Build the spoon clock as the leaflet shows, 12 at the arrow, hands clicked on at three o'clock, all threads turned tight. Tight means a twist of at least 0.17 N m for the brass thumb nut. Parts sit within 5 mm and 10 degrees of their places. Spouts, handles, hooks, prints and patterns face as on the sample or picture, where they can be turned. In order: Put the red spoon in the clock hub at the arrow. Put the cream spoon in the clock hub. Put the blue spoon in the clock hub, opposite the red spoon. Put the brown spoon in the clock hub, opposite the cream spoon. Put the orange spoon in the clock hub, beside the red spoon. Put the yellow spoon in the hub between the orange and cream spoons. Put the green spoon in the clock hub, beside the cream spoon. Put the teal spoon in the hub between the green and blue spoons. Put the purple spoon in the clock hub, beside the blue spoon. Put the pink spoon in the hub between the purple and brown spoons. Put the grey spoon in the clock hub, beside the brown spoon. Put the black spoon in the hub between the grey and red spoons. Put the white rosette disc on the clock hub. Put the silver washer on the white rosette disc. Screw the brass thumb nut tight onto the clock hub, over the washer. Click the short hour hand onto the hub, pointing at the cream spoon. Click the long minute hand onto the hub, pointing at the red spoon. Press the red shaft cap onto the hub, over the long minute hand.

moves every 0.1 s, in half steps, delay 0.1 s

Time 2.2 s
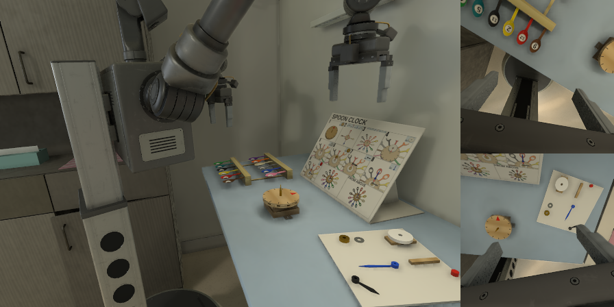C515 R573511405500600500554500416110e527435362 L488533484500600500554500416110e470448542

hold
R500494500 L500494500
R500480500e500482500 L500480500e500482500
R500462500e500464500 L500462500e500464500
R498448501e500450502 L500448500e498450500
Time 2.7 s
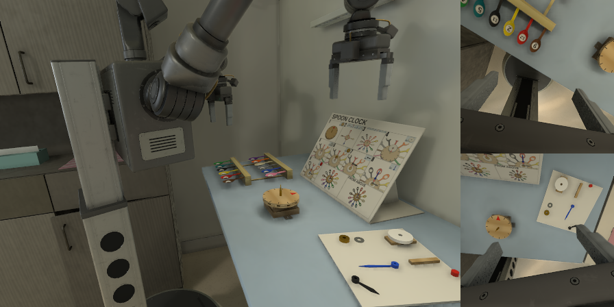C515 R573509405500600500554500416110e527434362 L488530484500600500554500416110e470447542

R498446500e497450503 L498446500e496448501
R498450500e498452501 L498450500e498452501
R500462500e503458497 L500464502e504460501
Re505474495 L500482502e506476499
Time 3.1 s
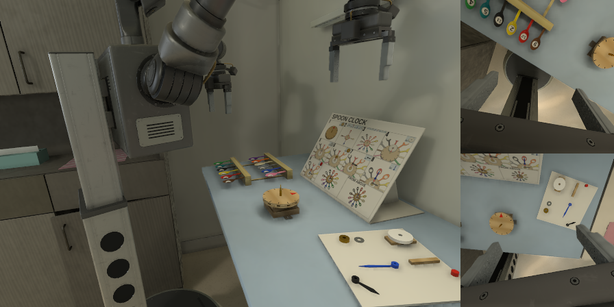C515 R573499405500600500554500416110e526424363 L488520484500600500554500416110e469437542

hold
hold
hold
L500498500
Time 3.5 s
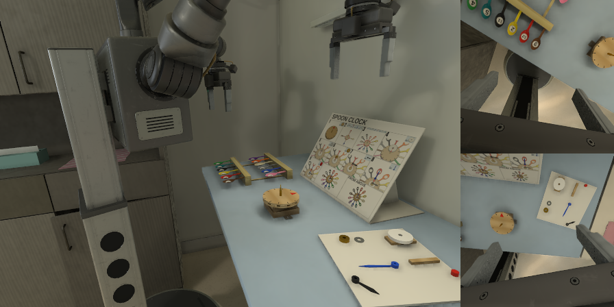C515 R573498405500600500554500416110e527421362 L488519484500600500554500416110e470434542

hold
B500500498
B500500491
B500500479
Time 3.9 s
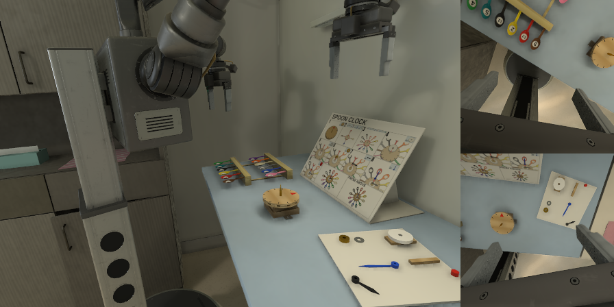C515 R573497405500600500553500415110e527421362 L488519484500600500554500416110e470434542

B500500467
R499500496 B500500457
R499500494 B500500448
B500500440
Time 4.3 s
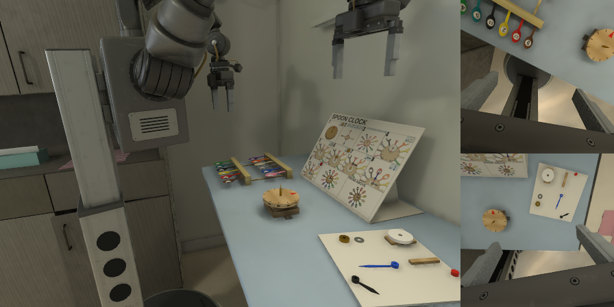C515 R568497390500600500545500411110e520421354 L492519477500600500545500411110e478434538

R499498498 L500500498 B500500433
B500500426
B500500421
R497500497 B500500418
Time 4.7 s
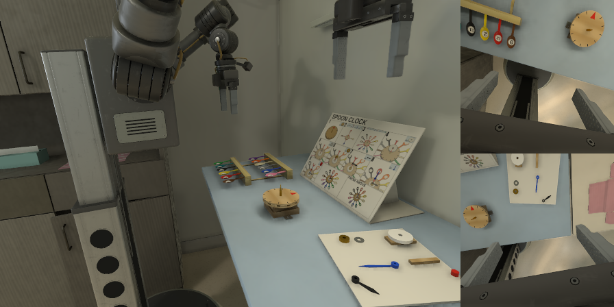C515 R555497361500600500526500404110e501421336 L497519462500600500527500404110e495434525

B500500416
L498498500 B500500416
B500500416
B500500419
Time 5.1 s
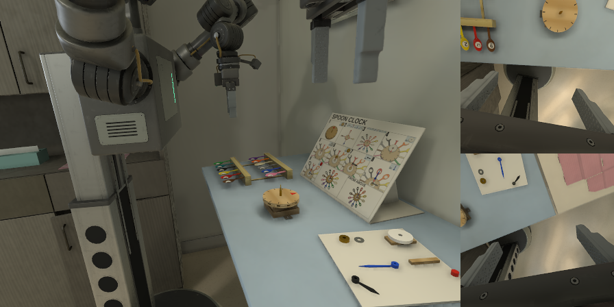C515 R531497331500600500502500400110e473421320 L499519443500600500503500400110e512434505

B500500424
B500500431
R501498502 L500500502 B500500437
B500500445
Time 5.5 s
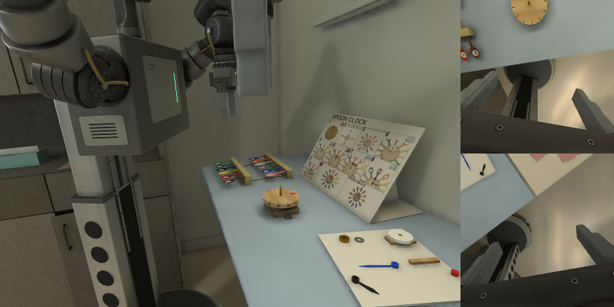C515 R504497310500600500481500402110e444421311 L497519426500600500481500402110e523434483

B500500455
R501500502 B500500465
R503500503 L501500502 B500500475
B500500487
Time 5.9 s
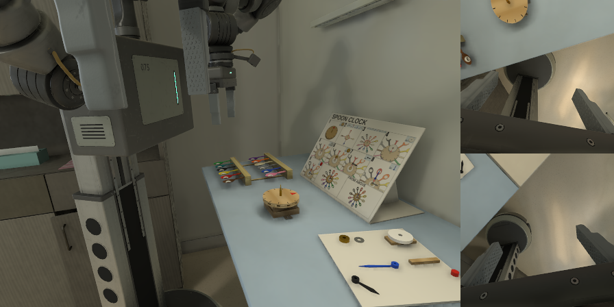C515 R487497301500600500469500405110e426421309 L494519417500600500469500405110e527434468

R505498503 L501500504 B496500497
B484500503
R499498504 B467500506
B453500507
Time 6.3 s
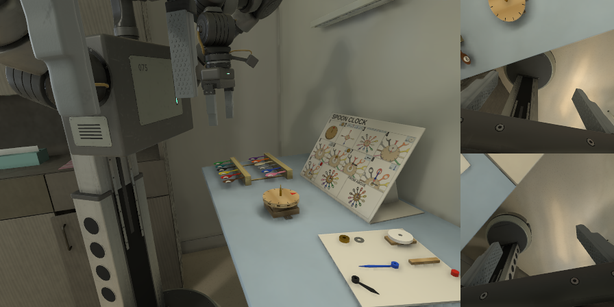C515 R484498301499600500468500405110e421421310 L492520417499600500468500405110e525434467

L485494505 B447500508
B450500508
B459500507
B475500504
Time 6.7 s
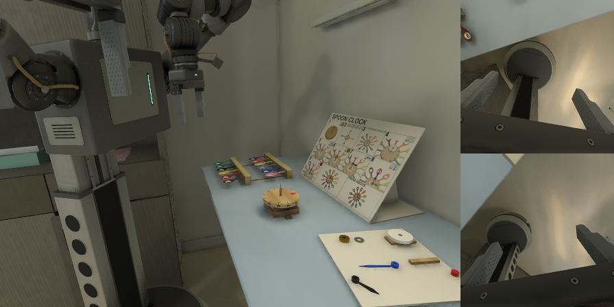C515 R464496310501600500470500405110e405421316 L469518426501600500470500405110e506434475

hold
hold
hold
hold
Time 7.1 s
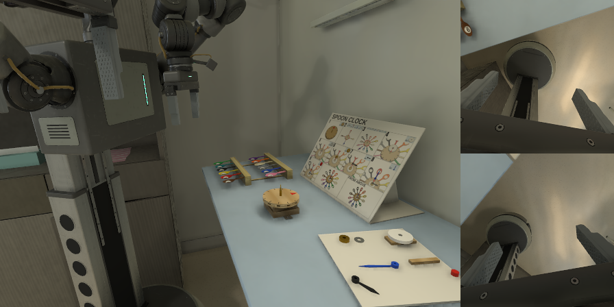C515 R463498311500600500471500404110e400421318 L468519427500600500471500404110e500434478

hold
hold
hold
hold
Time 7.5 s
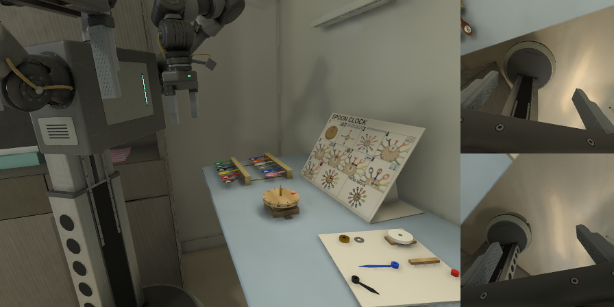C515 R462497311500600500471500404110e400421318 L467519427500600500471500404110e500434478

hold
hold
hold
L501502506500494500460
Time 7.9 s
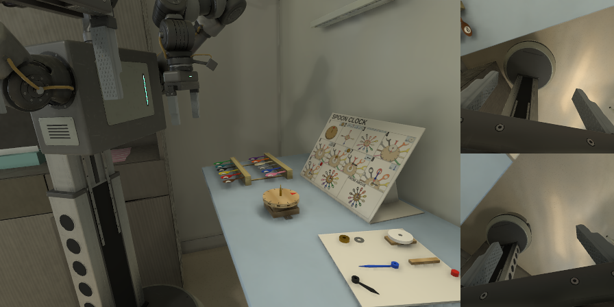C515 R463497311500600500471500404110e400421318 L467519427500600500471500404110e500434478

L505508512500486500460e497492512
L511516521500470500460e499488520
L513522532500456500460e508496527
L514530545500442502460e525514533
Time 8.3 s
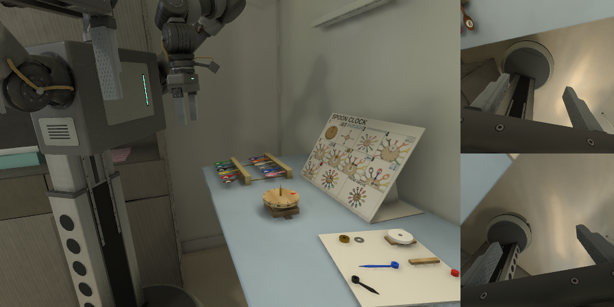C515 R463497310500600500471500404110e400421318 L469521430500600500484500401073e500433480

L518536554500432502460
L523540557500426502500
L523540557500422500500
L523540557500420500500
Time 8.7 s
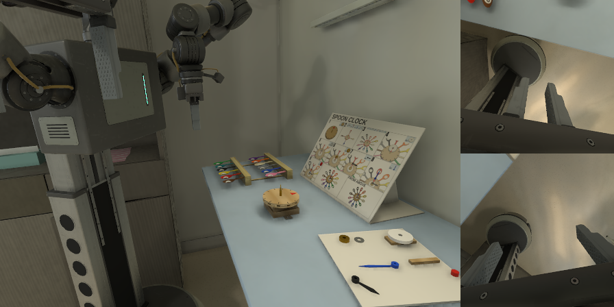C515 R463497311500600500471500404110e400421318 L472528440499600500529500404025e505436487

L521540557500422500500
L521540557500424502500e523528549
L521540557500424502500
L519534550500434500500
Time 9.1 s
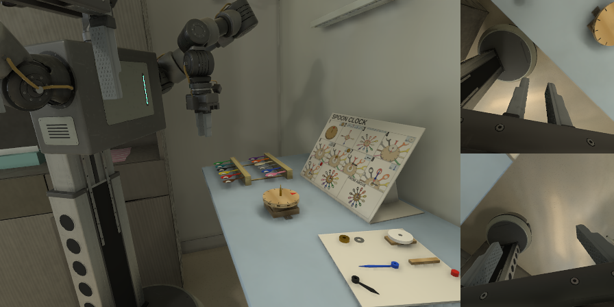C515 R462497311500600500471500404110e400421318 L477536451499600499574500432025e511443496

L515528541500446500500
L512524534500454500500e490480522
L509522529500458500500e452416501
L508520525500464500500e409362466
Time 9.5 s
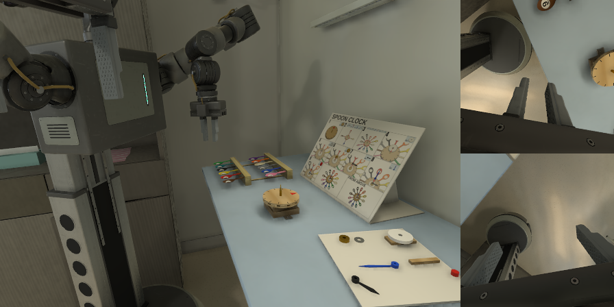C515 R463497311500600500471500404110e400421318 L480542459499600498593500464025e513446504

L505516524500468500500e378352425
L509514523500468500500e373380404
L512512526502466500500e423440434
L511512521503474503500e475486475
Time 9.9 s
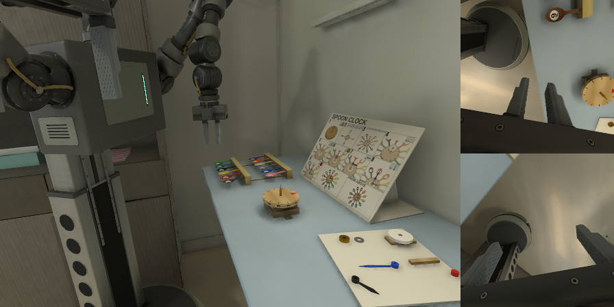C515 R462497311500600500471500404110e400421318 L481546463500600499599500486025e493420491

L505508514e504504501
Le503502503
hold
hold
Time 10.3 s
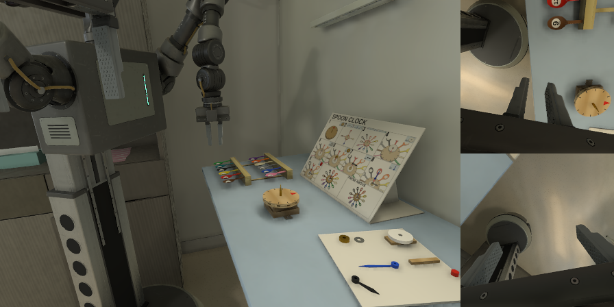C515 R463497311500600500471500404110e400421318 L483547466498600500600502494025e490419488

hold
hold
L505512505500494500500
L507526512500484500500e535530506
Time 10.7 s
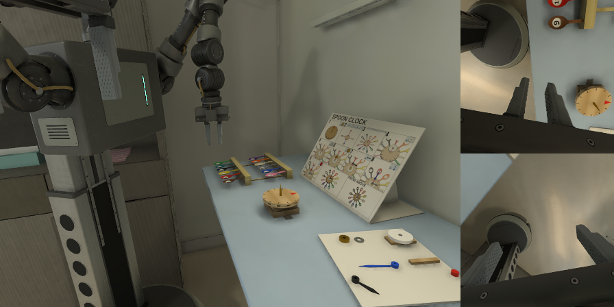C515 R462497310500600500471500404110e400421318 L482547465499600500600501494025e490419488

L509550523500468502500e567562520
L513572532498454500500e591592534
L520590546499440498500e599618549
L524596555499430498500e595632566
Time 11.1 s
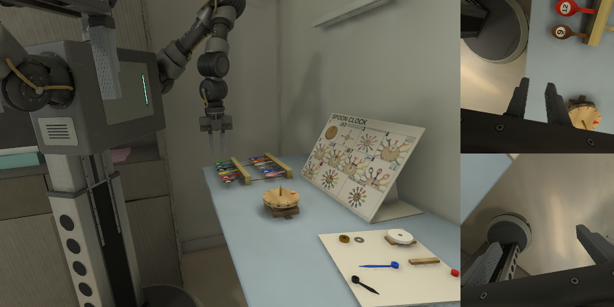C515 R462497310500600500471500404110e400421318 L484557470499600499598502518025e501429492

L523590559499422498500e579628581
L523578559499420498500e559614590
L523552557499420498500e535592603
L525530558499420498500e517574617
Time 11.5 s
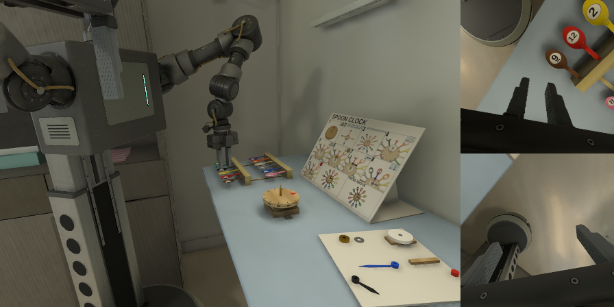C515 R463497311500600500471500404110e400421318 L489574481500600498576501565025e517454507

L525510558499422496500e502556620
L523504559500422498500e492550619
L523500557500422498500e483548613
L523502557500422498500e477552605
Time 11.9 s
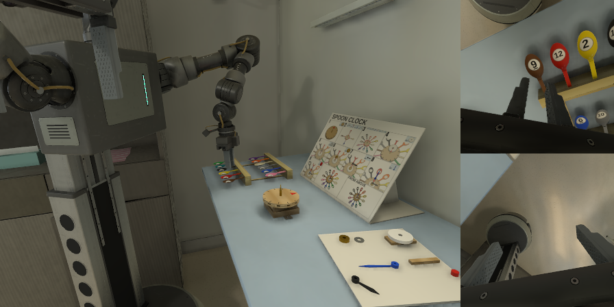C515 R463497311500600500471500404110e400421318 L494577493503600498533501594025e518466530

L522508553500428498500e474554590
L520518546500438498500e476558574
L514536534502456499500e483566554
L509550523502470499500e490572533
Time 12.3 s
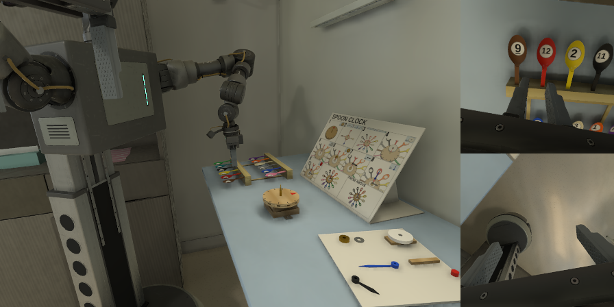C515 R462497311500600500471500404110e400421318 L498579502504600500487501599025e514476549

Re500500500 L503556511500484498500e494568517
L503554505500494498500e496556507
L500544500
L500524498
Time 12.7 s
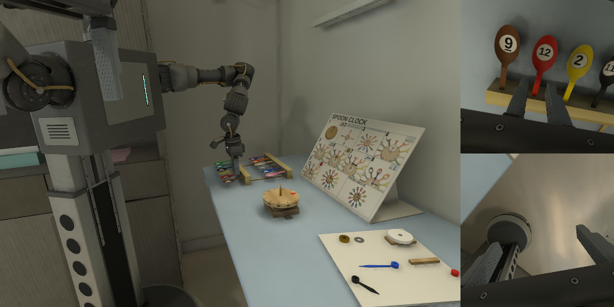C515 R463498311500600500471500404110e400421318 L499590505505600501477500597025e512490554

L498512500
L498504500
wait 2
L500500500500500500475
hold
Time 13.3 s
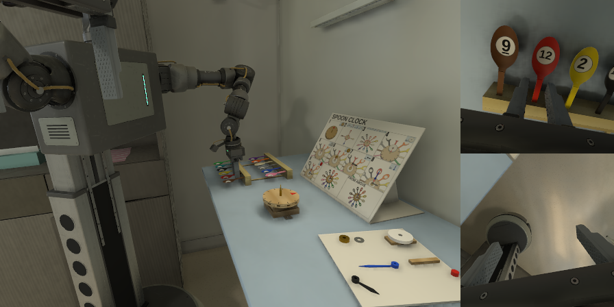C515 R463497311500600500471500404110e400421318 L499592504505600501478500597025e512492554

hold
hold
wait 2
L498500500
L492500498
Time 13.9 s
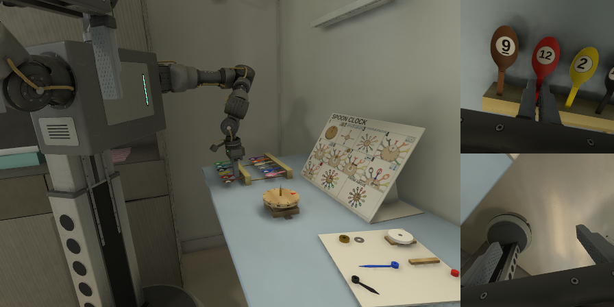C515 R463497311500600500471500404110e400421318 L499592504505600501478500597006e512492554

L481500495
L471500493
L469500493
L477498494
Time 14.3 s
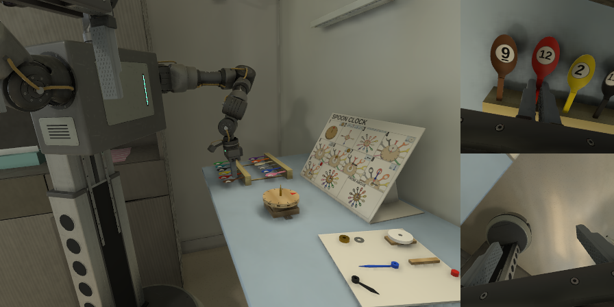C515 R463497311500600500471500404110e400421318 L496592504505600501478500597006e513493552

L489486495500498500500
L499468496500494500500
L511450488500482502500
L523438481500468502500
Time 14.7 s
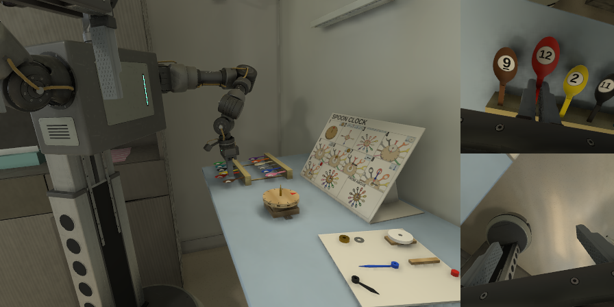C515 R463497311500600500471500404110e400421318 L493589503505600501476500597006e514492550

L535444467500452500500
L545462457500438500500e516450461
L553482451500428500500
L557494450500424502500
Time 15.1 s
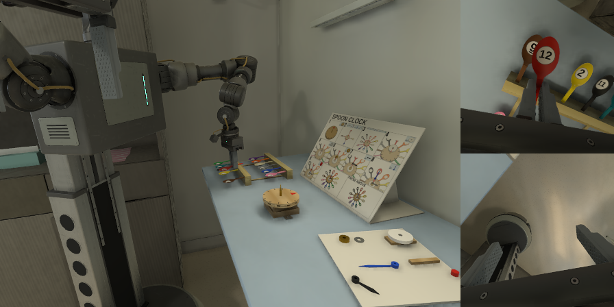C515 R462497311500600500471500404110e400421318 L499579497504600502449500586006e516482545

L558500448500422502500
L558500448498422500500
L558500448498422500500
L556500448498422500500e511498455
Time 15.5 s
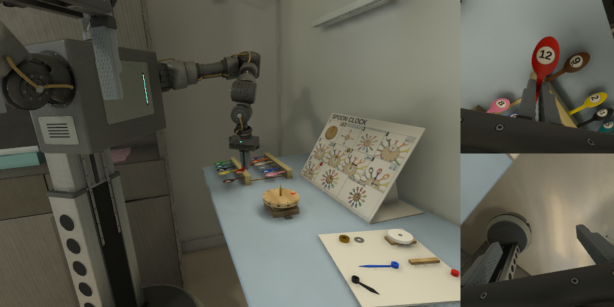C515 R463497311500600500471500404110e400421318 L510579487502600504413499549006e519480536

L558500446500422500500
L558498446500422500500
L558498448498420500500
L558500448499420498500
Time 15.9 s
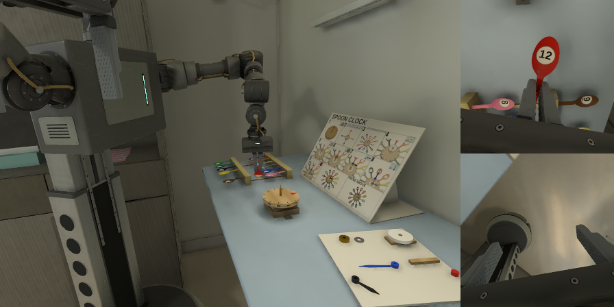C515 R463497311500600500471500404110e400421318 L521579477499600504400499499006e521480527

L558500448499422498500
L556500446500422500500
L556500446500422500500e506514448
L558500446499420498500e503512445
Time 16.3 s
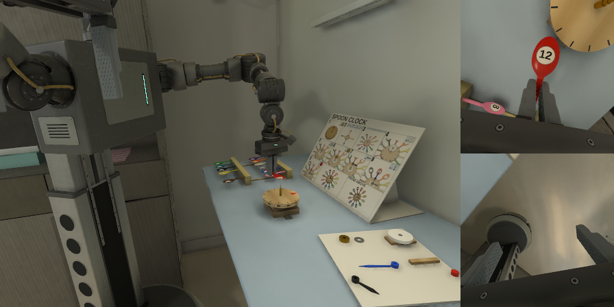C515 R463497311500600500471500404110e400421318 L532579467498600503415500448006e523483518

L558500448499420498500e501514445
L558500448499422498500e498514440
L558500448500422498500
L558500446500422498500
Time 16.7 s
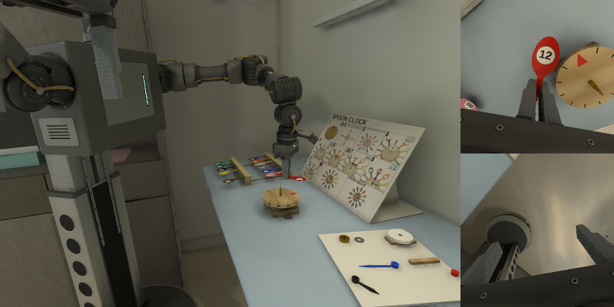C515 R463497311500600500471500404110e400421318 L544579456497600501453500411006e523486507

L556500448500426498500
L550500454500432498500
L542506463499444498500
L529518474499460498500
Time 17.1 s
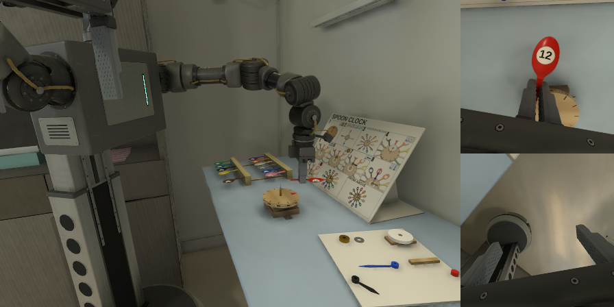C515 R463497311500600500471500404110e400421318 L554579446498600500502500400006e521490492

L518532486500476498500
L510542494500488500500
L504542499500496500500
L500534500
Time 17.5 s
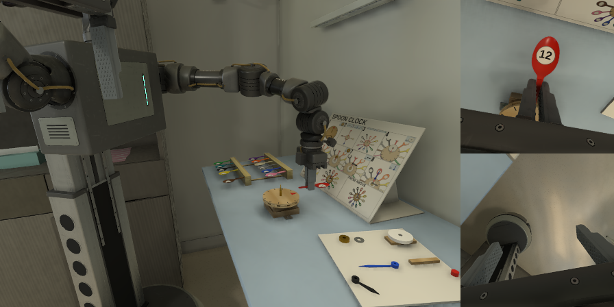C515 R463497311500600500471500404110e400421318 L559584442498600500522500403006e519495483

L500518500
hold
hold
hold
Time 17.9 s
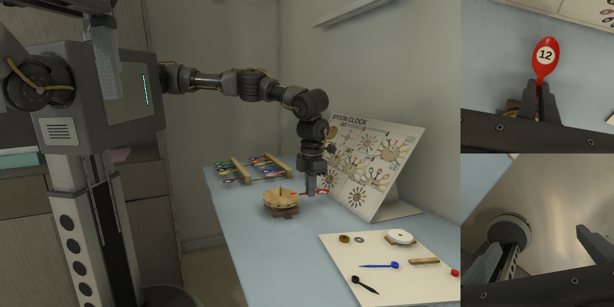C515 R463497311500600500471500404110e400421318 L559589442498600499522500403006e518499482

L496500499
L492500498
L484500498
L478500497
L474500496
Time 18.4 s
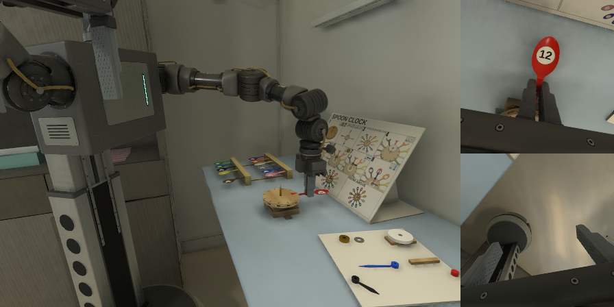C515 R463497311500600500471500404110e400421318 L557589442498600500522500403006e519498483

L475500494
L481500495
L484500496
hold
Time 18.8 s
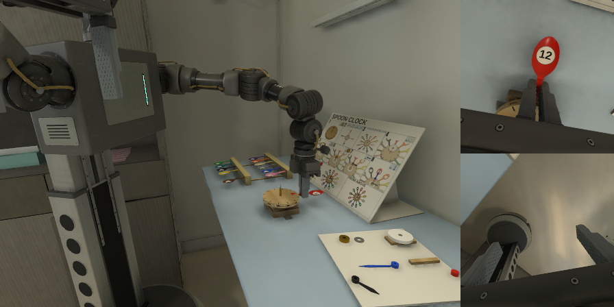C515 R463497311500600500471500404110e400421318 L553589441498600500522500403006e520499487

hold
hold
L498500500500500500519
hold
hold
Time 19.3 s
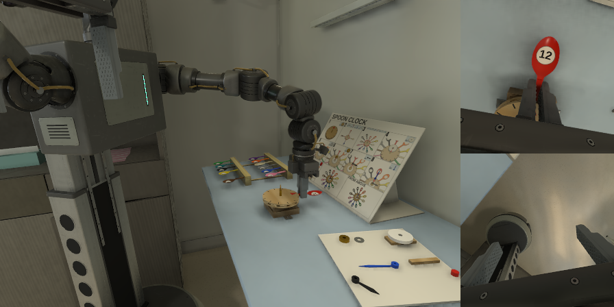C515 R463497311500600500471500404110e400421318 L552589441498600500522500403006e520499487

hold
hold
hold
L502492500
L500482500
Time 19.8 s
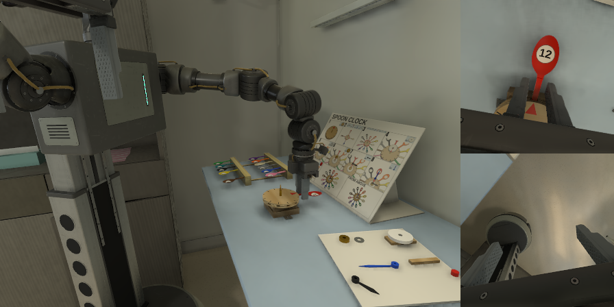C515 R463497311500600500471500404110e400421318 L552589441498600500522500403025e520499487

L499464504500504500500e506470510
L497450512500510500500
L496448524500522500500
L493464539500536502500
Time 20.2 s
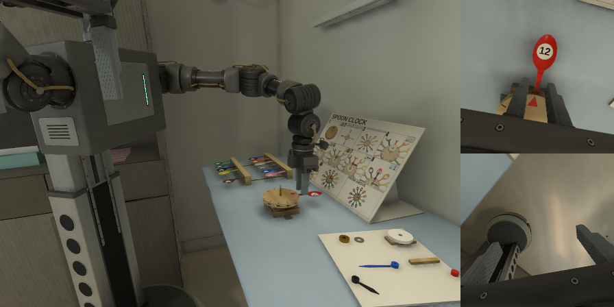C515 R463497311500600500471500404110e400421318 L552583441499600500520500402025e521494489

L492484558500550502500
L491496572500564502500e512476571
L489500580500572500500e508462576
L486500585502578500500e505458575
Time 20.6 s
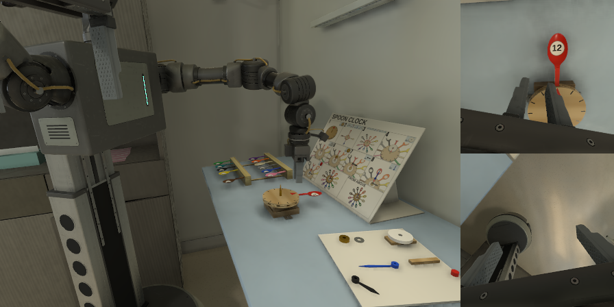C515 R463497311500600500471500404110e400421318 L550578451498600500489500401025e523489501

L485498587502578500500e500466576
L486498585501578502500e497474571
L486500585500578502500e494484577
L488500584500578502500
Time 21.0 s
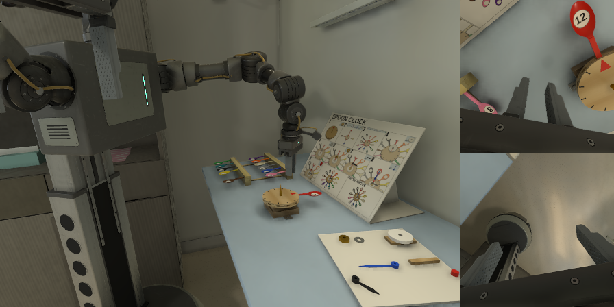C515 R462497311500600500471500404110e400421318 L547578468498600502440500420025e523482515

L488502585502578500500
L488498584502578500500
L486500585502578500500
L488500585500578500500
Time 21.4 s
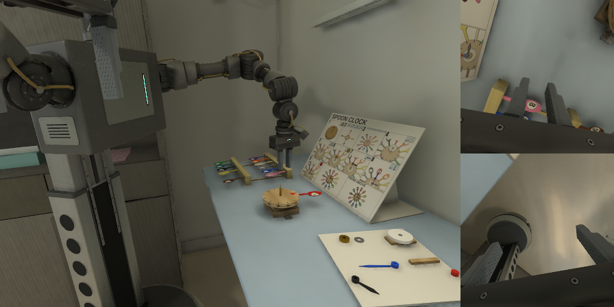C515 R463497311500600500471500404110e400421318 L545578484499600503408500461025e521479529

L488500585500578500500
L488500585500578500500
L488498585500578500500e470506575
L488500584502578500500e464506580
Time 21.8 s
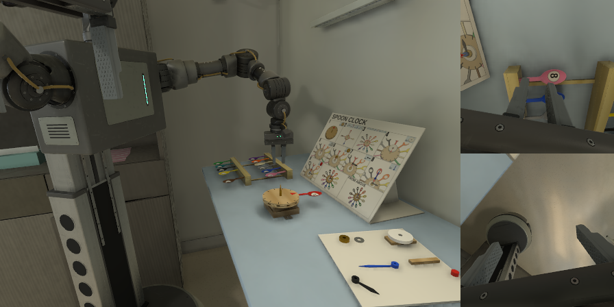C515 R463497311500600500471500404110e400421318 L543578501500600503401500512025e516477544

L488500585502578499500e460512581
L488500585500578498500e457512578
L486498583500578500500e456510572
L486500583500578500500e453516569
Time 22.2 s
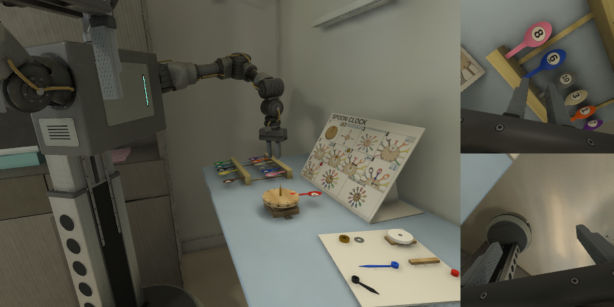C515 R463497311500600500471500404110e400421318 L540578517503600503420500560025e509479559

L488504577502574500500e454516563
L489510573500568498500e456516553
L492520558500556498500e465516541
L494536542500540500500e476528529
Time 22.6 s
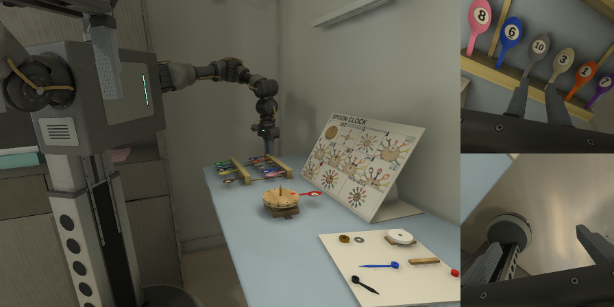C515 R463497311500600500471500404110e400421318 L538579533504600502459500591025e500481572

L496548526500524500500
L499554512500512500500
L501546502
L500532498
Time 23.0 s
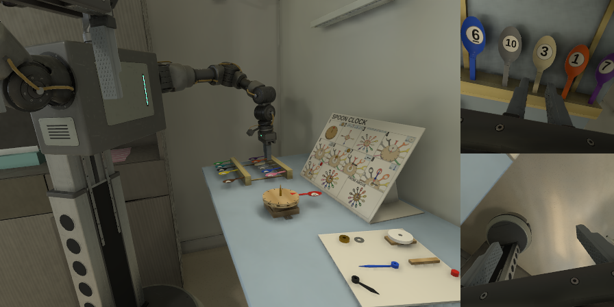C515 R463497311500600500471500404110e400421318 L537587539504600501478500597025e497487575

L498518500
hold
hold
hold
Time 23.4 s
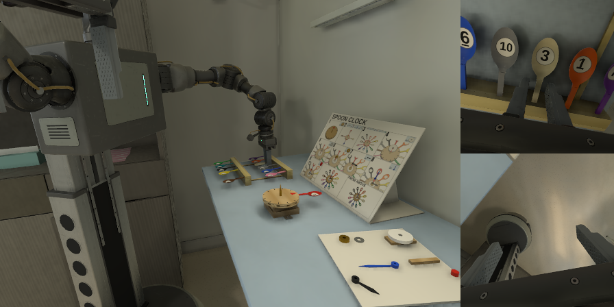C515 R463497311500600500471500404110e400421318 L537592539504600501478500598025e498489574

hold
L502500500500500500475
hold
L500500500
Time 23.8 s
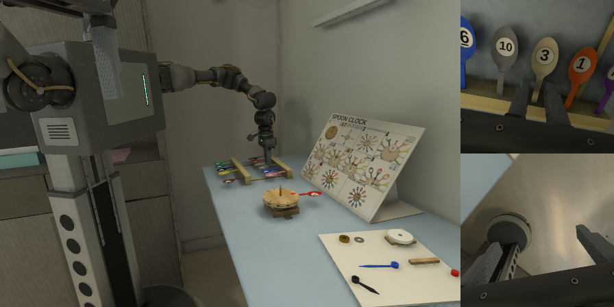C515 R463497311500600500471500404110e400421318 L537592539504600501478500598015e498489574

hold
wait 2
L496500499
L490500498
L482500496
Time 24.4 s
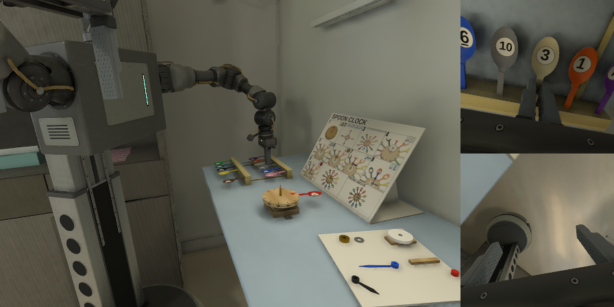C515 R463497311500600500471500404110e400421318 L537592539504600501478500598006e498489574

L473500493500498500500
L471500493
L477498494
L487488493
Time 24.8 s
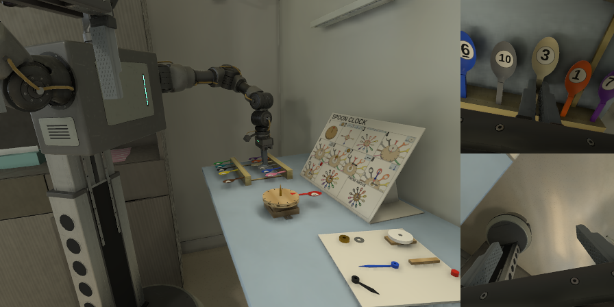C515 R463497311500600500471500404110e400421318 L532592538505600501477500597006e496489576

L495472488500496500500
L500450473500490500500
L502434451500482500500
L507424421500474502500
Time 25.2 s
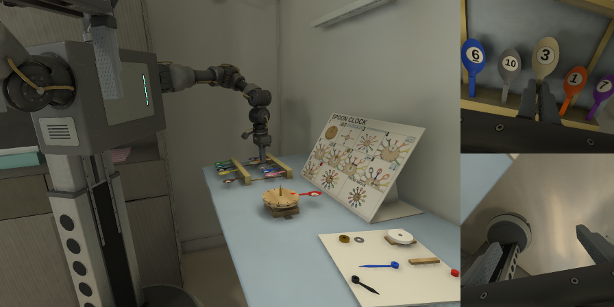C515 R463497311500600500471500404110e400421318 L531587535505600501474500597006e495487577

L508422397500464502500e556454431
L511430377501458502500e566454415
L509448370500454502500e568464397
L507470368500452502500e564468386
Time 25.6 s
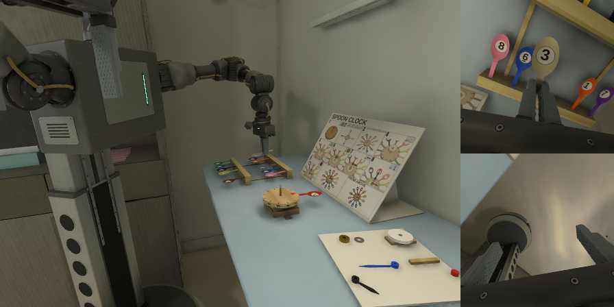C515 R463497311500600500471500404110e400421318 L532572517504600501454501589006e505479565

L509486367498452501500e558470378
L509498367500452502500e553488375
L509498367498452501500e543502381
L508500364498452500500e535496373
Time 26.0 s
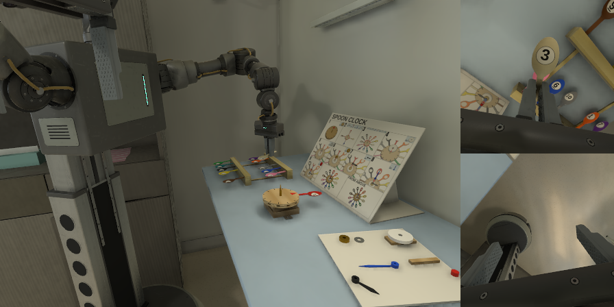C515 R462497311500600500471500404110e400421318 L534568491502600502428500570006e516474542

L509502367498452500500e525492370
L509500367500452500500e517494370
L509498367498452500500
L508500364498452500500
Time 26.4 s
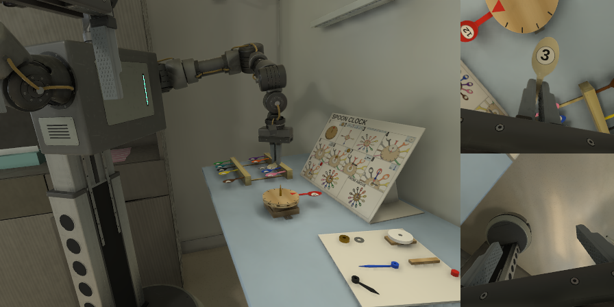C515 R463497311500600500471500404110e400421318 L536568465501600502410500543006e522474517

L509500368498452500500e490502370
L509504368498452500500e481504366
L511508367498452500500e472518362
L508522372498454500500e464538366
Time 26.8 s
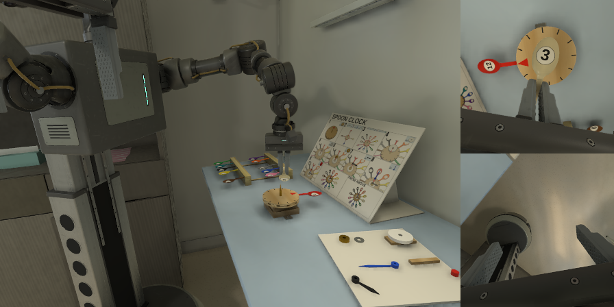C515 R463497311500600500471500404110e400421318 L538569439500600502401500512006e520475491

L509536387498460500500
L507552411499468498500
L505560437499478498500
L505560464499486498500
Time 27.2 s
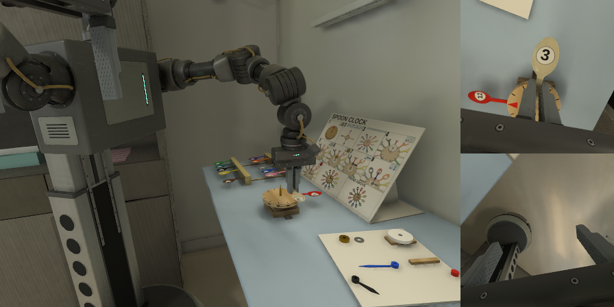C515 R462497310500600500471500404110e400421318 L539575416499600501401500484006e513484466

L504558484
L503548497
L500534502
L500520502
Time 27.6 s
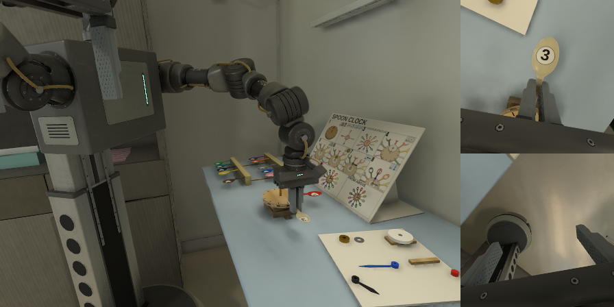C515 R463497311500600500471500404110e400421318 L539586411500600501403500478006e508494459

hold
hold
hold
L501500504
L501498506
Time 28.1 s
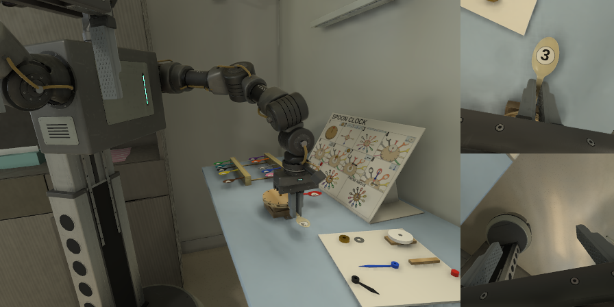C515 R462497311500600500471500404110e400421318 L539588411500600501402501478006e508496458

hold
hold
L498500500
hold
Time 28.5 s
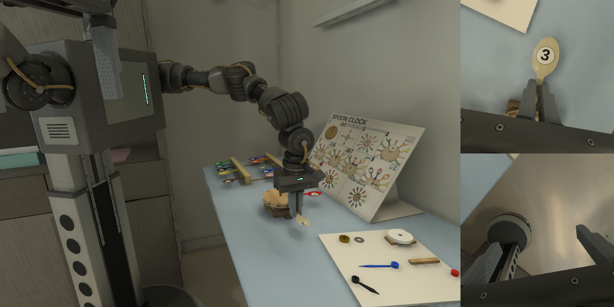C515 R463497311500600500471500404110e400421318 L540588412500600501402500478006e508495459

hold
L499500504
L498500508
L497500512
L496500516
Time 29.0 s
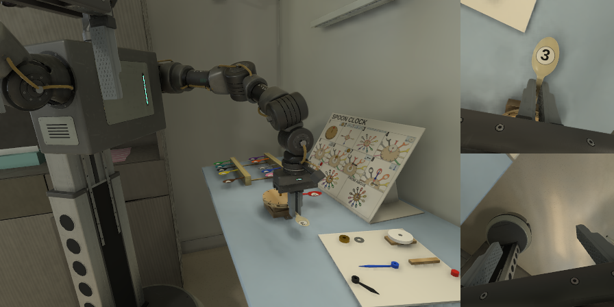C515 R463497311500600500471500404110e400421318 L539588412500600501402500478006e509495460

L497500514
L498500510
L499500506
hold
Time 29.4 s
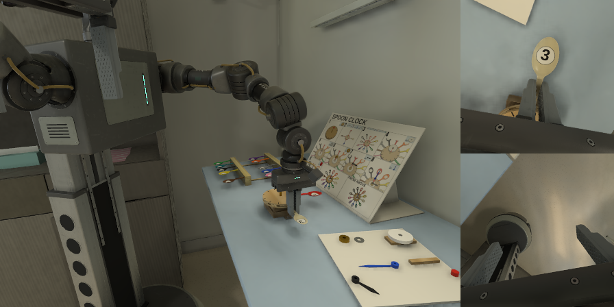C515 R463497311500600500471500404110e400421318 L539588415500600501402501478006e511495463

hold
hold
L500498502
L499498506
L497498514
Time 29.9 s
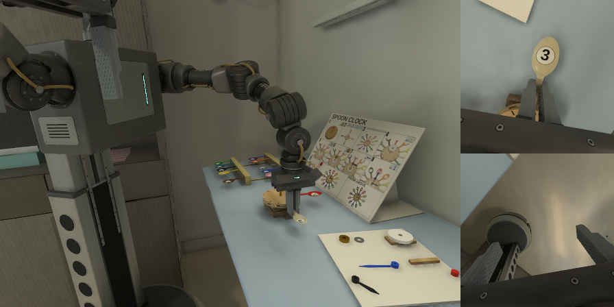C515 R463497311500600500471500404110e400421318 L538588415500600501402501478006e511494464

L496500518
L498500516
L497500512
hold
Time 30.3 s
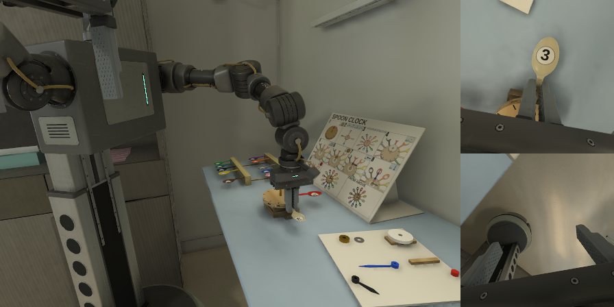C515 R463497311500600500471500404110e400421318 L538588418500600501402501478006e513494468

hold
hold
hold
L500500502500500500519
hold
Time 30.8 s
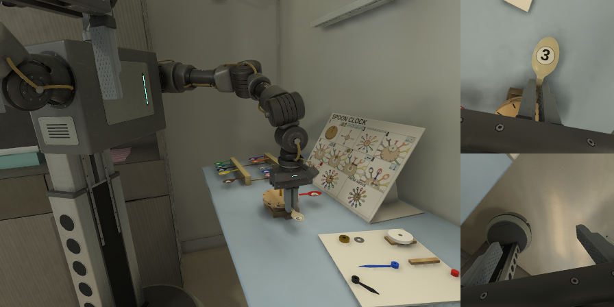C515 R463497311500600500471500404110e400421318 L538588418500600501402500478006e514494469

hold
hold
L500498500
L500488500
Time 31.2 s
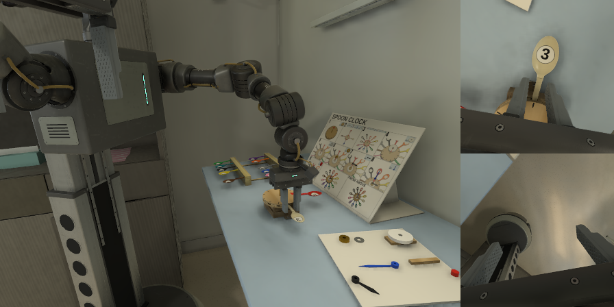C515 R463497311500600500471500404110e400421318 L538588419500600501402500478025e514494469

L500474500
L501452502
L500436508500502500500
L502428525502512500500
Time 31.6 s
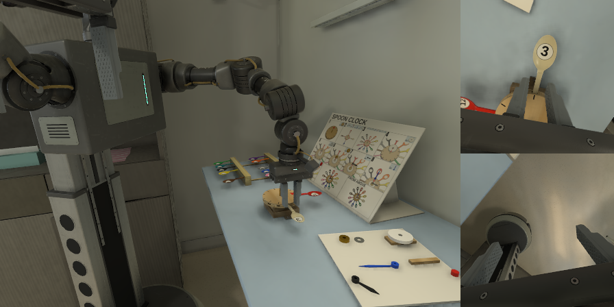C515 R463497311500600500471500404110e400421318 L538582419501600501402501478025e514491470

L501434546501522502500
L504454577501534502500
L504474602500546500500
L506492621502556500500
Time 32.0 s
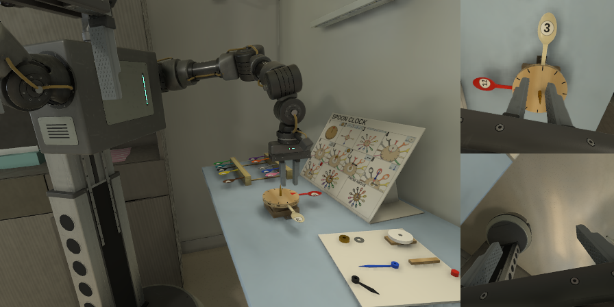C515 R462497310500600500471500404110e400421318 L538571429500600502400500495025e518481479

L507498631502562500500
L507500635502562500500e511472618
L505500635502562500500
L505498633502562500500
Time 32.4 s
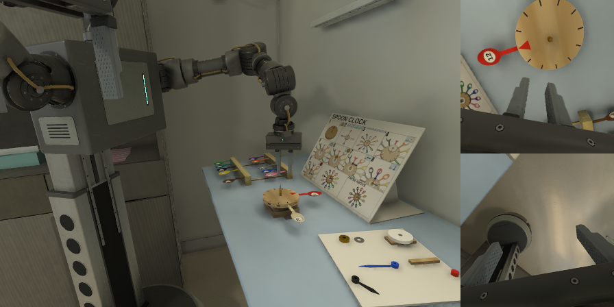C515 R463497311500600500471500404110e400421318 L540571455501600502406501535025e522476503

L507498635502564500500
L507500635502564500500
L507502635502564499500e475482613
L507510633502562499500e469494612
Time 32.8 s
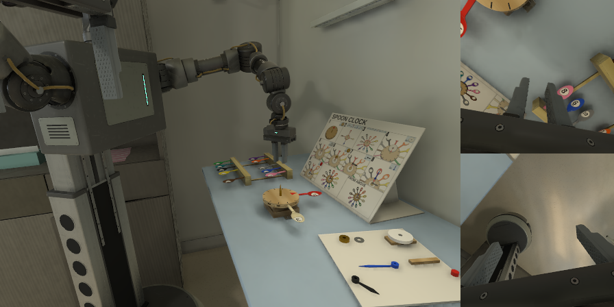C515 R463497311500600500471500404110e400421318 L541570481502600502429500571025e520472526

L506520631500562498500e464516615
L504536618500556500500e468538599
L505550606500550500500e469552585
L506560580502538499500e478550556
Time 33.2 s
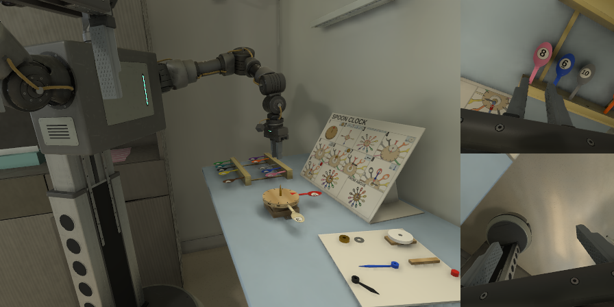C515 R462497311500600500471500404110e400421318 L542575505504600501462500593025e514474548

L503564554502526499500e485554536
L502558525500514498500e493548519
L500554510e498546508
L500540500
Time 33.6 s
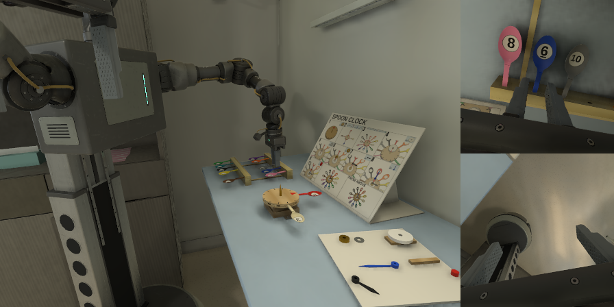C515 R463497311500600500471500404110e400421318 L543587515504600501478500597025e511484557

L500526498500500500500
L500510498
hold
hold
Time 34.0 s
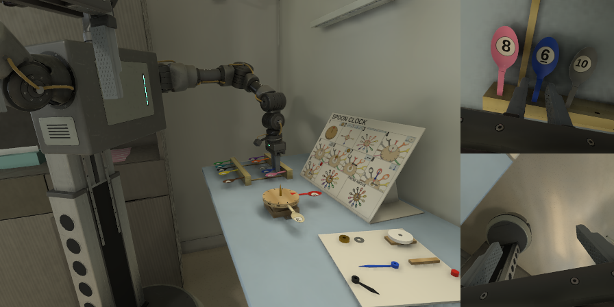C515 R463497311500600500471500404110e400421318 L543592515504600501478500598025e511489556

hold
hold
L500500500500500500475
hold
hold
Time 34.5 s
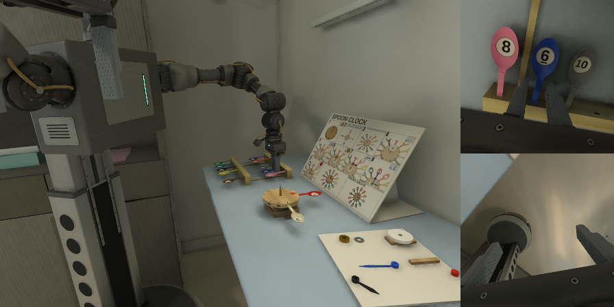C515 R463497311500600500471500404110e400421318 L543592515505600501478500597023e511489556

hold
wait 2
L498500500
L492500498
L482500498
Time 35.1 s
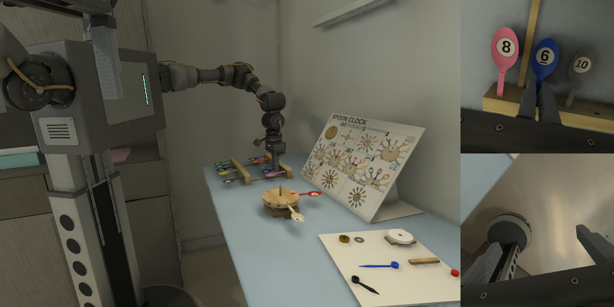C515 R463497311500600500471500404110e400421318 L542592515505600501478500597006e511489556

L470500495
L468500494
L477498494
L485488494
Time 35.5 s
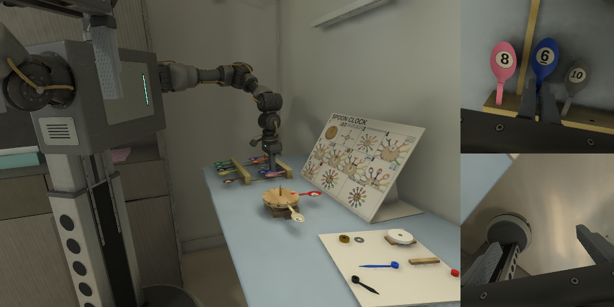C515 R463497311500600500471500404110e400421318 L538592514505600501478500597006e510489558

L492472490
L490456475
L485446453
L475454426
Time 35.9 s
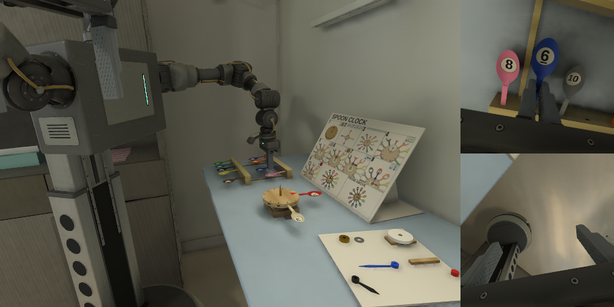C515 R463497311500600500471500404110e400421318 L536587512505600501478500597006e510487558

L468472402500500502500e536480428
L462490386
L460498375
L457502372500500502500
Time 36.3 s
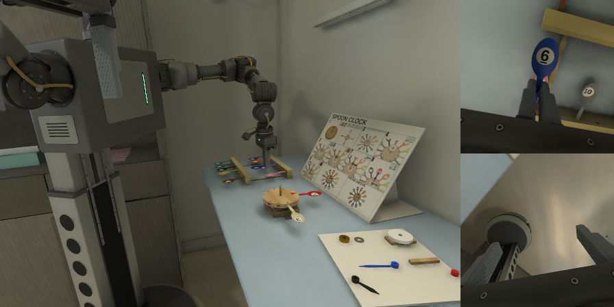C515 R462497311500600500471500404110e400420317 L530581494504600501478500597006e516483546

L457500372e530506382
L455500372500500502500e524502374
L457500372500500502500
L459498371
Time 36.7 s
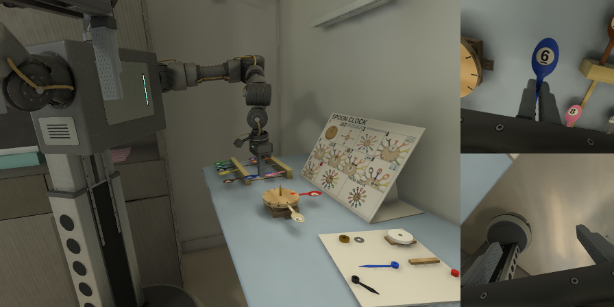C515 R463497311500600500470500404110e400421318 L521581469503600501478500597006e522484522

L457500372500500502500
L461498382500500502500
L464500393
L471504417e487504417
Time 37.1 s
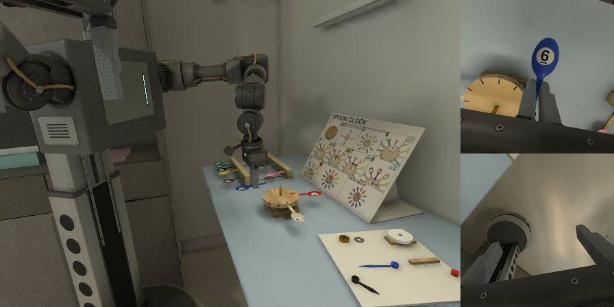C515 R463497311500600500471500404110e400421318 L513581444502600501478499597006e522486497

L479508441
L488518464
L494530484
L499536496
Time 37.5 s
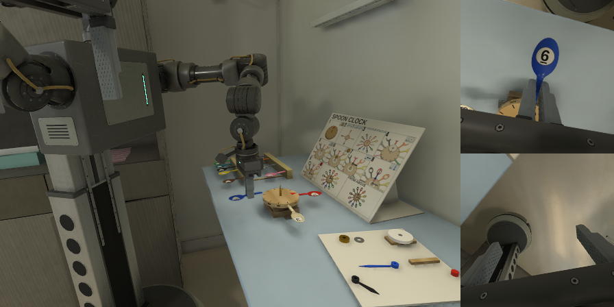C515 R462497310500600500471500404110e400421318 L509583431502600501477499597006e520488484

L502528500
L500518502
hold
hold
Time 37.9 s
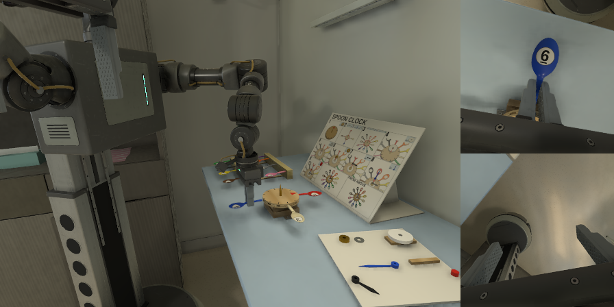C515 R463497311500600500471500404110e400421318 L508588431502600501477500597006e519492483

hold
hold
L506500501
L509500504
L515498506
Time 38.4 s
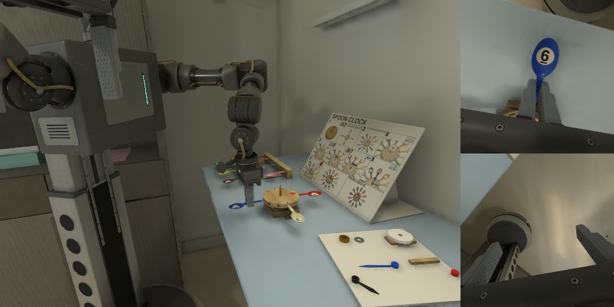C515 R463497311500600500471500404110e400421318 L509589431502600501478500597006e519492483

L521498507
L525500506
L525500506
L519500505
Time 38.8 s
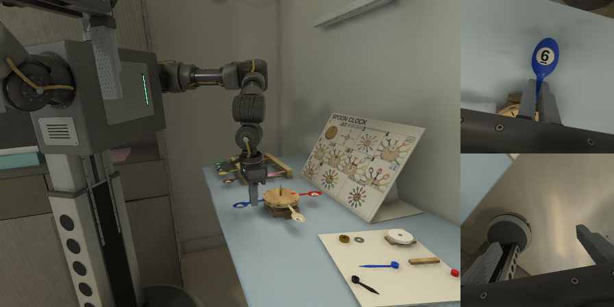C515 R463497311500600500471500404110e400421318 L512588432502600501478499597006e520492485

L514500503
hold
hold
L502498500500500500519
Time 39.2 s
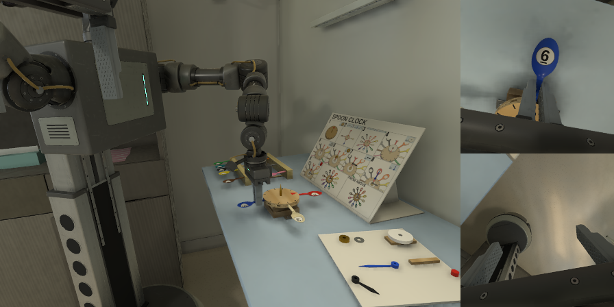C515 R462497311500600500471500404110e400421318 L515589433501600501478500597006e520492486

hold
hold
L502500500
hold
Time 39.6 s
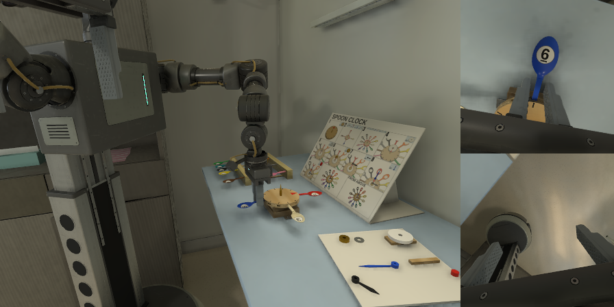C515 R463497311500600500471500404110e400421318 L515588433501600501477499597025e520492486

hold
L498498500
L498488500
L500474500
L499462504
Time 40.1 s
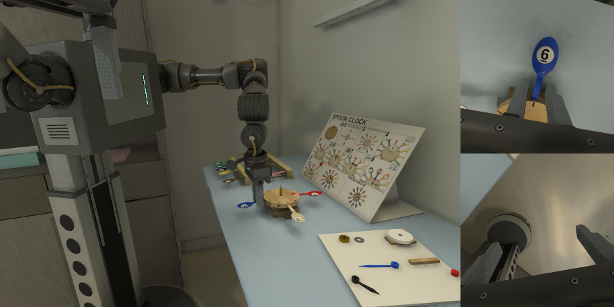C515 R463497311500600500471500404110e400421318 L515587433501600501478500597025e520491486

L498458510
L493470529
L488486551
L480498582500500500500e512490571
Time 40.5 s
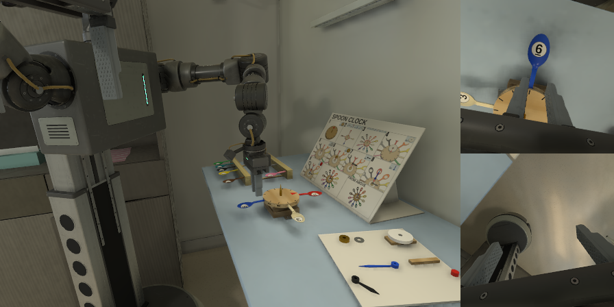C515 R462497310500600500471500404110e400421318 L515580436502600501478500597025e521486489

L477500605500500498500
L472500625
L468500632
L467500636500500498500
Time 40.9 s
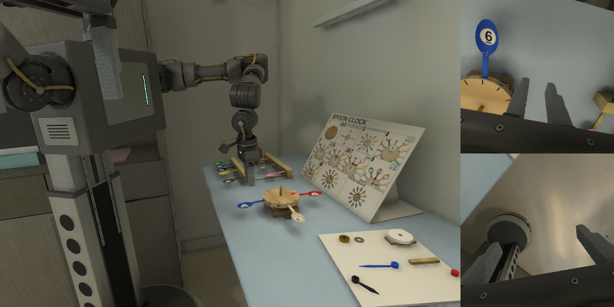C515 R463497311500600500471500404110e400421318 L510580457503600501477500597025e523485505

L468500634e487498620
L470502626e481500615
L474506609e477500605
L480518584e480516582
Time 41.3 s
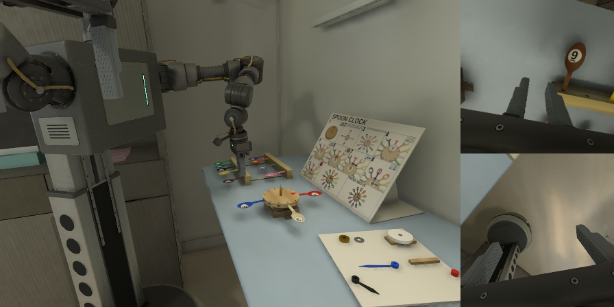C515 R463497311500600500471500404110e400421318 L504581482504600501477500597025e521485529

L486530558500500498500e483524555
L492544533
L497546512
L500540502502500500500
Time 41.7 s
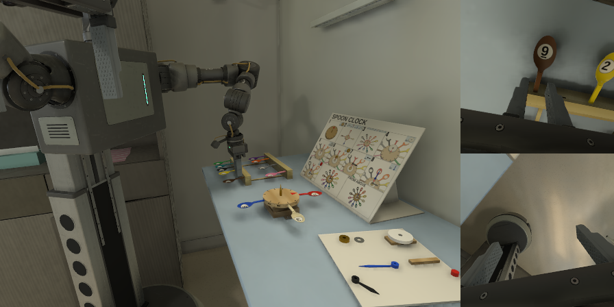C515 R462497311500600500471500404110e400421318 L501587492505600501478500597025e517489542

L500528500
hold
L500504500
hold
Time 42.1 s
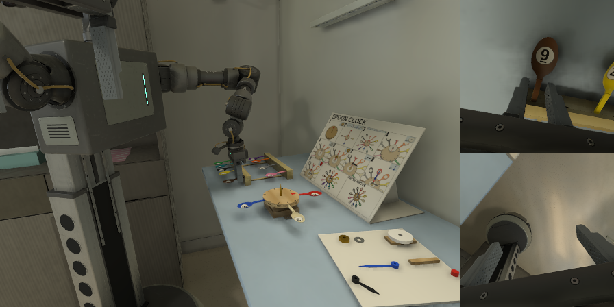C515 R463497311500600500471500404110e400421318 L501592493505600501478500597025e517494542

hold
hold
L500500500500500500475
hold
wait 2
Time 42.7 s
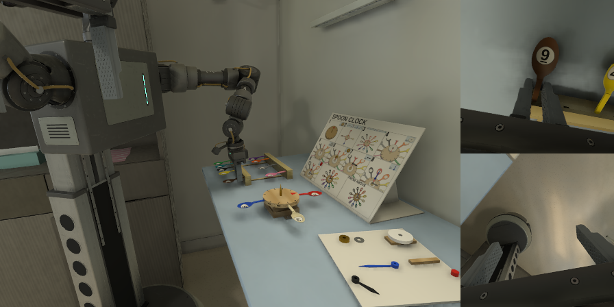C515 R463497311500600500471500404110e400421318 L501592492505600501478500597008e517494542

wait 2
L496500499
L490500498
L481500495
L473500493
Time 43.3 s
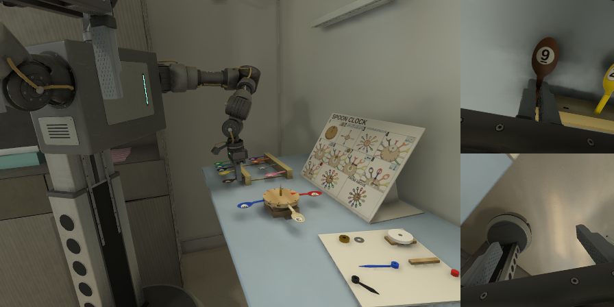C515 R463497311500600500471500404110e400421318 L501592492505600501478500597006e517494541

L471500493
L477500494
L486490497
L494474499
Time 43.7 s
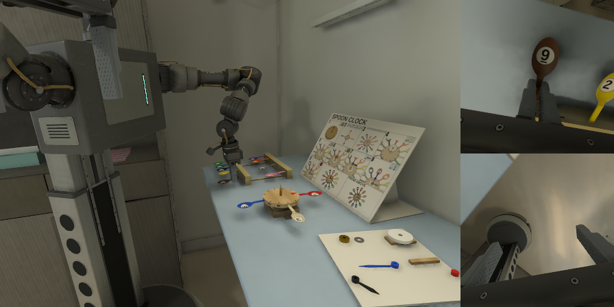C515 R463497311500600500471500404110e400421318 L496592491505600501478500597006e518495538

L501462496500506500500
L508458492500514500500
L519468482500526502500
L531482473500540502500
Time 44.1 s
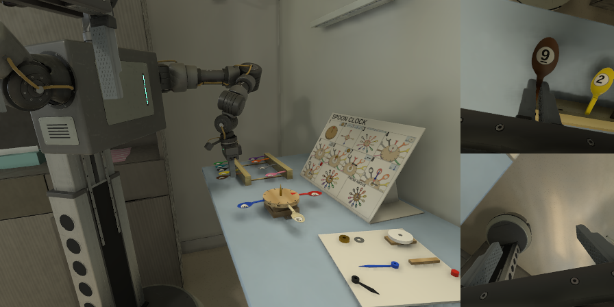C515 R463497311500600500471500404110e400421318 L495586490505600501482500598006e519491537

L541496465500556502500
L549500458500566500500e508488477
L554500453500574500500
L557498450500576500500
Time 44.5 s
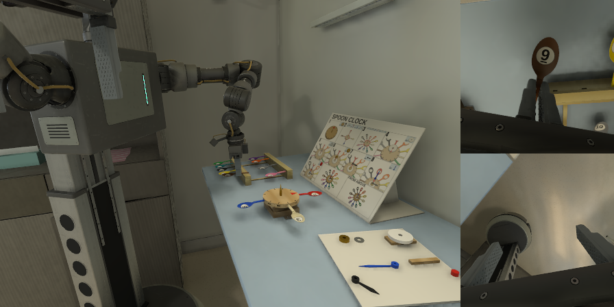C515 R463497311500600500471500404110e400421318 L503584484503600500516500599006e520488535

L555500450500578502500
L555500450500576502500
L555500451502576500500
L556500454502576500500
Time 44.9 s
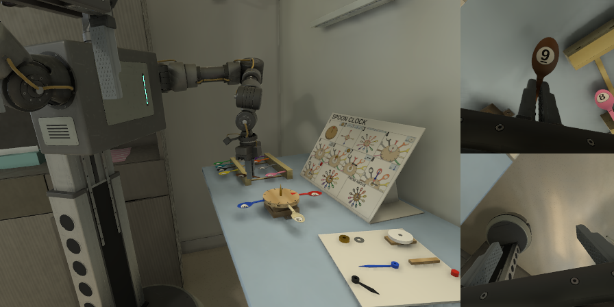C515 R462497311500600500471500404110e400421318 L514584474502600498562500578006e521487529

L552500455500574500500e507484454
L547500460500564500500e504488456
L537506468500552498500e504494460
L526518477500538500500
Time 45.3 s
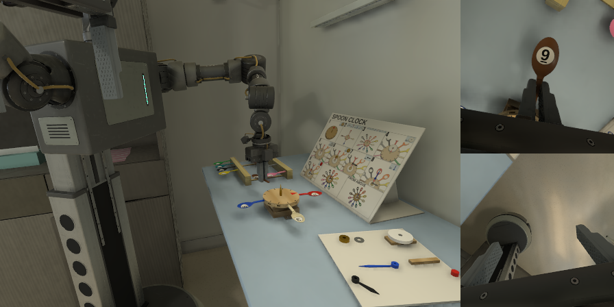C515 R463497311500600500471500404110e400421318 L524584465501600499591500540006e523484519

L518524486500524500500
L507524496500510500500
L502516499
hold
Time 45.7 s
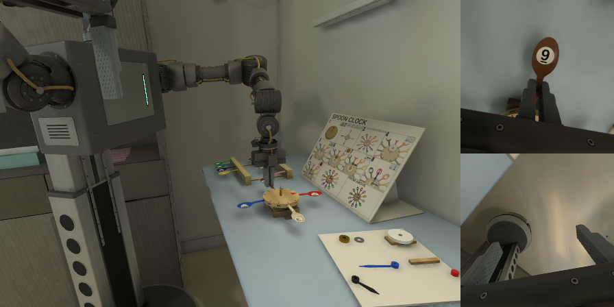C515 R463497311500600500471500404110e400421318 L528587462500600499597500523006e523487515

hold
hold
L501500496
L502500492
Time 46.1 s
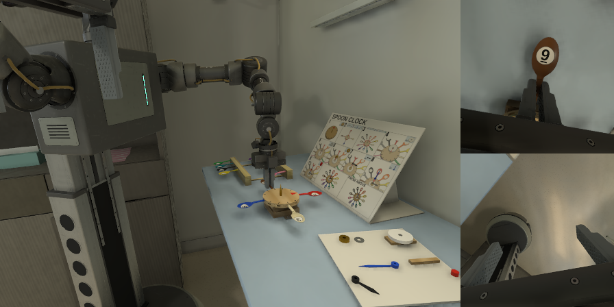C515 R463497311500600500471500404110e400421318 L528588462500600499597500523006e523487515

L504500484
L503500478
L504500474
L506500477
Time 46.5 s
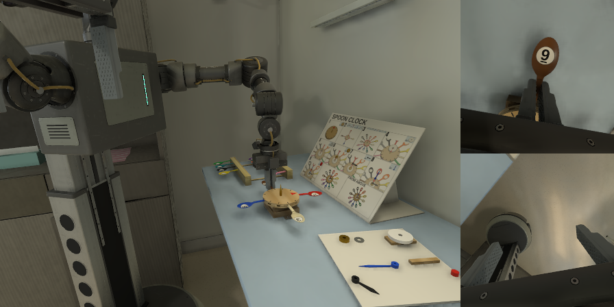C515 R463497311500600500471500404110e400421318 L529588459500600499597500523006e523487512

L505500481
L503500486
hold
L500500498
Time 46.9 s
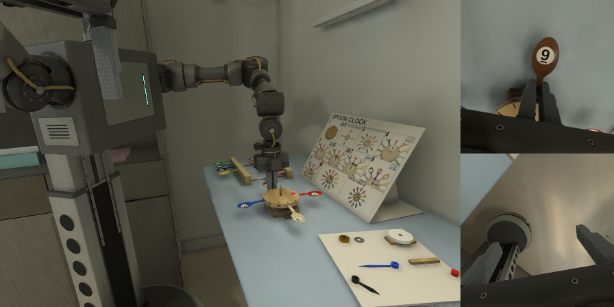C515 R463497311500600500471500404110e400421318 L529588455500600499597500523006e523488508

hold
hold
L500500500500500500519
hold
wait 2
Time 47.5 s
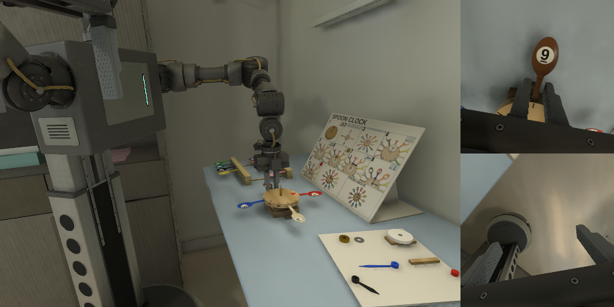C515 R463497311500600500471500404110e400421318 L529588455500600499597500523025e523488508

L500500500
hold
L500492500
L500480500
L501466506498498500500
L500460518498492500500
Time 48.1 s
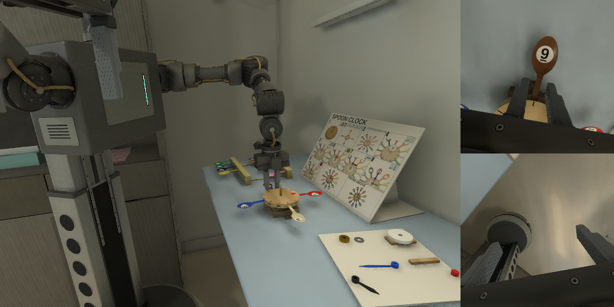C515 R463497311500600500471500404110e400421318 L530587455500600499597500523025e523487508

L502464542500482500500
L502478568500468500500
L506492596500456500500
L506500621500444500500
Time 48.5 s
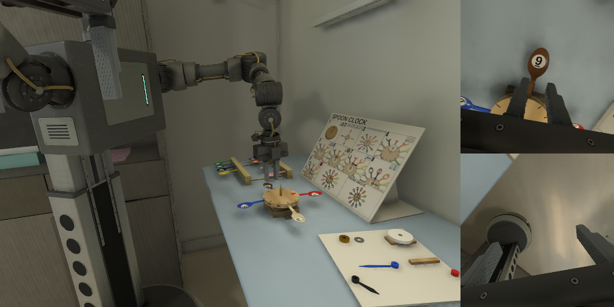C515 R462497311500600500471500404110e400421318 L530580462501600498594500533025e523483517

L507502635500438500500e473500629
L505500641498434500500e462496633
L508500640498434500500
L507500642500434500500
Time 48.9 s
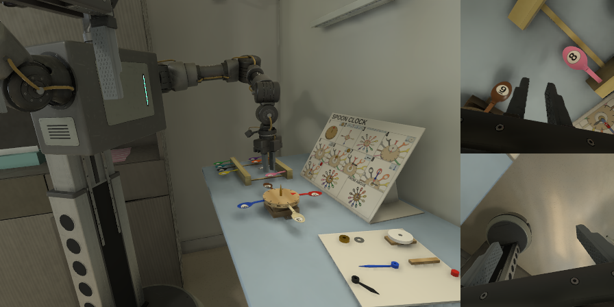C515 R463497311500600500471500404110e400421318 L531580487502600498574500567025e518483540

L505502641500434500500
L507500642500434498500
L508500640500434498500
L508498640500434498500e427502589
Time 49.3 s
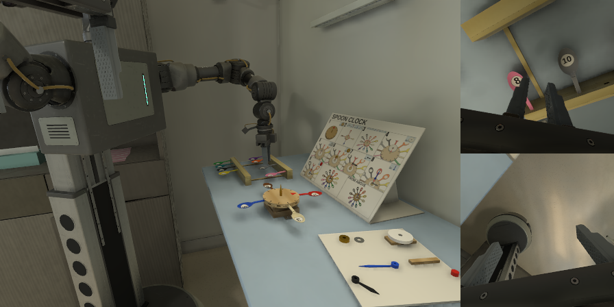C515 R463497311500600500471500404110e400421318 L532581514503600498537500593025e506484564

L505500635500438500500e433498574
L505502623500442498500e438504561
L505510600502454499500
L502524577502464500500
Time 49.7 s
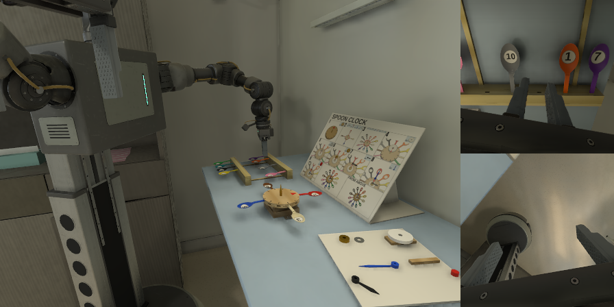C515 R463497311500600500471500404110e400421318 L534580540504600500496501600025e493485579

L501534546500478500500
L501548521
L501546506
L500534500
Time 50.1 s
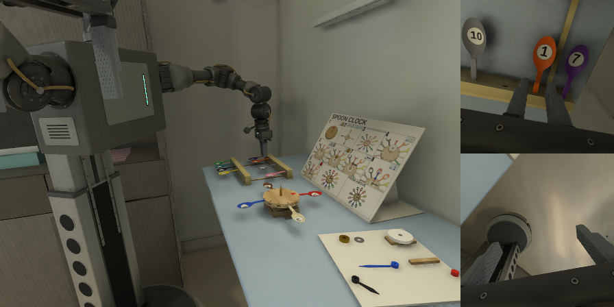C515 R463497311500600500471500404110e400421318 L534587551504600501478500597025e489488583

L500518498
L500508498
hold
hold
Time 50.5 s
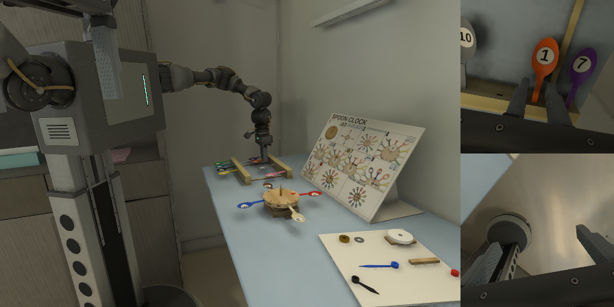C515 R463497311500600500471500404110e400421318 L534592551504600501478500598025e490490582

L500500500500500500475
hold
hold
hold
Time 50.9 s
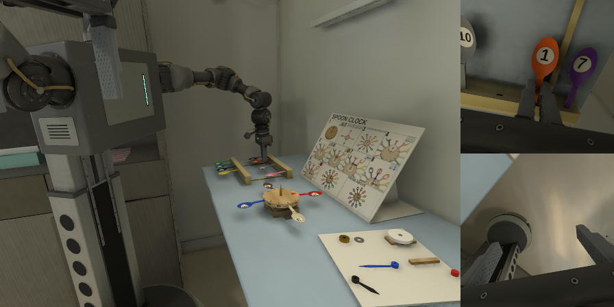C515 R463497311500600500471500404110e400421318 L534592551504600501478500598007e490490582

L498500500
L492500498
L486500497
L477500494
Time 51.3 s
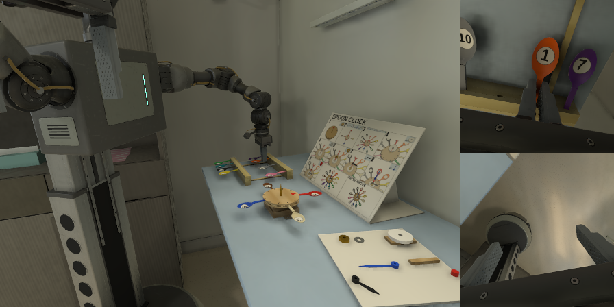C515 R463497311500600500471500404110e400421318 L533592551504600501478500598006e490490582

L468500494
L470498495
L482494496500498500500
L494478490500494500500
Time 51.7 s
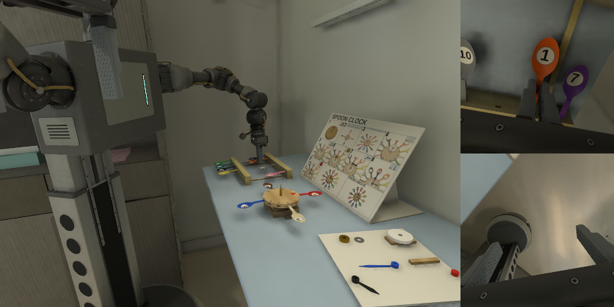C515 R462497311500600500471500404110e400421318 L528592550505600501478500598006e487490584

L502460482500488500500
L509448461500476500500
Re498500500 L515450438500462502500e541476467
L524466409500444502500
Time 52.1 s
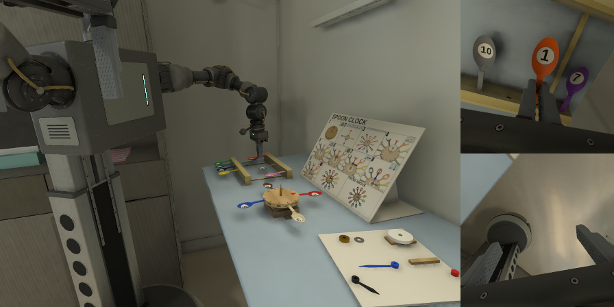C515 R462497311500600500471500404110e400421318 L529584545505600501467501594006e487488584

L529484390501432502500
L531498378500426502500
L532500374500422502500
L532500374498420500500
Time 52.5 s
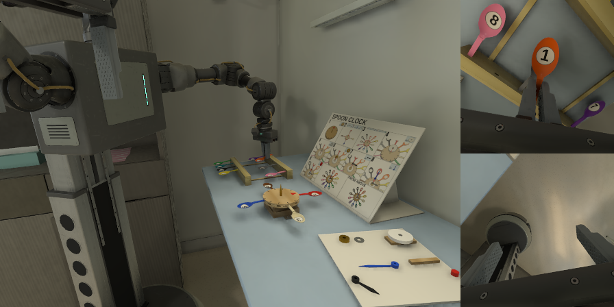C515 R463497311500600500471500404110e400421318 L534581524503600503429500571006e501486570

Re498500500 L532498374498420500500e565504390
L530500376498420500500e557502390
Re498500500 L530500374498420500500e551494381
L532500374498420500500e545498383
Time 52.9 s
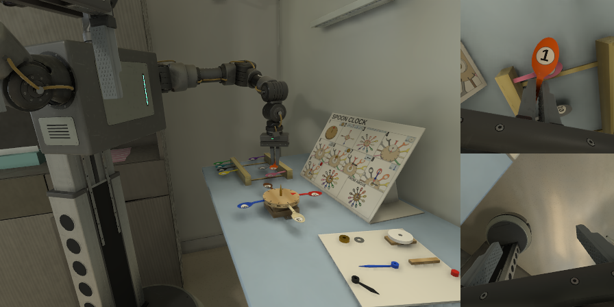C515 R463497311500600500471500404110e400421318 L541581499501600503403500524006e515487549

Re502500500 L532500374498420500500e536496377
L532500376498422500500e526498377
L531500378500422500500e520506373
L532498374498420500500e510506373
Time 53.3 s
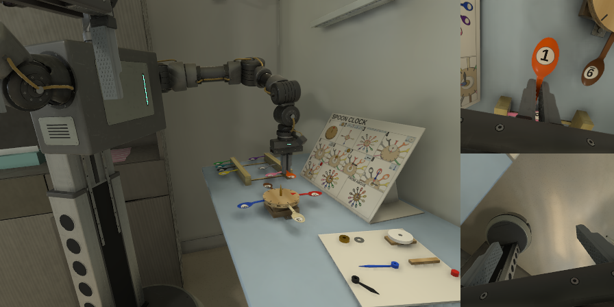C515 R463497311500600500471500404110e400421318 L547581475499600502404500471006e522486525

L530500374498420500500e503508369
L532498374499422498500
L532498376500422498500
L530502386500428498500
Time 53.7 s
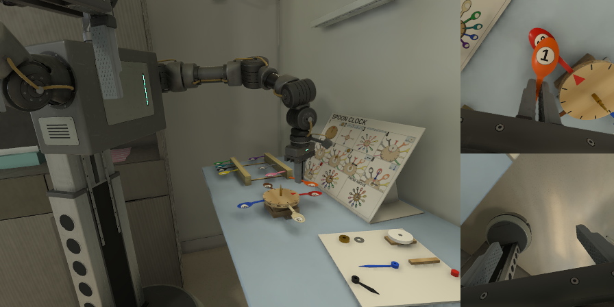C515 R463497311500600500471500404110e400421318 L553581450498600501432500427006e523488499

L526502399500436498500
L520506425500452498500
L514512450500466498500e455522407
L510524476499482498500e471524450
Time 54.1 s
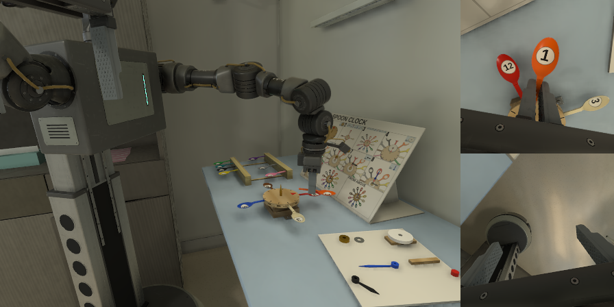C515 R463497310500600500471500404110e400421318 L557582431498600501466500406006e514495471

L506532491e482528473
L502534499e489528485
L502524500e492520490
L502512500
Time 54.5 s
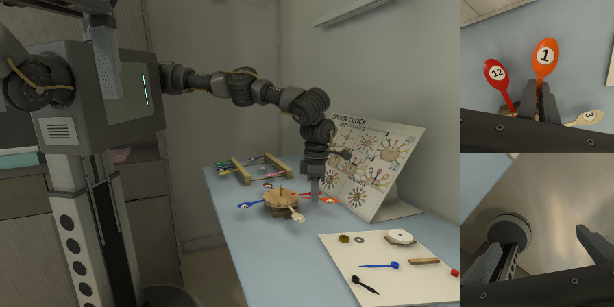C515 R463497311500600500471500404110e400421318 L558587429499600500471500404006e510500463

L500504500
hold
L500500502
hold
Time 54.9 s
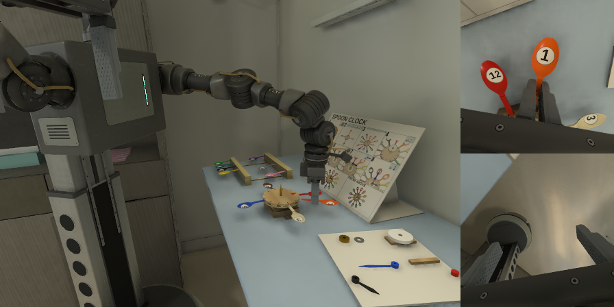C515 R462497311500600500471500404110e400421318 L558588429499600500471500404006e509501462

L500500502
L494500501
L487500503502500500500
L480500506
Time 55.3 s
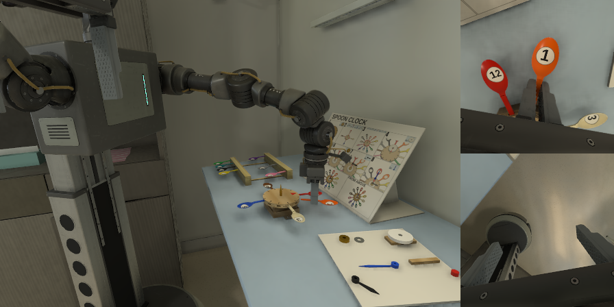C515 R463497311500600500471500404110e400421318 L558589429499600500471500404006e510501463

L478498507500500500500
L475498508
L478500507e521484542
L484500506
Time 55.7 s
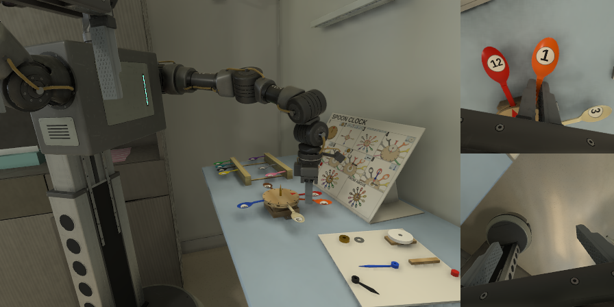C515 R463497311500600500471500404110e400421318 L553588431499600501471501404006e514499471

L491500502
L496500501
hold
hold
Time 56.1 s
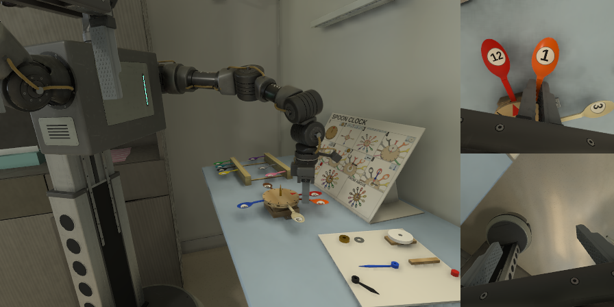C515 R463497311500600500471500404110e400421318 L552588431499600501471500404006e516497474

hold
L500500500500500500519
hold
hold
hold
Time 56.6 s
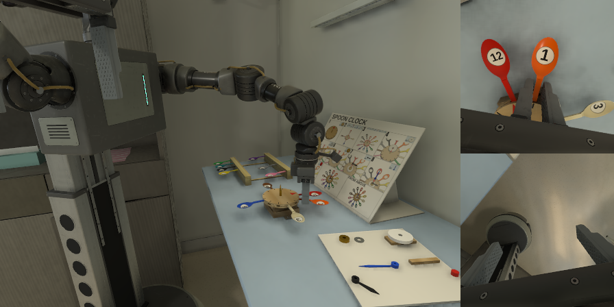C515 R463497311500600500471500404110e400421318 L552588431499600501471500404021e516497474

L500498500
L500486502
L500474502
L499460504500502500500
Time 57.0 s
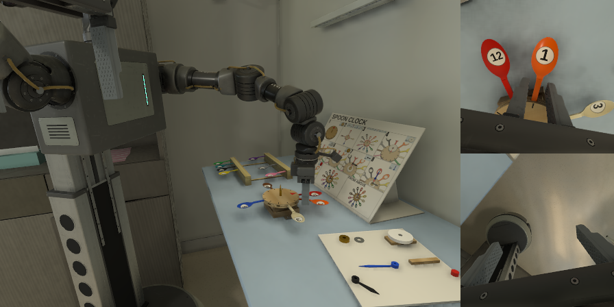C515 R463497311500600500471500404110e400421318 L552588431499600501471500404025e516496474

L494460507500506500500
L488468518500518500500
L477486536500530500500
L462498555500548502500
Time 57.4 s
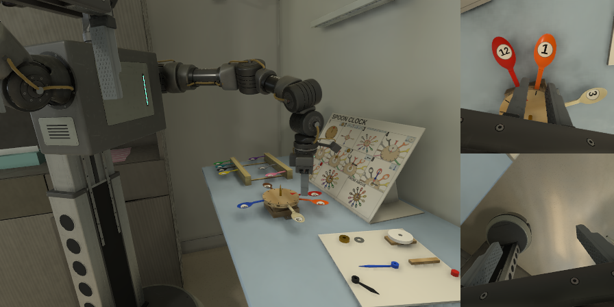C515 R462497311500600500471500404110e400421318 L551581433499600501466500406025e518491479

L454500573500564502500
L444500587501574502500e519474601
L441500591502578500500e515470600
L437500592502580500500e508470596
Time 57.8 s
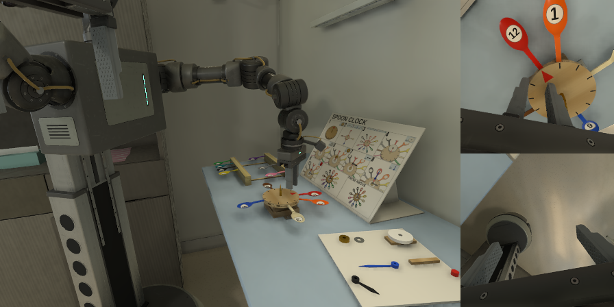C515 R463497311500600500471500404110e400421318 L543581445499600501433500426025e522488497

L437498590501580502500
L438500594501582502500
L441500593501580502500
L441500593502580500500
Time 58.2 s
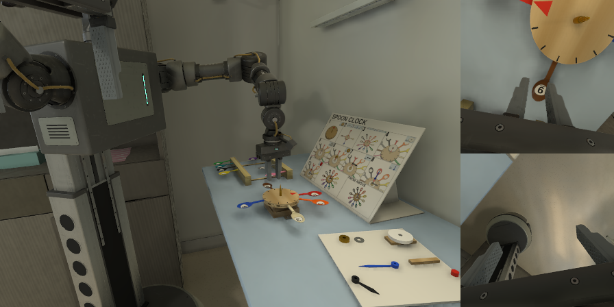C515 R462497311500600500471500404110e400421318 L530580463500600502404501472025e523483515

L439500592502580500500
L439500590502580500500e483486580
L439500590502580500500e479486577
L439500590502580500500
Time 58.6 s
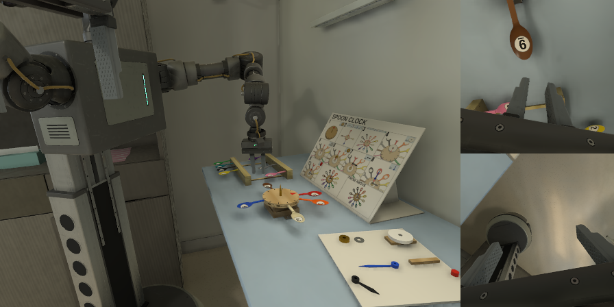C515 R463497311500600500471500404110e400421318 L519580481502600503403501525025e520480532

L441500591502580500500
L441500593502582500500
L441500591502582500500
L444502585502574500500
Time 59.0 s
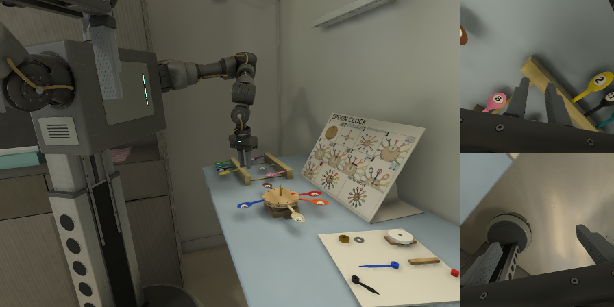C515 R463497311500600500471500404110e400421318 L507580499503600502431501572025e514480549

L450506572500566500500
L459518558500552500500
Re502500500 L472530541500538500500e466538549
L487542521502520500500e484544523
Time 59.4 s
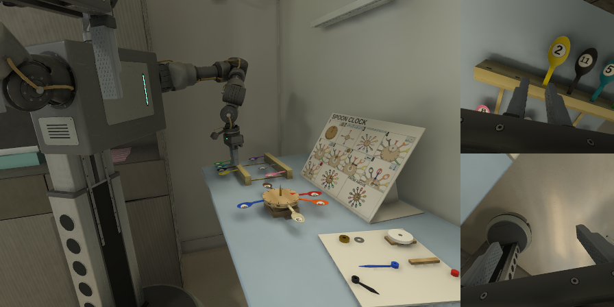C515 R462497311500600500471500404110e400421318 L497582514504600501469501595025e505484566

L496548509e495542505
L500540502
L502528499
hold
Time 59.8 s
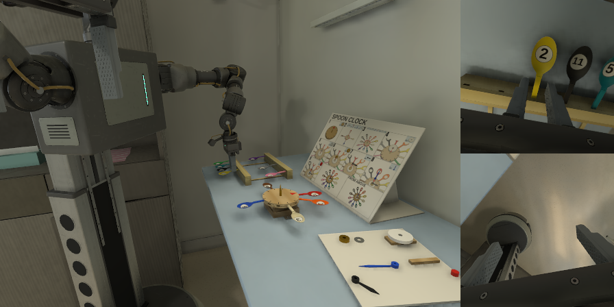C515 R463497311500600500471500404110e400421318 L495590517504600501478500598025e503491568

L500504500
hold
hold
hold
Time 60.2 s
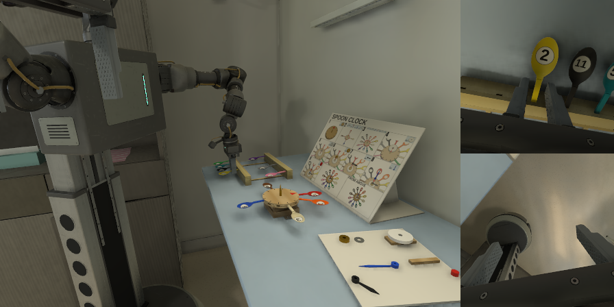C515 R463497311500600500471500404110e400421318 L496592517504600501478500597025e503492568

L500500500500500500475
hold
hold
hold
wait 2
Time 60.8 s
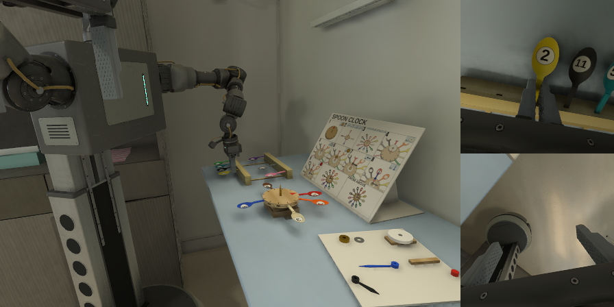C515 R463497311500600500471500404110e400421318 L496592517504600501478500597006e503492568

L496500499
L490500498
L481500495
L471500493
L471500493
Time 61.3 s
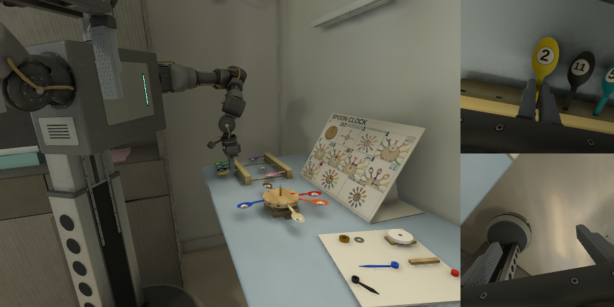C515 R463497311500600500471500404110e400421318 L494592516504600501478500597006e503493568

L477500494
L489488493500498500500
L500470490500494500500
L514454477500486500500
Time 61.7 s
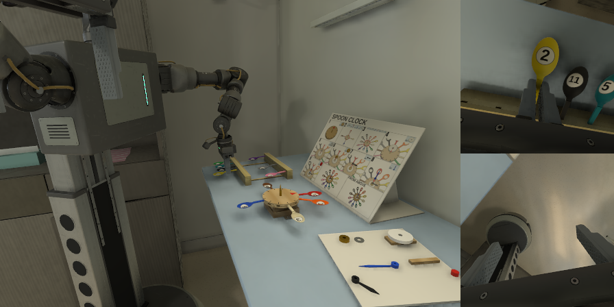C515 R463497311500600500471500404110e400421318 L489591515504600501477500597006e505494565

L527448455500474500500
L544446430500458500500e548442419
L559450409500444502500e551438401
L568458395500436502500
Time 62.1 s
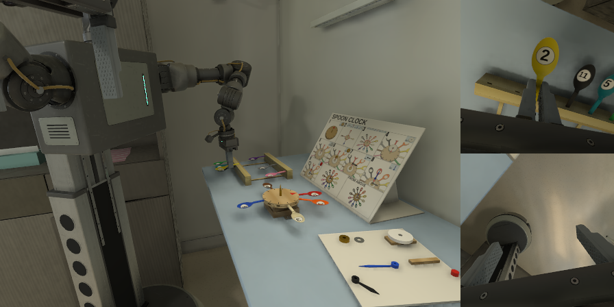C515 R462497311500600500471500404110e400421318 L494582507504600502462500592006e511485557

L570468389500432502500
L573474386498430500500
L573478386498428500500
L573480386498428500500
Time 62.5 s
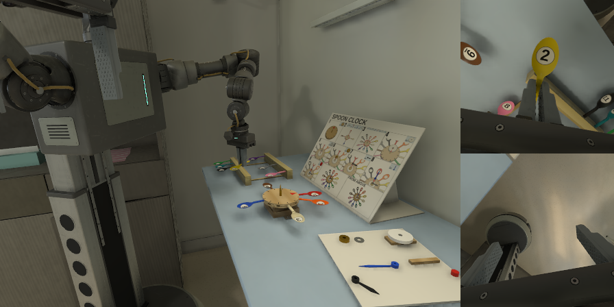C515 R463497311500600500471500404110e400421318 L508575486502600503425500567006e519477536

L573482386498430500500
L573482386498430500500e510492399
L573482386498430500500
L572484388498430500500
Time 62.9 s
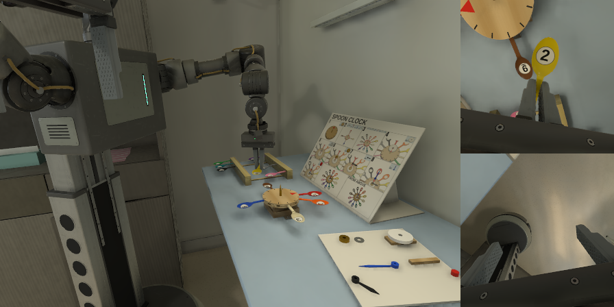C515 R463497311500600500471500404110e400421318 L522571464500600503403500524006e522475516

L573488386498428500500e494504388
L575498386498428500500e486500379
L575506386499430498500
L571520392499434498500
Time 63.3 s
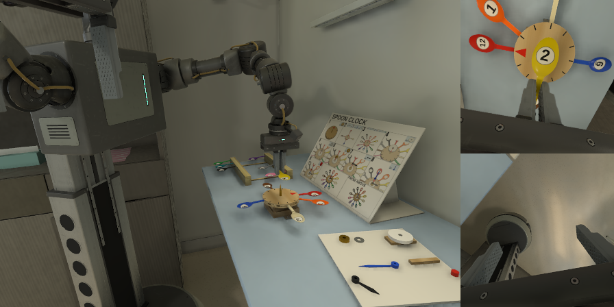C515 R463497311500600500471500404110e400421318 L536569442498600502403499476006e521475494

L562538404500440498500
L553554424499450498500
L540564444499464498500e445572394
L526564469499480496500e457568424
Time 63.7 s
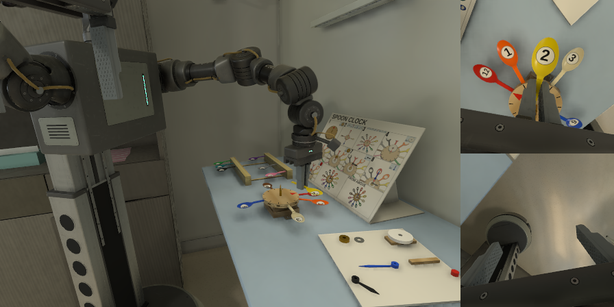C515 R463497311500600500471500404110e400421318 L548575422498600501421499439006e513486468

L512560484501492496500e462560452
L504550499500498498500e481546477
L501536502e492526492
L503520503e497512497
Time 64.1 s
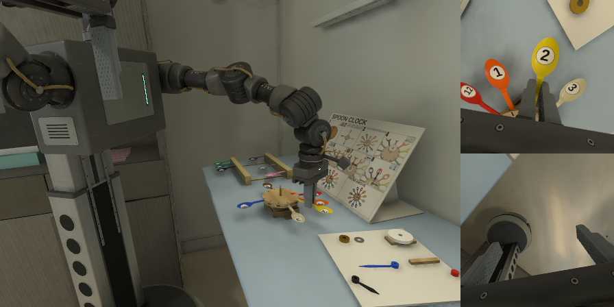C515 R462497311500600500471500404110e400421318 L551586417499600500427500432006e506497456

hold
hold
hold
hold
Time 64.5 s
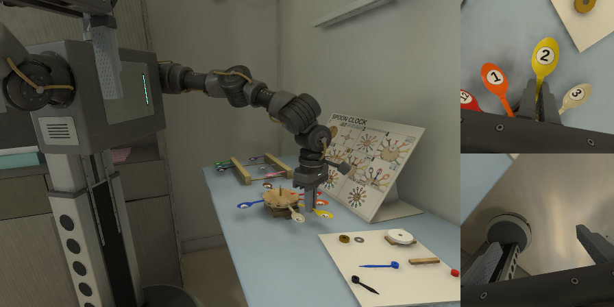C515 R463497311500600500471500404110e400421318 L551589418499600500427500432006e505499456

L497498505
L492498508
L488500514
L483500519
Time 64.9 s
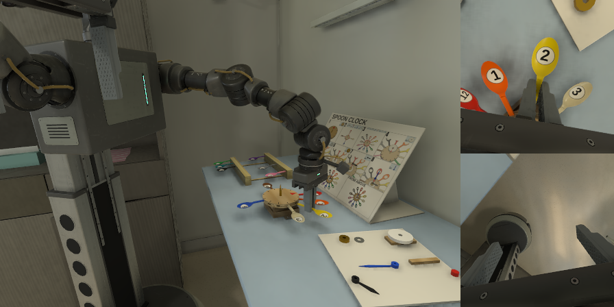C515 R463497311500600500471500404110e400421318 L551588418499600500427500432006e507498458

L483500521
L481500520
L486500515
L489500512
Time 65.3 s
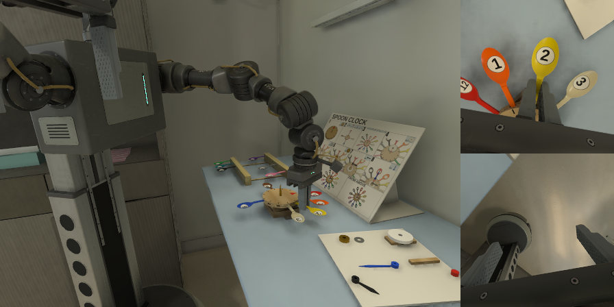C515 R462497311500600500471500404110e400421318 L548588422499600500426500432006e512495466

hold
hold
hold
hold
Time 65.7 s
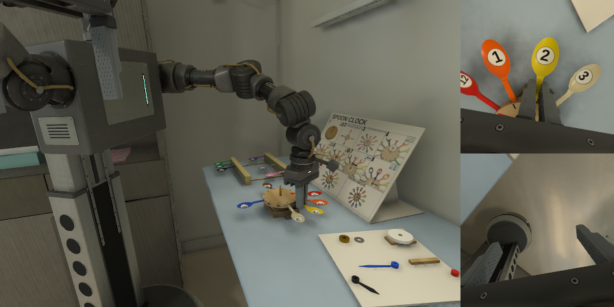C515 R463497311500600500471500404110e400421318 L546588423499600500427500432006e514494469

hold
L498500501500500500519
hold
hold
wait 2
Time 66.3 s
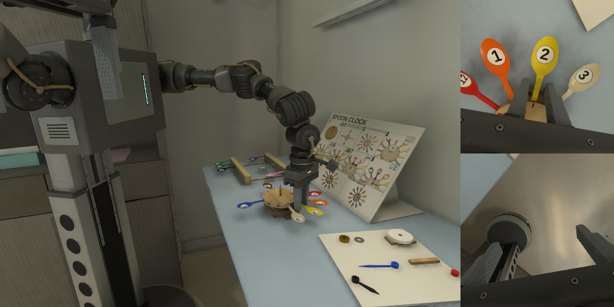C515 R463497311500600500471500404110e400421318 L546589423499600500426500432025e514494469

hold
L502498500
L502486500
L500472500
L497450503
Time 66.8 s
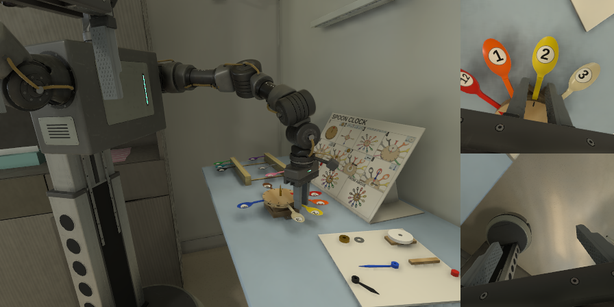C515 R463497311500600500471500404110e400421318 L546587423499600500427500432025e514493469

L496432509502504500500
L490426526502512500500
L479434546500522502500
L465458578500534502500
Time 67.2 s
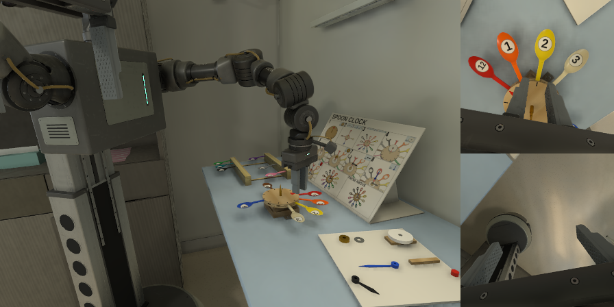C515 R462497310500600500471500404110e400421318 L545575426499600501423500436025e516485473

L455478600500546502500
L447494617502554500500
L444498622502556500500e513470625
L440502628502558500500e505472625
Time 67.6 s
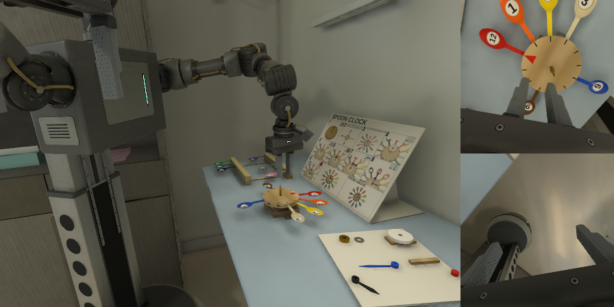C515 R463497311500600500471500404110e400421318 L536570445500600501407500462025e522477495

L440500630501560502500
L440502630501560502500
L440500630501560502500
L440502630502560500500
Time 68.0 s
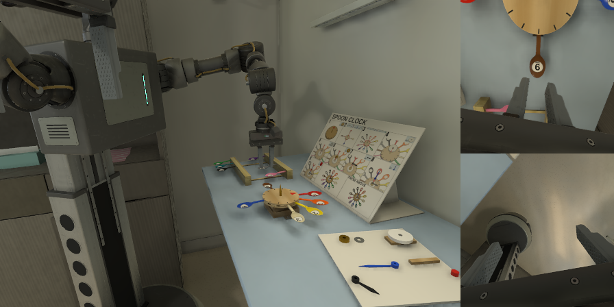C515 R462497311500600500471500404110e400421318 L525570470500600502400500501025e522473519

L443500626502558500500e468490616
L442500628502558500500
L443500626502558500500
L440500628502558500500
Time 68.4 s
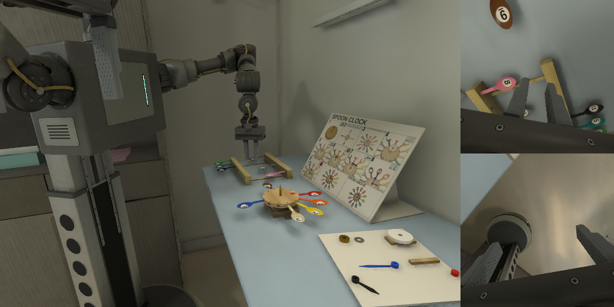C515 R463497311500600500471500404110e400421318 L514570495501600502408500540025e515471543

L440500628502558500500
L443500626502558499500
L443502626502560499500e390528634
L441508626502560500500e370538629
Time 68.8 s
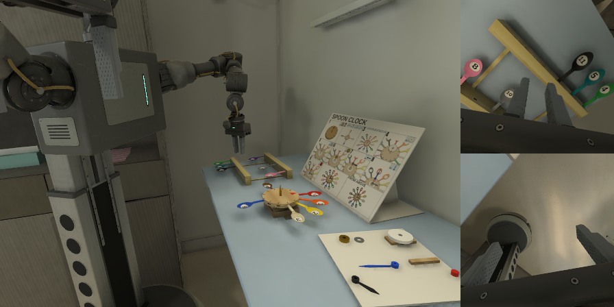C515 R463497311500600500471500404110e400421318 L502570520503600502431501572025e501475570

L442516622502558500500
L446534613500554498500
L453548602500548498500
L464560580502536500500
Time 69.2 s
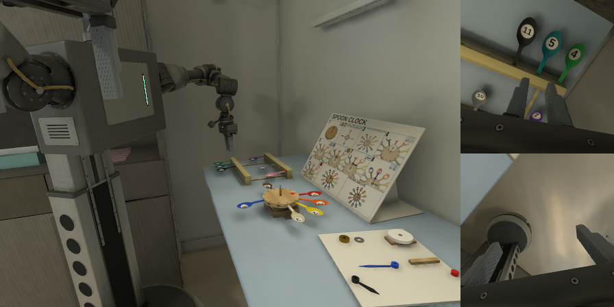C515 R462497311500600500471500404110e400421318 L491575543504600501462501593025e473485593

L476564558502526500500e434526525
L489562530502516500500e482504508
L495556513e504498501
L500542502500502498500e515500495
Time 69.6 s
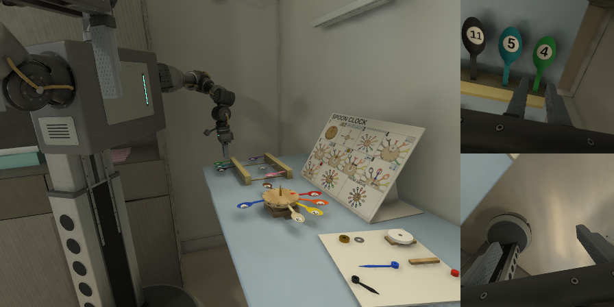C515 R462497311500600500471500404110e400421318 L487587553504600501478500598025e457492600

L500526500
L500512500
hold
hold
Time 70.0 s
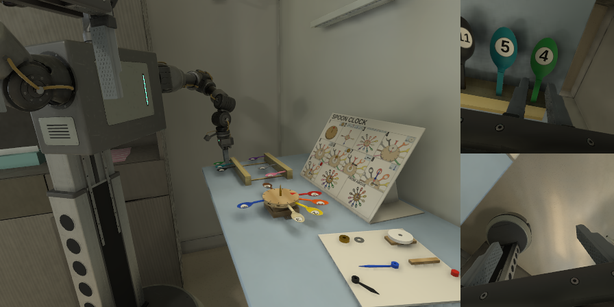C515 R463497311500600500471500404110e400421318 L487592553505600501478500598025e459492599

hold
hold
L500500500500500500475
hold
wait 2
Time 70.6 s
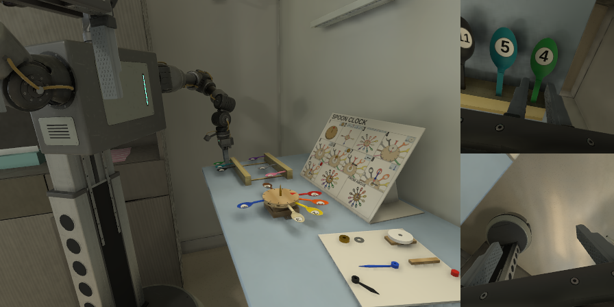C515 R463497311500600500471500404110e400421318 L487592553505600501478500598017e459492599

hold
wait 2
L494500499
L486500497
L475500492
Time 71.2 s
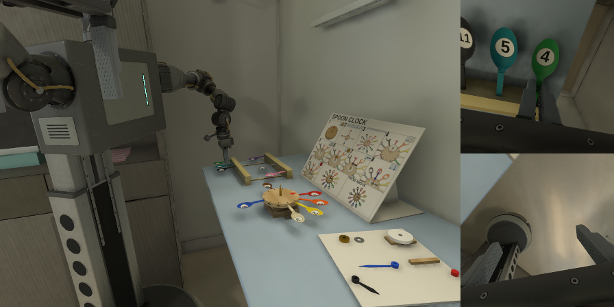C515 R463497311500600500471500404110e400421318 L487592553505600501478500598006e459492599

L469500491
L473498492
L483494494
L495476488500498500500
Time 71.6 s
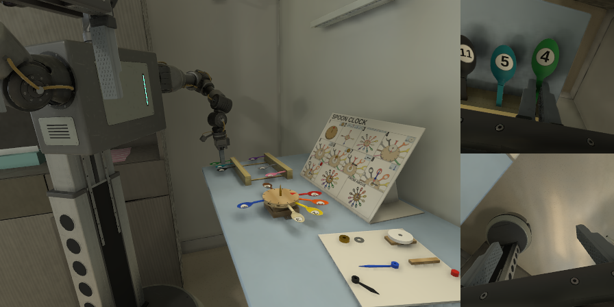C515 R463497311500600500471500404110e400421318 L482592551505600501478500598006e458492600

L505460481500494500500
L518458459500490500500
L530468435500486502500
L541484405500480502500
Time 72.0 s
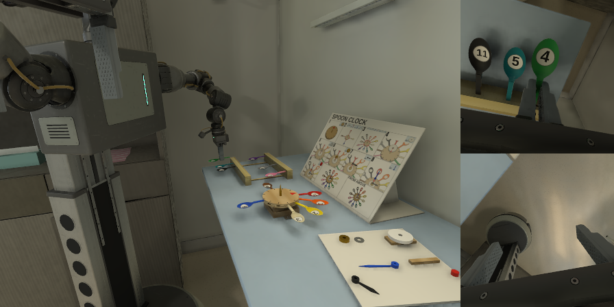C515 R462497311500600500471500404110e400421318 L482586548505600501474500597006e460491599

L548494386500476502500
L549500374500472502500
L546498369500472502500
L540498368500470500500
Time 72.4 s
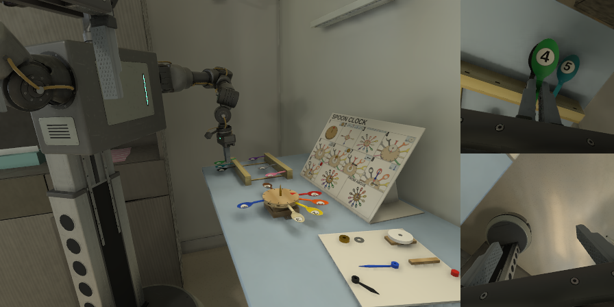C515 R463497311500600500471500404110e400421318 L491584527504600502460500592006e490491581

L538498367500470500500
L538496367498470500500e587486350
L538494367498472501500e570478356
L538492367498472501500e556478359
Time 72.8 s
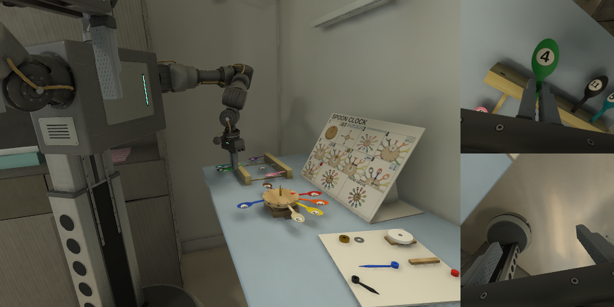C515 R463497311500600500471500404110e400421318 L499583501503600502443500582006e513490552

L538492367498472501500
L538490367498472500500
L538492367500472500500
L538494367500472500500
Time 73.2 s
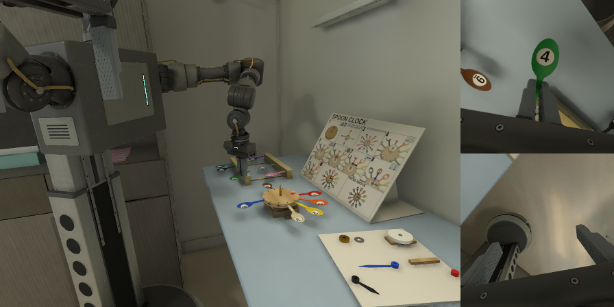C515 R463497311500600500471500404110e400421318 L506582475502600502428500570006e522487526

L538498367498472500500e503488377
L540498368498472500500e495478375
L544498369498472500500e486486377
L544498369498472500500e481506384
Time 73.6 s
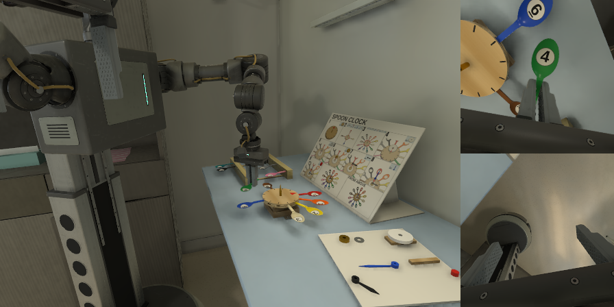C515 R463497311500600500471500404110e400421318 L514581449501600502416499555006e523485501

L543500371498472500500e474512385
L539498380498474500500
L536502393499476498500
L525506420499482498500
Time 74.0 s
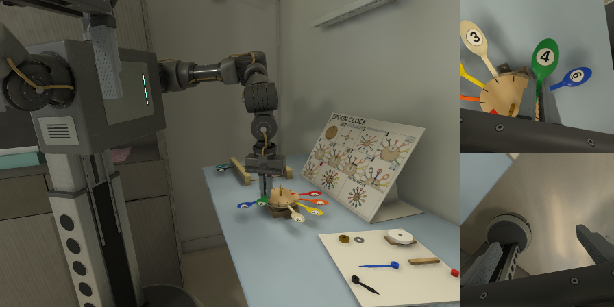C515 R463497311500600500471500404110e400421318 L522581424500600502408499539006e518486478

L519512445499488498500
L512524474
L506536491500498500500
L502534500
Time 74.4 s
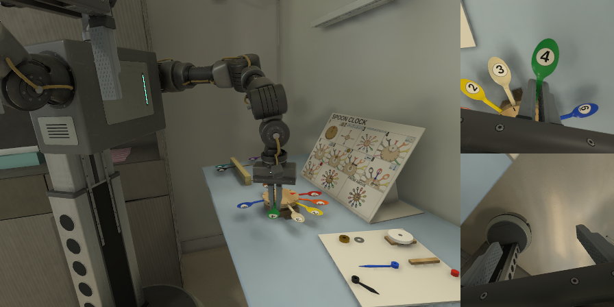C515 R462497310500600500471500404110e400421318 L526583412501600501405500530006e512490465

L500526500
L500512500
hold
hold
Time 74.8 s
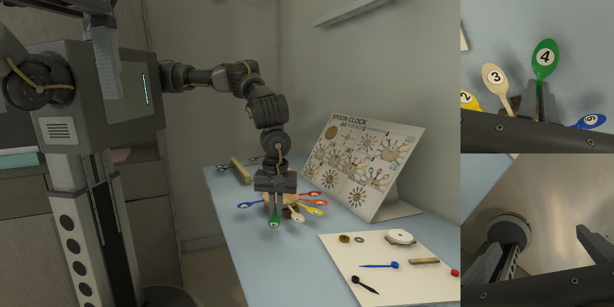C515 R463497311500600500471500404110e400421318 L526589412500600502404500530006e511494464

hold
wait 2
L501500504
L502500509
L505500515
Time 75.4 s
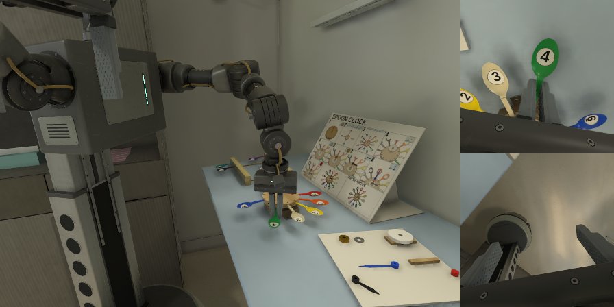C515 R463497311500600500471500404110e400421318 L526589412500600502404500530006e511493464

L505498522
L506498526
L508500527
L506500520
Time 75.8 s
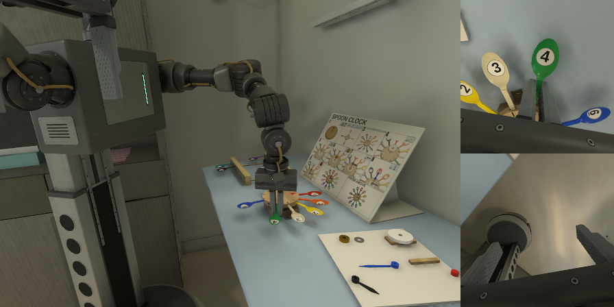C515 R463497311500600500471500404110e400421318 L527588416501600502404500530006e513493468

L505500514
hold
hold
L500500502
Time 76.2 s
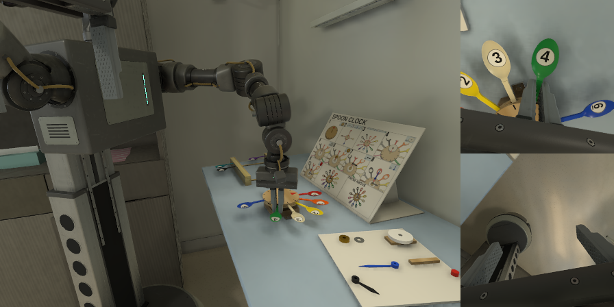C515 R463497311500600500471500404110e400421318 L528588418500600501404500530006e515493471

hold
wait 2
L501500502500500500519
hold
hold
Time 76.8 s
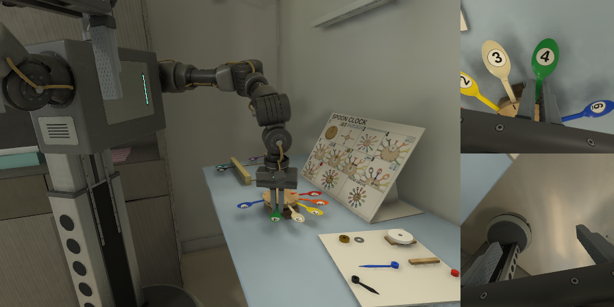C515 R462497311500600500471500404110e400421318 L528589419500600502404500530015e515493471

hold
L498498500
L498488500
L500474500
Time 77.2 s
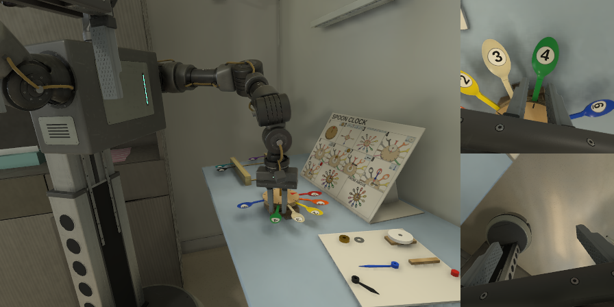C515 R463497311500600500471500404110e400421318 L528588419500600502404500530025e515493471

L500462502
L496458509500502500500
L492468527500506500500e513466530
L484486550500512500500e521474550
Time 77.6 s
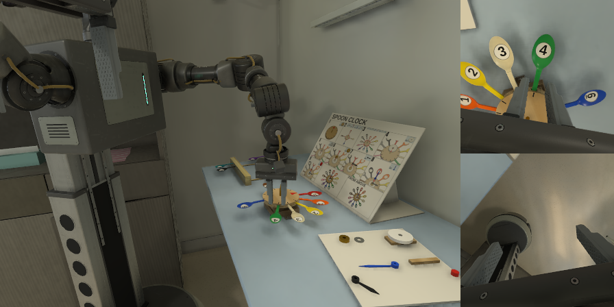C515 R463497311500600500471500404110e400421318 L528581420501600501405500530025e516489473

Re500498500 L477498579502518500500e525484576
L469500604502524500500e528492597
L463500621500530500500e526486613
L460498630500532500500
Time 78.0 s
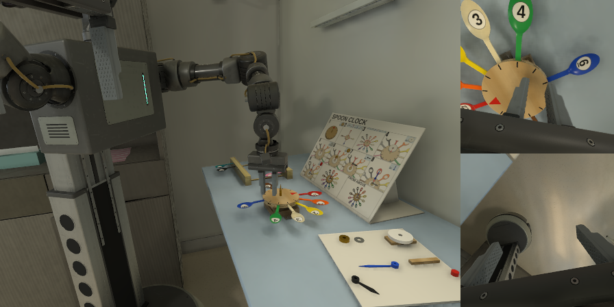C515 R463497311500600500471500404110e400421318 L523581435501600502410500543025e520485486

L458498634502532500500
L456502633502532500500
L458500632502534500500
L458500630502534500500
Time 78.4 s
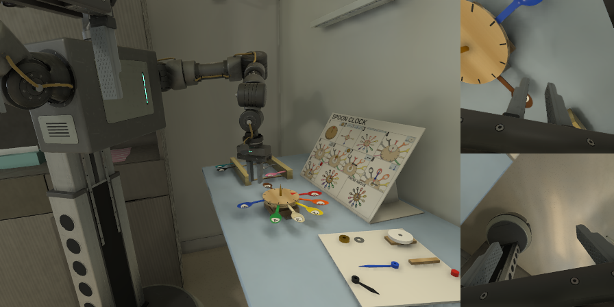C515 R462497311500600500471500404110e400421317 L515580461502600502421501561025e523483509

L459500634502532500500
L458500630500532500500e473494621
L458500632500532500500
L458500632502532500500
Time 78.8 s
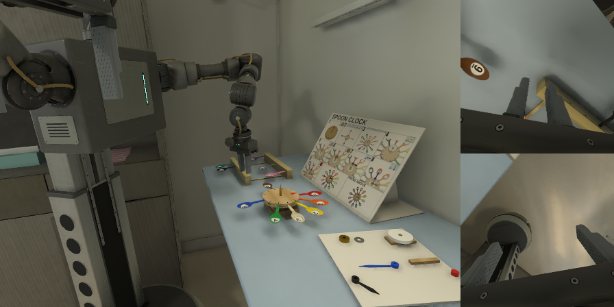C515 R463497311500600500471500404110e400421318 L507581487503600501437501577025e520482534

L459500634502532500500
L460502632502532499500
L458500632502532499500
L458500632502532500500
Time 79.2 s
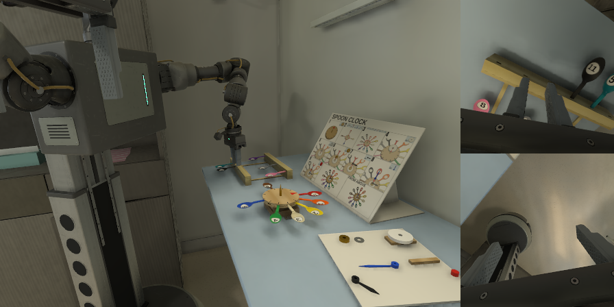C515 R463497311500600500471500404110e400421318 L499581512504600501455500589025e508483561

L460502622500530500500
L466506605500526500500
L475516580500522498500
L483528555502516499500
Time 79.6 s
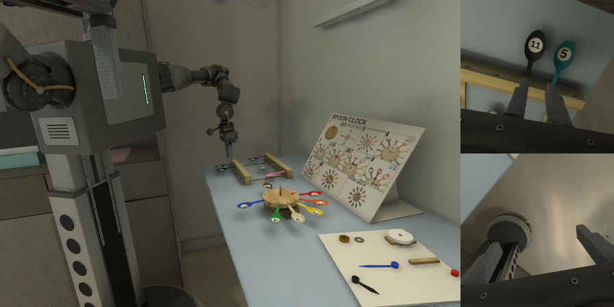C515 R462497311500600500471500404110e400421318 L492581535504600500473501596025e483487587

L491542531
L497548512
L501540502
L502526500e505512497
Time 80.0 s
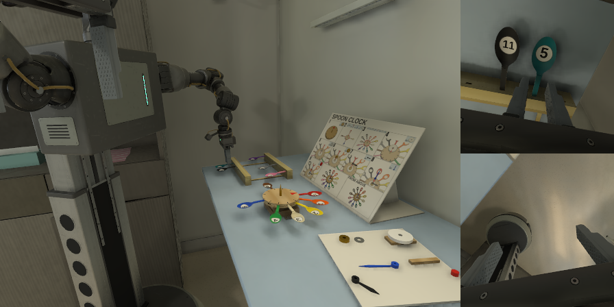C515 R463497311500600500471500404110e400421318 L490589541505600501478500598025e474491593

L500512500e498512500
Le498506501
hold
hold
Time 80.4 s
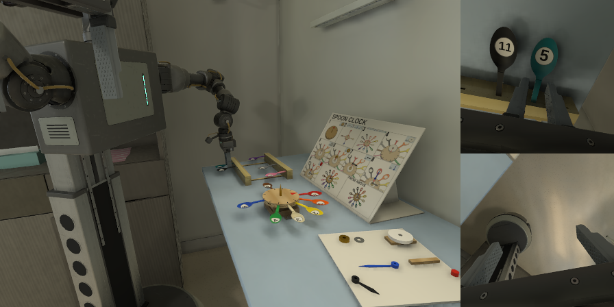C515 R462497311500600500471500404110e400421318 L490592541505600501478500597025e475493592

hold
L500500500500500500475
hold
hold
hold
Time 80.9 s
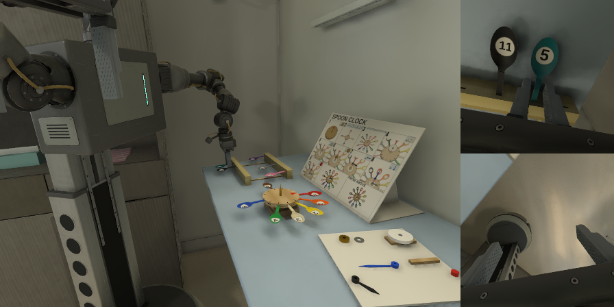C515 R463497311500600500471500404110e400421318 L490592541505600501478500597012e475492592

hold
hold
L496500499
L491500496
L481500493
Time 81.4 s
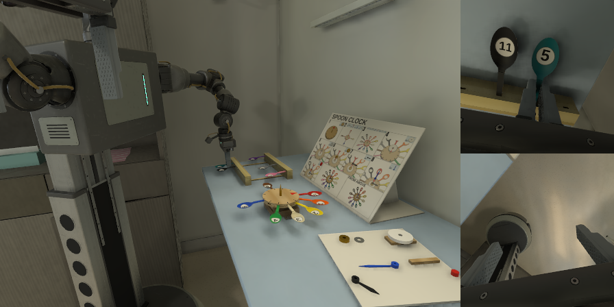C515 R463497311500600500471500404110e400421318 L490592541505600501478500597006e475492592

L471500491
L469498493
L477496494
L490484491
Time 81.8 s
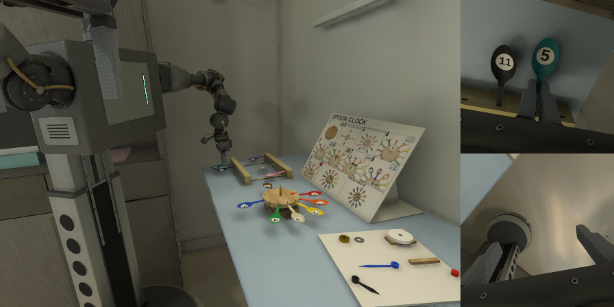C515 R463497311500600500471500404110e400421318 L485592539505600501478500597006e475493592

L502464484500498502500
L515454464500496502500
L528464443500492502500
L539480415500488500500
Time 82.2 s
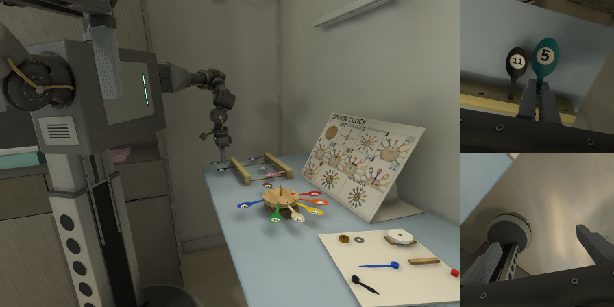C515 R462497311500600500471500404110e400421318 L485585535504600501476500597006e478492591

L547492390500486500500e637488383
L545498373500484502500
L541498364500484502500
L534496360500482500500
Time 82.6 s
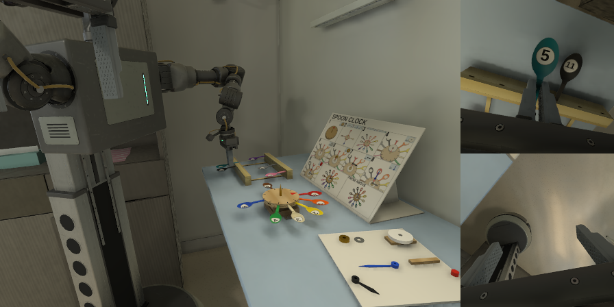C515 R463497311500600500471500404110e400421318 L494584514503600501467500594006e502490570

L529494361500482500500
L527494362500482502500
L527492361498484501500e545488357
L527492362498484501500e531470353
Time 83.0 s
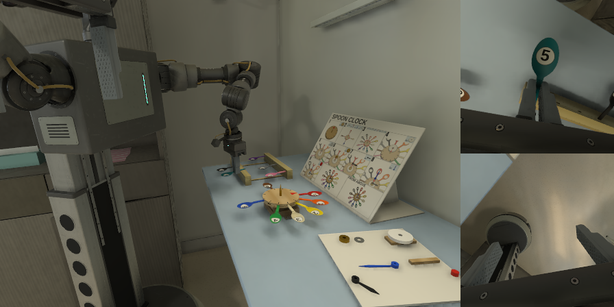C515 R462497311500600500471500404110e400421318 L500583486502600502456499590006e518489539

L527492362498484500500e520462357
L527492361498482500500
L527496361498482500500
L529496361498482501500
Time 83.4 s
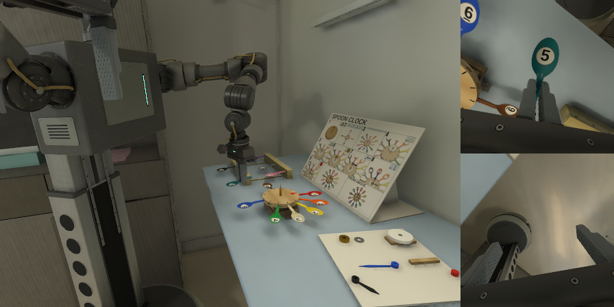C515 R462497311500600500471500404110e400421318 L505581459502600502446500584006e523484511

L531498363500484502500
L531500370500484500500
L531500378498484500500
L526502399498488500500e474504413
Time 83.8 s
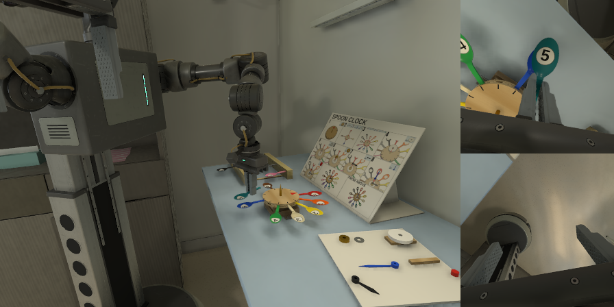C515 R463497311500600500471500404110e400421318 L511581433501600502436499577006e521485488

L520506427498490500500
L513516456
L507532481
L503536497
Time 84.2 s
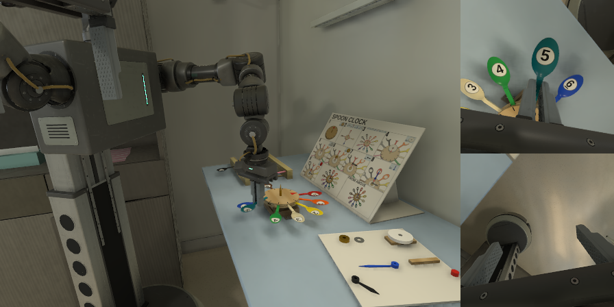C515 R462497311500600500471500404110e400421318 L514583419500600501432499573006e516487474

L502530500
L500520500
hold
L500502502
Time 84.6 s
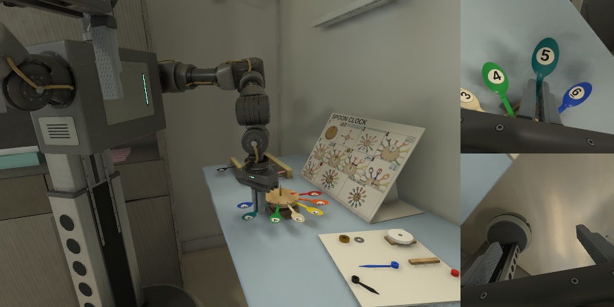C515 R463497311500600500471500404110e400421318 L515589419501600501432500573006e515491472

hold
hold
L503498503
L506498508
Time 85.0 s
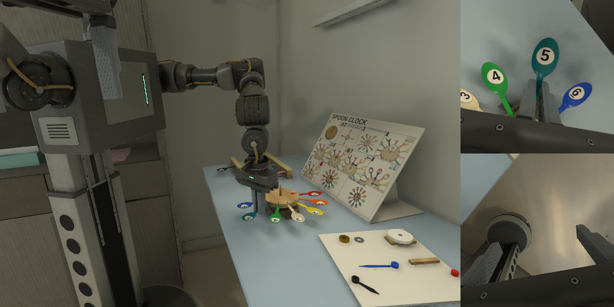C515 R463497311500600500471500404110e400421318 L515589419501600501432500573006e515492473

L511498513
L517500516
L521500517
L520500519
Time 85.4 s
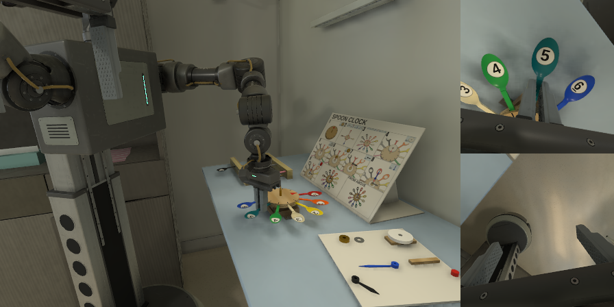C515 R462497311500600500471500404110e400421318 L517588421501600501432500573006e516491474

L515500514
L510500511
hold
hold
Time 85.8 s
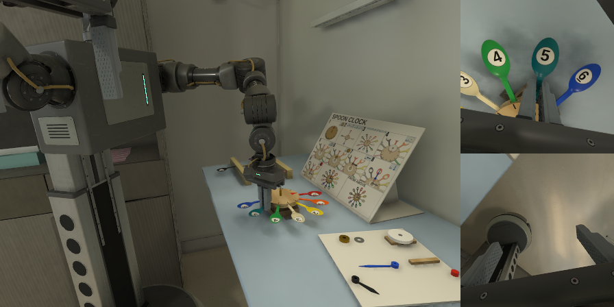C515 R463497311500600500471500404110e400421318 L520588424501600501432500573006e517491477

hold
hold
L502500500500500498519
hold
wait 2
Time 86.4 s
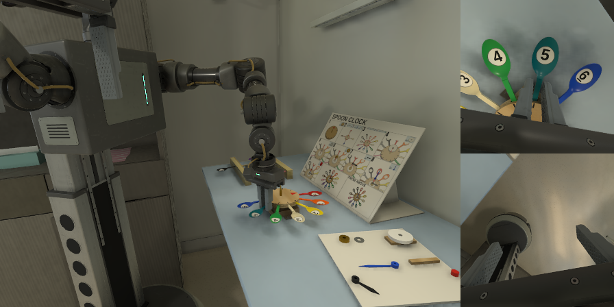C515 R462497311500600500471500404110e400421318 L520588424502600501432500573021e517491477

hold
hold
L498492501
L498482501
L500468502
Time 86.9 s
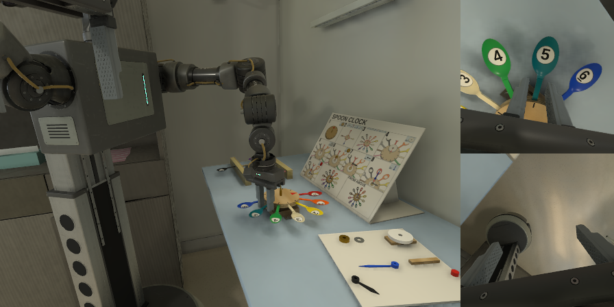C515 R463497311500600500471500404110e400421318 L520588424501600501432500573025e517491477

L501460504
L500462516
L502476535500504500500
L505492565502508500500e517486558
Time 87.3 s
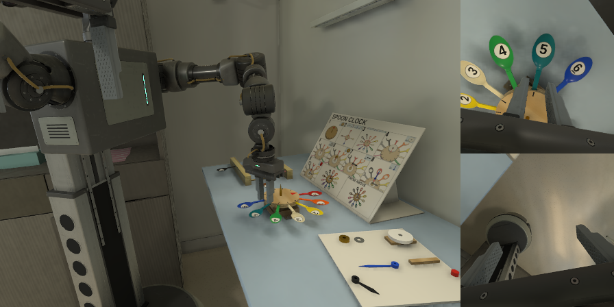C515 R463497311500600500471500404110e400421318 L520581425502600501432500573025e518486479

L508500595500510500500e519484583
L511500616500512500500
L510500630500514500500
L510500638502516500500
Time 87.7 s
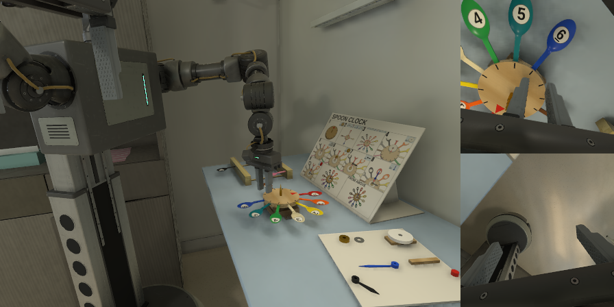C515 R463497311500600500471500404110e400421318 L521580441502600501437500577025e522483494

L510500638502514500500
L511500634500514500500
L512500637500514500500e483488632
L510500636500516500500e473486627
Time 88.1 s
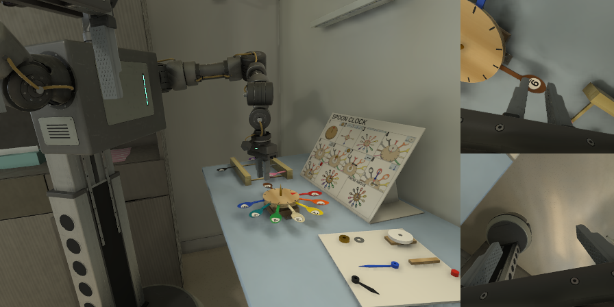C515 R463497311500600500471500404110e400421318 L524580468502600501445500583025e522482520

L510500638502516499500
L510500638502514499500
L510500638502514500500
L512500637500514500500
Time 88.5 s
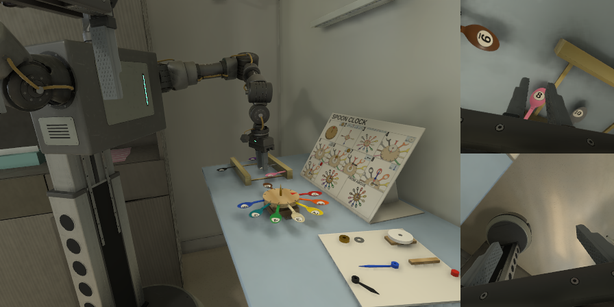C515 R463497311500600500471500404110e400421318 L526580494503600502454500589025e516480545

L511500634500514500500e431512615
L512500637500514498500e425514607
L510500636500516498500
L510500636502516499500
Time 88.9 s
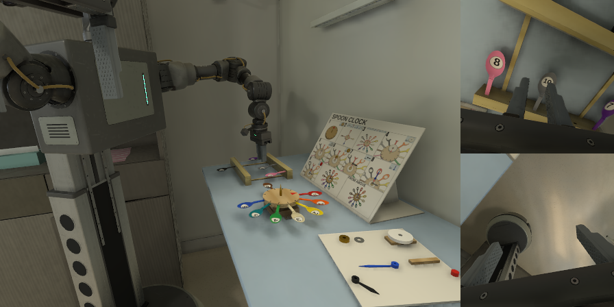C515 R463497311500600500471500404110e400421318 L528580521503600501462500593025e503482568

L510498638502516499500
L510500630500514500500
L509504617500512500500
L508512595500510498500
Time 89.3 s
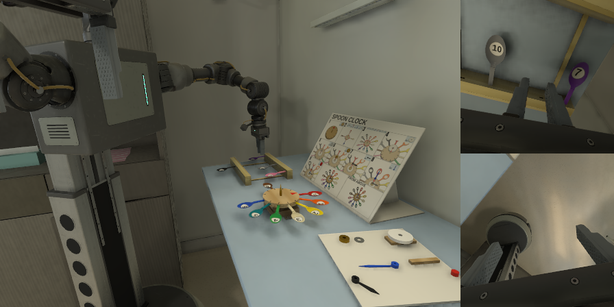C515 R463497311500600500471500404110e400421318 L530580547504600501472500596025e487484584

L506524569502508499500
L504536542
L502546519
L501546504
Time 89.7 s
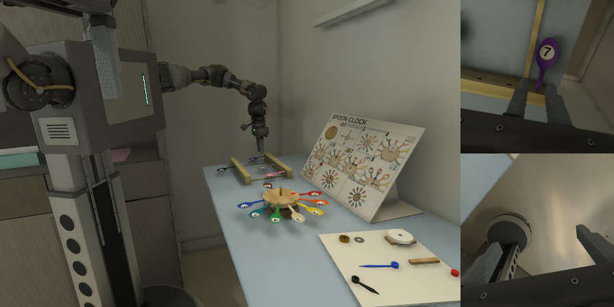C515 R462497311500600500471500404110e400421318 L531585562504600501477500597025e482487588

L500534500
L500518498
hold
hold
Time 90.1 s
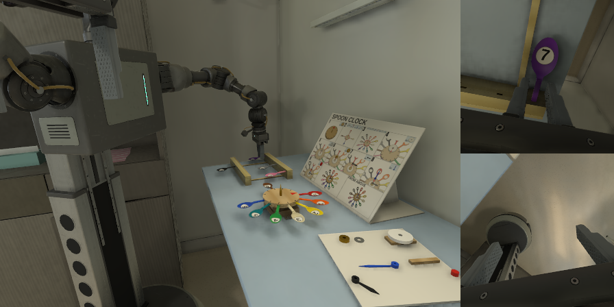C515 R463497311500600500471500404110e400421318 L531592563504600501477500597025e483489587

L500500500
hold
L500500500500502500475
hold
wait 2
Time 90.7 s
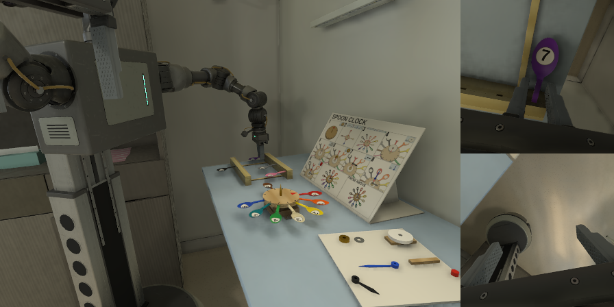C515 R463497311500600500471500404110e400421318 L531592563504600501478500598021e483489587

hold
hold
hold
L494500499
L486500497
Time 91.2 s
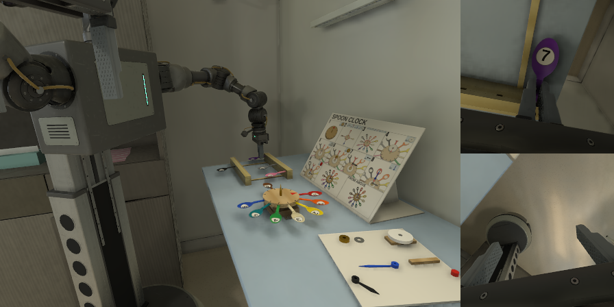C515 R463497311500600500471500404110e400421318 L531592563504600501478500598006e483489587

L475500494
L469500493
L472498495
L481494495
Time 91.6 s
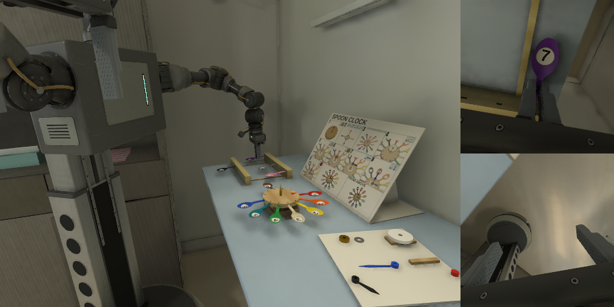C515 R463497311500600500471500404110e400421318 L527592562505600501478500598006e481489589

L490478489500502500500
L494460480
L494448457500506500500
L492450432500508502500
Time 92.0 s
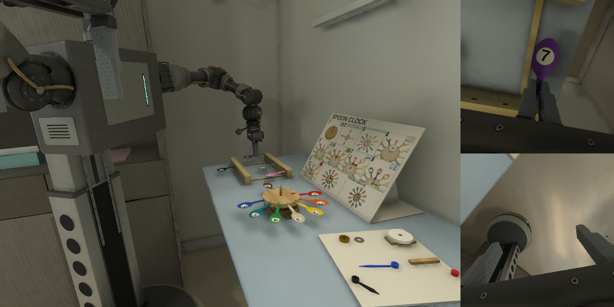C515 R463497311500600500471500404110e400421318 L525587559505600501479500598006e479488590

L487466400500512502500
L486484379500514502500
L483498366500518502500
L483500364500518502500e586488424
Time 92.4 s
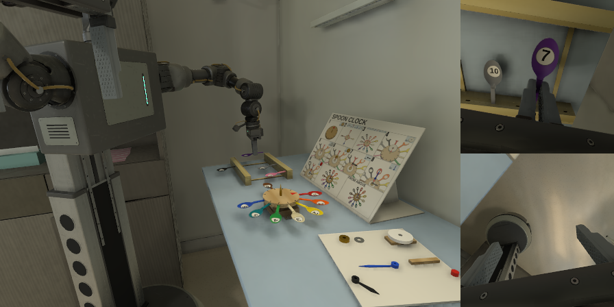C515 R462497311500600500471500404110e400421318 L522581540504600501487500599006e486486585

L479500363500518502500e589486410
L479498363500518502500
L480500361500518502500
L482500362500516502500
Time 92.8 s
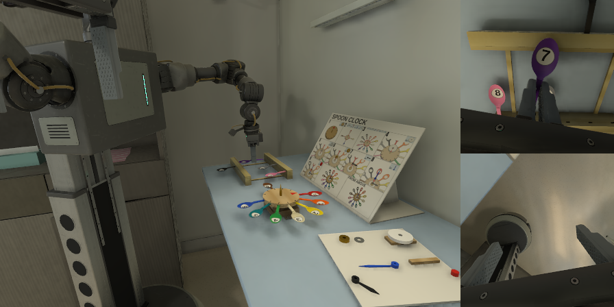C515 R462497311500600500471500404110e400421318 L518581513503600501500499600006e503484568

L482500362498516501500
L481500364498518501500e558498368
L481500364500518502500
L481498364500518500500
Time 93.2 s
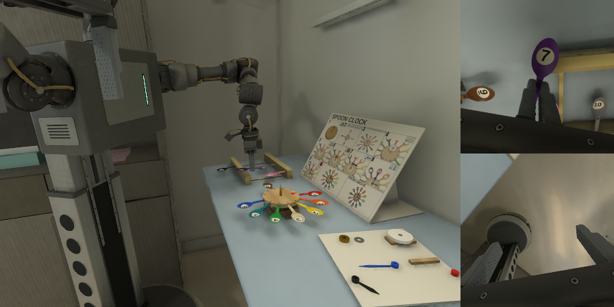C515 R463497311500600500471500404110e400421318 L515581487502600500511500599006e517485544

L482498362500518500500
L481500366500518502500
L482506376500516502500
L485512391500514502500e500510389
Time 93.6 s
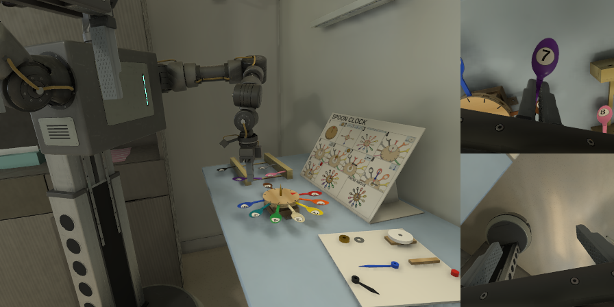C515 R463497311500600500471500404110e400421318 L511581460501600500523499597006e523485516

L489524417498510500500e496514415
L491534444498506500500
L494534472
L498524489500502500500
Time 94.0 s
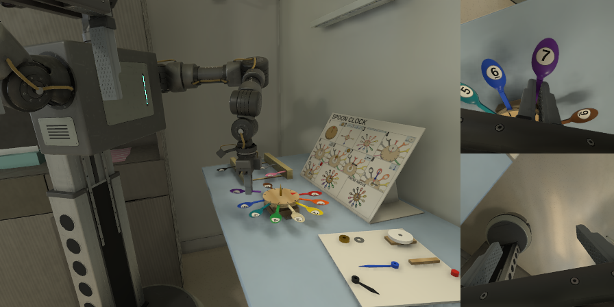C515 R462497310500600500471500404110e400421318 L509586445501600500529500596006e522489498

hold
hold
L502500500
hold
hold
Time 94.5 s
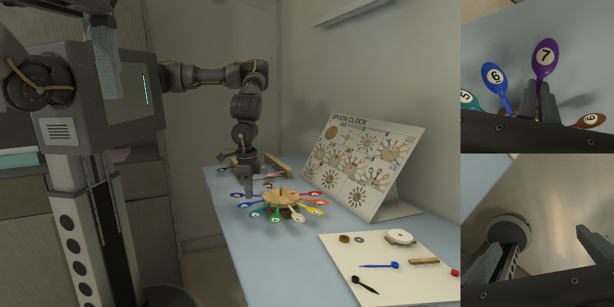C515 R463497311500600500471500404110e400421318 L509588444501600500530500596006e522491496

L504500501
L509500498
L515498495
L520498493
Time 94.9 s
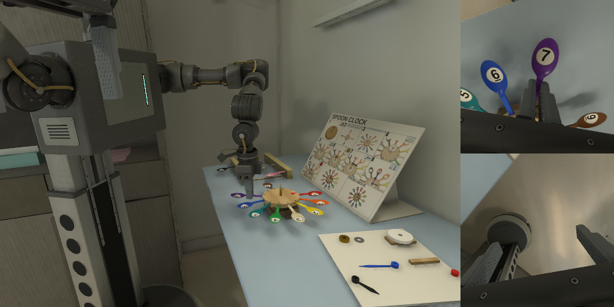C515 R463497311500600500471500404110e400421318 L510589444501600500529500596006e522491496

L525500492
L524500493
L520500494
L513500497
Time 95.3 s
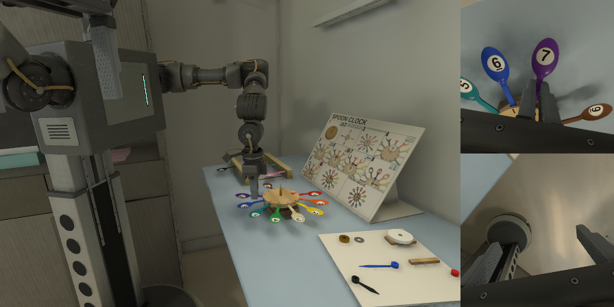C515 R463497311500600500471500404110e400421318 L514588443501600500529500596006e522491496

L507500498
hold
hold
hold
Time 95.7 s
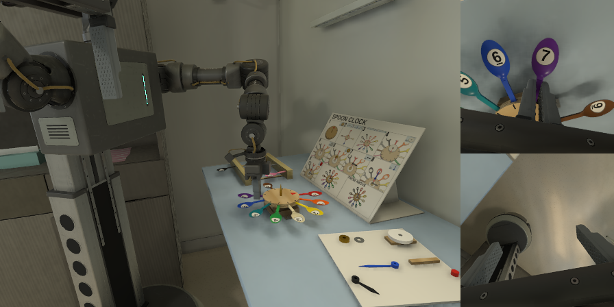C515 R462497311500600500471500404110e400421318 L515588442501600500530500596006e522491495

L504500499499500498519
hold
L502500500
L500500500500500500500
L498492501
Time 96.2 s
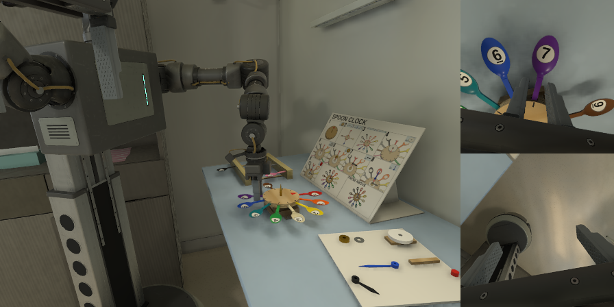C515 R463497311500600500471500404110e400421318 L516588442502600500530500596025e522491496

L498482500
L502462507500498500500
L508444516500496500500
L518440535500492500500
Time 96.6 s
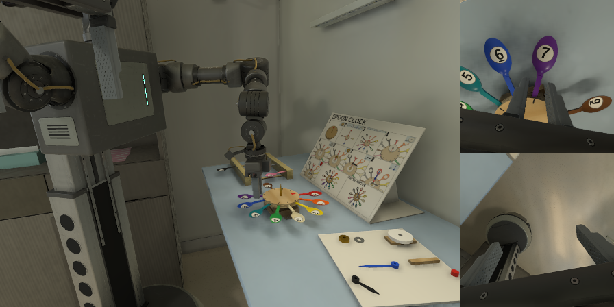C515 R463497311500600500471500404110e400421318 L516585443501600500529500596025e522489496

L527454558500486500500
L540474584500478500500
L552488607500474498500e499484607
L558498619500472498500e493490614
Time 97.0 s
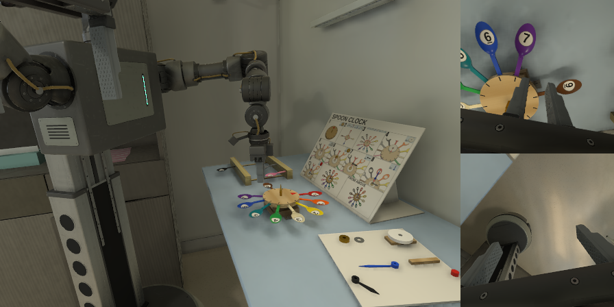C515 R462497310500600500471500404110e400421318 L521576453502600500520500598025e523482508

L560500626500470498500e486494616
L559500623499468498500e480498610
L560500626500468498500
L558506619500470498500
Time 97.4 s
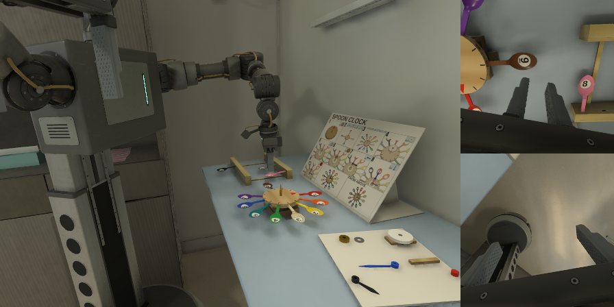C515 R463497311500600500471500404110e400421318 L532575476503600500501500600025e521481530

L552516607500474498500
L542534590500478498500
L532548565500484498500
L520556538500490498500
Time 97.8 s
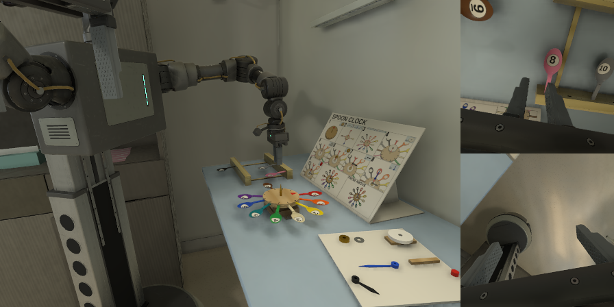C515 R463497311500600500471500404110e400421318 L543578497504600500482500598025e516483546

L510558517
L503548505
L500534500
L500518500
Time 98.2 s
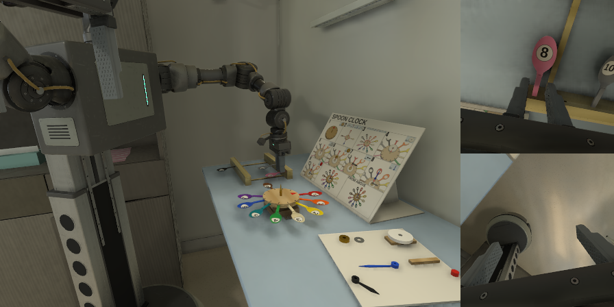C515 R463497311500600500471500404110e400421318 L545589503504600501478500598025e515490547

L498508500
hold
hold
hold
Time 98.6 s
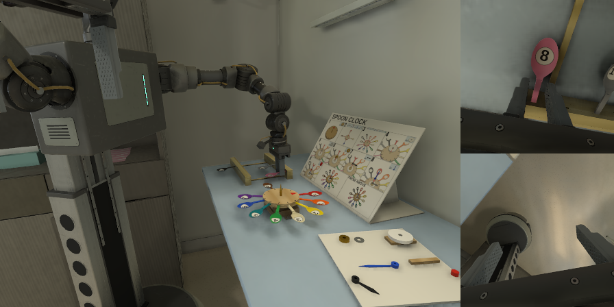C515 R463497311500600500471500404110e400421318 L545592503505600501478500598025e515491547

L500500500500500500475
hold
hold
hold
hold
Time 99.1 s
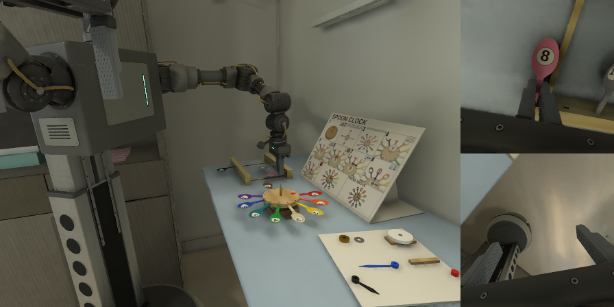C515 R463497311500600500471500404110e400421318 L545592503505600501478500598007e515491547

hold
L498500500
L490500498e500494500
L481500495
L471500493
L471500493
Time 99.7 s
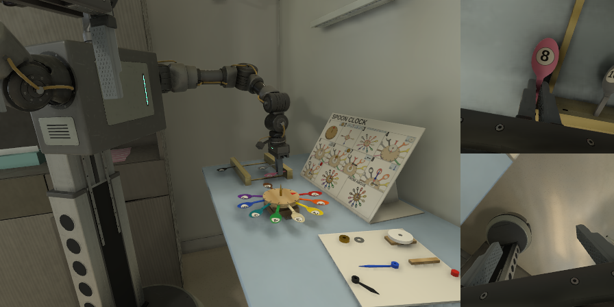C515 R463497311500600500471500404110e400421318 L544592502505600501478500598006e515491547

L477498494
L485486492
L491466487500506500500
L484450472500518502500
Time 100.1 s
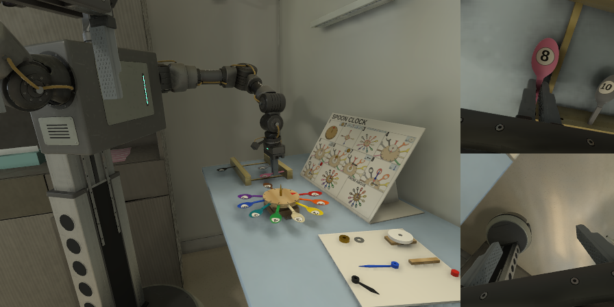C515 R463497311500600500471500404110e400421318 L539591501505600501478500598006e515490548

L475448451500534502500
L461458423501550502500
L452478402501564502500e527482422
L443494386501574502500e531488407
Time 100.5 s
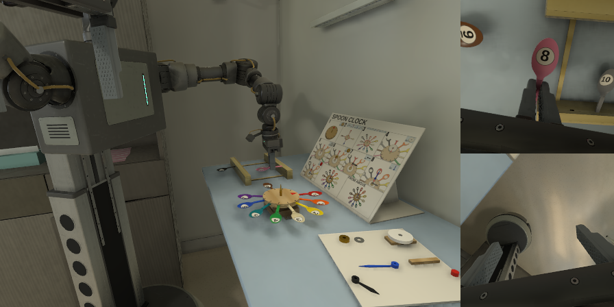C515 R462497311500600500471500404110e400421318 L535582492504600500498500600006e517485544

L440500381499578504500e527492397
L443502386499576504500
L447508397500570502500
L455516413500558500500
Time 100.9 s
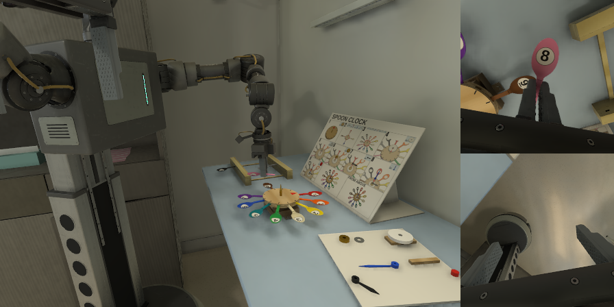C515 R463498311500600500471500404110e400421318 L523581470502600499547500588006e522483524

L466530436500542500500
L480536462500526502500
L492530484
L499518498500504500500
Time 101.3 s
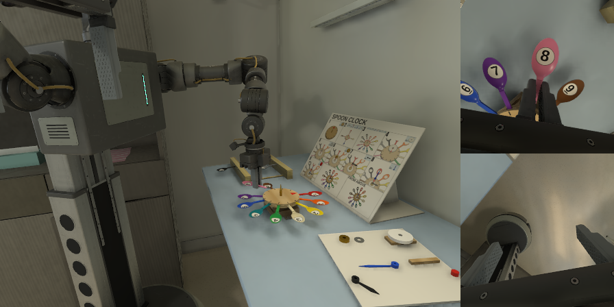C515 R462497310500600500471500404110e400421318 L516586456501600499572500569006e523487510

hold
L500502500
hold
L500500500
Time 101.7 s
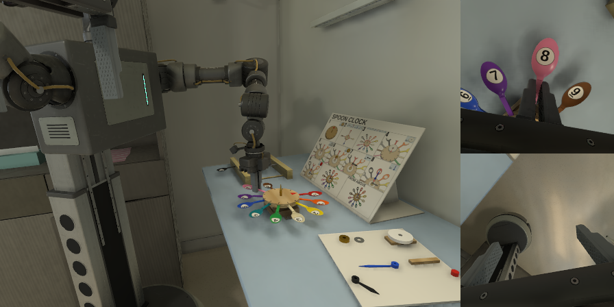C515 R463497311500600500471500404110e400421318 L516588456501600499573500568006e523489509

hold
L502500499
L506500493
L510500486
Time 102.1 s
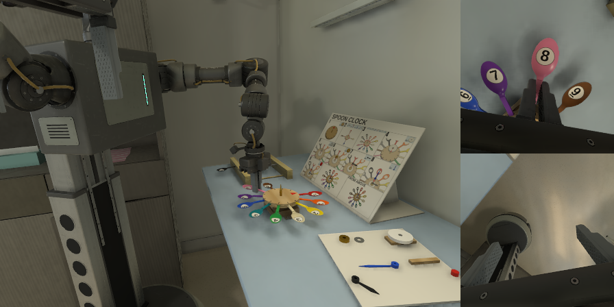C515 R463497311500600500471500404110e400421318 L516589456501600499573500568006e523489509

L514498483
L517498479
L519500480
L514502485
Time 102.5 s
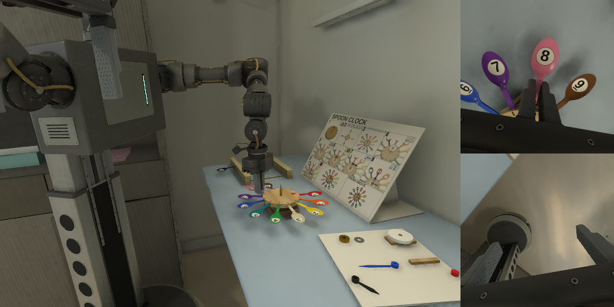C515 R462497311500600500471500404110e400421318 L519588453501600499573500568006e523489506

L511500490
hold
hold
hold
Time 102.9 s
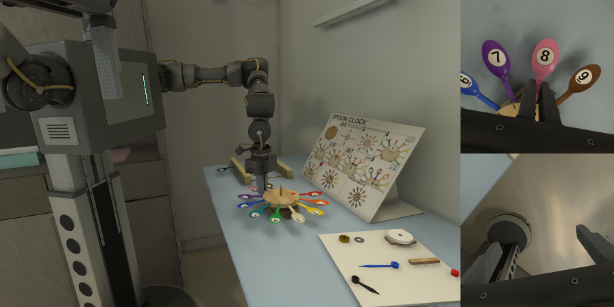C515 R462497311500600500471500404110e400421318 L521588451501600499573500568006e523489504

hold
L502500499498498500519
hold
hold
hold
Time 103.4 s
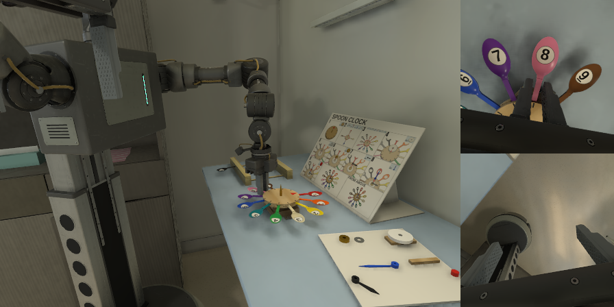C515 R462497311500600500471500404110e400421318 L521588450501600498573501568022e523489505

L500494500
L500482500
L501464506
L502448517500494500500
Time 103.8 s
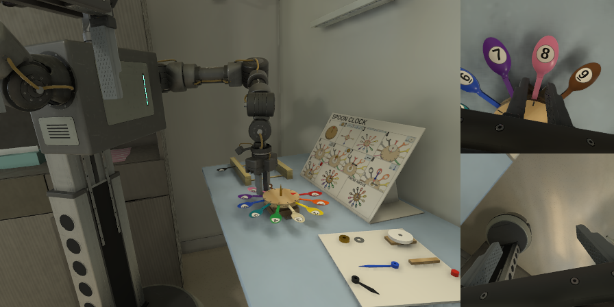C515 R463497311500600500471500404110e400421318 L521587450501600498573501568025e523488505

L508450537500486500500e499460539
L516466561500476500500e498468561
L522486590500466500500
L529494612500456500500
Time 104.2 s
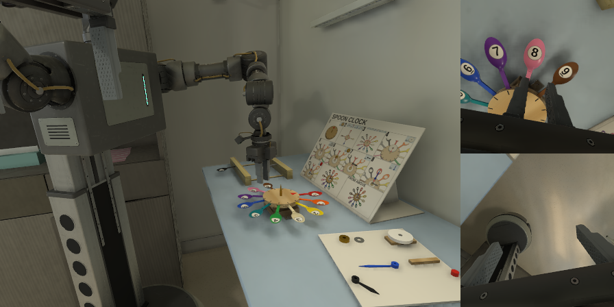C515 R462497310500600500471500404110e400421318 L522579457501600498567500574025e523482512

L531500627500452498500
L532500631500448498500
L530500633500448498500
L532498633500448500500e458500615
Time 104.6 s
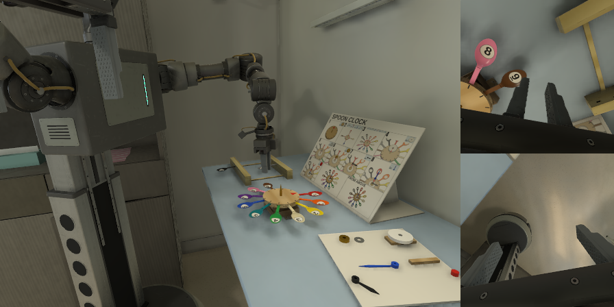C515 R463497311500600500471500404110e400421318 L528578480503600499541500591025e520482534

L532500633500448498500e453498608
L532500633500448498500e449498601
L531504629500450498500e450502589
L528510614500456498500
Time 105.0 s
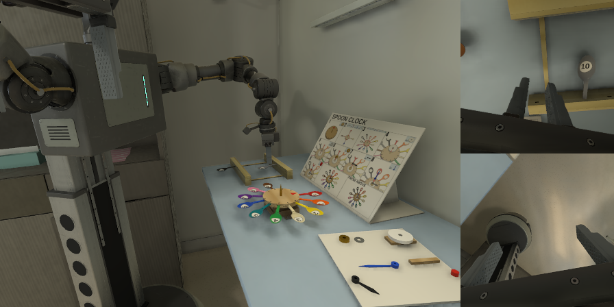C515 R463497311500600500471500404110e400421319 L535578505504600500507500600025e511482556

L523522592500464498500
L517536566502474500500
L511548540502484500500
L504552517
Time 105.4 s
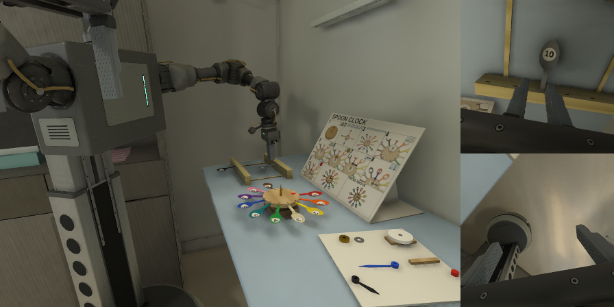C515 R462497311500600500471500404110e400421318 L539582524504600500481500598025e504484567

L501546506500498498500
L500532500
L500520500
hold
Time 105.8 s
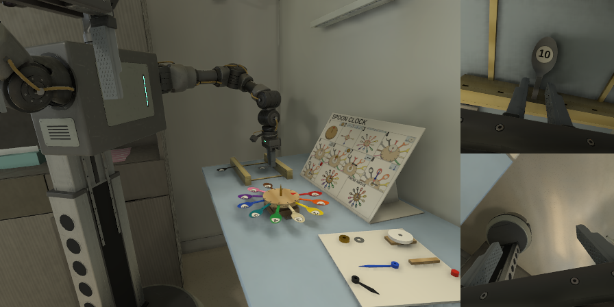C515 R463497311500600500471500404110e400421318 L540591527504600501478500598025e504489567

hold
hold
L500498498500500500475
hold
hold
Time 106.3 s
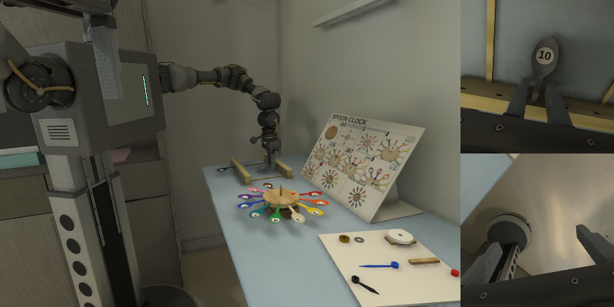C515 R463497311500600500471500404110e400421318 L540592527505600501478500598025e504490566

hold
hold
hold
L498500500
L492500498
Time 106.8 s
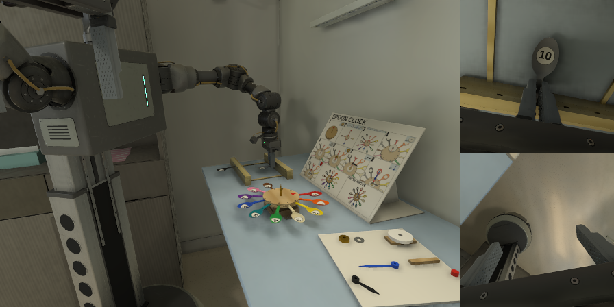C515 R463497311500600500471500404110e400421318 L540592527505600501478500598006e504490566

L486500497
L477500494
L469500493
L473500493
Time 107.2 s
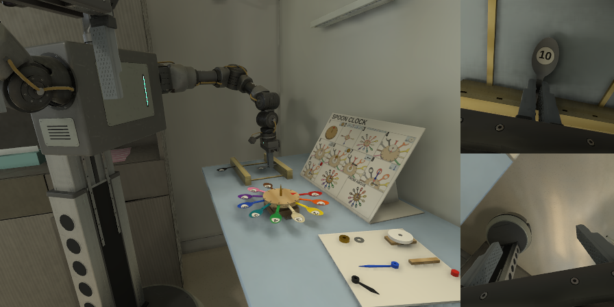C515 R463497311500600500471500404110e400421318 L538592526505600501478500597006e504490567

L481494493
L493478494500504500500
L499462487500510500500e502476500
L502460474500524502500e509472490
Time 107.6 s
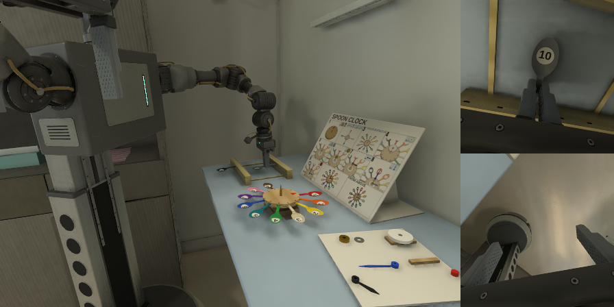C515 R463497311500600500471500404110e400421318 L534590525505600501479500598006e503489568

L504466456500540502500e522472470
L506482440500556502500e528486459
Re500498498 L512490425500568500500e538490445
L511500420502576500500e540498438
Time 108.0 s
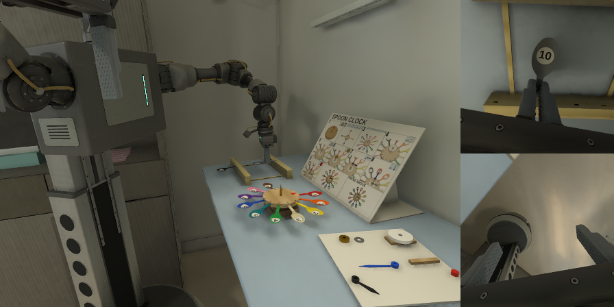C515 R462497311500600500471500404110e400421318 L534584517504600500502500600006e506485564

L510498416500580500500e540494429
L508502416500578502500e537492431
L510498414500580502500
L510500416500578500500
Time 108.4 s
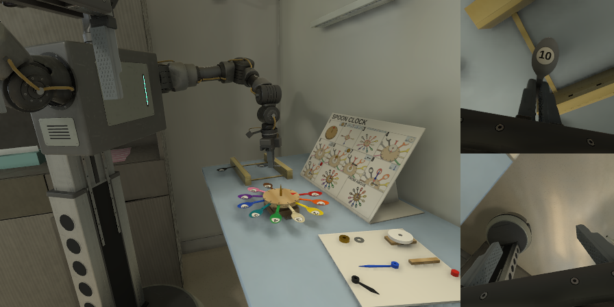C515 R463497311500600500471500404110e400421318 L536584501503600498552500585006e514484551

L510502416500580500500
L510500416500580500500
L509500418502578500500
L509500418502578500500
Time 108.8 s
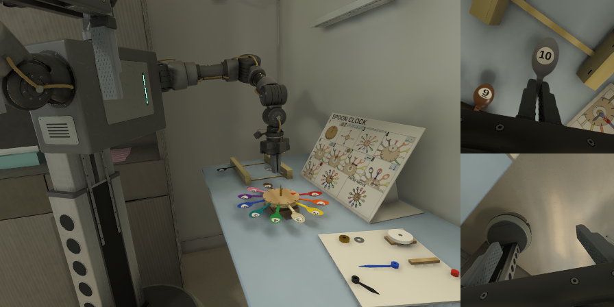C515 R463497311500600500471500404110e400421318 L538584485501600498588500547006e519483536

L511500418502578500500
L510500422500574500500e510488416
L508502432500564500500
L506510450500548498500
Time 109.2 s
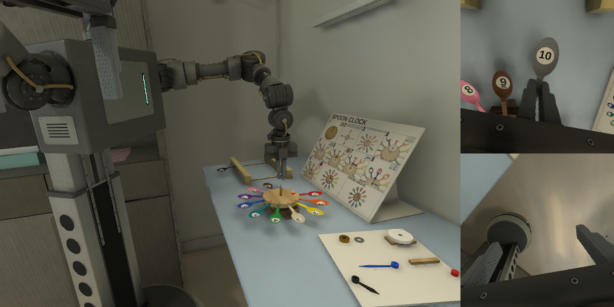C515 R463497311500600500471500404110e400421318 L540584469500600499600500497006e523481519

L504520466500534498500
L502526484500518500500
L502522492
hold
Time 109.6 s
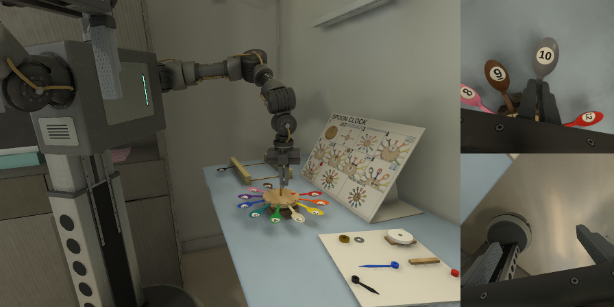C515 R462497311500600500471500404110e400421318 L541587461500600499596500471006e523482509

hold
hold
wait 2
L499500498498500500500
L498500491
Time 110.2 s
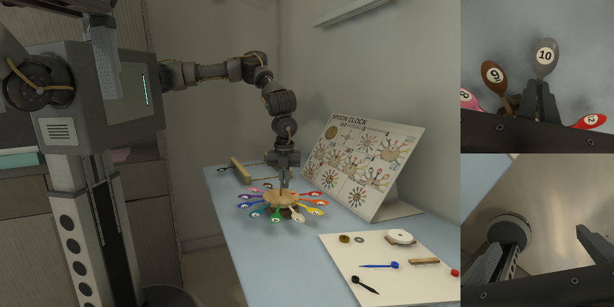C515 R462497311500600500471500404110e400421318 L541589461500600499596500471006e523483509

L495498485
L493498478
L492500475
L492500475
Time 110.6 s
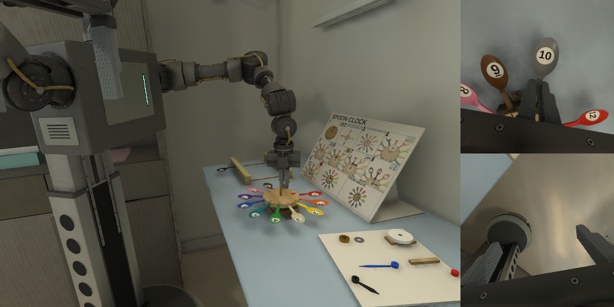C515 R463497311500600500471500404110e400421318 L541588459500600498596500471006e523484507

L494500482
L497500487
hold
hold
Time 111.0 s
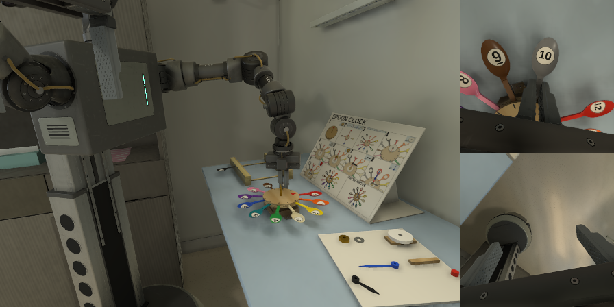C515 R463497311500600500471500404110e400421318 L539588455500600498596500471006e523484504

L499500498498500501500
hold
hold
L499500498500500500519
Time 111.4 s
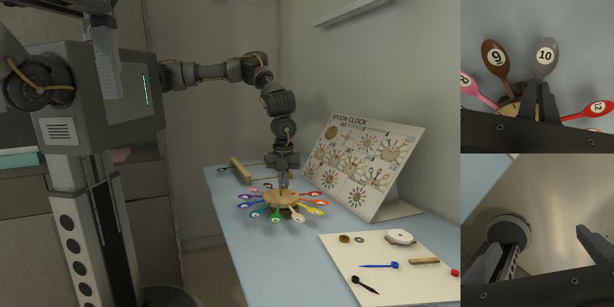C515 R463497311500600500471500404110e400421318 L539588455499600498596500471006e523484505

hold
hold
hold
L501494502
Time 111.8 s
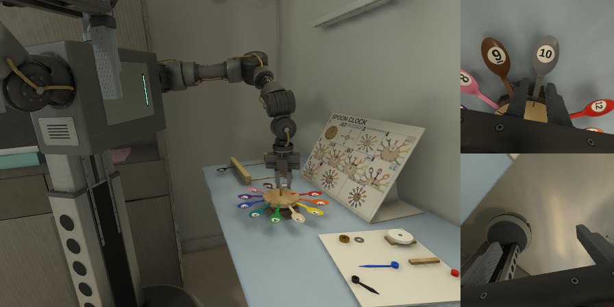C515 R462497311500600500471500404110e400421318 L539588454499600498596500471025e523484504

L501482502
L497468503500496500500
L491458510500492500500
L482464524500480500500
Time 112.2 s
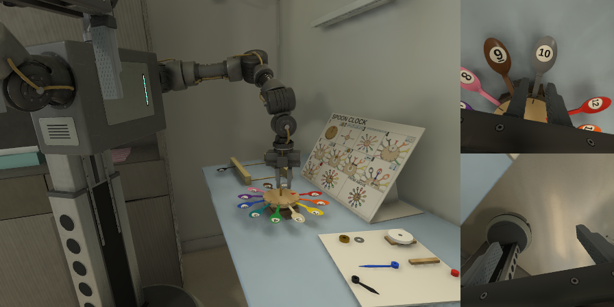C515 R463497311500600500471500404110e400421318 L539585455499600498596500472025e523482505

L473476545500464500500
L459492566500448500500
L452498581498436500500
L443502591498428500500e488504602
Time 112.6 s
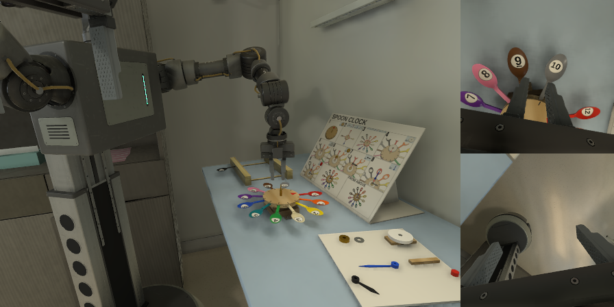C515 R462497310500600500471500404110e400421318 L534580462500600498600500493025e523479515

L438502596498422501500e482506603
L438500596500422502500e477506595
L440500597500420502500e472504600
L440500595500422500500
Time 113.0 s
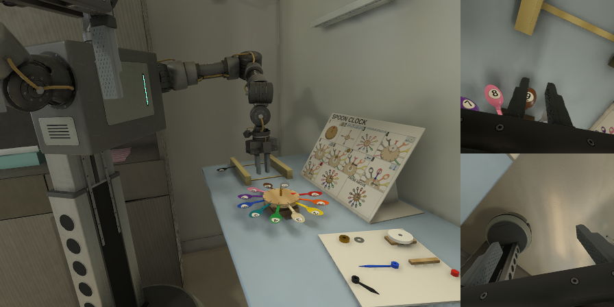C515 R463497311500600500471500404110e400421318 L523580480502600497591500542025e519480535

L440500597500420500500
L440500597500422500500
L440500597500422500500
L440500597500422500500
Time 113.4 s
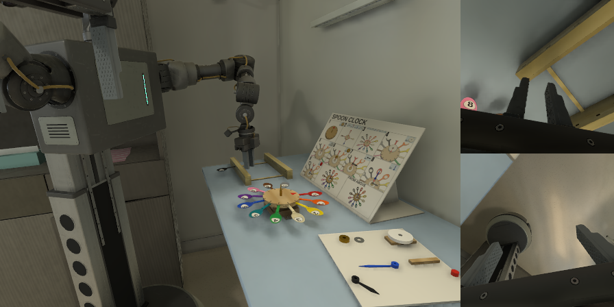C515 R463497311500600500471500404110e400421318 L511580499504600498557500582025e512482554

L438500596500422500500
L443502591500426500500e432506585
L447504582500434500500
L457512568502444500500
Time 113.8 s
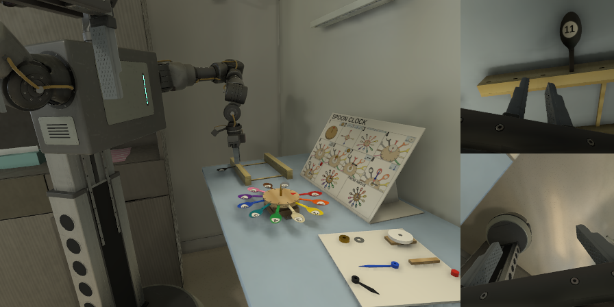C515 R463497311500600500471500404110e400421318 L500580518505600499509501600025e500484572

Re500498500 L470524548502460500500e454528545
L483538529502476500500e474536524
Re500500500 L492546515e487536511
L497544503500498500500e500528502
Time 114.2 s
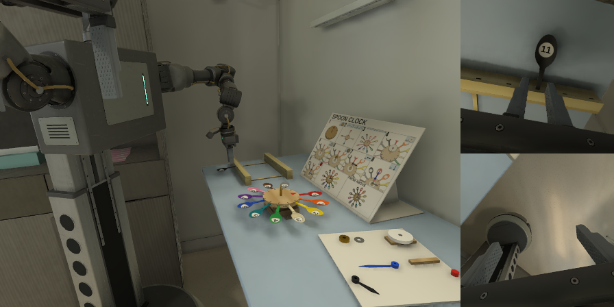C515 R462497311500600500471500404110e400421318 L493585528505600501479500598025e490488582

L500534500e500526500
L500516498e500514502
hold
hold
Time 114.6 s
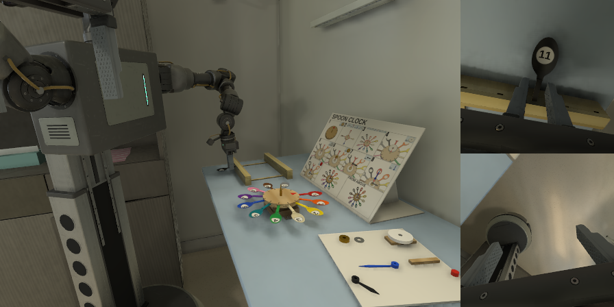C515 R463497311500600500471500404110e400421318 L493592529505600501478500598025e490493582

hold
L500500500500500500475
hold
hold
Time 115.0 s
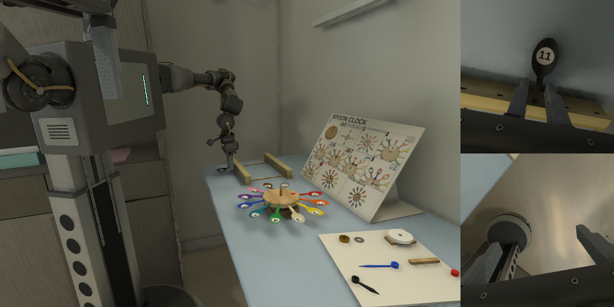C515 R463497311500600500471500404110e400421318 L493592529505600501478500598017e490493582

hold
hold
L494500499
L486500497
L475500494
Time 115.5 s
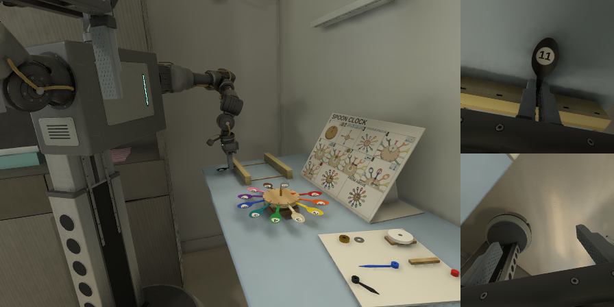C515 R463497311500600500471500404110e400421318 L492592529505600501478500598006e490494582

L467500492
L471498493
L484492496
L498474500
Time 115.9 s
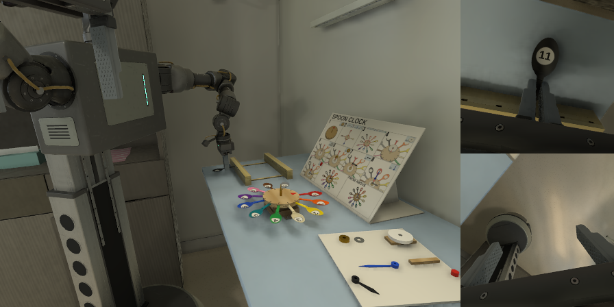C515 R463497311500600500471500404110e400421318 L487592527505600501478500598006e491495581

L507456498500504500500
L520450486500514500500
L533458473500528500500
L550476454500546502500
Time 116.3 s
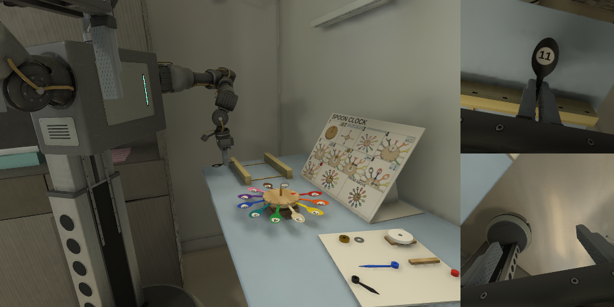C515 R462497311500600500471500404110e400421318 L488585526505600501481500598006e491491581

L560492440501562502500
L567500426500574502500e563490433
L568500422500578500500e563488427
L569498420500580500500
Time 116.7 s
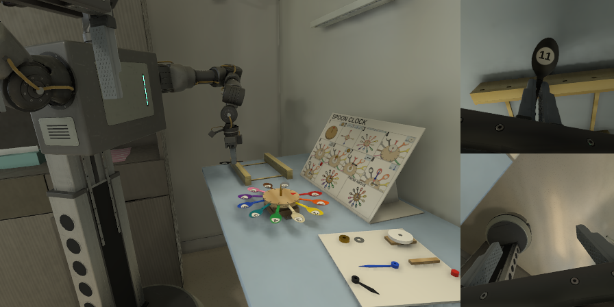C515 R463497311500600500471500404110e400421318 L499582516503600499519500598006e500489571

L567498419500582500500
L567496419500582500500
L566496421500582500500
L566496421500580500500
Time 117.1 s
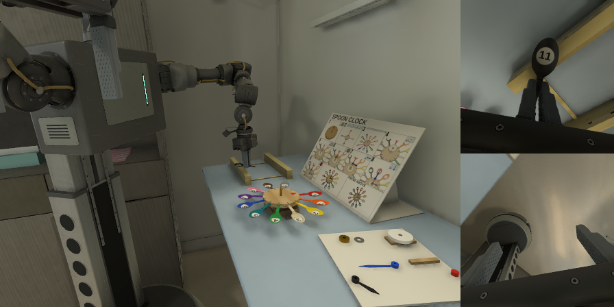C515 R462497311500600500471500404110e400421318 L512582500502600498568500574006e511487556

L569498420500582500500e537486416
L568498422500582500500
L568498422500582500500
L568500422500582500500
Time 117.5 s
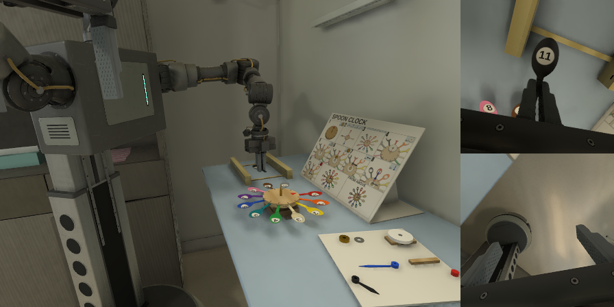C515 R463497311500600500471500404110e400421318 L525581485500600498596500527006e518485540

L570500422500582498500
L572500423500582498500
L570500424500580498500
L567504428500576498500
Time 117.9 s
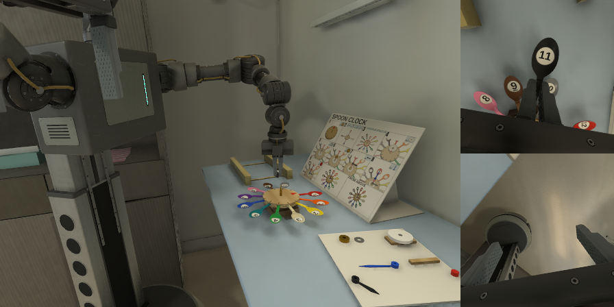C515 R463497311500600500471500404110e400421318 L539581469499600498596501473006e522484522

L559510434500568498500
L544524453500552498500
L532534469500538498500
L518534484500520500500
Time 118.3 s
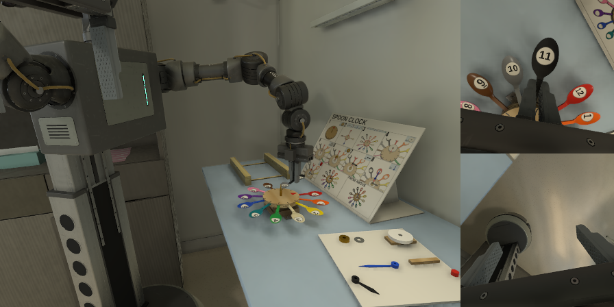C515 R463497310500600500471500404110e400421318 L550583457499600499575500434006e523484503

L508524494498508500500
L500512498
L498506501
hold
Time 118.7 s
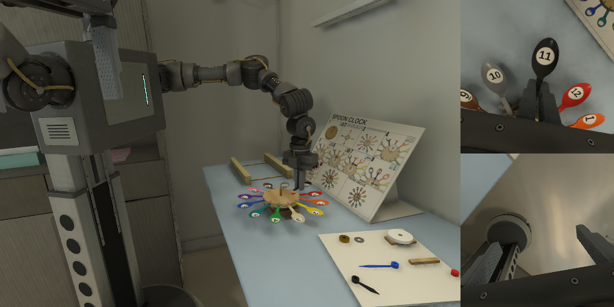C515 R463497311500600500471500404110e400421318 L553588454499600499568500427006e523488499

hold
hold
L499498498
L495498495
L489498487
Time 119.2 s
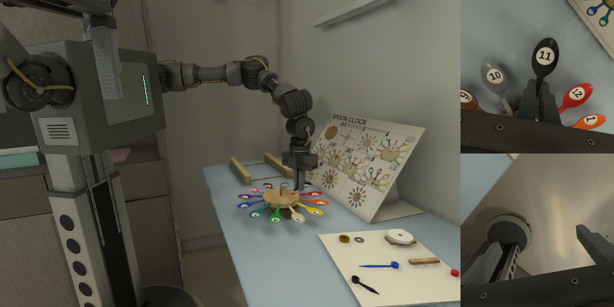C515 R463497311500600500471500404110e400421318 L553589454499600499568500427006e523488499

L483500484
L480500481
L480500481
L485500486
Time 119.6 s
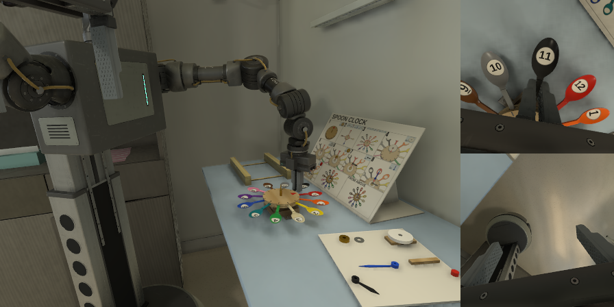C515 R463497311500600500471500404110e400421318 L550589452499600499568500427006e522488498

L490500491
L495500495
hold
hold
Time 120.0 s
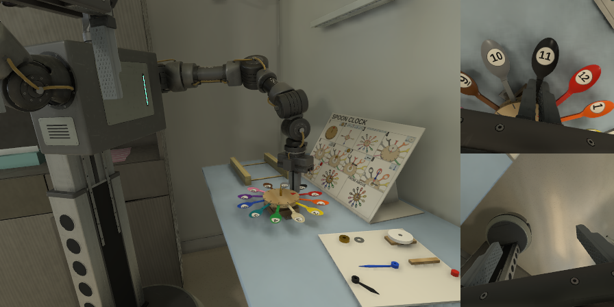C515 R463497311500600500471500404110e400421318 L548588450499600499568500427006e522488497

L498500500500500502519
hold
hold
hold
hold
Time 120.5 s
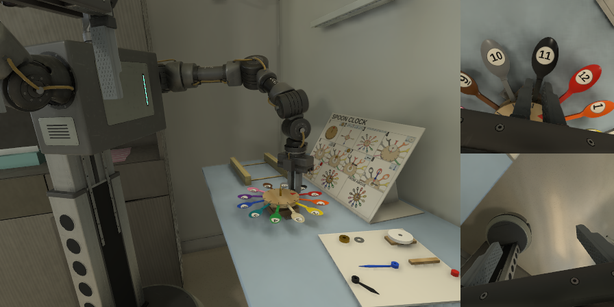C515 R463497311500600500471500404110e400421318 L548589449498600499568500427022e522488497

hold
L500492500
L500480500
L497458505
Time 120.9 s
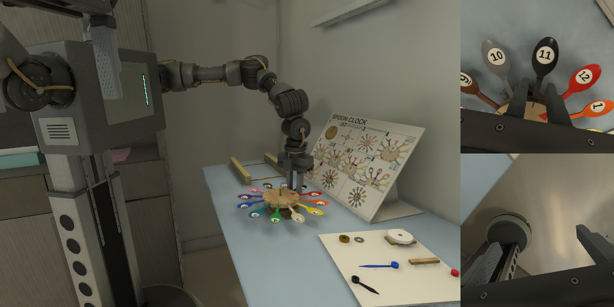C515 R463497311500600500471500404110e400421318 L548588449498600499568500427025e522488497

L488438516
L474426533500500498500
L454426555
L434442579e495446598
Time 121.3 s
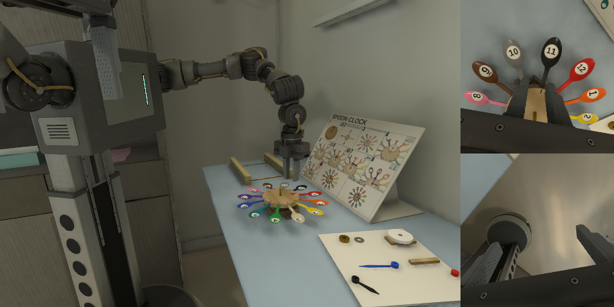C515 R463497310500600500471500404110e400421318 L544576453499600499568500427025e523480503

L419466596e490460611
L409486606502500500500
L405498611
L411500604
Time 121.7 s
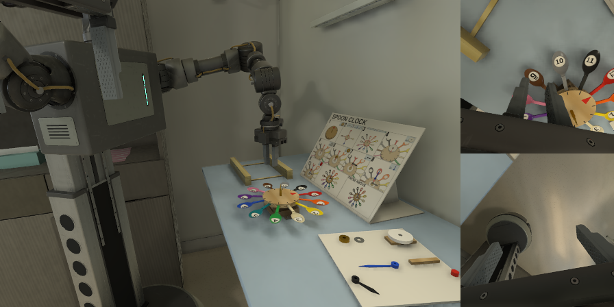C515 R463497311500600500471500404110e400421318 L529570472500600499568499427025e521472523

L417502597
L431500582502500500500
L446500561
L468500538
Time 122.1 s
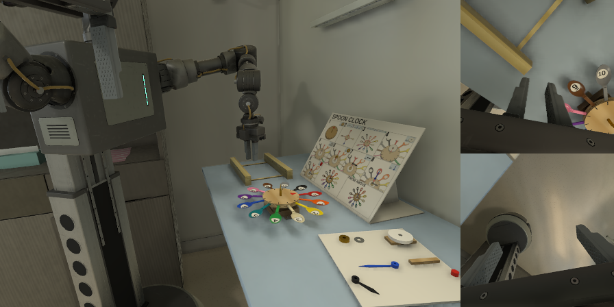C515 R462497311500600500471500404110e400421318 L514570489500600500568499427025e516472542

L483502519
hold
hold
hold
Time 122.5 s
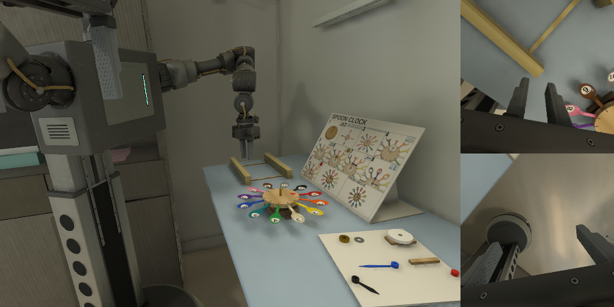C515 R463497311500600500471500404110e400421318 L511570493500600500568500427025e514473547

hold
B503500503
B513500512
B528501525
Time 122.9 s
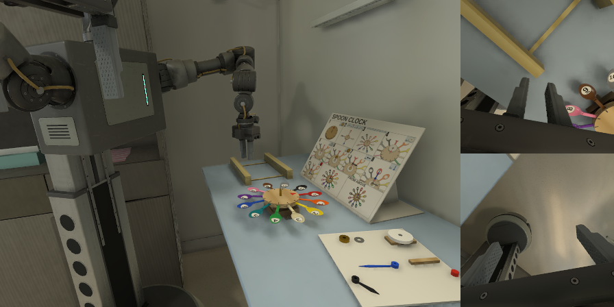C515 R464497311500600500471500404110e400421318 L511570493500600500569500427025e515473547

R510502500 L506504501 B543501538
B553502546
R516504502 B559503552
L501500502 B562503557
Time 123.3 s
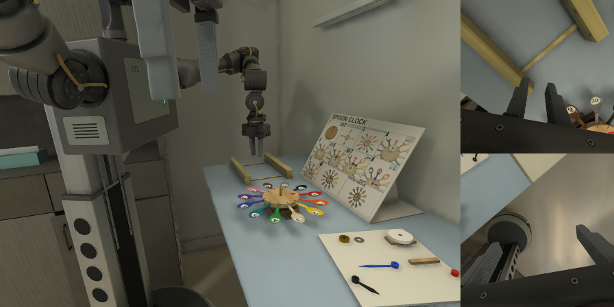C515 R498497316500600500482500402110e429421316 L523570502500600500577500436025e520473555

L497498503 B561503554
B556502550
B545502541
B534501531
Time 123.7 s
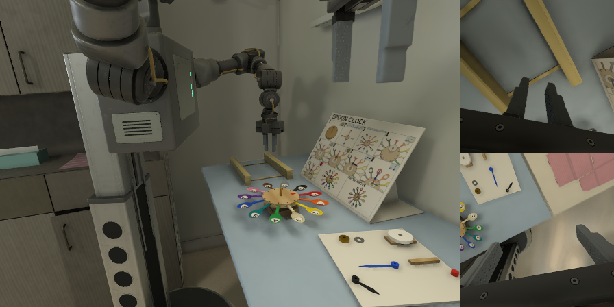C515 R542498328500600500497500400110e474421318 L538570517500600500585500448025e526473568

B519501518
R486496497 L495496497
hold
hold
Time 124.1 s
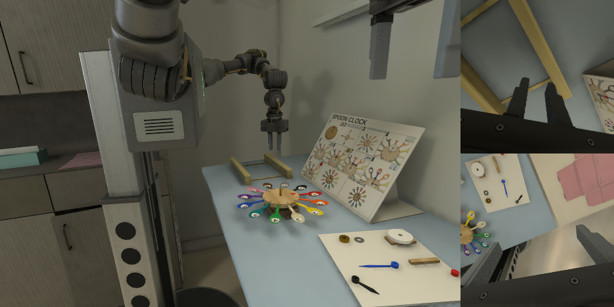C515 R553497333499600500502500400110e491421320 L542570521499600500588500452025e528473573

hold
hold
hold
hold
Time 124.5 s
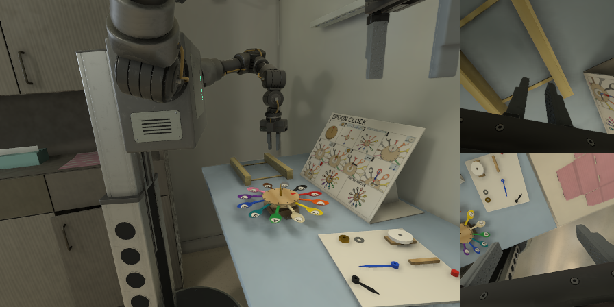C515 R553498333500600500502500400110e491421320 L542570521500600500588500452025e528473573

hold
hold
hold
hold
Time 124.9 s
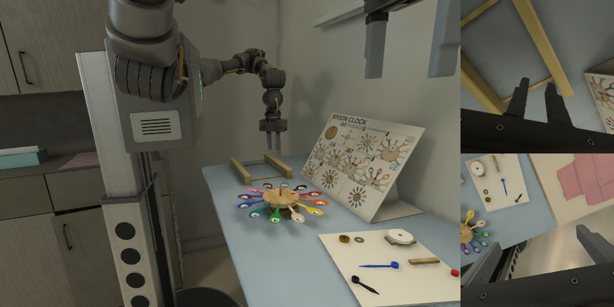C515 R552497333500600500502500400110e491421320 L541570521500600500588500452025e528473573

hold
R499500498500498498500
R496500491503496497500
R494502482505492495500
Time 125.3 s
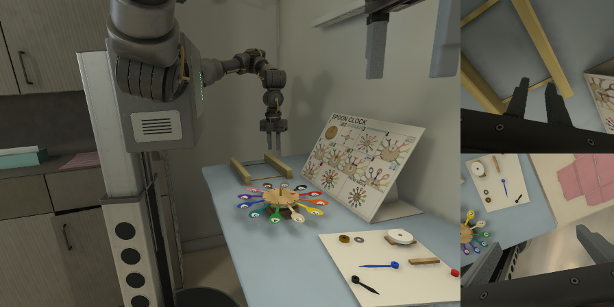C515 R553497333501600500503500400110e491421320 L542570521500600500588500452025e528473573

R494504474510488492500
R493506470511484490500
R492508465513482487500e458526461
R490512463514478483500e451532455
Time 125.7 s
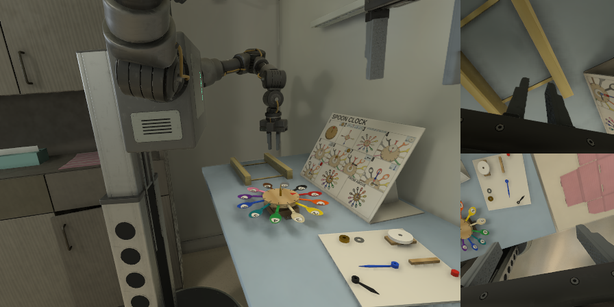C515 R552498328506600507512506401110e486425314 L542570521500600500588500452025e528473573

R490518463517474479500e447546448
R492526465518470478500e446560442
R496534466519466474500e446570442
R500542473520462470500e448582442
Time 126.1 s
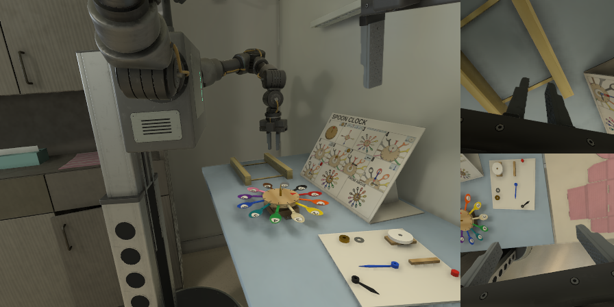C515 R550502321517596521531515406110e476433305 L541570521500600500588500452025e528473573

R504548482519458465500e452596443
R511556497518454459500e462610446
R522560510517452455500
R532564528516448452500
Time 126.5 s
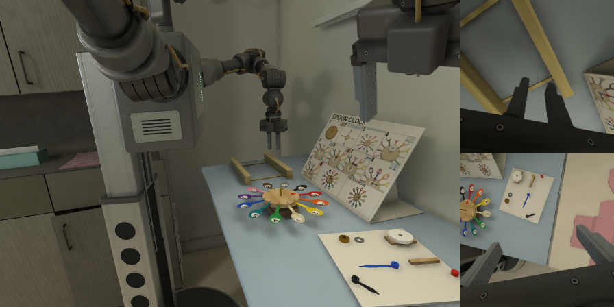C515 R551512318531586540560514421110e466451294 L541570521500600500588500452025e528473573

R544564550515446446500
R555560571514444442500e522638478
R564556594512444441500
R572556612510444441500e569638504
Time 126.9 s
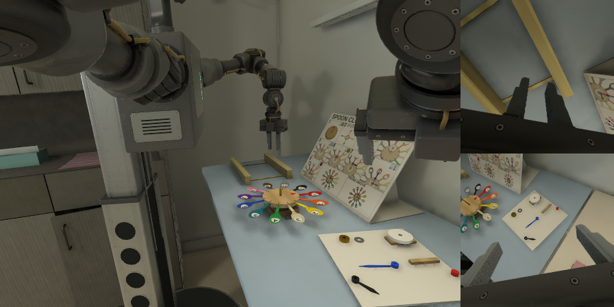C515 R560524328541568561586494450110e466477287 L541570521500600500588500452025e528473573

R573558625509448447500e584622518
R572562639506452456500e601608533
R561570646503458472500e615588544
R548578643497462487500e619564553
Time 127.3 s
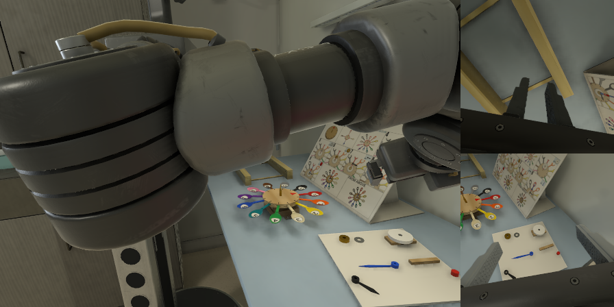C515 R574536353536551578592466480110e483502290 L541570521500600500588500452025e528473573

R535584636492464498500e619540560
R523584627485466505500e618522565
R515578617478466505500e617506571
R508570605472464504500e614486575
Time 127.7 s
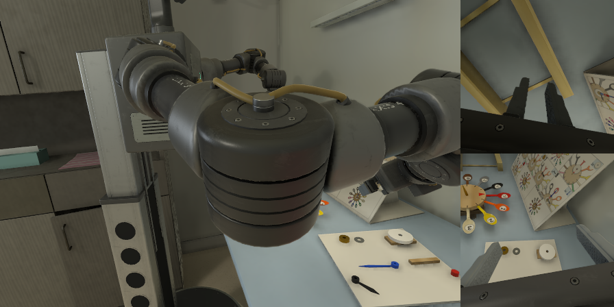C515 R581552380516555582593464506110e506511301 L542570521500600500588500452025e528473573

R505562592468464503500e610474580
R505554575463464499500e602460582
R507546555460466496500e589452583
R512536536459466492500e581438581
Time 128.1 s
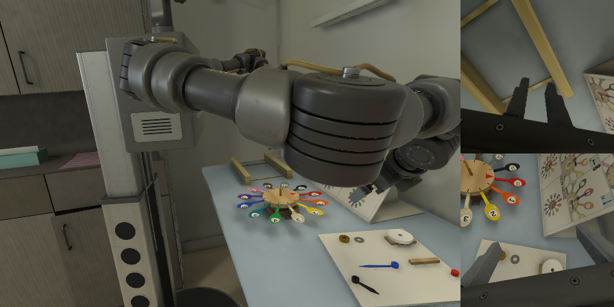C515 R582564397497572569588469536110e527507317 L542570521500600500588500452025e528473573

R516526518457470492500e569432580
R520516503455472489500e559432578
R525506490458476488500e547432571
R528498478460478488500e537432567
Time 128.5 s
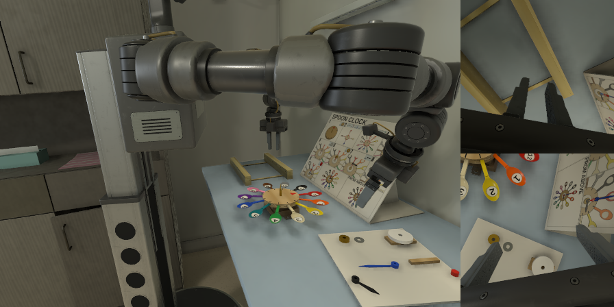C515 R586569400490589545577478561110e542495332 L542570521500600500588500452025e528473573

R532490471460480488500e534432564
R533482467462482489500e526438564
R535476467466486488500e518440554
R530478468470490489500e512452544
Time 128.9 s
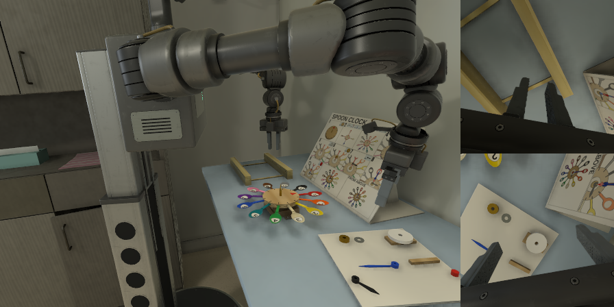C515 R592567394493598519566490574110e548482345 L542570521500600500588500452025e528473573

R527472472476492490500e508460535
R520476476479492493500e507468532
R515482481485494494500e503476521
R511488488489496495500e502482517
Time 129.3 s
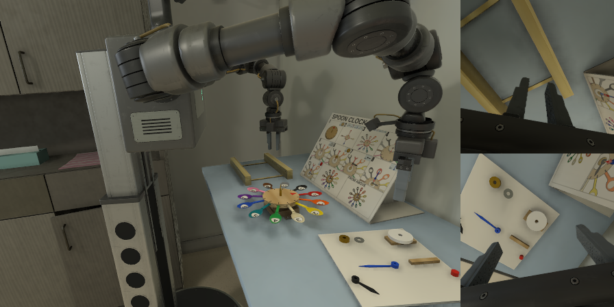C515 R597562389499600503561498579110e550474352 L541570521500600500588500452025e528473573

R506494493
hold
hold
hold
R500502500500494500460
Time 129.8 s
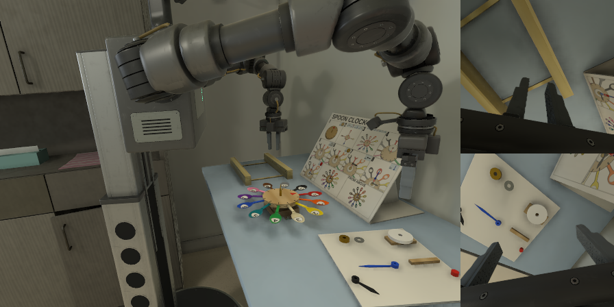C515 R598561388500600500561500580110e550472354 L542570521500600500588500452025e528473573

R500504500500486500460
R500506500500470500460
R498510500500456500473
R498512500500442500500
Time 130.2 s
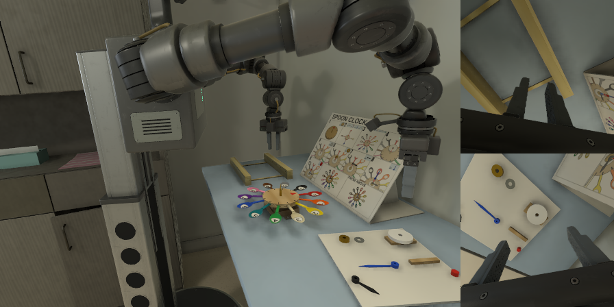C515 R598561388500600500553500585078e550472355 L542570521500600500588500452025e528473573

R500516502500430500500
R500518500500424500500
R500524500500422500500
R500536500500422500500
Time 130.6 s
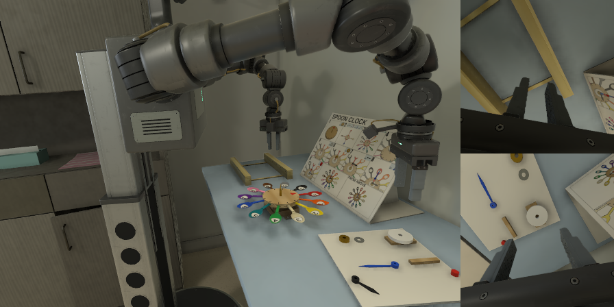C515 R598564388500600500512500599066e551471356 L541570521500600500588500452025e528473573

R500548500500424500500
R500562500500428500500e508540508
R500570500500438500500e508550508
R498572500500452500500e507554506
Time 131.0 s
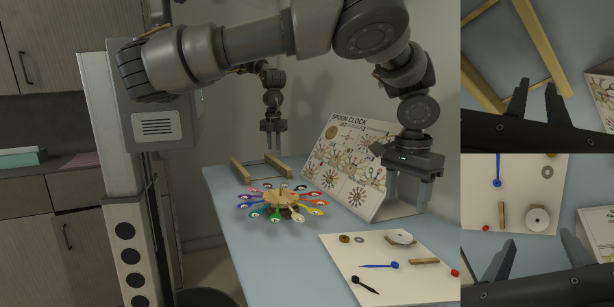C515 R598573388500600500462500592066e552475358 L541570521500600500588500452025e528473573

R499562498500468500500e505546503
R500542498500484500500
R500526500500494500500
hold
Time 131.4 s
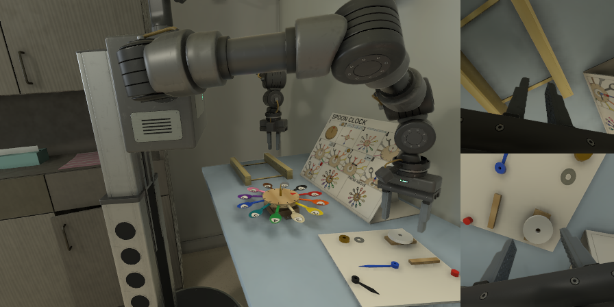C515 R598585388499600500440500580066e553484359 L542570521500600500588500452025e528473573

R500504500
R500500500
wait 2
R500504502500500498500
R498512501
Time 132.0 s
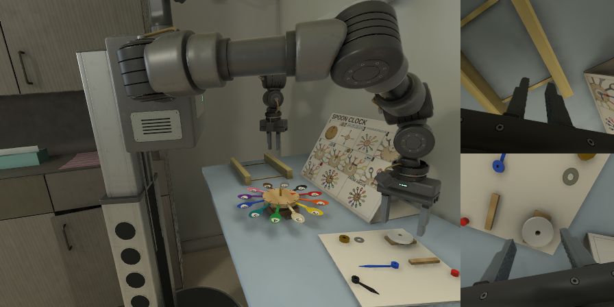C515 R598587388500600500440500580066e553485359 L542570521500600500588500452025e528473573

R498524501
R500532500
R500528500
R500520500
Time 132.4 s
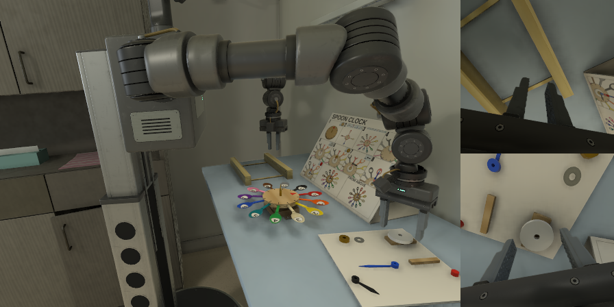C515 R598591388500600500440500580066e553488360 L541570521500600500588500452025e528473573

R500510500
hold
hold
hold
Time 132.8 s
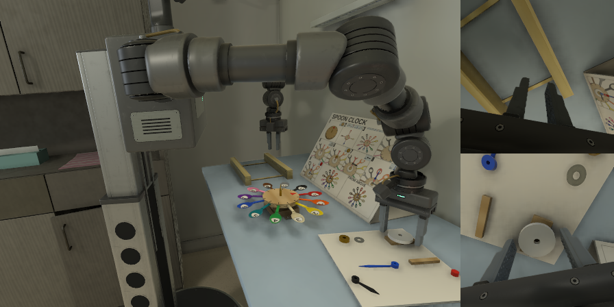C515 R598594388500600500439500580066e553490360 L542570521500600500588500452025e528473573

R500498500502500500479
hold
hold
hold
hold
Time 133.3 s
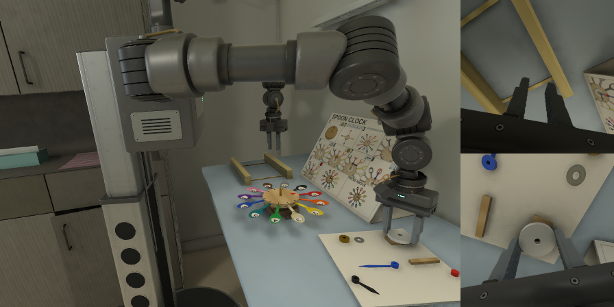C515 R598593388500600501439500580050e553490360 L542570521500600500588500452025e528473573

hold
R500494500500500500492
R500484500
R498464500
R498444501500498500500
R488428507500494500500
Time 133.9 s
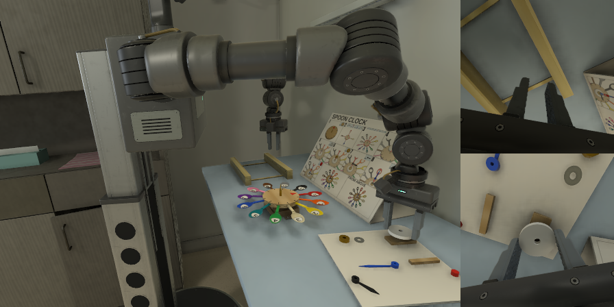C515 R598589388500600501439500580050e553488359 L542570521500600500588500452025e528473573

R475422519500490500500
R455426534500482500500
R434434552500474500500
R417452564500466500500
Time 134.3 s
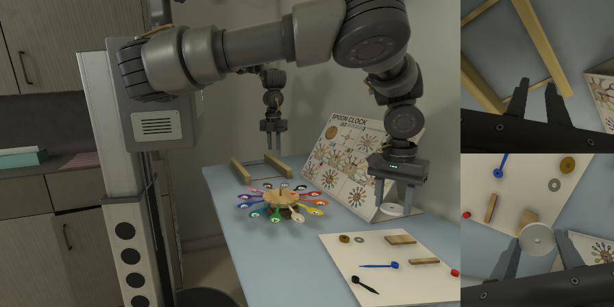C515 R592575393501600501433500574050e552477355 L542570521500600500588500452025e528473573

R402474573500460502500
R394490580500458502500e504480528
R396498580500458502500e507486539
R396500582500458500500e509488547
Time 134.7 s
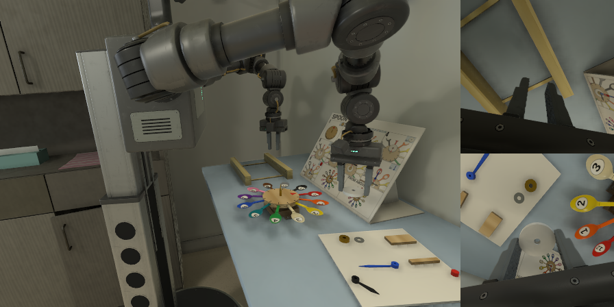C515 R573570407501600500416501554050e551471357 L541570521500600500588500452025e528473573

R394502581500458500500e511492558
R394500580500458502500
R394500580500458502500
R402500575500460502500
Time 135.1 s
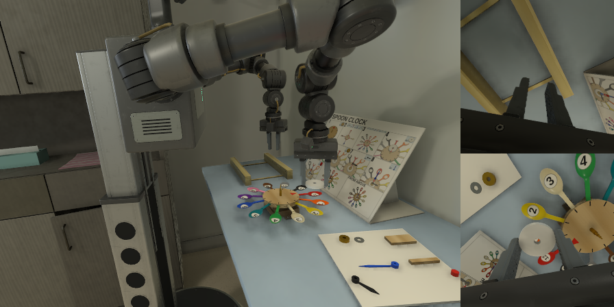C515 R553570423501600500404501528050e553469368 L542570521500600500588500452025e528473573

R412500565502464500500
R430504553502472500500
R450510537502480500500
R470516524500488502500
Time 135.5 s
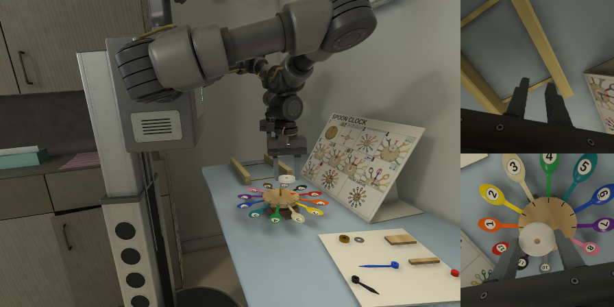C515 R537570435501600501400501506050e554469384 L541570521500600500588500452025e528473573

R485518511
R495514503500498500500
R500508500
hold
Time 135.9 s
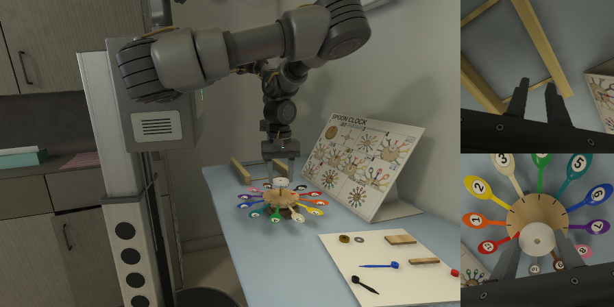C515 R534573437500600501400500501050e554472389 L542570521500600500588500452025e528473573

R500502498
hold
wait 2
R498502500
R498504500
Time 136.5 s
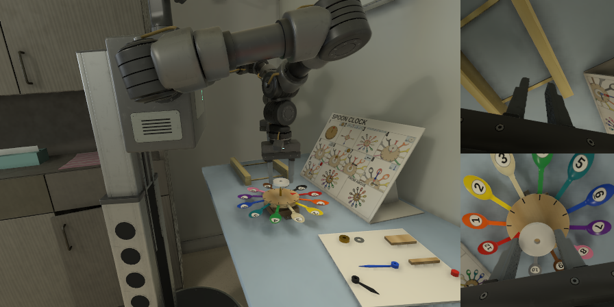C515 R534574437500600501400500501050e554473388 L542570521500600500588500452025e528473573

R498510500
R498516500
R498520500
R500522498
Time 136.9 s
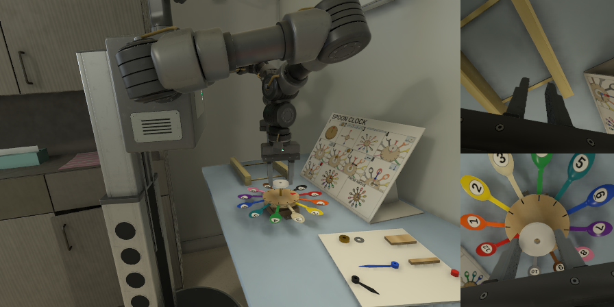C515 R533576437500600501400500501050e554474389 L541570521500600500588500452025e528473573

R500522498
R500520500e501510506
R500512500
R500508500
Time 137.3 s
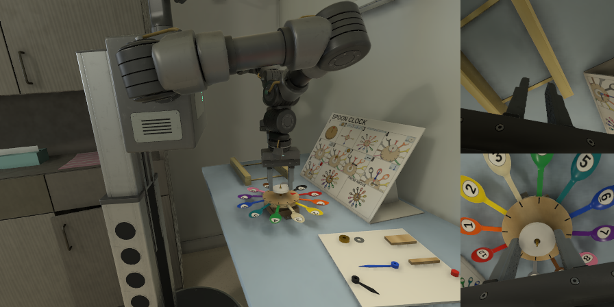C515 R533580437500600501400500501050e555478389 L542570521500600500588500452025e528473573

hold
hold
hold
R500502500
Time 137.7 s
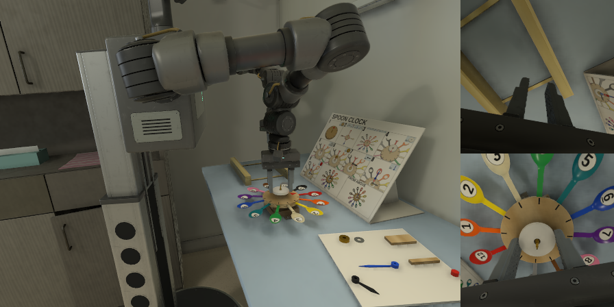C515 R533581437500600501400500501050e555478390 L542570521500600500588500452025e528473573

R500506500
R500512500
R500516500
R498516500
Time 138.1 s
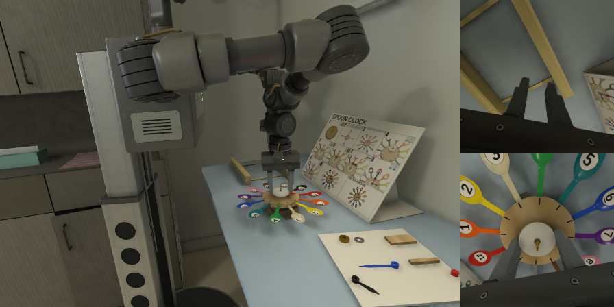C515 R534582437500600501400500501050e555479390 L542570521500600500588500452025e528473573

R498512500
R500506500
hold
hold
R500502500500500500512
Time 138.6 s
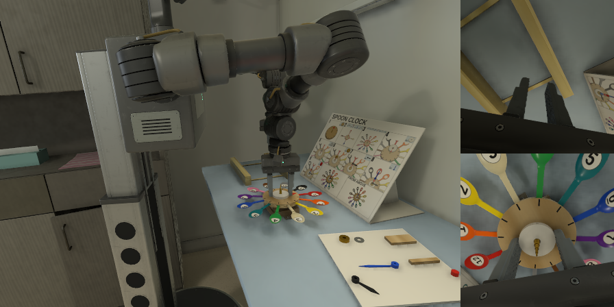C515 R533584437500600501400500501050e555481390 L541570521500600500588500452025e528473573

hold
hold
hold
R500492498
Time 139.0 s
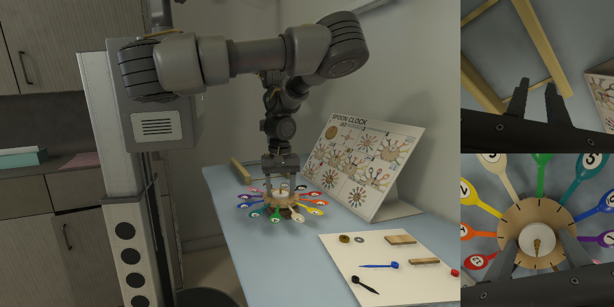C515 R533585437500600501400500501062e555482390 L542570521500600500588500452025e528473573

R503480495500502500500
R514472485500510500500
R525472471500518500500
R543480449500530500500
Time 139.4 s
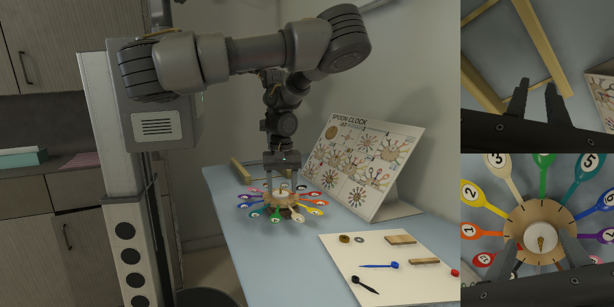C515 R535581435500600501400500505062e555479388 L541570521500600500588500452025e528473573

R563490427500542500500
R580498408500554500500
R588500400500560500500
R591500396500562500500
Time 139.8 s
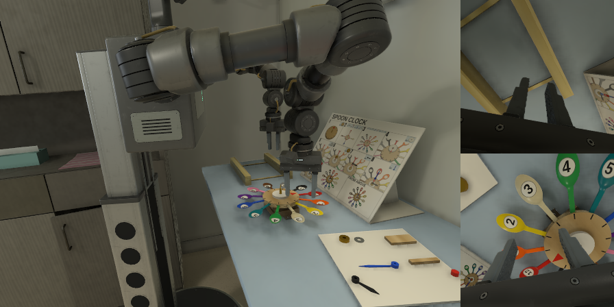C515 R548579421500600501406500534062e555477372 L542570521500600500588500452025e528473573

R593500395500562500500e478494404
R590508398500560500500
R580518408498554500500
R565532425498546500500
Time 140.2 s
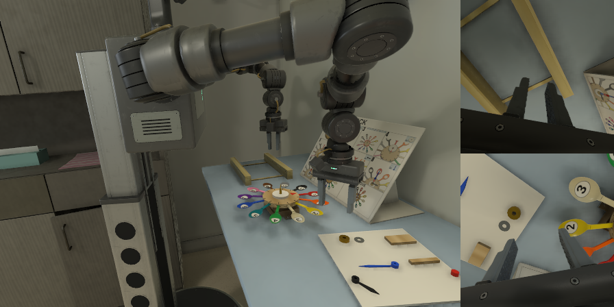C515 R565580401500600501428499569062e551476353 L541570521500600500588500452025e528473573

R548544444498534500500
R531544466500520500500
R514534485500508498500
R505518497500502498500
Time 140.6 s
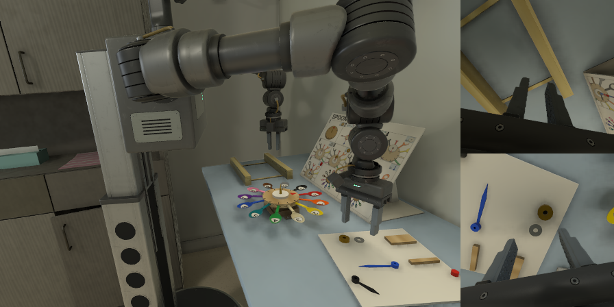C515 R574588390499600500444499583062e549483347 L542570521500600500588500452025e528473573

hold
hold
hold
R498506500500500500468
R498512500
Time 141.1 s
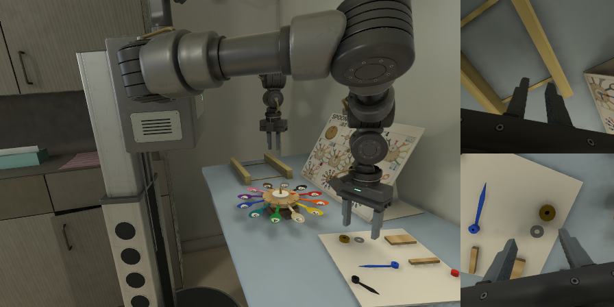C515 R574589390500600500444500583062e549485347 L542570521500600500588500452025e528473573

R498524500
R500530500
R500530500
R500520500
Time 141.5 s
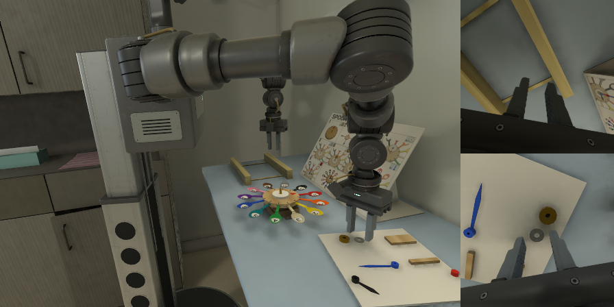C515 R574593390500600500444500583030e549487347 L541570521500600500588500452025e528473573

hold
R498504500
hold
hold
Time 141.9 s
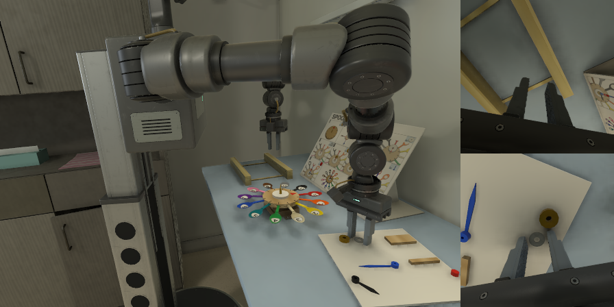C515 R574596390500600500444500583030e550489348 L541570521500600500588500452025e528473573

R500502500500500500487
hold
hold
hold
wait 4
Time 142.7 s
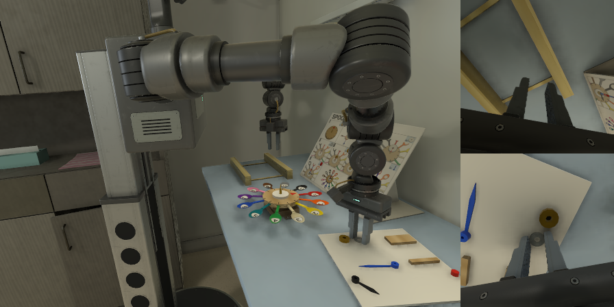C515 R574596390500600500444500583021e550489348 L541570521500600500588500452025e528473573

R498502500500500500494
hold
R498494500
R498482501500498500500
R488462514500492500500
R474438531500484500500
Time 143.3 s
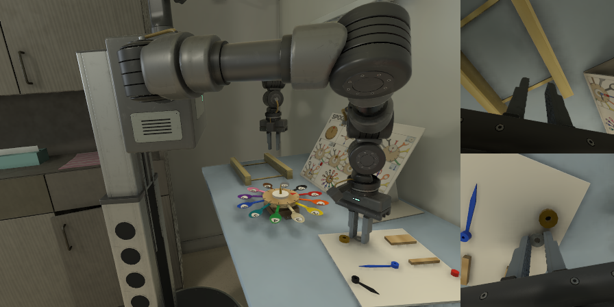C515 R574595390500600500444500583020e549488347 L542570521500600500588500452025e528473573

R454422553500472500500e504438517
R435418573500460500500e508432537
R420426592500450500500
R414442601500444502500
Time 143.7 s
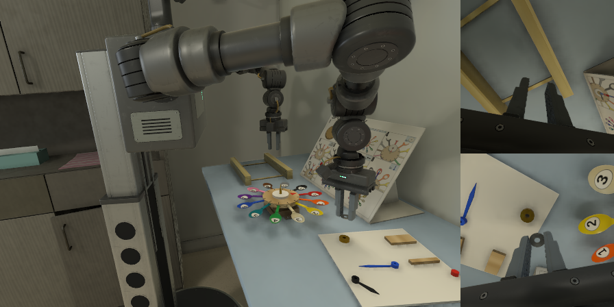C515 R566581399501600501430500572020e550478351 L542570521500600500588500452025e528473573

R409462606500442502500
R407484605500442502500
R410496600500444500500
R420500592502448500500
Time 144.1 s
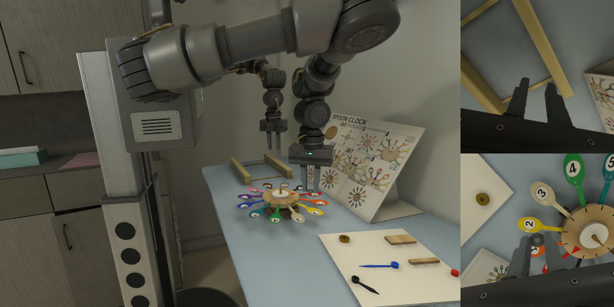C515 R549573419500600500409500540020e553472367 L542570521500600500588500452025e528473573

R434500577502458500500e500498595
R450500556501470502500
R469502534500480500500
R486506515
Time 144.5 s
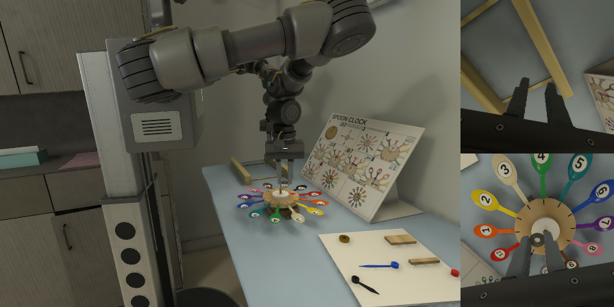C515 R535573435500600501401500512020e554471386 L542570521500600500588500452025e528473573

R497508505
R500506500
hold
hold
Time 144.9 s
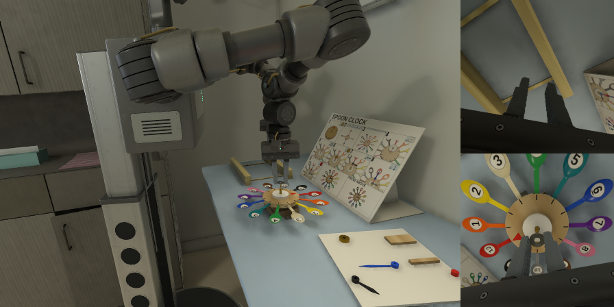C515 R534574437500600501400500508020e554472389 L542570521500600500588500452025e528473573

hold
hold
R500504498
R501506496
R500512498
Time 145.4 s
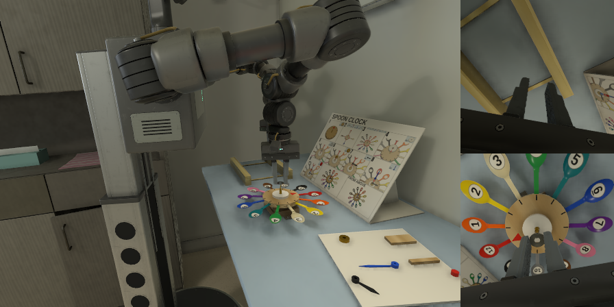C515 R533575437500600501400500508020e554473389 L542570521500600500588500452025e528473573

R500514498
R498520500
R500520500
R500520500
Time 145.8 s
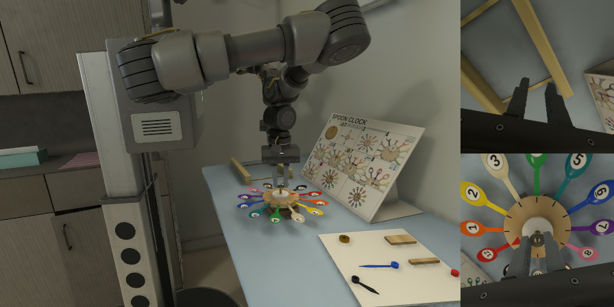C515 R533578437500600501400500508020e554475389 L541570521500600500588500452025e528473573

R500518500
R498514500
R500508500
R500504500
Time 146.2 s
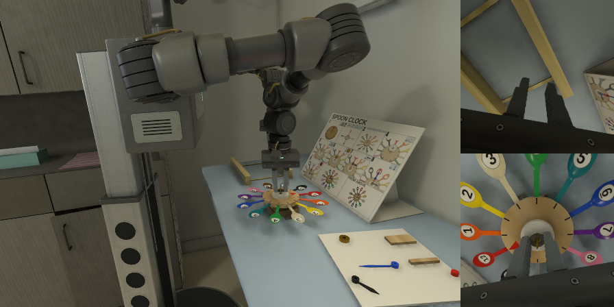C515 R533581437500600501400500508020e555478389 L542570521500600500588500452025e528473573

hold
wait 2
R500502500
R500506500
R500508500
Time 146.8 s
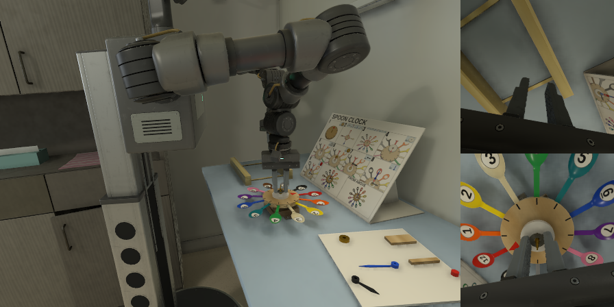C515 R533581437500600501400500508020e555479389 L542570521500600500588500452025e528473573

R498508500
R498506500
hold
hold
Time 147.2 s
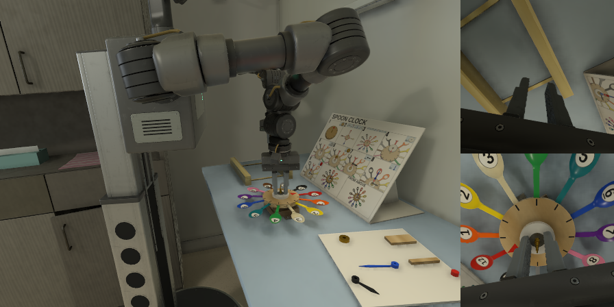C515 R533583437500600501400500508020e555480390 L542570521500600500588500452025e528473573

R500500500500500500518
hold
hold
hold
R500498500
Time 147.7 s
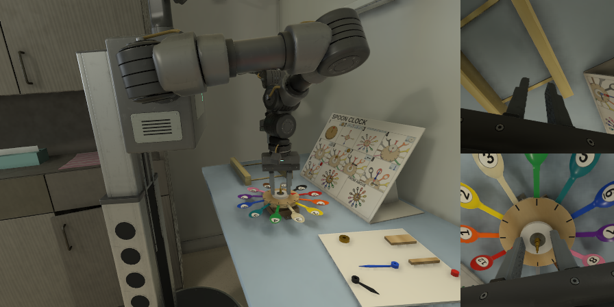C515 R533583437500600501400500508038e555480390 L542570521500600500588500452025e528473573

R500488500
R500472498
R507450489500498500500
R516438477500496500500
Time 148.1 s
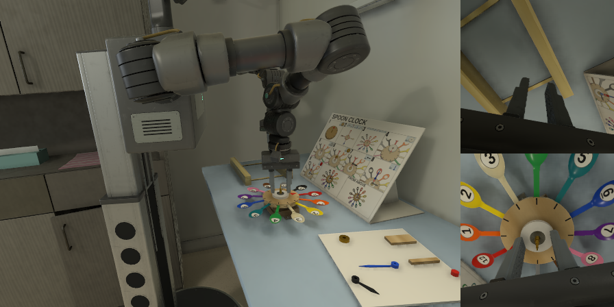C515 R533581437500600501400500508038e555478389 L542570521500600500588500452025e528473573

R532446454500490500500
R547466431500486502500
R563486408500482502500e491478393
R573502394500480500500e486488388
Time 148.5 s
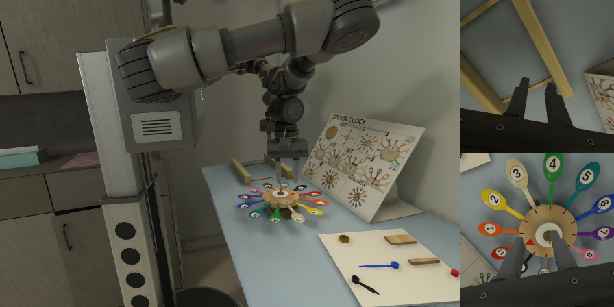C515 R539571429500600501400500502038e554470378 L541570521500600500588500452025e528473573

R579520385500478500500
R579536385500478500500
R574552390498478500500
R566560405499480498500
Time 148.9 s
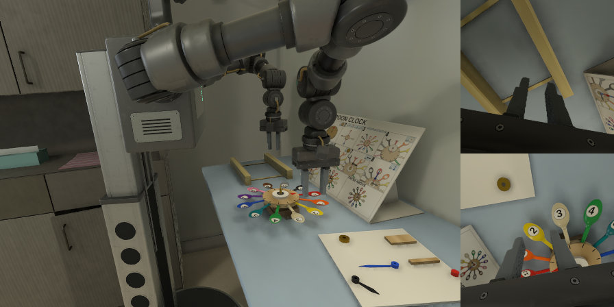C515 R554574408499600501401499488038e551470356 L541570521500600500588500452025e528473573

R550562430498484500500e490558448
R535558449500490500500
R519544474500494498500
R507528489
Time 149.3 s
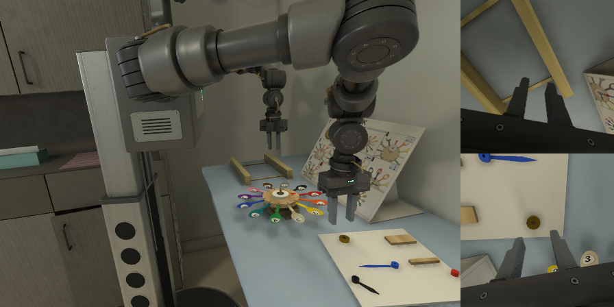C515 R564585392499600500403499477038e548480345 L542570521500600500588500452025e528473573

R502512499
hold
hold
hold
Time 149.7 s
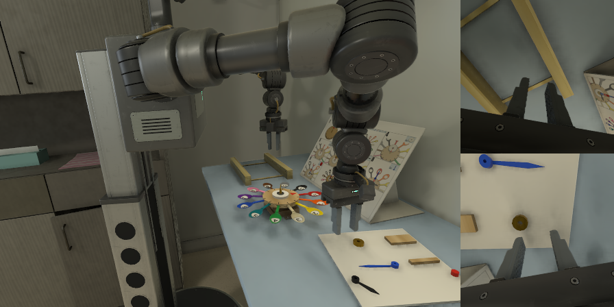C515 R565589391500600500403500476038e548483344 L541570521500600500588500452025e528473573

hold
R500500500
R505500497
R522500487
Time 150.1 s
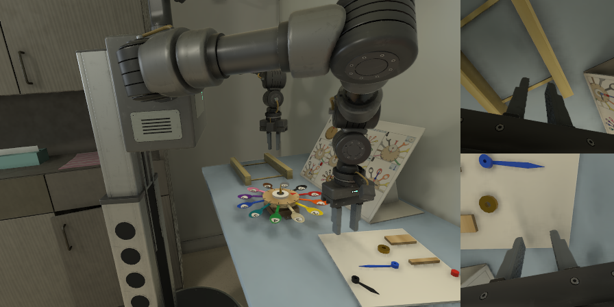C515 R565589391500600500403500476038e548483344 L542570521500600500588500452025e528473573

R539500474
R558498463500502500500
R566498456500504500500
R559500461
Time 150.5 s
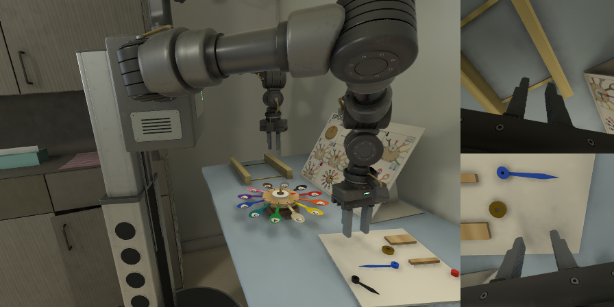C515 R572589387500600500403500477038e548483343 L541570521500600500588500452025e528473573

R544500471
R524500485
hold
hold
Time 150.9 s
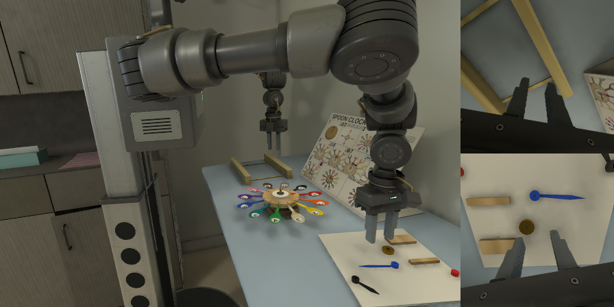C515 R581589381500600501402500478038e548483343 L542570521500600500588500452025e528473573

hold
R505500495
R513500491
R517500490
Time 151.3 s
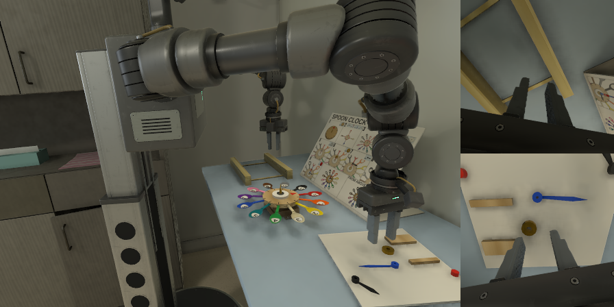C515 R582589380500600500402500478038e548483343 L541570521500600500588500452025e528473573

R517500490
R512500493
hold
hold
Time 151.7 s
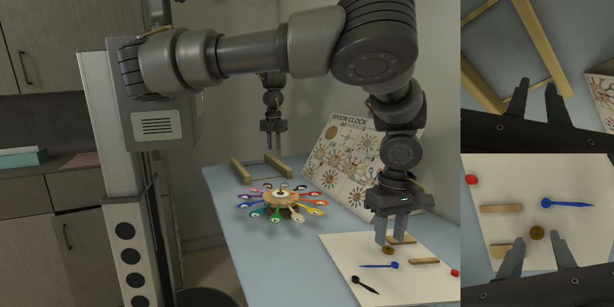C515 R585589378500600500402500478038e548484344 L542570521500600500588500452025e528473573

hold
R500504500
R500512500
R500524500
R500530500
R500528500
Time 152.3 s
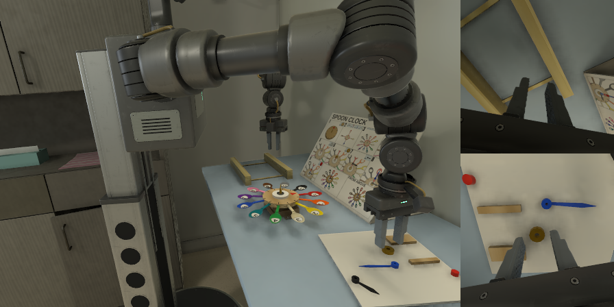C515 R585591378500600500402500478038e548485344 L541570521500600500588500452025e528473573

R498520500
hold
hold
hold
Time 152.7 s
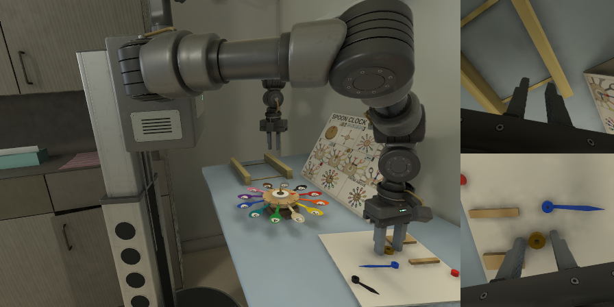C515 R585596378500600500402500478038e548488345 L542570521500600500588500452025e528473573

R500500500500500500479
hold
hold
hold
hold
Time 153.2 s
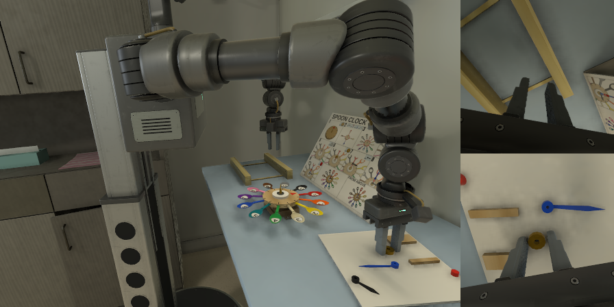C515 R585596378500600500402500478024e548488345 L542570521500600500588500452025e528473573

hold
R500498500
R499486504500500500490
R494470509500498500500
R480446522500490500500
R463428541500482502500
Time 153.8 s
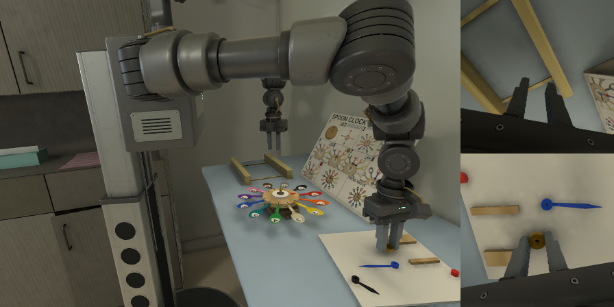C515 R584593379500600500403500478023e548487345 L542570521500600500588500452025e528473573

R441418566500472502500
R424418587500466502500
R412434600500460500500e508444543
R409456604500456500500e514458561
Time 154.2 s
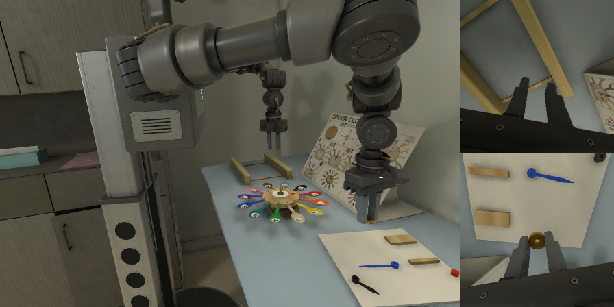C515 R574579390500600500408500462023e548476346 L542570521500600500588500452025e528473573

R404480607500454502500e520476579
R402492608500454502500
R404498609500456502500
R407500605502456500500
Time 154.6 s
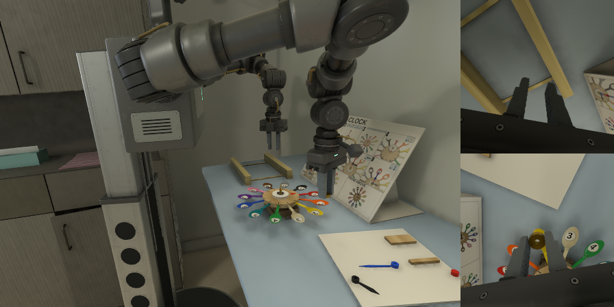C515 R556573411500600500423500436023e552470360 L542570521500600500588500452025e528473573

R412500600502458500500
R419500589502464500500
R438500569500472502500
R458502547500480502500
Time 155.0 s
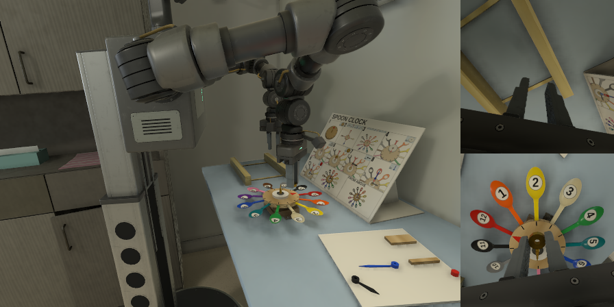C515 R539573430500600500444500417023e554471381 L542570521500600500588500452025e528473573

R479504526
R492506508502496500500
R498506500
R500504498
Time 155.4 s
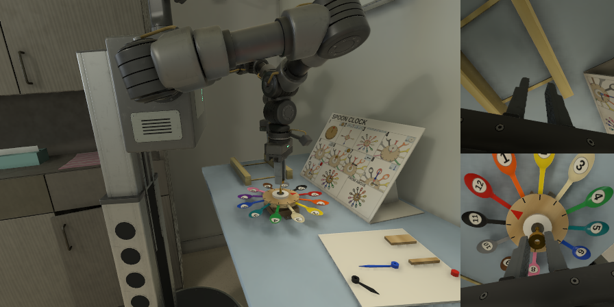C515 R533573437499600500451500413023e554472389 L542570521500600500588500452025e528473573

hold
hold
hold
hold
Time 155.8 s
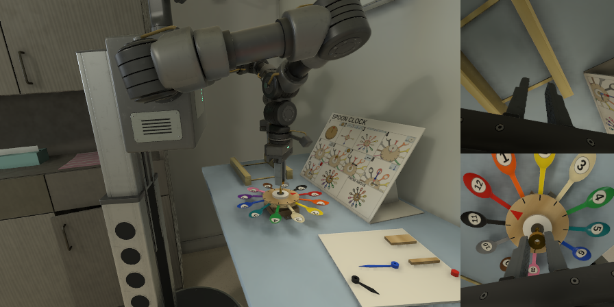C515 R533574437499600501452500412023e554472389 L542570521500600500588500452025e528473573

R500502498500492500500
R500506500500484498500
R500512500500472498500
R500516500500464500500e500504508
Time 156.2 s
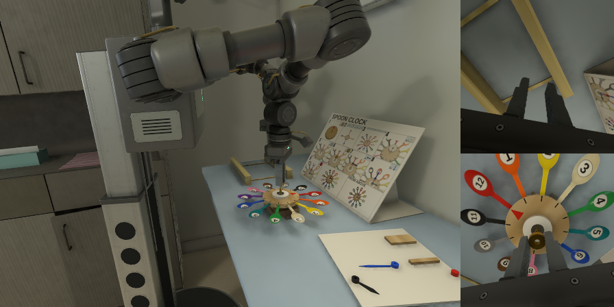C515 R534575437500600501458501409023e554473389 L542570521500600500588500452025e528473573

R500518500500460500500
R500520500500460500500
R498522500500458500500
R500518500500460500500
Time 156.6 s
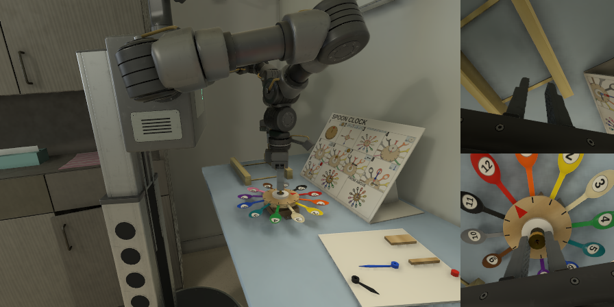C515 R533579437500600500483500401023e554474390 L541570521500600500588500452025e528473573

R500512500500460500500
R500508500500462500500
R498504500500466500500
R498502500500476500500
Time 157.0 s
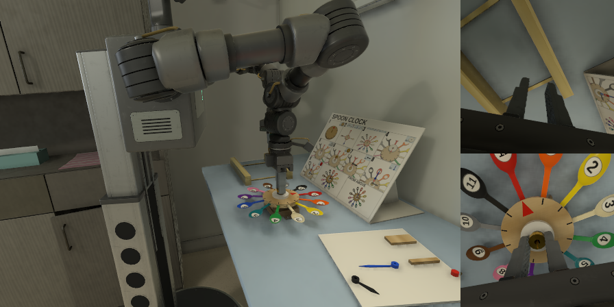C515 R534581437500600500510500401023e554476391 L542570521500600500588500452025e528473573

R500500500500486500500
hold
R500498500
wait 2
R500504500
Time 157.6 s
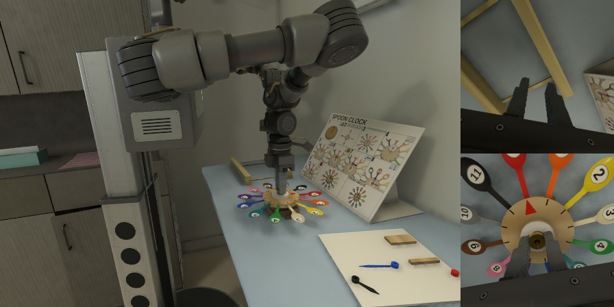C515 R533581437500600500519500402023e554476391 L542570521500600500588500452025e528473573

R500508500500504500500
R500506500500522500500
R500504498500548500500
R500502498500580500500
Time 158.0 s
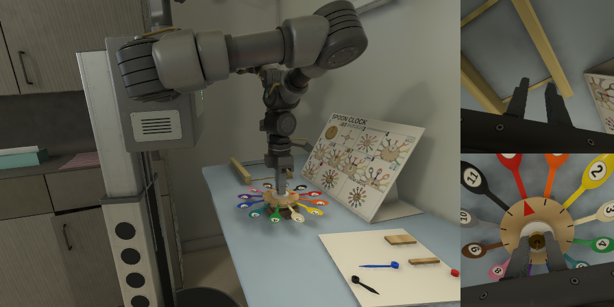C515 R533582437500600500510500401023e554477392 L541570521500600500588500452025e528473573

R500502498500606500500e501512494
R500502500500622500500
R500502500500624500500
R500502500500624500500
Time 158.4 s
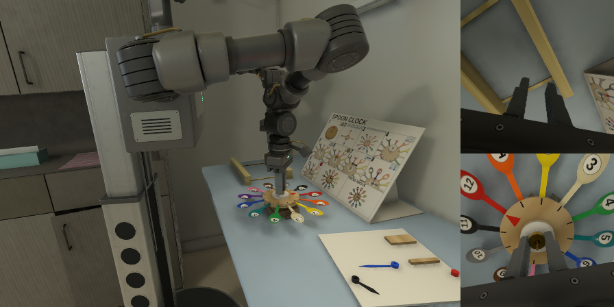C515 R534582437500600500444500417023e555479390 L541570521500600500588500452025e528473573

R500502500500626500500e501514494
R500502500500624500500
R500502500500624498500
R500502500500626500500
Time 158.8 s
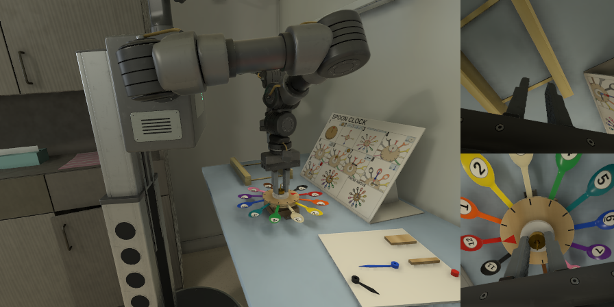C515 R534582437500600500401500484023e555481389 L541570521500600500588500452025e528473573

R500502500500624500500e501512494
R500502500500626500500
R500502500500624500500
R500502500500626500500
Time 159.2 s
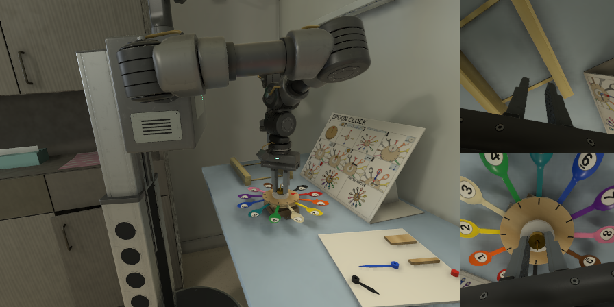C515 R534582437500600500422500562023e555484388 L541570521500600500588500452025e528473573

R500502500500626500500
R500502500500626500500e502510499
R500502500500624500500e500486508 Le500498500
R500502498500624500500
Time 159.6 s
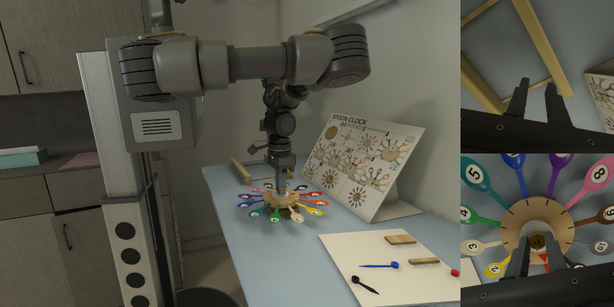C515 R534582437500600500493500600023e555487386 L541570521500600500588500452025e528473573

R500502498500624500500e499496504 Le500500498
R500502498500624500500
R500502498500624500500
R500500498500622500500e500508498 Le500502500
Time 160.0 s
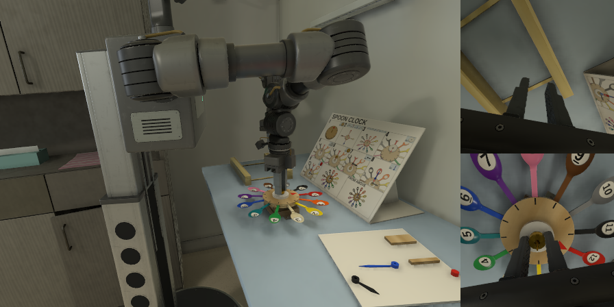C515 R534582437500600500569500572023e555486387 L541570521500600500588500452025e528473573

R500500498500622500500e499486504
R500500500500622500500
R500500500500624500500e500500502 Le500500498
R500500500500622500500
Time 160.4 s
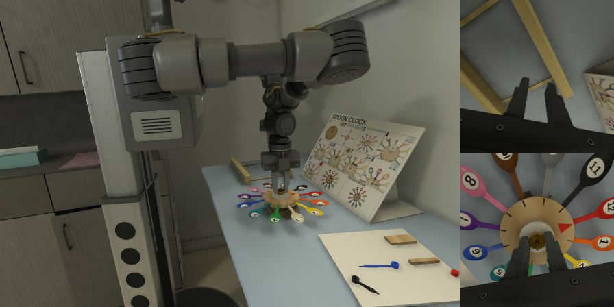C515 R534582437500600500600500499023e555485387 L541570521500600500588500452025e528473573

R500500498500618500500
R499500498500600500500
R499500498500576500500e501506496
R500500500500542500500
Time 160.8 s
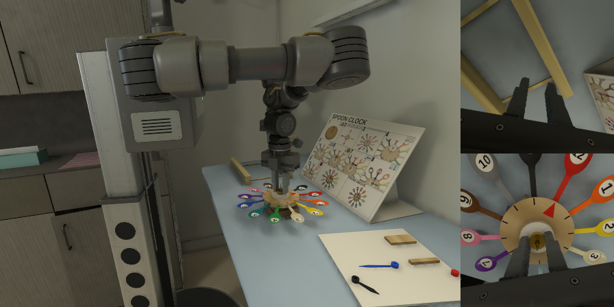C515 R534582437500600500574500432023e555488386 L542570521500600500588500452025e528473573

hold
hold
hold
R498500500500500500510
R499500498500500500509
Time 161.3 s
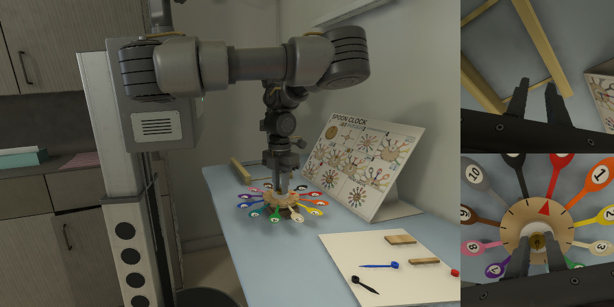C515 R534582437500600500565500424023e555488386 L542570521500600500588500452025e528473573

hold
R500500500
R500500500500488500500
R500500500500466500500
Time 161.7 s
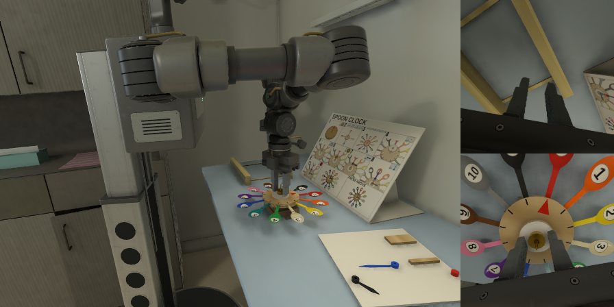C515 R533582437500600500565500424032e555488386 L542570521500600500588500452025e528473573

R500500500500436500500
R500500500500406500500
R500500500500386500500e501484504
R500500500500378500500
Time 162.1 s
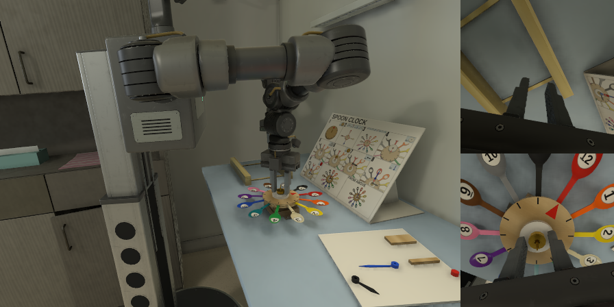C515 R533582437500600500588500453032e555487387 L542570521500600500588500452025e528473573

R500500502500376500500
R500500500500376500500e498486510
R500498500500378500500
R500498500500378500500
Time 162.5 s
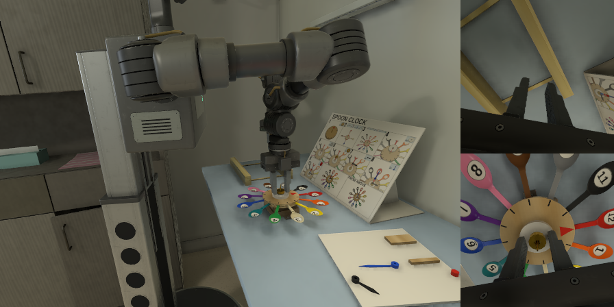C515 R534582437500600500594500533032e555485388 L542570521500600500588500452025e528473573

R498500500500378500500e498486508
R500500500500378500500
R500500498500378500500
R500500500500378500500e498484508
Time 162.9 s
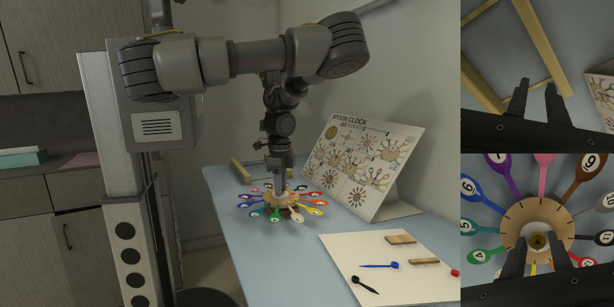C515 R534582437500600500540500591032e555482389 L542570521500600500588500452025e528473573

R500500500500378500500
R500498500500376500500
R498500500500378500500
R498500500500378500500e499482506
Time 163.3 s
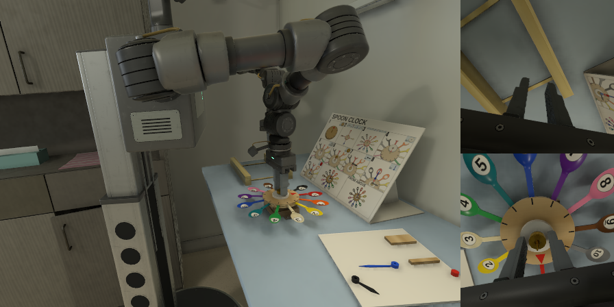C515 R534582437500600500460500592032e555479391 L541570521500600500588500452025e528473573

R500500500500378500500
R502498500500378500500
R500500500500378500500
R500500500500378500500e496486509
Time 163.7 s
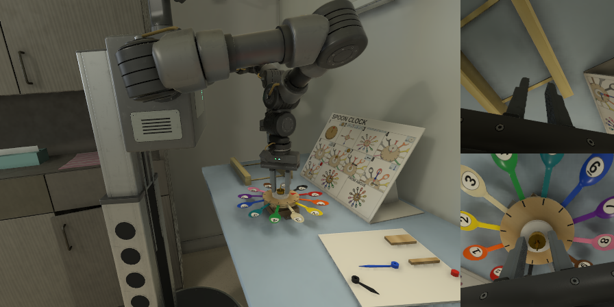C515 R534582437500600500406500533032e554476392 L542570521500600500588500452025e528473573

R498500500500378500500
R500500500500376500500
R500500500500378500500e498484508
R500500498500378500500
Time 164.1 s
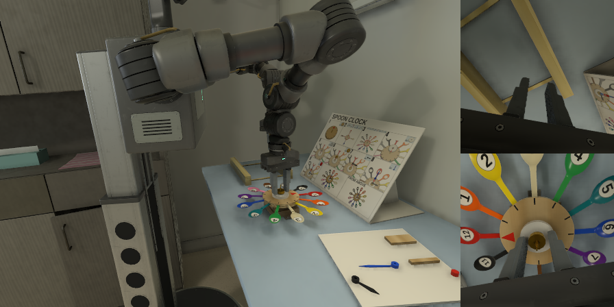C515 R533582437500600500411500454032e554473394 L542570521500600500588500452025e528473573

R500498500500378500500
R500500500500378500500
R500500500500390500500e495484511
R500500498500412500500
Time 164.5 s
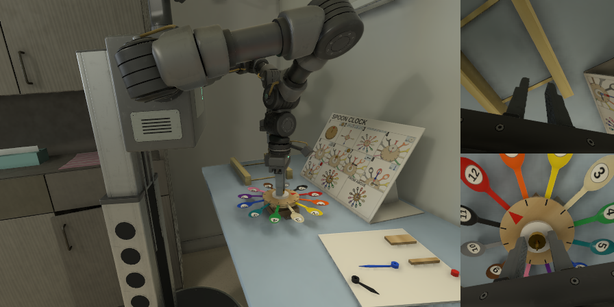C515 R534582437500600500474500403032e553471395 L541570521500600500588500452025e528473573

R498500500500444500500
R500498500500474500500
hold
hold
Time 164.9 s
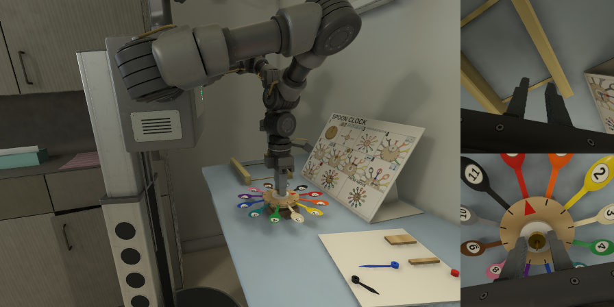C515 R533582437500600500518500402032e552469397 L541570521500600500588500452025e528473573

R500500500500500500500
hold
R500500500500500500468
hold
hold
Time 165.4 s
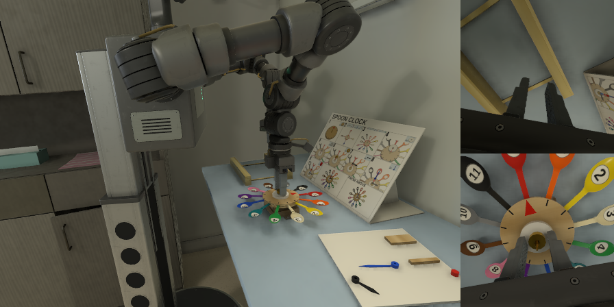C515 R534582437500600500518500402024e552469397 L542570521500600500588500452025e528473573

hold
R500500500500504500500
R500500500500522500500
R500500500500548500500
R498500500500580500500
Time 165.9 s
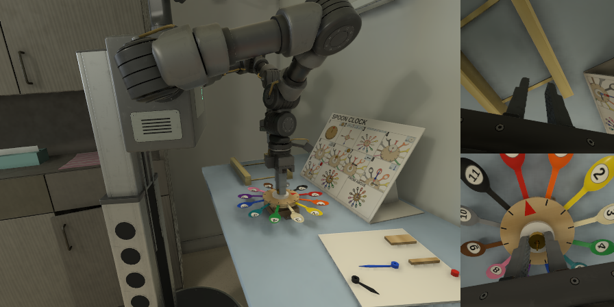C515 R534582437500600500513500401023e552469397 L542570521500600500588500452025e528473573

R498500500500606500500e505510489
R498500500500620500500
R500500500500622500500
R498500500500622500500e505514489
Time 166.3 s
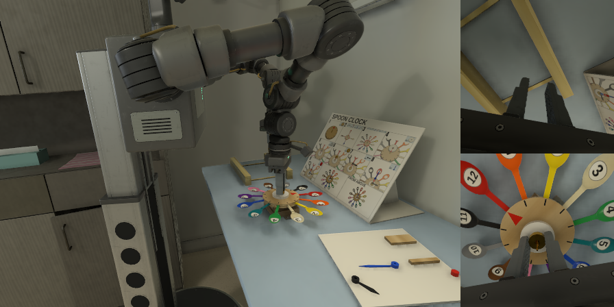C515 R534582437500600500452500412023e553471395 L542570521500600500588500452025e528473573

R498500500500622500500
R500500500500622500500
R500500500500624500500e502512492
R500500500502622500500
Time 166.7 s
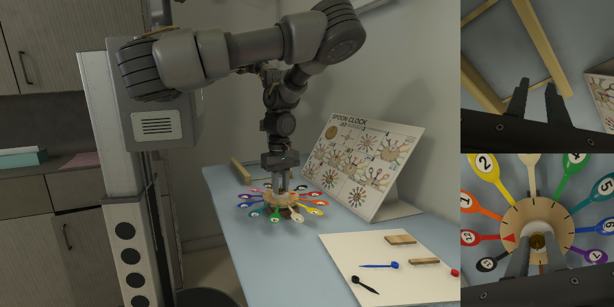C515 R534582437500600500403500476023e554474393 L542570521500600500588500452025e528473573

R500500500500622500500
R500500500500622500500e504512491
R500500500500624500500
R500500500500622500500
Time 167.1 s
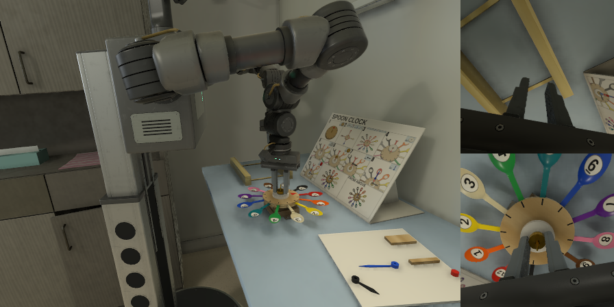C515 R534582437500600500416500555023e554477392 L542570521500600500588500452025e528473573

R500500500500624500500e501514494
R500500500500622500500
R500500500500624498500
R500500500500622500500e501512494
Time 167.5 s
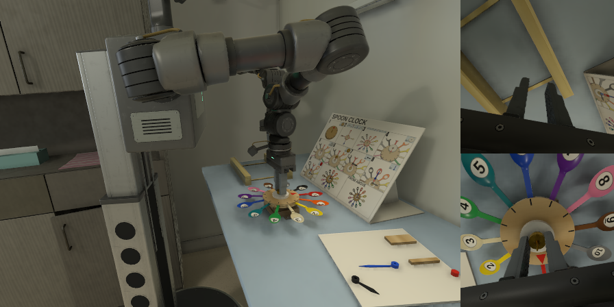C515 R534582437500600500483500599023e555480390 L541570521500600500588500452025e528473573

R500500500500624500500
R500500500500622500500
R500500500500622500500
R500500498500622500500e499512496
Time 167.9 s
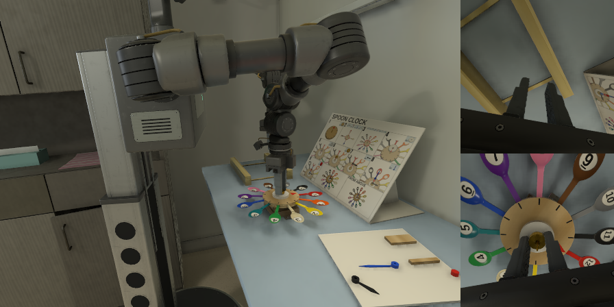C515 R533582437500600500561500579023e555483389 L541570521500600500588500452025e528473573

R500500498500622500500
R500500498500622500500
R500500498500624500500
R500500500500622500500e501510496
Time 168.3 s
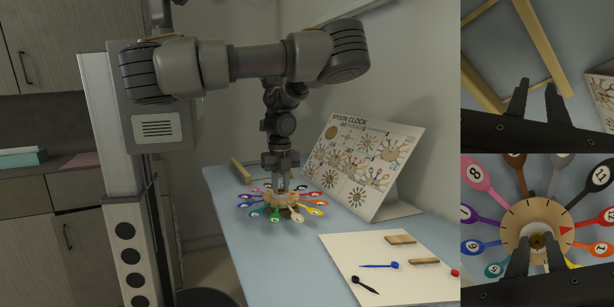C515 R534582437500600500600500509023e555485387 L541570521500600500588500452025e528473573

R500500500500618500500
R500500500500598500500
R498502500500576500500
R500500498500542500500
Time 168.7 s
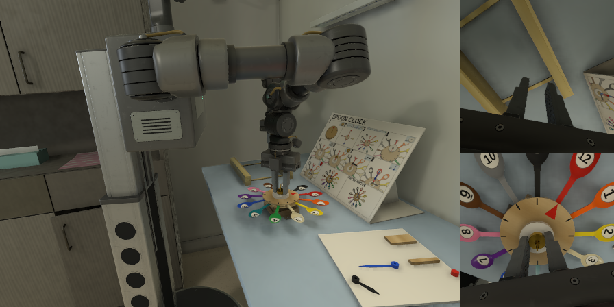C515 R534582437500600500578500437023e555488386 L541570521500600500588500452025e528473573

hold
hold
hold
R500500500500500500510
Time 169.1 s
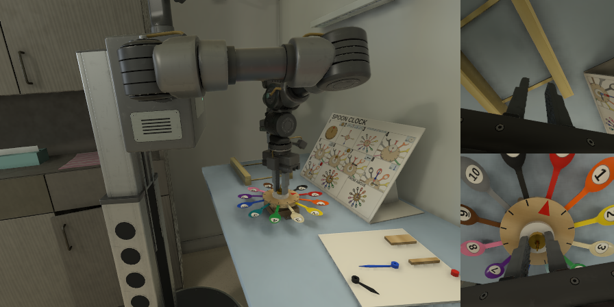C515 R534582437500600500565500424023e555489386 L541570521500600500588500452025e528473573

R500500500500500500509
hold
hold
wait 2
R500500500500488500500
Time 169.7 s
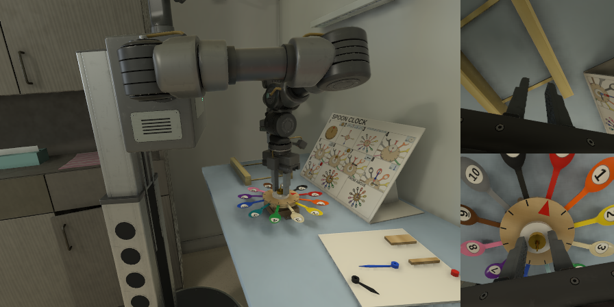C515 R534582437500600500565500424032e555489386 L542570521500600500588500452025e528473573

R498500500500466500500
R498500500500436500500
R500500500500406500500e500484508 Le500500498
R500500500500386500500
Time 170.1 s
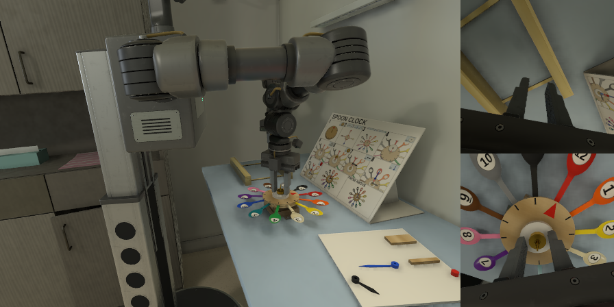C515 R533582437500600500584500445032e555488386 L542570521500600500588500452025e528473573

R500500500500378500500
R498500500500376500500
R500498500500378500500e497482512
R500498500500378500500
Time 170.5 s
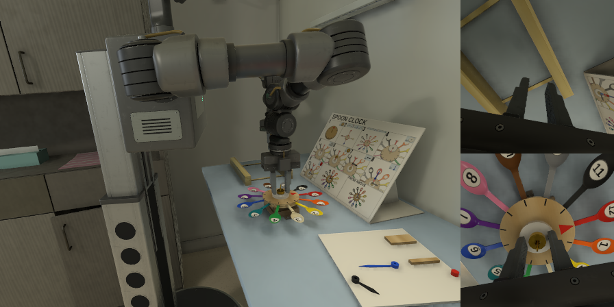C515 R533582437500600500597500523032e555486387 L542570521500600500588500452025e528473573

R500500498500378500500
R500498500500378500500
R500500500500380498500e500482508
R500500500500378498500
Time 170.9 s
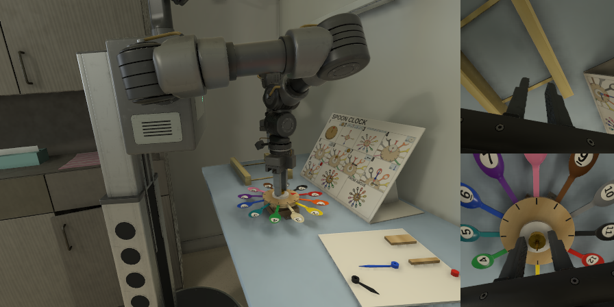C515 R534582437500600500549500587032e555483389 L542570521500600500588500452025e528473573

R500500500500378500500
R498502500500378500500
R500500500500378500500e499484504
R500500500500376500500
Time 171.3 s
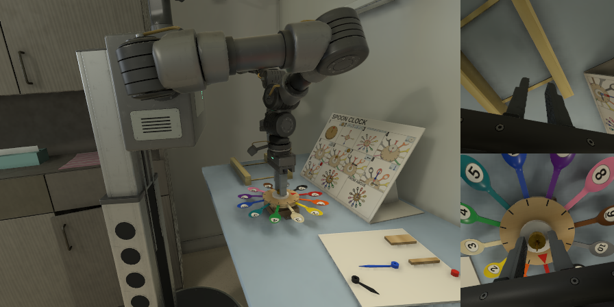C515 R534582437500600500470500596032e555480390 L541570521500600500588500452025e529472573

R500500500500376500500
R498498500500378500500
R498500500500378500500e496484509
R500500500500378500500
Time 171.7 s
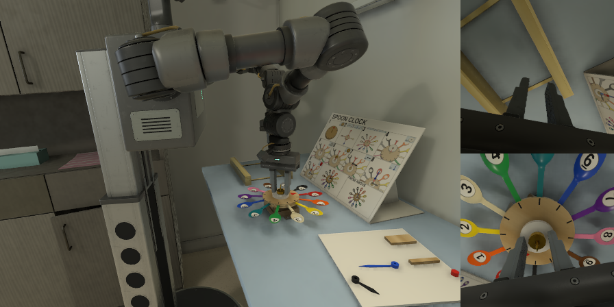C515 R533582437500600500410500543032e555477391 L541570521500600500588500452025e528472573

R500500498500378500500
R500498500500378500500e499482506
R500500500500378500500
R500500500500378500500
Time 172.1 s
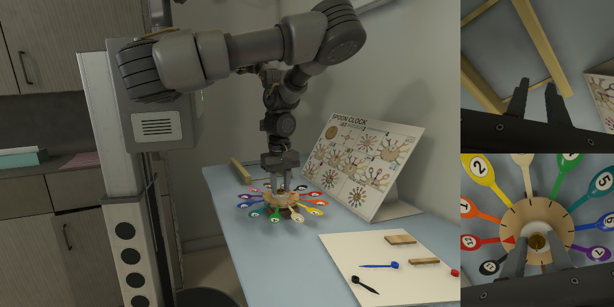C515 R533582437500600500407500463032e554474393 L542570521500600500588500452025e528473573

R500500500500378500500
R500498498500378500500e496482509
R500500498500378500500
R500500500500390500500
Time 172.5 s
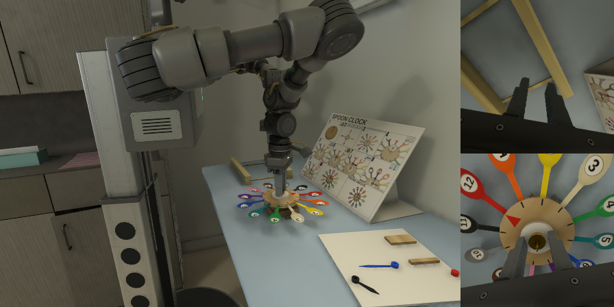C515 R534582437500600500464500407032e553472395 L542570521500600500588500452025e528473573

R498500500500412500500
R500498502500442500500
R500500500
R500500500500492500500
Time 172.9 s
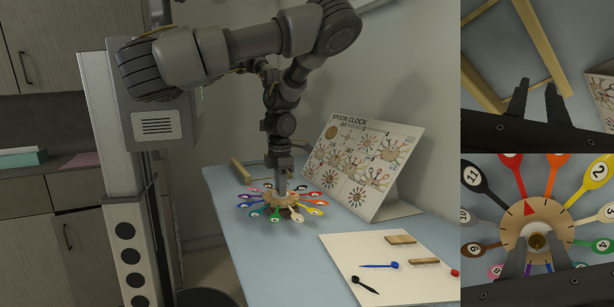C515 R533582437500600500517500401032e553470396 L542570521500600500588500452025e528473573

hold
hold
R500500500500500500468
hold
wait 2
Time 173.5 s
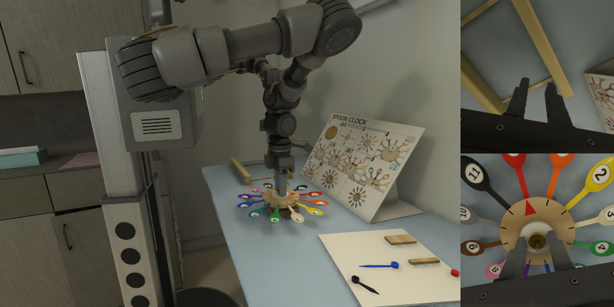C515 R533582437500600500518500402026e553470396 L542570521500600500588500452025e528473573

R500500498500504500500
R500500498500524500500e497496505
R500500500500548500500
R500500500500580500500
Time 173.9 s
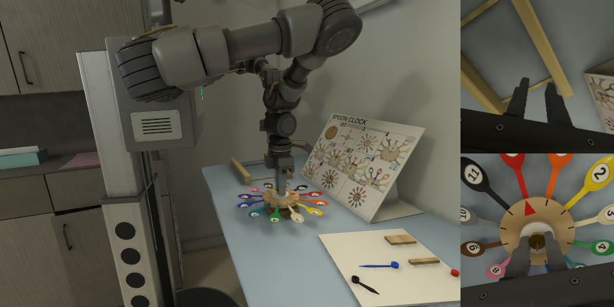C515 R534582437500600501513501401023e553469396 L542570521500600500588500452025e528473573

R500500500500604500500
R500500498500620500500
R500500498500622500500
R500500500500622500500e504512491
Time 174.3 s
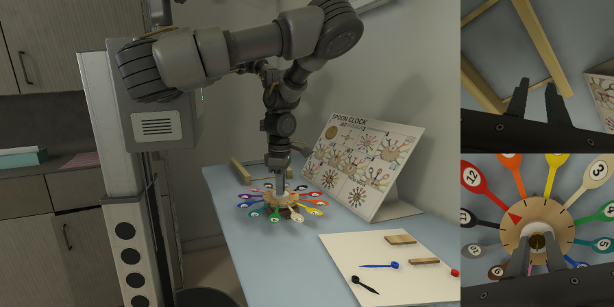C515 R534582437500600500452500412023e553472395 L542570521500600500588500452025e528473573

R500500500500624500500
R500500500500622500500
R500500500500622500500
R500500500500622500500e501512494
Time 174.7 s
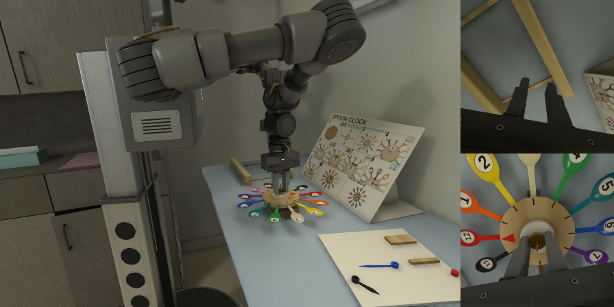C515 R534582437500600500403500476023e554475393 L541570521500600500588500452025e528473573

R498500500500624500500
R498500500500622500500
R500500500500624500500
R500500498500622500500e501514494
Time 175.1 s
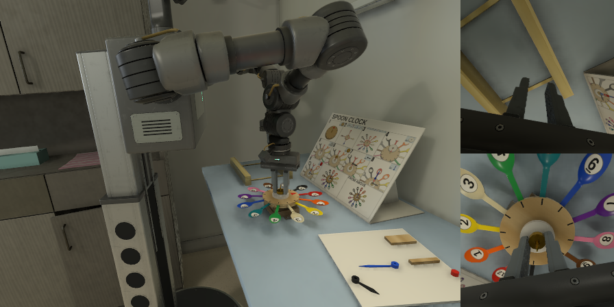C515 R534582437500600500416500555023e554477392 L542570521500600500588500452025e528473573

R500500498500624500500
R498500500500622500500
R500500500500622500500e501514496
R500500500500622500500
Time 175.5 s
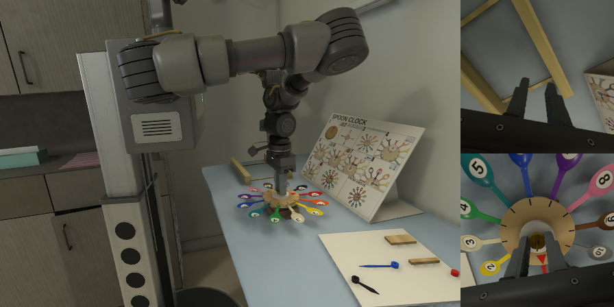C515 R534582437500600500484500599023e555481390 L541570521500600500588500452025e528473573

R500500500500622500500
R500500500500622500500e502514492
R500500500500624500500
R500500500500624500500
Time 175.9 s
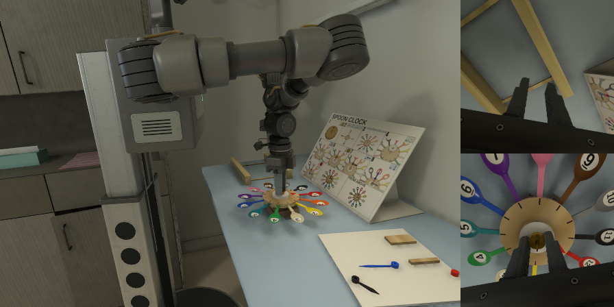C515 R534582437500600500561500579023e555483389 L541570521500600500588500452025e528473573

R500500500500622500500e499512494
R500500500500622500500
R500500500500622500500
R500500500500622500500
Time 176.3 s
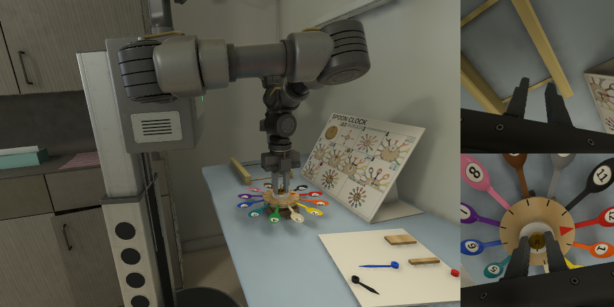C515 R534582437499600500600501509023e555486387 L541570521500600500588500452025e528473573

R500500500500618500500e501508496
R500500500500600500500
R500500500500574500500
R500500500500542500500
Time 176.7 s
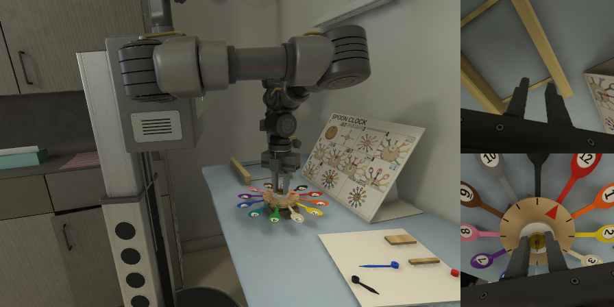C515 R534582437499600500578501437023e555488386 L542570521500600500588500452025e528473573

R500500500500516500500
hold
hold
R500500498500500500510
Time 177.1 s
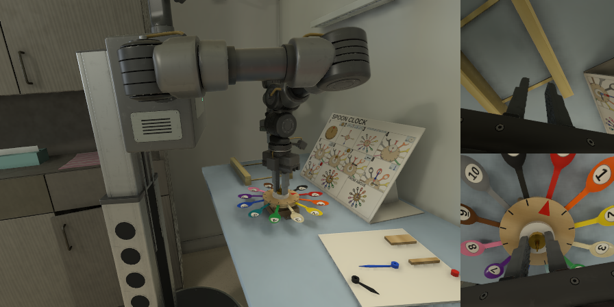C515 R534582437500600500565500424023e555489386 L541570521500600500588500452025e528473573

R500500498500500500509
hold
hold
R500500500500496500500
R500500500500480500500
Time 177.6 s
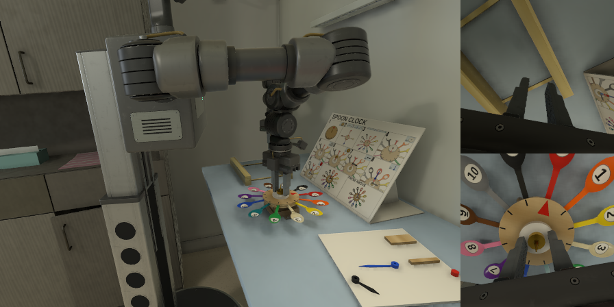C515 R534582437499600500565500424032e555489386 L542570521500600500588500452025e528473573

R500500500500456500500
R500498500500424500500
R500498500500400500500
R498498500500388500500e500482510 Le500500498
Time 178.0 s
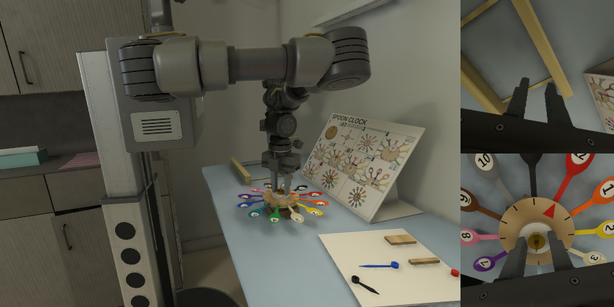C515 R534582437499600500583501444032e555488386 L542570521500600500588500452025e528473573

R498500501500382500500
R500500502500382500500
R500500500500382500500
R500500500500382500500e501482506
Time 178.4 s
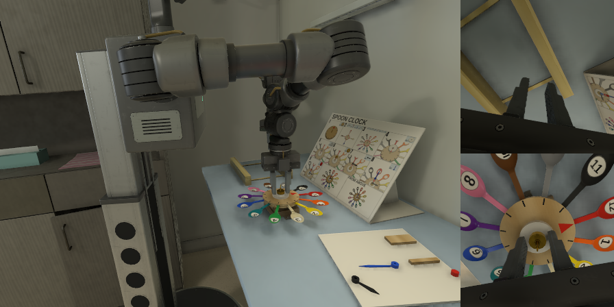C515 R533582437500600500598501518032e555486388 L541570521500600500588500452025e528473573

R499500498500382500500
R500500500500384498500
R500500500500384500500
R500500500500384500500e499486506
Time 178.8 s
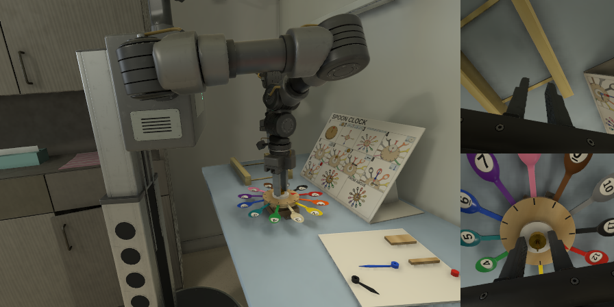C515 R533582437500600500556500583032e555483389 L541570521500600500588500452025e528472573

R500500500500382500500
R498500500500380500500
R500498500500386500500e499482506
R500498500500406500500
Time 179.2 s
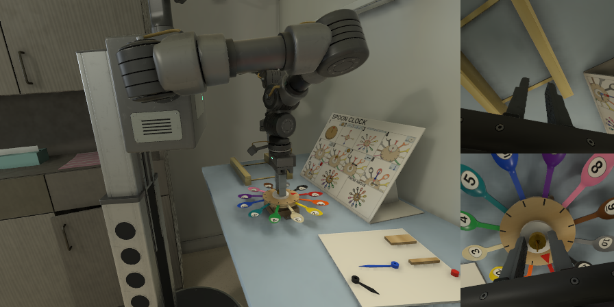C515 R534582437500600500481500598032e555480390 L542570521500600500588500452025e528473573

R500498500500430500500
R498500500500462500500
hold
hold
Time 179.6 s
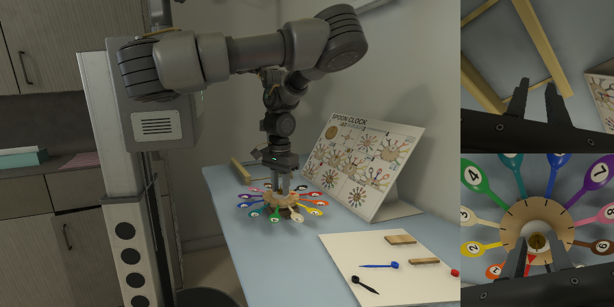C515 R533582437500600500436500577032e555478391 L542570521500600500588500452025e528473573

hold
R500500500500500500468
hold
hold
hold
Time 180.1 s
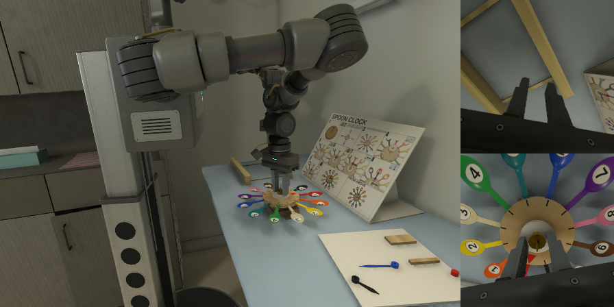C515 R534582437501600500435501576024e555478391 L542570521500600500588500452025e528473573

hold
hold
R500500500500510500500
R500500500500528500500
R500500500500554500500
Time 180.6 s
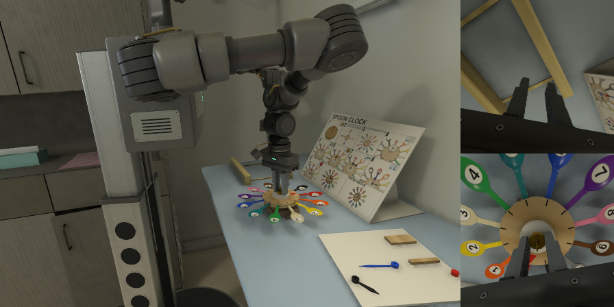C515 R534582437501600500438501579023e555478391 L542570521500600500588500452025e528473573

R500500500500582500500
R500500500500600500500e501510496
R500500500500608500500
R500500500500608500500
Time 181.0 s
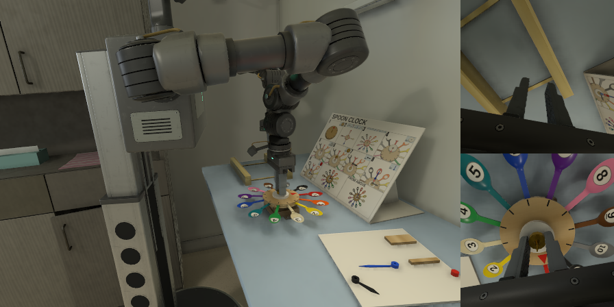C515 R534582437500600500489501599023e555480390 L542570521500600500588500452025e528473573

R500500500500610500500e501510494
R500500500500608500500
R500500500500608500500
R500500500500608500500
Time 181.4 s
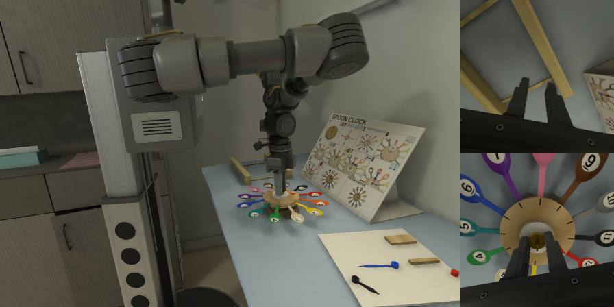C515 R534582437500600499558501582023e555482389 L542570521500600500588500452025e528473573

R500500500500612500500e502510492
R500500500500610500500
R500500498500608498500
R500500498500596498500
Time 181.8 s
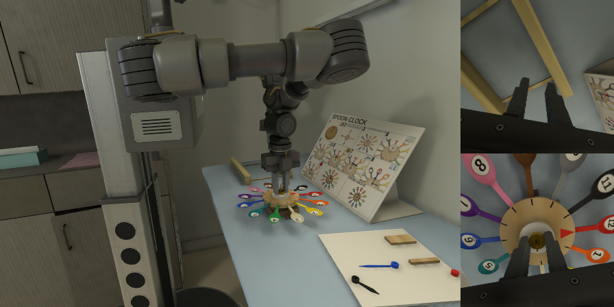C515 R534582437500600499598501521023e555485388 L541570521500600500588500452025e528473573

R500500498500576500500
R500500500500546500500
R500500500500522500500
hold
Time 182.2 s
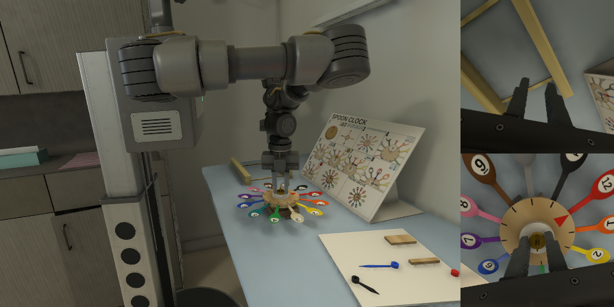C515 R534582437500600500597500476023e555487387 L541570521500600500588500452025e528473573

hold
R500500500500524500500e502498500
R500500498500548500500
R500500498500564500500
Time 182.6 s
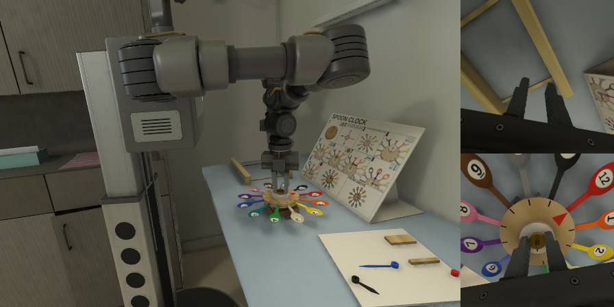C515 R534582437499600500594500467023e555487387 L542570521500600500588500452025e528473573

R500500498500562500500
R500500498500542500500
hold
hold
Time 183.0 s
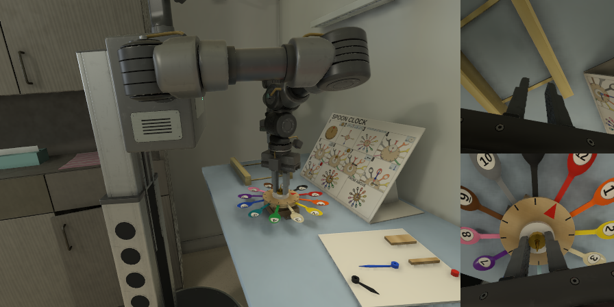C515 R534582437499600500578500438023e555489386 L542570521500600500588500452025e528473573

hold
R500500500500504500512
hold
hold
hold
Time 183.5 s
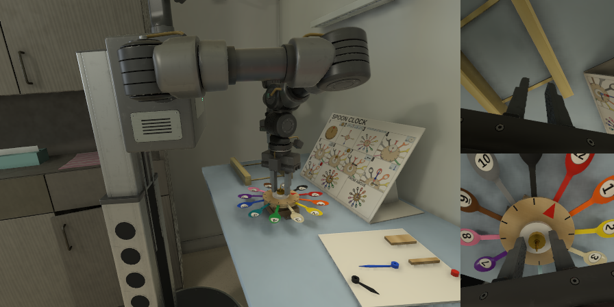C515 R534582437499600500578500437035e555489386 L542570521500600500588500452025e528473573

R500494500
R500482500
R502460492500498500500e499448496
R504438482500492500500e497412489
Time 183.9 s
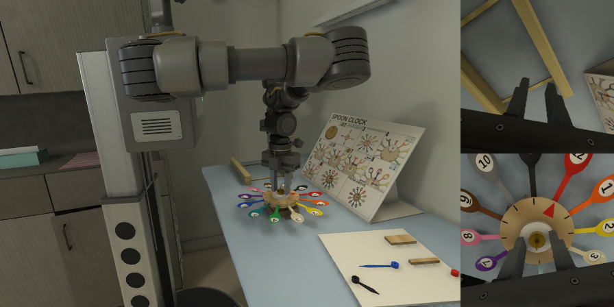C515 R534581437499600500577500436035e555488386 L542570521500600500588500452025e528473573

R509428461500480500500e492408463
R518430434500468500500
R527446406500454500500
R534468383500444500500
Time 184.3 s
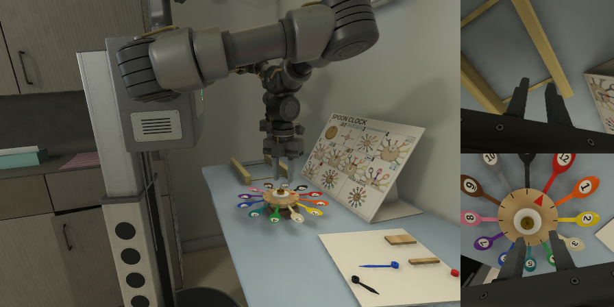C515 R535569430500600500584500446035e554472379 L541570521500600500588500452025e528473573

R537490371500438500500
R538500367500434500500e461498361
R539510365498432500500e454502359
R538522367498434500500e448514372
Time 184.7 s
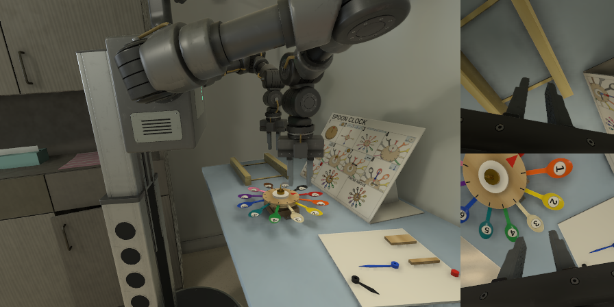C515 R543565406500600500599500483035e549469352 L542570521500600500588500452025e528473573

R539540365498434500500e443536377
R541554364500432500500e437550384
R537564371500436500500
R535568381500440498500
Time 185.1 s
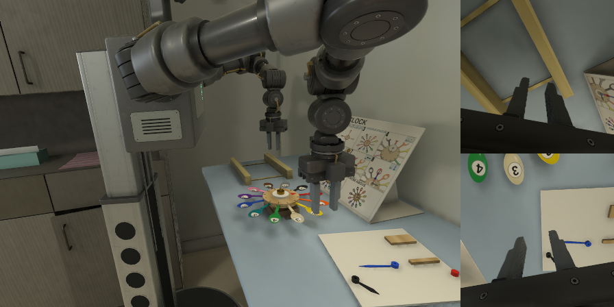C515 R550571380500600500596500527035e538474327 L541570521500600500588500452025e528473573

R527564404499450498500
R522560427499462498500
R513550456498476500500
R507536481
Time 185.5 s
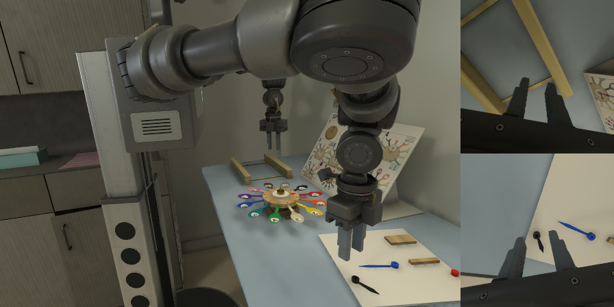C515 R556584360500600500582500558035e529483315 L541570521500600500588500452025e528473573

R503520497
R500508500
R500500500500500498500
hold
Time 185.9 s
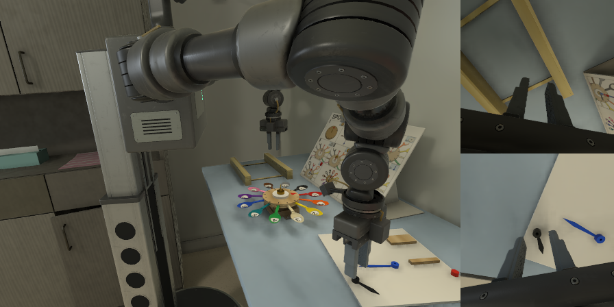C515 R557589358500600500579500562035e529486315 L542570521500600500588500452025e528473573

hold
R500506500500500500493
R500512500
R500524500500498500500
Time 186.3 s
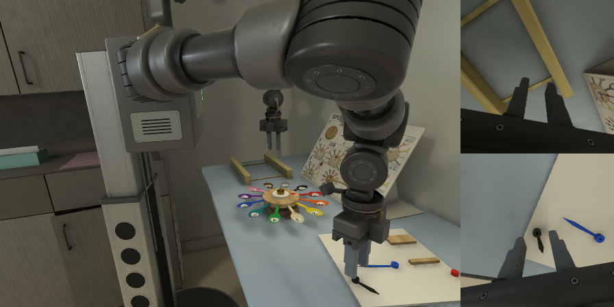C515 R557589357500600500579500562035e529486315 L541570521500600500588500452025e528473573

R500530500e508510508
R498528500e510512511
R500518502
R500510502
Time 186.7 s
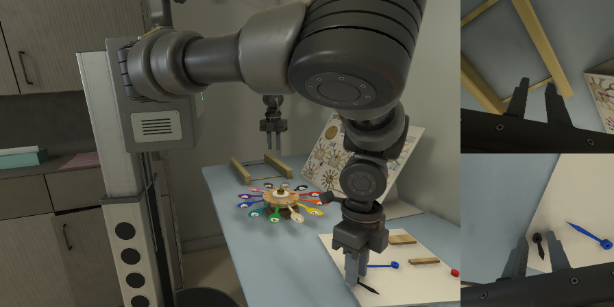C515 R557594357500600500578500562028e530489316 L542570521500600500588500452025e528473573

hold
hold
hold
R500500500500500500472
hold
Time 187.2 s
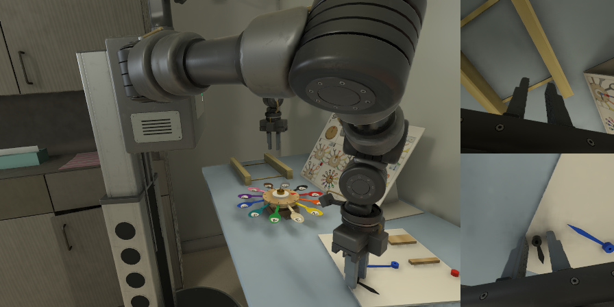C515 R557596358500600500578500562028e530490316 L542570521500600500588500452025e528473573

hold
hold
hold
hold
R498494500
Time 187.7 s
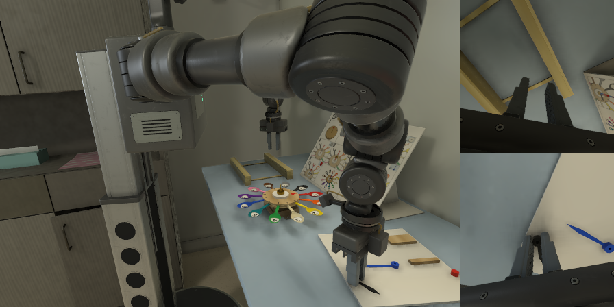C515 R557596358500600500578500562013e530490316 L542570521500600500588500452025e528473573

R497482503500502500500
R494464515
R490442533500506500500
R484428560500510500500
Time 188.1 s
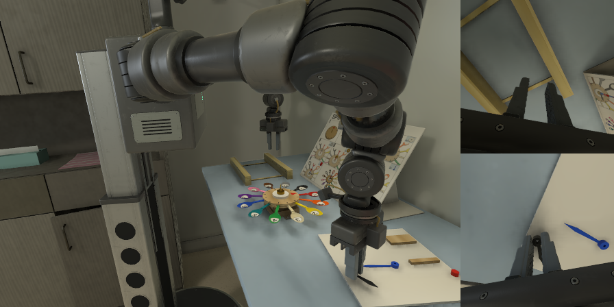C515 R556591359500600500579499562013e530488316 L542570521500600500588500452025e528473573

R477420585500514500500
R468428606500516502500e547454561
R465440619500518502500e559456586
R463458627500520502500
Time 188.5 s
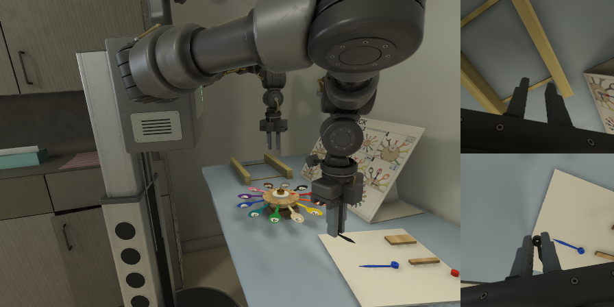C515 R551577376501600500584499554013e535480322 L541570521500600500588500452025e528473573

R463480627500520502500
R461494628502522500500
R461500628502522500500
R461500628502522500500e543502638
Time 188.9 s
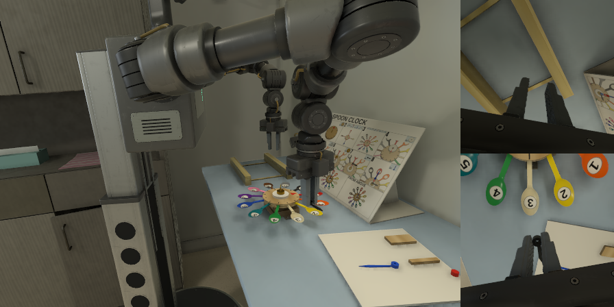C515 R544573401500600500591500541013e547476344 L542570521500600500588500452025e528473573

R463500629500520500500e535498644
R465500621500520500500
R468500607500518500500
R473500586502514500500
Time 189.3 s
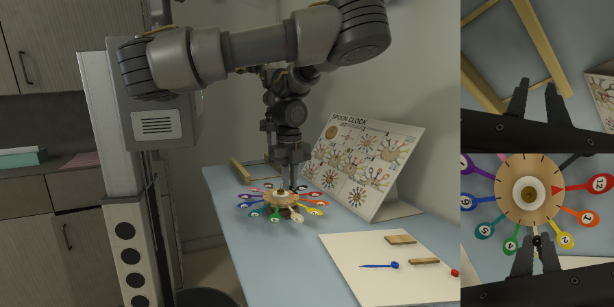C515 R537573425500600500596500529013e555477371 L541570521500600500588500452025e528472573

R481500561502510500500
R489502536
R496506518500504500500
R499506506
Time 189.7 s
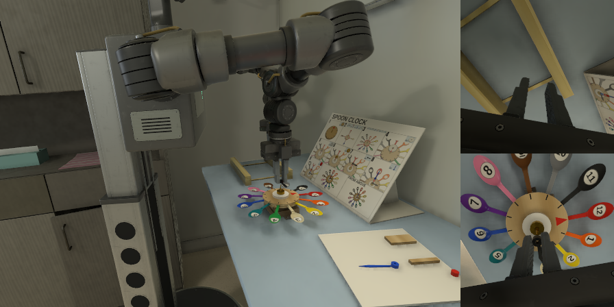C515 R533573436500600500597500523013e555478385 L541570521500600500588500452025e528472573

hold
R500502498
R500502498
hold
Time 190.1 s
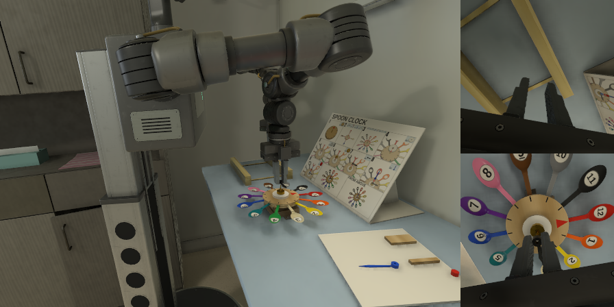C515 R534574437500600500598500522013e555479386 L542570521500600500588500452025e528472573

hold
R500502500
R500506502500502498500
R500512502
R500516500
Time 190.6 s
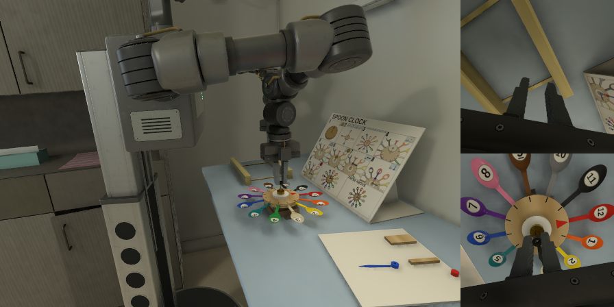C515 R534575437501600500598499521013e555480387 L542570521500600500588500452025e528472573

R500518500
R500518500
R500514500
R500508500
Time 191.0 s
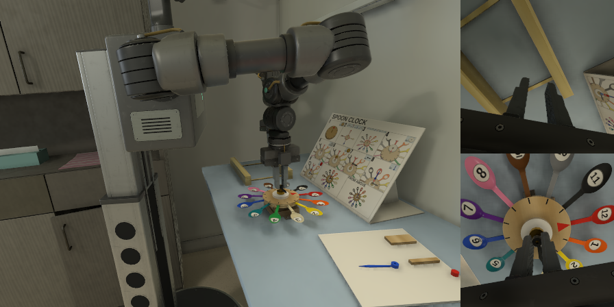C515 R534578437501600500598499521013e555482387 L542570521500600500588500452025e528472573

R500504500
hold
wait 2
R500504500
R500508500
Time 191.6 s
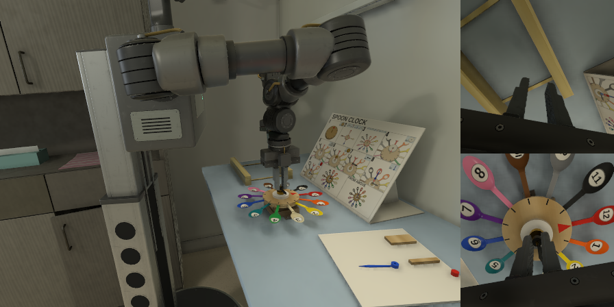C515 R534579437501600500598499521013e555484387 L542570521500600500588500452025e528472573

R500514500
R500516500
R500520500
R500526500
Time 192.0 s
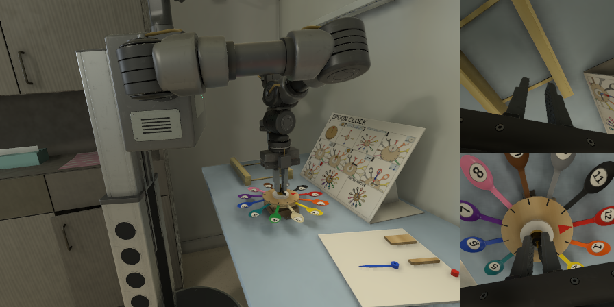C515 R534580437501600500598499521013e555485387 L541570521500600500588500452025e528472573

R500528500
R500530500
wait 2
R500526500
R500520500
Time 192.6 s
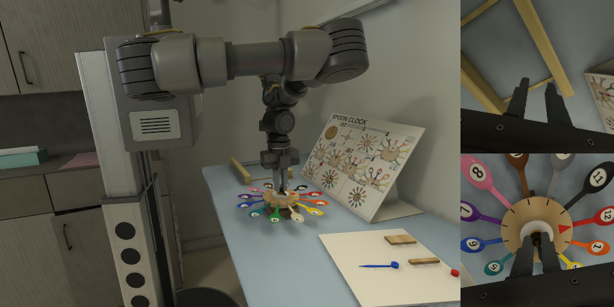C515 R534580437502600500598498521013e555485387 L541570521500600500588500452025e528473573

R500512500
R500504500e499494504
R500498500e500492502
R500496500e500494500
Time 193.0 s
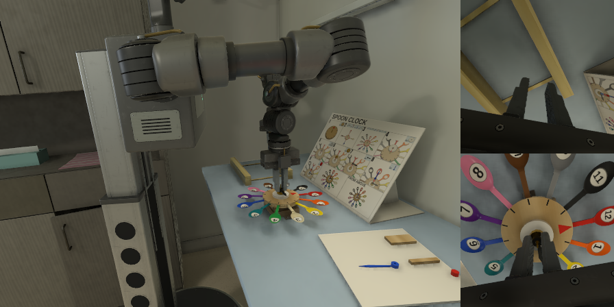C515 R534580437501600500598499521013e555484387 L542570521500600500588500452025e528473573

R500494500e500496498
hold
hold
hold
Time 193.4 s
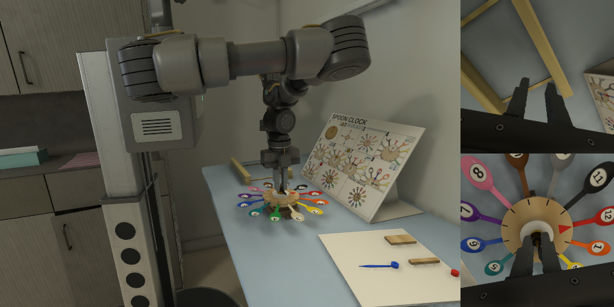C515 R534580437501600500598499521013e555484387 L542570521500600500588500452025e528473573

R500500500
R500502500
R500504500
R500504500
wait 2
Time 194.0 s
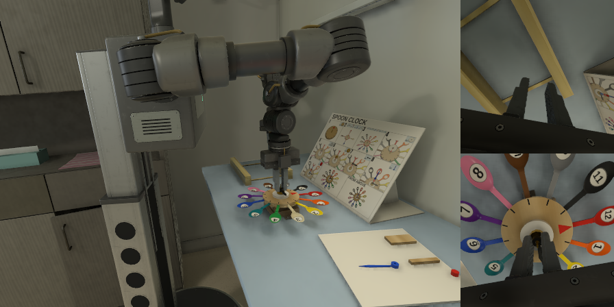C515 R534580437501600500598499521013e555484387 L542570521500600500588500452025e528473573

R500500500500500500515
hold
hold
hold
hold
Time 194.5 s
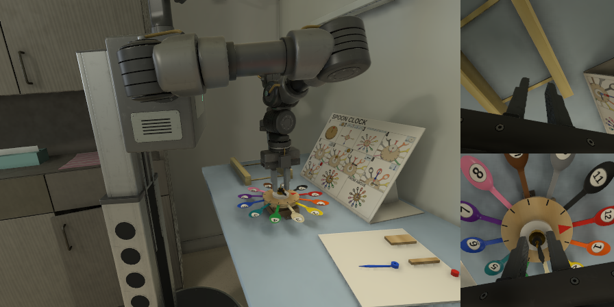C515 R534580437501600500598499521028e555484387 L542570521500600500588500452025e528473573

R498490500
R500476498500502500500
R506462491500506500500
R512458482500514500500
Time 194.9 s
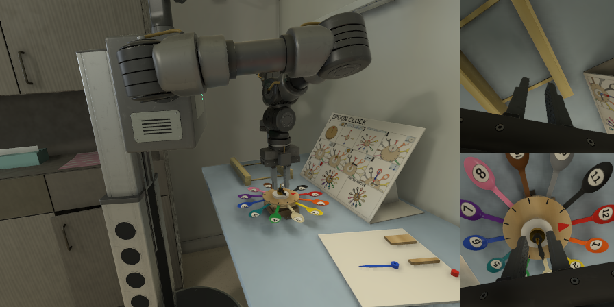C515 R534577437501600500598499521028e555483387 L542570521500600500588500452025e528473573

R523470462500526500500
R538486443500540500500
R554498420500556502500
R564500404500566502500e489496392
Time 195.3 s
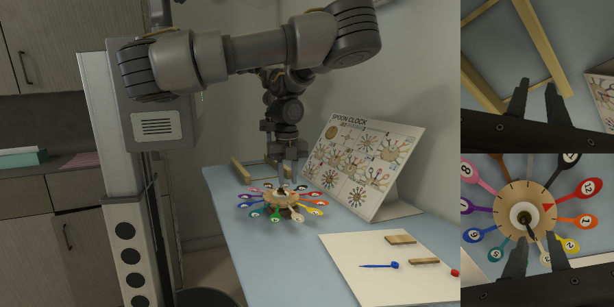C515 R539572429501600500600499501028e555478379 L541570521500600500588500452025e528473573

R568500395500574500500e482496387
R571500394500576498500e475496389
R571500394500576500500
R573500392500576500500
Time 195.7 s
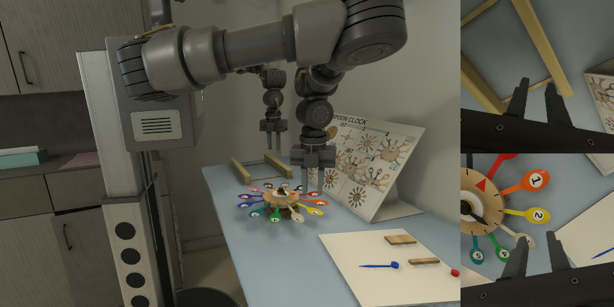C515 R553572409500600500588500453028e552477357 L541570521500600500588500452025e528472573

R573500394500576500500
R573506394500576500500
R570516396500574500500
R570528396498574500500e476520453
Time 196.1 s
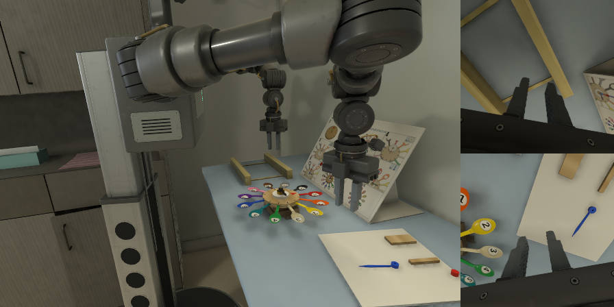C515 R567573388500600500553500415028e545479339 L542570521500600500588500452025e528473573

R562544406498568500500e483528467
R557556417499560498500e489534477
R541558440500544498500
R529554458500530498500
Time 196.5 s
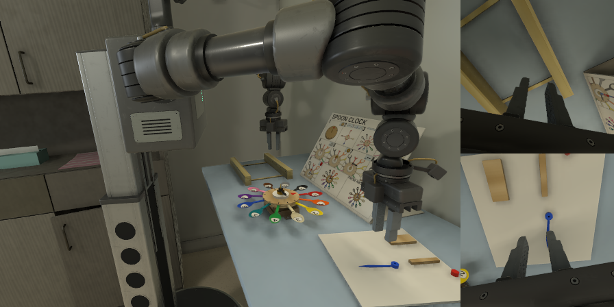C515 R579582370500600500512500401028e542484331 L542570521500600500588500452025e528473573

R515538481500514500500
R506524493
R502510500
R500504500499500498500
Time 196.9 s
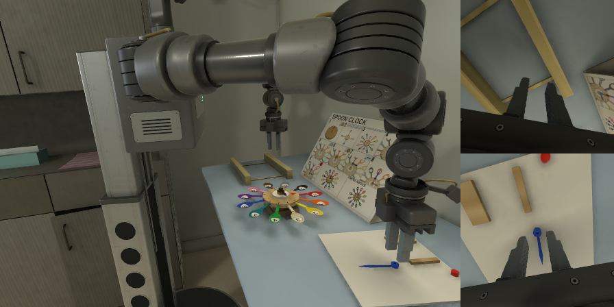C515 R581589366499600500502500400028e541490331 L542570521500600500588500452025e528473573

hold
hold
hold
R498506501
R498512501
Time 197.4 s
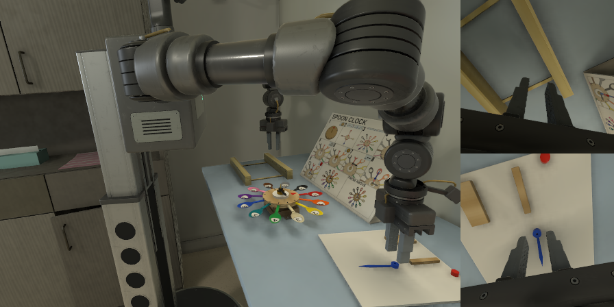C515 R582589366500600500502500400028e541490331 L542570521500600500588500452025e528473573

R498524500
R500530500
R500528500
R500520500
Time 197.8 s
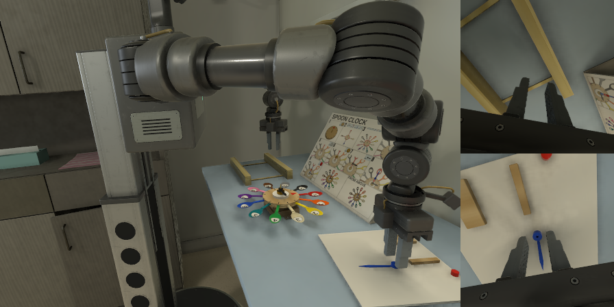C515 R581593366500600500502500400028e542493332 L541570521500600500588500452025e528473573

R500510500
hold
hold
hold
R500498500500500500472
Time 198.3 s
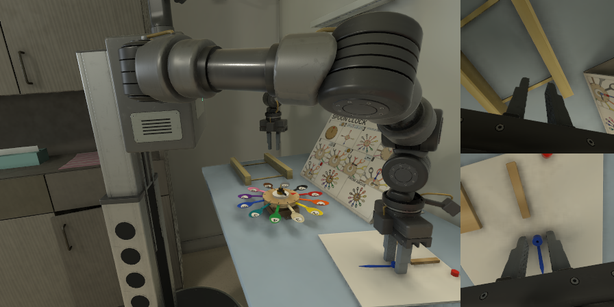C515 R581596366500600500502500400028e542495332 L542570521500600500588500452025e528473573

hold
hold
R500500500
hold
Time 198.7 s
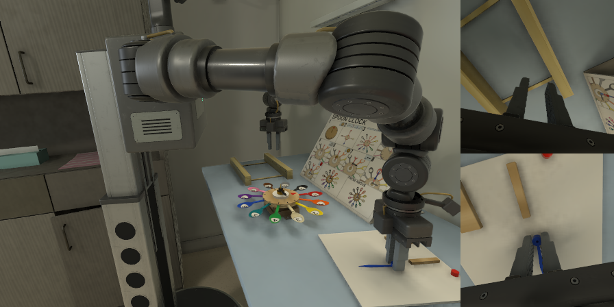C515 R581595366500600500502500400013e542494332 L542570521500600500588500452025e528473573

hold
R500494500
R498482501500498500500
R494460507500490500500
R488438518500478500500
R481424528500460500500e498442500
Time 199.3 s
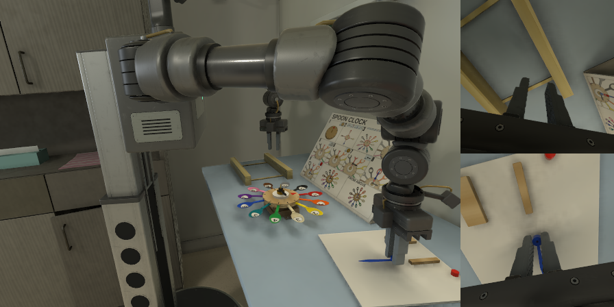C515 R581591367500600500507500400013e542492332 L542570521500600500588500452025e528473573

R474420541500444502500
R467428550500432502500
R462444555500424502500
R460464556500422500500
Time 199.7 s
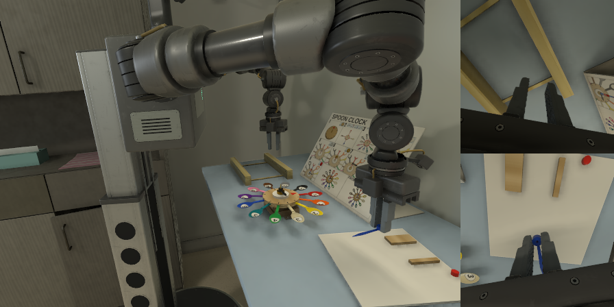C515 R575576375500600500544499410013e542481332 L541570521500600500588500452025e528473573

R459484558500420500500e512480526
R461496559500420502500e517484533
R461500559500420502500e518486537
R461500559502420500500e516488537
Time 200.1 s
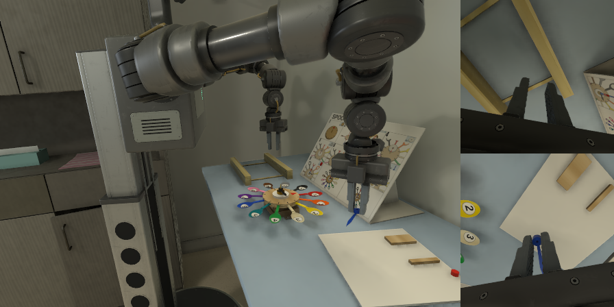C515 R568573386500600500584499446013e544477337 L541570521500600500588500452025e528473573

R462500557502420500500
R462500557500420500500
R461500559500420500500
R461500559500422500500
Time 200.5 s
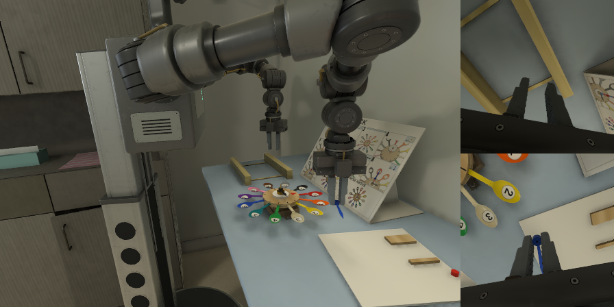C515 R560573398501600500600499498013e547475344 L541570521500600500588500452025e528473573

R459500558500422500500
R460500556500420500500e516492553
R459500558500418500500e516490561
R462500557500420500500e514492561
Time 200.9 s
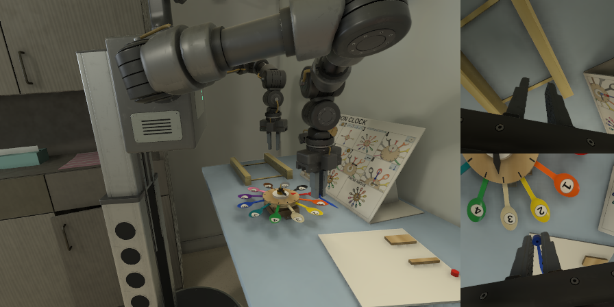C515 R553573409500600500587499549013e551474354 L542570521500600500588500452025e528473573

R461500559500420500500e513494565
R462500557500422502500
R461500559501420502500
R459500558502420500500
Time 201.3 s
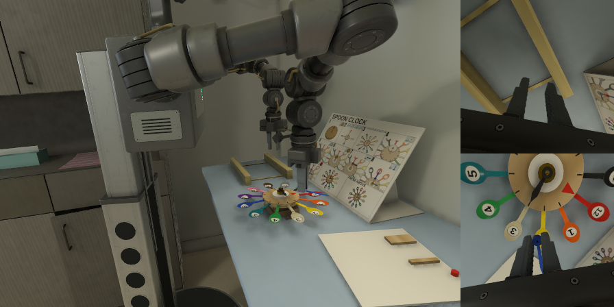C515 R545573420500600500549500587013e553472367 L542570521500600500588500452025e528473573

R459500558502420500500
R462500555500422500500
R465500551500430500500e498492569
R471500542500442500500
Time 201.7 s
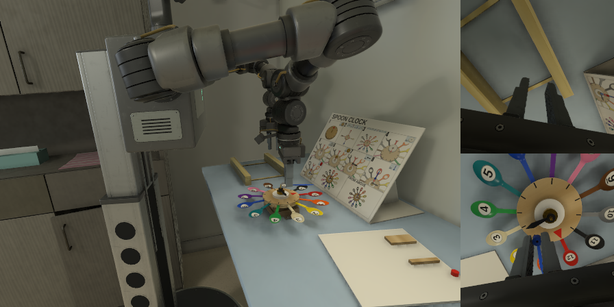C515 R538573431499600500498500600013e554473380 L541570521500600500588500452025e528473573

R478498530500456500500
R488500518500474500500
R494504507502488500500
R500508502
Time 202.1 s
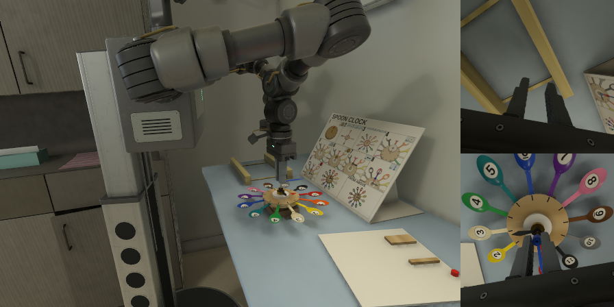C515 R534573437499600500472500596013e554471389 L541570521500600500588500452025e528473573

R500506500500500500500
R500504500
hold
hold
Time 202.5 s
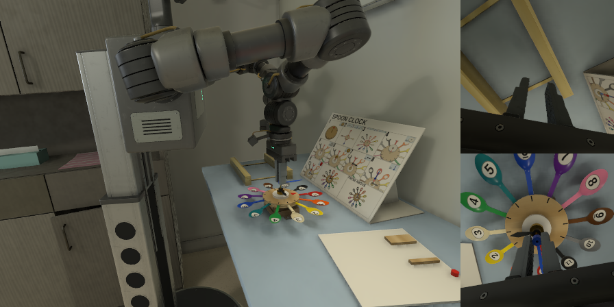C515 R534574437499600500471500596013e554473389 L542570521500600500588500452025e528473573

hold
R500502498
R500504498
R500510500
R500512500
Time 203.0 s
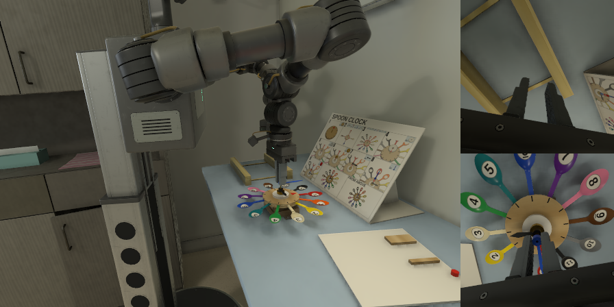C515 R534574437499600500471500596013e554473389 L542570521500600500588500452025e528473573

R498512500
R500508500
hold
hold
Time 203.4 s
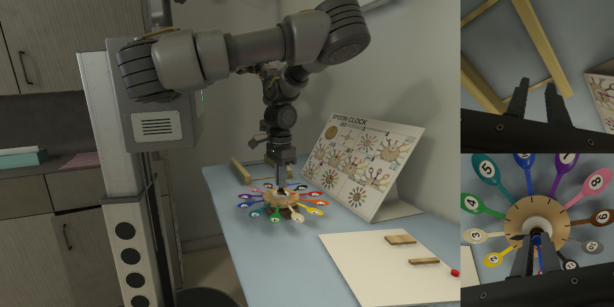C515 R534577437499600500471500596013e554475389 L542570521500600500588500452025e528473573

hold
R500504500
R500508500
R500514500
R500516500
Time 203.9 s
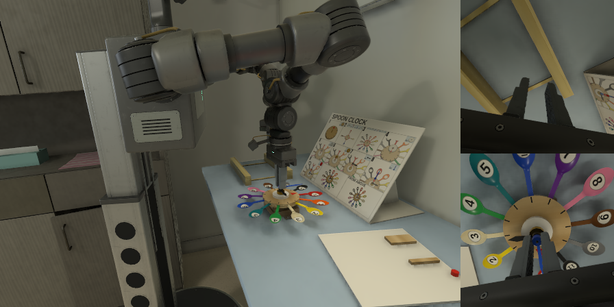C515 R534578437499600500471500596013e554476389 L541570521500600500588500452025e528473573

R500520500
R500526500
R500530500
hold
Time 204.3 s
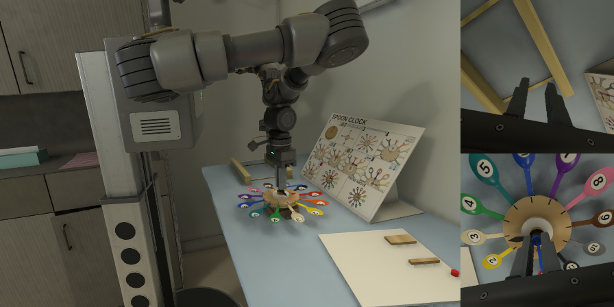C515 R534578437500600500471500596013e555476389 L541570521500600500588500452025e528473573

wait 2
R500526500
R500522500
R500512500
R500504500
R500498500
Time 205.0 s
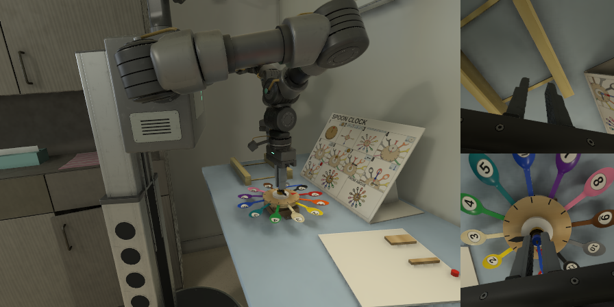C515 R534578437500600500471500596013e555476389 L541570521500600500588500452025e528473573

R500496500
R500494500
hold
hold
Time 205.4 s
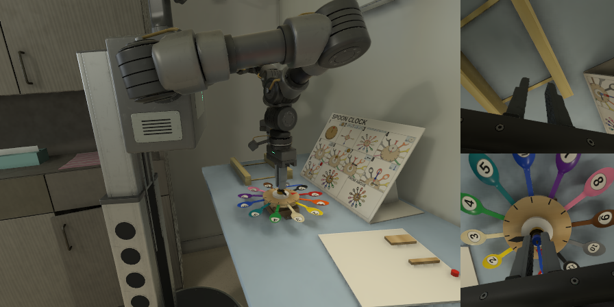C515 R534578437499600500471500596013e555476389 L542570521500600500588500452025e528473573

hold
R500502500
hold
R500502500
R500502500
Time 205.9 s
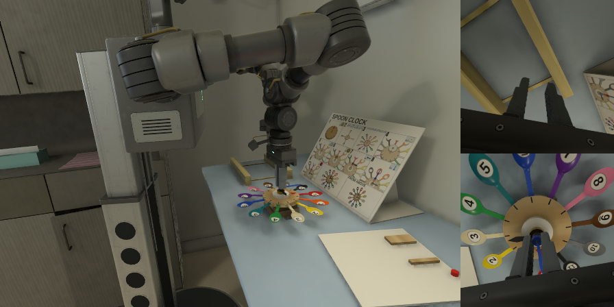C515 R534578437499600500471500596013e555476389 L542570521500600500588500452025e528473573

hold
hold
hold
R500500500500500500514
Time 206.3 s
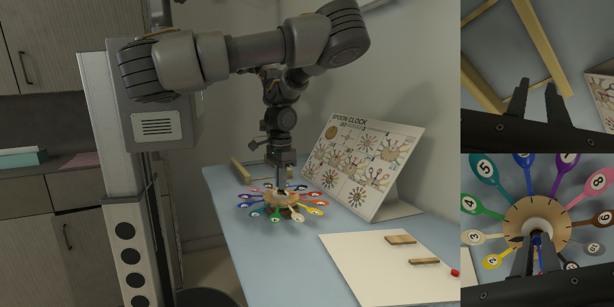C515 R534578437499600500471500596013e555476389 L541570521500600500588500452025e528473573

hold
hold
hold
R498494500
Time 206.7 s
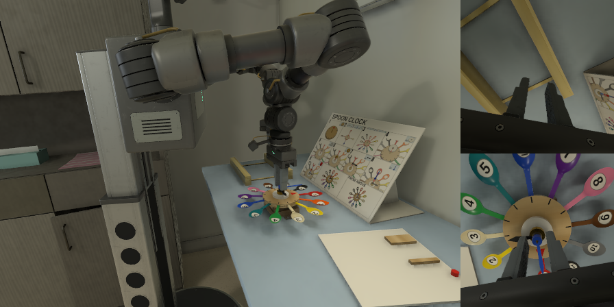C515 R534578437499600500471500596027e555476389 L542570521500600500588500452025e528473573

R498482500
R503468495
R512458486
R525462471
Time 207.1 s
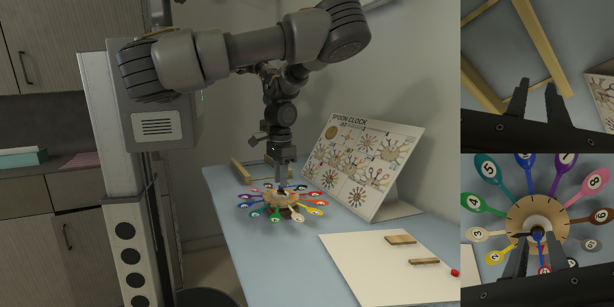C515 R534574436499600500471500596027e554474388 L542570521500600500588500452025e528473573

R542480453
R564494431e497484419
R580500414500500500500
R589500404
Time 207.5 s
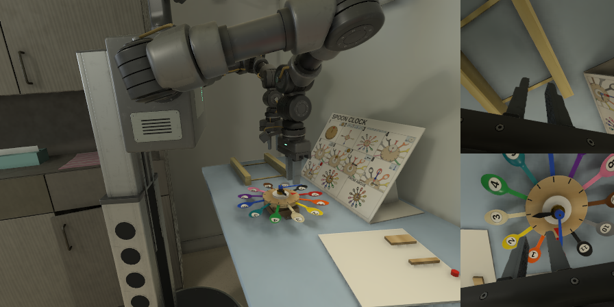C515 R543570426499600500471500596027e554469377 L541570521500600500588500452025e528473573

R592500399
R592500399
R594500399
R592500401500498498500
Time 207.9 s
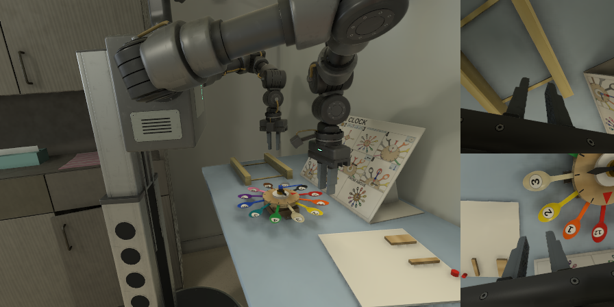C515 R561570407499600500471499596027e551468358 L541570521500600500588500452025e528473573

R594500399e481496450
R594502399
R595504397e490518467
R594514399e496534474
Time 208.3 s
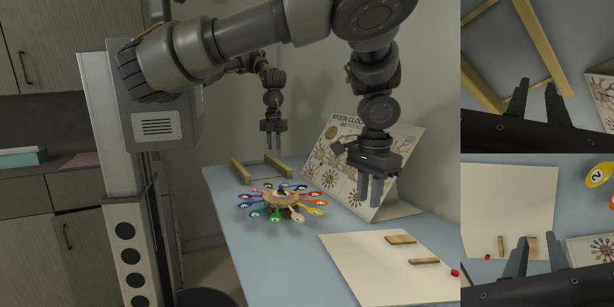C515 R580570387500600501470499595027e547468347 L541570521500600500588500452025e528473573

R592530401e505554489
R589546402498500500500e511562505
R581558412e517572516
R566562432e519572531
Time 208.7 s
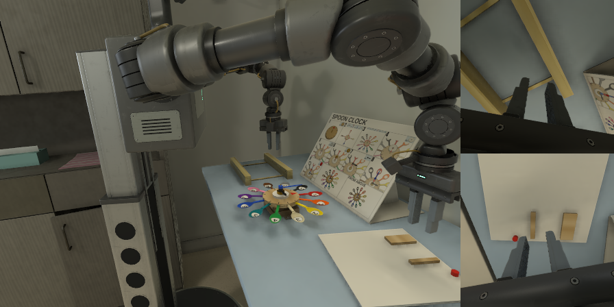C515 R597576368499600501470499595027e547477344 L542570521500600500588500452025e528473573

R550562448e514570536
R530550470499498498500
R513536487
R504520499
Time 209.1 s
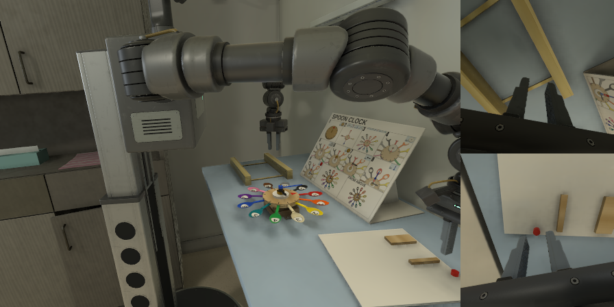C515 R606587358500600500470500595027e550490350 L542570521500600500588500452025e528473573

hold
hold
hold
hold
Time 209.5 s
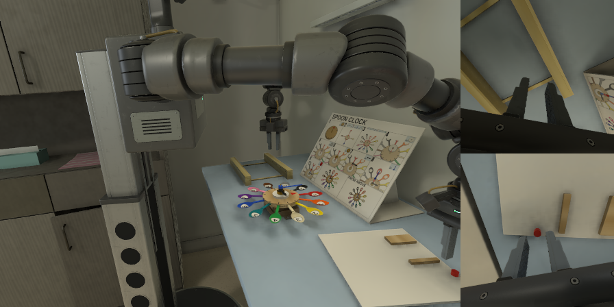C515 R606589358500600500469500595027e550492351 L542570521500600500588500452025e528473573

R498506500
R498512500
R500524500
R502530500
R500528500
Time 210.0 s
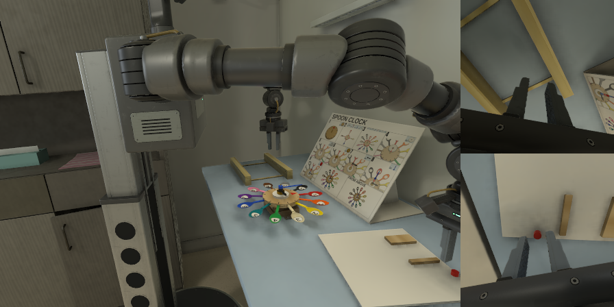C515 R606591358500600500470500595027e551494351 L541570521500600500588500452025e528473573

R500520500
R500510500
hold
hold
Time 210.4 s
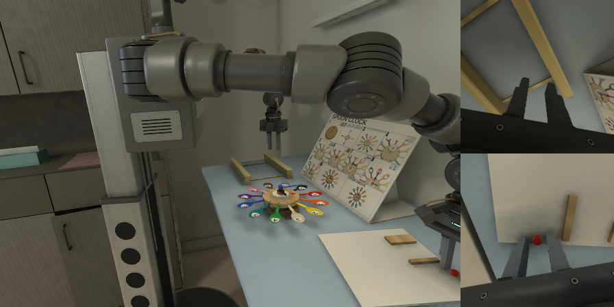C515 R607595358500600500469500595027e551497353 L542570521500600500588500452025e528473573

hold
R500498500500500500473
hold
hold
hold
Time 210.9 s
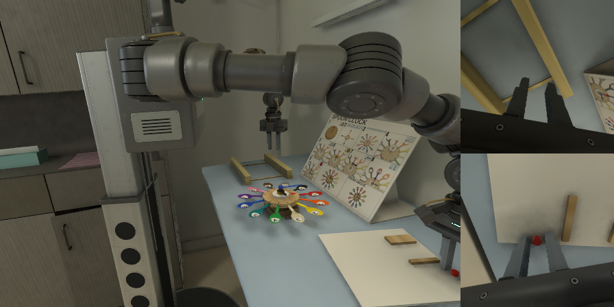C515 R606595359500600500469500595017e551497353 L542570521500600500588500452025e528473573

hold
hold
R498494500
R498484501
R489464512
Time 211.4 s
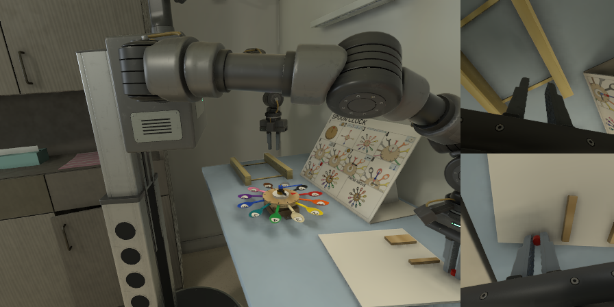C515 R606595359500600500469500595011e551497353 L542570521500600500588500452025e528473573

R477444525
R459428544
R440422562
R426428579
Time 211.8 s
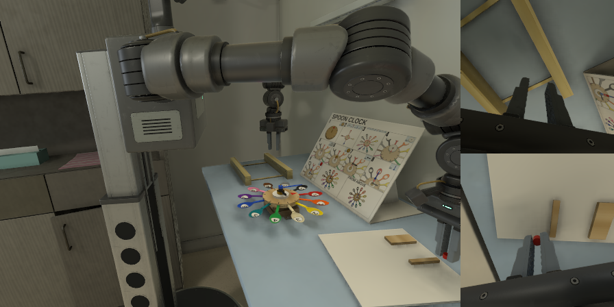C515 R602586363501600500470500595011e549488346 L542570521500600500588500452025e528473573

R416438593
R411458596e495466495
R409478597e502480509
R406494599e509494523
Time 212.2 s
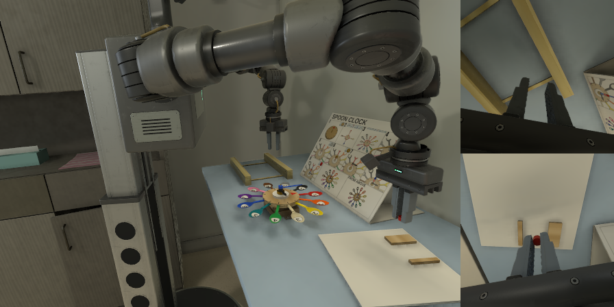C515 R587574379501600500469501595011e546479341 L541570521500600500588500452025e528473573

R409500597e514502534
R411502598
R409502597
R411502598
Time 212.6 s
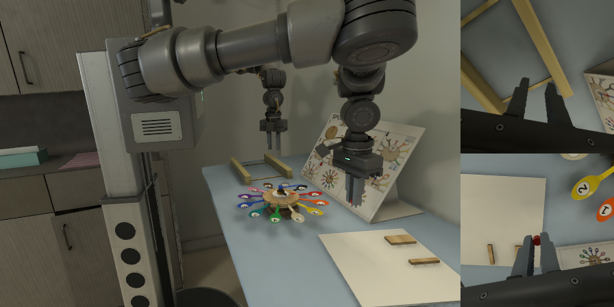C515 R569573398501600500470500595011e549478347 L542570521500600500588500452025e528473573

R408500599e524502582
R408500599e522484598
R411500596e518480605
R414500591e514490604
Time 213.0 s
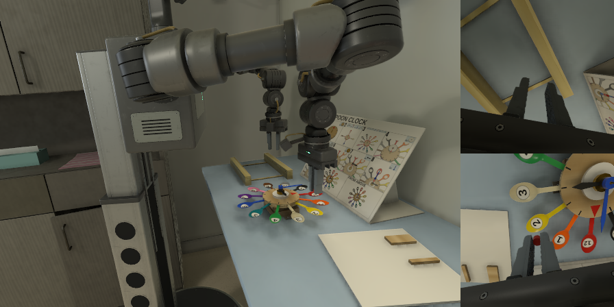C515 R552573417501600500469500595011e553478363 L542570521500600500588500452025e528473573

R423500580e507502600
R439500564
R456502545
R475500527
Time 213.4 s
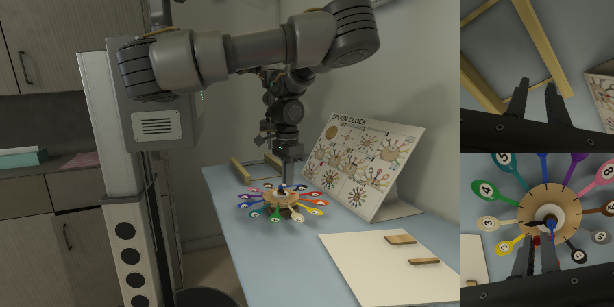C515 R537573433500600500470500595011e555477382 L541570521500600500588500452025e528473573

R487506511
R497506503
R500506500
hold
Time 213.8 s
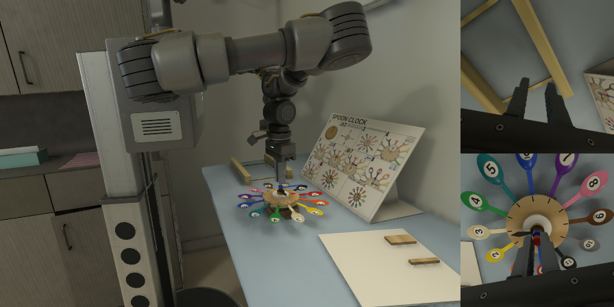C515 R534574437500600500470500595011e555478387 L541570521500600500588500452025e528473573

hold
hold
hold
R500504500
R500506500
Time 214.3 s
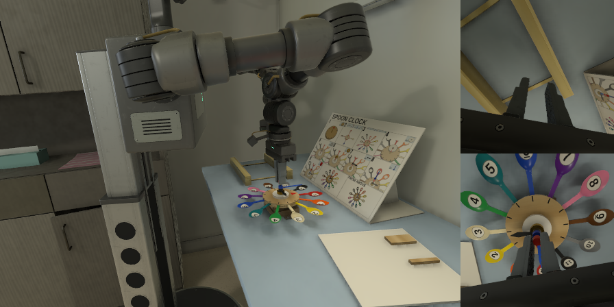C515 R534574437500600500469500595011e555479387 L541570521500600500588500452025e528473573

R500508500
R500508500
hold
hold
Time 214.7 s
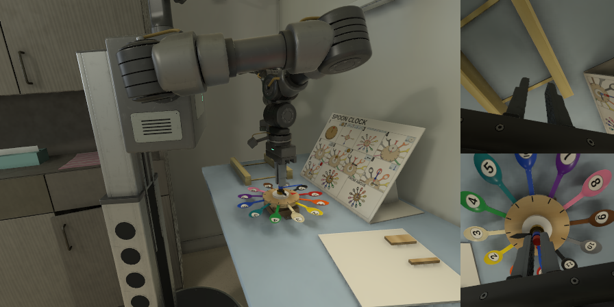C515 R534576437500600500469500595011e555480387 L542570521500600500588500452025e528473573

hold
R500504500
R500508500
R500514500
R500520500
R500524500
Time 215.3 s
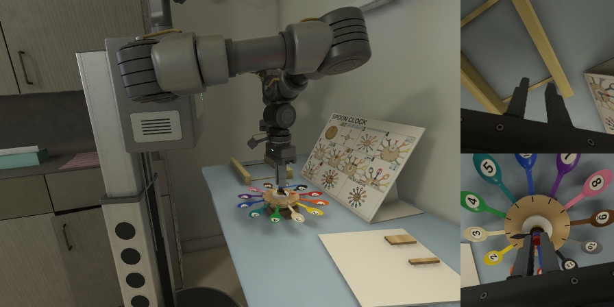C515 R534576437500600500470500595011e555480387 L541570521500600500588500452025e528473573

R500530500
R500532500
hold
hold
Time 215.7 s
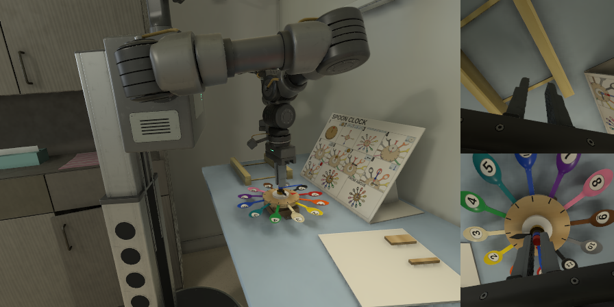C515 R534576437501600500469500595011e555481387 L541570521500600500588500452025e528473573

hold
R498526500
R498520500
R498512500
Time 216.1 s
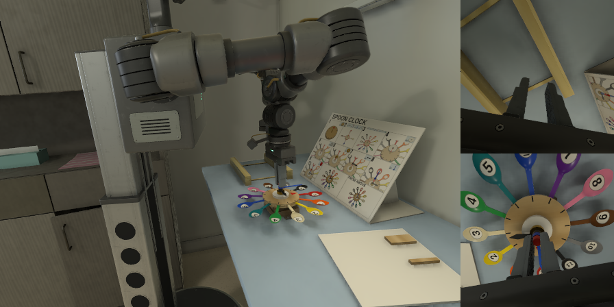C515 R534576437501600500469500595011e555481387 L541570521500600500588500452025e528473573

R498504500
R498498500
R500496500
R500494500
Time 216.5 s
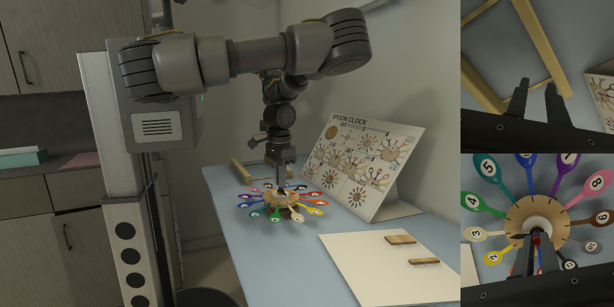C515 R534576437500600500469500595011e555481387 L542570521500600500588500452025e528473573

hold
hold
hold
R500502500
hold
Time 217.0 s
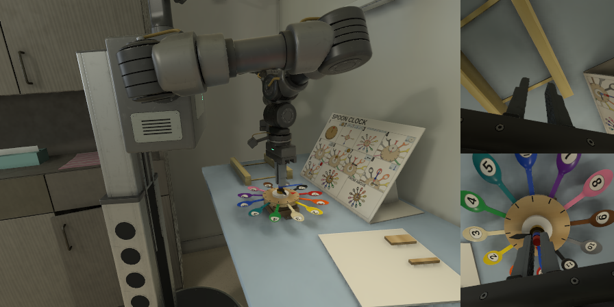C515 R534575437500600500469500595011e555480387 L542570521500600500588500452025e528473573

R498502500
R498502500
hold
hold
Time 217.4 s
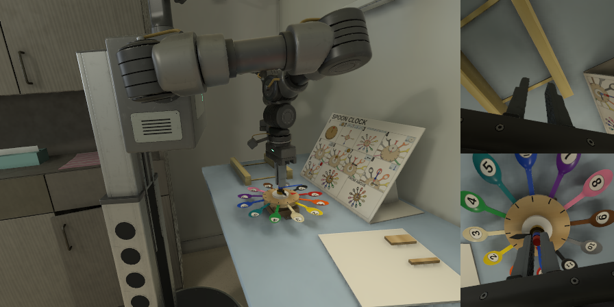C515 R534576437500600500469500595011e555481387 L542570521500600500588500452025e528473573

hold
R500500500500500500516
hold
hold
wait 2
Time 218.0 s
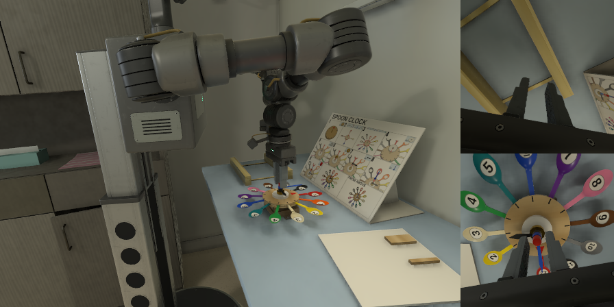C515 R534576437500600500469500595027e555481387 L542570521500600500588500452025e528473573

hold
R500494500
R500486500
R501468496
R502450492
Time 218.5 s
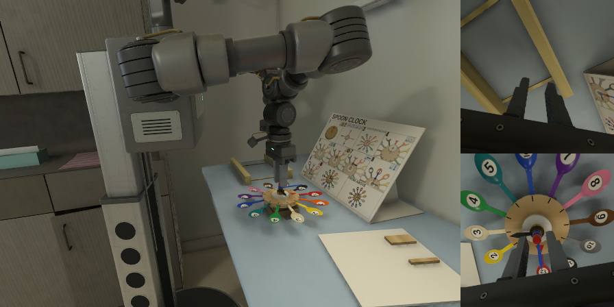C515 R534574437500600500469500595027e555480387 L542570521500600500588500452025e528473573

R505432479
R507426461e489426450
R513426437e480408431
R518434416e473416409
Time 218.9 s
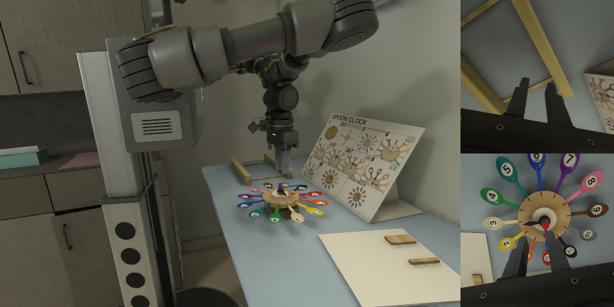C515 R535561432501600500469500595027e554470381 L542570521500600500588500452025e528473573

R521448406e472442394
R520470410e475472399
R517488430
R511496453
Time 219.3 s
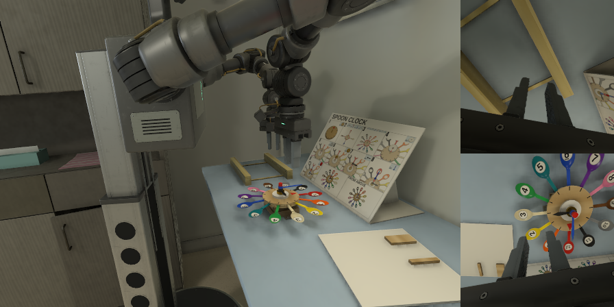C515 R538553415500600500470500595027e549457363 L541570521500600500588500452025e528473573

R506498477
R502500490
hold
hold
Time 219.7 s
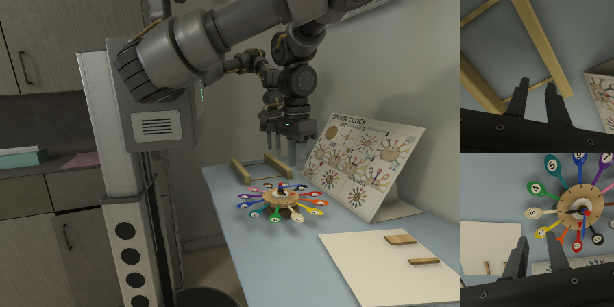C515 R540552410500600500469500595027e547457355 L541570521500600500588500452025e528473573

hold
hold
hold
hold
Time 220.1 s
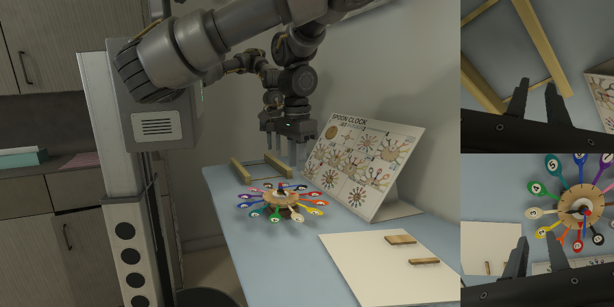C515 R540552410500600500469500595027e547457355 L542570521500600500588500452025e528473573

hold
hold
hold
hold
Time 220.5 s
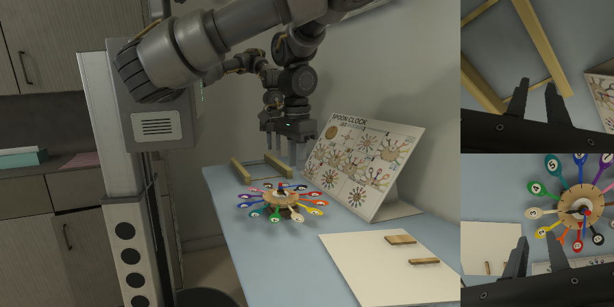C515 R540552410500600500469500595027e547457355 L542570521500600500588500452025e528473573

hold
hold
hold
hold
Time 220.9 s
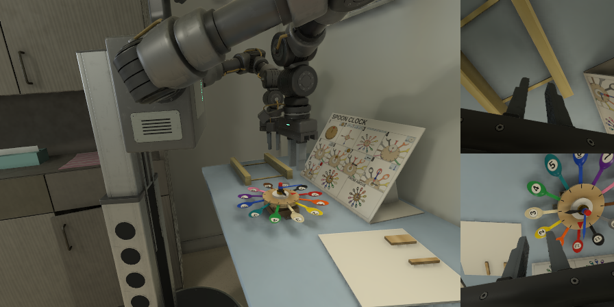C515 R540552410500600500469500595027e547457355 L542570521500600500588500452025e528473573

done
